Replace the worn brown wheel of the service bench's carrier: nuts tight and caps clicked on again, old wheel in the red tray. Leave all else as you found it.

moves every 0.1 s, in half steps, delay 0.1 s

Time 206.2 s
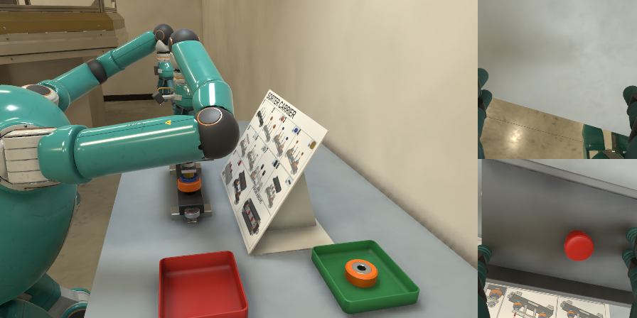C521 R467575473500600500453500588126t500425646i512574647m488574647e489550410 L434575582500600501548501412126t500575645i512426647m488426647e368549591

hold
R500492500 L500492500
R498476499501500498500e497482501 L498474499501500498500e498474499
R498458499e492464499 L498456499e496458494
R498448499e489452496 L498446499501500498500e496448492
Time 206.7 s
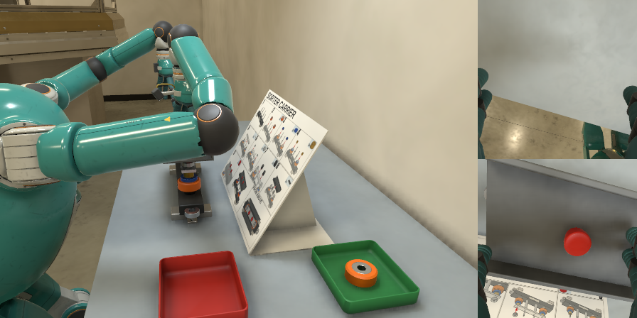C521 R467571473501600501452500588126t500425646i512574647m488574647e488549410 L434571582500600501548501412126t500575645i512426647m488426647e368547591

R500456500e489454494 L501458498e497454490
R502472501e489466494 L502474501e498462493
R502494501499500502500 L504496501499500502500
R502504501 L501504503499500502500
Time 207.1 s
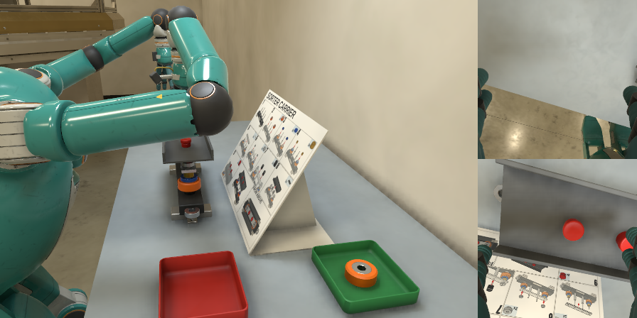C521 R467562473500600501452500588126t500425646i512574647m488574647e486538409 L434562582501600501548501412126t500575645i512426647m488426647e367536589

L500508500
L500494500
R498496499500500500500
E499500
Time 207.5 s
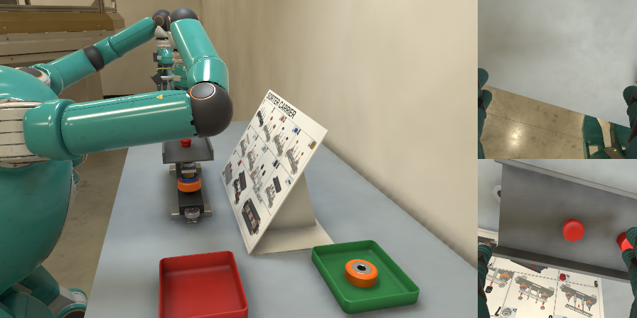C521 R467563473500600500453500588126t500425646i512574647m488574647e486539409 L434563582500600501547501412126t500575645i512426647m488426647e367537589

E486500
E459500
R500500500 E426500
E399500
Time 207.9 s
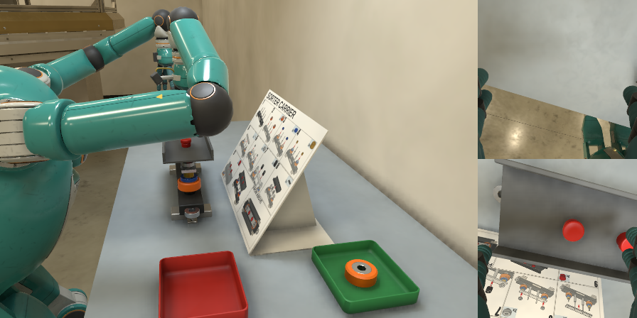C521 R467563473500600500453500588126t500425646i512574647m488574647e486539409 L434563582500600501547501412126t500575645i512426647m488426647e367537589

E388499
E396499
E422500
hold
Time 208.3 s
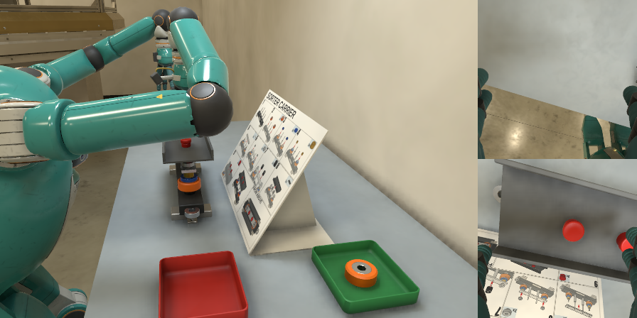C521 R467563473500600500452500588126t500425646i512574647m488574647e486539409 L434563582500600501547501412126t500575645i512426647m488426647e367537589

hold
hold
hold
hold
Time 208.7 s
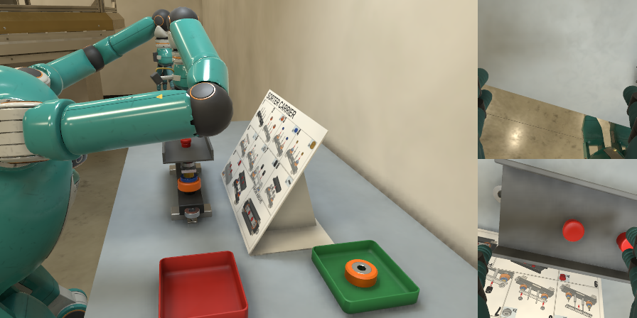C521 R467563473500600500452500588126t500425646i512574647m488574647e486539409 L434563582500600501547501412126t500575645i512426647m488426647e367537589

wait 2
E507499
E529497
E561494
E594491
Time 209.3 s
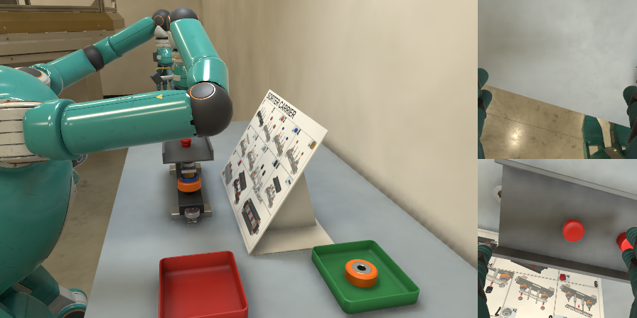C521 R467563473500600500452500588126t500425646i512574647m488574647e486539409 L434563582500600501547501412126t500575645i512426647m488426647e367537589

E617490
E625489
E614490
E587492
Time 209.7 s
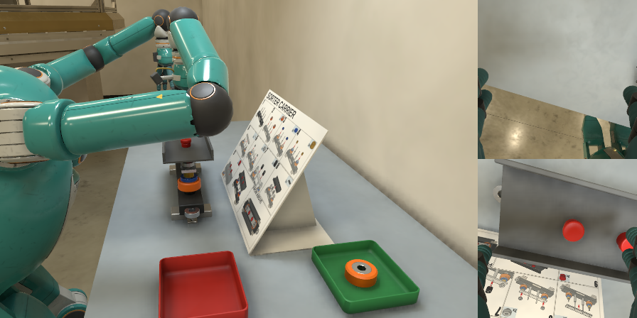C521 R467563473500600500452500588126t500425646i512574647m488574647e486539409 L434563582500600501547501412126t500575645i512426647m488426647e367537589

hold
hold
hold
hold
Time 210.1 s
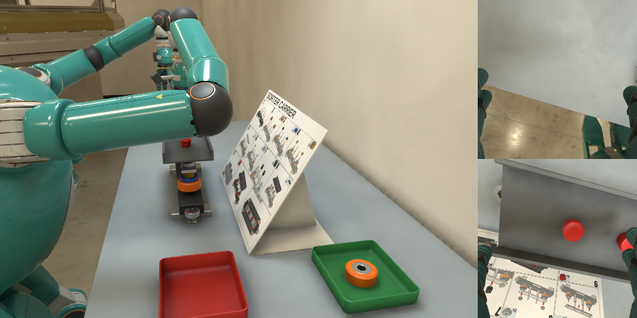C521 R467563473500600500452500588126t500425646i512574647m488574647e486539409 L434563582500600501547501412126t500575645i512426647m488426647e367537589

hold
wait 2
R500496500t500506500i500494500m500494500 L497490492500516500500t500494500i500506500m500506500
R498490499500496500500t500512500i500488500m500488500e497480494 L496480482500538500500t500488500i500512500m500512500e498478499
R496482495500486500500e495466488 L494476468500568500500t500488500i500512500m500512500e488456496
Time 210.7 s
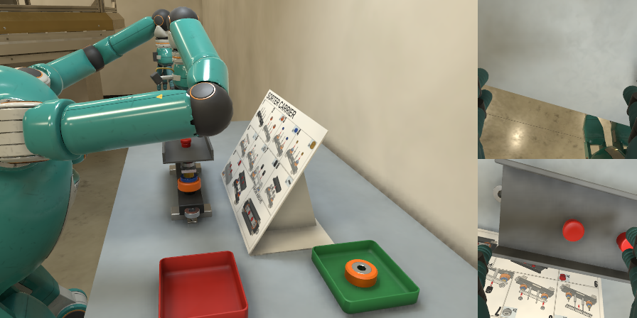C521 R467563473500600500452500588126t500426646i512573647m488573647e486539409 L434563582500600501543501410126t500574646i512427647m488427647e368537589

R493478492500476500500t500510499i500490499m500490499e495464484 L491478457500592500500t500490500i500511500m500511500e483444493
R488478489501466498500t500507500i500489500m500489500e492462480 L487482452502604501500t500493500i500511500m500511500e479442489
R487478486503456499500t500506500i500489500m500489500e491456475 L487484452500606500500t500494500i500511500m500511500e484458492
R483478484502450501500t500505500i500488500m500488500e488456471 L488484451500606500500t500495500i500511500m500511500e496482495
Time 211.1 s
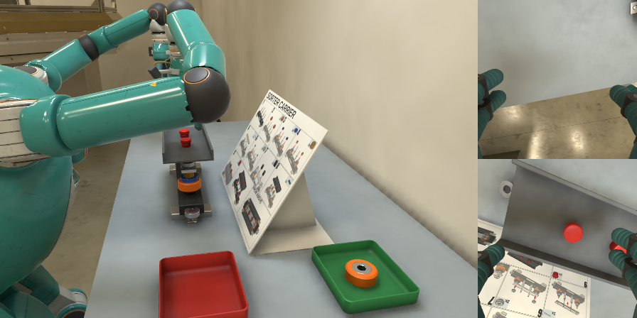C521 R466559472500600501439500579101t500440646i512558647m488558647e485531406 L432558574499600502483502402101t500560646i512442647m488442647e364526587

R483480484502450501500t500506500i500489500m500489500e487460473 L488488451500606500500t500494500i500511500m500511500e504494497
R483482484502450501500t500507500i500489500m500489500e486460475 L489486451500608500500t500493500i500511500m500511500e500486496
R483486484500450500500t500508500i500488500m500488500e486464475 L489488451500608500500t500492500i500511500m500511500e502490496
R483484484500450500500t500509500i500488500m500488500e485466476 L488488451501606498500t500491500i500512500m500512500e506494497
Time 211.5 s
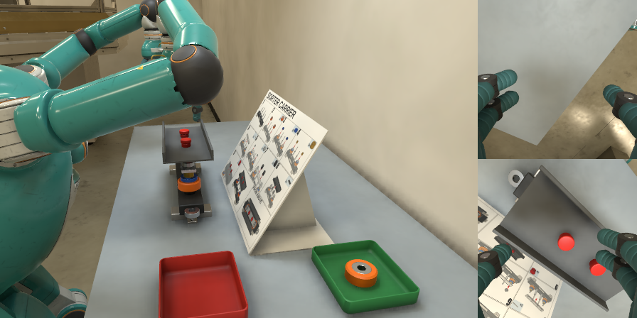C521 R462555468499600502414499551081t500446646i512545647m488545647e482522400 L430555563500600502417502444081t500554646i512455647m488455647e364523586

R483486484502450501500t500509500i500488500m500488500e489478478 L488492451501606498500t500491500i500512500m500512500e510500498
R483488484502450501500t500509500i500489500m500489500e495494484 L489490451501608498500t500491500i500512500m500512500e510498498
R483490484502448501500t500509500i500495500m500495500e500502491 L489492451500608500500t500492500i500505500m500505500e508488493
R483492484501448503500t500511500i500495500m500495500e498502490 L489492451500608500500t500489500i500505500m500505500e510488494
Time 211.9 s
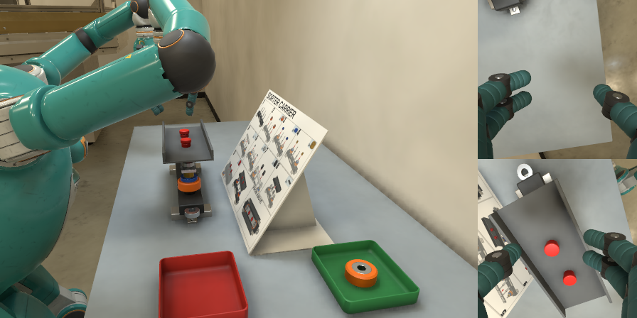C521 R458552465499600503401498516058t500457646i512532647m488532647e480517396 L427553552503600502402503521058t500543646i512468647m488468647e365522586

R485490485502450501500t500512500e492490485 L488490451501606498500t500488500e513496498
R485492485502452501500t500503499i500495499m500495499e494490486 L488492451501606498500t500497499i500504499m500504499e520504497
R485496485499454502500t500514496i500488497m500488497 L488494451500608500500t500486496i500513497m500513497e514494496
R487498486499460502500t500503499i500498499m500498499 L489494451498608499500t500495499i500503499m500503499e515490492
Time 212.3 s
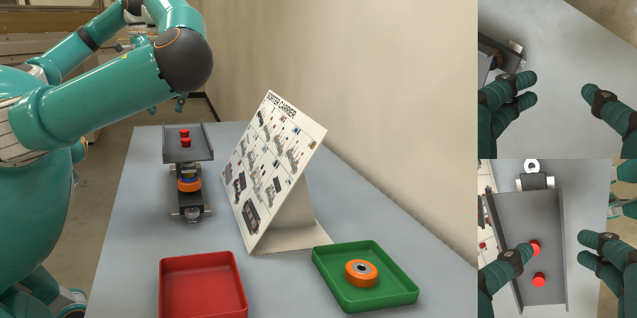C521 R455550461497600503403498478042t500468646i512527647m488527647e479516393 L425551541504600500447502585042t500532646i512473647m488473647e368521584

R489500490502468501500t500512497i500494498m500494498 L489496451498608499500t500486497i500508498m500508498e521500495
R494502494502480501500t500498502i500506502m500506502 L489496451498608499500t500502501i500494501m500494501e524498493
R497506496499488502500 L489496453499606497500t500503501e524492488
L489496451499606497500t500506502e531498489
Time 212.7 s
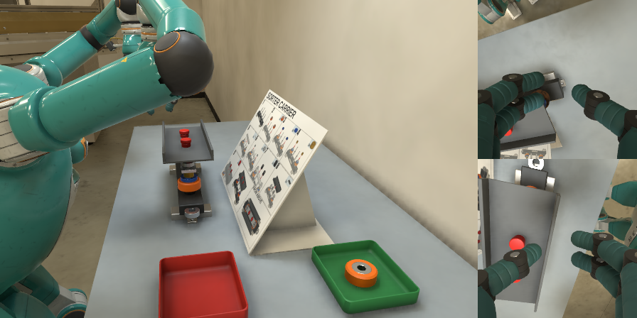C521 R453550459495600503411497455027t500477643i512521645m488521645e479518392 L422550531503600497525503597025t500522643i512480645m488480645e373519583

R498500499i500503500m500503500 L490498454498600499500e534498486
L492504464500578500500e522492489
L494506477500554500500e513494493
L497504489500528500500
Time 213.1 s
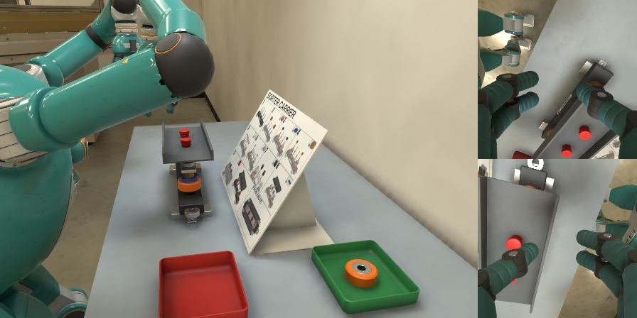C521 R452550459495600502412497453037t500472646i512527647m488527647e479518392 L420550521500600495582502557037t500528645i512474646m488474646e379518580

hold
L500500500
hold
R500500500 B501500499
B506503490
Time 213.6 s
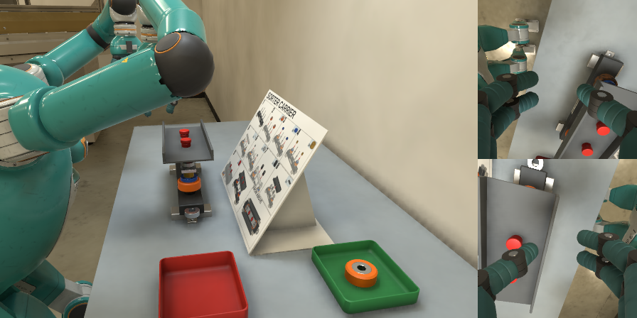C521 R452550459495600502412496453038t500472646i512527646m488527646e479518392 L420550520500600495588502547037t500528645i512474646m488474646e380518580

B515508474
B525513457
L505502507497500501500 B534516444
L505502504 B538518438
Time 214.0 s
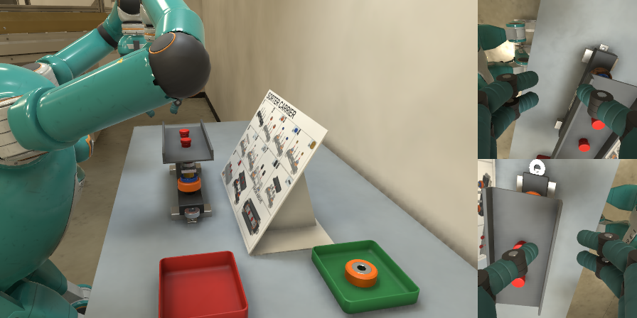C521 R457550457495600503408497461038t500472646i512527646m488527646e478518388 L431550521499600495592502539037t500528645i512474646m488474646e401518586

B537518439
B532516446
B524512459
B514507476
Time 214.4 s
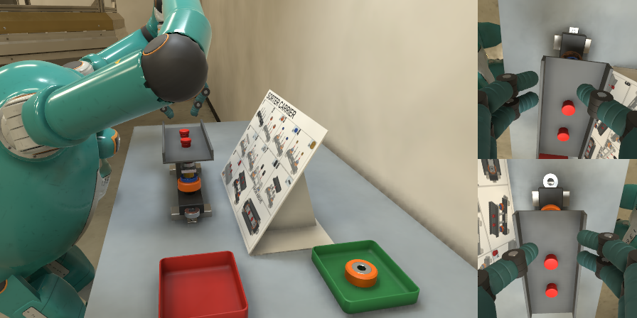C521 R468551455496600503403496476038t500472646i512527646m488527646e477518383 L451551522498600495597503524037t500528645i512474646m488474646e427518589

hold
hold
hold
hold
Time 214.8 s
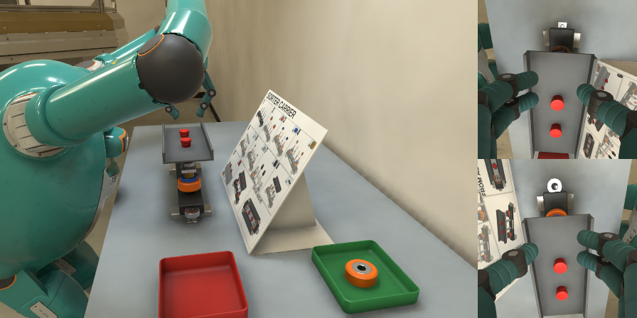C521 R470550453496600504402496481038t500472646i512527646m488527646e476518381 L456550521498600495598503519037t500528645i512474646m488474646e435518590

hold
hold
hold
hold
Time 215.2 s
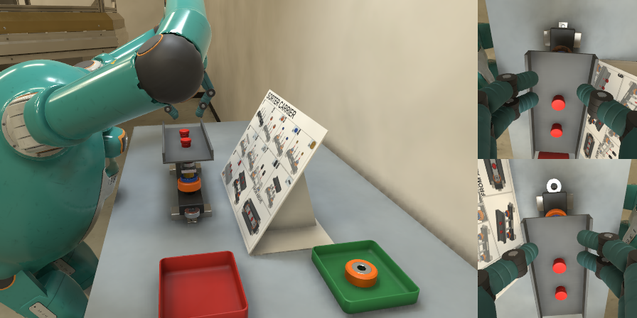C521 R470550453496600503402496480038t500472646i512527646m488527646e476518381 L456550521498600495598503520037t500528645i512474646m488474646e434518590

R498500512 L502500490
R495502526 L507502477
R491514547 L512516458
R487530565 L515532442
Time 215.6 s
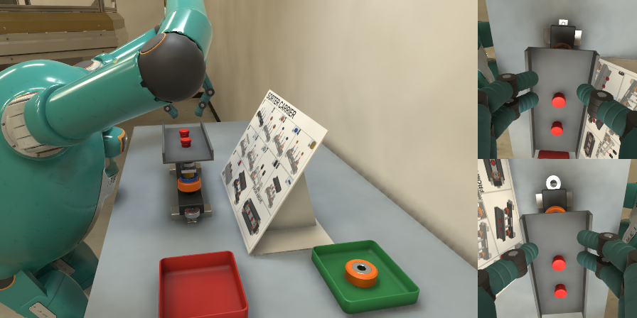C521 R469551455496600503402496481038t500472646i512527646m488527646e477518384 L457551518498600495598503520037t500528645i512474646m488474646e436518588

R484542572 L517546434
R484550570e524510566 L517552436
R486558562502500498500e519514557 L513558443500500500500
R488558553e517520546 L511560453
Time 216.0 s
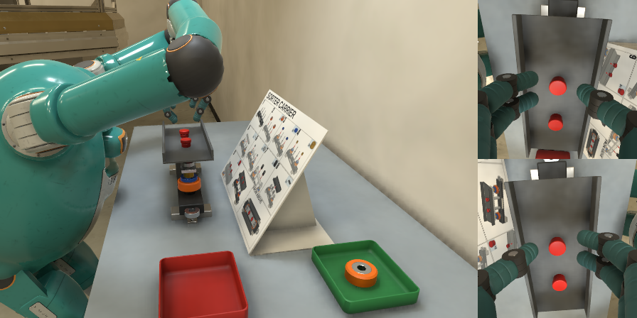C521 R466559470496600503402496481038t500472646i512527646m488527646e483519398 L460559505498600495598503519037t500528645i512474646m488474646e447520578

R491548533e512520531 L506550471e520520482
R497534516e507516514 L503532486e507510493
R499516506 L501514496
hold
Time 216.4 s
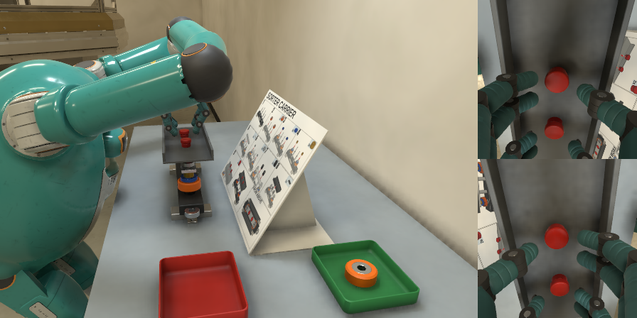C521 R464569478496600504402497481038t500472646i512527646m488527646e486523405 L462570498498600495598503519037t500528645i512474646m488474646e452524573

hold
hold
R503514496500498500500 L500514500
R505528495t500504500i500496500m500496500 L500526500t500496500i500503500m500503500
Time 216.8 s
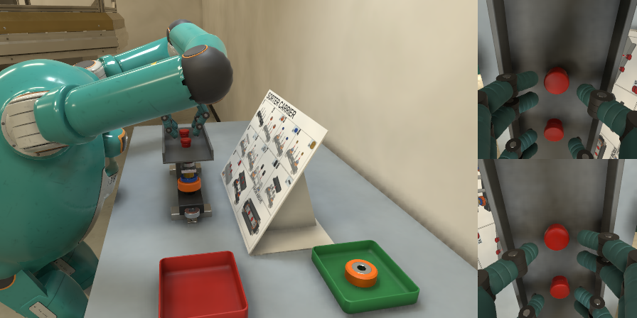C521 R464571478496600504402497480038t500472646i512527646m488527646e486524405 L462571498498600495598503519037t500528645i512474646m488474646e452525574

R503526494t500511500i500489500m500489500 L500524500t500488500i500511500m500511500
R500514498t500506500i500495500m500495500 L502514500t500493498i500505499m500505499
R500506500t500509498i500494499m500494499 L500506500t500498500i500501500m500501500
Rt500503500i500498500m500497500 Lt500496500i500501500m500504500
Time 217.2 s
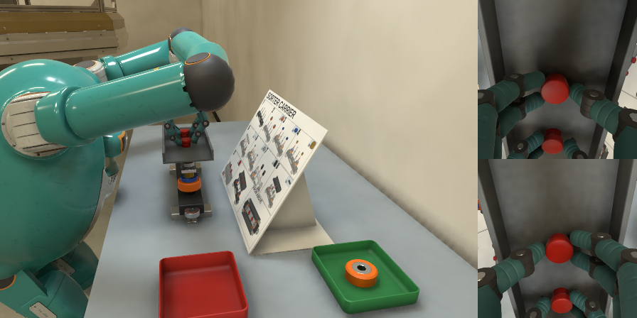C521 R465575477496600504402497480023t500480645i512520646m488520646e487527404 L462575498498600495598503519024t500520645i512480646m488480646e452527574

Rt500501500i500496500m500496500 Lt500502501i500498501m500503501
Rt500499500m500501500
Rt500508497i500495498m500494498 Lt500496499i500502500m500502500
Rt500520491i500488495m500486495 Lt500485495i500510497m500509497
R500496500t500526488i500483493m500481493 L502496500t500483494i500512496m500510496
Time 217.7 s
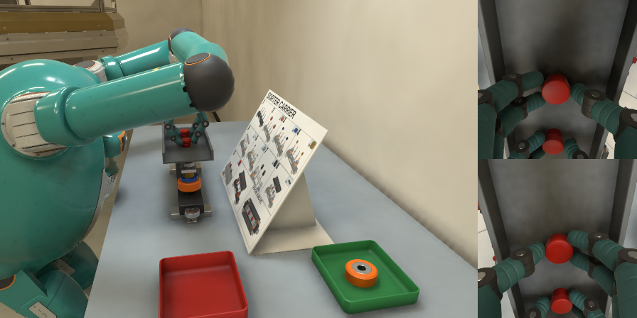C521 R465575477496600504402497480021t500480645i512518646m488519646e487527404 L462575498498600495598503519024t500521646i512479647m488482647e452527574

R500488500t500521491i500487495m500485494 L500488500t500486495m500511496
R499476496t500521491i500486495m500483494 L498474500t500485494i500511496m500513495
R499466484t500522490i500484494m500481493 L501460504t500483492i500512495m500514494
R505480452i500485494 L519458520t500482492i500513495m500515494
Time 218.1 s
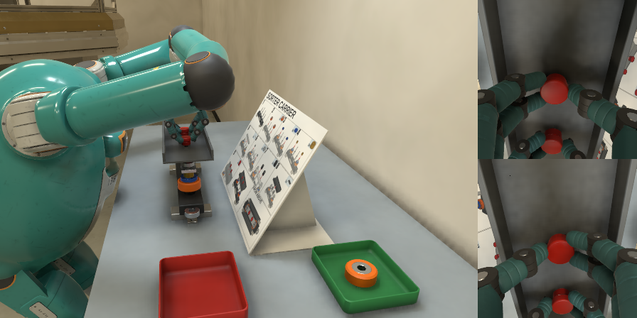C521 R465571476496600504402497480017t500483645i512516646m488518646e486525402 L462571498498600495598503519018t500517645i512481646m488482646e452525574

R514494419t500521490m500482493e478500416 L537458540
R521504402e468506394 L552470555e476494530
R528506398t500520491i500486495e458512390 L559484565
R534510399e449514396 L562498569
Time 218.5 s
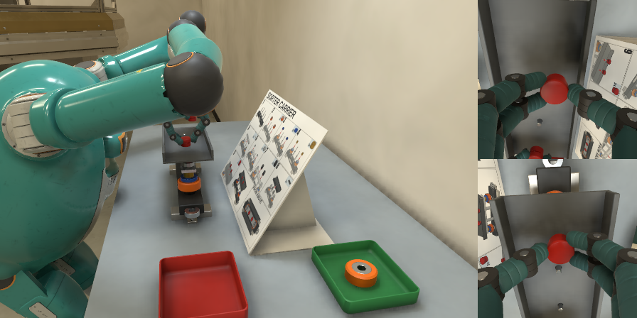C521 R468570459496600504402497480017t500484645i512516646m488519646e479526381 L470564507498600495598503519018t500517645i512482646m488483646e447524580

R540516400e442516401 L564512570
R546518403e438512412 L564518570
R549518406498500500500 L564522568t500481491i500514495m500515494
R553524408 L561530565t500480491i500515495m500516494
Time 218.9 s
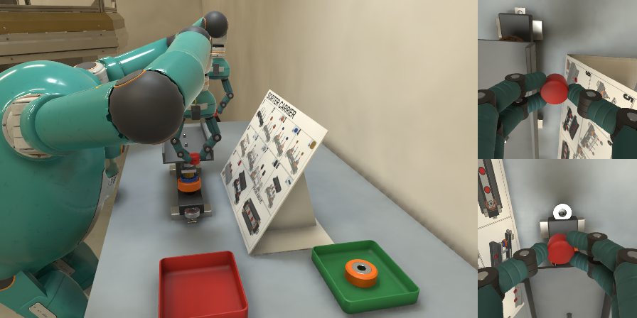C521 R476573440496600505402497480017t500484645i512517646m488519646e469528365 L482565521497600495598504519018t500517645i512482646m488483646e445527584

R558530414t500522489i500484493m500480492 L559540565t500481491i500514495m500515494
R563530419498500500500 L557544562t500483492i500513495
R564534421 L554552559m500514494
R568540426 L548560554
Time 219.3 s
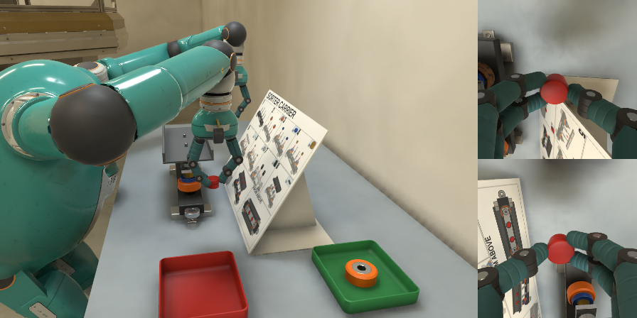C521 R488579422496600504402497480017t500484644i512516646m488518646e457530354 L495573535497600495598504519018t500517645i512482646m488483646e444533587

R568546432 L546566548t500480490i500515494m500517493e499526506
R569552440498500500500 L539574540t500478490i500517494m500518493
R568560446 L532580535t500477488i500518493m500519492
R561572457e515518507 L523584527500498498500t500478489
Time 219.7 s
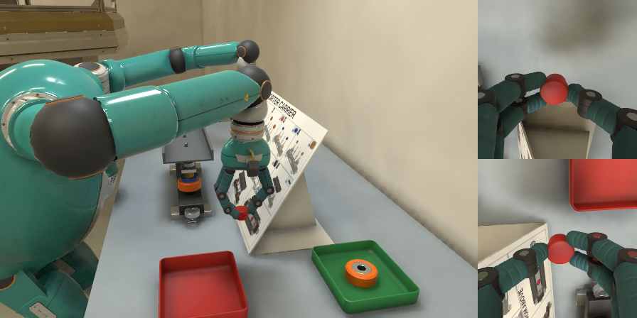C521 R505590406496600504402497480017t500484644i512516645m488518646e456535351 L506590546497600495598504519017t500517644i512482646m488483646e445542588

R551578467e519522508 L517582518t500482492i500514495m500515494
R532566482 L509564508500500498500
R514550493 L504542503
R504524501t500520491i500485495m500481493 L500518500
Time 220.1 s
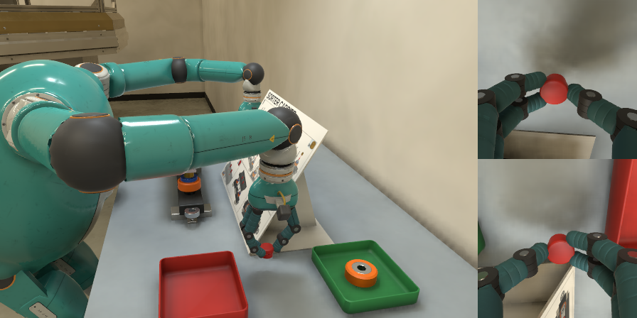C521 R514603399496600504402496480017t500484644i512516645m488518646e458538352 L509604550497600495598504520017t500517644i512482646m488483646e445547588

Rt500515494i500489497m500485495
Ri500489496
R500500500 L500500502
R500504500i500489496m500486495 L500504500
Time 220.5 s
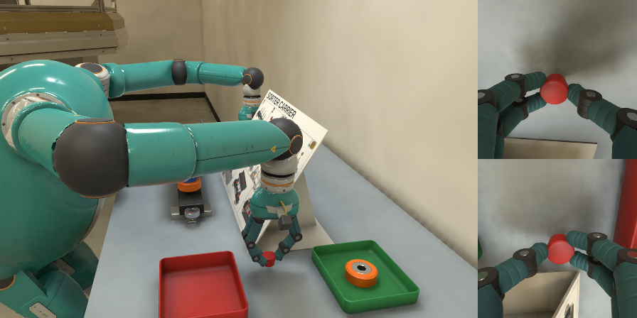C521 R515607400496600504402497480017t500483645i512517646m488519646e459540353 L509607550498600495598503520017t500517644i512482646m488483646e445549588

R502518498 L500520500
R503532496t500511495i500493497m500490496 L502534500t500486494i500511496m500511496
R502530498t500504499i500497499m500496499 L502530500t500495498i500504499m500504499
R502516500t500499500i500501500m500501500 L500516500t500501500i500499500m500499500
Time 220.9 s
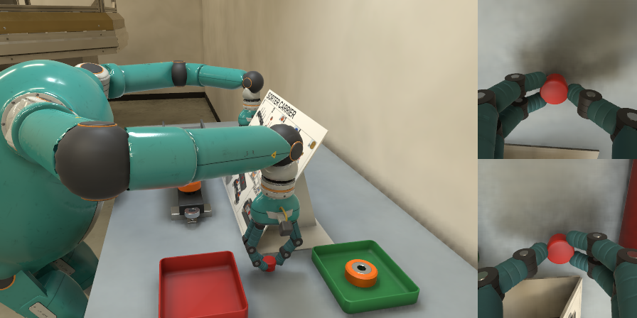C521 R515610399496600504402497480018t500483645i512517646m488519646e459541353 L509611550498600495598503520018t500517645i512482646m488483646e445551588

R500508500t500498500i500502500m500502500 L500506500t500502500i500498500m500498500
Rt500497500i500503500m500503500 Lt500503500i500497500m500497500
Rt500496500i500504500m500504500 Lt500504500i500496500m500496500
Rt500492500i500508500m500507500 L500500500t500508500i500493500m500493500
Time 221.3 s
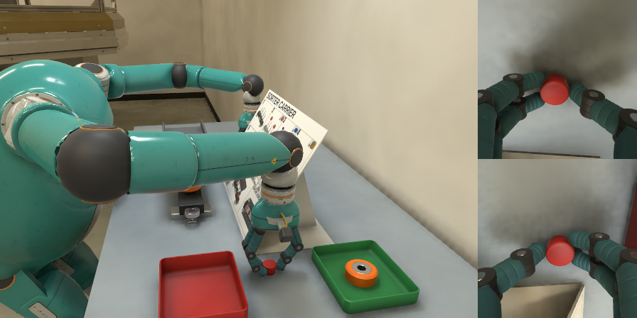C521 R515612399497600504402497480023t500480645i512519646m488521646e459542353 L509613550498600495598503520023t500520645i512479646m488480646e445552588

R500494500m500505500 L500490500i500495501
R500488500m500503500 L500478500
R500482500 L500464500t500511501i500490501m500489501
R500480500t500497500i500503500m500502500 L498450498t500518500i500483500m500482500e500470500
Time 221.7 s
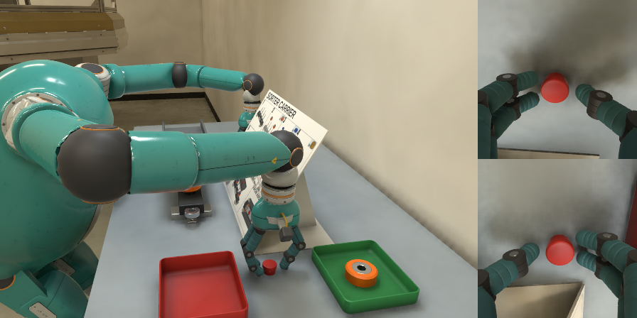C521 R515611399496600504402497480037t500473645i512526646m488527646e459541353 L509610550498600495598503520037t500527645i512473646m488474646e445550588

R500482500 L497438495t500525500i500475500m500475500
R500488500 L493430493t500527500i500472500m500472500
R500494500 L491430486t500528500i500474500m500474500
L486430479t500525500i500475500m500475500
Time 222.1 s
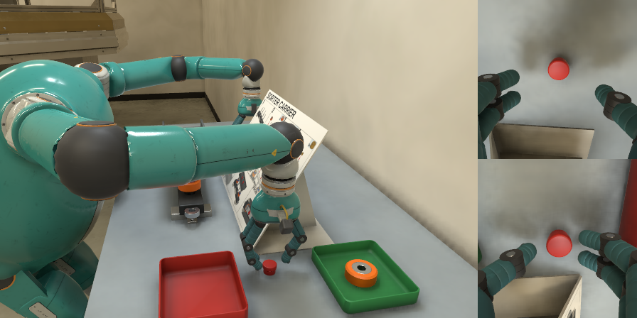C521 R515608399497600504402497480041t500470645i512529646m488528646e459540353 L508598549498600495598503520082t500550646i512451647m488451647e445544588

L481434474i500484499
L478438469i500491499
L472444464502500500500e502468492
L469448459e502470492
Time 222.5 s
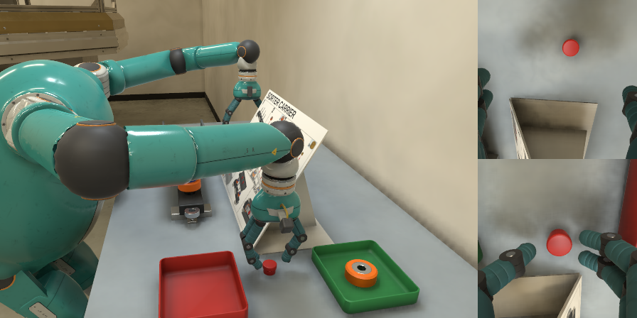C521 R515608399497600504402497480042t500470645i512529646m488529646e459540353 L504584543498600495598503520126t500575646i512427647m488426647e445538587

L466454455e504476491
L463462450e504480491
R500498500500502500500 L461464448e507476485
L460472445502502502500
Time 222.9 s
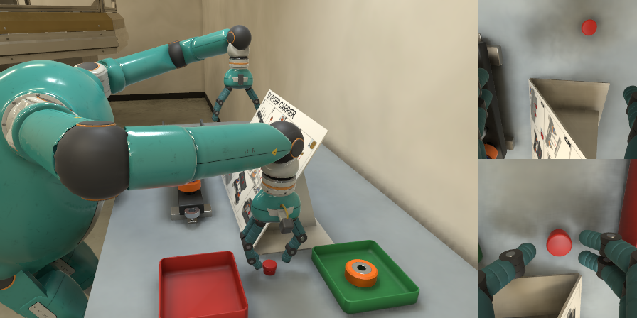C521 R515608399497600504402497480042t500470645i512529646m488529646e459540353 L497573534499600496598502520126t500576646i512426647m488426647e445532586

L458476443
R500502500 L458482443502500500500
L458484443
L456488442
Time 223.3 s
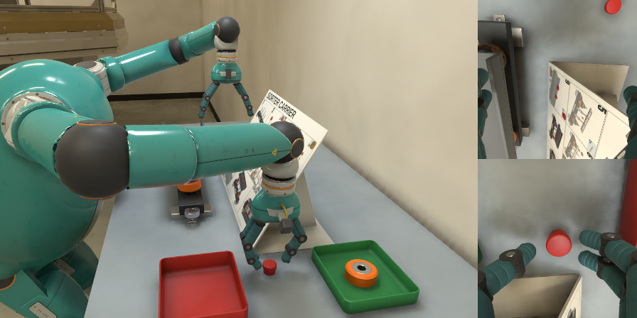C521 R515608399496600504402497481042t500470645i512529646m488529646e459540353 L488568522498600498598502519126t500576646i512426647m488426647e447529582

L457492441500500502500
L457494441
L457498441502500500500e516482469
L455500440
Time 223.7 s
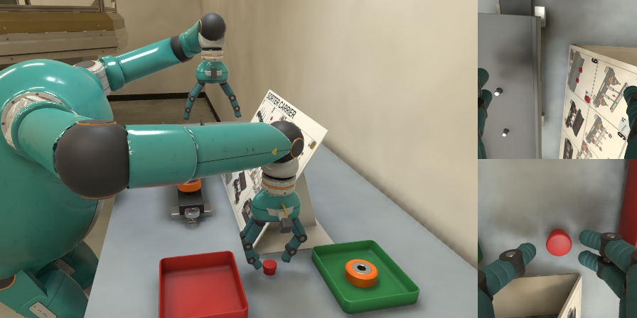C521 R515608399496600503402497481042t500470645i512529646m488529646e459540353 L478566507498600498598502520126t500576646i512426647m488426647e452525574

L455504440
L456506442
L460510445500500502500
L465512452
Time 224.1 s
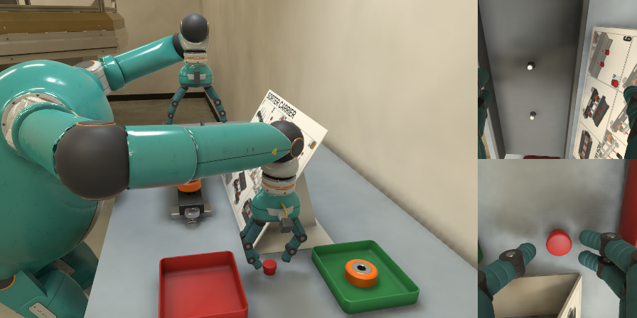C521 R515607399496600504402497481042t500470645i512529646m488529646e459540353 L469567496499600499598502520126t500576646i512426647m488426647e455524568

L476512467502500500500
L487510481
L495506493
L498502500
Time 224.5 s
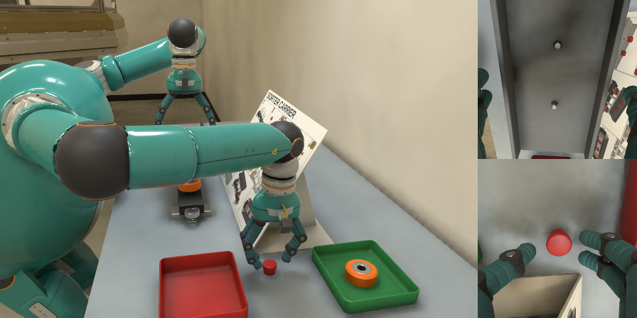C521 R515608399496600504402497481042t500470645i512529646m488529646e459540353 L464569488498600500598502520126t500576646i512426647m488426647e458523562

hold
hold
R500486500 L500522498
R500470502 L500542498t500495500i500504500m500504500e504516503
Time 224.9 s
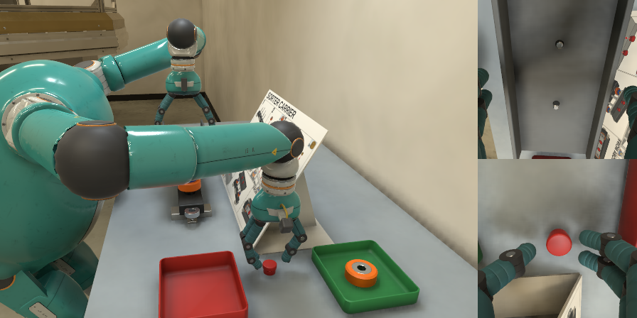C521 R515608399496600504402497481042t500470645i512529646m488529646e459540353 L463570488498600500598502520126t500576646i512426647m488426647e458523562

R500456502 L500538500t500489500i500509500m500509500
R497444504 L500518500t500491503i500506502m500506502
R495434507 L500508500t500499499i500502499m500500499
R491422513 L500502500500502500500t500498501i500504501m500503501
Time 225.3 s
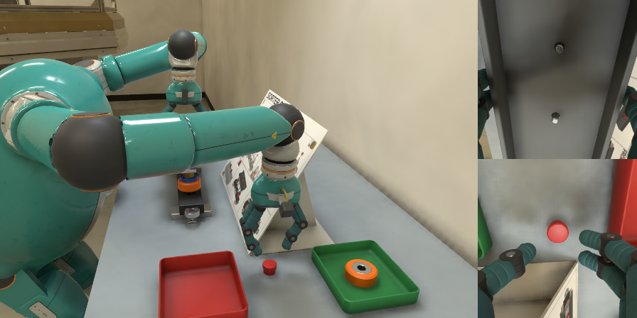C521 R515599399496600503402497481042t500470645i512529646m488529646e458537353 L463576488498600500598502520118t500568646i512432647m488432647e459526562

R488422518 Lt500483503i500515503m500515503
R486424522 Lt500468504i500526504m500525504
R482426527 Lt500464502i500529503m500528503
R479430533 L500498500t500464502i500529503
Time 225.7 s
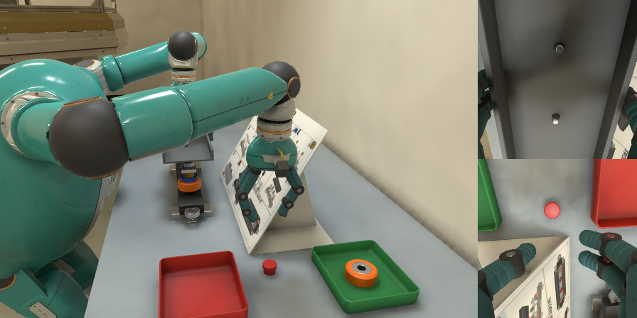C521 R512580404497600503402497481042t500470645i512529646m488529646e459532354 L463576488498600500598502519115t500566647i512434647m488434648e459526562

R474434538 L500484500
R472438541e513482517 L502468502500498500500m500527503
R468444547e515480519 L499454514500490500500
R463450552e520482524 L496450530500480500500
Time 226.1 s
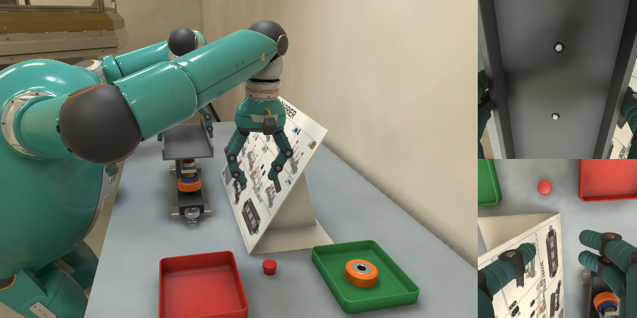C521 R506566412497600503402497481042t500470645i512529646m488529646e461529358 L464572489498600500598502520114t500566647i512434647m488434648e458524563

R461454555e518484522 L496464562500462500500
R460462559502500502500e522488525 L493488588500446500500
R459470563e524484531 L492506600500440500500
R457476565 L492516600500438502500
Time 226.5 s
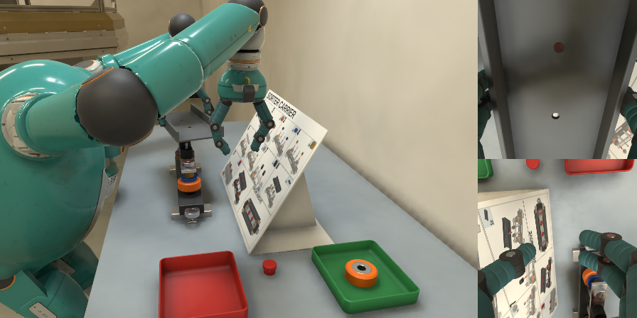C521 R499558422496600503402497481042t500470645i512529646m488529646e465526361 L463567500499600499589502545114t500566647i512434647m488434648e451521573

R455482564 L493522598500438502500
R455488564 L493526598500438500500e417508578
R454494566 L493530597502440500500e415506569
R452500566 L493534597502442500500
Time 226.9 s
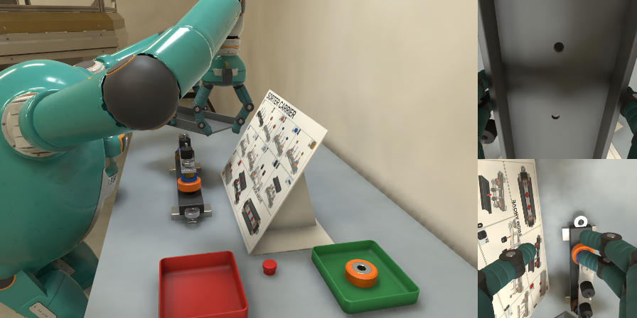C521 R489554436496600503402496481042t500470645i512529646m488529646e470523369 L461571522499600498560502580114t500566647i512434647m488434648e435523592

R455506564 L494538593500442500500
R455512564 L494544593500444500500
R455520564e523490547 L495546589500444500500
R457528563 L493550586502446500500
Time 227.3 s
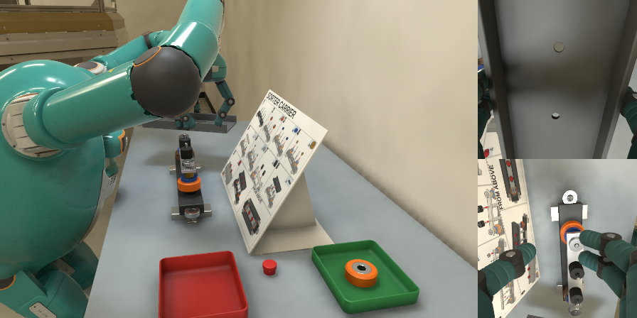C521 R479555450495600503402496481042t500470645i512529646m488529646e476522379 L459580543500600497519503598114t500566647i512434647m488434648e416527604

R460534559 L494556582502450500500
R463544554502498502500 L495564578500452500500
R469552543 L495570568500458500500
R478554530 L495574554502466500500
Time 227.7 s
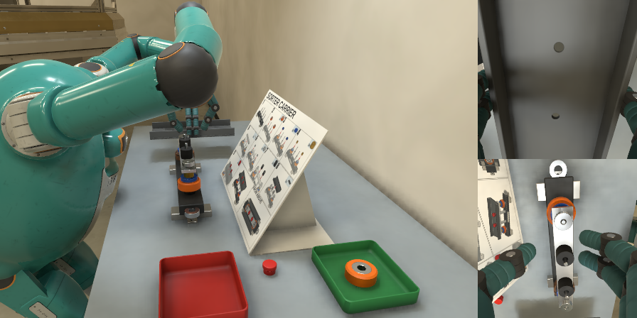C521 R470562463495600503402495480042t500470645i512529646m488529646e481522390 L458593561500600497481503598114t500566647i512434647m488434648e400529609

R489544516 L498562532502480500500
R495530507 L499542514500492500500
R498514502 L500520502
hold
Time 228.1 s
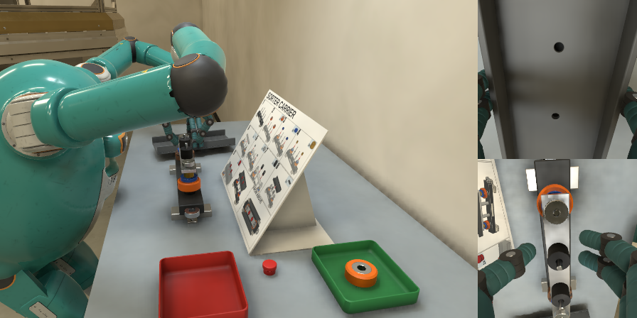C521 R467572468494600503402495480042t500470645i512529646m488529646e484526394 L458607569500600498464502593114t500566647i512434647m488434648e397532610

hold
hold
R500498502 L500516500
R499496506 L500534500t500474502i500522503m500521503
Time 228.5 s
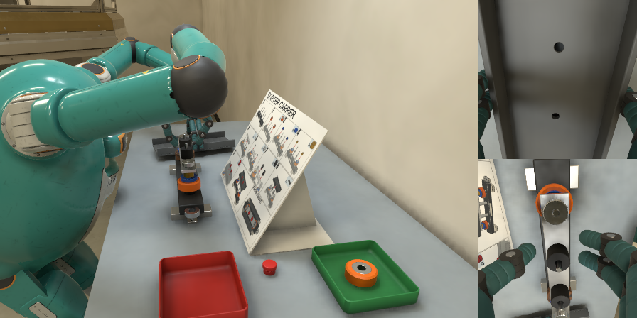C521 R467572468494600503402495480042t500470645i512529646m488529646e484526394 L458607569501600498464502593114t500566647i512434647m488434648e397532610

R497496514 L500530500t500491502i500507502m500507502
R495498524 L502512500t500501500i500499500m500499500
R494506531e506492532 L502504500t500502500i500498500m500498500
R493512535 Lt500502500i500497500m500497500
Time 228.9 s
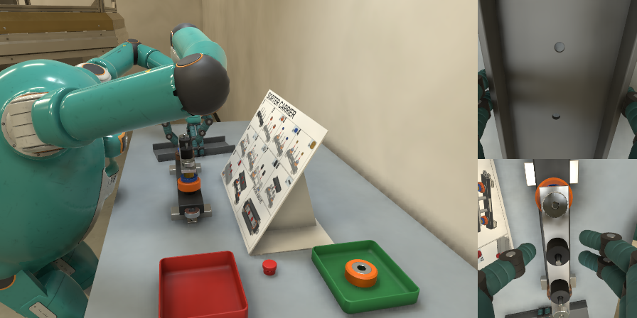C521 R466572470494600503402495480042t500470645i512529646m488529646e485526397 L458612569500600498464502593117t500567646i512433647m488434648e398533610

R494516529 L500502500t500503501i500496501m500497501
R496518522 L500498498t500505500i500495500m500496500
R498514512 L498484498t500506499m500497499
R499510506 L498468498t500505499m500498499
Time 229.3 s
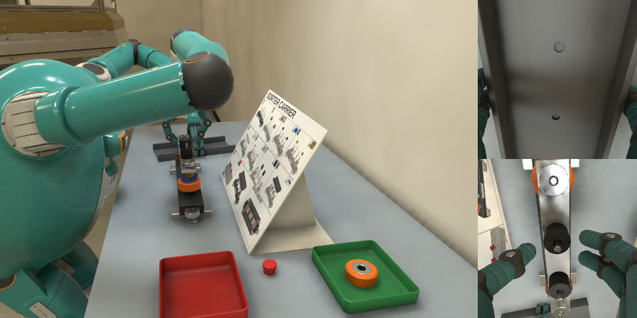C521 R465575477494600503402495480042t500470645i512529646m488529646e487526403 L458612569500600498464502593126t500572646i512428647m488429648e398533610

L501446496500502500500t500502499m500498499
L500428488500508500500t500495500i500503499m500502499
L502420468500524500500t500486500i500511499m500511499
L503422445500538500500e531482490
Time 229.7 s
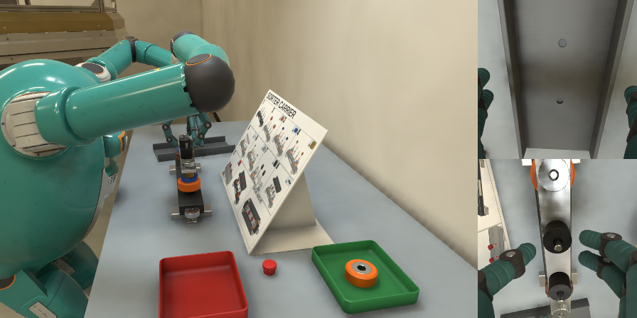C521 R465576477494600503402495480042t500470645i512529646m488529646e487527404 L458602567501600498467502594126t500575646i512428647m488428647e397530610

L504430429500550500500t500490500i500511500m500511500
L506438420498556500500t500493500i500512500m500512500
L506448416498560500500t500494500i500512500m500512500
L505454411498562498500t500494500i500512500m500512500
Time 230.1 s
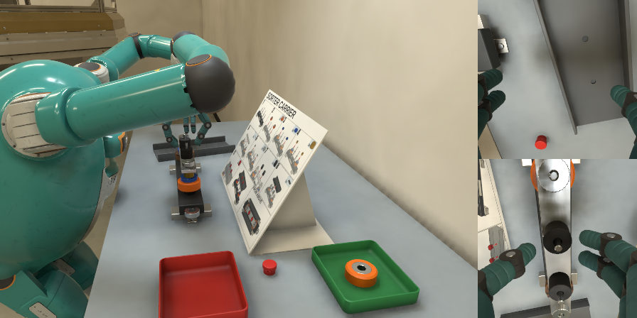C521 R465576477494600503402495480042t500470645i512529646m488529646e487527404 L459585551500600497507503600099t500560646i512444647m488444647e410527606

L506458409498564498500t500494500i500512500m500512500
L506462407498566500500t500493500i500512500m500512500
L504468405496568499500t500492500i500512500m500512500e583486449
L505472403496568499500t500491500i500512500m500512500
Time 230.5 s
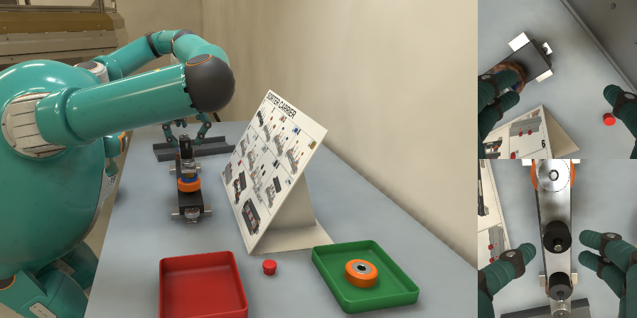C521 R465576477494600503402495480042t500470645i512529646m488529646e487527404 L460577534500600497547503588081t500554646i512456647m488456647e423526600

L505478401496568499500t500491500i500512500m500512500
L505486401498570500500t500491500i500505500m500505500
L507496403498570500500t500491500i500505500m500505500e576502425
L506510409496564499500t500489500e566508423
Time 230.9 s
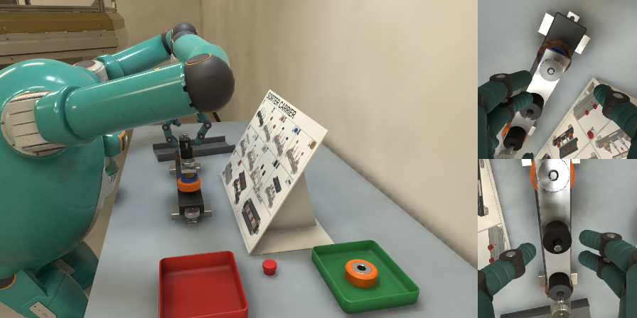C521 R465576477494600503402495480042t500470645i512529646m488529646e487527404 L461572512498600495585504552058t500544646i512469647m488469647e442525586

L504522438496544499500t500496500i500501500m500501500e545518448
L502526468498522500500t500492498i500508498m500508498e523518476
L500520490498508500500t500496500i500501500m500501500
R500502500 Lt500493498i500505499m500505499
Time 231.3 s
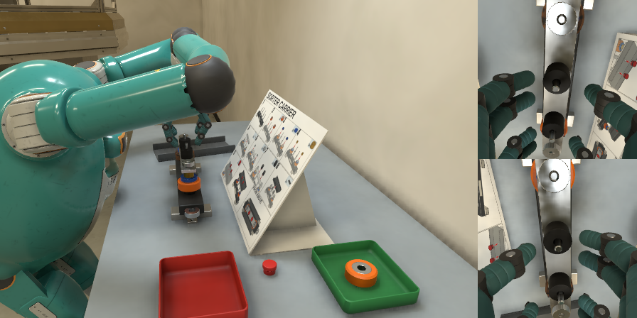C521 R465576477494600503402495480042t500470645i512529646m488529646e487527404 L462576498496600495598505520047t500535646i512471647m488471646e452527574

Lt500484496i500509498m500509498
Lt500499500i500498500m500498500
R500502500 L500502500
R500520498 L502520500m500493502
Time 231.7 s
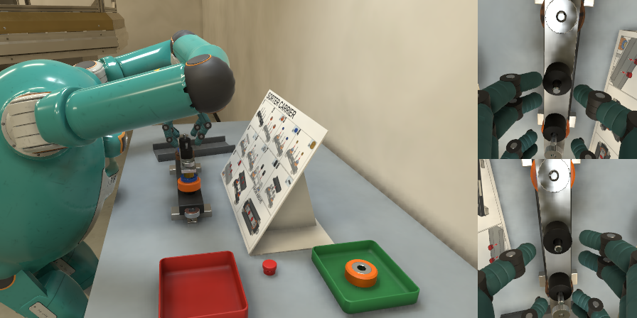C521 R465576477494600503402495480042t500470645i512529646m488529646e487527404 L462577498496600495598505520028t500523643i512478645m488478645e453528574

R500536498t500503500i500497500m500496500 L502536500t500498501i500503501m500503501
R500532498t500511500i500489500m500489500 L500530500t500490501i500510501m500510501
R500516500 L500516500t500493499i500505500m500506499
R500506500t500507499i500495500m500495499 Lt500498500i500502500m500502500
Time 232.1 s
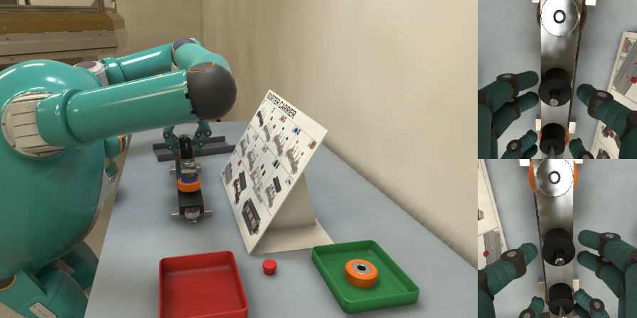C521 R465582477494600503402495480031t500476645i512524646m488523647e488531404 L462582498496600494598505520029t500524646i512478647m488478647e453531575

Rt500516493i500488496m500487495 Lt500496499i500504499m500503499
Rt500526487i500481492m500479491 Lt500485495i500512496m500512496
Rt500528486i500480492m500477491 Lt500474489i500521493m500521493
Rt500528486i500480492m500475490 Lt500470485i500525490m500524490
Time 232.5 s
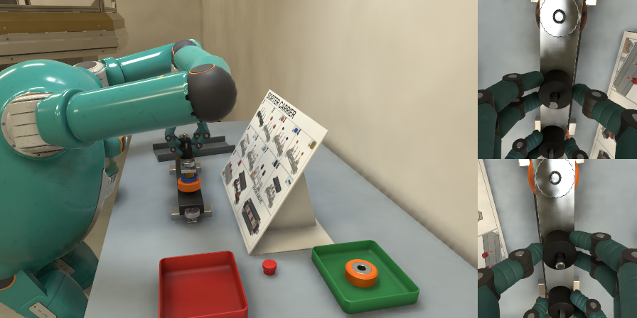C521 R465582477494600503402495480023t500480644i512519645m488521646e488531404 L462583498496600494598505520025t500521645i512479646m488480646e453531575

R500496500t500522491i500484495m500479493 L500498500t500472486i500523491m500522491
R500482500t500518493i500487496m500482494 L500482500t500473487i500522491m500520492
R500464500 L500462500t500476489i500520492m500518493
R500446500 L500446500t500482493i500515495m500513496
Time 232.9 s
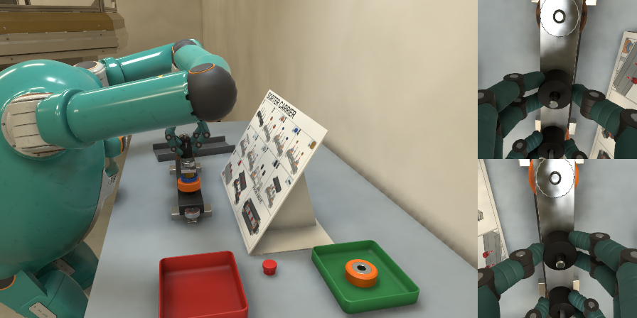C521 R465581477494600503402495480022t500480644i512518645m488521646e488530404 L462581498496600494598505520022t500520644i512480646m488482646e453531575

R501440496 L501440504t500483494e490464498
R504452480 L510454520
R508476457e487486455 L524476541i500515495
R518504430e481500423 L538504565
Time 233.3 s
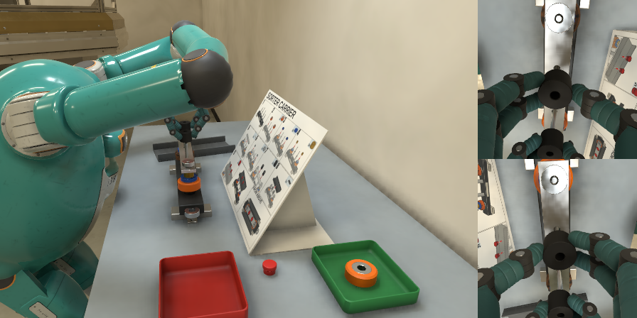C521 R465570475494600504402495480022t500480644i512518645m488521646e486525402 L463570500497600494598504520023t500520645i512480646m488481646e451525575

R522526409 L547526581t500484494i500514496m500512496
R524540401 L552542588i500513496e463530552
R521548402 L550548585t500485494m500511496e462526548
R520554408i500488496 L549554583t500484494i500514495m500512496
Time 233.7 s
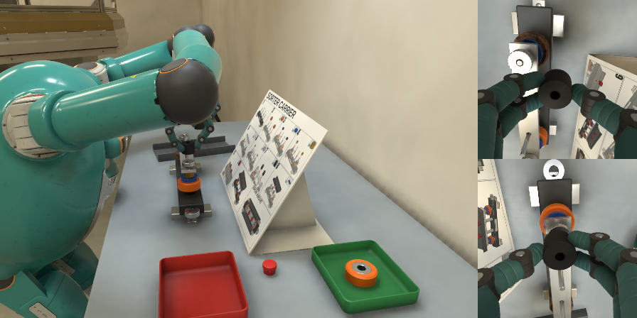C521 R469574457494600504402495480022t500480644i512518645m488521646e480527382 L472574516496600494598505520023t500520645i512480647m488481646e444530586

R520560410498500500500 L545560582t500485495i500513496m500511497
R521564414 L544562578
R518570418 L541570573t500486495
R516578428t500520492i500486495m500481493 L538578565t500485494m500511496
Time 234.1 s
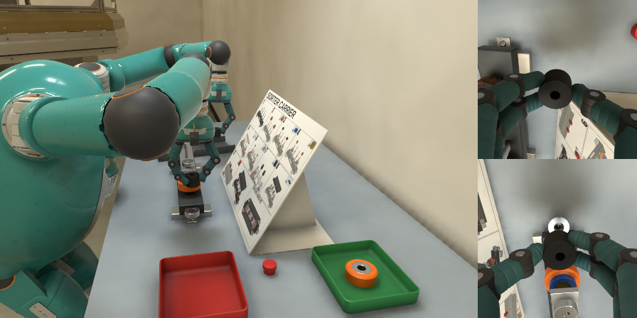C521 R474587438494600504402495480022t500480644i512518645m488521646e468533362 L482587534496600494598505520023t500521645i512480647m488481646e437537594

R512582439t500523490i500484494m500479492 L532582555t500483493i500514495m500512495
R508570461t500525488i500482493m500477491 L520570534t500482492i500515494m500513495e495524505
R503548482t500527487i500481492m500476490 L509550516t500481492i500516494m500514495
R501524494t500526487 L503526505
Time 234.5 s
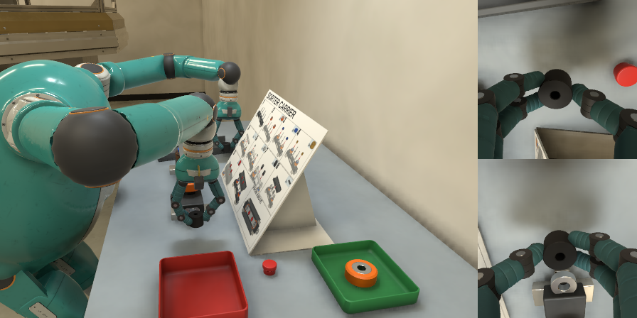C521 R476603426494600504402495480022t500480644i512518645m488521646e458537353 L489603545495600494598506520023t500520645i512480646m488481646e435545597

R500510498t500524489i500483493m500478491 Lt500486495i500512496m500510497
Rt500518493i500488496m500482494
Rt500517493m500483494
R500502500 L500502500
R502518500 L500516498
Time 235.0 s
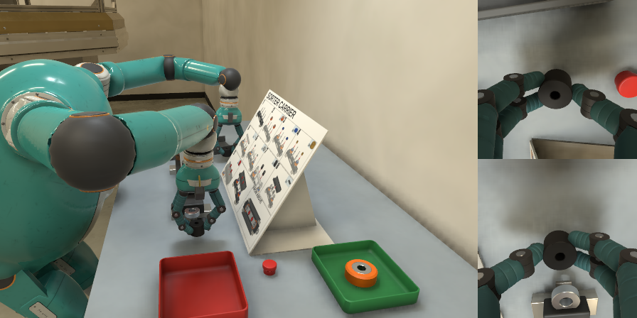C521 R476606425494600504402495480022t500480644i512518646m488521646e458538352 L489607546496600495598505520023t500520645i512480646m488481646e435546597

R502534498t500513495i500491497m500487496 L501532496t500490496i500509497m500508497
R502530498t500505499i500497499m500495499 L500528498t500496499i500503499m500503499
R500514500t500499500i500501500m500501500 L500514500t500501500i500499500m500499500
Rt500498500i500502500m500502500 L500504500t500502500i500498500m500498500
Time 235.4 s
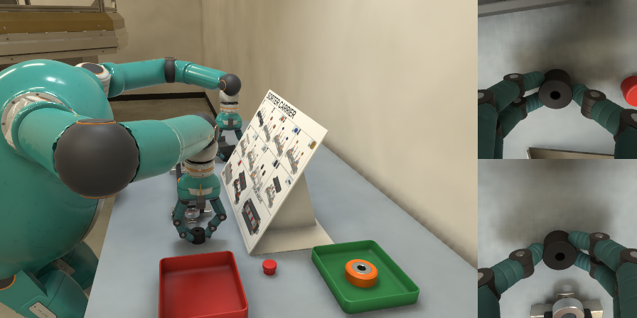C521 R477611425494600504402495480023t500480644i512519646m488521646e459540353 L489612545496600495598505520024t500521645i512480646m488481646e435548597

R500506500t500497500i500503500m500503500 Lt500503500i500497500m500497500
R500504500t500496500i500504500m500504500 Lt500504500i500496500m500496500
R500498500t500493500i500509500m500506500 Lt500508500i500493500m500491500
R500482500i500507501 L500492500t500506500m500493500
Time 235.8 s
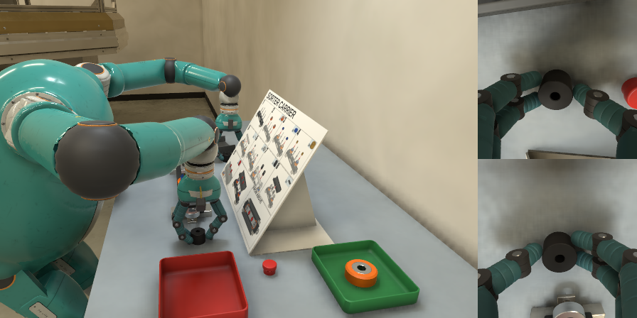C521 R477612425494600504402495480029t500476645i512522646m488524646e459540353 L489612545496600495598505520030t500524645i512477647m488478646e435548597

R500464502500504500500t500498501i500503501m500502500 L500484500i500496500
R498442508500524500500 L500472500t500501500
R497426516500548500500i500499500m500499500e499468506 L500462500i500501500e500490500
R493430525498576500500e508470512 L495452495500504500500t500495499i500504499m500504499e500472498
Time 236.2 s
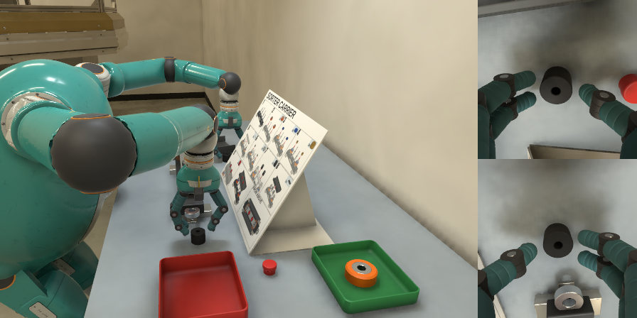C521 R477605425495600504401495487039t500472645i512527647m488528646e458537353 L489609545496600495598505520042t500530645i512471647m488471646e435547597

R490444533498596500500 L488446487500508500500t500498500i500502500m500502500e500468498
R491456535500604500500 L481444480500514498500t500494499i500505499m500505499
R491464535500606500500 L473448472502518500500t500501500i500499500m500499500
R491466535500606500500 L468450467502522500500i500499500m500499500
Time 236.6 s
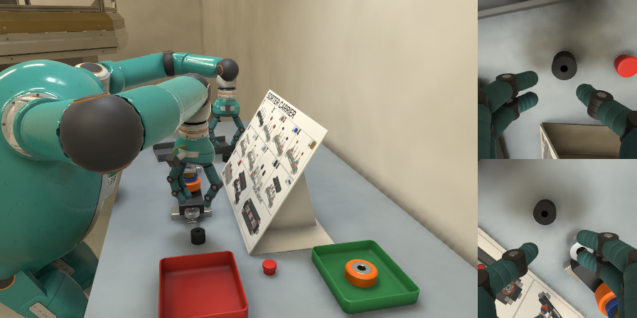C521 R475592431498600505414496550038t500472646i512527646m488527646e461533356 L487598543496600495599504514036t500527645i512474646m488474646e435542597

R491470535500606500500e525480529 L464456464502524500500t500502501
R491472537502606500500 L463460462502524500500
R491474537502606500500 L463462460502526500500m500500501
R491478535502608502500 L461468458502528502500
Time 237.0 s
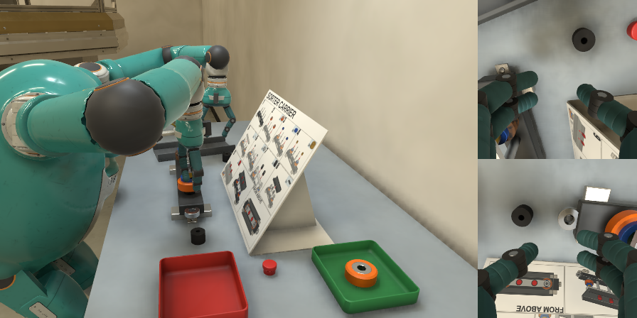C521 R473585440502600505485496599038t500472646i512527646m488527646e468529364 L478587534496600498600504494038t500528646i512473646m488473646e436536594

R491478535502608502500 L461468458500528500500
R491480535502606502500e524478543 L457470457500528500500
R491482535500606500500e522472543 L456472457500528500500
R491482535502608500500e519474547 L456478455502530500500
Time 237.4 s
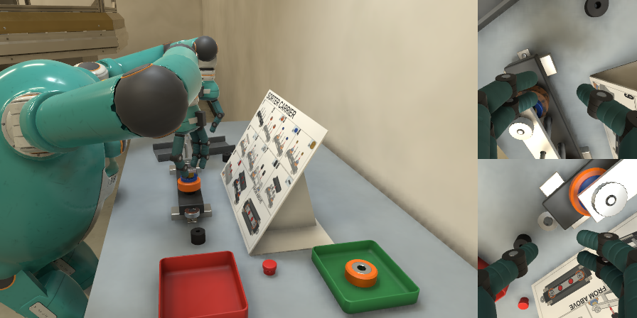C521 R471580447504600502559496580038t500472646i512527646m488527646e474524373 L470580525496600500596504473038t500528646i512473646m488473647e440533591

R491484535502606500500e519478540 L456482455502530500500
R491488535502606500500e516476542 L461492460500526500500
R491492535502606500500e512472543 L466502467500522500500
R491494535502606498500 L478508477500514500500
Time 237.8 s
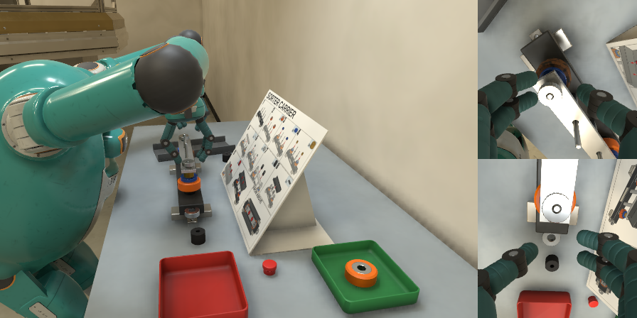C521 R469577454504600500597496524038t500472646i512527646m488527646e477520381 L462577517496600502590504456038t500528646i512473646m488473647e444532587

R491498533502600498500 L490512488500506500500
R493508525502576498500 L497508495500502500500
R497514518502550500500 L500502500
R498510508502526500500
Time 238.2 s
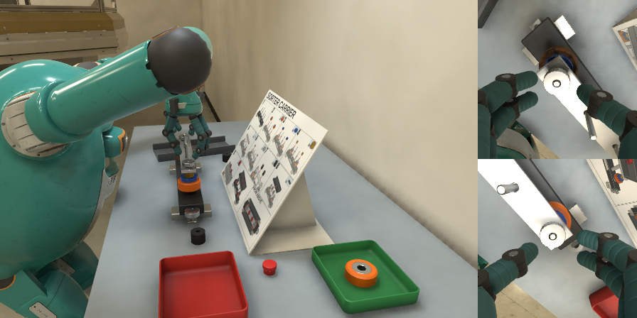C521 R467578461504600498588496452038t500472646i512527646m488527646e479516390 L458579514497600502586504450038t500528646i512473646m488473647e446532585

hold
hold
R498516500 L500516500
R496530501500498500500t500505500i500496500m500496500 L500530500t500495500i500503501m500505500
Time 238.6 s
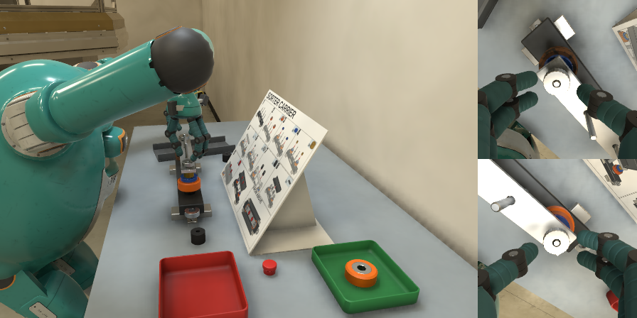C521 R467579462503600498584496445038t500472646i512527646m488527646e479516390 L459579514497600502586504450038t500528646i512473646m488473647e446532585

R498528502t500506500i500490500m500489500 L498528500i500510501
R500514502m500490500 L500514500t500495500i500510500m500506500
R500506500t500506500i500495500m500495500 L500506500t500495500i500506500m500506500
Rt500501500i500500499m500499500 Lt500495500i500504500m500506500
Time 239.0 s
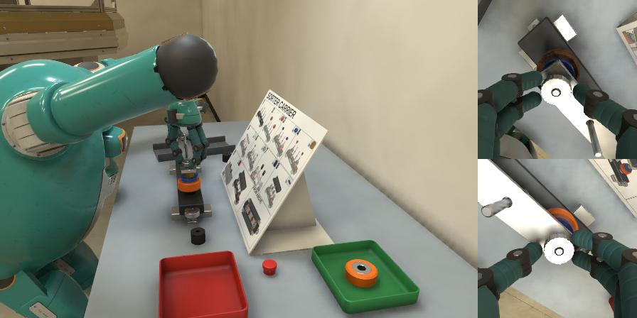C521 R467583462503600498584496446026t500477646i512520647m488520647e481518391 L459584514497600502586504450028t500523646i512480647m488477647e446535585

Rt500508497i500495498m500494498 Lt500497499i500503499m500502499
Rt500517493i500487495m500487495 Lt500489496i500510496m500508497
Rt500524489i500481493m500481492 Lt500481491i500517493m500514494
R500500500500496500500t500524489i500481493m500480492 L500500500500496500500t500480491i500517493m500515494
R500500500500474500500t500524488i500481492m500480492 L500500500500474500500t500479491i500518493m500516494e496488501
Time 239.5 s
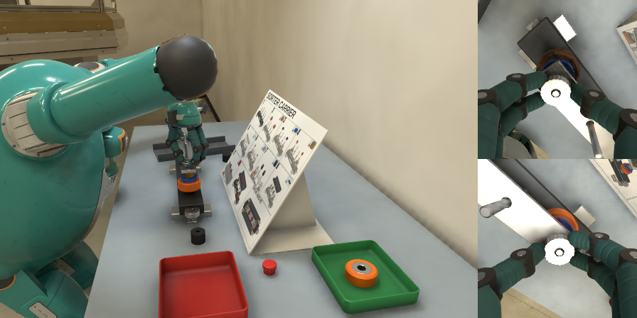C521 R467584462503600498584496446020t500481645i512518646m488518646e481519391 L459584514497600502586504450021t500520645i512482646m488482646e446535585

R498498500500446500500t500519492i500485495m500484495 L500500500500446500500t500478489i500519492m500517493
R498498500500414500500t500517493i500486495m500485495e499506494 L500498500500416500500t500477489i500520492m500518493
R500498500498392500500 L500498500500394502500
R500498498500384500500 L500498500500384502500t500477489
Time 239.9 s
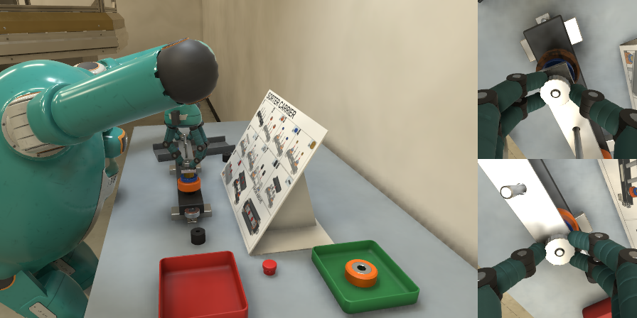C521 R467584462504600500600496492020t500481645i512518646m488518646e481521389 L459584514496600500600504495019t500519644i512483646m488482646e444532587

R500500498500382502500t500520491i500484494m500483493 L500498500500382500500e486480507
R502500500500382500500t500522490i500483494m500482493 L498498500502380500500
R502498500498382500500t500523489i500482493m500481492 L498498500500380502500
R502498500498382500500m500482493e503518494 L498498500500382502500e489478504
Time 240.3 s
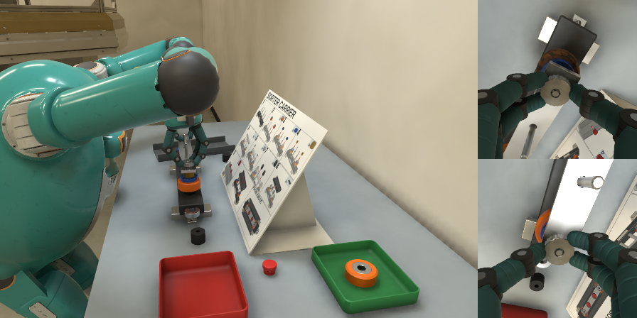C521 R467584461503600503577496563020t500481645i512517646m488518646e481525387 L458584514497600498575503566019t500519644i512483646m488482646e442529588

R502500502500382502500t500522490 L498498500500382500500
R502500502500382502500 L498498498500382500500
R502500502500380500500 L500498498500382500500e492478498
R502500502500380500500i500484494 L500498498500382502500
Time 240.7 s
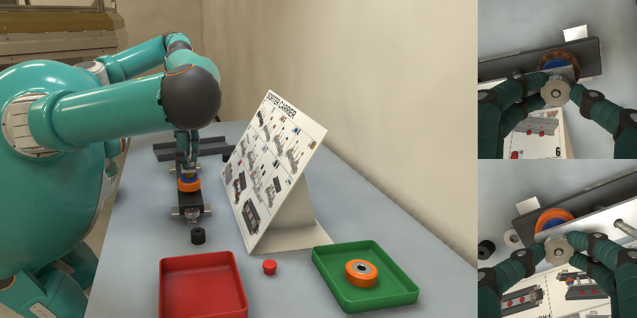C521 R467584461500600504501496600019t500481645i512517646m488518646e482529386 L458584514500600496496504600019t500519644i512483646m488483646e439525589

R500500502500382500500e506518509 L500498498500380500500
R499500504500382500500 L500500498500380500500
R499500504500382500500 L500498498500382500500e498476489
R499500504498382500500 L500498498500382502500
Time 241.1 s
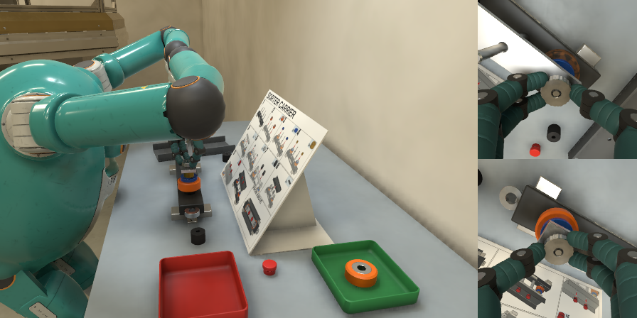C521 R467584461497600503423496564019t500481645i512517646m488517646e484534387 L458584514503600498420504560019t500519644i512483646m488483646e438521588

R499500504498380500500e509516518 L500500498500382500500
R497500504500380502500 L502498498502382500500
R497500504500382502500 L502498498502382500500
R497500504500382500500m500484494e509512518 L502500498500380500500e502478488
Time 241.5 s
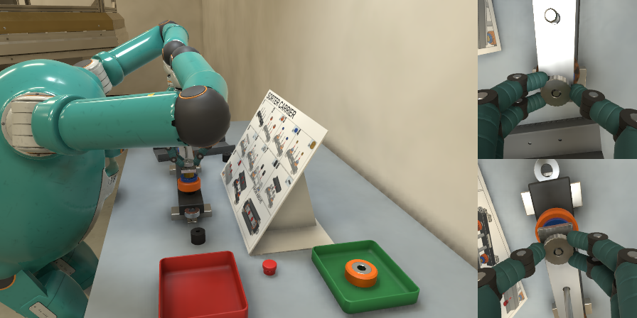C521 R468584461496600499402496481019t500481645i512517646m488517646e485538390 L458584514504600501403504477019t500519644i512483646m488483646e439516585

R495500503500384500500e502490511 L502498498500384500500
R495500503500400500500 L502498500500400500500
R495500503500422500500 L502500500500422500500
R496500501500456500500 L502500500500456500500
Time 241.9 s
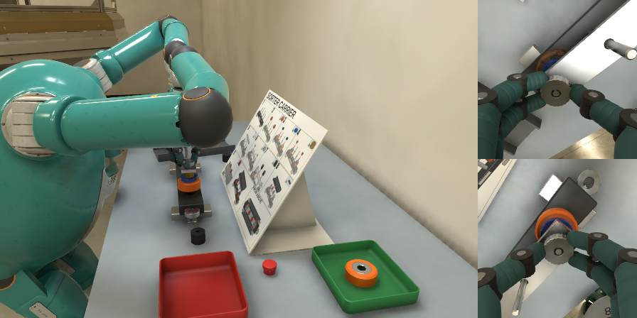C521 R468584462498600497447496415019t500481645i512517646m488517646e486539393 L458584514502600504451504413019t500519644i512483646m488482646e439512583

hold
R498500502
hold
Rt500516494i500488496m500488496 Lt500482492i500515494m500513495
R498498502t500506498i500496499m500496499 L500498500t500494498i500505499m500505499
Rt500499500i500501500m500501500 L500496500t500501500i500499500m500499500
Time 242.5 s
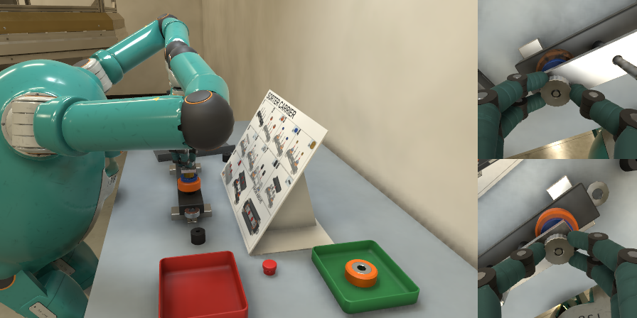C521 R468583462499600497465496406020t500481645i512518646m488518646e487540393 L458584514501600504469504405019t500519644i512483646m488482646e439511582

R498498502500504500500t500498500i500502500m500502500 L500498500500506500500t500502500i500498500m500498500
R498500502500514500500t500497500i500503500m500503500 L500500500500514500500t500503500i500497500m500497500
R498502502500532500500t500496500i500503500m500503500e498488498 L500502500500532500500t500503500i500497500m500497500
R500502500500554500500 L500502500500554500500m500497500e499504506
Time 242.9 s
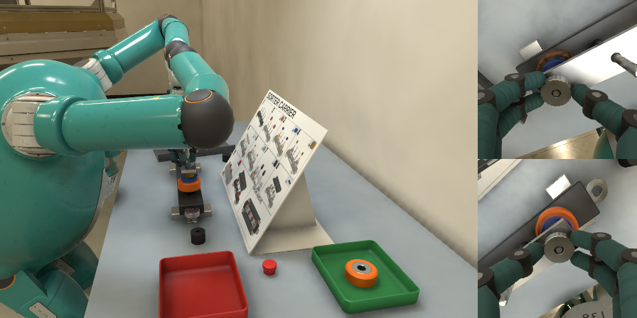C521 R467583462499600497458496409026t500478645i512521646m488521647e487539393 L458584513502600504462504408026t500522645i512480647m488479646e439512582

R500500498500582500500t500498500i500502500 L498500502500582500500t500501500i500497500
R500500498500604500500m500502500 L498498502498604500500t500501500i500497500m500498500
R500500498500616500500t500499500i500502500m500502500 L500502502498614500500i500497500m500498500
R502500498500618500500m500502500e491478484 L500500502500618500500t500502501e497516514
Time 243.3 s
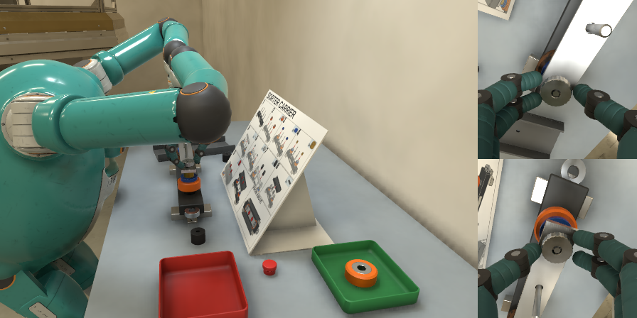C521 R467584462497600498412496453031t500475645i512523647m488523647e486536392 L458584514503600502414504450030t500524645i512477647m488477646e439514584

R500500498502618500500 L500500502500618498500
R500500498502618500500t500499500i500501500 L500500500500618498500
R500500500500618500500 L500500502500618500500
R500500500500618500500e491474492 L502500502500618500500e500518512
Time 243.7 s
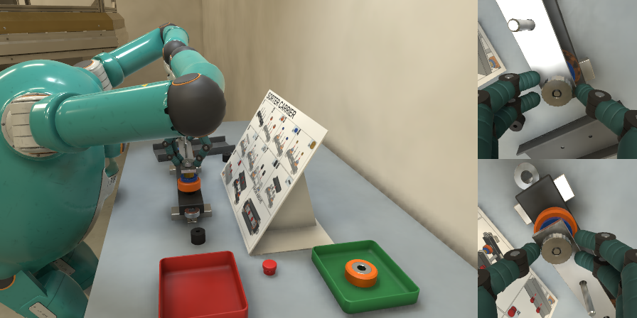C521 R467584461496600502408496538033t500474645i512524647m488524647e484532388 L458584514504600499406504534033t500526646i512475647m488476646e439519587

R498498500500618500500 L502500502500618500500
R498498498500618500500 L500500500500618500500
R498500498500618500500 L502502500500618500500e506520503
R500500500502616498500 L502500500498618500500
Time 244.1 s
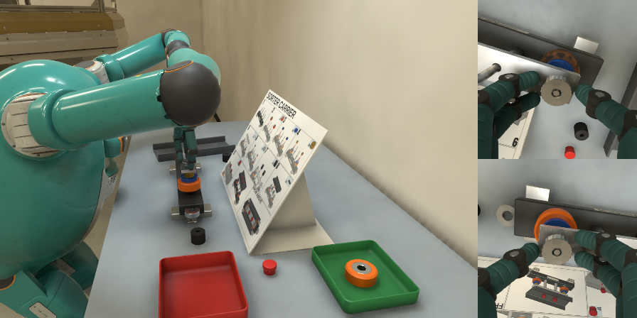C521 R467583461499600503471496596034t500474645i512525647m488525647e482528387 L458584514501600497467503594034t500526646i512475647m488476646e439523588

R500500500500616498500e492474500 L502500498498618500500e506512499
R498500502500618500500 L500500498500618498500
R498500502502618500500 L500500498500618498500
R498500500502618500500 L502500500500618500500
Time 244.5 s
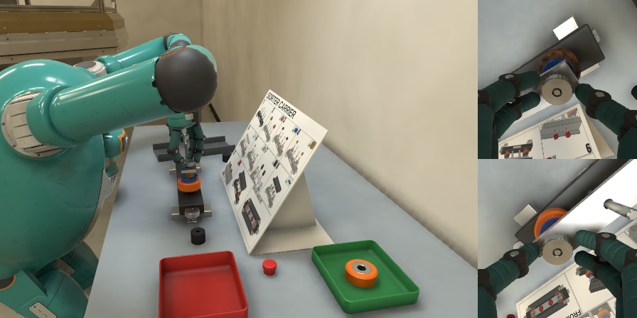C521 R467583461502600503555496584034t500474645i512525647m488525647e481523387 L458584514498600497551504586034t500526646i512475647m488476646e440526588

R500500500500618498500e494474509 L502500500500618500500e511516494
R500500502500618498500 L500500498498618500500
R500498502502618500500 L500500498498618498500
R500500502502616500500t500504500i500496500m500496500 L500500498500614498500t500495500i500504500m500503500
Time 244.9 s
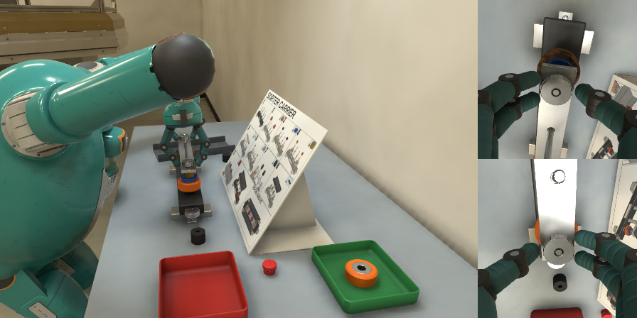C521 R467583462504600500599496511034t500474645i512525647m488525647e480518389 L458584514496600499599504515034t500526646i512475647m488476646e443531587

R500500502500598500500i500495500m500495500e494480511 L500500498500598498500i500505500m500504500e507510493
R500500502500576498500t500504500i500495500m500495500 L498500500500576500500t500494500i500505500
R500500500500544498500t500504500i500495500m500495500 L498500500500544500500t500495500i500505500m500504500
R500500500t500504500i500496500m500499500 Lt500499500i500504500m500504500
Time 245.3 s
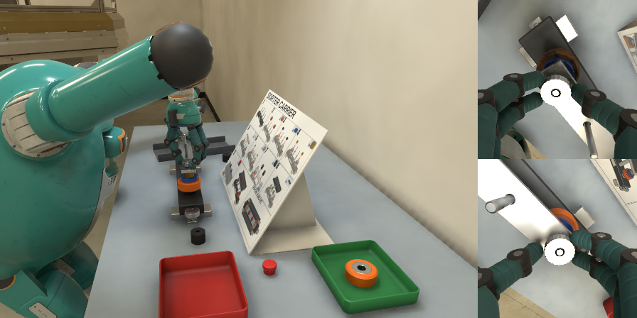C521 R467584462504600498585496448026t500478645i512520647m488521647e479514391 L458584514497600502588504452025t500522646i512480647m488479646e446534585

Rt500501500i500499500m500498499 Li500501500m500504501
R500500500500494500500t500511496i500492497m500490496 L500500500500496500500t500488496i500509497m500507498
R500500500500472500500t500521490i500483493m500481493 L500500500500474500500t500478490i500516493m500514494
R500500500500446500500t500526487i500479491m500478491 L500500500500444500500t500479491i500515494m500512495
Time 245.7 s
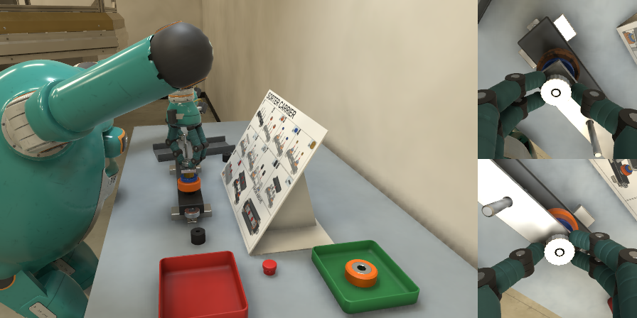C521 R467584462504600498586496449022t500480645i512519646m488520646e479514391 L459584514497600502588504452022t500520646i512481647m488481647e446534585

R500498498500416502500t500522490i500482493m500481493 L500500502500414500500t500483494i500513496m500510496
R500498498500394502500t500517493i500486495m500485495e502514488 L500498502500394500500t500485494i500512496e488480508
R500498498500384500500 L500498502500384502500
R500498500500380500500t500520491i500485494m500484494 L498500500500382502500t500484494i500513496
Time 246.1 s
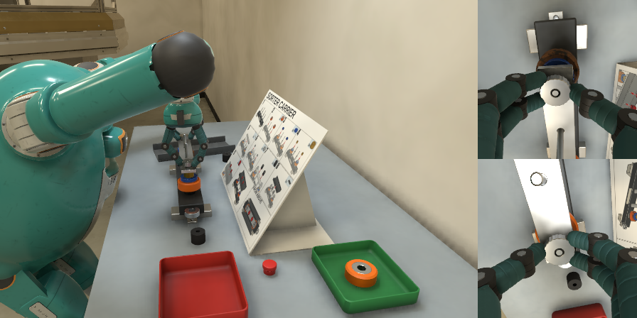C521 R467584461503600500599497513020t500481644i512517646m488518646e480517389 L459584514497600499598503517020t500519645i512482646m488482646e444532586

R500498500498380500500t500522490i500483493m500482493 L498500500502382502500e489480506
R502498500500382500500t500524488i500481492m500480492 L498498500502380500500t500482493i500514495m500511496
R502498500500382502500i500482493e504520493 L498498500500380500500t500481492i500515495m500513496
R502498500500382502500t500524489 L498500500500382500500t500480492
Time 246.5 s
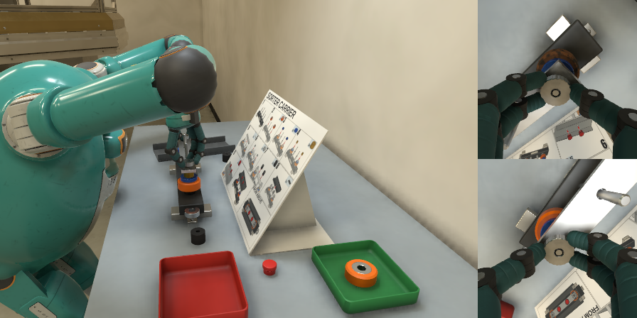C521 R467584461502600503553496585019t500481645i512517646m488518646e481523387 L458584514498600497549503587020t500519645i512482646m488482646e441528588

R502498502500382500500 L498500498500382502500e489478504
R502498502500382500500 L498500498500382502500t500481493m500512496
R502498502498380500500t500523489m500482493e507516504 L498500498500382500500
R501498504498380500500 L500500498500382500500t500482493i500513495m500511496
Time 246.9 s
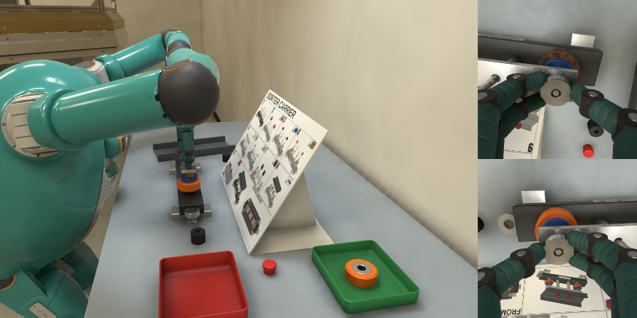C521 R467584461499600504468496595019t500481645i512517646m488518646e482527386 L458584514501600497464503593020t500519646i512482646m488482646e439524588

R499498504500382500500 L500500498500380500500t500483493i500512496m500510496
R499498504500382502500i500484494 L500500498500380500500i500511496m500509497e498478491
R499498504500382502500 L500500498500382500500t500484494
R499498504500380500500e507512516 L500500498500382500500
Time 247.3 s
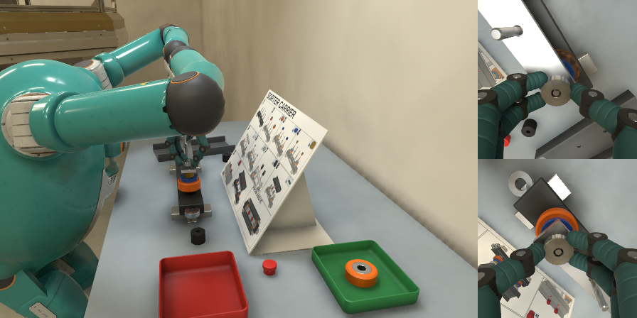C521 R468583461496600501407496535020t500481645i512517646m488517646e483532387 L458584514503600499405504531020t500519646i512482646m488482646e438519587

R497500504500380500500 L502500498500382500500
R497498504498382500500 L502500498500382500500
R497498504498382500500 L502500498500380500500e501478484
R495498503500384500500t500523490m500483494 L502500498500384500500
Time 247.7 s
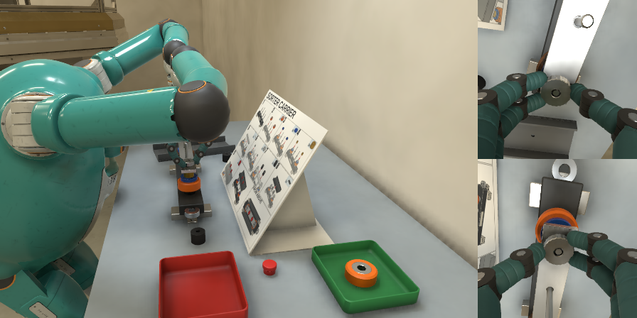C521 R468583461497600498413496451020t500481645i512517646m488518646e485535390 L458584514503600502415504447020t500519646i512482646m488482646e439515585

R495498503500400500500 L502500498500400500500
R495500503500422502500 L502500500500422500500
R495500503500456502500 L502500500500456500500
R496498501500484500500t500521491m500483494
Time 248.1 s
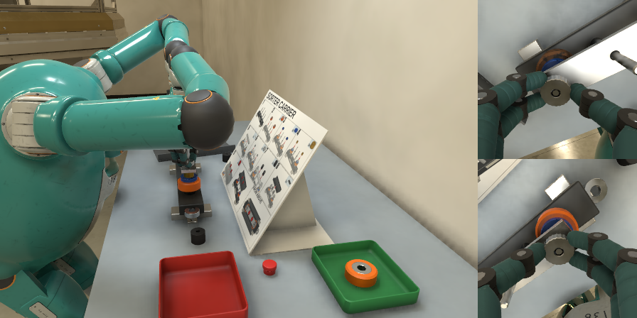C521 R468583462498600497462496407020t500481645i512517646m488518646e487539393 L458584513501600503466504406020t500519646i512482646m488482646e439512583

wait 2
Rt500511496i500492497m500492497 L502498500t500492497i500506498m500505498
R498498502500502500500t500501500i500499500m500500501 Lt500499500i500501500m500501500
R498498502500506500500t500499500i500501500m500502500 L502498500500506500500t500502500i500499500m500499500
R498500502500514500500t500497500i500502500m500503500e498488498 L500500500500514500500t500503500i500497500m500497500
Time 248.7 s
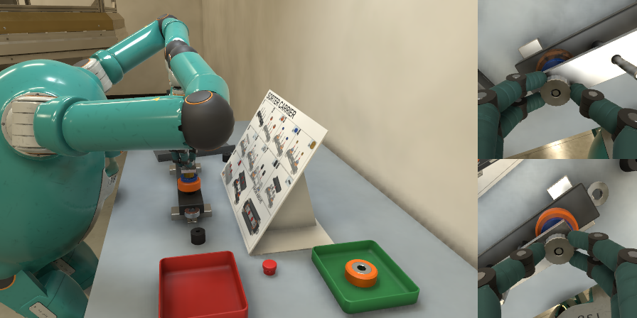C521 R468583462499600497465496406021t500480645i512518646m488519647e487540393 L458583513501600503469504405021t500520646i512482647m488481646e439512583

R498502502500532500500t500496499i500503499m500503499 L500502500500532500500t500503500i500496500m500496500e500500498
R498500500500554500500i500503500m500503500 L500500500500554500500t500505500i500494500m500494500
R498500500500582500500t500498500i500503500 L500500502500582500500i500496500
R500502498500606500500i500503500m500503500 L498502502500604500500m500498500
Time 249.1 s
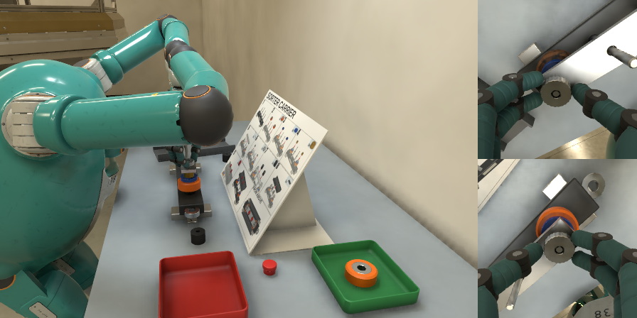C521 R467583462498600497444497417028t500476645i512522646m488522647e486537393 L458583513502600503448504415029t500524646i512478647m488477647e439512583

R502500498502616500500t500499501 L498500502500616498500e498514510
R502500498502616500500e491480486 L500500502498618498500
R500500498500618500500t500499500 L500500502498618500500
R498500498500618500500t500499500e491478486 L500500502500618500500t500499499
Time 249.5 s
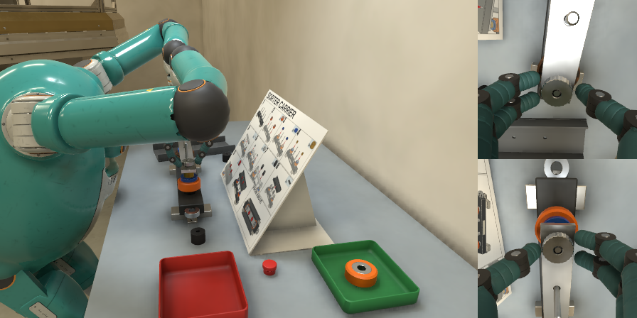C521 R467583462497600500401497484032t500475645i512524646m488525647e485534390 L458584514504600501402504480034t500527646i512475647m488475647e438516585

R498498500500618500500 L502500502500618500500
R500500498502618500500 L502500500500618500500
R500500498502618500500e490478490 L500500500500618498500e500514508
R498500498500618500500 L500500500498618498500
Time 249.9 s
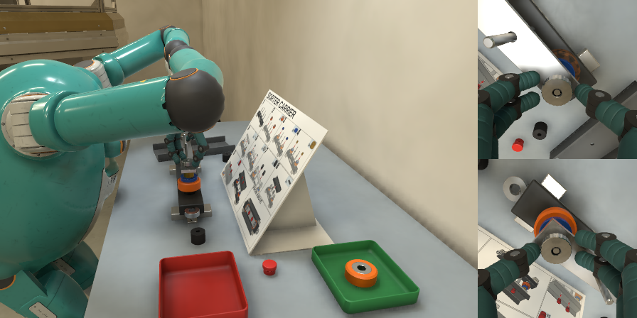C521 R467583462497600503425496566033t500474645i512525646m488525647e483530387 L458584514503600498422504563033t500526645i512475647m488475647e439521588

R498498500500618500500 L502500502500618500500
R500500502502618500500e494478499 L502500500500618500500
R500500500500618500500 L502500498500618500500
R498500500500618498500 L502500500500618500500e508514500
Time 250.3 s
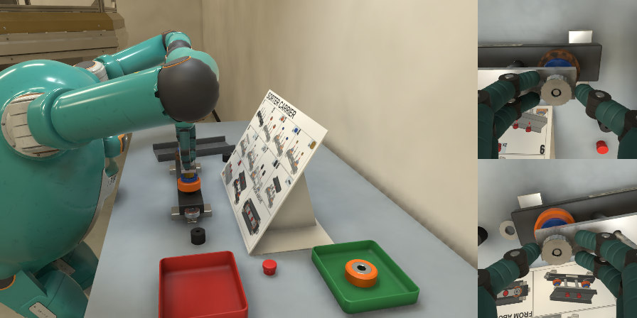C521 R467583461500600504503496600033t500474645i512525646m488525647e481525386 L458583514500600496499504600033t500526645i512475647m488475647e440525589

R498500502500618498500 L500500500498618500500
R498498502502618500500e495478507 L500500498498618498500
R500500502502616500500 L500502498500618498500
R500500500502618498500e494476509 L500500498500618498500e514514493
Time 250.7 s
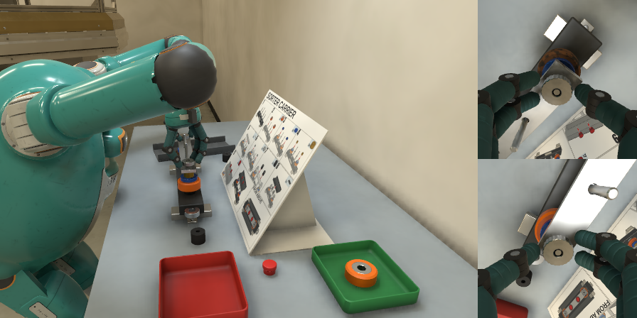C521 R467583462503600502585496552033t500474645i512525646m488525647e480520388 L458584514497600498583504556033t500526645i512475647m488475647e443530587

R500500500500618498500 L500500498500618500500
R500500502500614500500t500503500i500496500m500496500 L500500498500614500500t500497500i500505500m500504500
R500500502502598500500t500504500m500495500e494480509 L500500500500598500500t500496500m500505500
R502500500502576500500t500504500i500496500m500495500 L500500500498576500500i500505500m500505500
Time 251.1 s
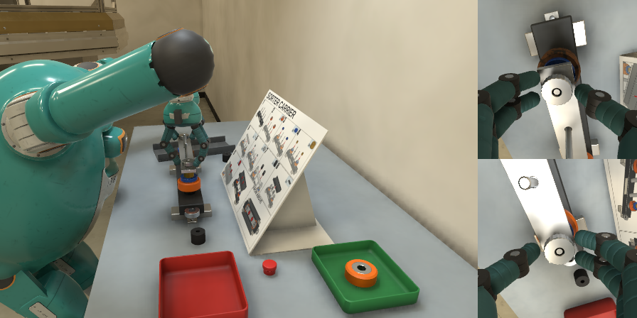C521 R467583462504600499598496479033t500475645i512524646m488525647e480516390 L458584514496600501599504483032t500525645i512476647m488476647e445533586

R500498500500544500500t500504500i500496500m500495500 L500500498498544500500t500496500i500505500m500505500
Rt500504500i500496500m500495500 Lt500496500m500504500
Rt500501500i500499500m500499500 L500500500t500496499i500505499m500503499
R500500500500494500500t500511496i500491497m500490496 L500500500500494498500t500485494i500514495m500512496
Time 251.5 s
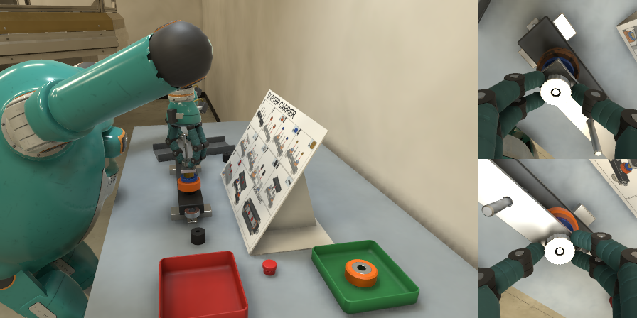C521 R467583462503600498584496446024t500479645i512521647m488520647e479514391 L458584514496600502586504449024t500521645i512480647m488481647e446535585

R500500500500472500500t500522490i500483493m500482492 L500500500500472500500t500475488i500522491m500520492e496488501
R500500500500446500500t500527486i500479491m500478490 L500500502500446500500t500475488i500522491m500520492
R500498500500416500500t500525487m500479491 L500498502502416500500t500475488i500522491
R500498500500394500500t500526487i500479492m500478491e502514488 L502498502502394500500t500476489
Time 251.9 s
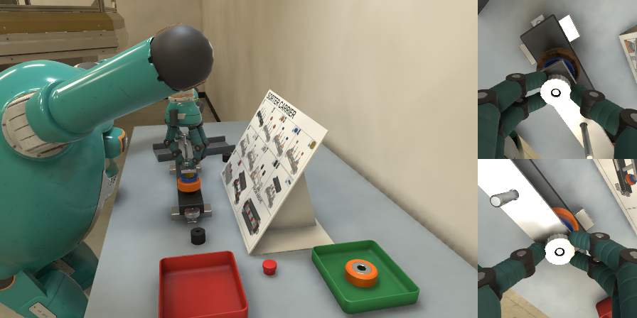C521 R467583462503600498593496464020t500481644i512518646m488519646e479515391 L458584514496600501595504468020t500519644i512482647m488483646e445533586

R500498498500384500500t500527487m500477491 L500498502500382500500i500520492m500517493
R502498498500380500500t500527486 L500498502500380500500t500477490
R502498500498380500500 L500498502500382502500e484476507
R502498500498382500500 L498498502500382502500
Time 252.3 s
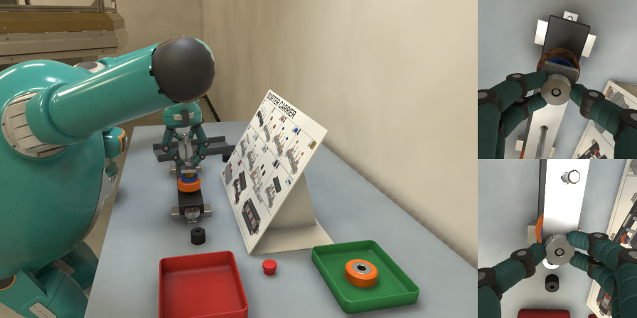C521 R467583461503600502589496545019t500481644i512517646m488518646e480520388 L459584514497600498587503549020t500519644i512482647m488483646e443530587

R502498500500382500500t500526487i500481492m500478491 L498498502500382500500
R502498502500382502500e505518495 L498498500500382502500t500478490i500519492m500516494
R502498502498382502500 L498498500500380502500
R502498502500382500500 L498498500500382502500m500515494
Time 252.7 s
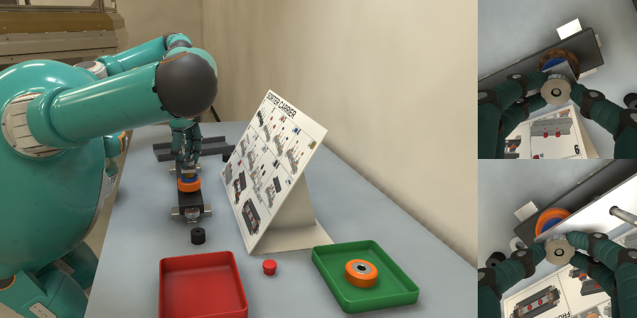C521 R467583461501600504522496597019t500481644i512517646m488518646e481524386 L458584514499600496518504598020t500520645i512482647m488484646e440526589

R501498504500380500500e507518504 L498498500502382500500e495476495
R501498504500380500500t500525488i500482493m500479492 L498498498502380500500
R499498504498382500500 L498498498500380500500
R499500506498382502500 L498498498500382500500e498476491
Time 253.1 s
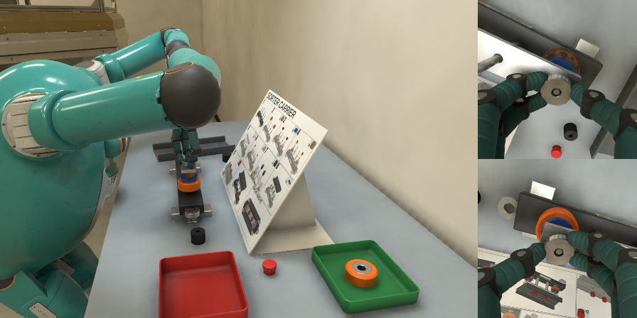C521 R467583461498600503439496579020t500481644i512517646m488518646e482529386 L458584514503600498435503576020t500520645i512482646m488484646e439521588

R499498506500380502500 L499498496500382500500
R497498506500380502500e510516512 L501498496500382500500
R497500504500382500500i500482493m500481492 L501498496500382500500
R495500503500382500500 L501498496500382500500e500478490
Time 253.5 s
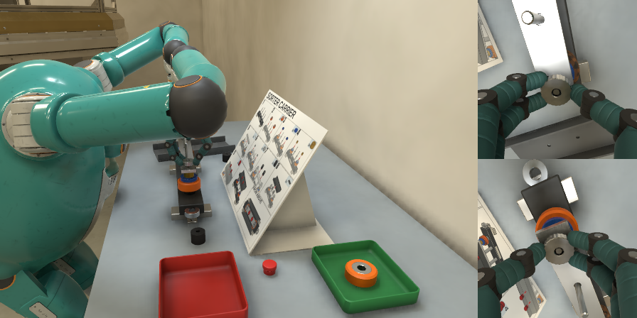C521 R468583461496600500400496492020t500481645i512518646m488517646e485534390 L458583514504600501401504488020t500520645i512482646m488484646e439516585

R495500503500380500500t500524489i500482493 L503498496500380500500
R495498503498384500500m500482493 L503498496500384500500
R496498501498400500500e506512513 L502498498500400500500e498482489
R498500502500424502500i500482493 L504498499500424500500
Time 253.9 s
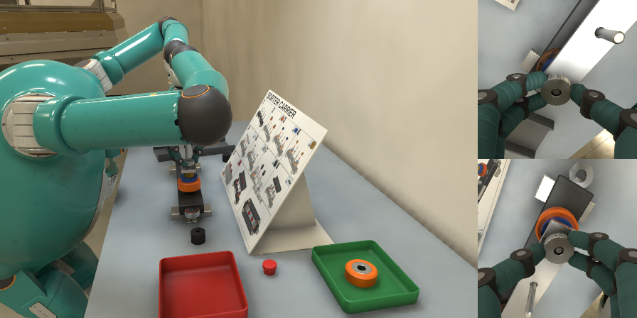C521 R467583462498600497434496425020t500481644i512518646m488517646e486538392 L458583514502600503437504423020t500520645i512482646m488483646e439513583

R498500502500456502500 L502498498500458500500
R498500502500484500500 L502500498500484500500
hold
hold
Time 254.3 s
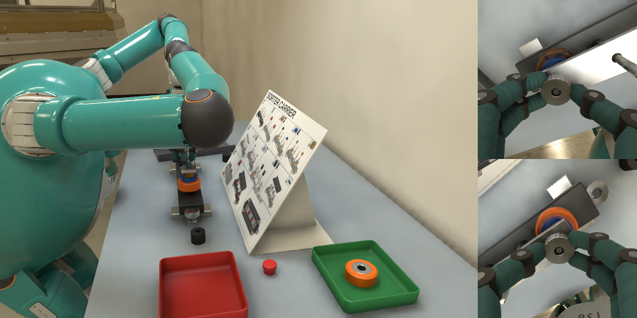C521 R467583462499600496465496406020t500481644i512518646m488517646e487539394 L458583514501600504469504405020t500520644i512482646m488483646e438511582

R498498500t500517493i500486495m500487495 L502498498t500483494i500514495m500512496
R498496500t500506498i500495499m500495499 L502496498t500494498i500505499m500504499
R498498500500506500500t500499500i500501500m500501500 L502498498500506498500t500501500i500499500m500499500
R498500502500514500500t500498500i500502500m500502500 L502500498498514498500t500502500i500498500m500498500
R498500502500532500500t500497500i500503500m500503500 L502500500498534500500t500503500i500497500m500497500
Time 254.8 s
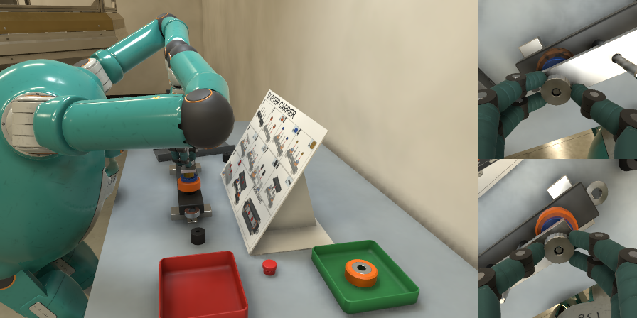C521 R467583462499600496463496407023t500479645i512520647m488519647e487539393 L458583514501600504467504406023t500521645i512480647m488482647e438511582

R500500500500554500500t500497500i500503500m500503500 L502500500500554500500t500504500i500497500m500497500
R502500498500582500500m500503500e494482489 L500500500500582500500e501512504
R500500498502606500500i500503500m500503500 L498500500500606500500t500501500i500497500m500496500
R500500498500616500500t500499500m500503500 L498500502500616500500
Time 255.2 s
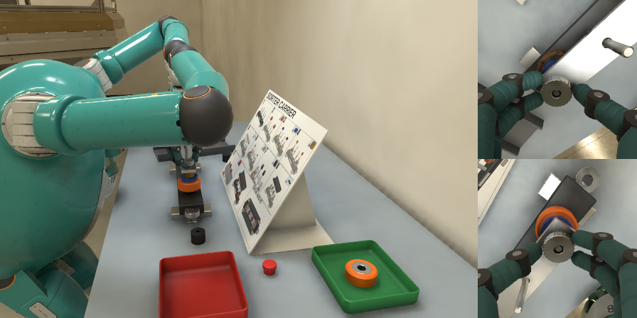C521 R467583462497600497431496428029t500476645i512523647m488522647e486537392 L458583513503600503434504425029t500525645i512478647m488479647e439513583

R500500498500618500500t500499500e491478486 L500500502500618500500t500500501e497516514
R500500500500618500500t500498500 L502500502498618500500i500499500
R500500498500618500500 L500500502498618498500t500501500m500499500
R500500498500616500500 L500502502500618498500
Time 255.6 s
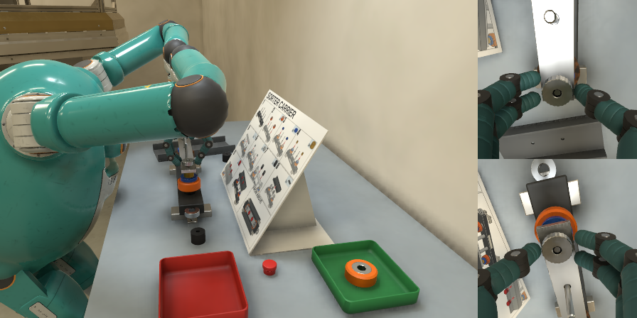C521 R467583462496600500400496507033t500475645i512525647m488524647e484533389 L458583514504600500400504502032t500525646i512476647m488476647e438517586

R500500498500618498500e488476487 L502500502500618500500e498518508
R498500500502618498500 L502500500500618500500
R498500500502618500500 L500500500500618498500
R498500498500618500500e493478495 L500502500500618500500e506520503
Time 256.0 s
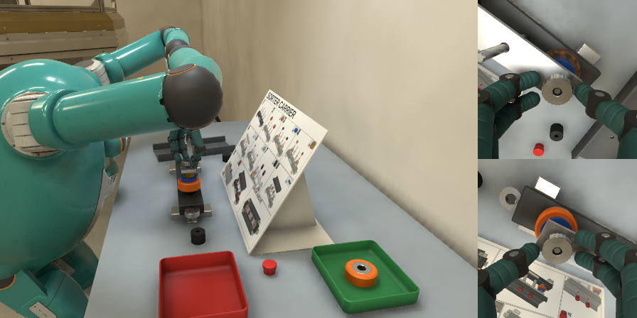C521 R467583462498600504450496587034t500474645i512525647m488525647e482528387 L458583514502600497447504585033t500526645i512476647m488475647e439523588

R500498500500618500500 L502500500500618500500
R498500500502618500500 L502498500498618500500
R498500500502618500500e493478503 L502500500500620500500e511514498
R500500502500618500500 L502502498500618498500
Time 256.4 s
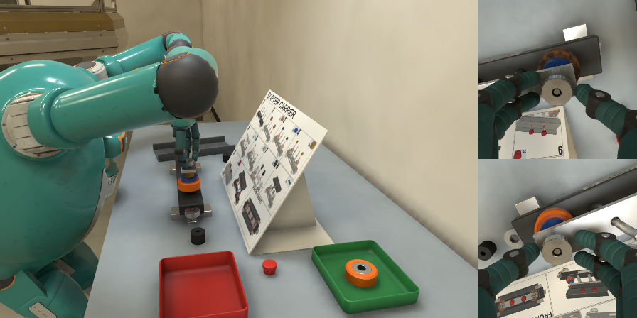C521 R467583461501600504535496593034t500474645i512525647m488525647e481523387 L458583514499600496531504595033t500526645i512476647m488475647e441527588

R500500502500618500500 L500500498500618498500
R500500502500618498500e496476509 L500500498498618500500
R500498502500618498500 L500500498498618500500
R498500502502618498500 L500500500500618498500e511514494
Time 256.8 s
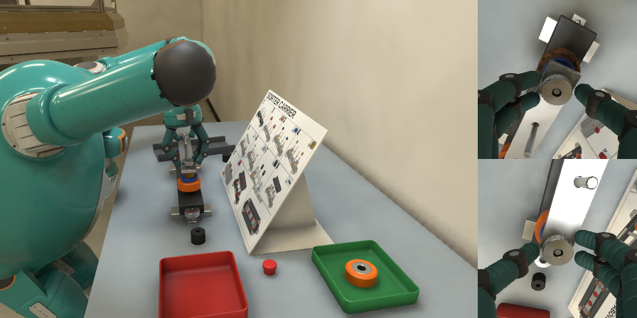C521 R467583462503600501590496543034t500474645i512525647m488525647e480519388 L458583514496600498589504546033t500526645i512476647m488475647e443530587

R500500500502614500500t500503501i500495500m500496500 L500500500500614498500t500496500i500505499m500504500
R500500500502598500500t500504501m500495500e493478507 L500500498500598500500i500506499m500505500
R500500502500576500500t500504500i500495500m500495500 L500500498500576500500t500496500i500506500m500505500
R500500500500542500500t500506500i500495500m500495500 L500500500500544500500t500496500i500505500m500505500
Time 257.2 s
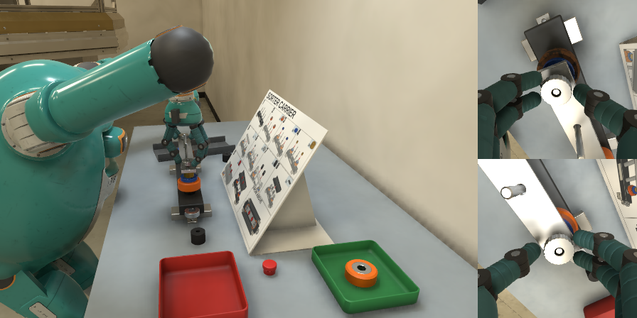C521 R467583462503600499593497463029t500476646i512522647m488522647e479515390 L458583514496600501594504467028t500523645i512478647m488477647e445534586

R500500500500514500500t500504499i500497499m500497499 Lt500496500i500499500m500504500
R500500500t500512496i500490497m500490497 Lt500495499i500504499m500504499
R500500500500496500500t500521490i500484493m500483493 L500500500500494500500t500484493i500513495m500512495
R500500500500474500500t500523489i500481493m500481493 L500500500500472500500t500475487i500522491m500520491
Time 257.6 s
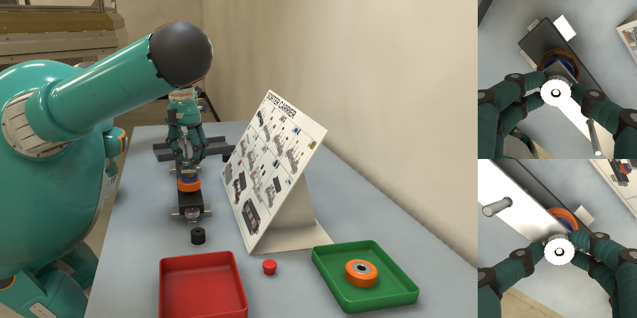C521 R467583462503600498584496446022t500480645i512519647m488519647e479514391 L459583514496600502586504450022t500520645i512481647m488481647e446535585

R500498500500444500500t500523490i500481493m500481493 L500500500500446500500t500480490i500517493m500517493e493488505
R500498498500414500500t500523490i500481493m500481493 L500498500500416500500t500480491i500517494m500517494
R500498498500394500500t500523489 L500498500500392500500t500479491i500518493
R500498498500384500500 L500498500500382500500t500477490i500519493m500519493e486480507
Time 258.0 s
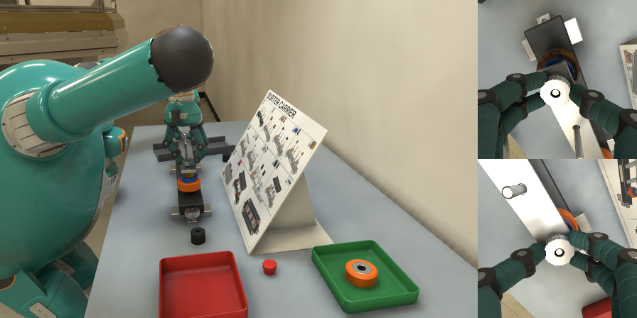C521 R467583462503600499598496481020t500481645i512518646m488518646e479516390 L459583514496600501599504485019t500519644i512482646m488482646e445533586

R500498500498382500500 L498498500500382500500t500475489i500521492m500520492
R500498500498382500500t500522490i500483493m500483493 L498498500502382500500i500520492e486476507
R502498500500380502500 L500498500500382502500t500476488m500519492
R502498500500380502500e502516492 L500498500500382502500t500477489i500518493m500518493
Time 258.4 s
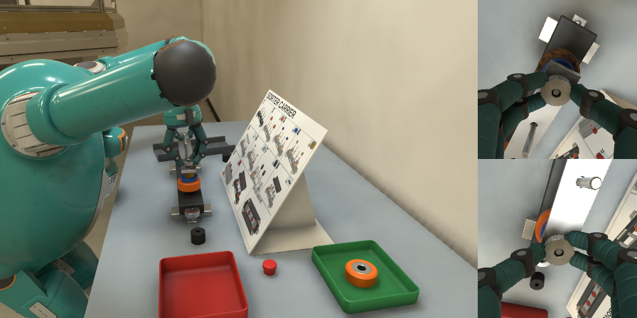C521 R467583461503600502578496563020t500481645i512517646m488518646e480521388 L458583514497600498575503566019t500519645i512483646m488483646e442529588

R502498500500382500500 L500498500500380500500
R502498502500382500500 L498498500500382500500t500478490i500517493m500517493e487476502
R502498502500382500500 L498500498500382500500m500516494
R502498502500382500500 L500498498500382502500t500479491i500516494
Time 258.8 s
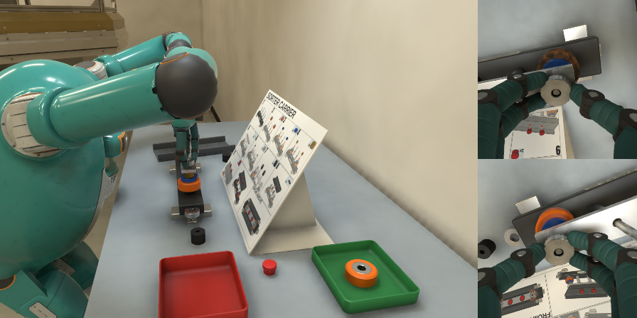C521 R467583461500600504500496600020t500481645i512517646m488518646e481525386 L458583514500600496496504600019t500519645i512483646m488483646e439525589

R501498504498380500500e509516508 L500498498500380502500e494478497
R501498504498380502500 L500498498500380500500
R499498504500380502500 L500498498502380500500
R499498504500382500500 L500500498500382500500e500478488
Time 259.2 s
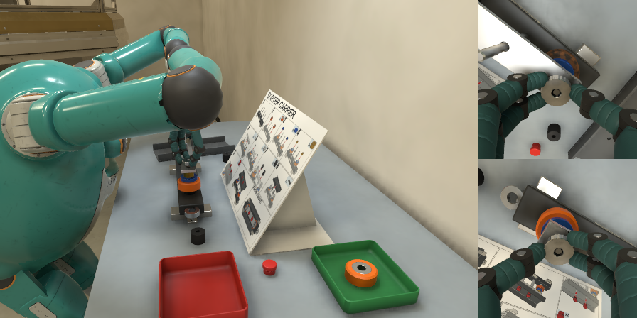C521 R467583461497600502416496555020t500481645i512517646m488518646e483531388 L458583514503600498414504551019t500519645i512483646m488483646e438519587

R499498506500382500500 L500500498500382500500
R497498506500382500500e509514518 L500498498500382500500
R497498506500380502500 L502498498500382502500
R495498505500380502500 L502498498500382500500e501478484
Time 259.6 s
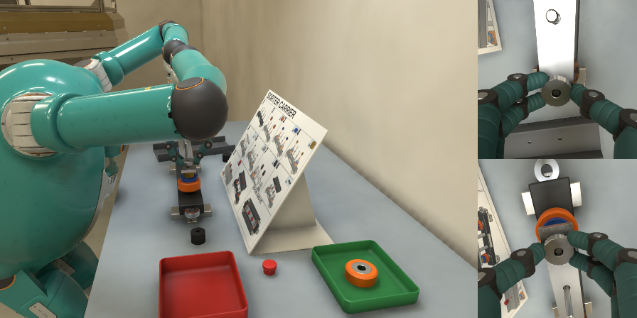C521 R468583461497600499402496481020t500481645i512517646m488518646e485534390 L458583514504600501403504477019t500519645i512483646m488483646e438516585

R495498503500384500500 L502498498500384500500
R495498503500402500500 L502500500500400500500
R495500503500424500500 L502500500500424500500
R498494502500456500500 L500492500500456500500e496484491
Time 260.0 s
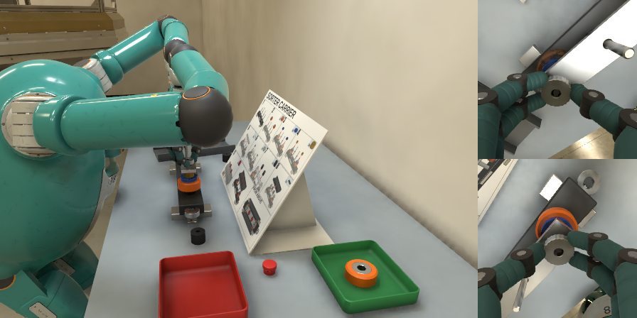C521 R468583462498600497453496412020t500481645i512517646m488518646e487539393 L458583514502600503457504410019t500519645i512483646m488483646e438512583

R498488502 L500486500
R496490501
R498496502 Lt500480491i500515494m500515494
hold
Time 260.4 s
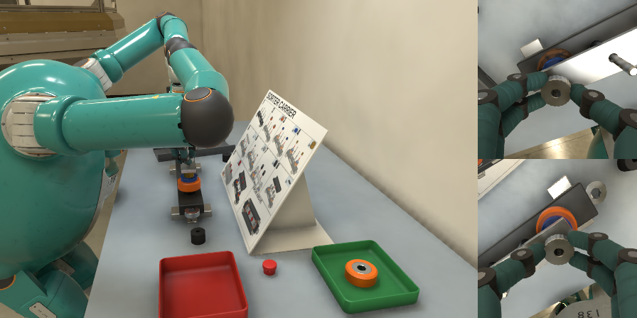C521 R467581462499600497465497407020t500481645i512517646m488518646e487539393 L458581514501600503469504405019t500519645i512483646m488483646e437510582

hold
R498492502 L500482500
R498484502e498482502 L502464500500504500500
R498474502500500500500e494466499 L507456504500520500500
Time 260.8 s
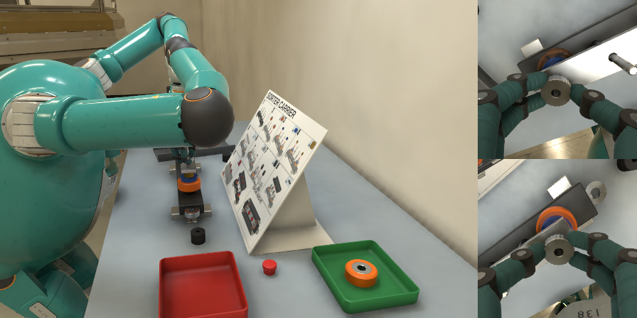C521 R467581462499600497465497407020t500481645i512517646m488518646e487538394 L458580514501600503468504405019t500519645i512483646m488483646e437509582

R498470498e491458496 L517462509500542500500
R502476490500506500500e489466486 L530474514500572500500
R506488481500512502500 L539488518500596500500
R509502465500520502500 L545494521500608498500
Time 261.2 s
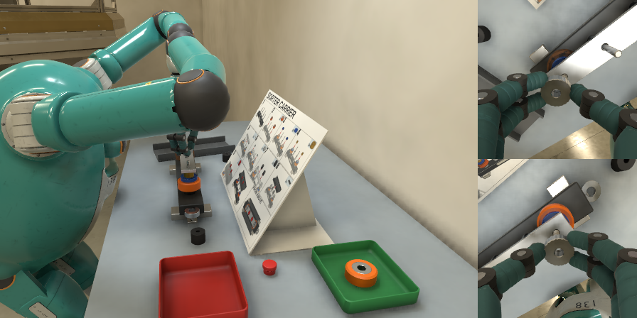C521 R467575461499600497463497407020t500481645i512517646m488518646e485531392 L462572515502600503441503419019t500519645i512483646m488483646e436509584

R511514453500526500500 L547500521500610498500e503526515
R513520445500530500500 L547504521500610498500e504524511
R515522444500532500500 L545506521500610498500e506526509
R515526444498534500500 L545510521500610500500e509528508
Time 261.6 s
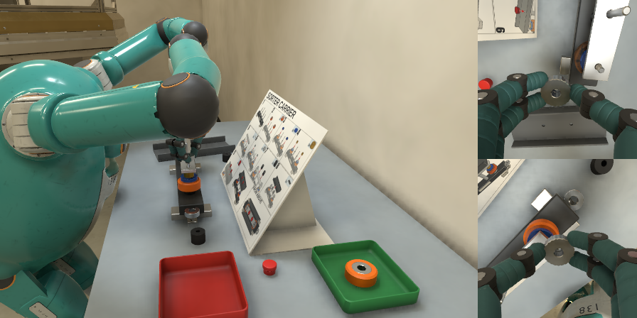C521 R469577452498600497447496415020t500481645i512517646m488518646e481532381 L472572520504600500401504487019t500519645i512483646m488483646e437515587

R513528443498534500500 L547512521500610498500
R513528445500532500500 L547514521500610498500
R513528445500532500500 L545516521500610498500
R513530445500532500500 L545518521500610498500e515526497
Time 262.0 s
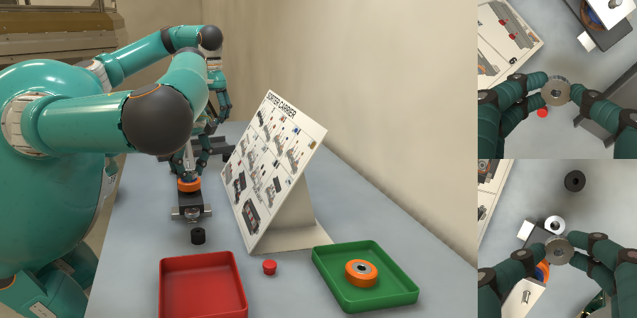C521 R472583440497600498428496431020t500481645i512517646m488518646e472533368 L482574524503600497422504563019t500519645i512483646m488483646e439522588

R512532447500530500500e475504471 L545522521500610498500e515524495
R512532447498530500500e456506457 L547524519500610498500e516528493
R512532447500530498500 L547528519500610498500e520530490
R510536447500528498500 L545536519500612498500e523532486
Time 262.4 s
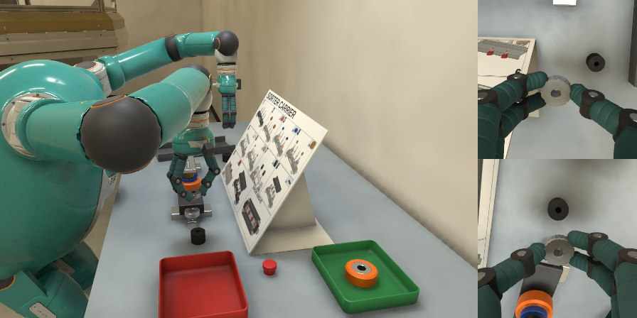C521 R475591427496600498412496452020t500481645i512517646m488518646e460535355 L493580530500600496503504600019t500519645i512483646m488483646e444530586

R512536449500528500500 L545538521500612498500e521530486
R511540453500528500500 L545548521500610498500e522530484
R510544457500524500500 L545560521500608498500
R509542467498518500500 L541576518500598498500
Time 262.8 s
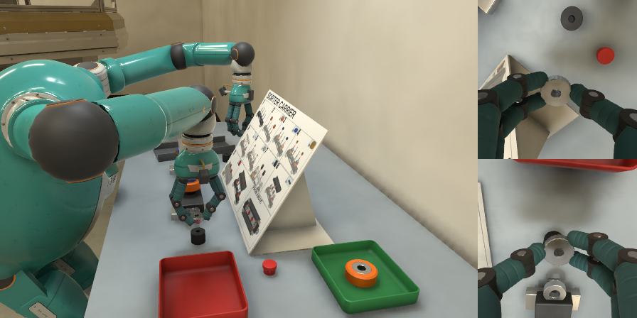C521 R477598418496600499405496470020t500481645i512517646m488518646e453534350 L501588533497600497568504573019t500519645i512483646m488483646e447535584

R505538476498514500500 L534588515500582498500
R502528488 L520576510500552498500
R501518494 L509552504500522498500
R500508498500500500500 L502524500500506498500
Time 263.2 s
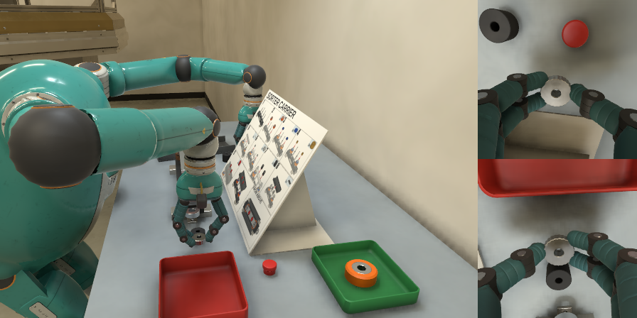C521 R479606413496600499402496480020t500481645i512517646m488518646e450534348 L508605537496600499597504523019t500519645i512483646m488483646e451545581

L500508500
hold
hold
R500520500 L498518500
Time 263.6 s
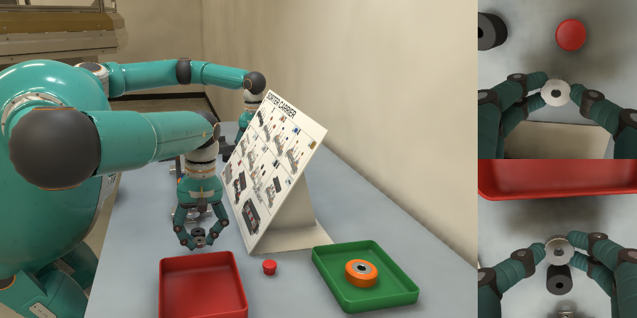C521 R479607413496600499402496480020t500481645i512517646m488518646e450535348 L509608537496600499598504520019t500519645i512483646m488483646e451547581

R500536500t500517493i500487496m500488496 L498536500t500484494i500512496m500512496e500510500
R500532500502502500500t500506498i500496499m500496499 L498532500t500495498i500504499m500504499
R500516500t500499500i500501500m500501500 L500514500t500501500i500499500m500499500
Rt500498500i500502500m500502500 Lt500502500i500498500m500498500
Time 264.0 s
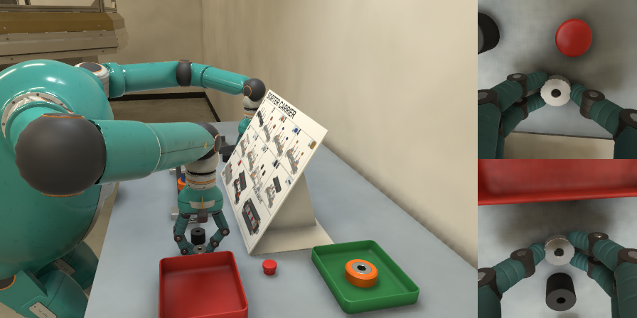C521 R479613413496600500402496481021t500481645i512518646m488519646e451537348 L509613537496600499598504520021t500520645i512482647m488482647e451548581

Rt500496500i500503500m500503500 Lt500503500i500497500m500497500
Rt500496500i500504500m500504500 Lt500504500i500496500m500496500
Rt500492501i500507500m500506500 L500502500t500508501i500492500m500492500
R500500498t500490502 L500486500t500510501i500491500m500494500
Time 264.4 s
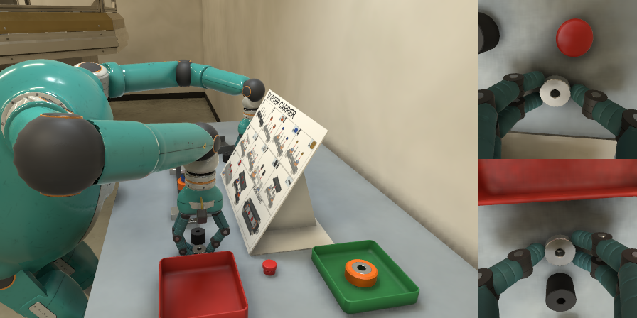C521 R479613413496600500402496481027t500479644i512523647m488523646e451537348 L508613537497600499598503520028t500522644i512478647m488477647e451549581

R500498498t500489502 L500466502t500511502i500494500
R500492500t500490502 L492438498t500509501i500493500m500494500
R500488500t500492501 L478420496t500504500i500496500
R500484500t500499500 L461410490
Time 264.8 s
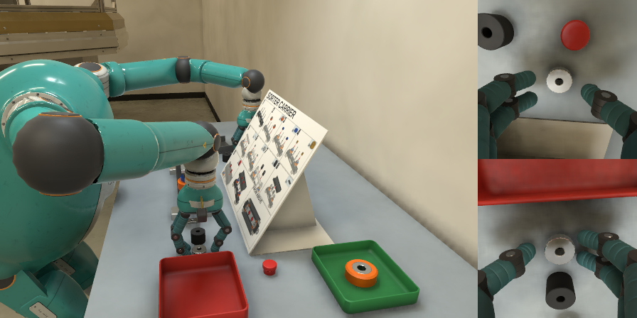C521 R479612413496600500402496481041t500468646i512527647m488527646e450536348 L507604537497600499598503520045t500533646i512470647m488471647e450546582

R500484500t500498500i500505500m500506500 L446414483e478452518
R500488500t500491499i500514500m500514500 L435422477m500499500
R500494500t500489500i500515500m500516500 L429430470500502502500
R500498500m500512500 L425440459
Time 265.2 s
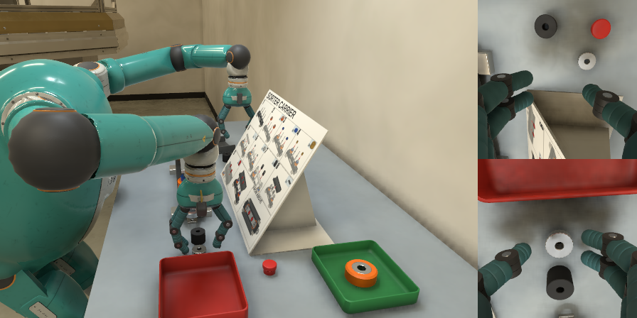C521 R479609413496600500402496481054t500463646i512534647m488534647e450535347 L495586533497600500598503520048t500534645i512468647m488468647e446536586

L426446451
L428454441e500468492
L430462431e510470480
L434472422e521472467
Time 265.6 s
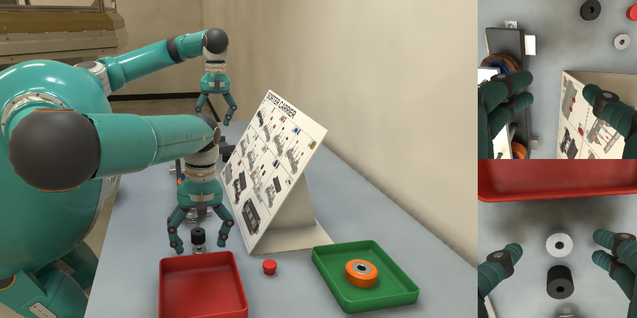C521 R479609413496600500402496481069t500456646i512542647m488543647e450535347 L479575521497600500598503519048t500534645i512468647m488468647e444529586

L441478417
L450494411
L459506406500500500500
L471530411
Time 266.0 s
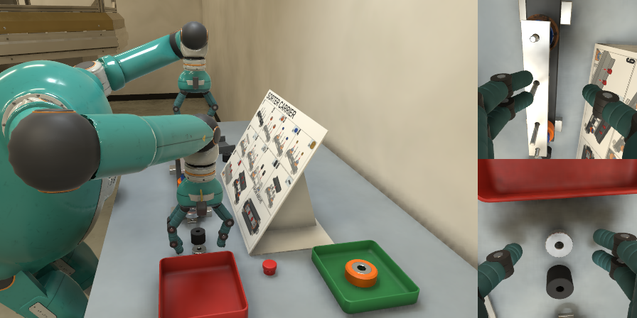C521 R479609413496600500402496481069t500456646i512542647m488543647e450535347 L467572503497600500598503519048t500534645i512468647m488468647e450524576

L481546421
R500500500 L490550449
L496542477e512512482
L499524494e503506496
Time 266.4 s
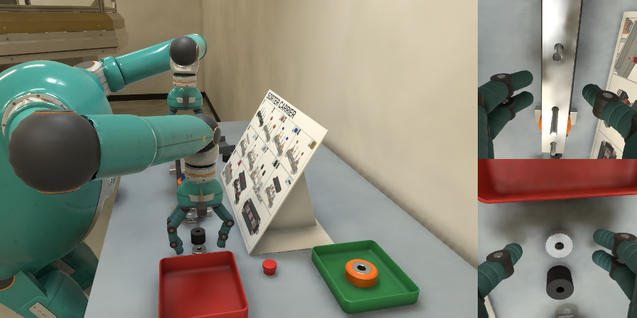C521 R479609412496600500402496481069t500456646i512542647m488543647e450535347 L463581489497600500598503519048t500534645i512468647m488468647e458526563

hold
hold
hold
L502514498
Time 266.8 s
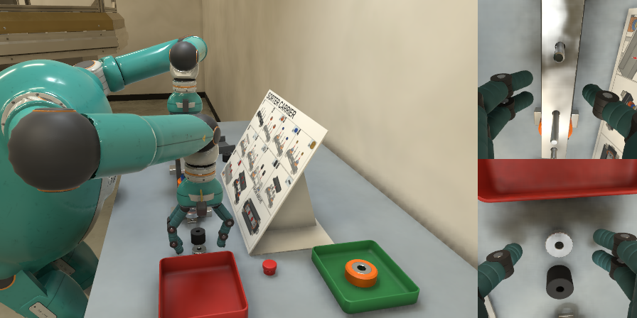C521 R479609413496600500402496481069t500456646i512542647m488543647e450535347 L463583488497600500598503519048t500534645i512468647m488468647e459527563

L502528498500502500500t500496500i500504500m500504500
L500526498t500488500i500512500m500512500
L500514500
L500506500t500496499i500503499m500504499
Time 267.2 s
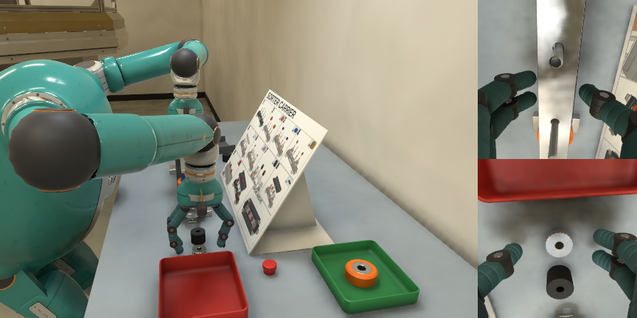C521 R479609413496600500402496481069t500456646i512542647m488543647e450535347 L464587488497600500598503518036t500527645i512474647m488474647e459530562

Lt500488496i500509497m500509497
Lt500477490i500518493m500518493
Lt500471486i500523491m500523491
Lt500472487
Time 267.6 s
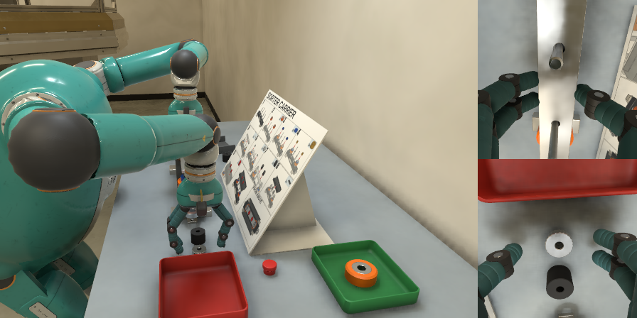C521 R479609412496600500402496481069t500456646i512542647m488543647e450535347 L464588488497600500598503518030t500524644i512476646m488477646e459530562

Lt500471487i500525491m500524491
R500494502
R498486508 L500498500
R496478520 L500484500
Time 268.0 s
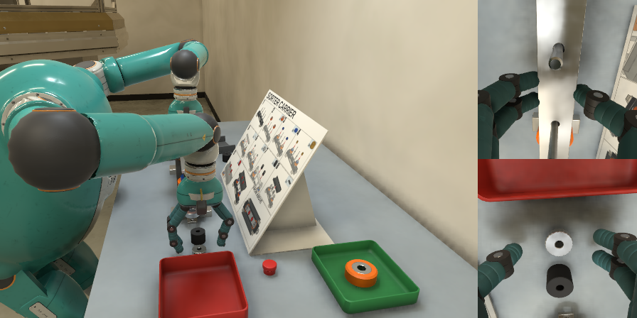C521 R479608413496600500402496481069t500456646i512542647m488543647e450535347 L464588488497600500598503518029t500523644i512476646m488477646e459530562

R494472531 L500466500
R489470545 L500448500
R489472555500500498500 L500438502
R488476559 L500440508
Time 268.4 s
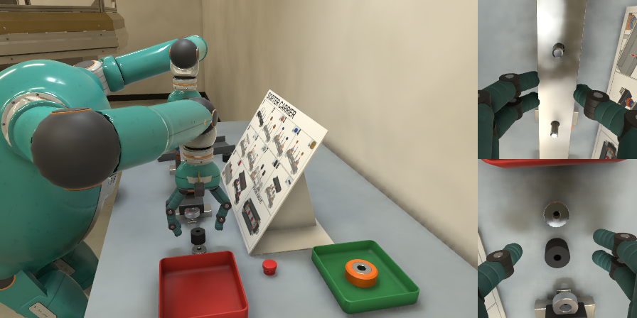C521 R477602421496600499402496481069t500456646i512542647m488543647e454536350 L464580488497600500598503518029t500523644i512477646m488477646e459527562

R486476562 L500448520500498500500e483468515
R486478562 L496464552500496500500
R488480563e553506551 L494480582500496500500
R488480563e550502555 L493494598500494500500
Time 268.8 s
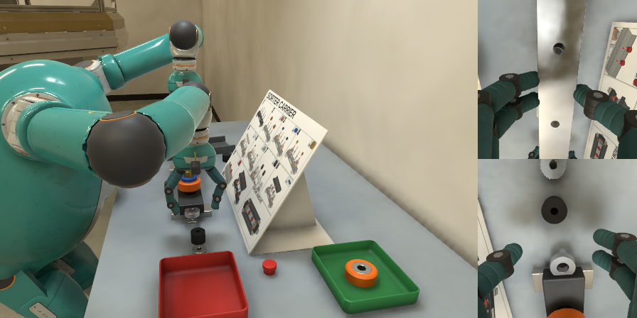C521 R474597433497600499402497480069t500456646i512542647m488543647e466539359 L463570496497600499598503520029t500523644i512477646m488477646e455521567

R485482564 L492500602500494500500
R486484562 L492506602500494500500
R486484562500500498500 L492512600500494500500
R486484562 L492516600500494500500e421514570
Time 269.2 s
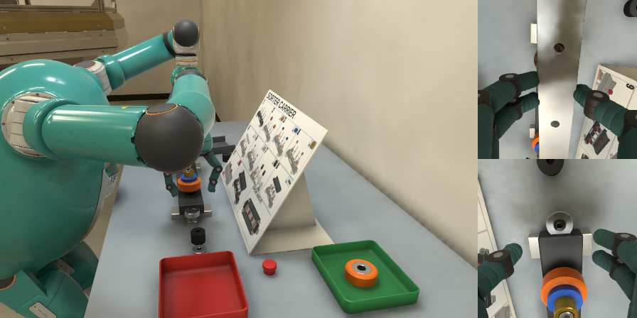C521 R471593448497600499402497480069t500456646i512542647m488543647e479540375 L461571520498600499597502525029t500523644i512477646m488477646e437525590

R486484562 L492520600502494500500e416508563
R486486562502500500500 L492524600502492500500
R486486562 L493528597500492500500
R486490562 L494536595500494500500
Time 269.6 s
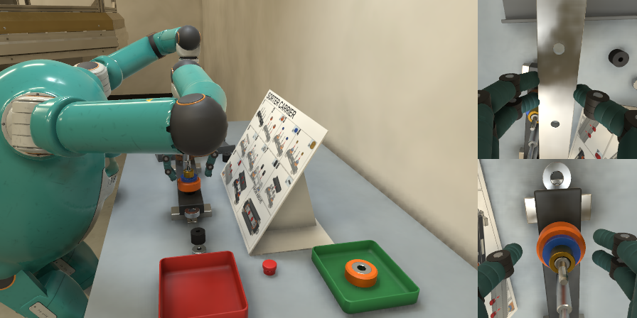C521 R468590460498600499402498481069t500456646i512542647m488543647e484540387 L460576540498600499595503530029t500523644i512477646m488477646e423527601

R486486562e519488571 L494542593500496500500
R486488562e515488570 L493550588502496500500
R486490562e511490569 L494560580502494500500
R487494557 L495570566
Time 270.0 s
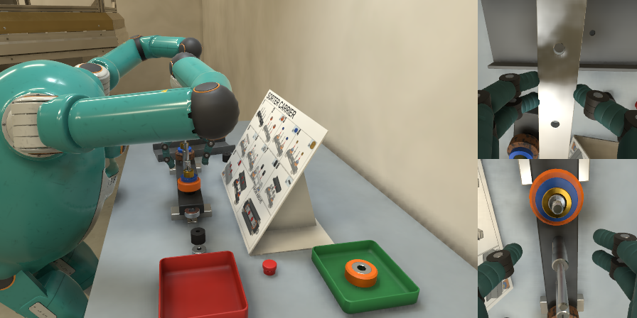C521 R465588474498600499402497480069t500456646i512542647m488543647e489538402 L458586559497600499594503533029t500523644i512477646m488477646e405530608

R489496547 L496576550500496498500
R493500533500500498500 L498566530
R496502520 L500544512
R498504508 L500522502
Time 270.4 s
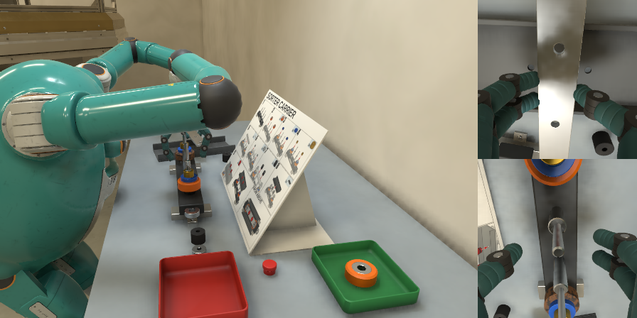C521 R463587483499600499402498481069t500456646i512542647m488543647e490537415 L457602569497600499594503535029t500523644i512477646m488477646e398532610

hold
hold
hold
L500516498502500500500
L500534498502500502500t500479492i500519494m500519494
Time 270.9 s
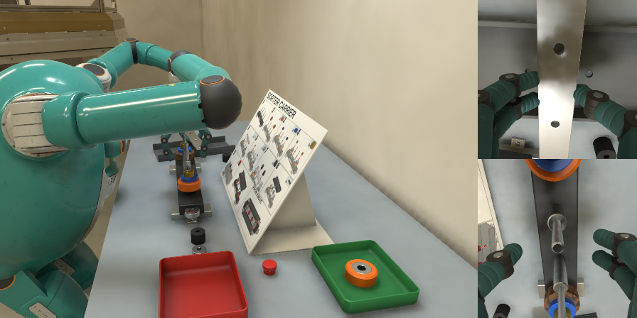C521 R463587484499600499402498480069t500456646i512542647m488543647e490537415 L457603569498600499594503535029t500523644i512477646m488477646e398532610

L500532498t500493498i500507499m500507499
L502514500t500501500i500499500m500499500
L500504500t500502500i500498500m500498500
Lt500503500i500497500m500497500
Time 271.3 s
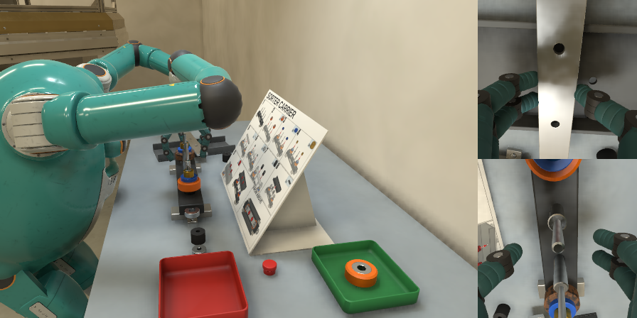C521 R463587484499600499402498480069t500456646i512542647m488543647e490537415 L457608568497600500594503535032t500524644i512476646m488476646e400535610

Lt500504500i500496500m500496500
L500498500t500506501i500495500m500495500
L500480498t500504501
L500458498t500499501i500502500m500502500
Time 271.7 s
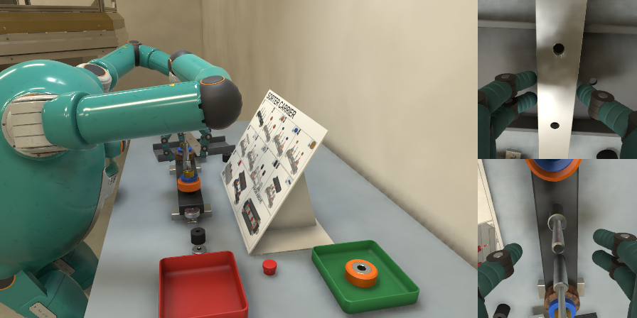C521 R463587484498600499402498480069t500456646i512542647m488543647e490537415 L457608568497600500594503535042t500530645i512471647m488471646e400534610

L500432492t500493499i500507499m500506499
L499410484t500497500i500503500m500503500
L501402465500504500500t500492498i500506499m500506499e516476491
L502408447500506502500t500484495i500512497m500512497e535478489
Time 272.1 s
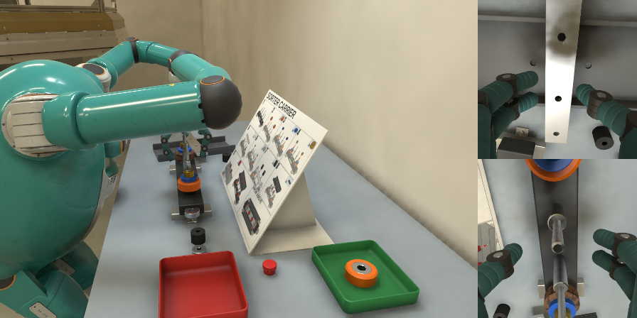C521 R463587484499600499402498480069t500456646i512542647m488543647e490537415 L457595566497600500593503535035t500526645i512474646m488474646e399531610

L502422425500506502500t500501501i500500501m500500501
L501438411500508502500t500506502
L501458400500508502500i500493502m500493502
L502476394498510502500
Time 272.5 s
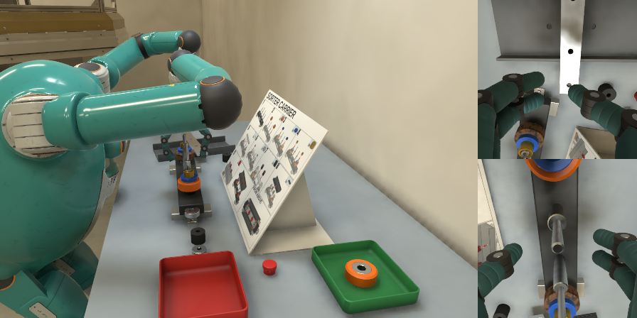C521 R463587484499600499402498480069t500456646i512542647m488543647e490537415 L458577552497600500595503531027t500522644i512478646m488478646e410528606

L501494390498510502500e595494451
L501508390498510502500e595496443
L502528396500508502500e589504442
L502544409500508502500
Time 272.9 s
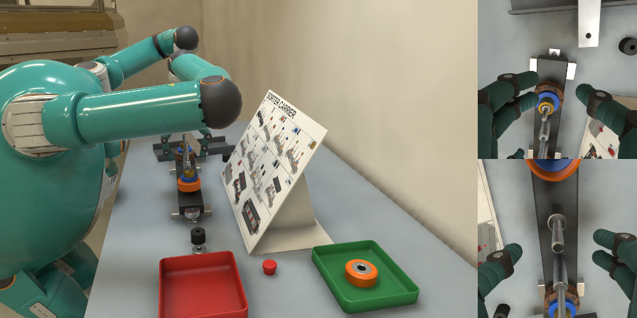C521 R463587484499600499402498480069t500456646i512542647m488543647e490537415 L458576525496600500597504523036t500527645i512474647m488474647e436527593

L500546439
L500540469498502500500
L500524490
hold
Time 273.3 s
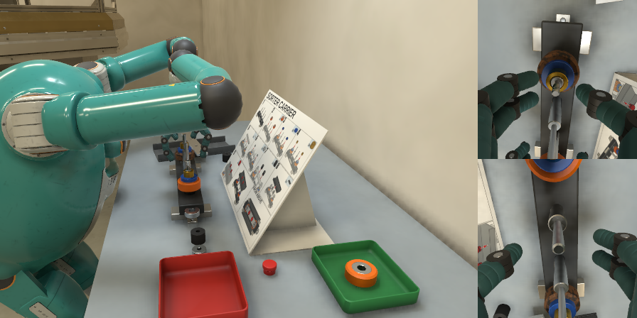C521 R464587483498600499402498480069t500456646i512542647m488543647e490537415 L459584514495600500598505520036t500527645i512474647m488474647e443530587

hold
hold
L500518502
L502532502t500496500i500505500m500504500
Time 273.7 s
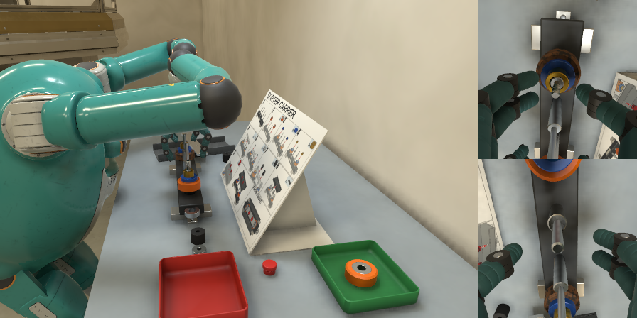C521 R463587483499600499402498480069t500456646i512542647m488543647e490537415 L459585514495600499598505520036t500527645i512474647m488474647e444531587

L502526500t500489500i500511500m500512500
L500514500t500492498i500506498m500506498
Lt500498500i500503500m500502500
Lt500498499i500502499m500502499
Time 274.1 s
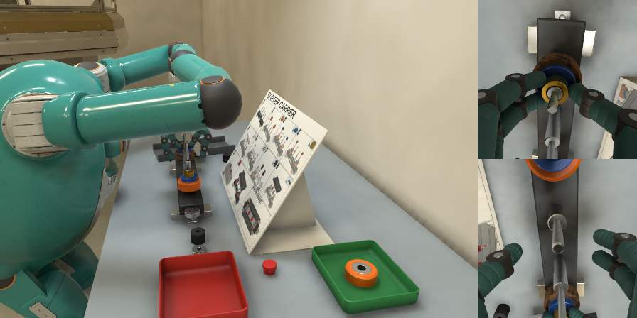C521 R463587483498600499402498480069t500456646i512542647m488543647e490537415 L459590514495600499598505520021t500519645i512481646m488481646e444534587

Lt500486495i500511497m500511497
Lt500475489i500520493m500520493
Lt500471485i500524490m500524490
L500498500i500522490
L500484500t500472485
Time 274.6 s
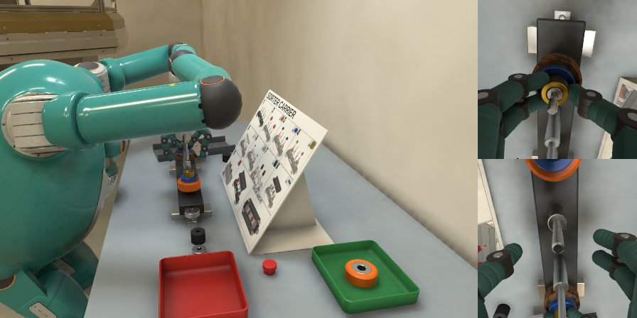C521 R464587484498600499402498480069t500456646i512542647m488543647e490537415 L459590514495600499598505520015t500517644i512485646m488484645e444534587

L500468500i500520491
L498452500t500475487i500518492m500520492
L502446500t500481492i500514495m500515495
L513454507t500482492i500513495
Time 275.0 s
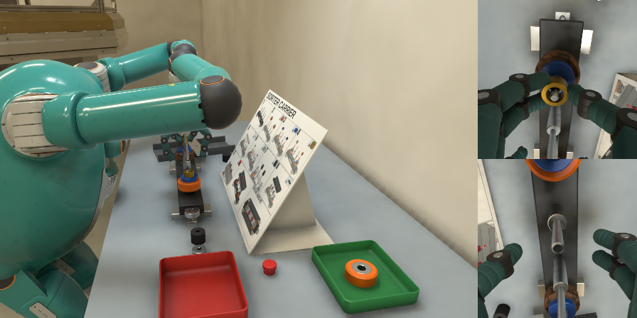C521 R463587484499600499402498480069t500456646i512542647m488543647e490537415 L459583514495600499598505520015t500516644i512485645m488484646e443530587

L528472516
L550496528m500515494e492502509
L570518538e494512511
L577536542
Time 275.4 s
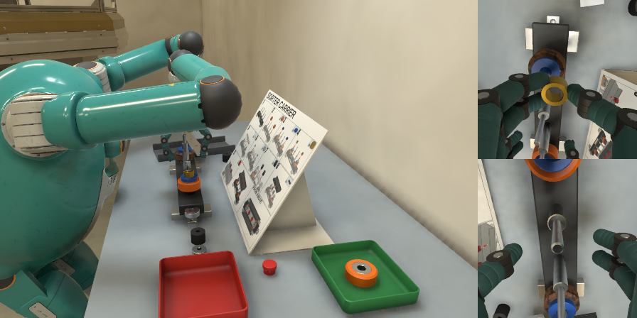C521 R463587483499600499402499480069t500456646i512542647m488543647e490537415 L467578519495600499598505520015t500516644i512485646m488483646e442530588

L573552541
L566562537t500480491i500515494m500517493
L555574531t500478489i500517493m500519492
L542584523t500475488i500519492m500521491
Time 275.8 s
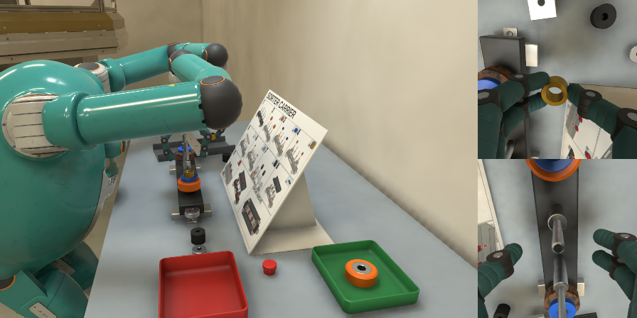C521 R463587484499600499402498480069t500456646i512542647m488543647e490537415 L480588526494600499598506520015t500516644i512485646m488484646e443536589

L529586516e504538501
L515568509t500476488
L506544503m500520491
L500522500t500479490i500517493m500518492
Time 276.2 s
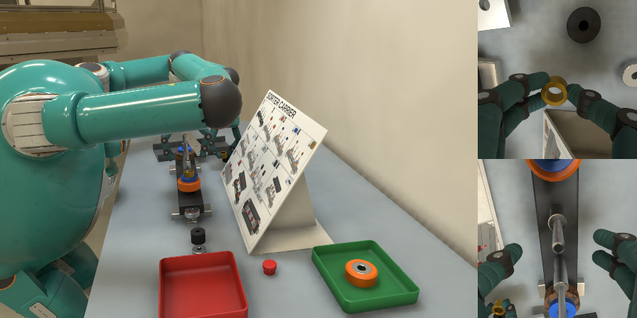C521 R463587484499600499402498480069t500456646i512542647m488543647e490537415 L487606530494600499598506520015t500516644i512485646m488484646e444545589

L500506498t500485494i500512496m500514495
hold
Li500512495
L500502500
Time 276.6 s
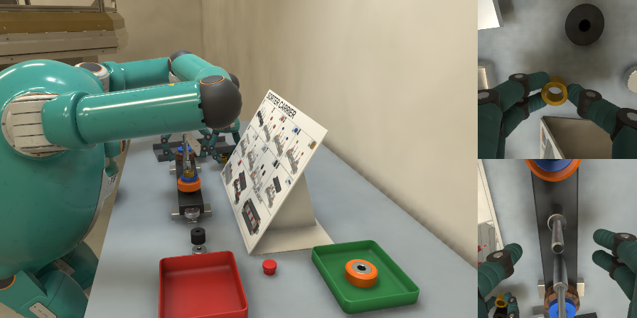C521 R463587484499600499402498480069t500456646i512542647m488543647e490537415 L487608530495600499598505520016t500517645i512484646m488484646e444545589

L500518502
L502534502t500488495i500509497m500510496
L502530502t500496499i500503499m500503499
L500516500t500501500i500499500m500499500
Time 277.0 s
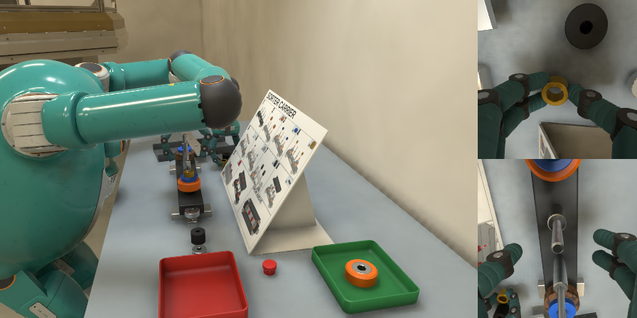C521 R463587484499600499402498480069t500456646i512542647m488543647e490537415 L487612530495600499598505520016t500517645i512484646m488484646e444547589

Lt500502500i500498500m500498500
Lt500504500i500498500m500497500
Lt500505501i500497500m500497500
L500502500t500510501i500492500m500493500
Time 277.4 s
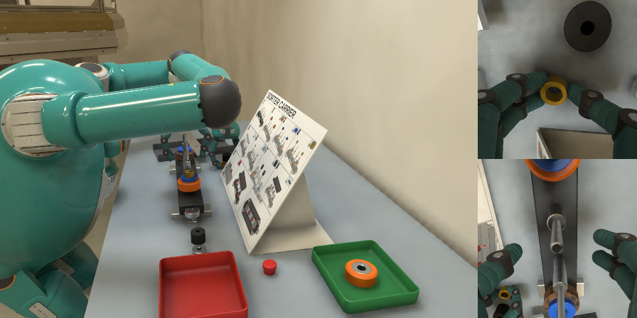C521 R463587484499600499402498480069t500456646i512542647m488543647e490537415 L487613530495600499598505520020t500518644i512482646m488481646e444548589

L500488502t500512502i500492500m500493500
L500470502t500512502i500495500m500496500
L498442500t500509501i500493500m500493500
L493420495t500504500m500495500e496456501
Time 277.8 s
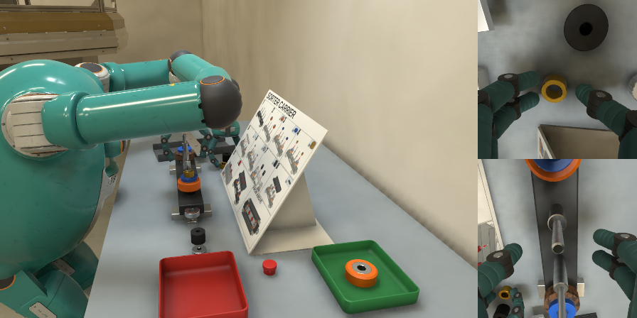C521 R463587484498600499402498480069t500456646i512542647m488543647e490537415 L487611530495600499598505520037t500528646i512474647m488474647e444547589

L484408489e494448501
L472408484500500498500
L460412478
L449420472
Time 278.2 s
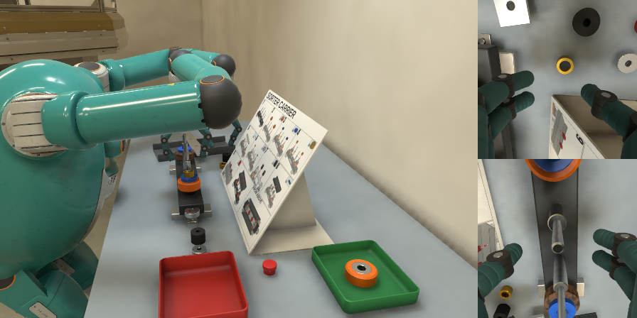C521 R463587483499600499402498480069t500456646i512542647m488543647e490537415 L484592528496600499598504520046t500532646i512469647m488469647e443537589

L438432465500500498500
L428446459
L421468456500500498500e497468493
L423488456500500498500
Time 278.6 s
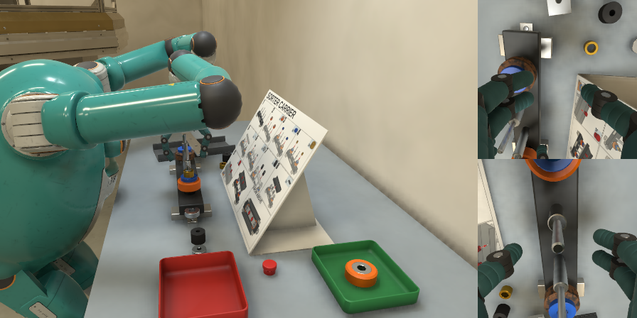C521 R463587484498600499402498480069t500456646i512542647m488543647e490537415 L469576520499600500598502520046t500532646i512469647m488469647e441528588

L443506468500500498500
L469520482
L489516494
hold
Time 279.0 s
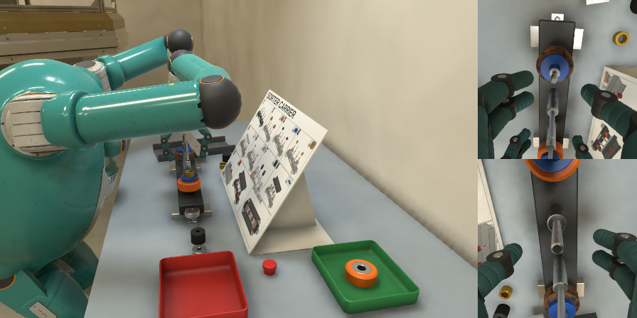C521 R463587483498600499402498480069t500456646i512542647m488543647e490537415 L459577514500600500598500520046t500532646i512469647m488469647e442527586

L500500500
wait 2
Lt500506502i500494502m500494502
Lt500519504i500480504m500480504
Lt500532503i500466502m500466502
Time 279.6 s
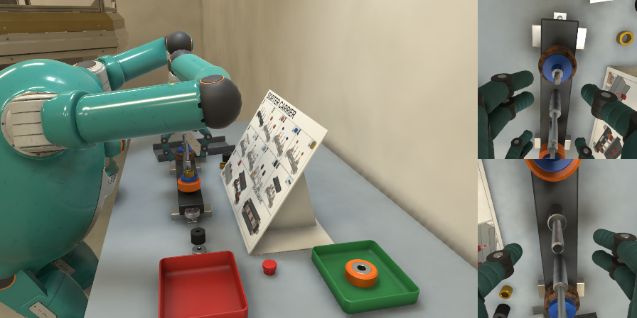C521 R463587484499600499402498480069t500456646i512542647m488543647e490537415 L458578514500600500598500520047t500533646i512468647m488468647e442527586

Lt500536498i500465498m500465498
Lt500525497i500474496m500474496
Lt500515496
hold
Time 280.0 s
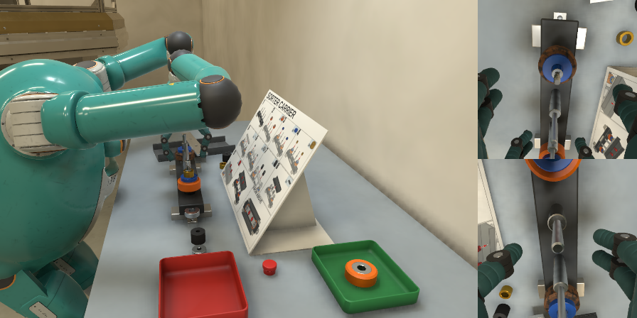C521 R463587484499600499402498480069t500456646i512542647m488543647e490537415 L458578514500600500598500520120t500569647i512432648m488432648e442527586

hold
L500502500t500496500i500504500m500504500
Lt500488500i500512500m500512500
L500506500t500488500
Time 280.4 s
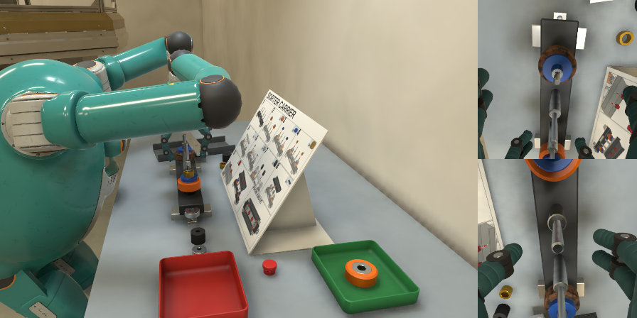C521 R463587484499600499402498480069t500456646i512542647m488543647e490537415 L458578514500600500598500520126t500572646i512429647m488429647e442527586

L500508500t500490499i500511499m500510499
L500510500t500493499i500511499m500510499
L500512500t500494500i500511500m500511500
L500516500t500495500i500512500m500512500
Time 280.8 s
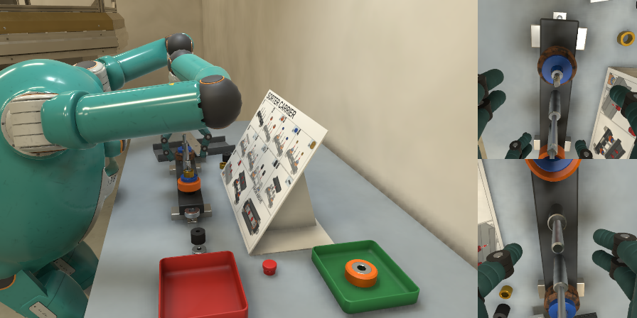C521 R463587484499600499402498480069t500456646i512542647m488543647e490537415 L458580514500600500598500520101t500560646i512442646m488442647e443528587

L500518500t500494500i500513497m500513498
L500518500t500493500i500512493m500512494
L500520500t500492500i500513487m500513489
L500520500t500491499i500511487m500512486
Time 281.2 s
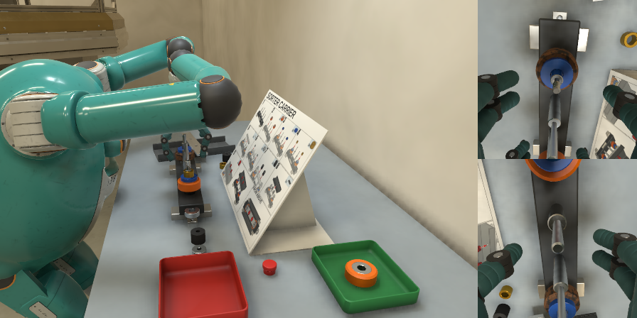C521 R463587484499600499402498480069t500456646i512542647m488543647e490537415 L458583514500600500598500520079t500553646i512458644m488457645e443530587

L500518500t500491496i500504493m500504493
L500516500t500491492i500503495m500503494
L500514500t500490488m500501497
L500510500t500489489i500500499m500499500
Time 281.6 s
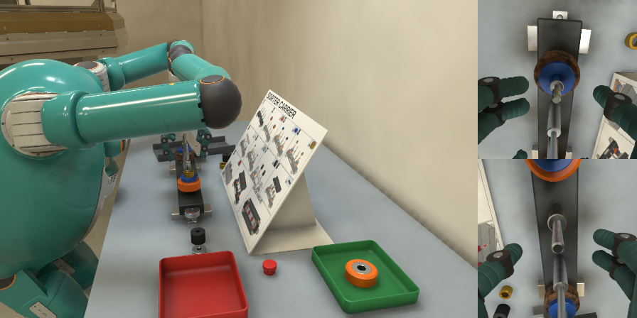C521 R463587484499600499402498480069t500456646i512542647m488543647e490537415 L458587514500600500598500520058t500542642i512467632m488467633e444532587

L500508500t500490497i500504499m500504499
L500506500t500503503i500501500m500501500
Lt500501499
L500502500t500498497i500502499m500503498
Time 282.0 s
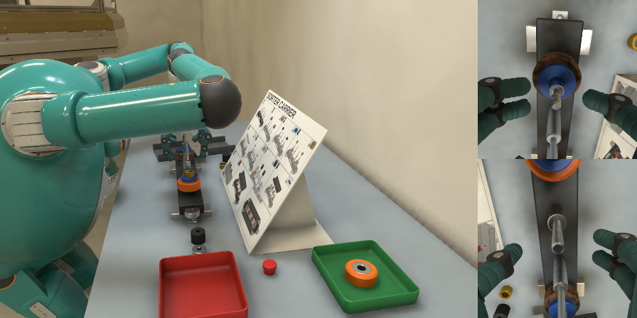C521 R463587484499600499402498480069t500456646i512542647m488543647e490537415 L458589514500600500598500520045t500532635i512470631m488469631e444533587

Lt500488493i500508498m500508497
Lt500499498i500501500m500501500
Lt500502498i500497501m500497501
hold
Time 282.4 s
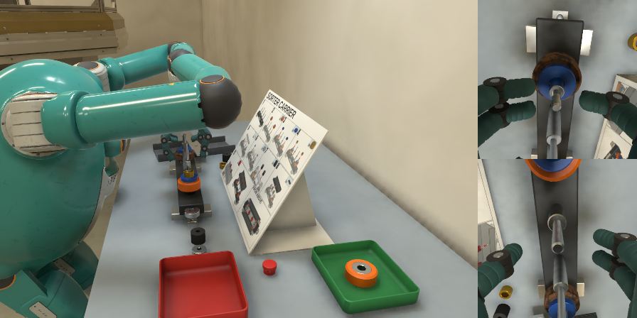C521 R463587484499600499402498480069t500456646i512542647m488543647e490537415 L458589514500600500598500520037t500528630i512474630m488473630e444534587

hold
L500512500
L500524500e502508500
L500532500e502510500
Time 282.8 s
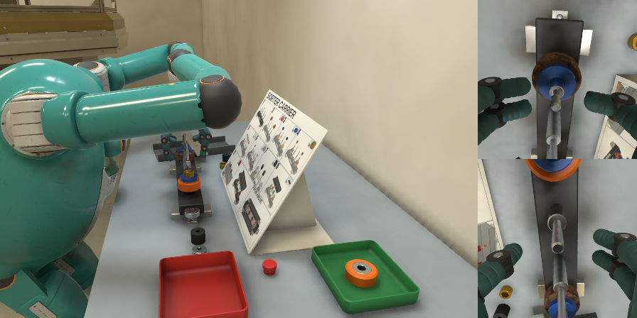C521 R463587484499600499402498480069t500456646i512542647m488543647e490537415 L458591514500600500598500520046t500532630i512469631m488469631e444535587

L500532500
L500522500
L500514500
L500506500
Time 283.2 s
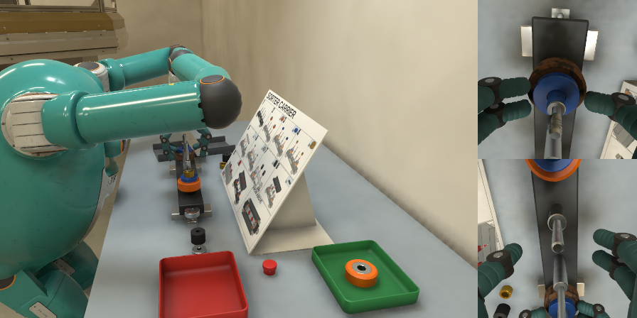C521 R463587484499600499402498480069t500456646i512542647m488543647e490537415 L458597514500600500598500520046t500532630i512469631m488469631e444537587

hold
Lt500497500i500504500m500504500
Lt500489500i500512500m500512500
Lt500489500
Lt500497499i500501499m500501499
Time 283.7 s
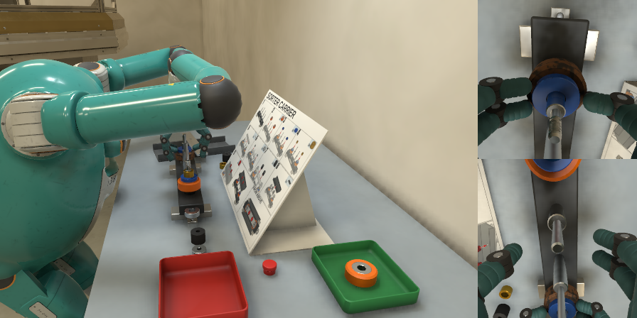C521 R463587483499600499402498480069t500456646i512542647m488543647e490537415 L458597514500600500598500520040t500530629i512472630m488472630e444537587

Lt500493496i500503497m500503497
Lt500487493i500508495m500508495
Lt500486493i500511495m500511495
Lt500486494i500513496m500512496
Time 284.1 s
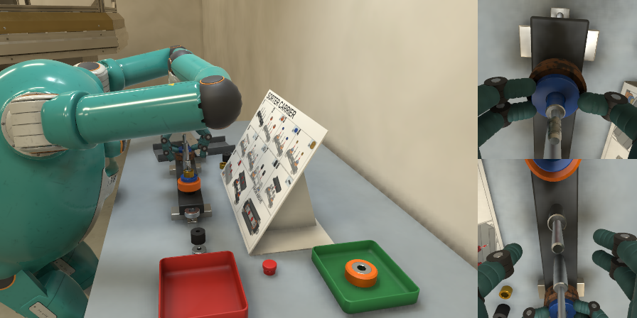C521 R463587484498600499402498480069t500456646i512542647m488543647e490537415 L458597514500600500598500520034t500526628i512474629m488474630e444537587

hold
Lt500486494
hold
L500496500
L500488500
L500472500
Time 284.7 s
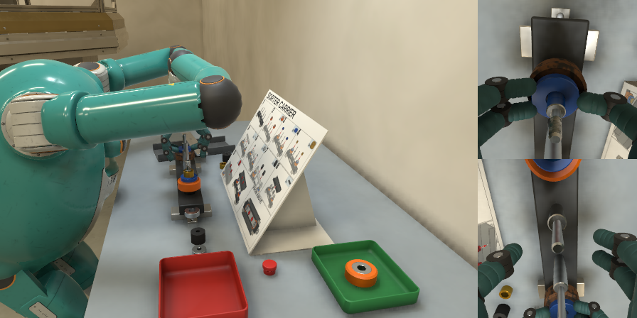C521 R463587484498600499402498480069t500456646i512542647m488543647e490537415 L458596514500600500598500520034t500526629i512475630m488475630e444537587

L500458500
L500446500
R500498502 L499440504
R497494516 L497440518
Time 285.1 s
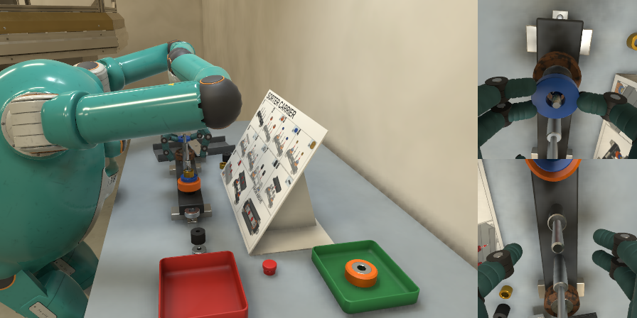C521 R463587484499600499402498480069t500456646i512542647m488543647e490537415 L458587514500600500598500520034t500526629i512475630m488475630e444533587

R491490535 L493448537
R485494564 L487462565
R480502590 L483476588e412488562
R478512602 L481490598e398490563
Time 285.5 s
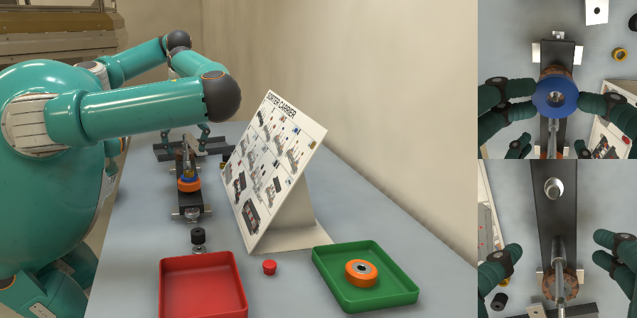C521 R461586494498600499402498480069t500456646i512542647m488543647e489536423 L456577524500600500598500520034t500526629i512475630m488475630e435528593

R479518596 L481498594
R486520571 L486506571
R492524541 L492512543
R497514518 L498508518
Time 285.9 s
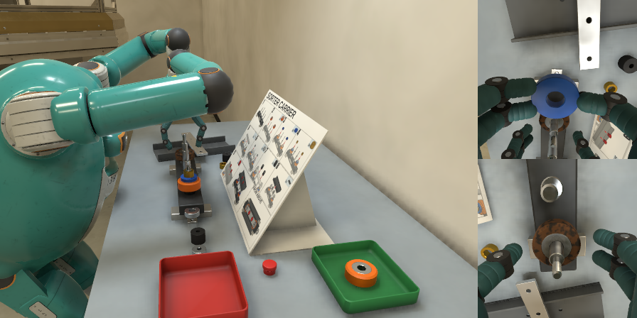C521 R458590512498600499402498480069t500456646i512542647m488543647e486537442 L452577542500600500598500520034t500526629i512475630m488475630e415527604

hold
R500500500
hold
R500504500
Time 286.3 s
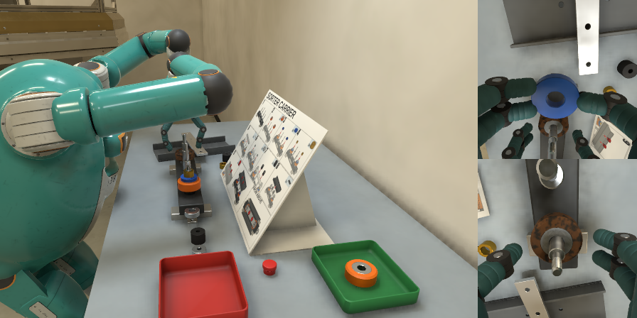C521 R457591513499600499402499480069t500456646i512542647m488543647e485538444 L452578543500600500598500520034t500526629i512475630m488475630e412527605

R502520500
R504534499t500504500i500496500m500496500 L500500500
R504530499t500512500i500488500m500488500
R502516500
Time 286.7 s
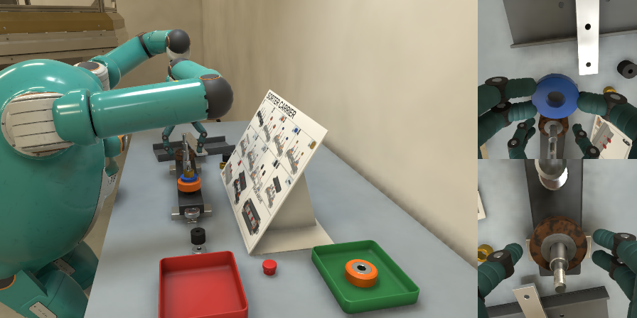C521 R458596513498600499402498481066t500458646i512541647m488541647e485541444 L452578543500600500598500520034t500526629i512475630m488475630e412527605

R500506500t500506499i500495500m500495500
R500502500t500514496i500490498m500490498
Rt500523493i500482496m500483496
Rt500525492i500481495m500481495
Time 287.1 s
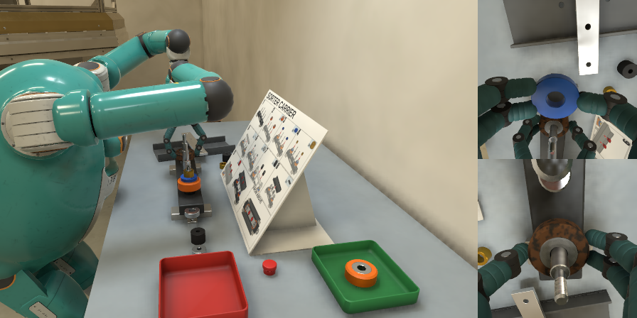C521 R458597513498600500402498480051t500466645i512534647m488534646e485542444 L452578543500600500598500520034t500526629i512475630m488475630e412527605

Rt500526492i500478495m500478495
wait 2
R500498500
R500482500
R500464500
R500448500e498466498
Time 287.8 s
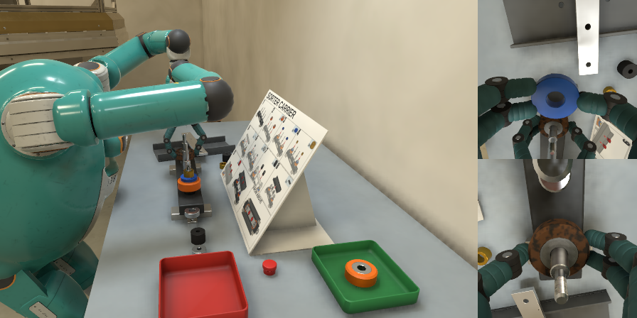C521 R458595513498600500402498480050t500467645i512533646m488534646e485540444 L453578543500600500598500520034t500526629i512475630m488475630e412527605

R500438500e496458499
R500432500
R500430498
R503430486500502502500
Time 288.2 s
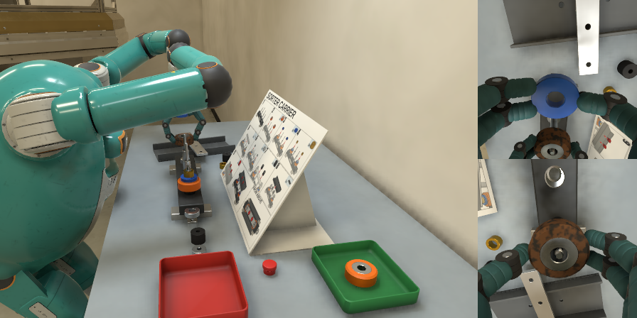C521 R458583513499600500402499480050t500467645i512533646m488533646e485534444 L452578543500600500598500520034t500526629i512475630m488475630e412527606

R506430469500504502500
R514438442500510500500t500525493i500480495m500480495
R517454416500514500500e508456416
R520468400500516500500e506456395
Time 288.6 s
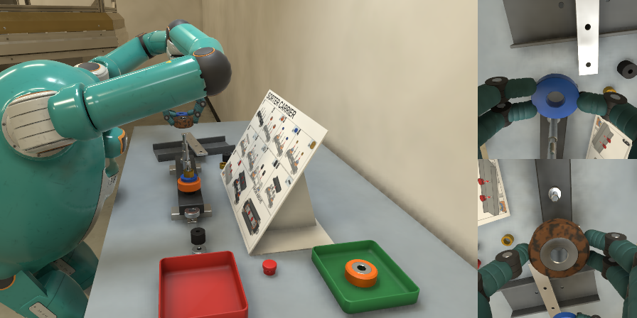C521 R460568504498600500401498486050t500467645i512533646m488533646e485524432 L452578543500600500598500520034t500526629i512475630m488475630e412527606

R520478396500518500500e503470391
R520488396500518500500
R520492396498518500500
R520496396498518502500
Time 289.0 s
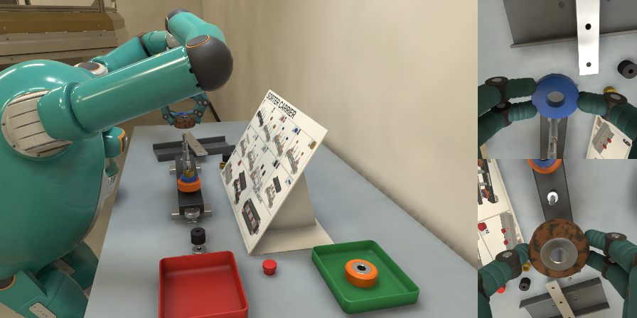C521 R464564484499600501400499497050t500467645i512533646m488533646e486520414 L452578543500600500598500520034t500526629i512475630m488475630e412527606

R518500396500518502500e477504388
R519504394498518500500
R519506394498518500500
R520508396498518502500
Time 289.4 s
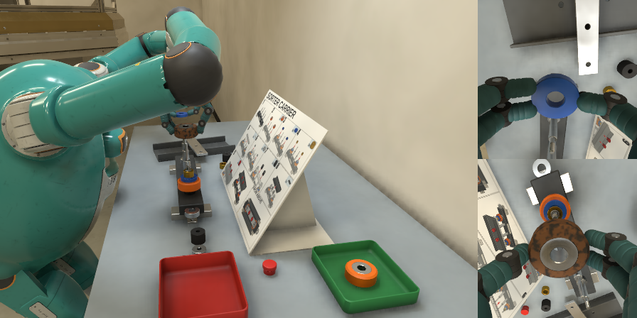C521 R468564461499600501401499511050t500467645i512533646m488533646e481522390 L453578543500600500598500520034t500526629i512475630m488475630e412527606

R520510396498518502500
R520514396500516500500
R518516396500516500500e414504399
R518518396498518500500 Lt500486494i500513494
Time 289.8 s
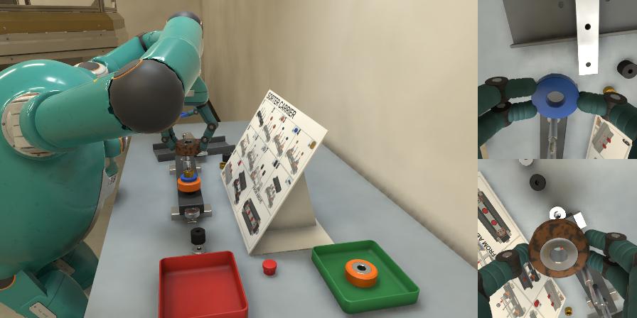C521 R472566439498600501403498524050t500467645i512533646m488533646e469525366 L453578543500600500598500520034t500526629i512475630m488475630e412527606

R518520396498518500500
R518524398498518500500
R518528398498518500500
R518532398498516500500
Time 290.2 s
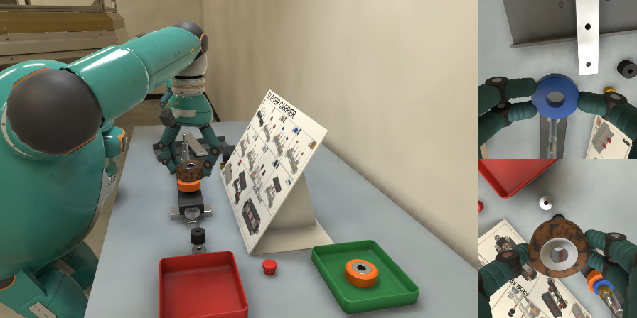C521 R476571416498600501407498536050t500467645i512533646m488533646e447525349 L452578543500600500598500520034t500526629i512475630m488475630e412527606

R518536400498516500500
R517542403500516500500
R516550409500516500500
R514560417498514500500
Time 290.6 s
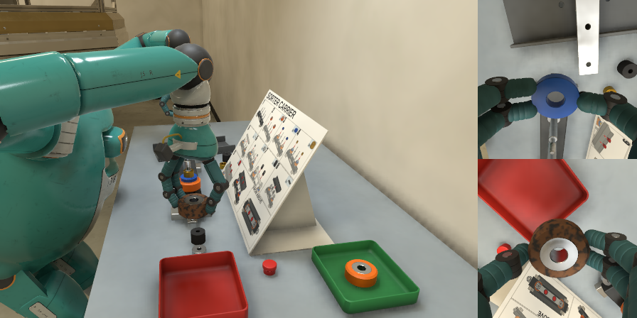C521 R480579395498600501412498548050t500467645i512533646m488533646e428522342 L452578543500600500598500520034t500526629i512475630m488475630e412527606

R512568431498512500500
R507560456
R504544480
R501522494
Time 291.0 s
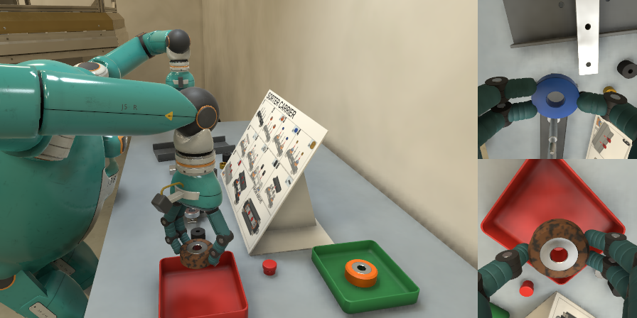C521 R482593381498600501416498555050t500467645i512533646m488533646e422520342 L452578543500600500598500520034t500526629i512475630m488475630e412527606

hold
hold
R500516502500502500500
R502534502
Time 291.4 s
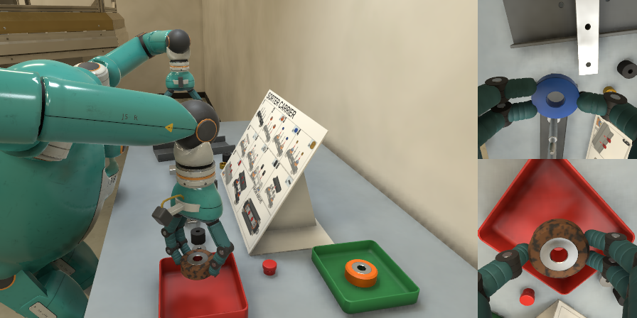C521 R482595380498600501416498555050t500467645i512533646m488533646e422520342 L452578543500600500598500520034t500526629i512475630m488475630e412527606

R500544500
R500544500
R500548500
R500548500t500518496i500485497m500485497
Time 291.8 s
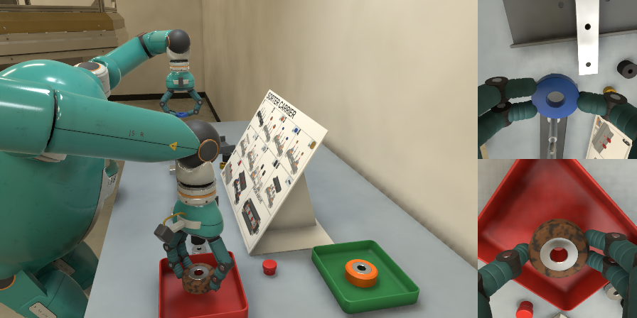C521 R483604380498600501417498556050t500467645i512533646m488533646e425521342 L453578543500600500598500520034t500526629i512475630m488475630e412527606

R500534500t500506499i500495499m500495499
R500516500t500499500i500501500m500501500
R500504500t500498500i500502500m500502500
Rt500497500i500503500m500503500
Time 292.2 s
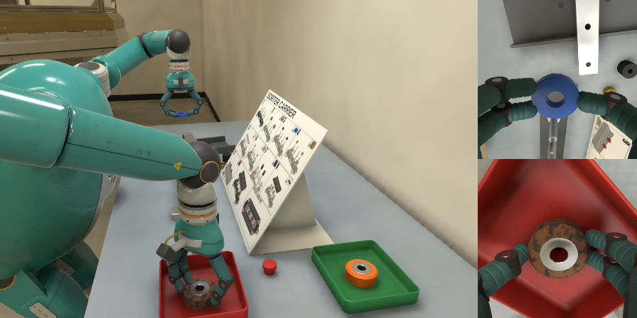C521 R483611380498600501417498556053t500465645i512535646m488535646e427523342 L452578543500600500598500520034t500526629i512475630m488475630e412527605

Rt500496500i500504500m500504500 L500500500
R500498500t500493500i500507500m500507500
R498482500m500505500
R500464500i500504500
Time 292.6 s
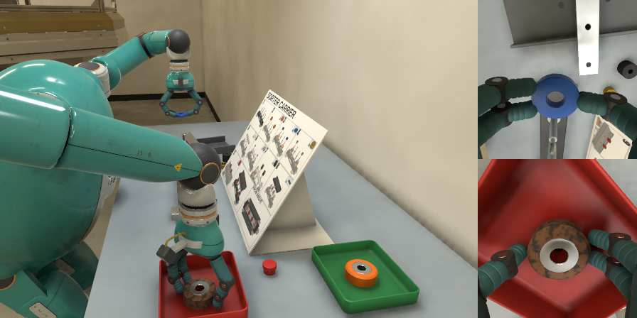C521 R483611380498600501417498556060t500461645i512538646m488538646e427523342 L452578543500600500598500520034t500526629i512475630m488475630e412527606

R500446500
R502438500t500499500i500501500m500502500e480496498
R508442502500502500500i500501500
R521454506
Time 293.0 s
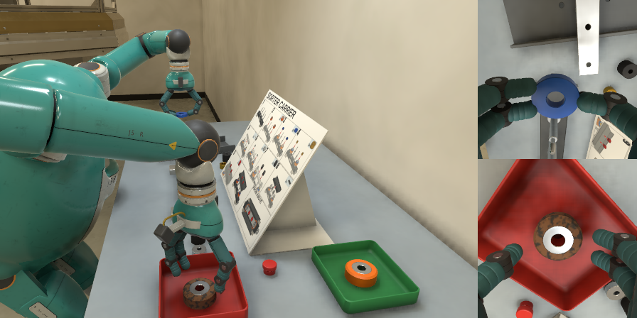C521 R483601380499600501417498556068t500457645i512542646m488541646e424521342 L452578543500600500598500520034t500526629i512475630m488475630e412527606

R553474510500506500500
R584490517500508500500
R602500518500510500500
R606502521500512500500
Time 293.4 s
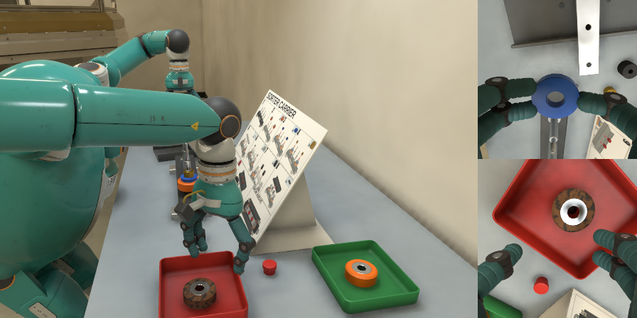C521 R493594382499600501419498559069t500457645i512542646m488543646e432525343 L452578543500600500598500520034t500526629i512475630m488475630e412527606

R606504521500512500500
R606506521498510500500e592538542
R604508518498510500500e588532550
R604508520498510498500e583530557
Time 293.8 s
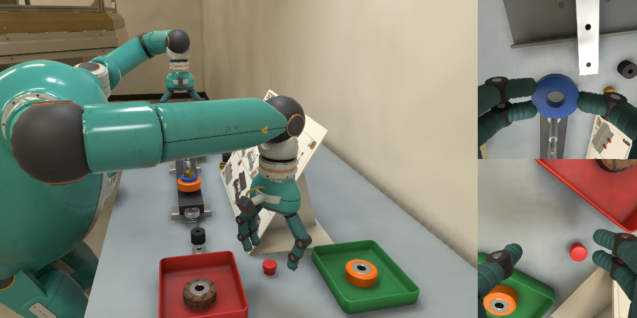C521 R517595386498600502424497565069t500457645i512542646m488543646e453534350 L452578543500600500598500520034t500526629i512475630m488475630e412527606

R604512520498510498500e583530567
R604514520500510500500e577530576
R600514518500510498500e573526584
R595518517498510498500e569522595
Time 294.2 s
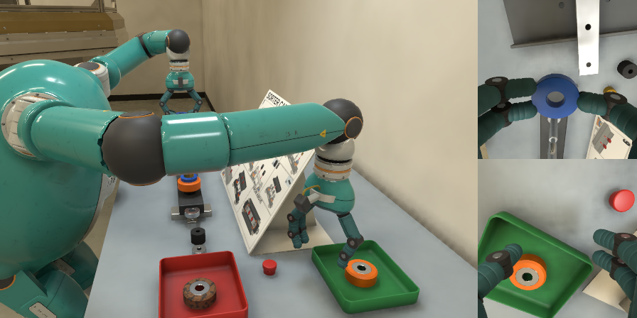C521 R540597391498600502429497571069t500457645i512542646m488543646e471541364 L452578543500600500598500520034t500526629i512475630m488475630e412527606

R573516512498508498500
R549518510
R528514503498502498500
hold
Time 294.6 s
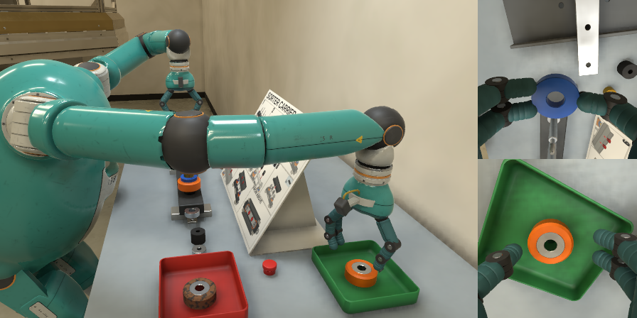C521 R556600393498600502433497575069t500457645i512542646m488543646e483545383 L452578543500600500598500520034t500526629i512475630m488475630e412527606

hold
hold
R505514497
R509528494
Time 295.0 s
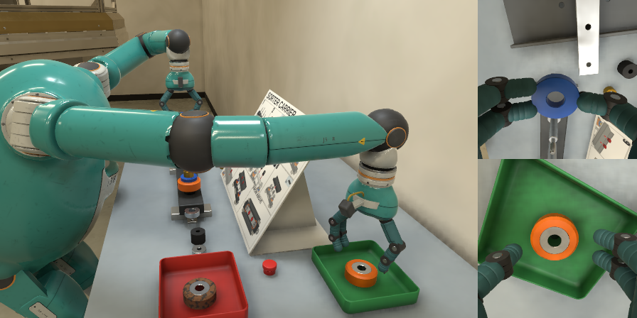C521 R557601394499600502434498575069t500457645i512542646m488543646e484545385 L452578543500600500598500520034t500526629i512475630m488475630e412527606

R507536495
R502534498t500505500i500496500m500495500
R500526500t500512500i500488500m500488500
R500514500t500507500i500495500m500495500
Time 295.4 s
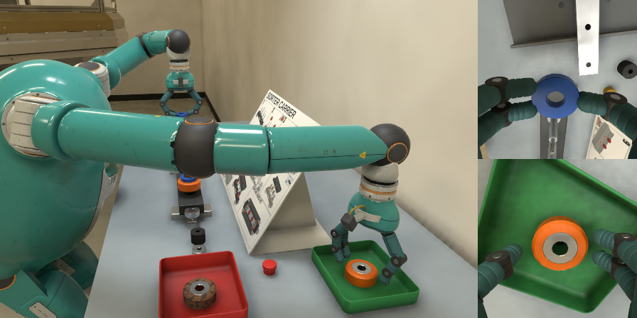C521 R558608393499600502434498575068t500457645i512542646m488542646e485549387 L452578543500600500598500520034t500526629i512475630m488475630e412527606

R500506500t500502500
R500502500t500499500i500495500
Rt500510498i500492499m500492499
Rt500521495i500484497m500484497
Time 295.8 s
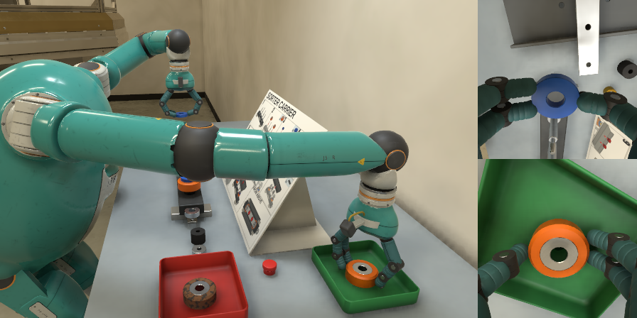C521 R558610393499600502434498575056t500463645i512536646m488537646e485550386 L452578543500600500598500520034t500526629i512475630m488475630e412527606

Rt500528492i500480495m500478496
Ri500480495m500481496
Rt500526492i500478495m500479496
R500496500i500479495
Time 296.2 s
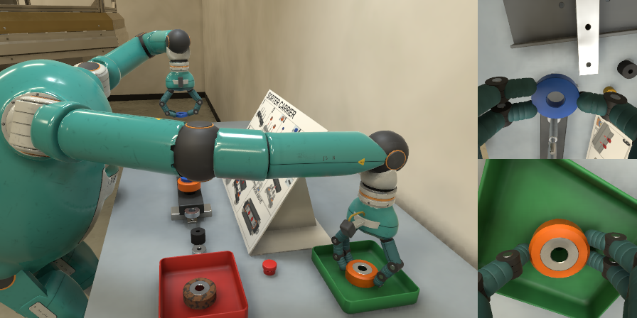C521 R559610393499600502434498575049t500467645i512533646m488534646e485550386 L452578543500600500598500520034t500526629i512475630m488475630e412527606

R500480500t500524493m500480496
R496462499i500480495m500481496
R482444497500498500500t500523494i500481496
R463432493500494500500m500482496
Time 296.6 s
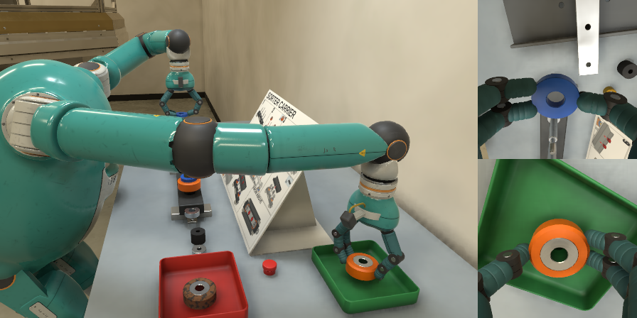C521 R558604393499600501434498575049t500467645i512533646m488534646e484548386 L452578543500600500598500520034t500526629i512475630m488475630e412527606

R439434490500490500500
R416446490500486500500t500522494i500482496e440458409
R403454493500482500500
R400456501502478502500
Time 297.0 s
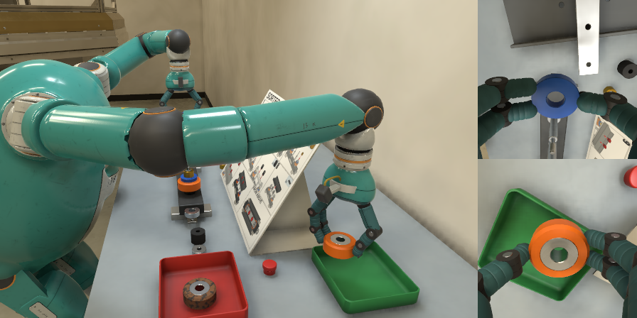C521 R543592391499600501427499569049t500467645i512533646m488534646e475540369 L452578543500600500598500520034t500526629i512475630m488475630e412527606

R400460511502478502500
R400462519502476502500
R402464532502476502500t500521494m500483496
R404464540502474502500i500483496
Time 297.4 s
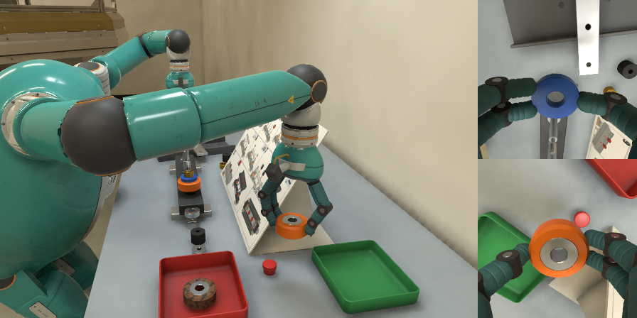C521 R521583394499600500417499555049t500467645i512533646m488534646e460534355 L452578543500600500598500520034t500526629i512475630m488475630e412527606

R409466549502474500500
R413468558502474500500
R419470568502474502500
R424470575502474502500
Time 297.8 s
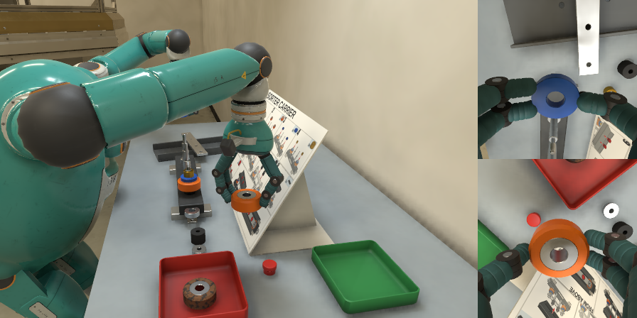C521 R501577405499600500408499539049t500467645i512533646m488534646e452529350 L452578543500600500598500520034t500526629i512475630m488475630e412527606

R430472584502476502500e523488519
R436474589502476502500
R441476594502476502500
R446478597502478500500
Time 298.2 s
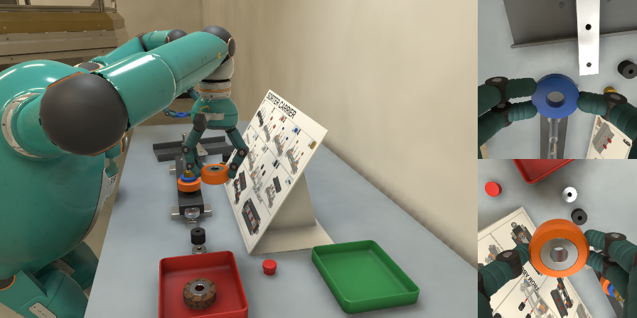C521 R486571422499600500402499521049t500467645i512533646m488534646e456527354 L452578543500600500598500520034t500526629i512475630m488475630e412527606

R450480598502480500500
R454482601500480502500
R459484604500482502500e567486593
R461486606502484500500e558482599
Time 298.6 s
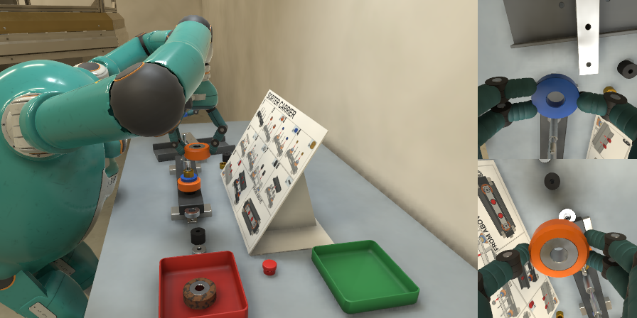C521 R474567446498600499400498504049t500467645i512533646m488534646e475525374 L452578543500600500598500520034t500526629i512475630m488475630e412527606

R465488605502484500500e548480607
R467492606502484500500
R469492606502486500500
R471494606502486500500
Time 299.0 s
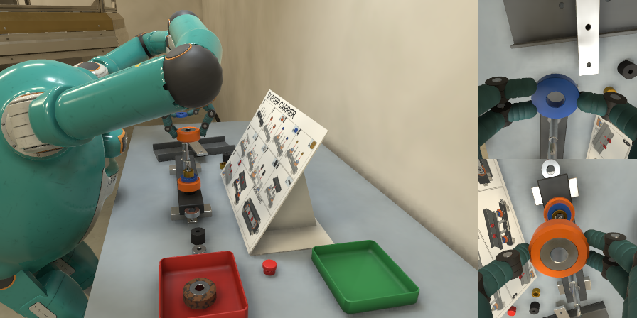C521 R468565466499600500400498494049t500467645i512533646m488534646e482522392 L452578543500600500598500520034t500526629i512475630m488475630e412527606

R474498609500488500500
R477502608500490500500e504490613
R477506608502490500500e495490607
R479510606502490500500e490498604
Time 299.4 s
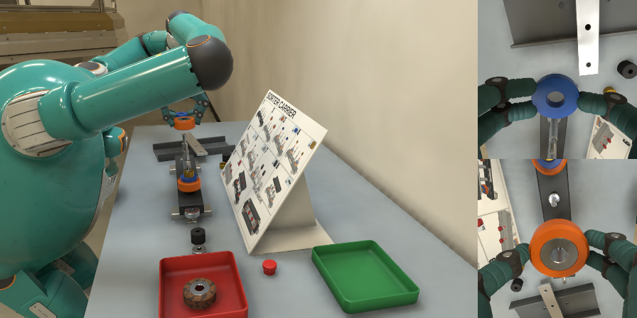C521 R462565489498600499401498486049t500467645i512533646m488534646e486520418 L452578543500600500598500520034t500526629i512475630m488475630e412527605

R480524602502492500500e487510597
R483536595e485518589
R489540565502498498500e489516557
R496540532
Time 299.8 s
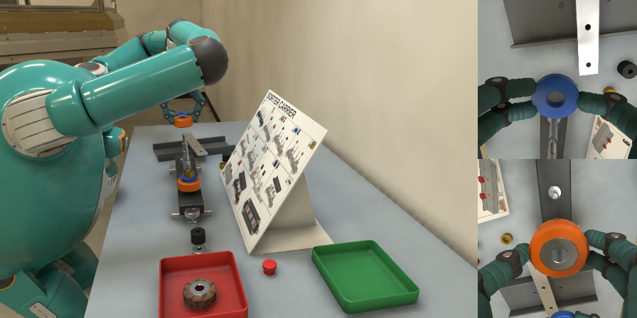C521 R458571511498600499402498481049t500467645i512533646m488534646e483522440 L452578543500600500598500520034t500526629i512475630m488475630e412527606

R500526510
hold
hold
hold
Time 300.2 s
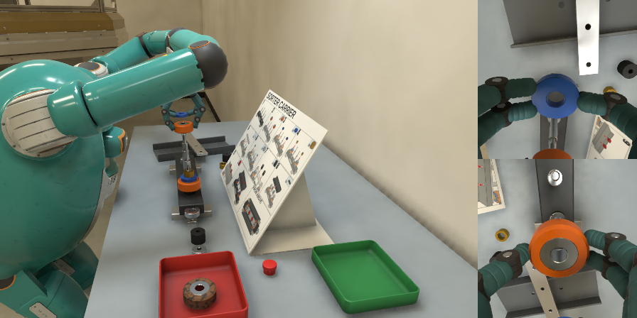C521 R458575513498600500402498481049t500467645i512533646m488534646e482524443 L452578543500600500598500520034t500526629i512475630m488475630e412527606

R500516498500498500500
R500532498
R500542498
R500542500
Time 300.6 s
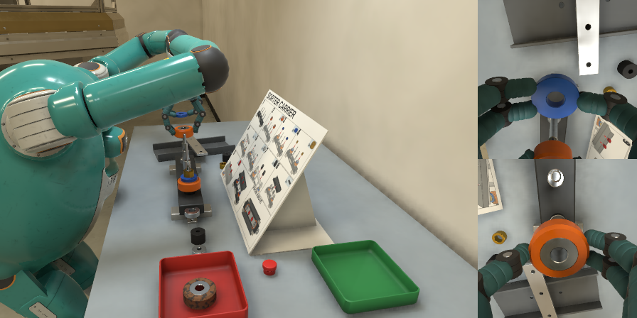C521 R458581513498600500402498480049t500467645i512533646m488534646e483528443 L452578543500600500598500520034t500526629i512475630m488475630e412527606

R498534500
R500522500
hold
R500502500
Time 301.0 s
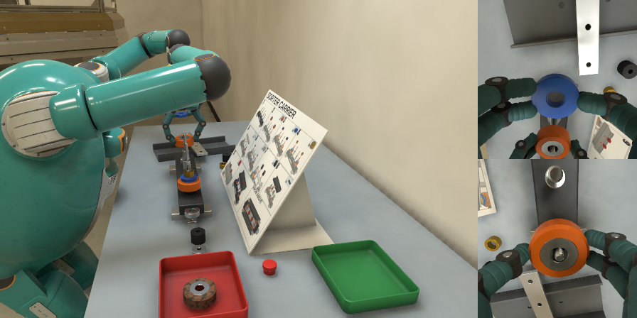C521 R458586513498600500402498480049t500467645i512533646m488534646e484531443 L452578543500600500598500520034t500526629i512475630m488475630e412527606

R500500500
hold
R500502500
R500516500
R500534500
R500546500
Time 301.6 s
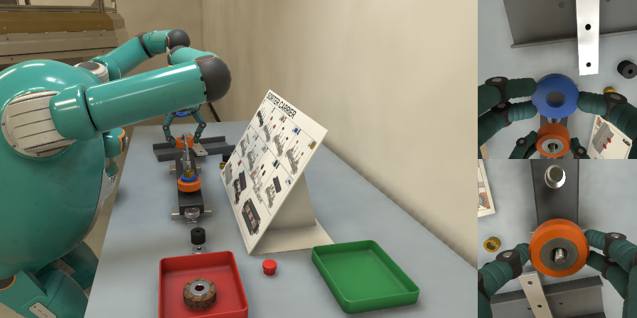C521 R458588513498600500402498480049t500467645i512533646m488534646e484532443 L452578543500600500598500520034t500526629i512475630m488475630e412527606

R500546500t500516496i500487497m500487497
R500532500t500506499i500495499m500496499e502512500
R500518500t500499500i500501500m500501500
Rt500498500i500502500m500502500
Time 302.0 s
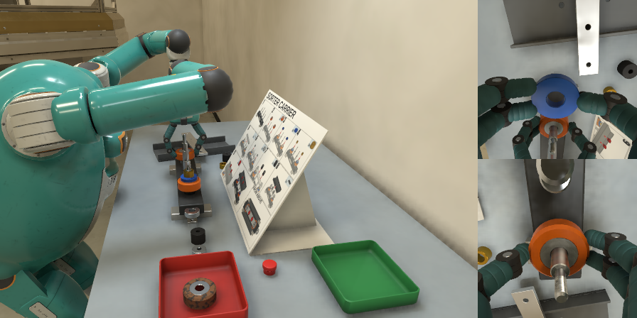C521 R458597513498600500402498480051t500466645i512534646m488534646e485536444 L452578543500600500598500520034t500526629i512475630m488475630e412527606

Rt500497500i500503500m500503500
Rt500496500i500504500m500504500
R500498500t500492500i500508500m500507500
R500484500i500506500m500505500
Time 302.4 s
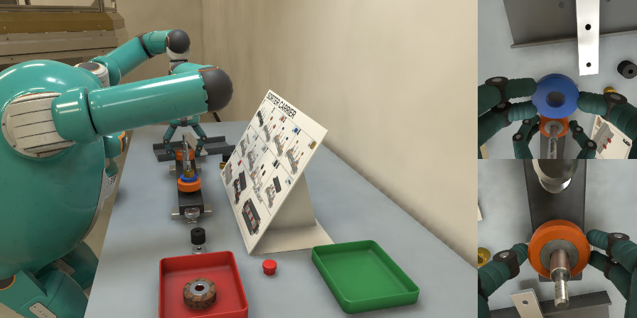C521 R458598513498600500402498480056t500463645i512536646m488537646e485537444 L452578543500600500598500520034t500526629i512475630m488475630e412527606

R500468498t500505500i500495500m500495500 Lt500486495i500514493
R503454484t500512500i500488500m500488500
R507448467
R514456438t500502500i500498500m500498500
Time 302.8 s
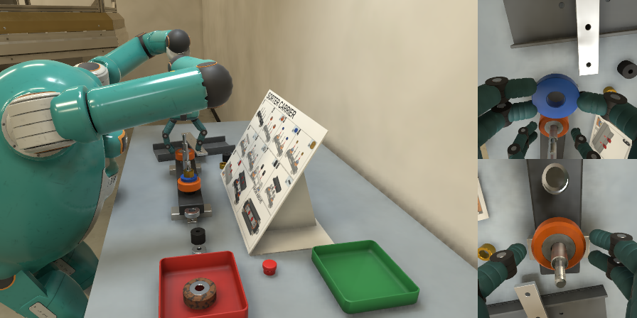C521 R458590511498600500402498480051t500466645i512534646m488534646e486532440 L452578543500600500598500520034t500526629i512475630m488475630e412527606

R519472414t500510498i500492499m500492499e517484412
R521484402500500502500t500502500i500499500m500499500e513488403
R522490400t500512498i500491499m500491499
R522496400t500499501i500499501m500499501
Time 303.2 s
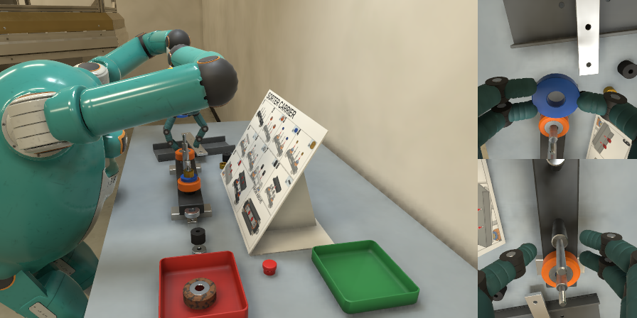C521 R462584492498600500402498480038t500473645i512528646m488528646e488530419 L452578543500600500598500520033t500526630i512475630m488475630e412527606

R522502400t500506499i500495499m500495499
R522502400498500502500t500496502i500502501m500501501
R522506400t500497501i500501500e478502392 L500498498
R522508400m500502501 L501496494
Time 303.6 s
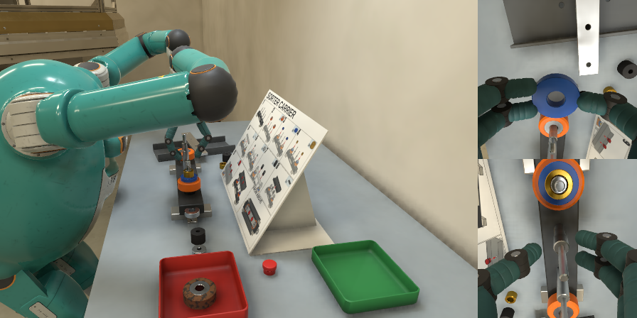C521 R466585473498600500402498480032t500476644i512525646m488525646e487531402 L452578543500600500598500520033t500526630i512475630m488475630e412527606

R522512400 L503492486
R522514400 L506492469
R522516400 L510494451
R522520400498500502500 L512498439
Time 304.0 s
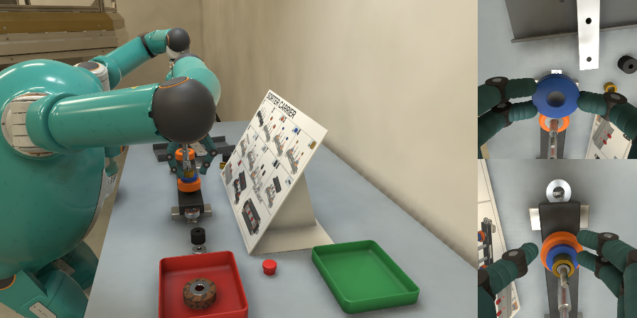C521 R471587449497600500402497480037t500472646i512527646m488526647e475533372 L453576538500600500598500520033t500526630i512475630m488475630e420527603

R519522402e428496412 L513504433
R519526402e418488419 L514508431
R519532404 L514512431e567498452
R518544410 L512516439
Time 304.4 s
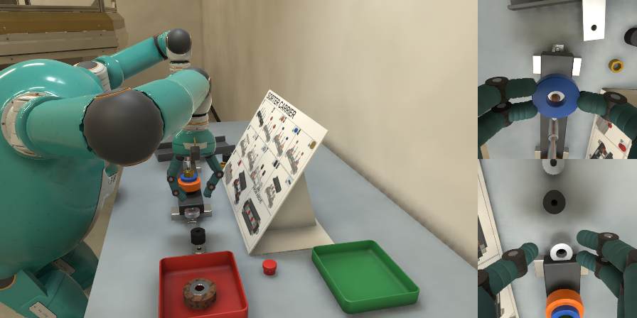C521 R475592430497600500402497480037t500472646i512527646m488526647e463532358 L456577526500600500598500520033t500526630i512475630m488475630e432528596

R517548422 L510514447
R510546449498500502500 L507516465
R505536474 L505514483
R502520490 L501510496
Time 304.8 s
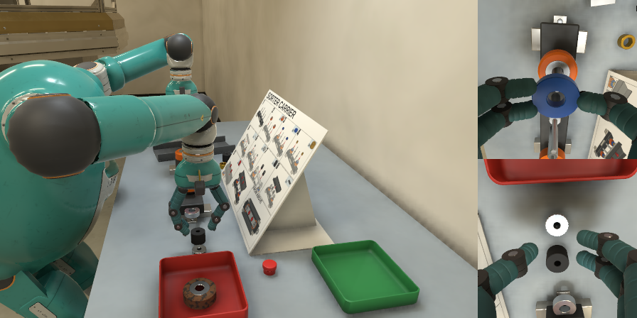C521 R478601414496600500402496480037t500472646i512527646m488526647e450532348 L458580514500600500598500520033t500526630i512475630m488475630e442528587

R500506498
L500500500
hold
L500502500
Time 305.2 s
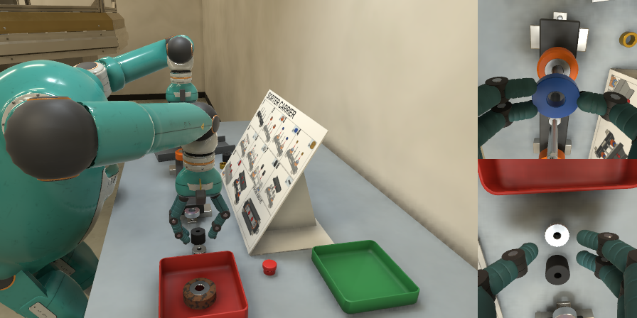C521 R478604413496600499402496480037t500472646i512527646m488526647e449532348 L458581514500600500598500520033t500526630i512475630m488475630e443529587

L500516500
L502530498
L502540498500502500500
L500542498
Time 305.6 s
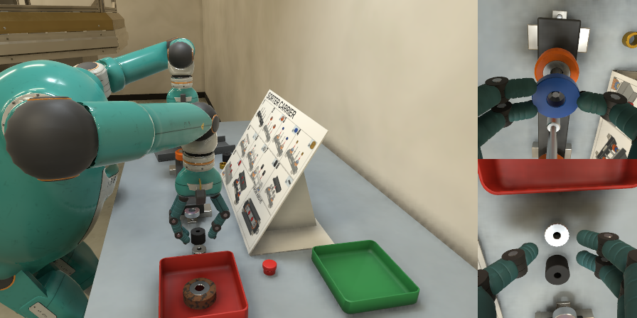C521 R478604413496600499402496480037t500472646i512527646m488526647e449532348 L459587514500600500598500520033t500526630i512475630m488475630e444532587

L500536500
L500522500
L500510500
L500504500
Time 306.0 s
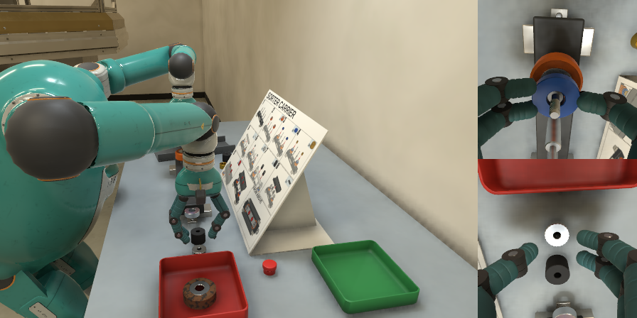C521 R478604413496600499402496480037t500472646i512527646m488526647e449532348 L459592514500600500598500519033t500526629i512475630m488475630e444535587

Lt500489495i500510495m500508497
Lt500490496i500510496m500507498
L500502500
L500516500
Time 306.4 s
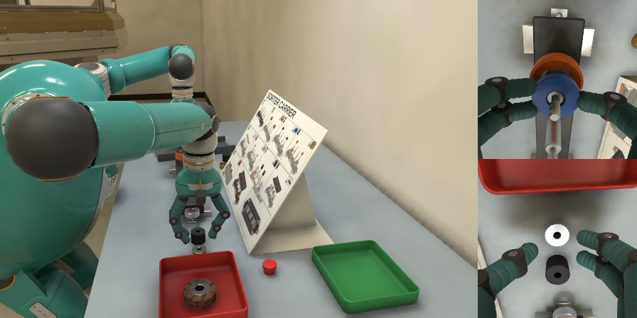C521 R478604413496600499402496480037t500472646i512527646m488526647e449532348 L459593514500600500598500519033t500526629i512475630m488475630e445535587

L500530500t500492497i500507497m500505498
L500526500t500497499i500503499m500502499
L502514500t500501500i500499500m500499500
L500506500t500503500i500498500m500498500
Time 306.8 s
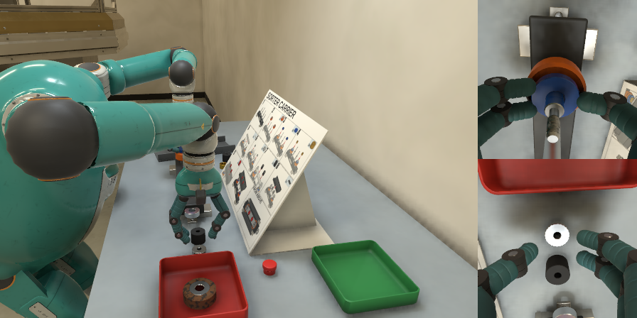C521 R478604413496600499402496480037t500472646i512527646m488526647e449532348 L459597514500600500598500519034t500526629i512474630m488475630e445538587

Lt500504500i500497500m500497500
Lt500505501i500496500m500496500
L500502500m500496501
L500490500t500504501i500496501m500496501
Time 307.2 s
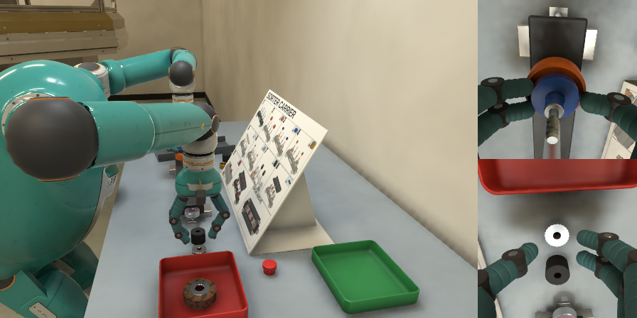C521 R478604413496600499402496480037t500472646i512527646m488526647e449532348 L459597514500600500598500519040t500529628i512472629m488472629e445538587

L500472500t500504501m500496501e496476499
L502450500t500502500i500499500m500498500
L507436504t500497500i500504500m500504500
L529434518
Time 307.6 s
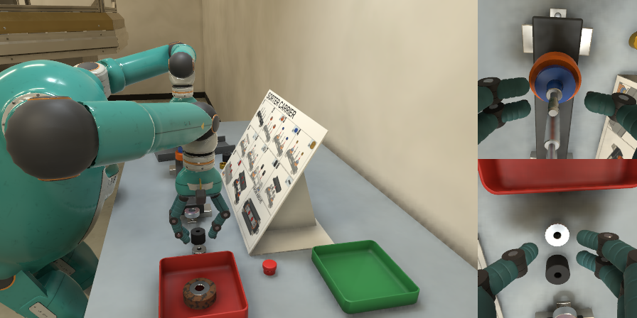C521 R478604413496600499402496480037t500472646i512527646m488526647e449532348 L459590514500600500598500519047t500533629i512469630m488469630e444534587

L553442531499500504500t500496500i500504501
L572464541t500497500i500500501m500501500
L581488544499500504500t500493498i500504499m500504499
L581516546499500504500t500499500i500502500m500502500e502514502
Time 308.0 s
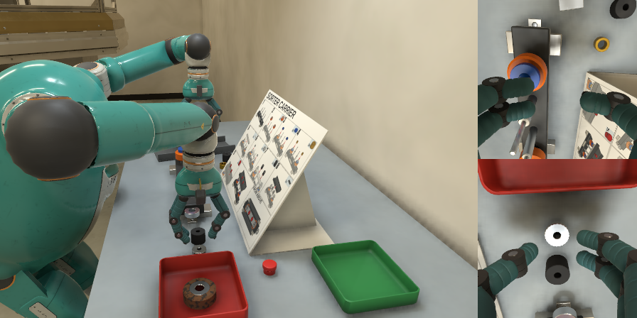C521 R478604413496600499402496480037t500472646i512527646m488526647e450532348 L474579522497600499598503519037t500527629i512472631m488473630e442531588

L573538543t500495498i500506498m500505498
L557560534500500500500t500501500i500501500m500501500
L540574522t500502501i500499501m500499501
L522566512502498500500
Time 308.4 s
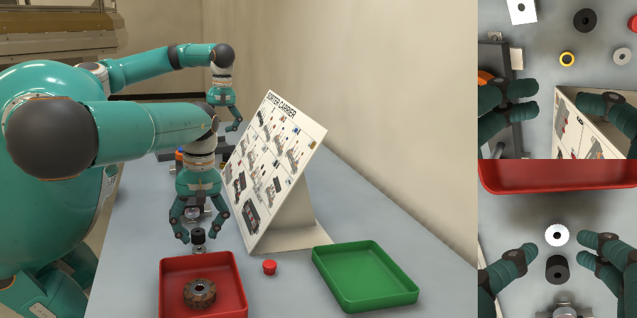C521 R478604413496600499402496480037t500472646i512527646m488526647e450532348 L485589529495600498598505519031t500525628i512476629m488476629e443535589

L509544504t500502501m500498501
L500522500
hold
L500500500
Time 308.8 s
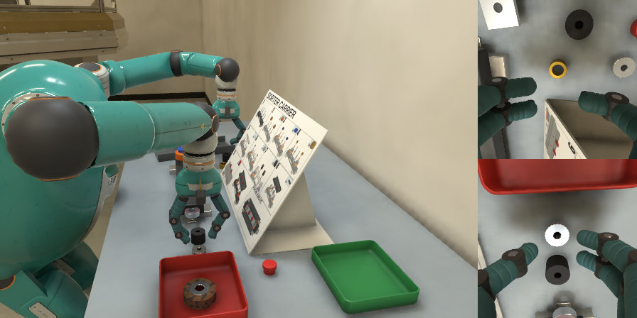C521 R478604413496600499402496480037t500472646i512527646m488526647e450532348 L487597530495600499598505520036t500527629i512474631m488474631e444541589

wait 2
Lt500505506i500494506m500494506
Lt500519514i500480514m500479514
Lt500535517i500463516m500463516
Lt500539511i500459510m500459510
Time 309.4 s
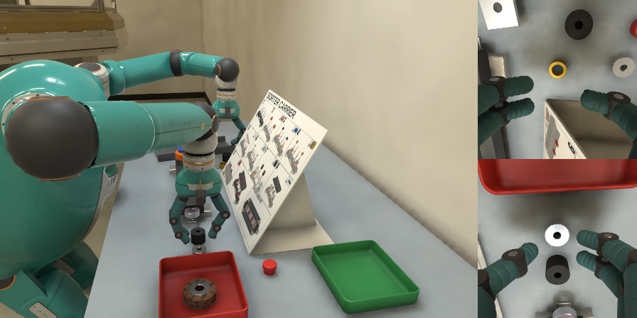C521 R478604413496600499402496480037t500472646i512527646m488526647e449532348 L487597530495600499598505520048t500533635i512468637m488468637e444541589

Lt500527504
Lt500517498
Li500496499m500496499
Lt500504499
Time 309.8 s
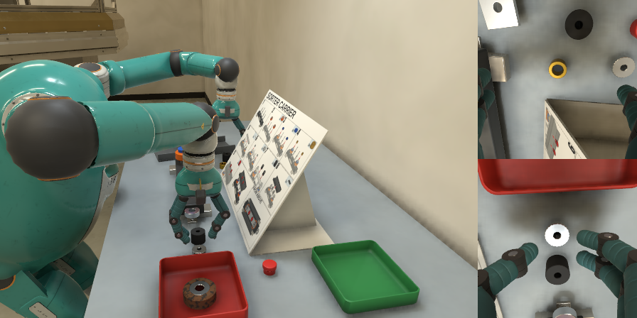C521 R478604413496600499402496480037t500472646i512527646m488526647e449532348 L487597530495600499598505520126t500571647i512427647m488427647e444541589

Lt500496500i500504500m500504500
Lt500487500i500512500m500512500
L500502500i500512500m500512500
Lt500490500i500511500m500511500
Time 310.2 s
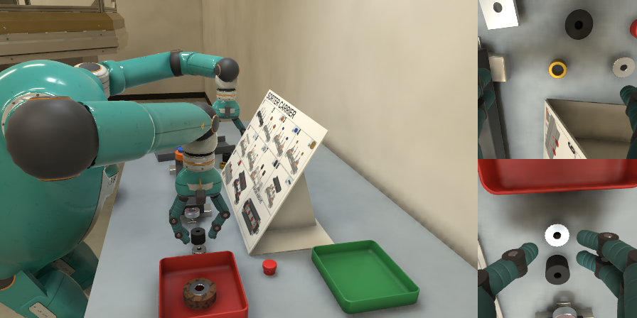C521 R478604413496600499402496480037t500472646i512527646m488526647e450532348 L487597530495600499598505520115t500566646i512434647m488434647e444541589

Lt500493500i500510500m500511500
Lt500495500i500511500m500512500
Lt500495500i500511500m500512500
Lt500494500i500511500m500511500
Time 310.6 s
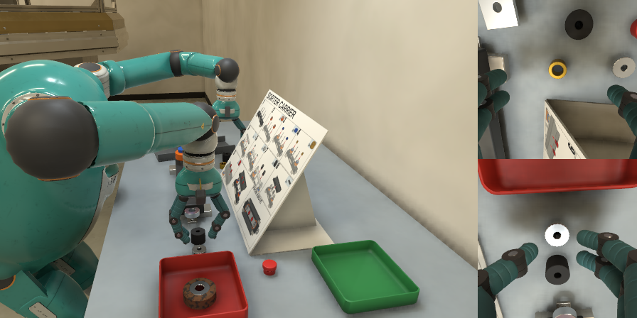C521 R478604413496600499402496480037t500472646i512527646m488526647e450532348 L487597530495600499598505520095t500558646i512445647m488446647e444541589

Lt500493500i500511500m500512500
Lt500492500i500511500m500512500
Lt500491500i500511500m500512500
Lt500491500i500512500m500512500
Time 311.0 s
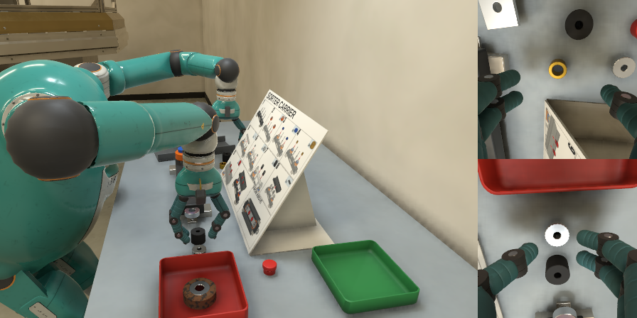C521 R478604413496600499402496480037t500472646i512527646m488526647e450532348 L487597530495600499598505520075t500551646i512458647m488459647e444541589

Lt500491500i500512500m500511500
Lt500492500i500506500m500505500
Lt500489500i500506500m500505500
Lt500488500
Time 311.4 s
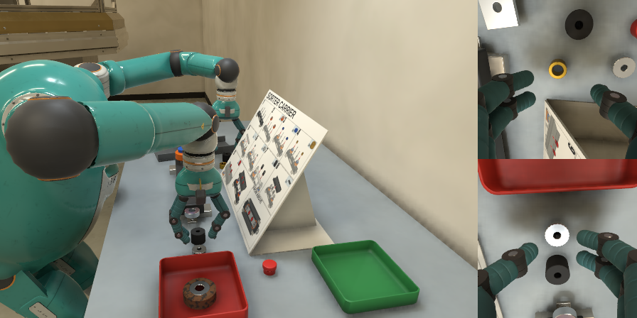C521 R478604413496600499402496480037t500472646i512527646m488526647e450532348 L487597530495600499598505520051t500540646i512470647m488472647e444541589

Lt500495500i500502500m500501500
Lt500492498i500508498m500507498
Lt500496500i500501500m500501500
L500502500t500491498i500506499m500506499
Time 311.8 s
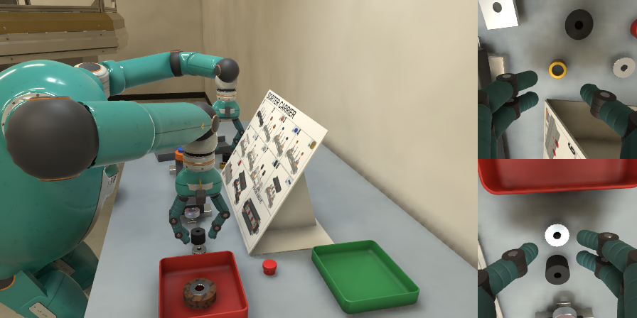C521 R478604413496600499402496480037t500472646i512527646m488526647e450532348 L487597530495600499598505520040t500531646i512474647m488474647e444541589

L500504500t500499501i500498501m500497501
L500508500i500498500
L500508500
L500510500t500501500
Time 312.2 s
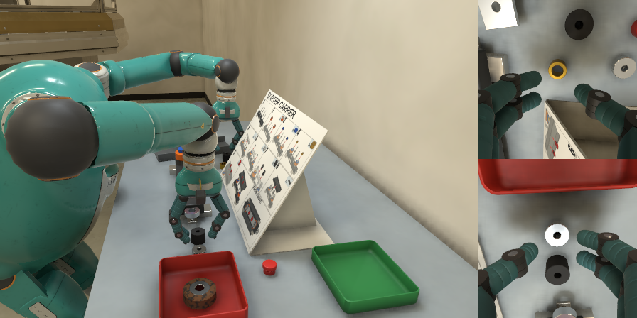C521 R478604413496600499402496480037t500472646i512527646m488526647e450532348 L487598530495600499598505520033t500526646i512476647m488476647e444541589

L500512500
L500514500
L500514500
L500516500
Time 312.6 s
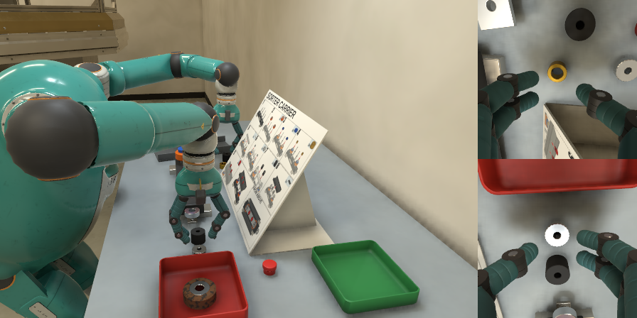C521 R478604413496600499402496480037t500472646i512527646m488526647e450532348 L487601530495600499598505520036t500527646i512474647m488474647e444543589

L500518500e500502500
L500518500
L500514500
L500514500
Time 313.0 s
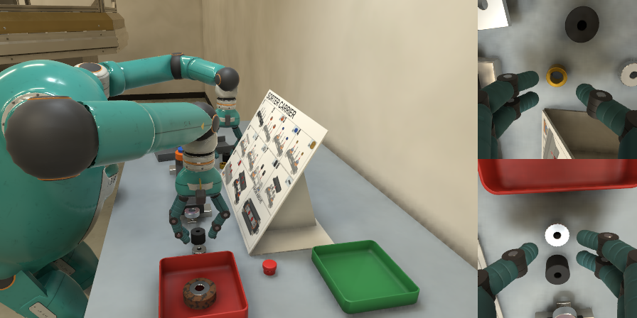C521 R478604413496600499402496480037t500472646i512527646m488526647e449532348 L487604530495600499598505520036t500527646i512474647m488474647e444543589

L500512500
L500510500
L500508500
L500506500
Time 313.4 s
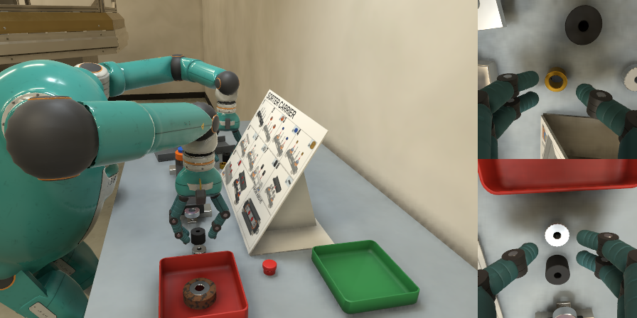C521 R478604413496600499402496480037t500472646i512527646m488526647e450532348 L487607530495600499598505520036t500527646i512474647m488474647e444545589

L500506500
hold
L500502500
L500502500
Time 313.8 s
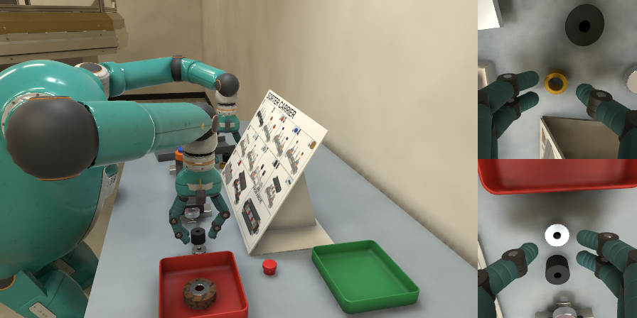C521 R478604413496600499402496480037t500472646i512527646m488526647e450532348 L487608530495600499598505520036t500527646i512474647m488474647e444546589

hold
hold
hold
L498516498
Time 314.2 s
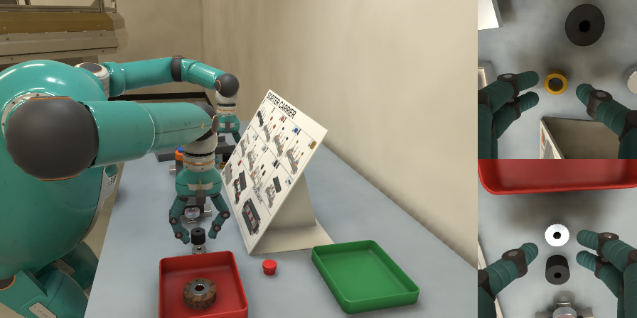C521 R478604413496600499402496480037t500472646i512527646m488526647e450532348 L487608530495600499598505520036t500527646i512474647m488474647e444546589

L498528498500502500500t500495500i500504500m500505500
L498526500t500488500i500511500m500512500
L500514500t500492498i500506499m500506499
L500506500t500498500i500502500m500503500
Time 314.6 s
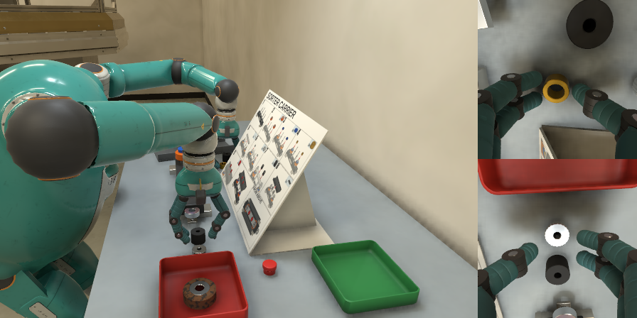C521 R478604413496600499402496480037t500472646i512527646m488526647e450532348 L487613530495600499598505519024t500521646i512479647m488480647e444548589

Lt500499500i500501500m500502500
Lt500487496i500510497m500511497
Lt500476489i500519493m500520492
Lt500470484i500524490m500524489
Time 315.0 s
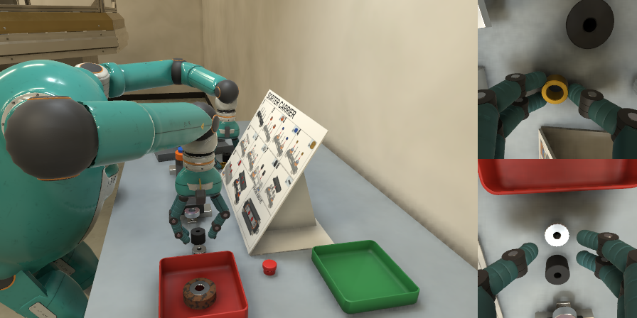C521 R478604413496600499402496480037t500472646i512527646m488526647e450532348 L487613530495600499598505519017t500517645i512482646m488483646e444548589

L500498500t500473485m500522490
L500482500t500474486i500522491
L498460500
L493432495t500475487
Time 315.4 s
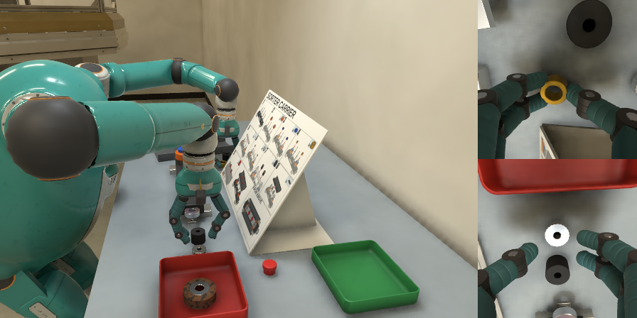C521 R478604413496600499402496480037t500472646i512527646m488526647e450532348 L487611530495600499598505519015t500515644i512483646m488484646e444548589

L484408489e493452503
L469402482e491446502
L456406475e492452500
L441420468500500502500e494460497
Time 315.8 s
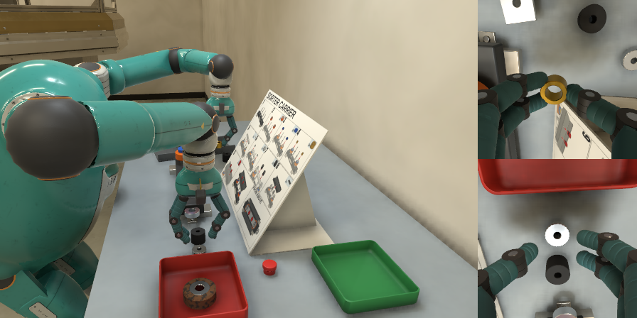C521 R478604413496600499402496480037t500472646i512527646m488526647e449532348 L482592527496600499598504519015t500515644i512483646m488484646e443538589

L432430462e495456493
L423444458
L419458456t500476488i500521491m500521491
L434480465
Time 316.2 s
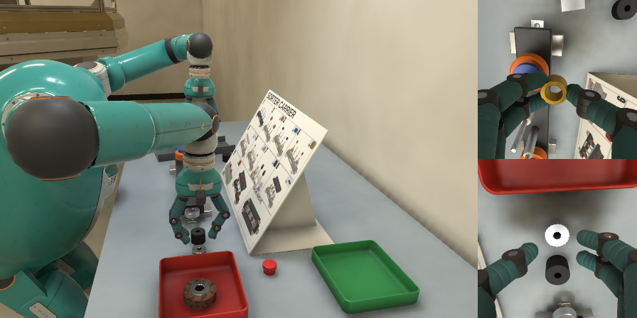C521 R478604413496600499402496480037t500472646i512527646m488526647e450532348 L467578519496600499598504520015t500515644i512483646m488484646e442529588

L456498475
L480504488
hold
hold
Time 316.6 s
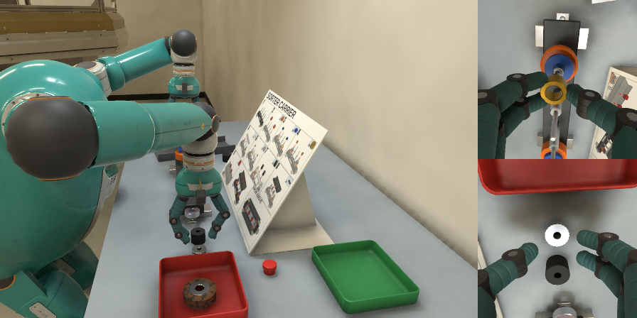C521 R478604413496600499402496480037t500472646i512527646m488526647e450532348 L459577514495600499598505520015t500516644i512483646m488484646e443527586

L502516498
L502534498500498502500
L502544500
L502544500500500500500
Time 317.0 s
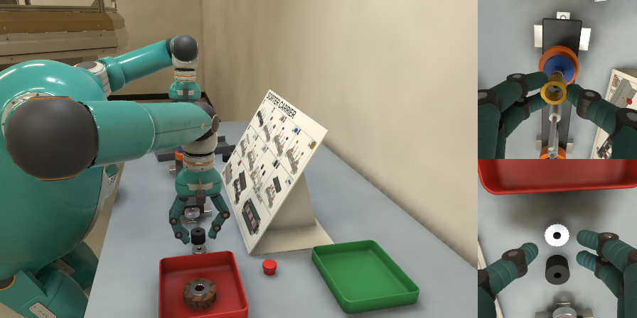C521 R478604413496600499402496480037t500472646i512527646m488526647e450532348 L459583514494600499598506520015t500516644i512483646m488484646e444531587

L500534500
L500522500
L500510500
hold
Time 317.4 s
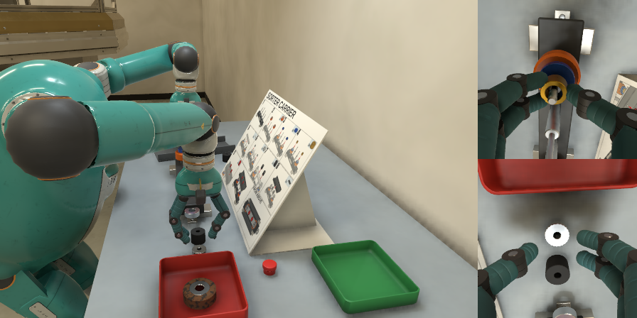C521 R478604413496600499402496480037t500472646i512527646m488526647e450532348 L459588514494600499598506520015t500516644i512483646m488484646e444534587

hold
L500508500
L500514500t500481492i500516494m500516494
L500514500t500494497i500506498m500506498e500500500
L500510500t500501500i500499500m500499500
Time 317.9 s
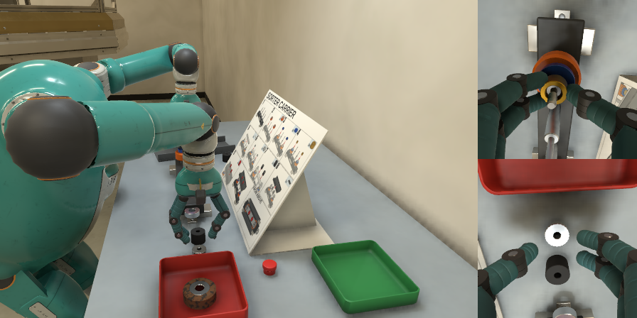C521 R478604413496600499402496480037t500472646i512527646m488526647e450532348 L459590514495600499598505520015t500516644i512483646m488484646e444535587

Lt500502500i500498500m500498500
Lt500503500i500497500m500497500
Lt500504500i500496500m500496500
L500500500t500508501i500493500m500492500
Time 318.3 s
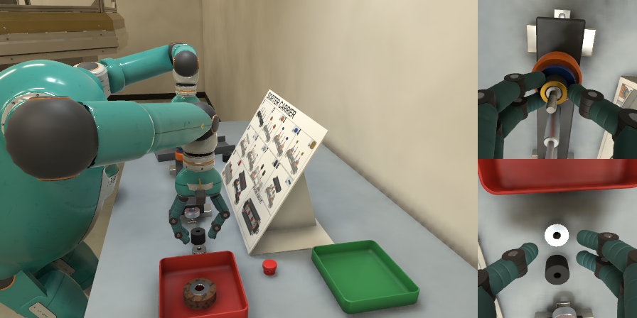C521 R478604413496600499402496480037t500472646i512527646m488526647e450532348 L459591514495600499598505520020t500518644i512480646m488481646e444534587

L500486500t500508501i500493500m500491500
L500468502i500495500m500492500
L500444510t500509500i500493500m500492500
L499428524500498498500t500507500
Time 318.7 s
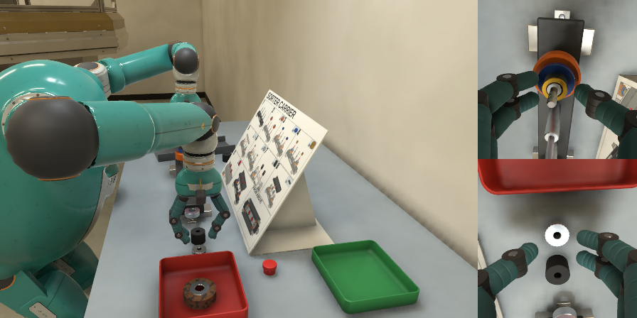C521 R478604413496600499402496480037t500472646i512527646m488526647e450532348 L459588514495600499598506520035t500526645i512473646m488473646e444533587

L498432551500496498500
L498450575500494500500
L498474591500492500500e420486554
L497494597500492500500
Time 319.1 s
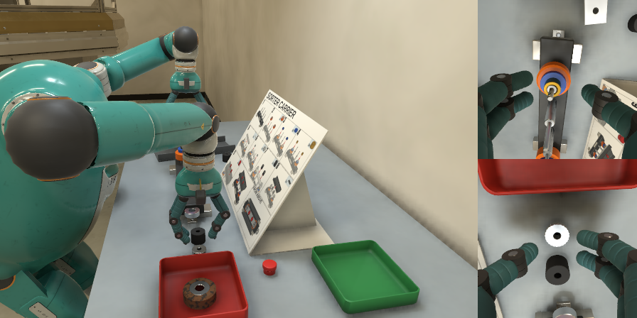C521 R478604413496600499402496480037t500472646i512527646m488526647e449532348 L459574524496600499597504523047t500533645i512468646m488468646e434527594

L497512599502492498500
L497524597502492498500
L498536593500492498500
L499548587500494498500
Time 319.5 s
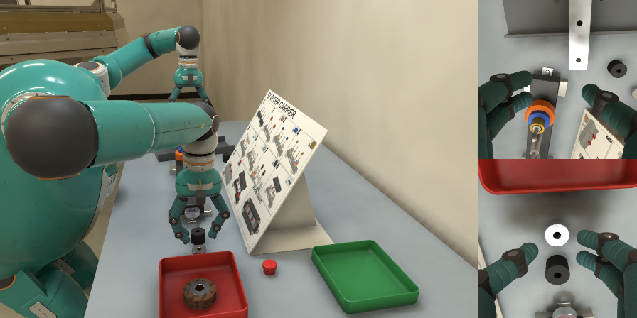C521 R478604413496600499402496480037t500472646i512527646m488526647e450532348 L458576545496600499596504529048t500533645i512468646m488468646e415528605

L499560579502494498500
L498568571502494498500
L499578555
L498582540500496500500
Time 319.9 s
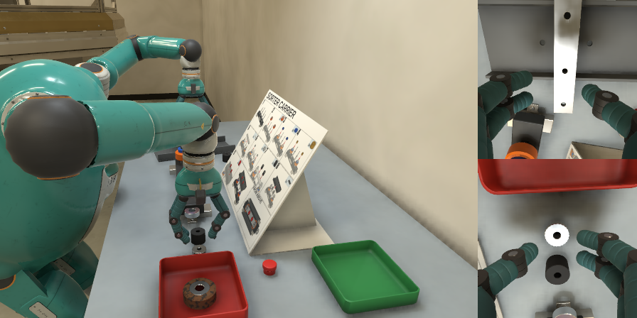C521 R478604413496600499402496480037t500472646i512527646m488526647e449532348 L458588563497600499594503533048t500533645i512468646m488468646e400530609

L500568522
L500544508
L500522500
hold
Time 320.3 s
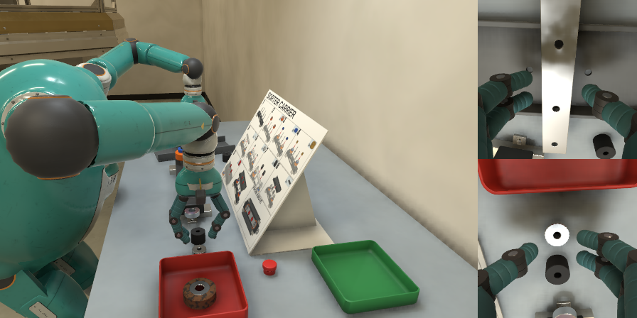C521 R478604413496600499402496480037t500472646i512527646m488526647e450532348 L458602569497600499594503535048t500533645i512468646m488468646e398533610

L500500500
hold
L500502500
R502504498 L500516502
R503508496 L500528502500498500500t500496500i500504500m500504500
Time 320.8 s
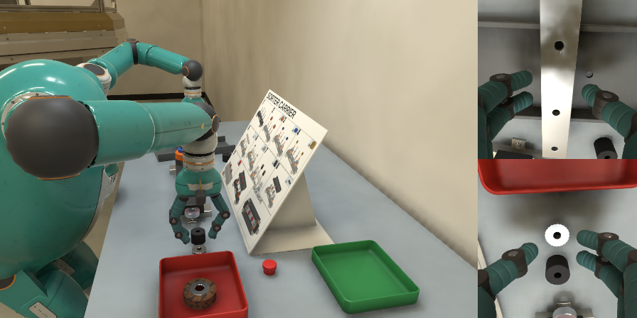C521 R478604413496600499402496480037t500472646i512527646m488526647e450532348 L457603569497600499594503535048t500533645i512468646m488468646e398533610

R501512496 L500524500t500489500i500511500m500512500
R500516498 L500512500t500489500i500511500
R500514500 L500506500t500493499i500505499m500505499
R500510500 Lt500484494i500512496m500512496
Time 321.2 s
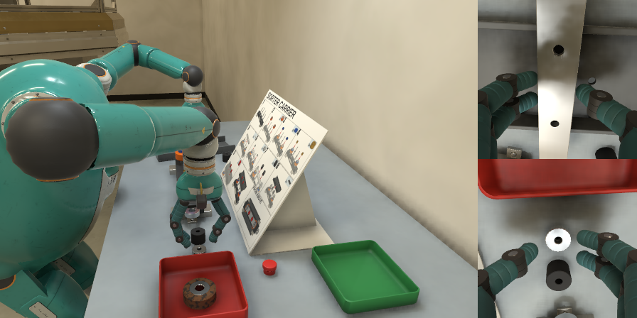C521 R479606413496600499402496480037t500472646i512527646m488526647e450533348 L457608569497600499593503535033t500525645i512475646m488475647e399534611

R500506500 Lt500473488i500520492m500520492
Lt500472487i500523492m500523492
Lt500471487i500524492m500524492
hold
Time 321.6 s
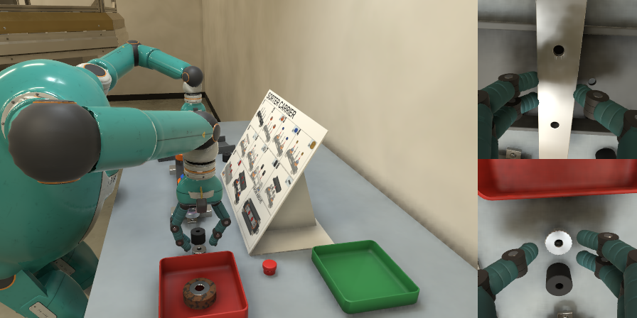C521 R479608413496600499402496480037t500472646i512527646m488526647e450533348 L457608569497600499593503535029t500523644i512476646m488476646e399535611

hold
L500496500
L500482500
L500462498
L501434484
L502412468500502500500e512476492
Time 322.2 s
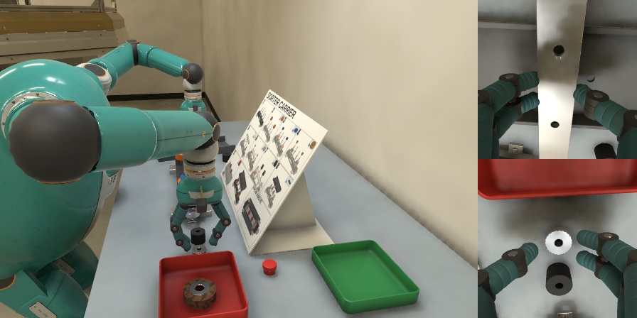C521 R479608413496600499402496480037t500472646i512527646m488526647e450533348 L457604569497600499593503536029t500523644i512476646m488476646e398533611

L504410450500504500500
L505420432500506500500
L506434420
L507444412500506502500
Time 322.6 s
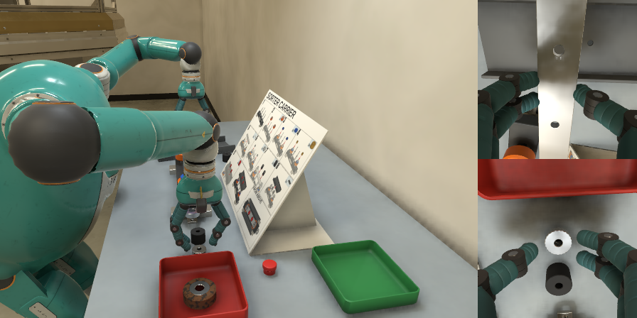C521 R479608413496600499402496480037t500472646i512527646m488526647e450533348 L458586558498600499594502533029t500523644i512476646m488476646e404530609

L506452405500506502500
L507458402500506500500e590486457
L508464400500506500500e590482448
L508470400500506502500e590482438
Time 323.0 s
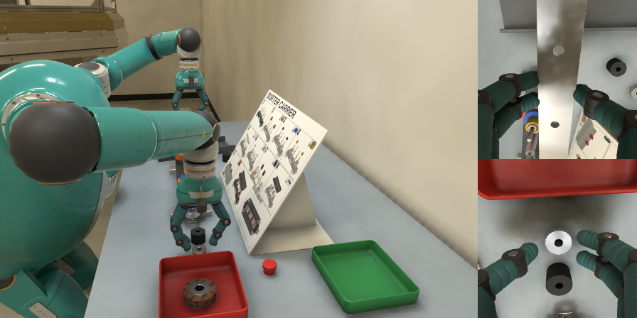C521 R479608413496600499402496480037t500472646i512527646m488526647e450533348 L460575538498600499596502529029t500523644i512476646m488476646e422528601

L508476398500506500500e585482433
L508480396498506500500e577482428
L506486395498506500500e573484419
L506490395500508500500e568486413
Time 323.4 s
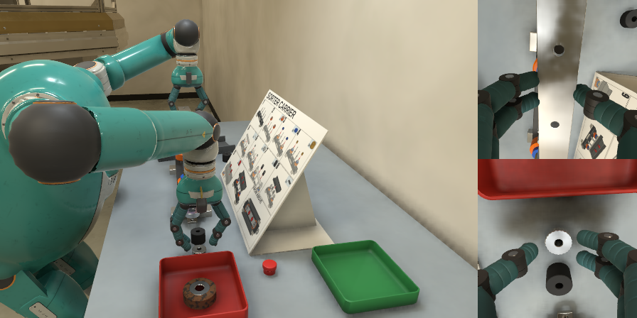C521 R479608413496600499402496480037t500472646i512527646m488526647e450533348 L462570516497600500597503525029t500523644i512476646m488476646e441524587

L508498398500508500500e562488410
L507506402498506500500e550492414
L504514427498504500500e535502438
L502516458
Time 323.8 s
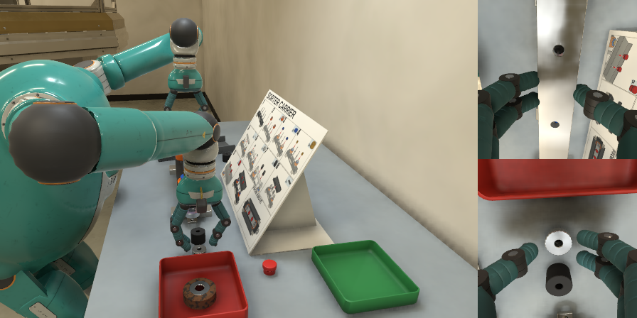C521 R479608413496600499402496480037t500472646i512527646m488526647e450533348 L463570494497600500598503520029t500523644i512476646m488476646e455521567

L501512484
L501504496
hold
hold
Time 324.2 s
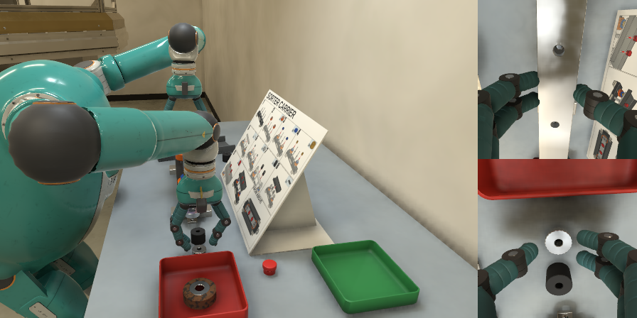C521 R479608413496600499402496480037t500472646i512527646m488526647e450533348 L464572488497600499598503519029t500523644i512476646m488476646e457522562

L500512500500502500500
L500524500
L500524500
L500516500
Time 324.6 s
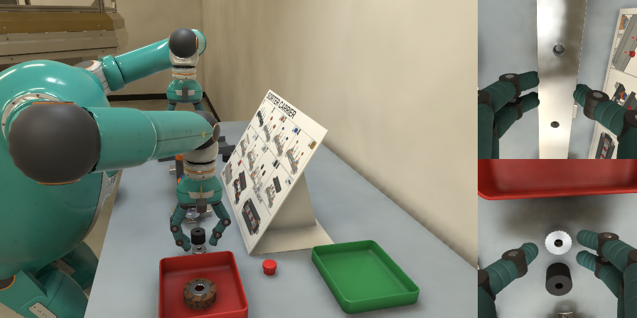C521 R479608413496600499402496480037t500472646i512527646m488526647e450533348 L464576488497600499598503518029t500523644i512476646m488476646e458524562

L500508500
hold
hold
L500516500
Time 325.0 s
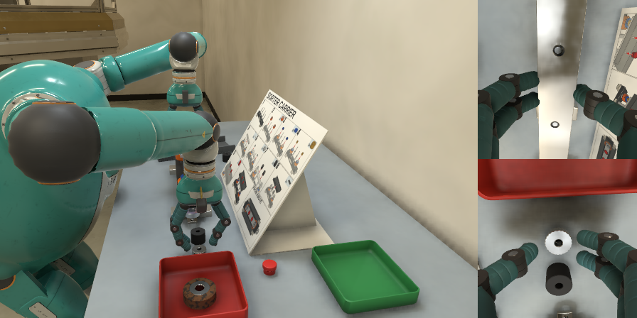C521 R479608413496600499402496480037t500472646i512527646m488526647e450533348 L464577488497600499598503518029t500523644i512476646m488476646e458526562

L500534500
L500546500
L500546500t500478492i500518494m500518494
L500532500t500492498i500506499m500506499
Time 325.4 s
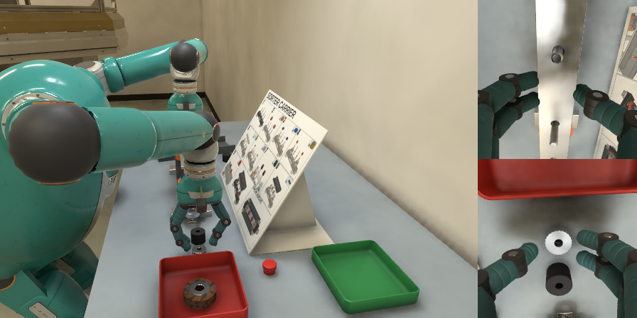C521 R479608413496600499402496480037t500472646i512527646m488526647e450533348 L464586488497600499598503518030t500523644i512476646m488476646e460531563

L500516500t500501500i500499500m500499500
Lt500502500i500498500m500498500
Lt500503500i500497500m500497500
Lt500504500i500496500m500496500
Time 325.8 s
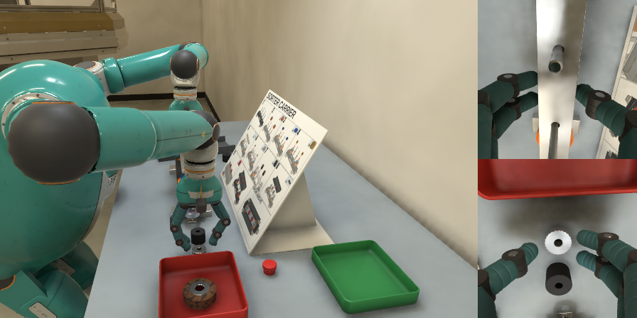C521 R479608413496600499402496480037t500472646i512527646m488526647e450533348 L464588488497600499598503518034t500526645i512474646m488474646e460532563

L500498500t500506500i500495500m500495500
L498484500e496482499
L500464500t500501501i500501500m500501500
L505436505t500493499i500506499m500506499
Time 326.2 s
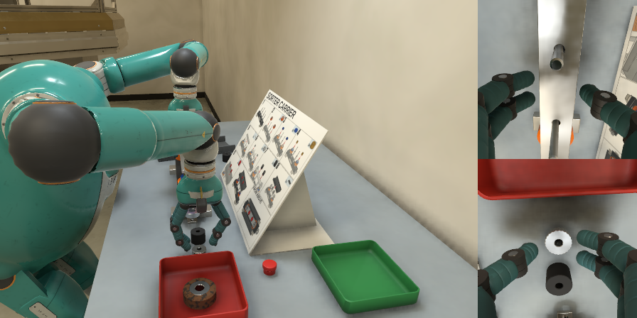C521 R479608413496600499402496480037t500472646i512527646m488526647e450533348 L463586488497600499598503518044t500531645i512470646m488470646e459531563

L512416513t500498501i500503500m500503500
L524408525t500493499i500506499m500506499
L535412538t500501501i500500501m500499501
L547426552
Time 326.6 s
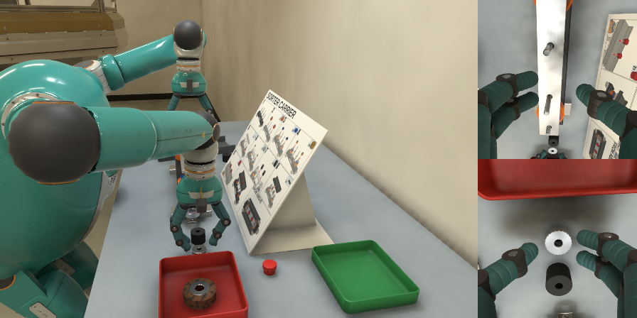C521 R479608413496600499402496480037t500472646i512527646m488526647e450533348 L467568492497600499598503518034t500526645i512475646m488475646e457523564

L557440562i500498501e479482526
L564458568i500499500m500499500e474476528
L569476573502498500500e474480528
L571496575500498500500e480494527
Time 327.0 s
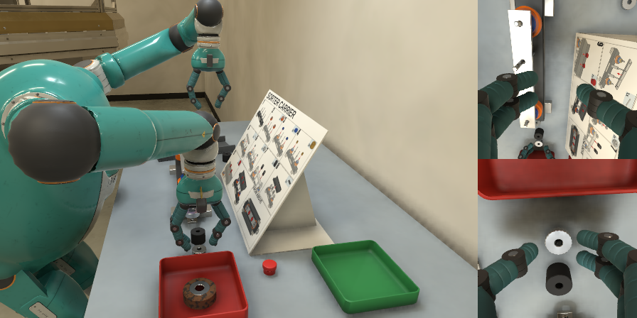C521 R479608413496600499402496480037t500472646i512527646m488526647e450533348 L482556508497600499598503519037t500528646i512473647m488473647e450517572

L571514575
L567530572
L562552567
L555562560
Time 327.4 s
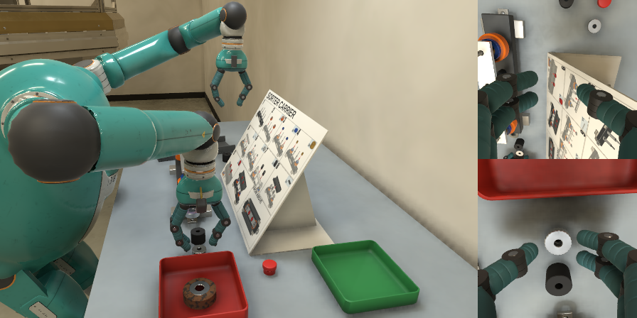C521 R479608413496600499402496480037t500472646i512527646m488526647e450533348 L494561522496600499598504519037t500528646i512473647m488473647e449520576

L549574552
L541584543
L533592537e501542515
L527596528500498498500e502538511
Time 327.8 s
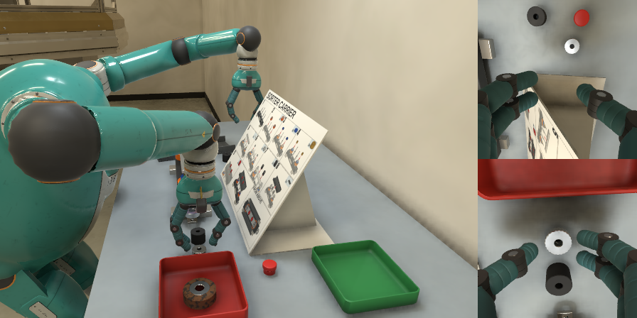C521 R479608413496600499402496480037t500472646i512527646m488526647e450533348 L504577532496600499598504519037t500528646i512473647m488473647e450529579

L520600522
L514598513
L506598509500500500500
L503576505
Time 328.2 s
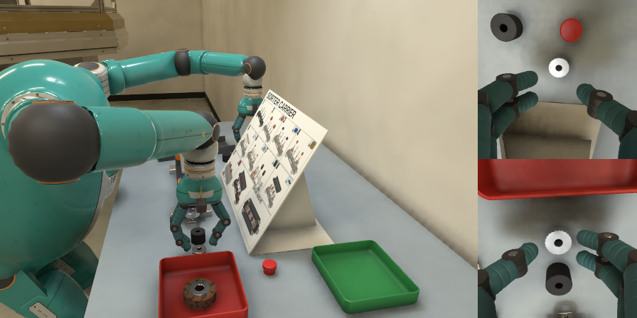C521 R479608413496600499402496480037t500472646i512527646m488526647e450533348 L508599536496600499598504520037t500528646i512473647m488473647e450539581

L502550500
L500524500
hold
hold
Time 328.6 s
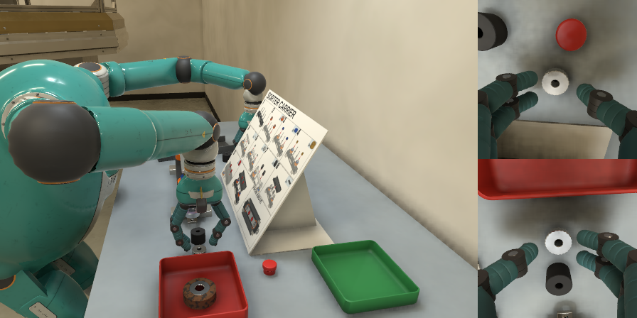C521 R479608413496600499402496480037t500472646i512527646m488526647e450533348 L509608537496600499598504520037t500528646i512473647m488473647e451545581

hold
R500516500 L500514500
R500530502t500504500i500496500m500496500 L498528498t500495500i500504500m500504500
R500526502t500505500i500490500m500495500 L498528498i500510500m500510500
R500514500t500505500m500495500 L500514498t500495500i500507500m500505500
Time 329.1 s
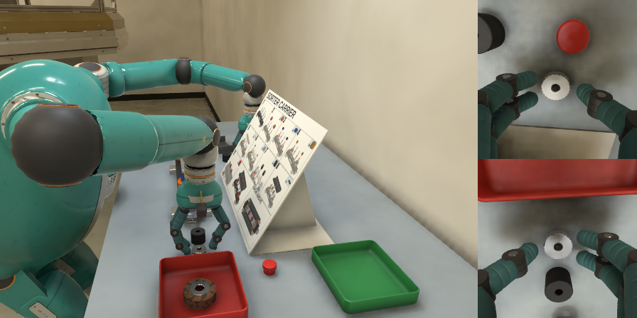C521 R479611413496600499402496480036t500473646i512526646m488526647e451534348 L508611537496600499598504520036t500527646i512474647m488473647e451547581

Rt500505500i500495500m500495500 Lt500495500i500505500m500505500
R500502500t500505500i500496500m500495500 Lt500495500i500504500m500504500
Rt500501500i500499500m500498500 Lt500496499i500503499m500504499
Rt500511496i500491497m500492497 Lt500486494i500512496m500511496
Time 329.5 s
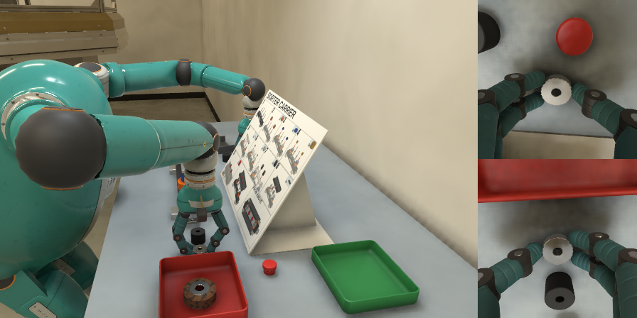C521 R479613413496600499402496480024t500478646i512519647m488520647e451535348 L509613537497600499598504520024t500521646i512480647m488480647e451548581

Rt500521491i500482493m500484494 Lt500476488i500519492m500518492
R500500500t500526487i500478491m500481492 L500498500m500518493
R500492500t500524489i500480492m500483493 L500482500t500478490i500519493m500518493
R500482502t500524489i500480492m500482493 L498460500500496500500t500478490i500520492m500519493
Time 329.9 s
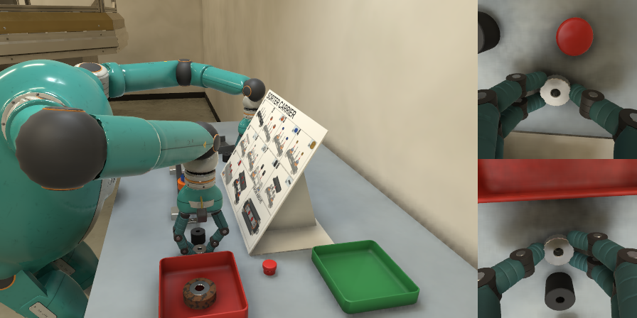C521 R479613413496600499402496480020t500481645i512517646m488517646e451535348 L508613537496600499598504520019t500519644i512482646m488482646e451548581

R499466504500498500500 L494430497500484500500
R498452510500494500500t500523490m500483493 L487410495500470500500
R496444522500488500500 L476402489500444500500
R491442533500482500500 L464410485500418502500e484450511
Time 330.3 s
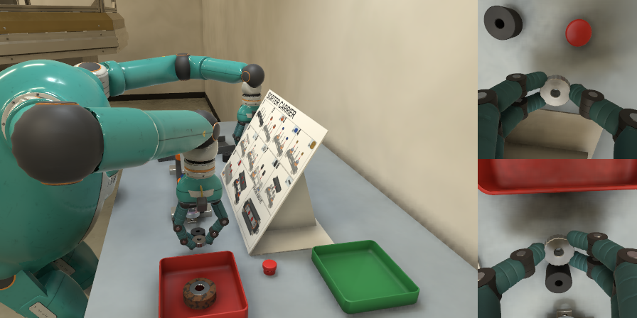C521 R479606414496600499403496478019t500481644i512517646m488518646e451533348 L507599536497600499595504531019t500519644i512482646m488482646e450542582

R490444543500476500500 L461424482500402502500e482450511
R490448549500472500500 L457442481500396502500
R490452553500470500500 L455456481500394502500
R488456553500470502500 L455464481500394502500
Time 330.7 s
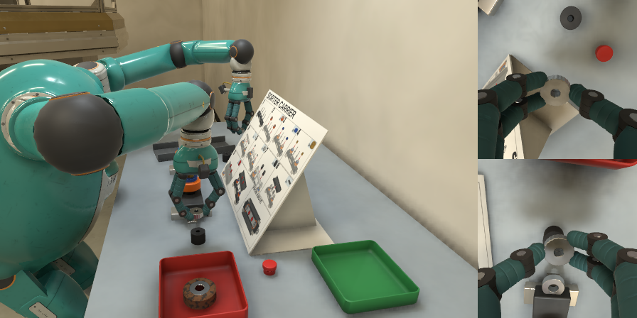C521 R476594422497600498408496462019t500481644i512517646m488518646e456532353 L499583532499600497554503584019t500519644i512482646m488482646e446532585

R487458555502468502500 L457470481500394502500e482470509
R488460559502468500500 L457476479500394502500e482466509
R486462560500466500500e548488554 L455482479500394502500e484472507
R486464560500464500500 L455486479500392502500
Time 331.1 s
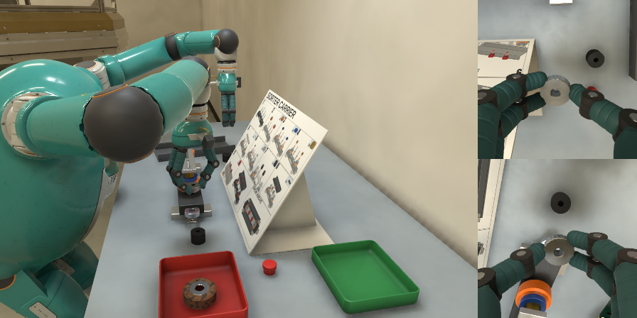C521 R474585434497600498419496441019t500481644i512517646m488518646e467532362 L489576528501600497479504598019t500519644i512482646m488482646e441526587

R486468562500464500500 L457486481500392502500
R486472562500464502500 L455494481500394502500e486470499
R485472564500464500500 L455492479500394502500
R483478564502464500500 L455494479500392502500
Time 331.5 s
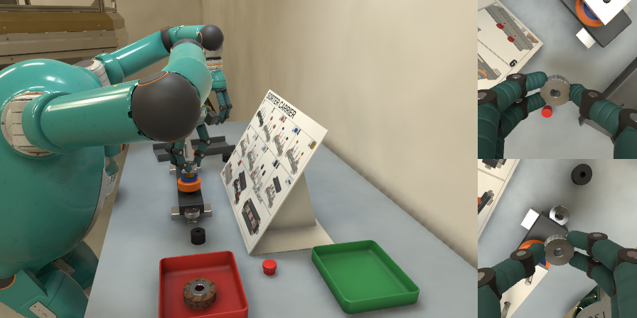C521 R471578447497600496438496422019t500481644i512517646m488518646e477529376 L480574524503600499416504553019t500519644i512482646m488482646e438520588

R484488558502466500500 L455498481500392502500t500479491
R488496551500470500500e521494557 L457500479500394500500e491472492
R493504535500480500500 L457502479500394500500e492470488
R495508517500490500500 L455504479500394500500e497474485
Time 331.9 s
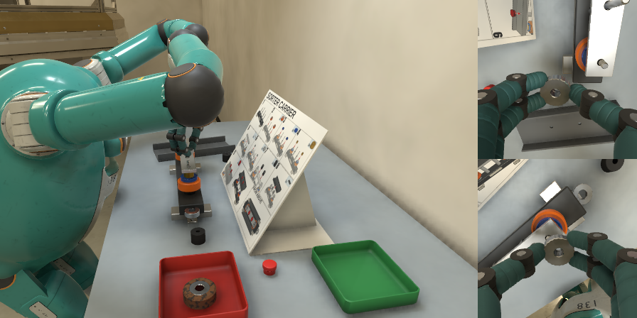C521 R468575460498600496460496409019t500481644i512517646m488518646e483528390 L470573519504600501403504477019t500519644i512482646m488482646e437515586

R499506506502496500500 L455506479500394502500i500518493m500518493e498478487
R500504500 L459510480500400502500e499476485
L468514486500422502500
L480512490500446500500t500480491m500517493
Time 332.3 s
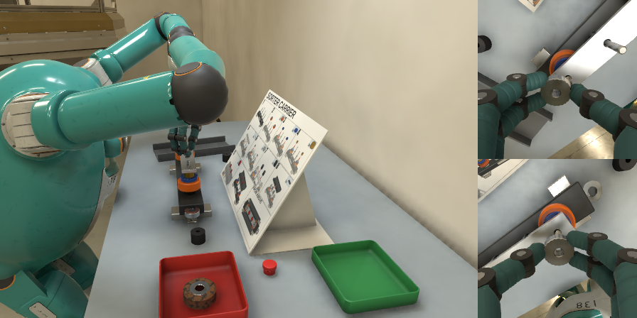C521 R467576462498600497464496407019t500481644i512517646m488518646e484529392 L461575515502600503446504416019t500519645i512483646m488483646e436509583

L491506496500472500500
hold
L500500500
hold
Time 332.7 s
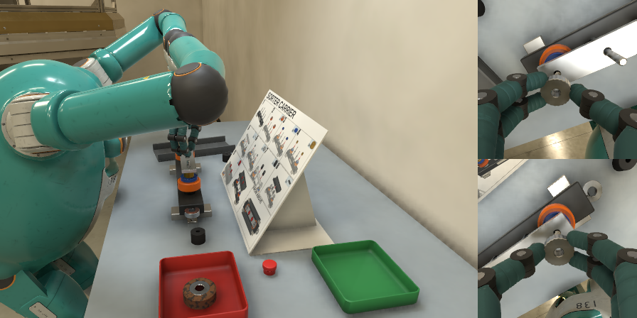C521 R467576462498600497464496407019t500481644i512517646m488518646e484529392 L458577514501600504469504405019t500519645i512483646m488483646e436508582

R500502500t500522491m500483494 L500502500
R502514498 L500514500
R502526498 L500526500
R502526498 L500526498
R500518500t500521491m500485494 L502518500
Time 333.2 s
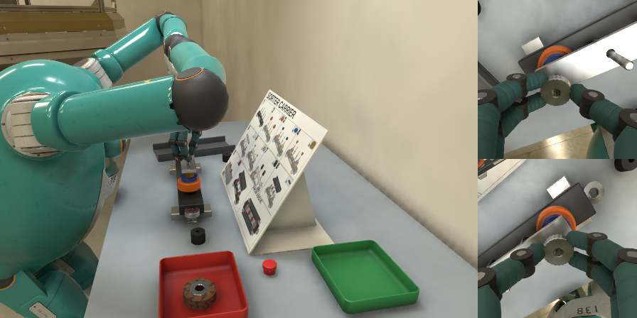C521 R468580462498600497464496407019t500481645i512517646m488517646e485531392 L458580514501600504469504405019t500519645i512483646m488483646e437509582

R500510500 L500510500
Rt500520491i500482492
Ri500482493m500486495
R500498500t500520492
hold
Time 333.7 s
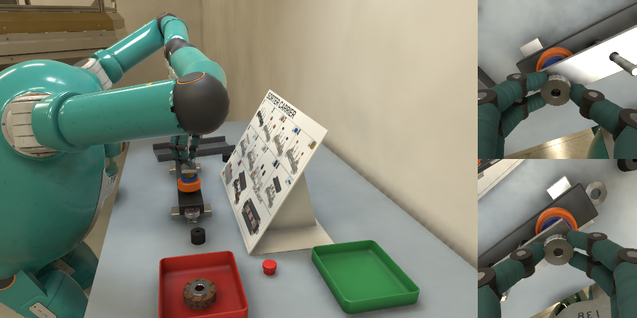C521 R468582462498600497464496407020t500480645i512517646m488517646e485532391 L458582513501600504469504405019t500519645i512483646m488483646e438510582

R500504500 L500504500
R500510500 L500508500
R500510500 L500510500
R500506500498504500500 L500506500500504500500
R502504500500526500500 L500504500500526500500
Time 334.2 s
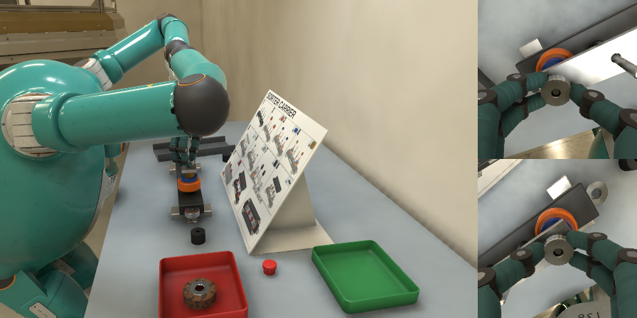C521 R468583462498600497464496407020t500480645i512517646m488517646e485533392 L458583514501600504468504405019t500519645i512483646m488483646e438511582

R502504500500552500500 L500504500500554500500
R502504498500582500500e495486493 L500504500500582500500e503514507
R502504498500604500500t500519492i500483493m500487495 L500504500498604500500
R502504498500614498500 L500504500498614500500e497518514
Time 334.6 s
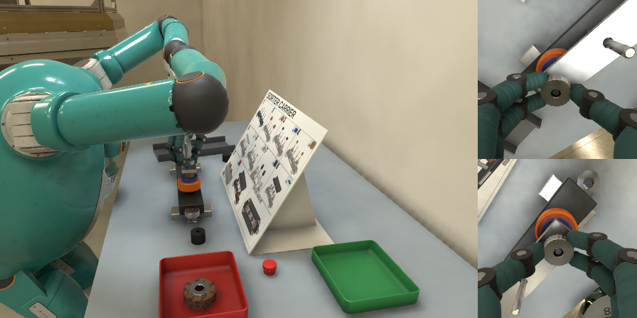C521 R468583462497600497434496425020t500481645i512517646m488517646e485531391 L458583514503600503437504423019t500519645i512483646m488483646e439513583

R502504498500616498500 L500504500500616500500
R502504498502616500500e489480484 L500504500500616500500
R502504498502616500500 L500504500500616500500
R500504498500616500500i500482493m500486495 L500504498500616500500
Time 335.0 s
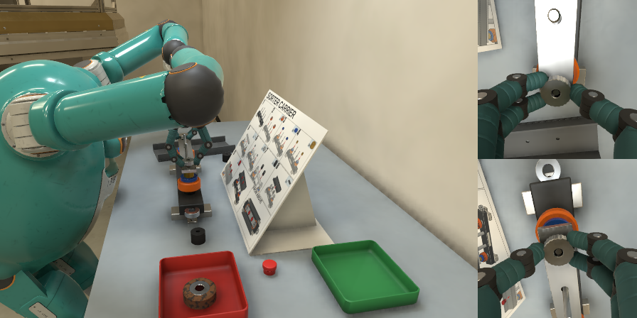C521 R468583461496600500400496500020t500481645i512517646m488518646e483528388 L458583514504600500400504496019t500519645i512483646m488483646e438517586

R500504498500616500500e491482492 L500504498500616500500e503520507
R500504500500616500500 L500504498500616502500
R500504500502616498500 L500504498500616502500t500478491i500518493e505522507
R502504500502616498500t500520491i500481492m500486495 L500504498498616500500
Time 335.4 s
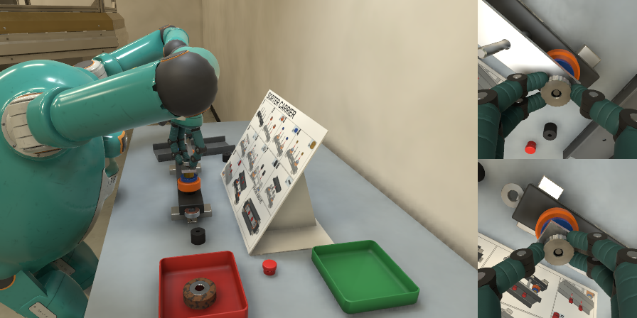C521 R467583461497600502434496575020t500480645i512517646m488517646e481524386 L458583514503600498431504572019t500520645i512483646m488483646e439521588

R502504500500616500500e492478498 L500504498498616500500e508518502
R502504500500616500500 L500504498500616500500
R502504500502616498500 L500504498500616500500
R502504500502616498500e493478505 L500506498500616500500e513518496
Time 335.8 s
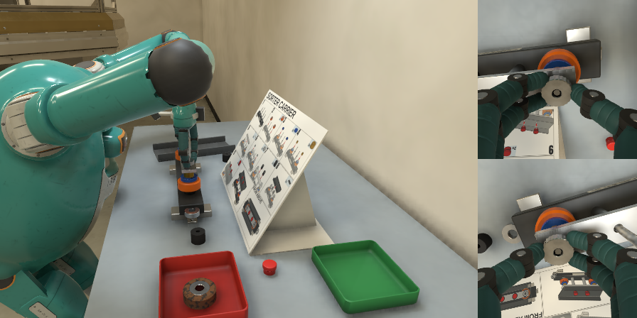C521 R467583461500600503513497599020t500480645i512516646m488517646e479519386 L458583514500600496509504600019t500520645i512484646m488483646e440525588

R502504500500616500500t500522491m500486495 L498504498500616500500
R502502500500616500500 L498504498500618500500
R502502500500616498500 L498506498500616502500e514518493
R502504500500616498500 L498504498500616502500
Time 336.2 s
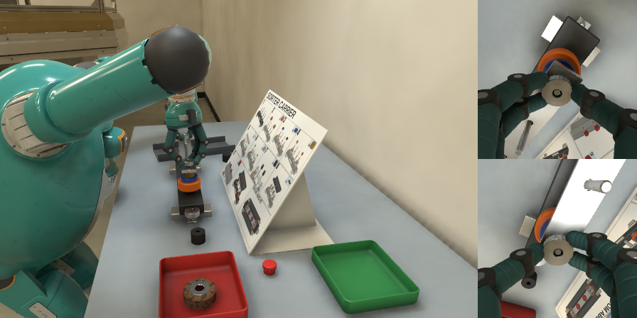C521 R467583461503600502584497555020t500480645i512516646m488517646e478515388 L458584514498600498581503558019t500520645i512484646m488484645e442529587

R504504501502616498500e493478513 L498504498498616500500
R504504501502616498500 L498506498498616500500
R504504501500614498500 L498504498500614500500e514520491
R504504501500598500500 L498504498500598500500
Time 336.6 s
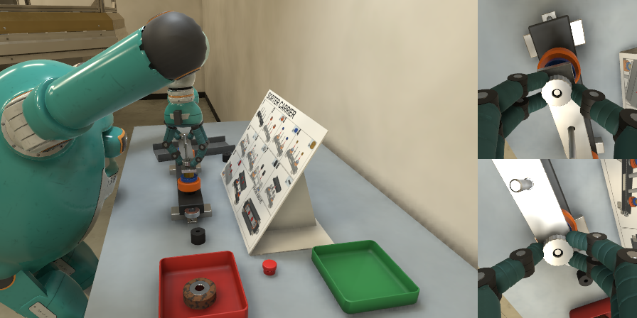C521 R467583462504600499596496473019t500480645i512516646m488517646e477511390 L458584514497600501597503478019t500520645i512484646m488484645e445533586

R504502501502576500500e495486507 L498504498500576500500
R502504500500542498500 L498504498500544500500
R502504500500516498500 Lt500478491i500517493m500515495
hold
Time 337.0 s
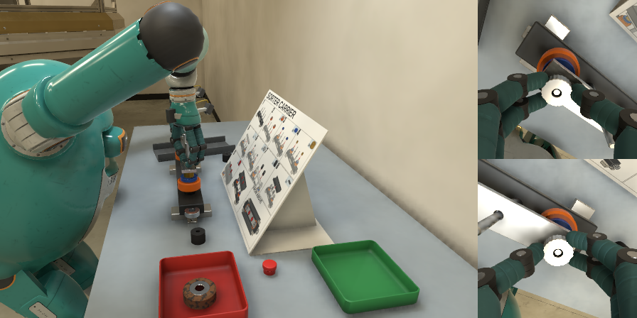C521 R467584462503600497568496427019t500480645i512516646m488517646e476508392 L458584514498600503571503430019t500520645i512483646m488484645e446535585

hold
R502502498t500516494i500486495m500489496 Lt500484494i500513495m500512496
R502500498t500506498i500495499m500496499 L498502500500500502500t500495499i500505499m500504499
R502498500500494500500t500499500i500501500m500501500 L500500498500496502500t500501500i500499500m500499500
R500496500500488500500t500498500i500502500m500502500 L500498498500488500500t500502500i500498500m500498500
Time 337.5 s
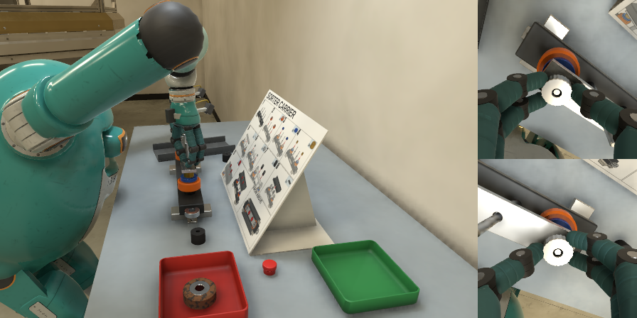C521 R467583462503600497567496426021t500479645i512517646m488518646e476508392 L458583514497600503571504429021t500521645i512483646m488483646e446535585

R500496500500470500500t500497500i500503500m500503500 L500500498500470500500t500503500i500497500m500497500
R500498500498448500500t500497500i500504500m500504500 L500500500500450500500t500504500i500497500m500497500
R498500500498422502500t500497500 L502500500500422502500i500497500e491482504
R498500498500400502500 L502500502500398502500t500501500
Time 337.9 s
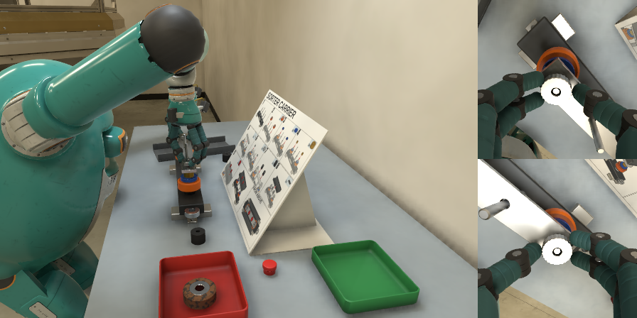C521 R467583462504600498586496449028t500476645i512520646m488521646e476509391 L458583513497600502588503452028t500524645i512479647m488479646e446534585

R500500498500390500500t500499500i500503500m500502500e502516488 L502500502502388500500i500497500m500498500
R500502498500386500500m500502500 L500500502502386500500t500501500m500497500
R500502500498386502500m500502500 L500500502500386500500
R500500498498386502500i500502500 L500500502500386500500e486482507
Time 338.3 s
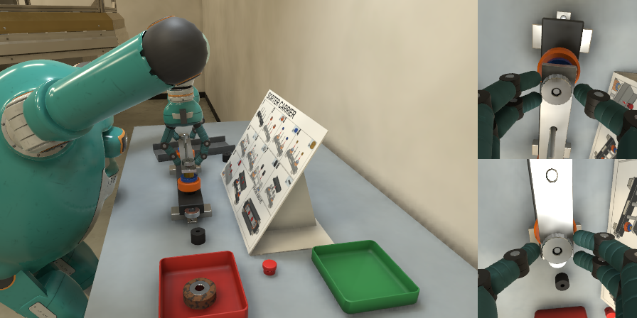C521 R467583461504600501596496528032t500474645i512523646m488524646e477513389 L458583514497600499594503533032t500525645i512476647m488477646e444530586

R500500498500386500500e502518490 L500500500500386502500
R500500498500386500500 L498500500500386502500
R502500500500386500500 L498500500500386500500
R502502500498386502500 L498502502500386500500e487480504
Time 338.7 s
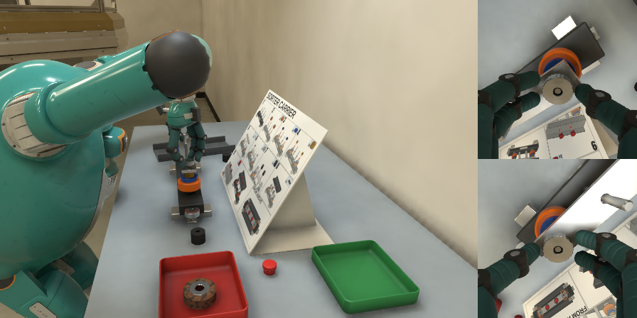C521 R467583461502600504542496591033t500474645i512525646m488525646e478517386 L458583514499600496538504593033t500526645i512475647m488475646e441526588

R502502500498386502500e507516497 L500500500500386502500
R500500500498386500500 L498498500500386502500
R500500500500386500500 L498498500500386502500
R502502500500386502500 L498502500502386502500
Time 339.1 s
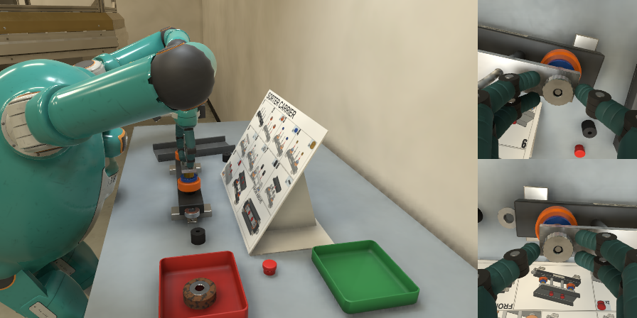C521 R467583461499600504459496591034t500474645i512525646m488525646e480521386 L458583514502600496455504589033t500526645i512475647m488475646e439522588

R502500502498386500500e509518508 L500500500502386500500e497478493
R500500502498386500500 L500500498500386500500
R500500502500386500500 L500500500500386500500
R500500502500386502500e508516510 L500500498500386500500e500478488
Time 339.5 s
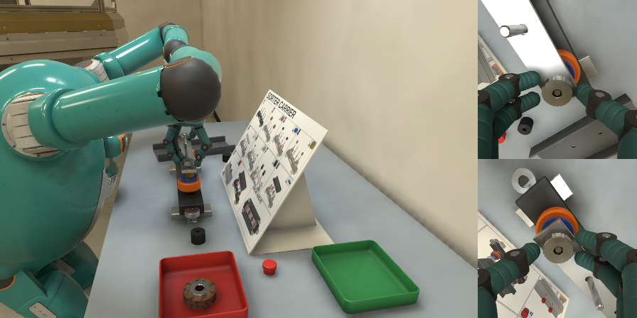C521 R467583461496600501405496530034t500474645i512525646m488525646e482526387 L458583514504600499403504525033t500526645i512475647m488475646e438518587

R500502500498386500500 L500500498500386500500
R500500502500386500500 L500500498500386502500
R500502502500386500500 L500502500500386502500e501482486
R500500502500390500500t500504500i500496500m500496500e506510511 L500500500502390500500t500496500i500504500m500504500
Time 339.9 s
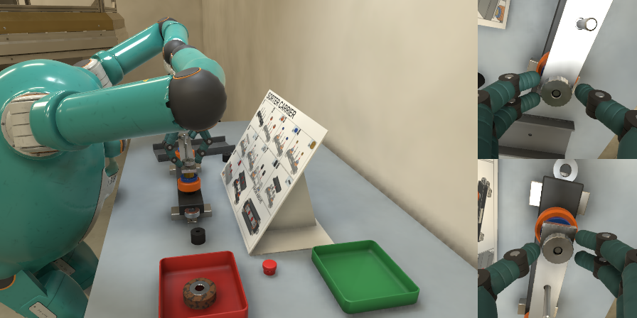C521 R468583462497600498421496439034t500474645i512525646m488525646e484532391 L458583514503600502424504436033t500526645i512475647m488475646e438513584

R498500500498406500500t500505500 L500498498500406500500t500495500i500505500m500505500
R500498500500426500500i500495500m500496500 L502498498500426500500t500495500
R500500500500458500500t500505500i500495500m500496500 L500502500500458500500t500495500i500505500m500505500
R500500500t500504500i500495500m500496500 L500500500500486500500t500495499i500504499m500504499
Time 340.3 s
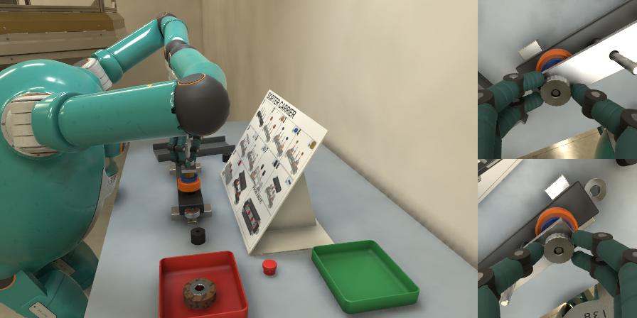C521 R468583462498600497462496407026t500478645i512521646m488521646e485533392 L458583513501600504466504406025t500522645i512480647m488479647e438510582

Rt500505498i500497499m500497499 L500500500t500485494i500511496m500512496
R500502500500504500500t500516493i500489496m500488496 L500500500500504500500t500476489i500518493m500519493
R500502500500526500500t500526487i500481492m500481492 L500500500500526500500m500518493
R500500500500554500500 L500500500500554500500i500518493m500518493
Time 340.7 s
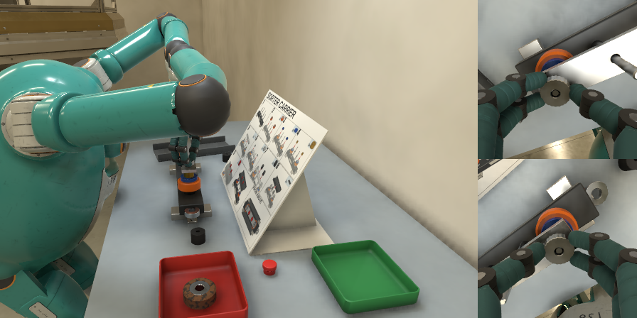C521 R468583462499600497461496408021t500481645i512518646m488519646e485533392 L458583513501600503466504406020t500519645i512482646m488482646e438510582

R500500498500582500500t500525488i500481492m500480492 L498500502500582500500e499508506
R500500498500604500500t500525488 L498500502500604500500i500517494
R500498498500612500500i500481492e491478484 L500500502498612498500
R500498498502614500500t500526487 L500500502498614500500
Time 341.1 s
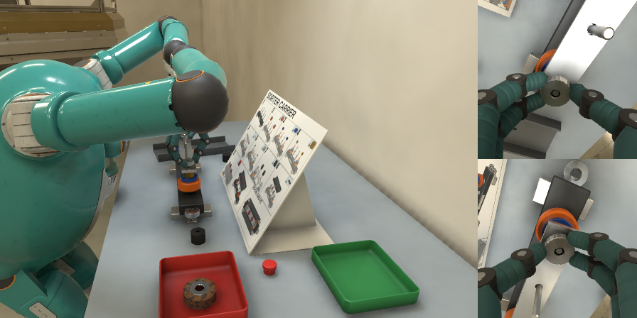C521 R468583461496600498409496460019t500482644i512518646m488518646e484530390 L458583514503600502411504455019t500519645i512483646m488482646e438514584

R498500500500614498500 L500498502500614500500
R498500500500614498500e490478488 L502500500500616500500e500518510
R498498500500614500500 L502500500498616498500
R498498500502614500500 L502498500498614498500t500478490i500516494m500516494
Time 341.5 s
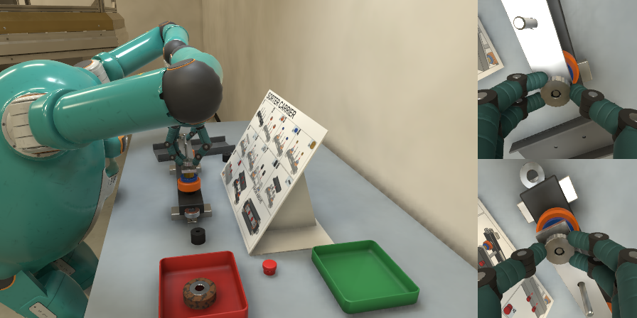C521 R468583461497600501405497532019t500482644i512518646m488518646e482527388 L458583514503600499404503528019t500519645i512483646m488482646e438517586

R498500500502616500500e489478492 L502500500500614500500e503518507
R498498500502614498500 L504500501500614500500t500479491i500515494
R500498502500614498500 L504498499498614500500
R500500502500614500500e494478501 L502500498498616500500e504518501
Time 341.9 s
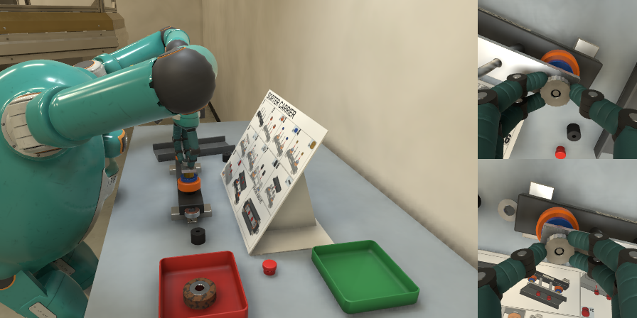C521 R467583461499600504462496592019t500482644i512518646m488518646e480523386 L458584514501600497458503591019t500519645i512483646m488482646e438522588

R500498502502614500500 L502500498498616498500
R500498502502616498500 L503498496498614498500
R502498502500616498500e495476507 L503500496500614500500e513516494
R502498502500614498500 L503500496500616500500
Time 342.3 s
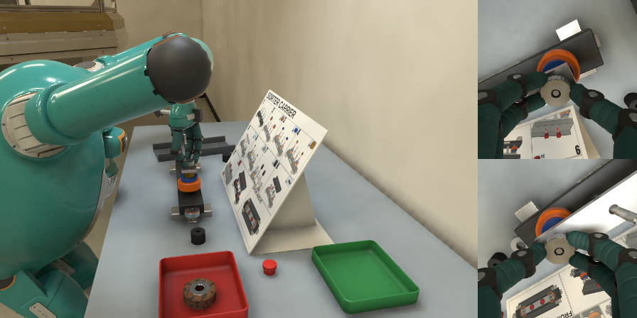C521 R467583461502600503545496589019t500481644i512518645m488518646e479519386 L458584514499600497540504592019t500519645i512483646m488482646e440526589

R502498502502614498500 L501500496498616500500
R502498502502614498500e494478511 L501500496498614500500e511516494
R504498503502616498500 L501500496498614500500
R504498503500616498500 L499500496500614500500
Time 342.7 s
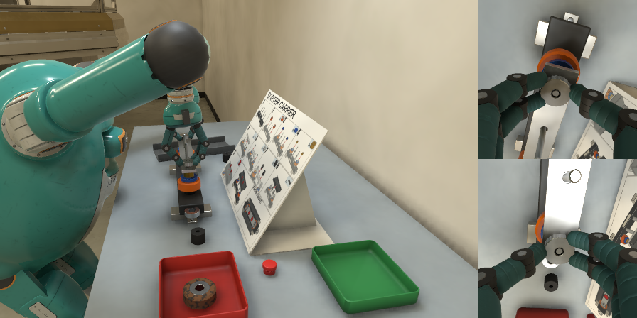C521 R467583461504600501597496525019t500481644i512517645m488518646e478514388 L458584514496600499595504530019t500519645i512483646m488482646e443530587

R504498501500614500500e493476513 L499500496500616500500
R504498501502612498500 L499500496500614500500
R504498501500596498500 L499500496498596500500e510512492
R504498501500574498500 L498500498500574500500
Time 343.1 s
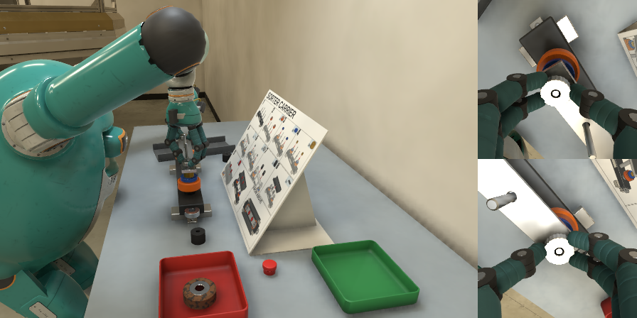C521 R467583462503600498584496446019t500482644i512518645m488518646e476509391 L459584514497600502586504450019t500519645i512483646m488482646e446534585

R502498498500542498500 L498500498500542500500
R502498498
R502498498500502500500
L498500498500500500500
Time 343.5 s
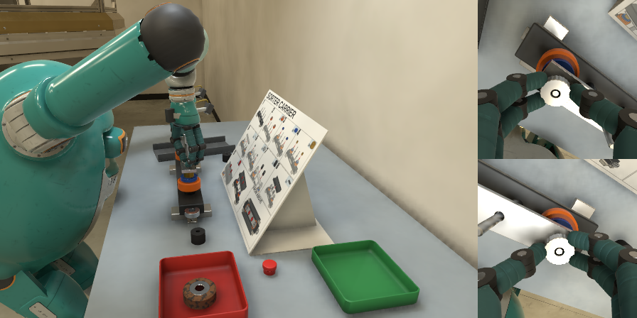C521 R467583462503600497567496426019t500482644i512518645m488518646e476508392 L459584514497600503570504429019t500519645i512483646m488482646e447535585

Rt500520492i500486495m500485494 Lt500484494i500512496m500512496
Rt500507498i500495499m500495499 L498498498t500495498i500504499m500504499
R502496498t500499500i500501500m500501500 L498496498t500501500i500499500m500499500
R502498498498496500500t500498500i500502500m500502500 L498498498500494500500t500502500i500498500m500498500
R502500498498488500500t500498500i500503500m500503500 L498500498500488500500t500503500i500497500m500497500
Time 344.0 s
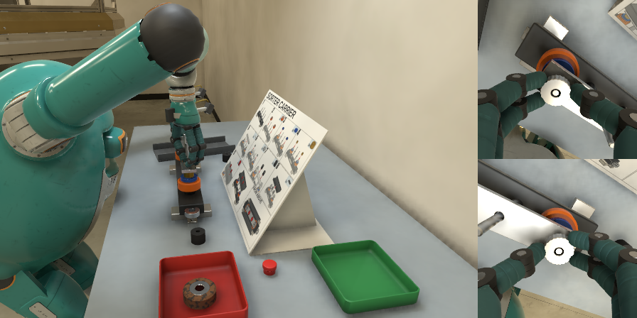C521 R467583462502600497567497426023t500479645i512519646m488519646e476508392 L458583514498600503570504429023t500521645i512481647m488481647e447535584

R500500500500470500500t500498499i500504500m500504500e500500498 L500502500500470500500t500504500i500496500m500496500
R498500500500448500500i500503500m500503500 L500502500500448500500
R498502498500420500500t500499499 L502500500500420500500i500497500
R498502498500398502500 L502500502500398502500m500498500e489482506
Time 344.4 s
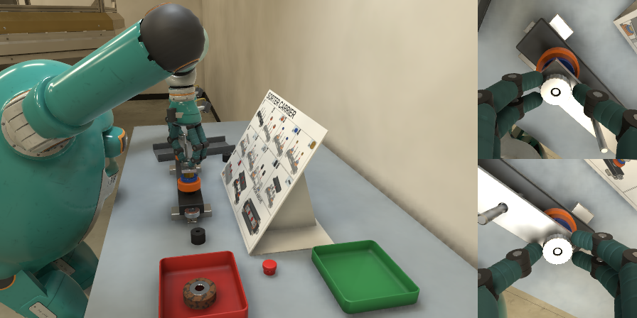C521 R467583462503600498582496442028t500477645i512522646m488522646e476509392 L458584513497600502584504446029t500524645i512478647m488477647e446534585

R500500500500390502500t500499500i500501500m500501500 L500498502500388502500t500501500
R500500500498386500500t500498501i500502500m500502500e504514493 L500498502500386500500i500499500
R500500498498386500500 L500500502500386500500t500501500
R500500498500386500500i500502501 L500500502500386500500
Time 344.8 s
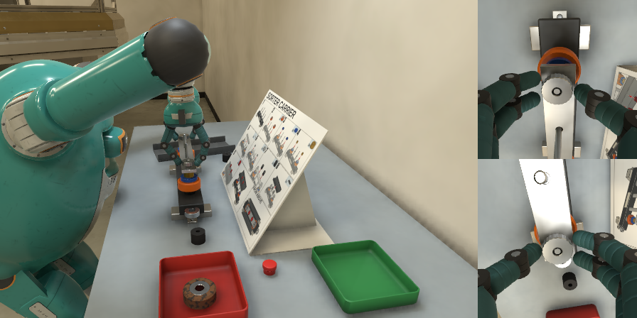C521 R467583461504600501598496518030t500476644i512523646m488523646e478513389 L458583514496600499597504523032t500525645i512476647m488475647e443530587

R500502498500386502500 L500500502502386502500e486478507
R502500498498386502500 L500500500502386502500
R502500500498386500500 L498500500500386502500
R500500500500386500500e505520497 L498500502500386500500
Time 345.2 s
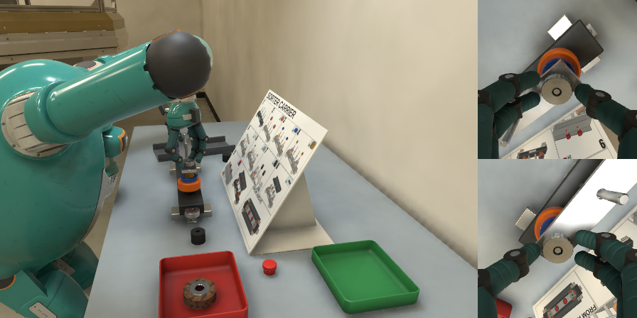C521 R467583461502600503551496586033t500474645i512525647m488525646e479518387 L458583514498600497547504588033t500526645i512475647m488475647e441526588

R500500500500386500500 L498500500500386500500e490478500
R502500500498386502500 L498500500500388500500
R502500500498386502500e508516502 L500498500500386500500
R502500500500386500500 L500500500500386502500
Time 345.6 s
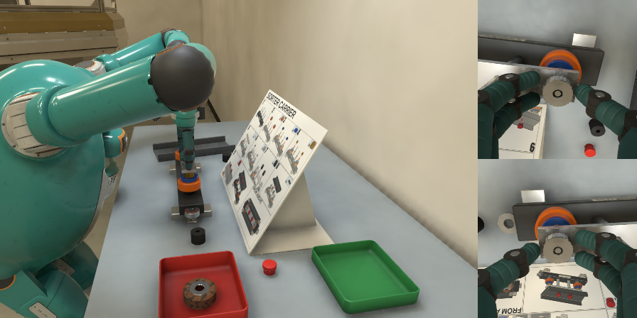C521 R467583461499600504469496595033t500474645i512525647m488525646e480522386 L458584514502600496465504594033t500526645i512475647m488475647e439522588

R500500500500386500500 L498500500500386502500e498480491
R500500502498386500500 L498500498502386502500
R500500502500386500500 L500500498502386500500
R500502502500386502500 L500500498500386500500e498476489
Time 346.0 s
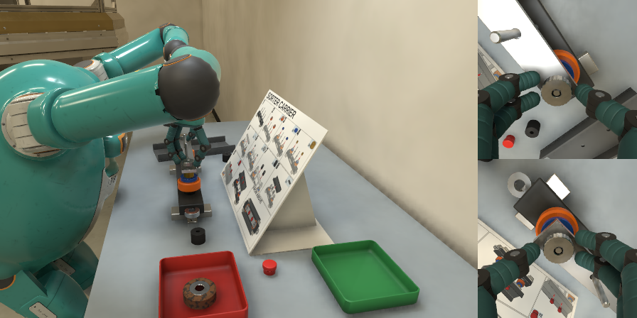C521 R468583461497600502408496540033t500474645i512525647m488525646e482526387 L458583514503600499407504536033t500526645i512475647m488475647e438518587

R502500500498386500500e509516514 L500500498500386500500
R500500502498386500500 L500500500500386500500
R500500502500386500500e507516514 L500500500500386500500
R500500502500390500500t500504500i500495499m500497500 L500500498500388500500t500496500i500504500m500504500
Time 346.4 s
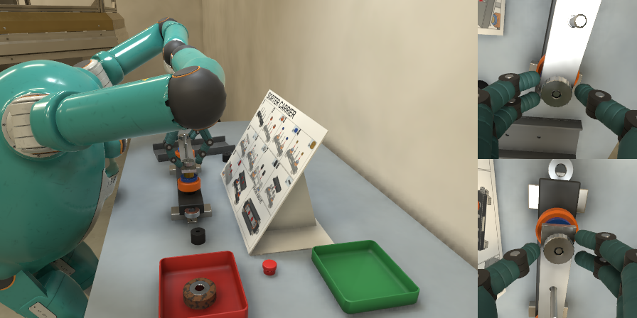C521 R468583461496600498410496457033t500474645i512525647m488525646e484531390 L458584514504600502412504453033t500526645i512475647m488475647e438514584

R498500500500406500500m500496500 L500500498500404502500i500505500m500505500
R498500500500428500500t500504500i500495500 L502500500500428502500t500496500i500505500m500505500
R500500502500458500500t500504500i500496500m500496500 L502500500500460500500t500496500i500505500m500505500
Rt500499500i500496500m500496500 Lt500496500i500504500m500504500
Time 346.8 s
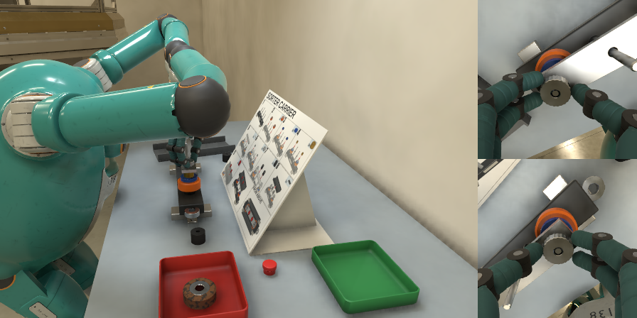C521 R468583462499600497462496408026t500478645i512520646m488521646e486534392 L458584514501600503466503406025t500522645i512480647m488479647e438511582

R500500500t500499500i500499500m500496500 L498500500500498500500t500495499i500504499m500504499
R500500500500506500500t500505499i500496499e498492500 L498500500500504500500t500486495i500511496m500512496
R500500500500526500500t500518494i500487496m500489496e496488497 L500500500500526500500t500478489i500518492m500519492
R500500500500552500500t500528487i500479491m500481492 L500500500500554500500t500479490i500517493m500517493
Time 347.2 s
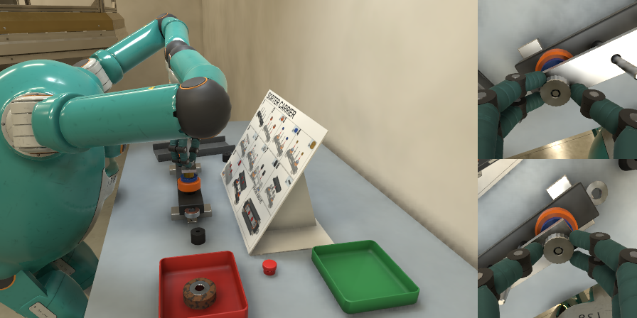C521 R467583462499600496463496407024t500478645i512519647m488519646e485534392 L458584513501600503468504405022t500520645i512481647m488481647e438511582

R500500498500582500500t500521491i500484494m500484494 L498498500500582500500t500479491i500518494m500518494e499506506
R500500498500604500500t500519492i500484494 L498498502500602498500i500517494m500517494
R500500498500612500500t500518493i500485495m500486495e491478484 L500498502498612498500i500518493m500518493
R500500498500614500500t500519492 L500498502498614500500t500478491m500519493
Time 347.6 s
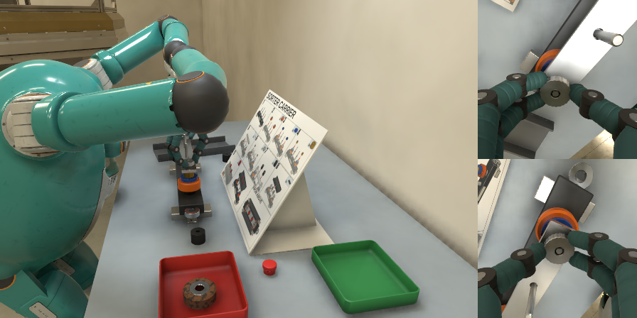C521 R468583462497600498419496441020t500481645i512518646m488518646e485532391 L458584513503600503422504437020t500519645i512482646m488482646e439513583

R500500498500614498500 L500498502500616500500
R500500498500614498500t500521491i500484494m500485494 L502500502500616500500t500480491i500516494m500517494e498514508
R498500498502614500500t500522490i500482493m500483494e488478487 L502500500500614500500m500516494
R498500500502616500500t500523490 L502498500498614498500t500481492i500515494m500515494
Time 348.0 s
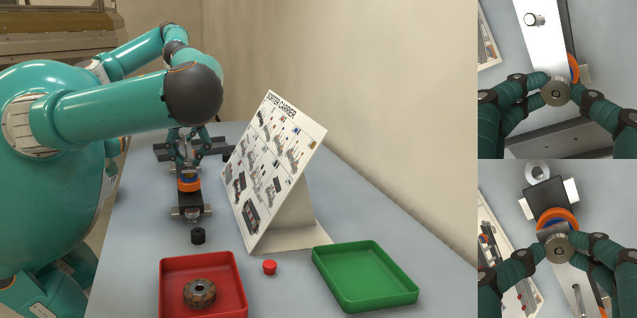C521 R468583461497600501405497532020t500481645i512518646m488518646e482526387 L458584514503600499404503528020t500519645i512483646m488482646e438518587

R498500500500614500500 L502498500498614498500t500482493i500514495m500514495
R498500500500614500500t500522490e491478494 L502498500498614500500
R498500500502616498500 L502498500500616500500i500513495
R498500500502616498500 L502500498500616498500t500483493m500513495
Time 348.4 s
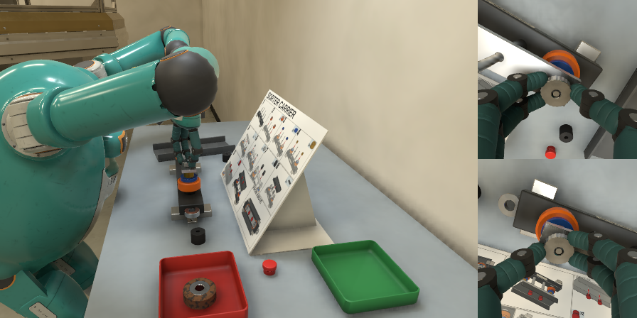C521 R467583461498600503452496588020t500481645i512518646m488518646e480523386 L458584514502600497448504585020t500520645i512483646m488482646e438522588

R500498502500614500500e493478503 L502500498498614498500e510514500
R500500502500614500500t500521491i500484494m500484494 L502498498498614500500
R500500502502614498500 L502498498498614500500
R500500502502614498500e495478507 L503500496500616500500e516514493
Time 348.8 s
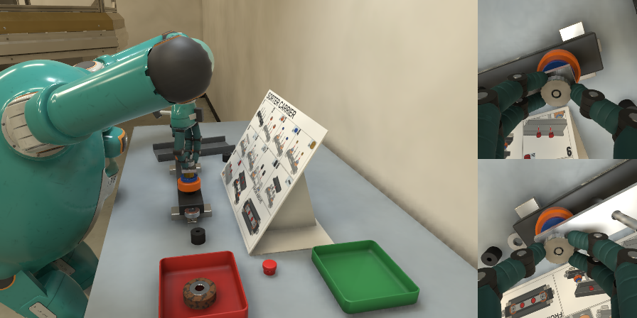C521 R467583461501600503535497594020t500481645i512517646m488518646e479518386 L458584514499600496530504595020t500520645i512483646m488482646e440526588

R500498502502614500500 L503500496500616500500
R502498502502614500500 L501498496498614500500
R502500502500614498500e495476515 L501500496498614500500
R502500502500616498500 L501500496498614500500
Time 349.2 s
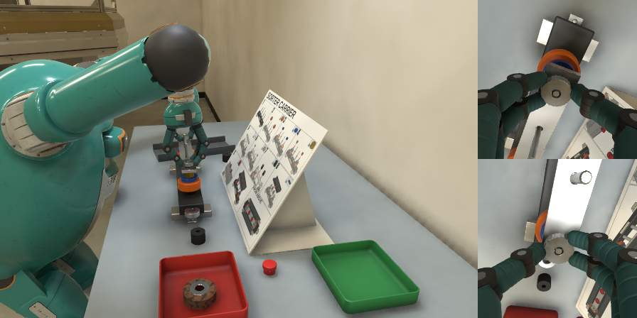C521 R467583461503600502593497535020t500481645i512518646m488518646e478515388 L458584514496600499592504539020t500520645i512483646m488482646e443530587

R502500502502616498500m500485494 L499498496498614500500e512512490
R504500503502612498500 L499500496500612500500
R504498501500596500500e494480511 L499500496500598498500
R504498501500574500500 L499498496498574500500
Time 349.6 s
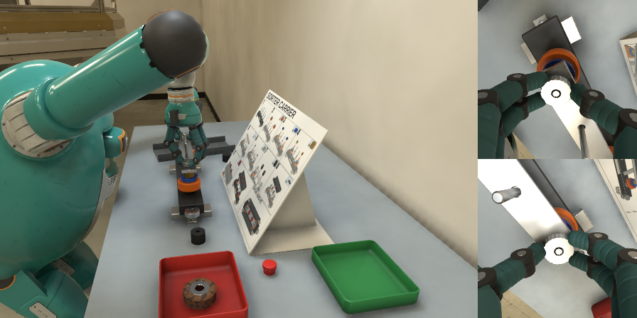C521 R467583462503600498588496453020t500481645i512518646m488518646e477510391 L458584514496600502591504458020t500520645i512483646m488482646e446534585

R502500500500542498500 L498498498500542500500
hold
L498500498500502500500
hold
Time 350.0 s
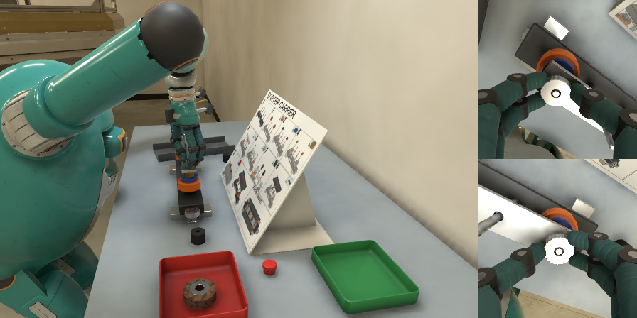C521 R467583462503600497567496426020t500481645i512518646m488518646e476508392 L459584514498600503570504429020t500519645i512482646m488482646e447535585

Rt500515494i500488496m500489496 L498498498t500487495i500510496m500510496
R502498498t500505498i500496499m500496499 Lt500495499i500504499m500504499
R502496498t500499500i500501500m500501500 L498496498t500501500i500499500m500499500
R502498500500494500500t500498500i500502500m500502500 L498498498500496500500t500502500i500498500m500498500
R502500500500488500500t500498500i500503500m500504500 L498500498500488500500t500503500i500497500m500497500
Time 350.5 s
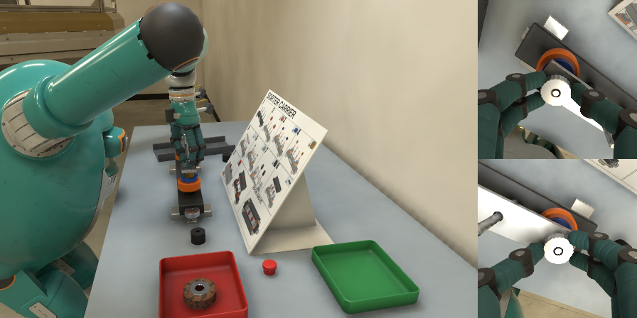C521 R467583462503600497567496426023t500479645i512519647m488519646e476508392 L458584514498600503570504429023t500521646i512481647m488481647e446535585

R500502500500470500500t500497500i500504500m500504500 L500502500500470500500t500504500i500496500m500496500
R500500498498448500500t500496500i500505500m500504500 L500502500500448502500t500505500i500495500m500495500
R498500498498422502500m500503500 L500500502500420502500t500503500e491484504
R498500500500398502500e504516489 L502500502502398500500
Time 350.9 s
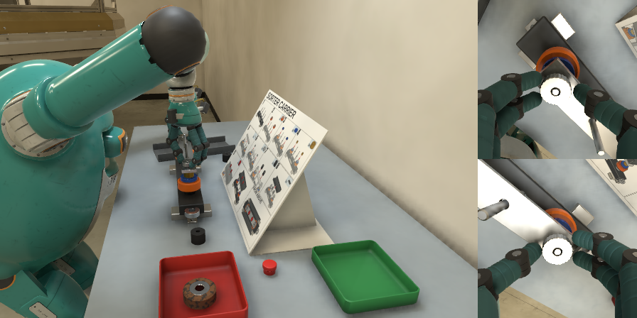C521 R467583462504600498586496449031t500475645i512523647m488523646e476509391 L458584513497600501588504452032t500525645i512476647m488476647e446535585

R500500498500388500500 L500500502502388500500
R500500498500386500500i500501500 L500498500500386500500
R500502498498386502500e504520489 L500500502500386500500e484482507
R500500498498386502500 L500500502500386502500
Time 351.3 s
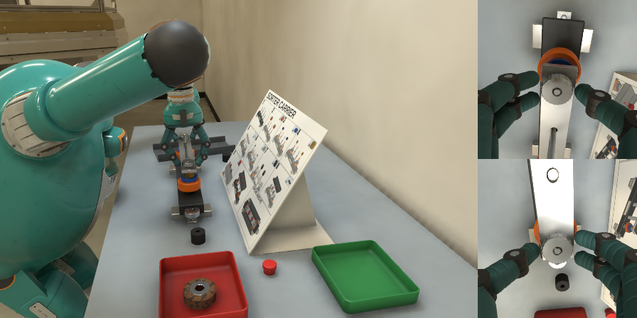C521 R467583461504600501596496529034t500474645i512525647m488524646e478514389 L458584514497600499594503533034t500526645i512475647m488475647e444531587

R500500500500388500500 L500500502500386502500
R500500498500388500500 L500500502500386500500e487480506
R502500498498386500500e503514494 L498500500502386500500
R502500500498386502500 L498498500500386502500
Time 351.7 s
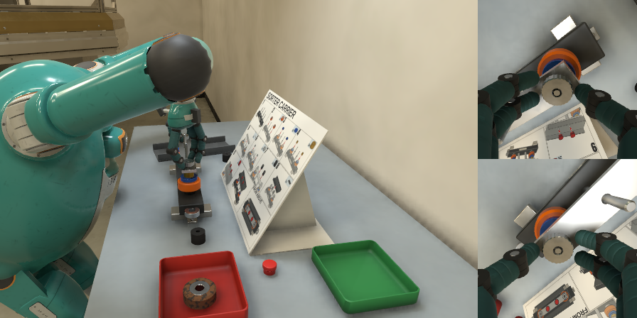C521 R467583461502600504542496591034t500474645i512525647m488525646e479518386 L458584514499600497538504593034t500526645i512475647m488475647e441527588

R502500502498386502500 L498498500500386502500
R502502500500386500500 L500502502500386502500
R500500500500386500500e506516501 L500500500500386500500e493478496
R500500500500386500500 L498500500502386500500
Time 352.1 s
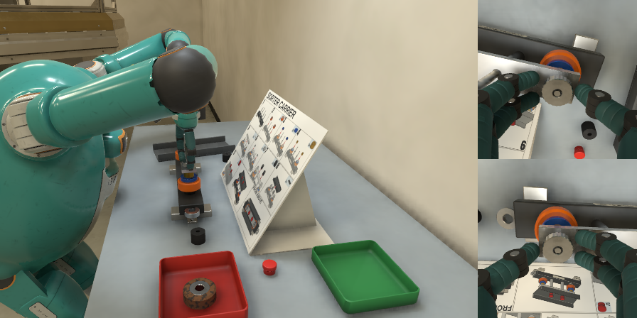C521 R468583461498600504460496591034t500474645i512525647m488525646e480523386 L458584514502600496455504589034t500526645i512475647m488475647e439523588

R500500502498386500500 L498498498502386500500
R502502500498386500500 L500500498500386500500e500480490
R502500502500386502500 L500500500500386500500
R500500502500386502500 L498500500500386502500
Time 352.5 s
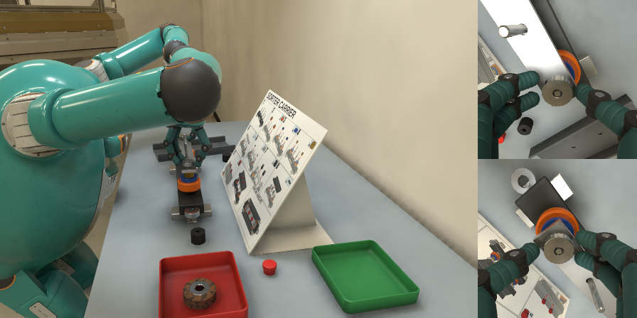C521 R468583461497600501405496530034t500474645i512525647m488525646e482527387 L458584514504600499403504525034t500526645i512475647m488475647e438518587

R500500502498386500500e509514514 L498502498500388502500e500480488
R500500502500386500500 L500500498500386500500
R500500502500386500500 L502498498500386500500
R500500500500390500500t500504500i500496500m500496500e508514512 L502500498500390500500t500496500i500505500m500505500e500480488
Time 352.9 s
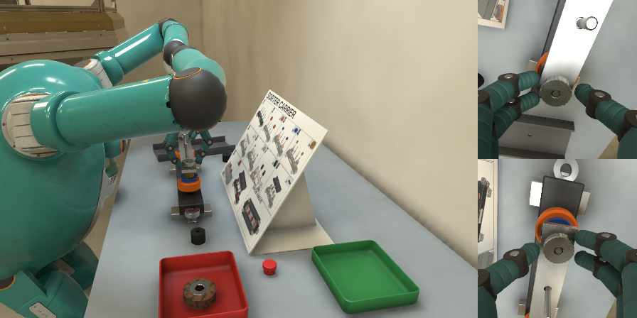C521 R468583462496600498415496448034t500474645i512525647m488525646e484531390 L458584514503600502417504444034t500526645i512475647m488475647e438514584

R498500500500406500500t500505500i500495500 L500500500502404500500t500495500i500506500
R498500500500426500500m500496500 L500500500500426500500t500495500m500506500
R498500502500458500500t500505500i500495500m500496500 L500500500500458500500t500495500i500506500m500506500
R500500502t500499500i500495500m500496500 Lt500495498i500505498m500505498
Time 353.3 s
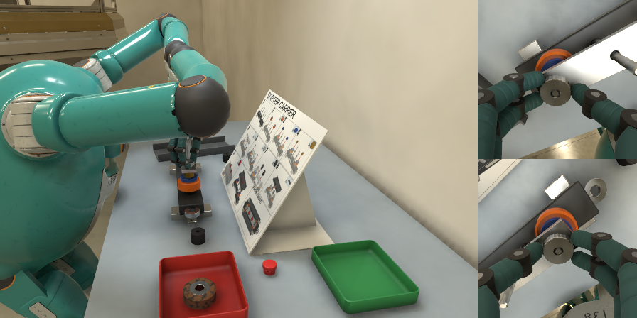C521 R467583462498600497462496407026t500478646i512521647m488521646e485534392 L458584513502600503466504406025t500522646i512480647m488479647e438511582

R500500500t500506498i500496499m500496499 Lt500483493i500513495m500513495
R500500500500504500500t500517493i500487495m500488496 L500500500500506500500t500474487i500520491m500520491
R500500500500526500500t500528487i500480491m500480492 L500500500500526500500i500519492m500519492
R500500500500554500500t500527486i500480491m500480491 L500498500500554500500i500519493
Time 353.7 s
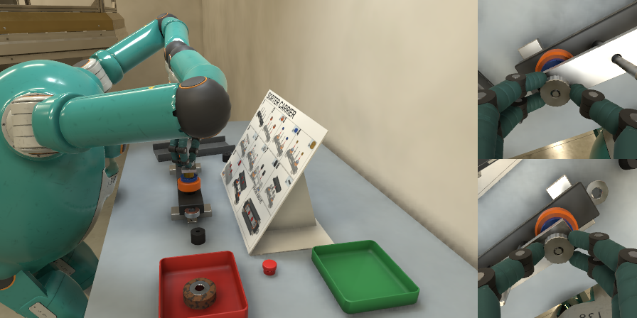C521 R467583462498600497461496408021t500480645i512518646m488519646e485534392 L458584513501600504465504406020t500519644i512482646m488482646e438511582

R500500498500582500500t500527487i500479492m500479492e494482491 L500498500500582500500t500475488i500520492m500520492e498506510
R500498498500602500500t500521491i500483494m500484494 L500498502500602500500
R500498498500612500500t500519492i500485494m500486495 L500498502498612500500
R500500498500614500500t500521491i500483494m500484494e490478488 L500498502498616500500
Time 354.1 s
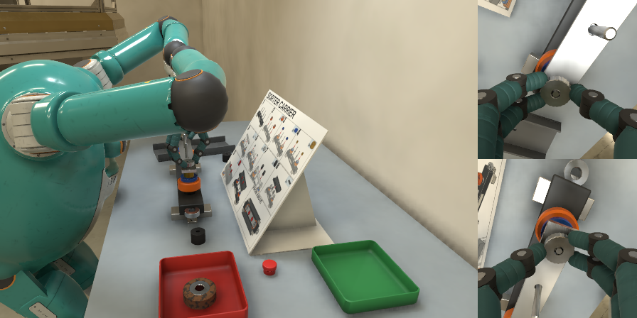C521 R468583462496600499409496459020t500481645i512518646m488518646e484531390 L458584514503600502411504455019t500519644i512483646m488482646e439515584

R500498498500614498500t500524489i500481492m500482493 L500498502498614498500
R500498498500616498500 L500498502500614498500e498516512
R498500498500616500500 L502498500500616500500
R498498498502614500500 L502498500500614500500
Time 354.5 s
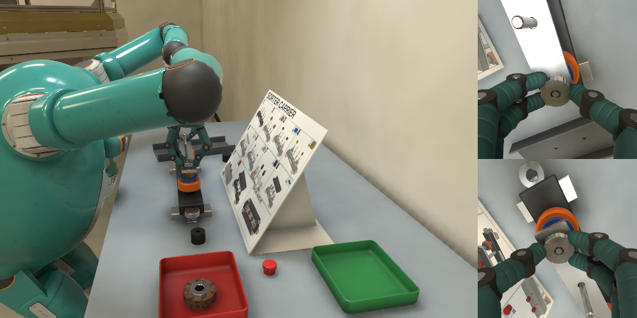C521 R468583461497600501405496532020t500481645i512518646m488518646e482527388 L458584514504600499404504528019t500519644i512483646m488482646e438518586

R498498500502614500500e490478490 L502498500498614500500e498514508
R498498500500614500500 L502498500498614498500
R498498500500614500500 L502498498498616498500
R498498500500616498500e492478498 L502498498500616500500
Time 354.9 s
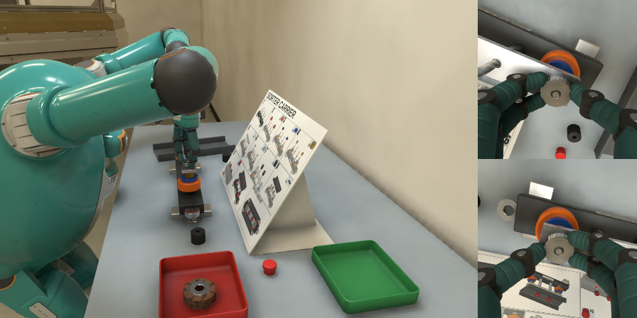C521 R467584461498600503462496592020t500481645i512518646m488518646e480523386 L458584514502600496458504590019t500519644i512483646m488482646e438522588

R498498502502616498500 L502498498500614500500
R500498502502614498500 L503498496498614500500i500519493m500519493e508514500
R500498502502614500500e493476507 L503498496498616500500
R500498502500614500500 L503498496498616498500
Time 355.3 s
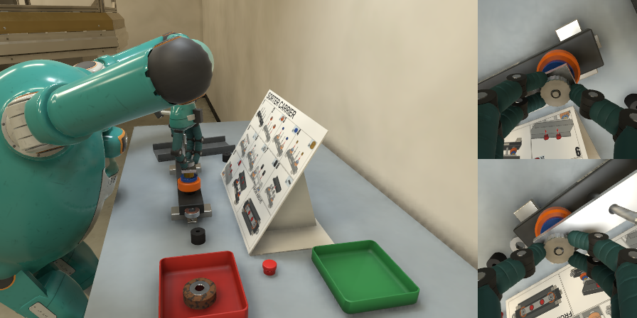C521 R467584461502600503545496589020t500481645i512518646m488518646e479519386 L458584514498600497540504591019t500519644i512482646m488482646e440526588

R500498502500614498500 L501498496498614498500t500476489i500519492m500518493
R502498502502614498500e494478511 L501498496500614500500
R502498502502616498500 L501498496500616500500t500477490i500518493e517516487
R502498502502616498500 L499498496498616500500t500478490m500517493
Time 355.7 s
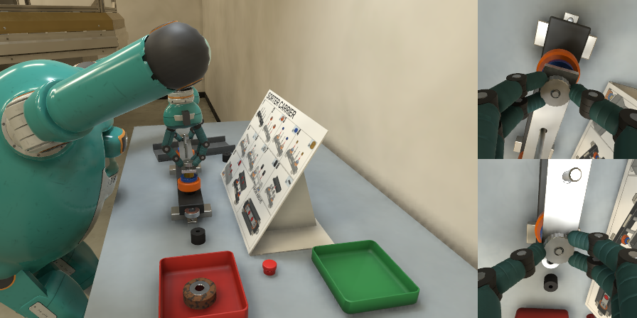C521 R467584461503600501597496526020t500481645i512518646m488517646e478514388 L459584514496600499595504530019t500519644i512482646m488482646e443530587

R504498503500616498500 L499498496498616500500i500517493e512512490
R504498503500612500500 L499498496500612500500
R502498498500596500500i500484494e492478509 L498498498500596498500
R501498496500576498500t500523490i500486494 L500500502500576500500t500479491i500519493m500514495
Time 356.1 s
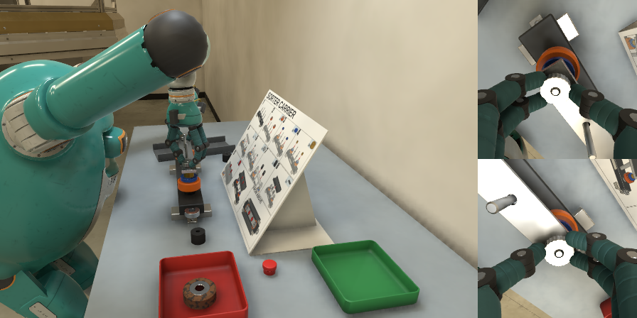C521 R467584462503600498584497447019t500481645i512516645m488519646e477510391 L458584513497600502587504450019t500519644i512481647m488483646e446533585

R500500498500544498500 L500500502500544500500
hold
R497500495498504502500t500521491i500489496
Lt500480492i500520492m500510496
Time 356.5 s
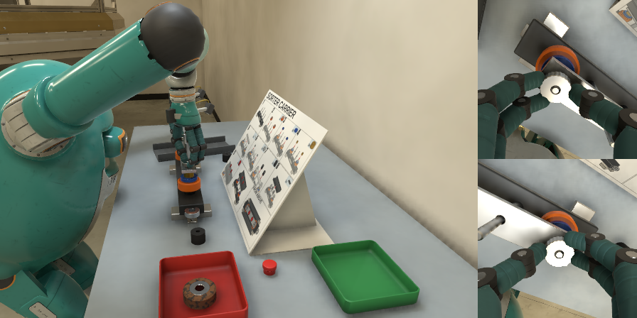C521 R467584462503600498567496426019t500482645i512514645m488520647e476508392 L458584513497600502571504429019t500518644i512480647m488485646e447535584

Rt500515494i500492497m500485494 Lt500485494i500515494m500508497
R497498493t500505498i500497499m500495498 L503498505t500495498i500505498m500503499
Rt500499500i500501500m500501500 Lt500501500i500499500m500499500
R497498495t500498500i500502500m500502500 Lt500502500i500498500m500498500
Rt500498500i500503500m500503500 L504498503t500503500i500497500m500497500
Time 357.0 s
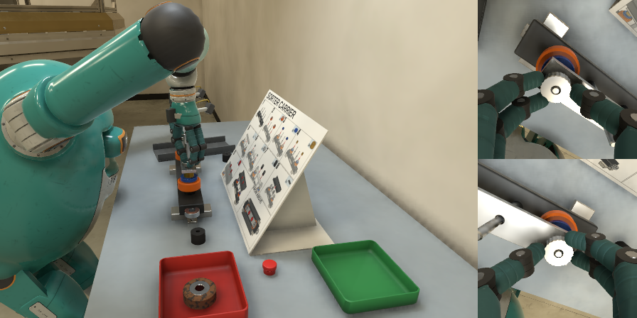C521 R467583462503600498567496426022t500479645i512516646m488521647e476508392 L458584513497600502571504429022t500521645i512479647m488484646e447535585

Rt500497500i500504500m500504500 Lt500503500i500496500m500496500
R498496498t500493500i500509500m500505500 L502498500t500507500i500495500m500491500
R500484498i500511500 L500492500500500500500t500505501m500490500
R500470498500496500500t500496500 L500484500m500491500
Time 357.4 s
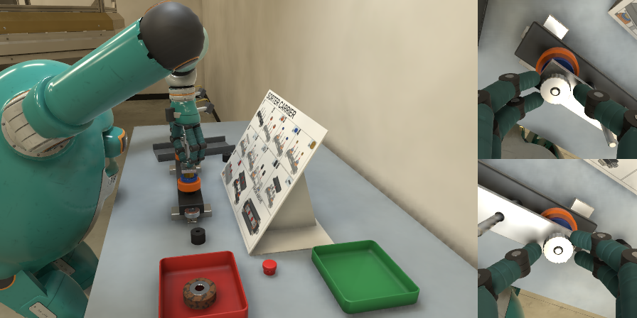C521 R467582462502600497567496426032t500474645i512522646m488525647e476508392 L458583513497600503571504429032t500525645i512475647m488477646e447535585

R502468492500476500500t500497500m500503500 L500476502t500503500i500497499
R505476485500450500500 L503470505500496500500i500498500m500498500
R507488477498424502500i500500501 L513476515500486500500t500502500i500498500
R508498469498406502500e491516464 L526488525500476502500
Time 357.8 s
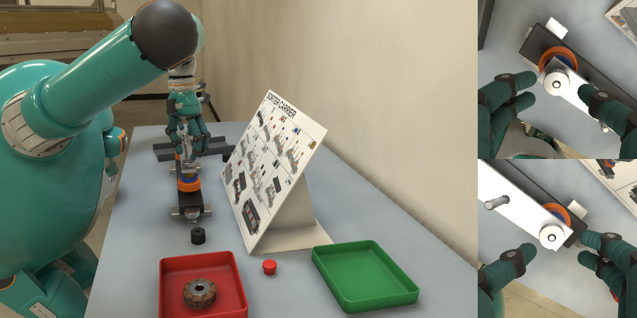C521 R468577459503600498584496445041t500471645i512529646m488528647e474507389 L459578514497600502572503431041t500529645i512472647m488471646e446533585

R508504469498398502500e492522460 L537502538500468502500
R508508469498396500500e494526460 L542512545500462502500e476504528
R509512467498396500500e492528460 L544520547500460502500e477506526
R507512467498396500500e488526459 L544522545500460500500e479510522
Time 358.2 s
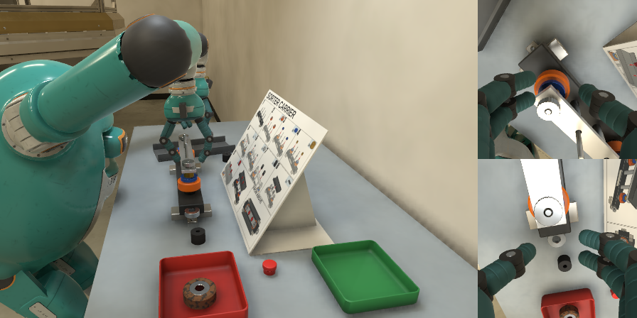C521 R469578453504600500598496518042t500470645i512529647m488529647e473512380 L467579523495600501587504451042t500530646i512471647m488471646e442533589

R509514467498396500500e487526461 L544530545500460500500e484512521
R508514469498396500500e485524464 L542530543498460500500
R508518469498396500500e483524464 L541534543498462500500
R509520467498396500500e481524464 L541534543498464500500
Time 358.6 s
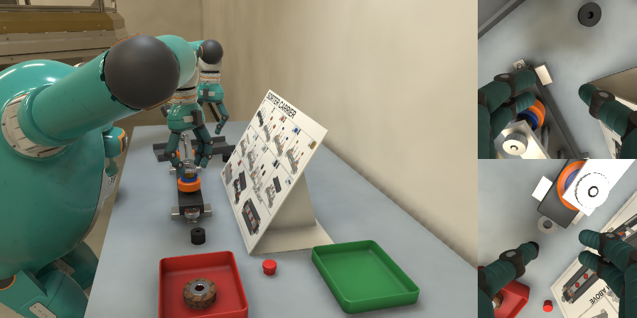C521 R471581446504600503558495581041t500470645i512529647m488529647e469518371 L476585532495600498598505479042t500530646i512471647m488471646e437535593

R509520467498396500500e479522463 L539538540500464500500
R509520467498396500500e478520465 L537540538500466500500
R509524467498394500500e480522469 L534548535498470500500
R508524469500396500500e477516471 L530548532498472500500
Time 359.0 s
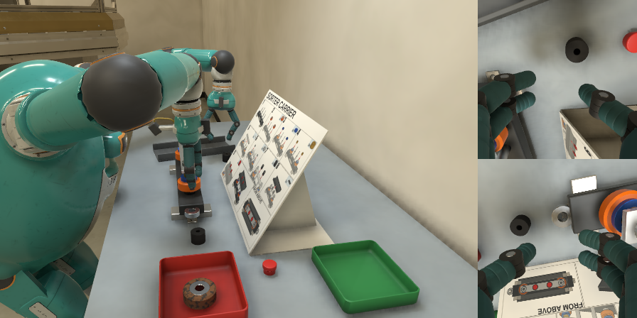C521 R473585439502600505484495599041t500470645i512529647m488529647e465523363 L484593541495600496600505504042t500530646i512471647m488471646e435539596

R508528469500396500500e479516473 L522550525500478500500
R509528467500396500500e480514478 L515544515500486498500
R509532467500396500500 L509534508500492498500
R508538469500396500500 L504524503
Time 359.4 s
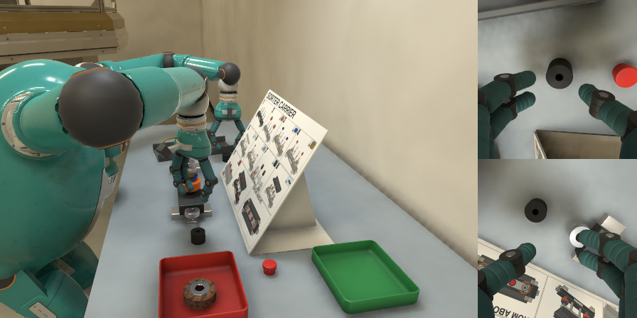C521 R475591432498600506420495559041t500470645i512529647m488529647e460526357 L489604545496600495598505519042t500530646i512471647m488471646e434543597

R508544469500396500500 L502508500
R508550471500402500500 L500504500500500500500
R506548479500430500500
R502542488500462500500
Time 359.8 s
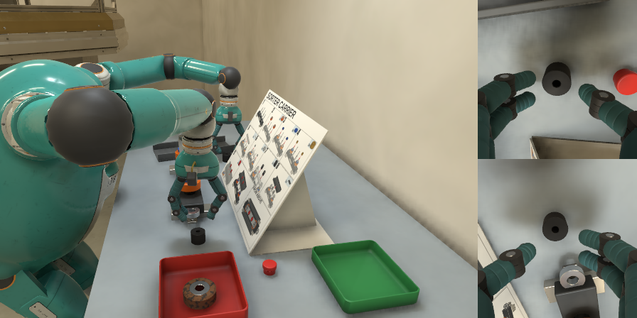C521 R476601426495600504401495491041t500470645i512529647m488529647e458530354 L489606546496600495598505520042t500530646i512471647m488471646e435545597

R499524496500484500500
hold
R500500500
hold
R502504500 L500502500
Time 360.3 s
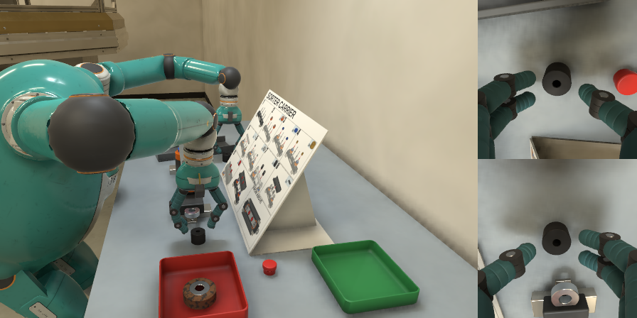C521 R476605425494600503402495480041t500470645i512529647m488529647e458532354 L489606546496600495598505520042t500530646i512471647m488471646e435545597

R502520500 L500520500
R502536500t500504501i500495500m500495500e509508506 L500536500t500496500i500504500m500504500
R502530502t500511501i500489500m500489500 L500532500t500489500i500511500m500512500
R502516502t500507498i500493498m500493498 L500516500t500492498i500506499m500505499
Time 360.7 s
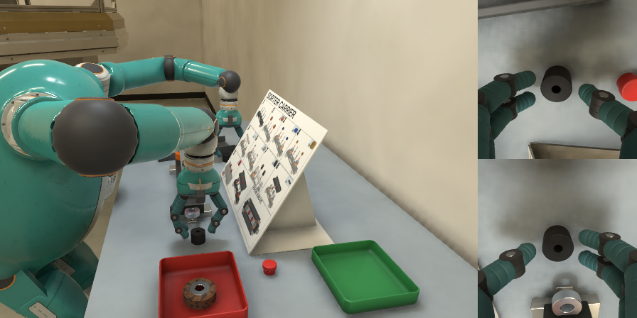C521 R477610425494600503402495480040t500471645i512528647m488528647e459534354 L489610546496600495598505519041t500529646i512472647m488471646e435547597

Rt500503500i500497500m500497500 Lt500498500i500503500m500502500
Rt500505499i500497499m500497499 Lt500499500i500501500m500502500
Rt500516495i500489497m500489497 L500502500t500487496i500511497m500510498
Rt500527489i500480493m500480493 Lt500475490i500520493m500519494
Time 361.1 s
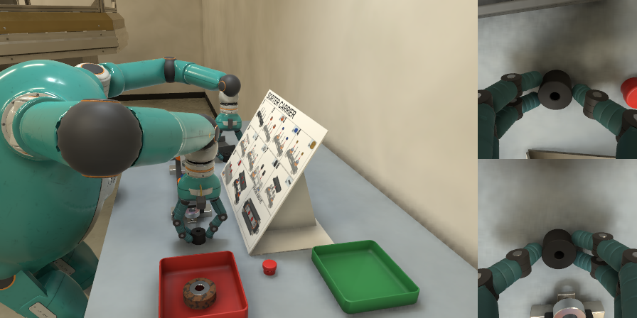C521 R477612425494600503402495480028t500477645i512522646m488522646e460534355 L489612546496600495598505519029t500523645i512478647m488477646e435548597

Rt500530485i500475490m500476491 Lt500469485i500525490m500524491
R500498500t500527486i500476490m500478491 L498498500t500472486i500523491m500522491
R500482500t500525488i500478491m500479492 L498482498
R499462504t500523489i500480492m500481493 L499462496t500475488i500522492m500520492
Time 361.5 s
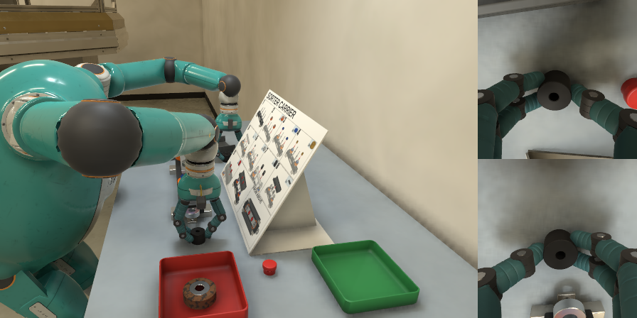C521 R477612425494600503402495480022t500481645i512520646m488519646e460534354 L489612546496600495598505519022t500519645i512480646m488480646e435548597

R495438517t500522490i500480493m500482493 L491438484i500521492
R491420535i500481493 L481420470t500476489m500519493
R488416553t500521491m500483494 L474414454t500477489
R487422565 L466420442
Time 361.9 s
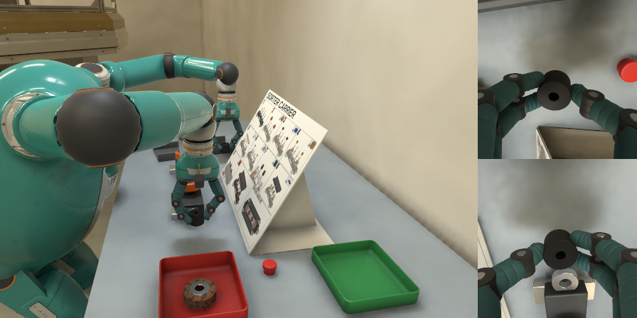C521 R475597430495600503402495480022t500481645i512520646m488520646e462529358 L486597541497600495598504520022t500519644i512480646m488480646e436541596

R484428572e548470558 L462428435500500502500e521462478
R483432578e548466567 L461434431t500477490i500520493e524460472
R480438582t500520491i500482493e547466574 L457440426
R479442584 L456442424m500518493
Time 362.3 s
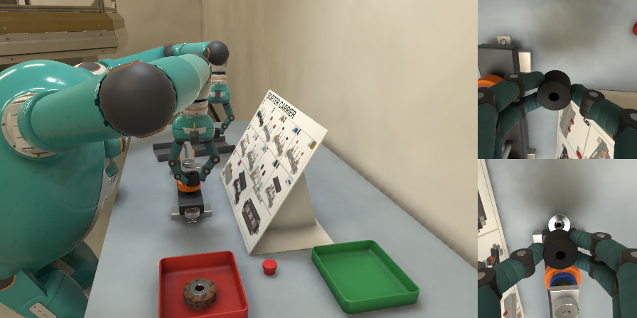C521 R473583444495600503402495480022t500481645i512520646m488520646e470524368 L479584528496600495598505520022t500519644i512480646m488480646e439535592

R481448588i500482494 L456448422
R480452590502500500500t500520492 L455452420
R478460589 L453460419
R479468586e520474587 L454468422t500478491i500519493
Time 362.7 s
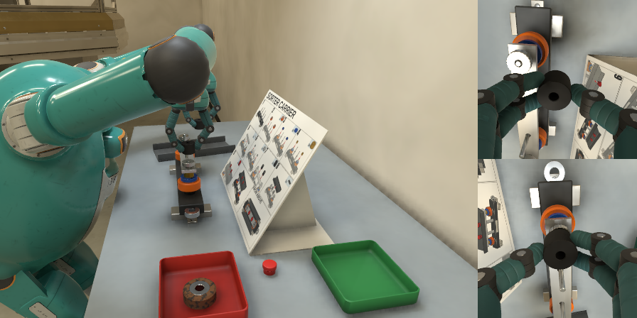C521 R468572462494600503402495480022t500481645i512520646m488520646e479518387 L470572512497600495598504520022t500519645i512480646m488480646e446528583

R483488566e511480569 L465488442500500502500
R490506541t500519492i500483494m500485495 L478504465
R497510518 L491508484
Lt500479491m500517494
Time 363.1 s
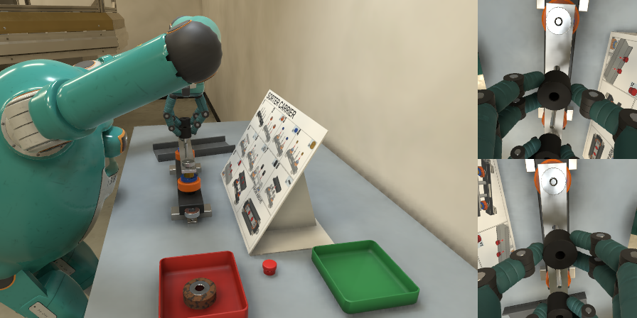C521 R465568477494600503402495480022t500480645i512520646m488519646e482514402 L462569499496600495598505520022t500519645i512480646m488480646e452524574

R500500500 L500500498
Li500518493m500516494
R500502500i500484494 L500504500t500480491
R502514500 L502514500
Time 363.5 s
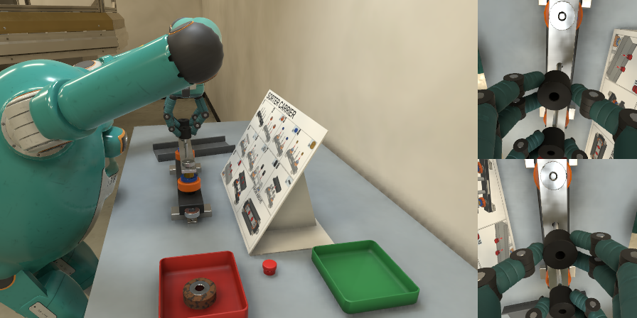C521 R465569477494600503402495480022t500480645i512520646m488520646e482515403 L462569498496600495598505520022t500520645i512480646m488480646e452525573

R502526498t500518492 L502524500
R502526498 L502524500
R500518500 L500518502
L500510502
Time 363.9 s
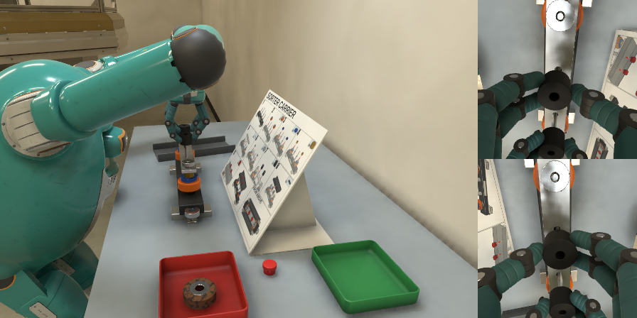C521 R465573477494600503402495480022t500480645i512520646m488520646e483517403 L462574498496600495598505520022t500520645i512480646m488480646e452527574

R500502500 L500504500
hold
Rt500519492i500483494
R500502500 L500502500
R500514500 L500512500
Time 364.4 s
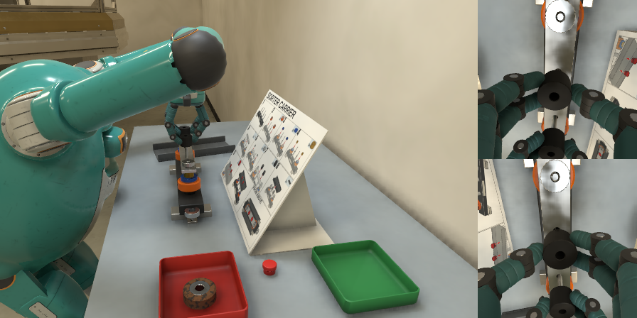C521 R465574477494600503402495480022t500480645i512520646m488520646e483517403 L462575498496600495598505520022t500520645i512480646m488480646e453528574

R500528500 L500526500e502510500
R500536500 L500536500e502512502
R500536500t500515494i500487495m500488496 L500536500t500484494i500514496m500512496
R500526500t500505499i500496499m500496499 L500526500t500495498i500505499m500504499
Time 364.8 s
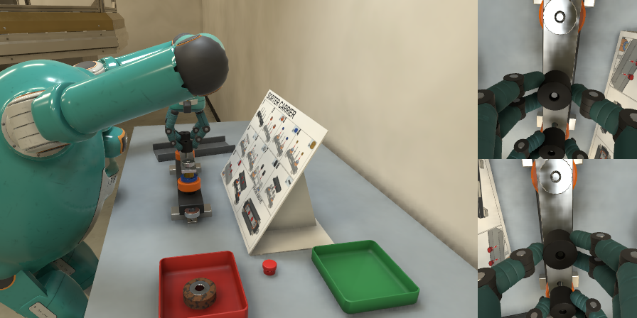C521 R465580477494600503402495480022t500480645i512520646m488520646e485521403 L462580498496600495598505520022t500520645i512480646m488480646e453530575

R500516500t500499500i500501500m500501500 L500514500t500501500i500499500m500499500
Rt500498500i500502500m500502500 L500506500t500502500i500498500m500498500
Rt500497500i500503500m500503500 Lt500503500i500497500m500497500
Rt500496500i500504500m500504500 Lt500504500i500496500m500496500
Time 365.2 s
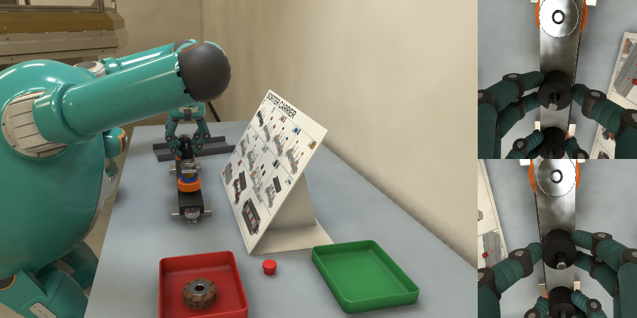C521 R465583477494600503402495480026t500478645i512522647m488521646e485522403 L462583498496600495598505520026t500522645i512478647m488478646e453531575

R500498500t500492500i500507500m500508500 L500500500t500508500i500493500m500492500
R500484500t500494500 L500492500i500495500m500494500
R500466498t500498500i500502500m500502500 L500484500t500504500m500497500
R503444496e485464491 L500472500t500510500i500490500m500491500
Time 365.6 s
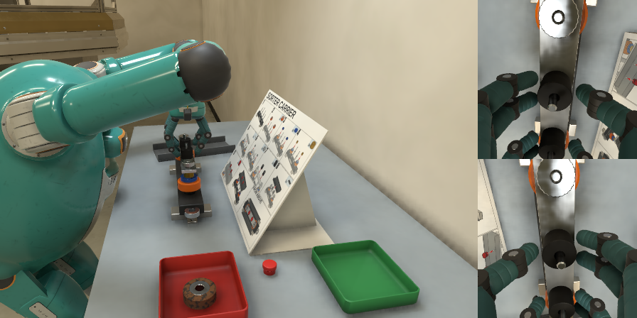C521 R465582477494600503402495480039t500471645i512527647m488527646e485522403 L462583498496600495598505520039t500528645i512473647m488472646e453531575

R506426491t500501500e482460488 L500464502t500517500i500483500m500483500
R515416474e479466471 L498460512500492500500t500524500i500476500m500476500
R527418458e478474459 L497466526500482500500t500526500i500472500m500472500
R535424446 L497474544502468500500t500529500i500472500m500472500
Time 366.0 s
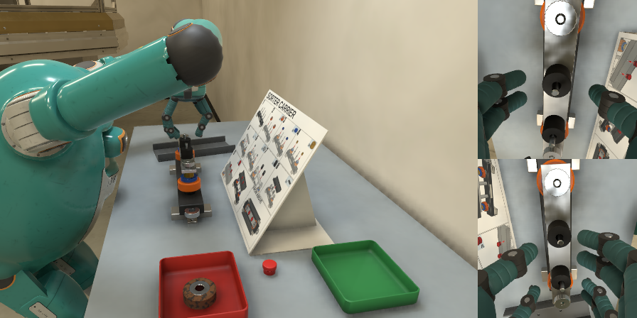C521 R467567475494600503402495480038t500472645i512527647m488527646e482515400 L462576499496600495597505522069t500544645i512458647m488458647e452528575

R541436435 L497486558502458500500t500524500i500480500m500476500
R547452428 L497498567502454500500i500485499
R550464422 L497502567502454500500i500493499
R551474418e471506439 L495508566502454500500m500499500
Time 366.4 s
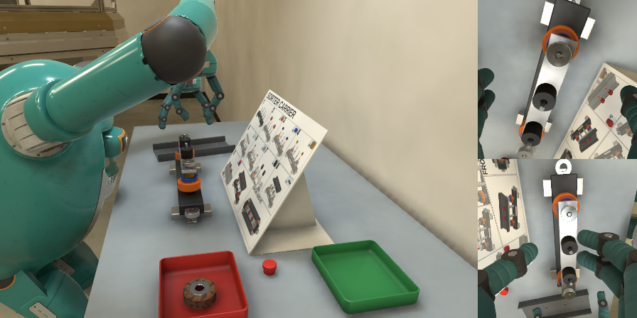C521 R475553461494600504402495480038t500472645i512527647m488527646e476512387 L461572511498600494587504548126t500574646i512429647m488427647e443525585

R553484415e469508441 L495512564502452500500e442496548
R553494415e470514443 L495514564502452500500e441496543
R553502415498502498500 L497516565502454500500
R553512415 L497520565502456502500t500499500
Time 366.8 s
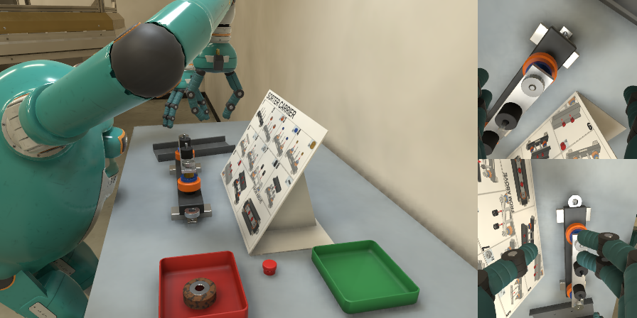C521 R487549443494600504402495480038t500472645i512527647m488527646e470515374 L460574525500600495565504576126t500576646i512426647m488426647e430525596

R553524417 L496522564502456502500
R550532420 L496522562502456500500
R548540424 L496524562502456500500
R547552428e476518469 L496528560502456502500
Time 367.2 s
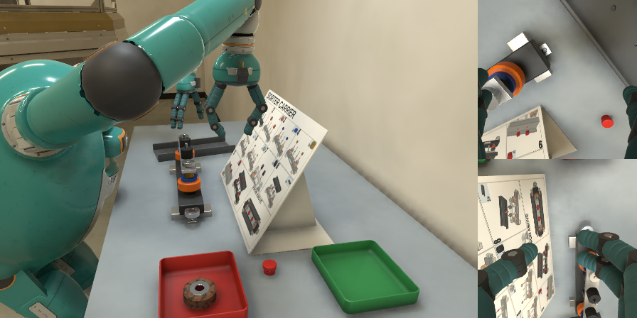C521 R498554425495600504402496480038t500472645i512527647m488527646e464520364 L459579539501600496536504593126t500575646i512426647m488426647e418527603

R544562433e475516471 L496530560502458502500
R539568438 L499532559502458500500
R533576445 L497534556502460500500
R530584453 L497538556502462502500
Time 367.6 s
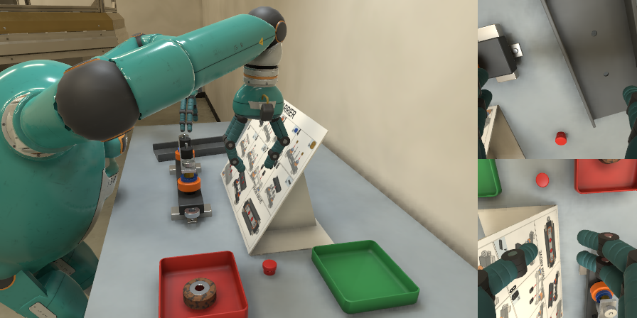C521 R508566411496600504402496480038t500472645i512527647m488527646e459524357 L459585552501600497504503600126t500575646i512426647m488426647e406528608

R524590462 L498540553502462500500
R518594469 L497546548502466500500
R515596476 L496550542500470500500
R511594484 L498550532500478500500
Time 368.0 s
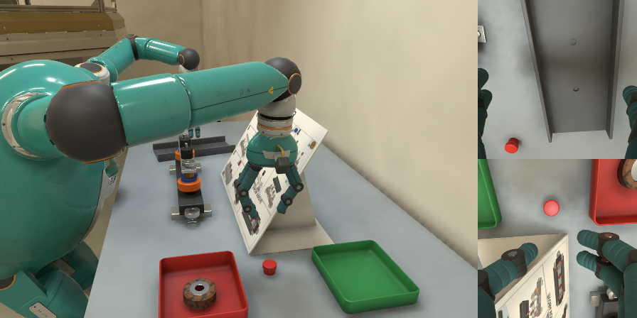C521 R513585402496600504402496481038t500472645i512527647m488527646e458530354 L458594563501600498477502597126t500575646i512426647m488426647e398529610

R506588489e504518499 L498546522500486500500
R503570494498498498500e502512498 L500534510500492500500
R500548498e504510501 L501522504
R498524500500500500500
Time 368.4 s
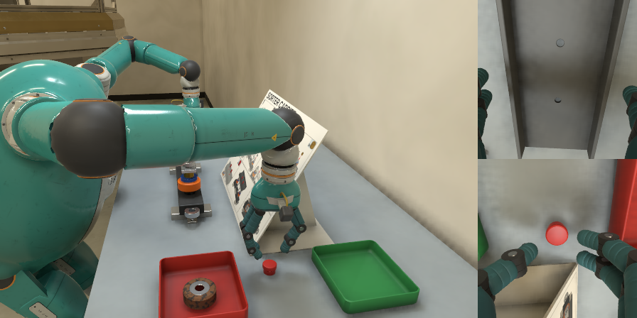C521 R515604399496600504402497480038t500472645i512527647m488527646e458534354 L457604568501600498465502594126t500575646i512426647m488426647e396531610

R500508500 L500504500
hold
hold
R500514502 L500522500
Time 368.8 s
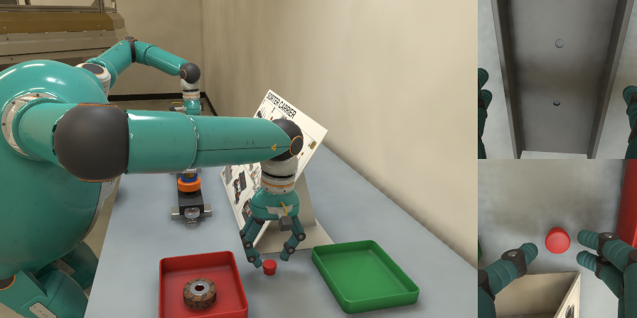C521 R515607399496600504402497480038t500472645i512527647m488527646e459535354 L457605569501600498465502594126t500575646i512426647m488426647e396531610

R502528502t500504500i500496500m500497500 L498542500t500496500i500504500m500504500
R502526502t500512500i500488500m500489500 L498538500500498500500t500490500i500509500m500509500
R502514500t500507498i500495499m500495499 L500518500t500492503i500507502m500507502
Rt500502500i500498500m500498500 L500506500t500499500i500502500m500501500
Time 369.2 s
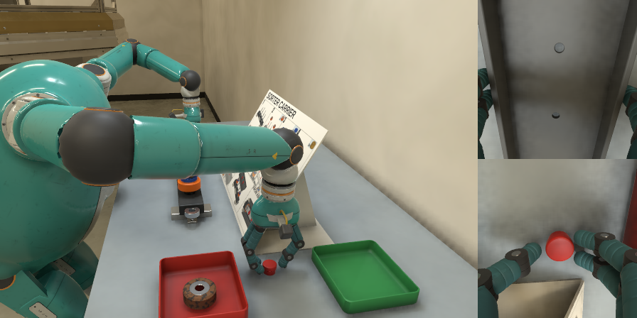C521 R515611400496600504402497480026t500478646i512521647m488522646e460537354 L457612569501600498464502593119t500568646i512432647m488432647e397533611

R498502500t500500501i500498500m500496500 Lt500498501i500504501m500503501
Rt500498501i500501501m500497501 Lt500483503i500515503m500514503
R500500500 Lt500468503i500525503m500525503
Rt500506498i500496499m500497499 Lt500464502i500529503m500528503
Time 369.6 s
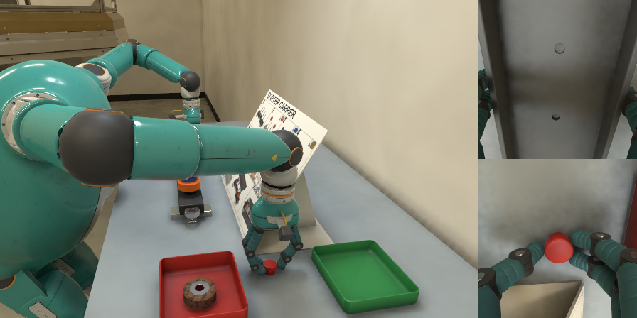C521 R515612400496600504402497480024t500478646i512520647m488518647e460537354 L457612569501600498464502593116t500567647i512434647m488434648e398533611

R500498500t500519493i500486495m500489495 L500498500t500464502i500529503m500528503
R500484500t500529486i500478491m500480491 L500482500
R500466500t500525488 L501460496500504500500
R500442502t500524488i500478491 L502432480500514500500m500528503
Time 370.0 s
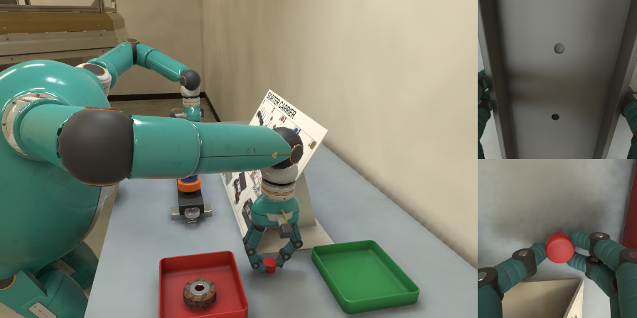C521 R515610400496600503402497480017t500483644i512519646m488515645e460537354 L457610569501600498464502593114t500566647i512434647m488434648e397533611

R497422506 L502414460500524500500e514478493
R494410511t500524488i500477491 L505412442500536500500e533480490
R489408514 L506420428500544500500e552486486
R484410521t500526487i500476490m500481492 L506432418500550502500e567490483
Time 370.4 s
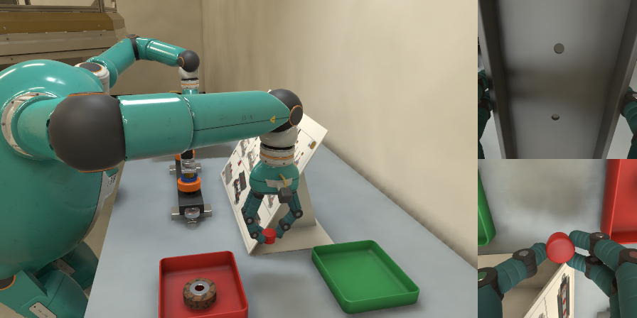C521 R514593401496600504402497480017t500483644i512519646m488515645e458532354 L458593559501600498485502599114t500566647i512434647m488434648e400529609

R478412530 L505436413500554500500e574488476
R472418539 L508442410500556500500e581486469
R466426546t500525487 L508446406500558500500
R461436555 L509452404500560500500
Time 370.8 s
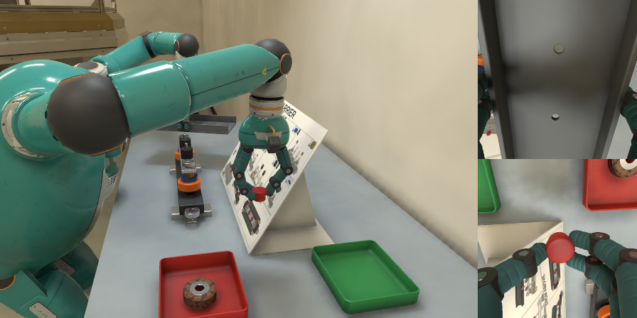C521 R508574408496600503402497480017t500483644i512519646m488515645e458527355 L459579540500600498525502597114t500566647i512434647m488434648e416526604

R455446563 L507456402500560500500
R450458570t500525488i500477490m500482493e516480522 L506460399500562500500
R447470573502500500500e518480524 L508462400498562500500e580484424
R445482575e521484527 L508468398498564500500e575482417
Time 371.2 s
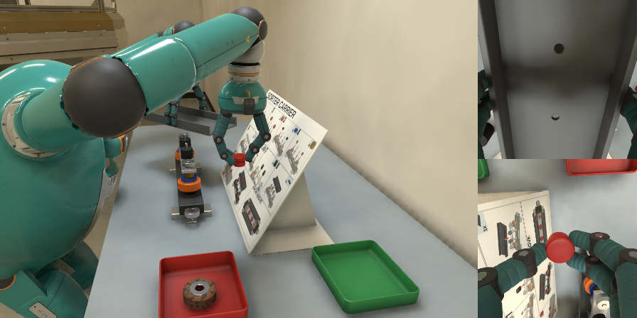C521 R498563422496600503402497480017t500483644i512519646m488515645e461523359 L461570518499600499566501575114t500566647i512434647m488434648e436524591

R444492577e526484534 L508474396498564500500e569486408
R447504575e528488536 L506486395500564500500e568492405
R450512570 L507500402500560500500e559502408
R461514552t500524489m500482493 L506512430498544500500
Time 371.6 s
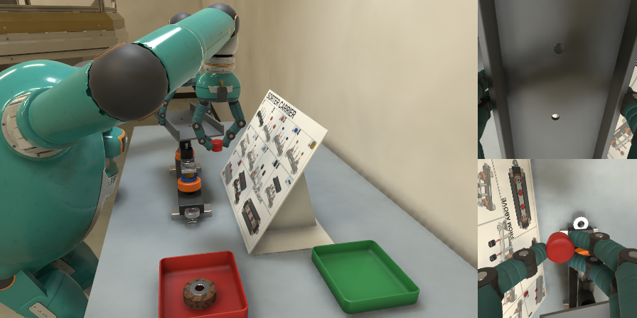C521 R486563438496600503402497480017t500483644i512519646m488515645e466520366 L463566496498600500594502535114t500566647i512434647m488434648e452521571

R475516532 L501522462498524500500
R489510516 L501518486
Rt500523489i500478491m500483493 L501506496498502500500
Rm500484493
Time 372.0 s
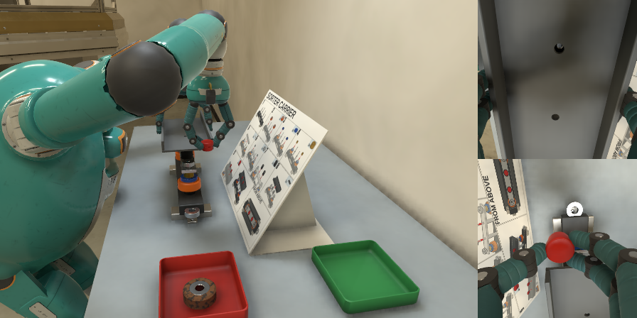C521 R482565444496600503402497480017t500483645i512519646m488515646e470520371 L464570488498600500598502519114t500566647i512434647m488434648e458523562

Rt500522489i500479491
Rm500484494 L500500500
L500510502
R500500500500500498500 L498522502502498500500
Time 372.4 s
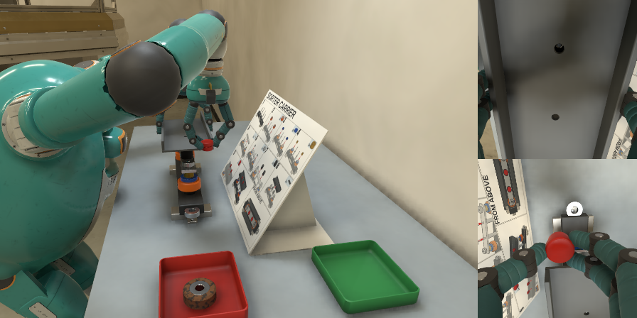C521 R482565444496600504402496480017t500483644i512519646m488515646e470520371 L464570488498600499598502519114t500566647i512434647m488434648e458523562

L498522502
L498516500
L500508500
hold
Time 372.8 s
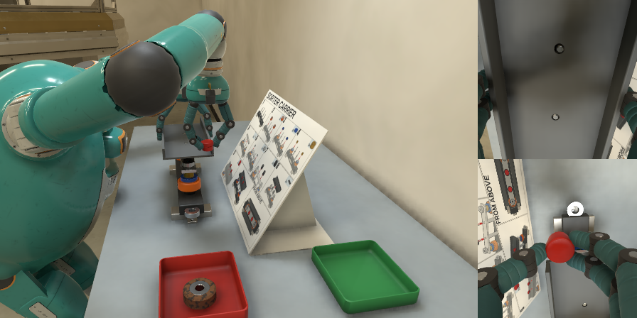C521 R482565444496600504402497480017t500483644i512519646m488515646e470520370 L463574488498600500598502520114t500566647i512434647m488434648e458526562

hold
L500506500t500466502i500529503m500529503
L500512500t500474502i500522503m500522503
L500512500t500491502i500507502m500507502
L500506500t500501500i500499500m500499500
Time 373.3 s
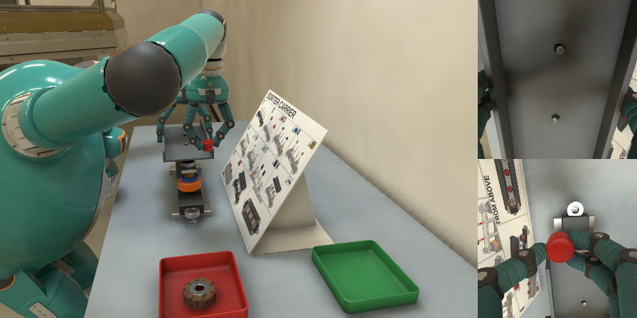C521 R482565444496600504402497480017t500483644i512519646m488515646e470520370 L463576488498600500598502520114t500566647i512434647m488434648e459527562

L500502500t500502500i500498500m500498500
Lt500502500i500497500m500497500
Lt500503501i500496501m500497501
L500500500t500505500i500495500m500496500
L498484500t500506499m500497499
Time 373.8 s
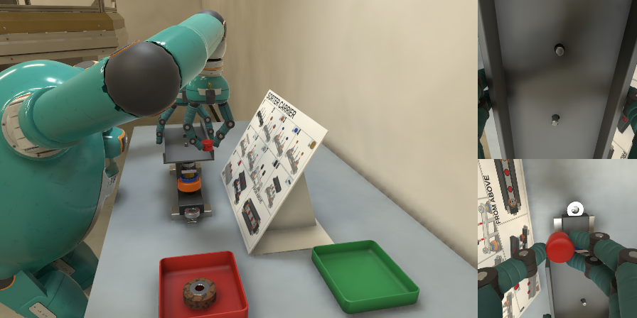C521 R482565444496600504402497480017t500483644i512519646m488515646e470520370 L463577488498600500598502520125t500571646i512429647m488429648e459527562

L500466502t500505499m500498499
L506450509t500502499m500498499
L516444522t500495500i500503499m500503499
L535454548t500486500i500511499m500511499e477480536
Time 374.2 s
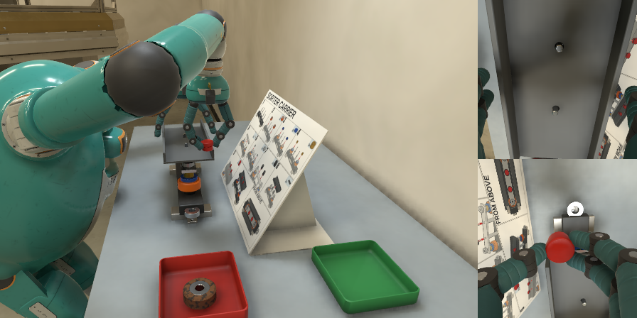C521 R482565444496600504402497480017t500483644i512519646m488515646e470520370 L464569490498600500598502520126t500576645i512427647m488427647e457523563

L553470572498502500500t500488500m500511500
R499498504 L561486583t500490500i500511500m500511500
R496494509 L563502584498500500500t500493500i500512500m500512500
R489492522 L563512584t500494500i500512500m500512500
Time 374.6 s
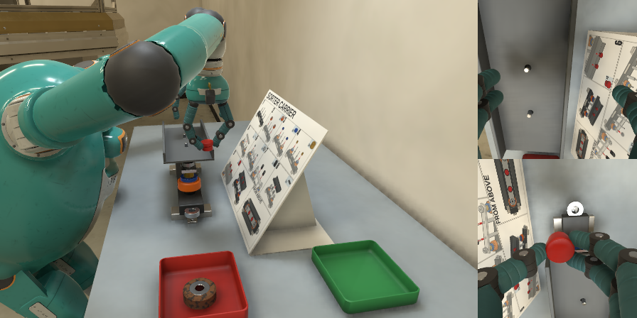C521 R482565445496600504402497480017t500483644i512519646m488515646e470519371 L475563505497600499598503519105t500562646i512440647m488440647e451525575

R481494535 L563520584t500494500i500512500m500511500
R477496544 L561528583498500498500t500494499i500512500m500512500e479522537
R473498552 L561534581t500493499i500512500m500512500e479520533
R473502556 L558540577498500500500t500492500i500512500m500512500e482520527
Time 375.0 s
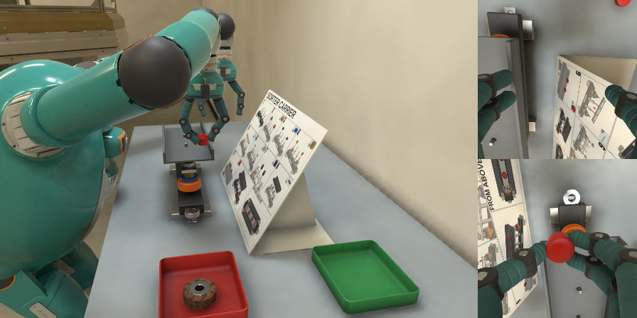C521 R478564451497600504402497480017t500483644i512519646m488515646e473518376 L487567521497600497598503520086t500556646i512452647m488452647e448529581

R471504553 L557550574t500491500i500512500m500512500e488526522
R473504554 L553558572t500491500i500512500m500512500e490536520
R473506556 L548564565498500498500t500491500i500510500m500511500e493538517
R473510556 L542576557t500491500i500505500m500505500e493534513
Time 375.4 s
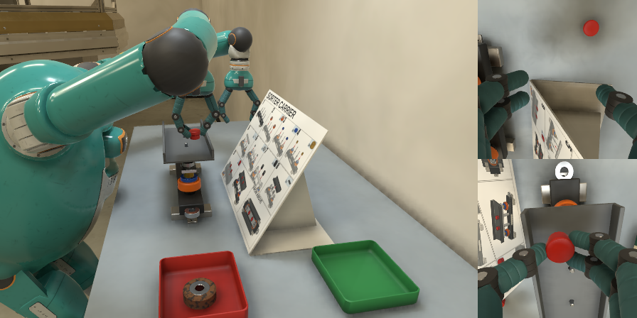C521 R472564463496600503402497480017t500483644i512519646m488515646e478516388 L499578537497600496598504519063t500546646i512466647m488466647e445535586

R472510551 L537584550t500488500i500504500m500504500
R475512544 L528592536500498498500t500488500
R481516535 L518594524t500497499i500504499m500504499
R489514524502500500500 L511572514500500498500t500489497i500511497m500511497
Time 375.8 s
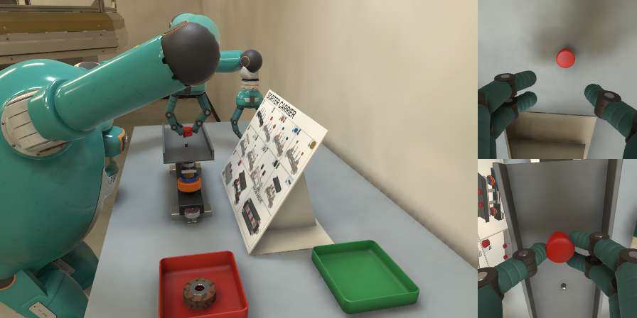C521 R466567474496600503402497480017t500483644i512519646m488515646e482515399 L507596548497600495598504520044t500534646i512472647m488472647e445543588

R493510513 L505548505t500498500i500502500m500502500
R497506504 L500524500t500488498i500506499m500506499
Lt500501501i500494501m500494501
Lt500501501i500495501m500495501
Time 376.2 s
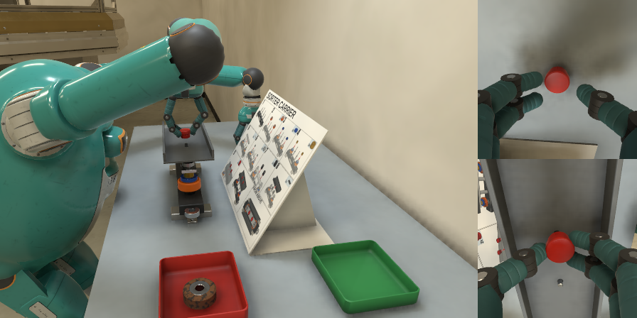C521 R465569477496600504402497480017t500483644i512519646m488515646e483515403 L509607550498600495598503520032t500527645i512478646m488478646e445549588

hold
L500502500
L502516500
Rt500521490 L502528500t500496500i500504500m500504500
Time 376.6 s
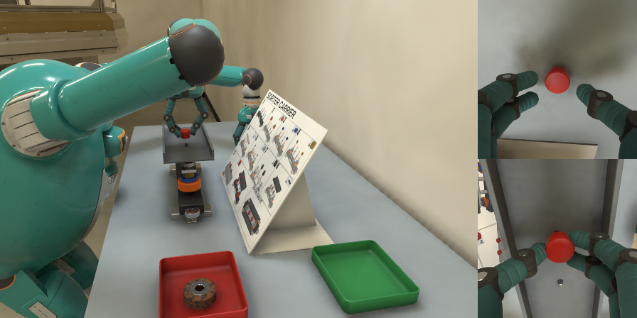C521 R465569477496600504402497480017t500483644i512519646m488515646e483515403 L509608550498600495598503520037t500528645i512473647m488473647e445550588

L502524500t500489500i500512500m500511500
L500514500t500492498i500506499m500506499
Lt500498500i500502500m500503500
Lt500498499i500502499m500502499
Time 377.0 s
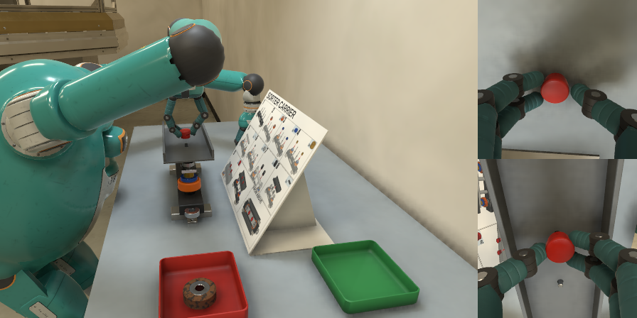C521 R465569477496600504402497480017t500483644i512519646m488515646e483515403 L509612550498600495598503520022t500520645i512480646m488480646e445552588

Lt500486496i500512497m500511497
Lt500475489i500521493m500520493
Lt500471485i500524490m500523490
L500498500
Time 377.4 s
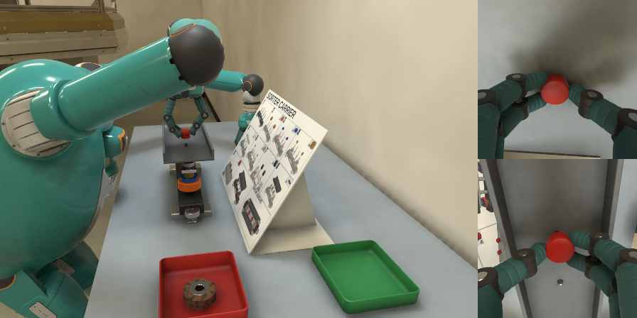C521 R465569477496600504402497480017t500483644i512519646m488515646e483515403 L509612550498600495598503520018t500518644i512482646m488483646e445552588

L500482500i500523490
L500462498t500473486
L497434495e500464502
L492414490i500524490e500454500
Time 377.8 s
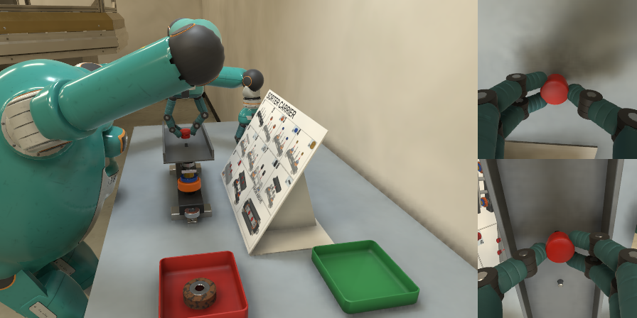C521 R465569477496600504402497480017t500483644i512519646m488515646e483515403 L509607549498600495598503520017t500517644i512482646m488483646e445550588

L485402483e498452498
L476402475
L466410465
L458420455
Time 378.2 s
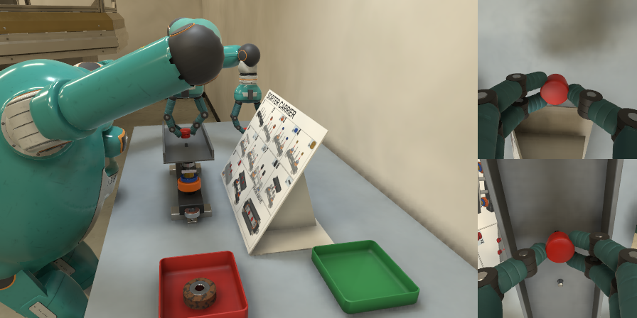C521 R465569477496600504402497480017t500483644i512519646m488515646e483515403 L504584544498600495598502520017t500517644i512482646m488483646e444538588

L452428446
L445440438
L438452431e502470490
L435462428e505470487
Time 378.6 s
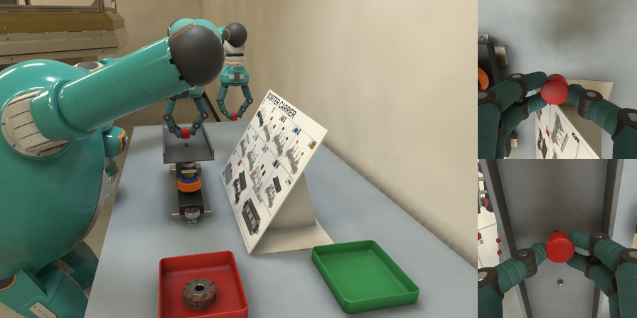C521 R465569477496600504402497480017t500483644i512519646m488515646e483516403 L492570531499600496598502520017t500517644i512482646m488483646e444531586

L433474428
L431482425
L430490423
L430498423
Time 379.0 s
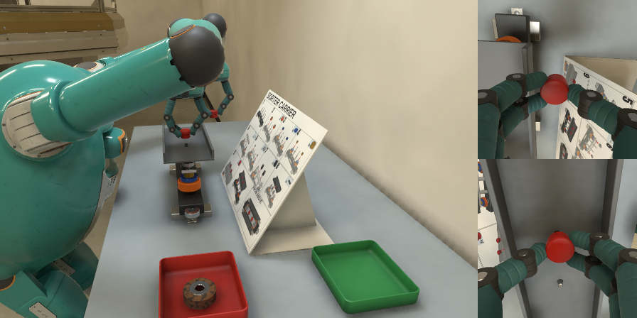C521 R465569477496600504402497480017t500483644i512519646m488515646e483516403 L479566517499600496598502520017t500517644i512482646m488483646e445528584

L431506425e523488464
L436512430e521484463
L452514446
L468516465499500504500
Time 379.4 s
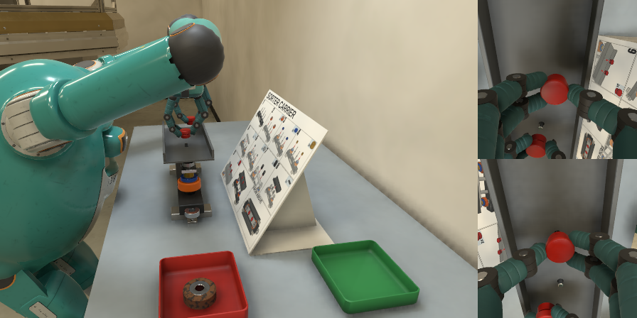C521 R465569477496600504402497480017t500483644i512519646m488515646e483515403 L465568501499600496598502520017t500517644i512482646m488483646e450525576

L485508485
hold
L500502500
hold
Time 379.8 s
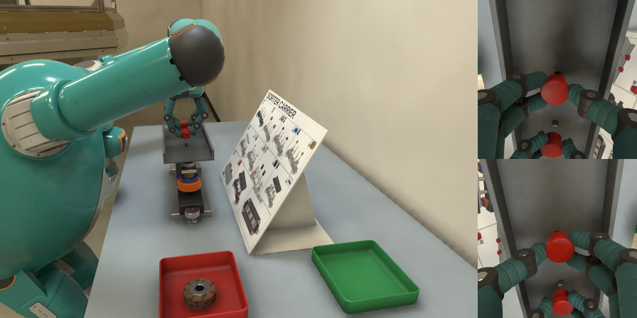C521 R465569477496600504402497480017t500483644i512519646m488515646e483516403 L462569498498600496598503520017t500517644i512482646m488483646e452525573

hold
hold
R501514504495500505500 L500512500
R503528507492500511500 L502522500
R503528505 L502524500
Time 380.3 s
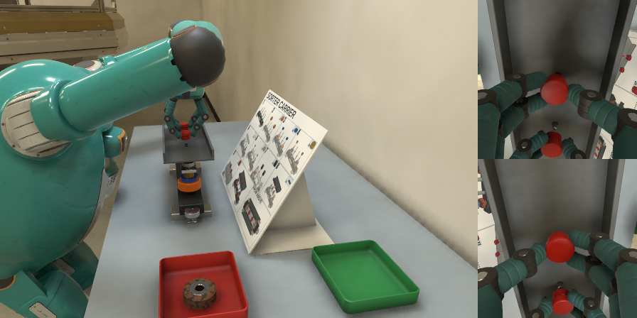C521 R465572478492600501402493480017t500483644i512519646m488515646e484518405 L462572498498600495598503520017t500517644i512482646m488483646e453526574

R502520500 L500516500
R498510500 L498508500
hold
hold
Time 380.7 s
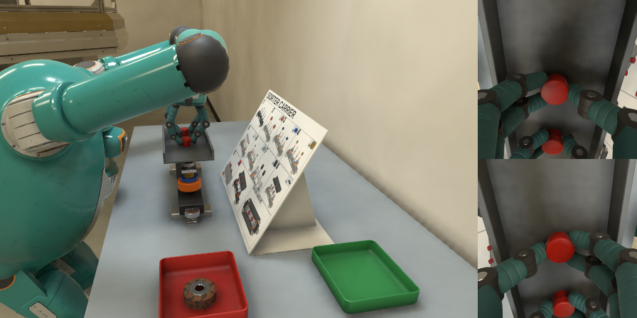C521 R465575478491600500402492480017t500483644i512519646m488515646e485519405 L462574498498600495598503520017t500517644i512482646m488483646e453528574

R500508500 L500508500
R500516500e500500502 L500514498
R500516500 L500516500
R500518500i500478490m500485494 L500518500
hold
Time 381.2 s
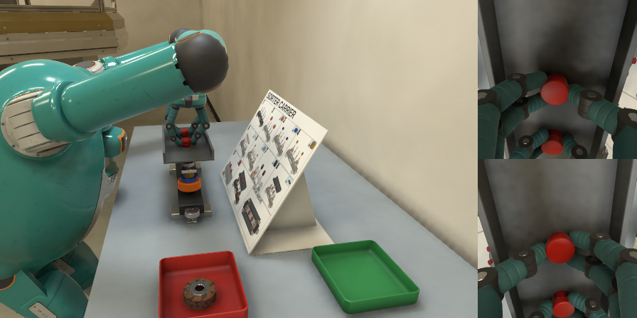C521 R465576478492600501402492480017t500483644i512519646m488515646e484519405 L462575498498600495598503520017t500517644i512482646m488484645e453528574

Rt500524488i500479492m500483493
Rt500527486i500478491m500481492
Rt500528486i500477491m500480492
Rt500528485m500480491
Ri500476490
hold
R500506500 L500506500
R500498500 L500498500
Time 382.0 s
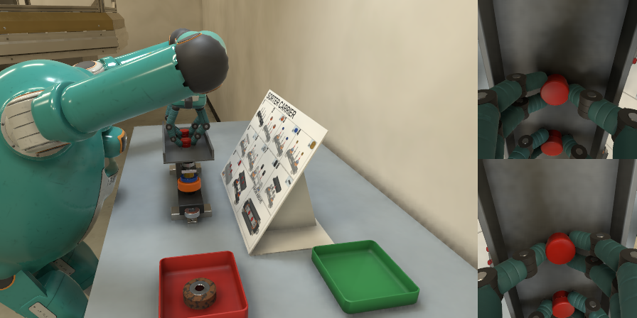C521 R465576478492600501402492480016t500483644i512519646m488515645e485519405 L462575498498600495598503520017t500517644i512482646m488484645e453529574

R500496500 L500496500
R500496500 L500494500
R500496500
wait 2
R500500500t500514494i500487496m500489496 L500498500t500485494i500512496m500511496
R500502500t500499500i500499500m500499500 L500500500t500499500i500501500m500501500
Rt500498500i500501500m500501500 Lt500501500i500499500m500499500
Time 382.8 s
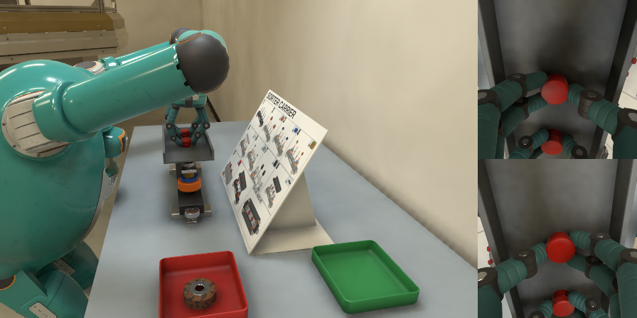C521 R465575478492600500402492480017t500483644i512519646m488516645e484519405 L462575498498600495598503520018t500517644i512482646m488483646e453528574

Rt500498500i500503500m500503500 Lt500502500i500497500m500497500
Rt500497500i500504500m500504500 L500502500t500503499i500497499m500497499
Rt500494500i500506500m500508500 L500500500t500506500i500493500m500493500
R500492500t500493501i500506500m500509501 L500494500t500507500m500493500
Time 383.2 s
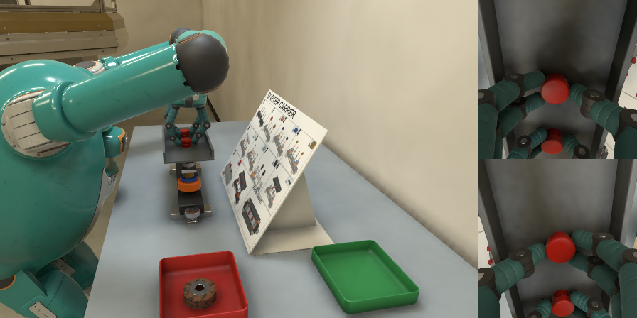C521 R465576478492600500402492480024t500480644i512523647m488519646e484519405 L462575498498600495598503520024t500521644i512479646m488480646e453528574

R500482498i500503500m500506501 L500482502t500505501
R499464496t500488501i500509500m500511501 L499466504t500512501i500490500m500489501
R500452490t500481500i500517500m500518500 L496454509t500518501i500483500m500482501
R503446474498500498500t500476500i500523500m500524500 L491448523t500524500i500477500m500477500e480468517
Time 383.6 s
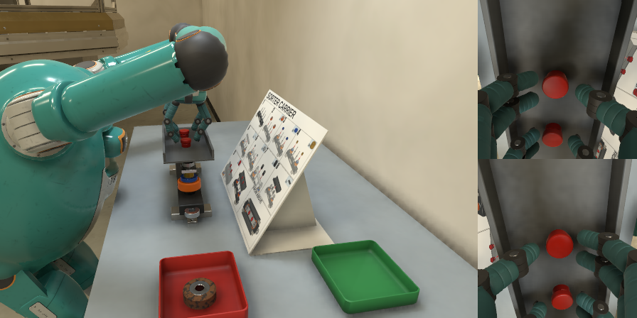C521 R465572478491600500402492480038t500473645i512528647m488527647e484517405 L462571498498600495598503520037t500528645i512473647m488473646e453526574

R504446458499500496500t500482500i500518500 L488448538502502498500t500518500m500482500
R502448447e475474450 L484450550
R503454442501500496500e473480440 L481456555504500499500
R506458438499500494500m500501500e473486442 L481460557
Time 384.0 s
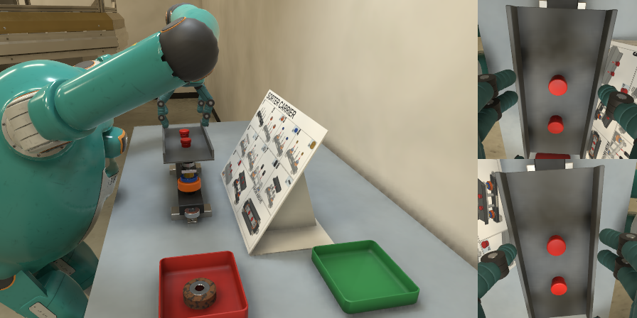C521 R466559468494600500402494480083t500449645i512550647m488550647e478511393 L459559507499600496598502519083t500551646i512451647m488451647e444520581

R506464436499500494500e471490441 L483466558504500499500
R506468438499500496500 L483472558
R503476444499500496500 L483478554504500499500e452486535
R504488460 L488490538e460486527
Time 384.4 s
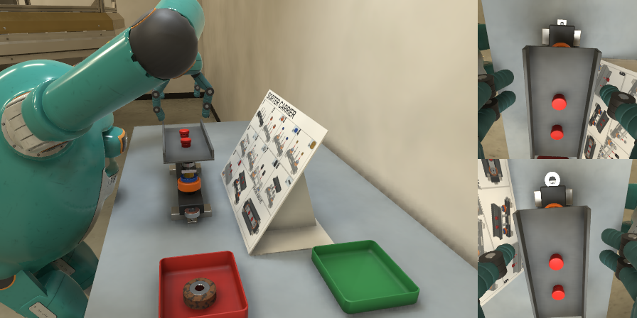C521 R467552456498600501402498480085t500449645i512550647m488550647e473510384 L455552518500600499598500519084t500551646i512450647m488450647e437518587

R503498474498500498500 L493498523e475490513
L498502510e486494507
R501502496 Le495498503
R500500500 L500500500
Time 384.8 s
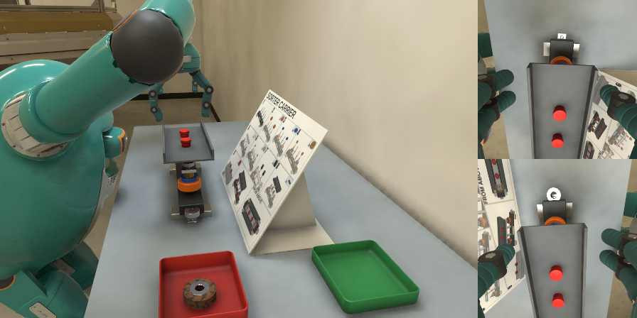C521 R467551450500600500402500480085t500449645i512550647m488550647e470511378 L454551524500600500598500520084t500551646i512450647m488450647e431516592

hold
hold
hold
hold
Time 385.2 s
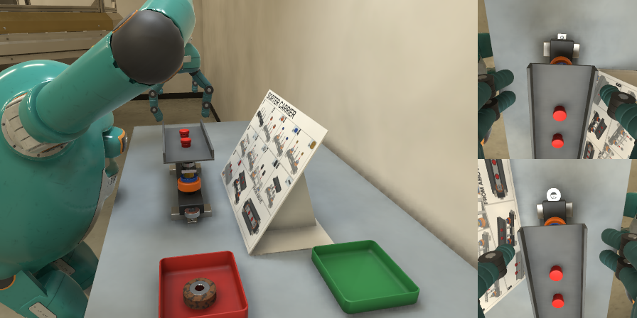C521 R467551450500600500402500480085t500449645i512550647m488550647e470511378 L454551524500600500598500520084t500551646i512450647m488450647e431516592

hold
hold
hold
hold
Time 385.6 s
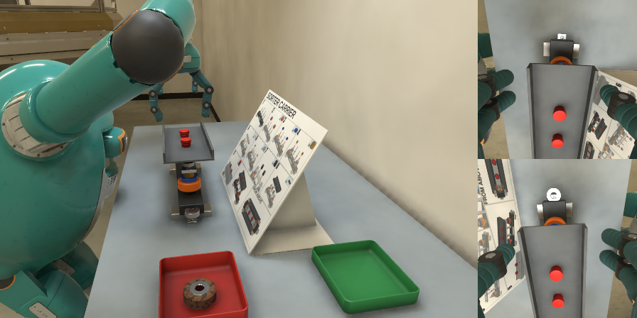C521 R467551450500600500402500480085t500449645i512550647m488550647e470511378 L454551524500600500598500520084t500551646i512450647m488450647e431516592

done
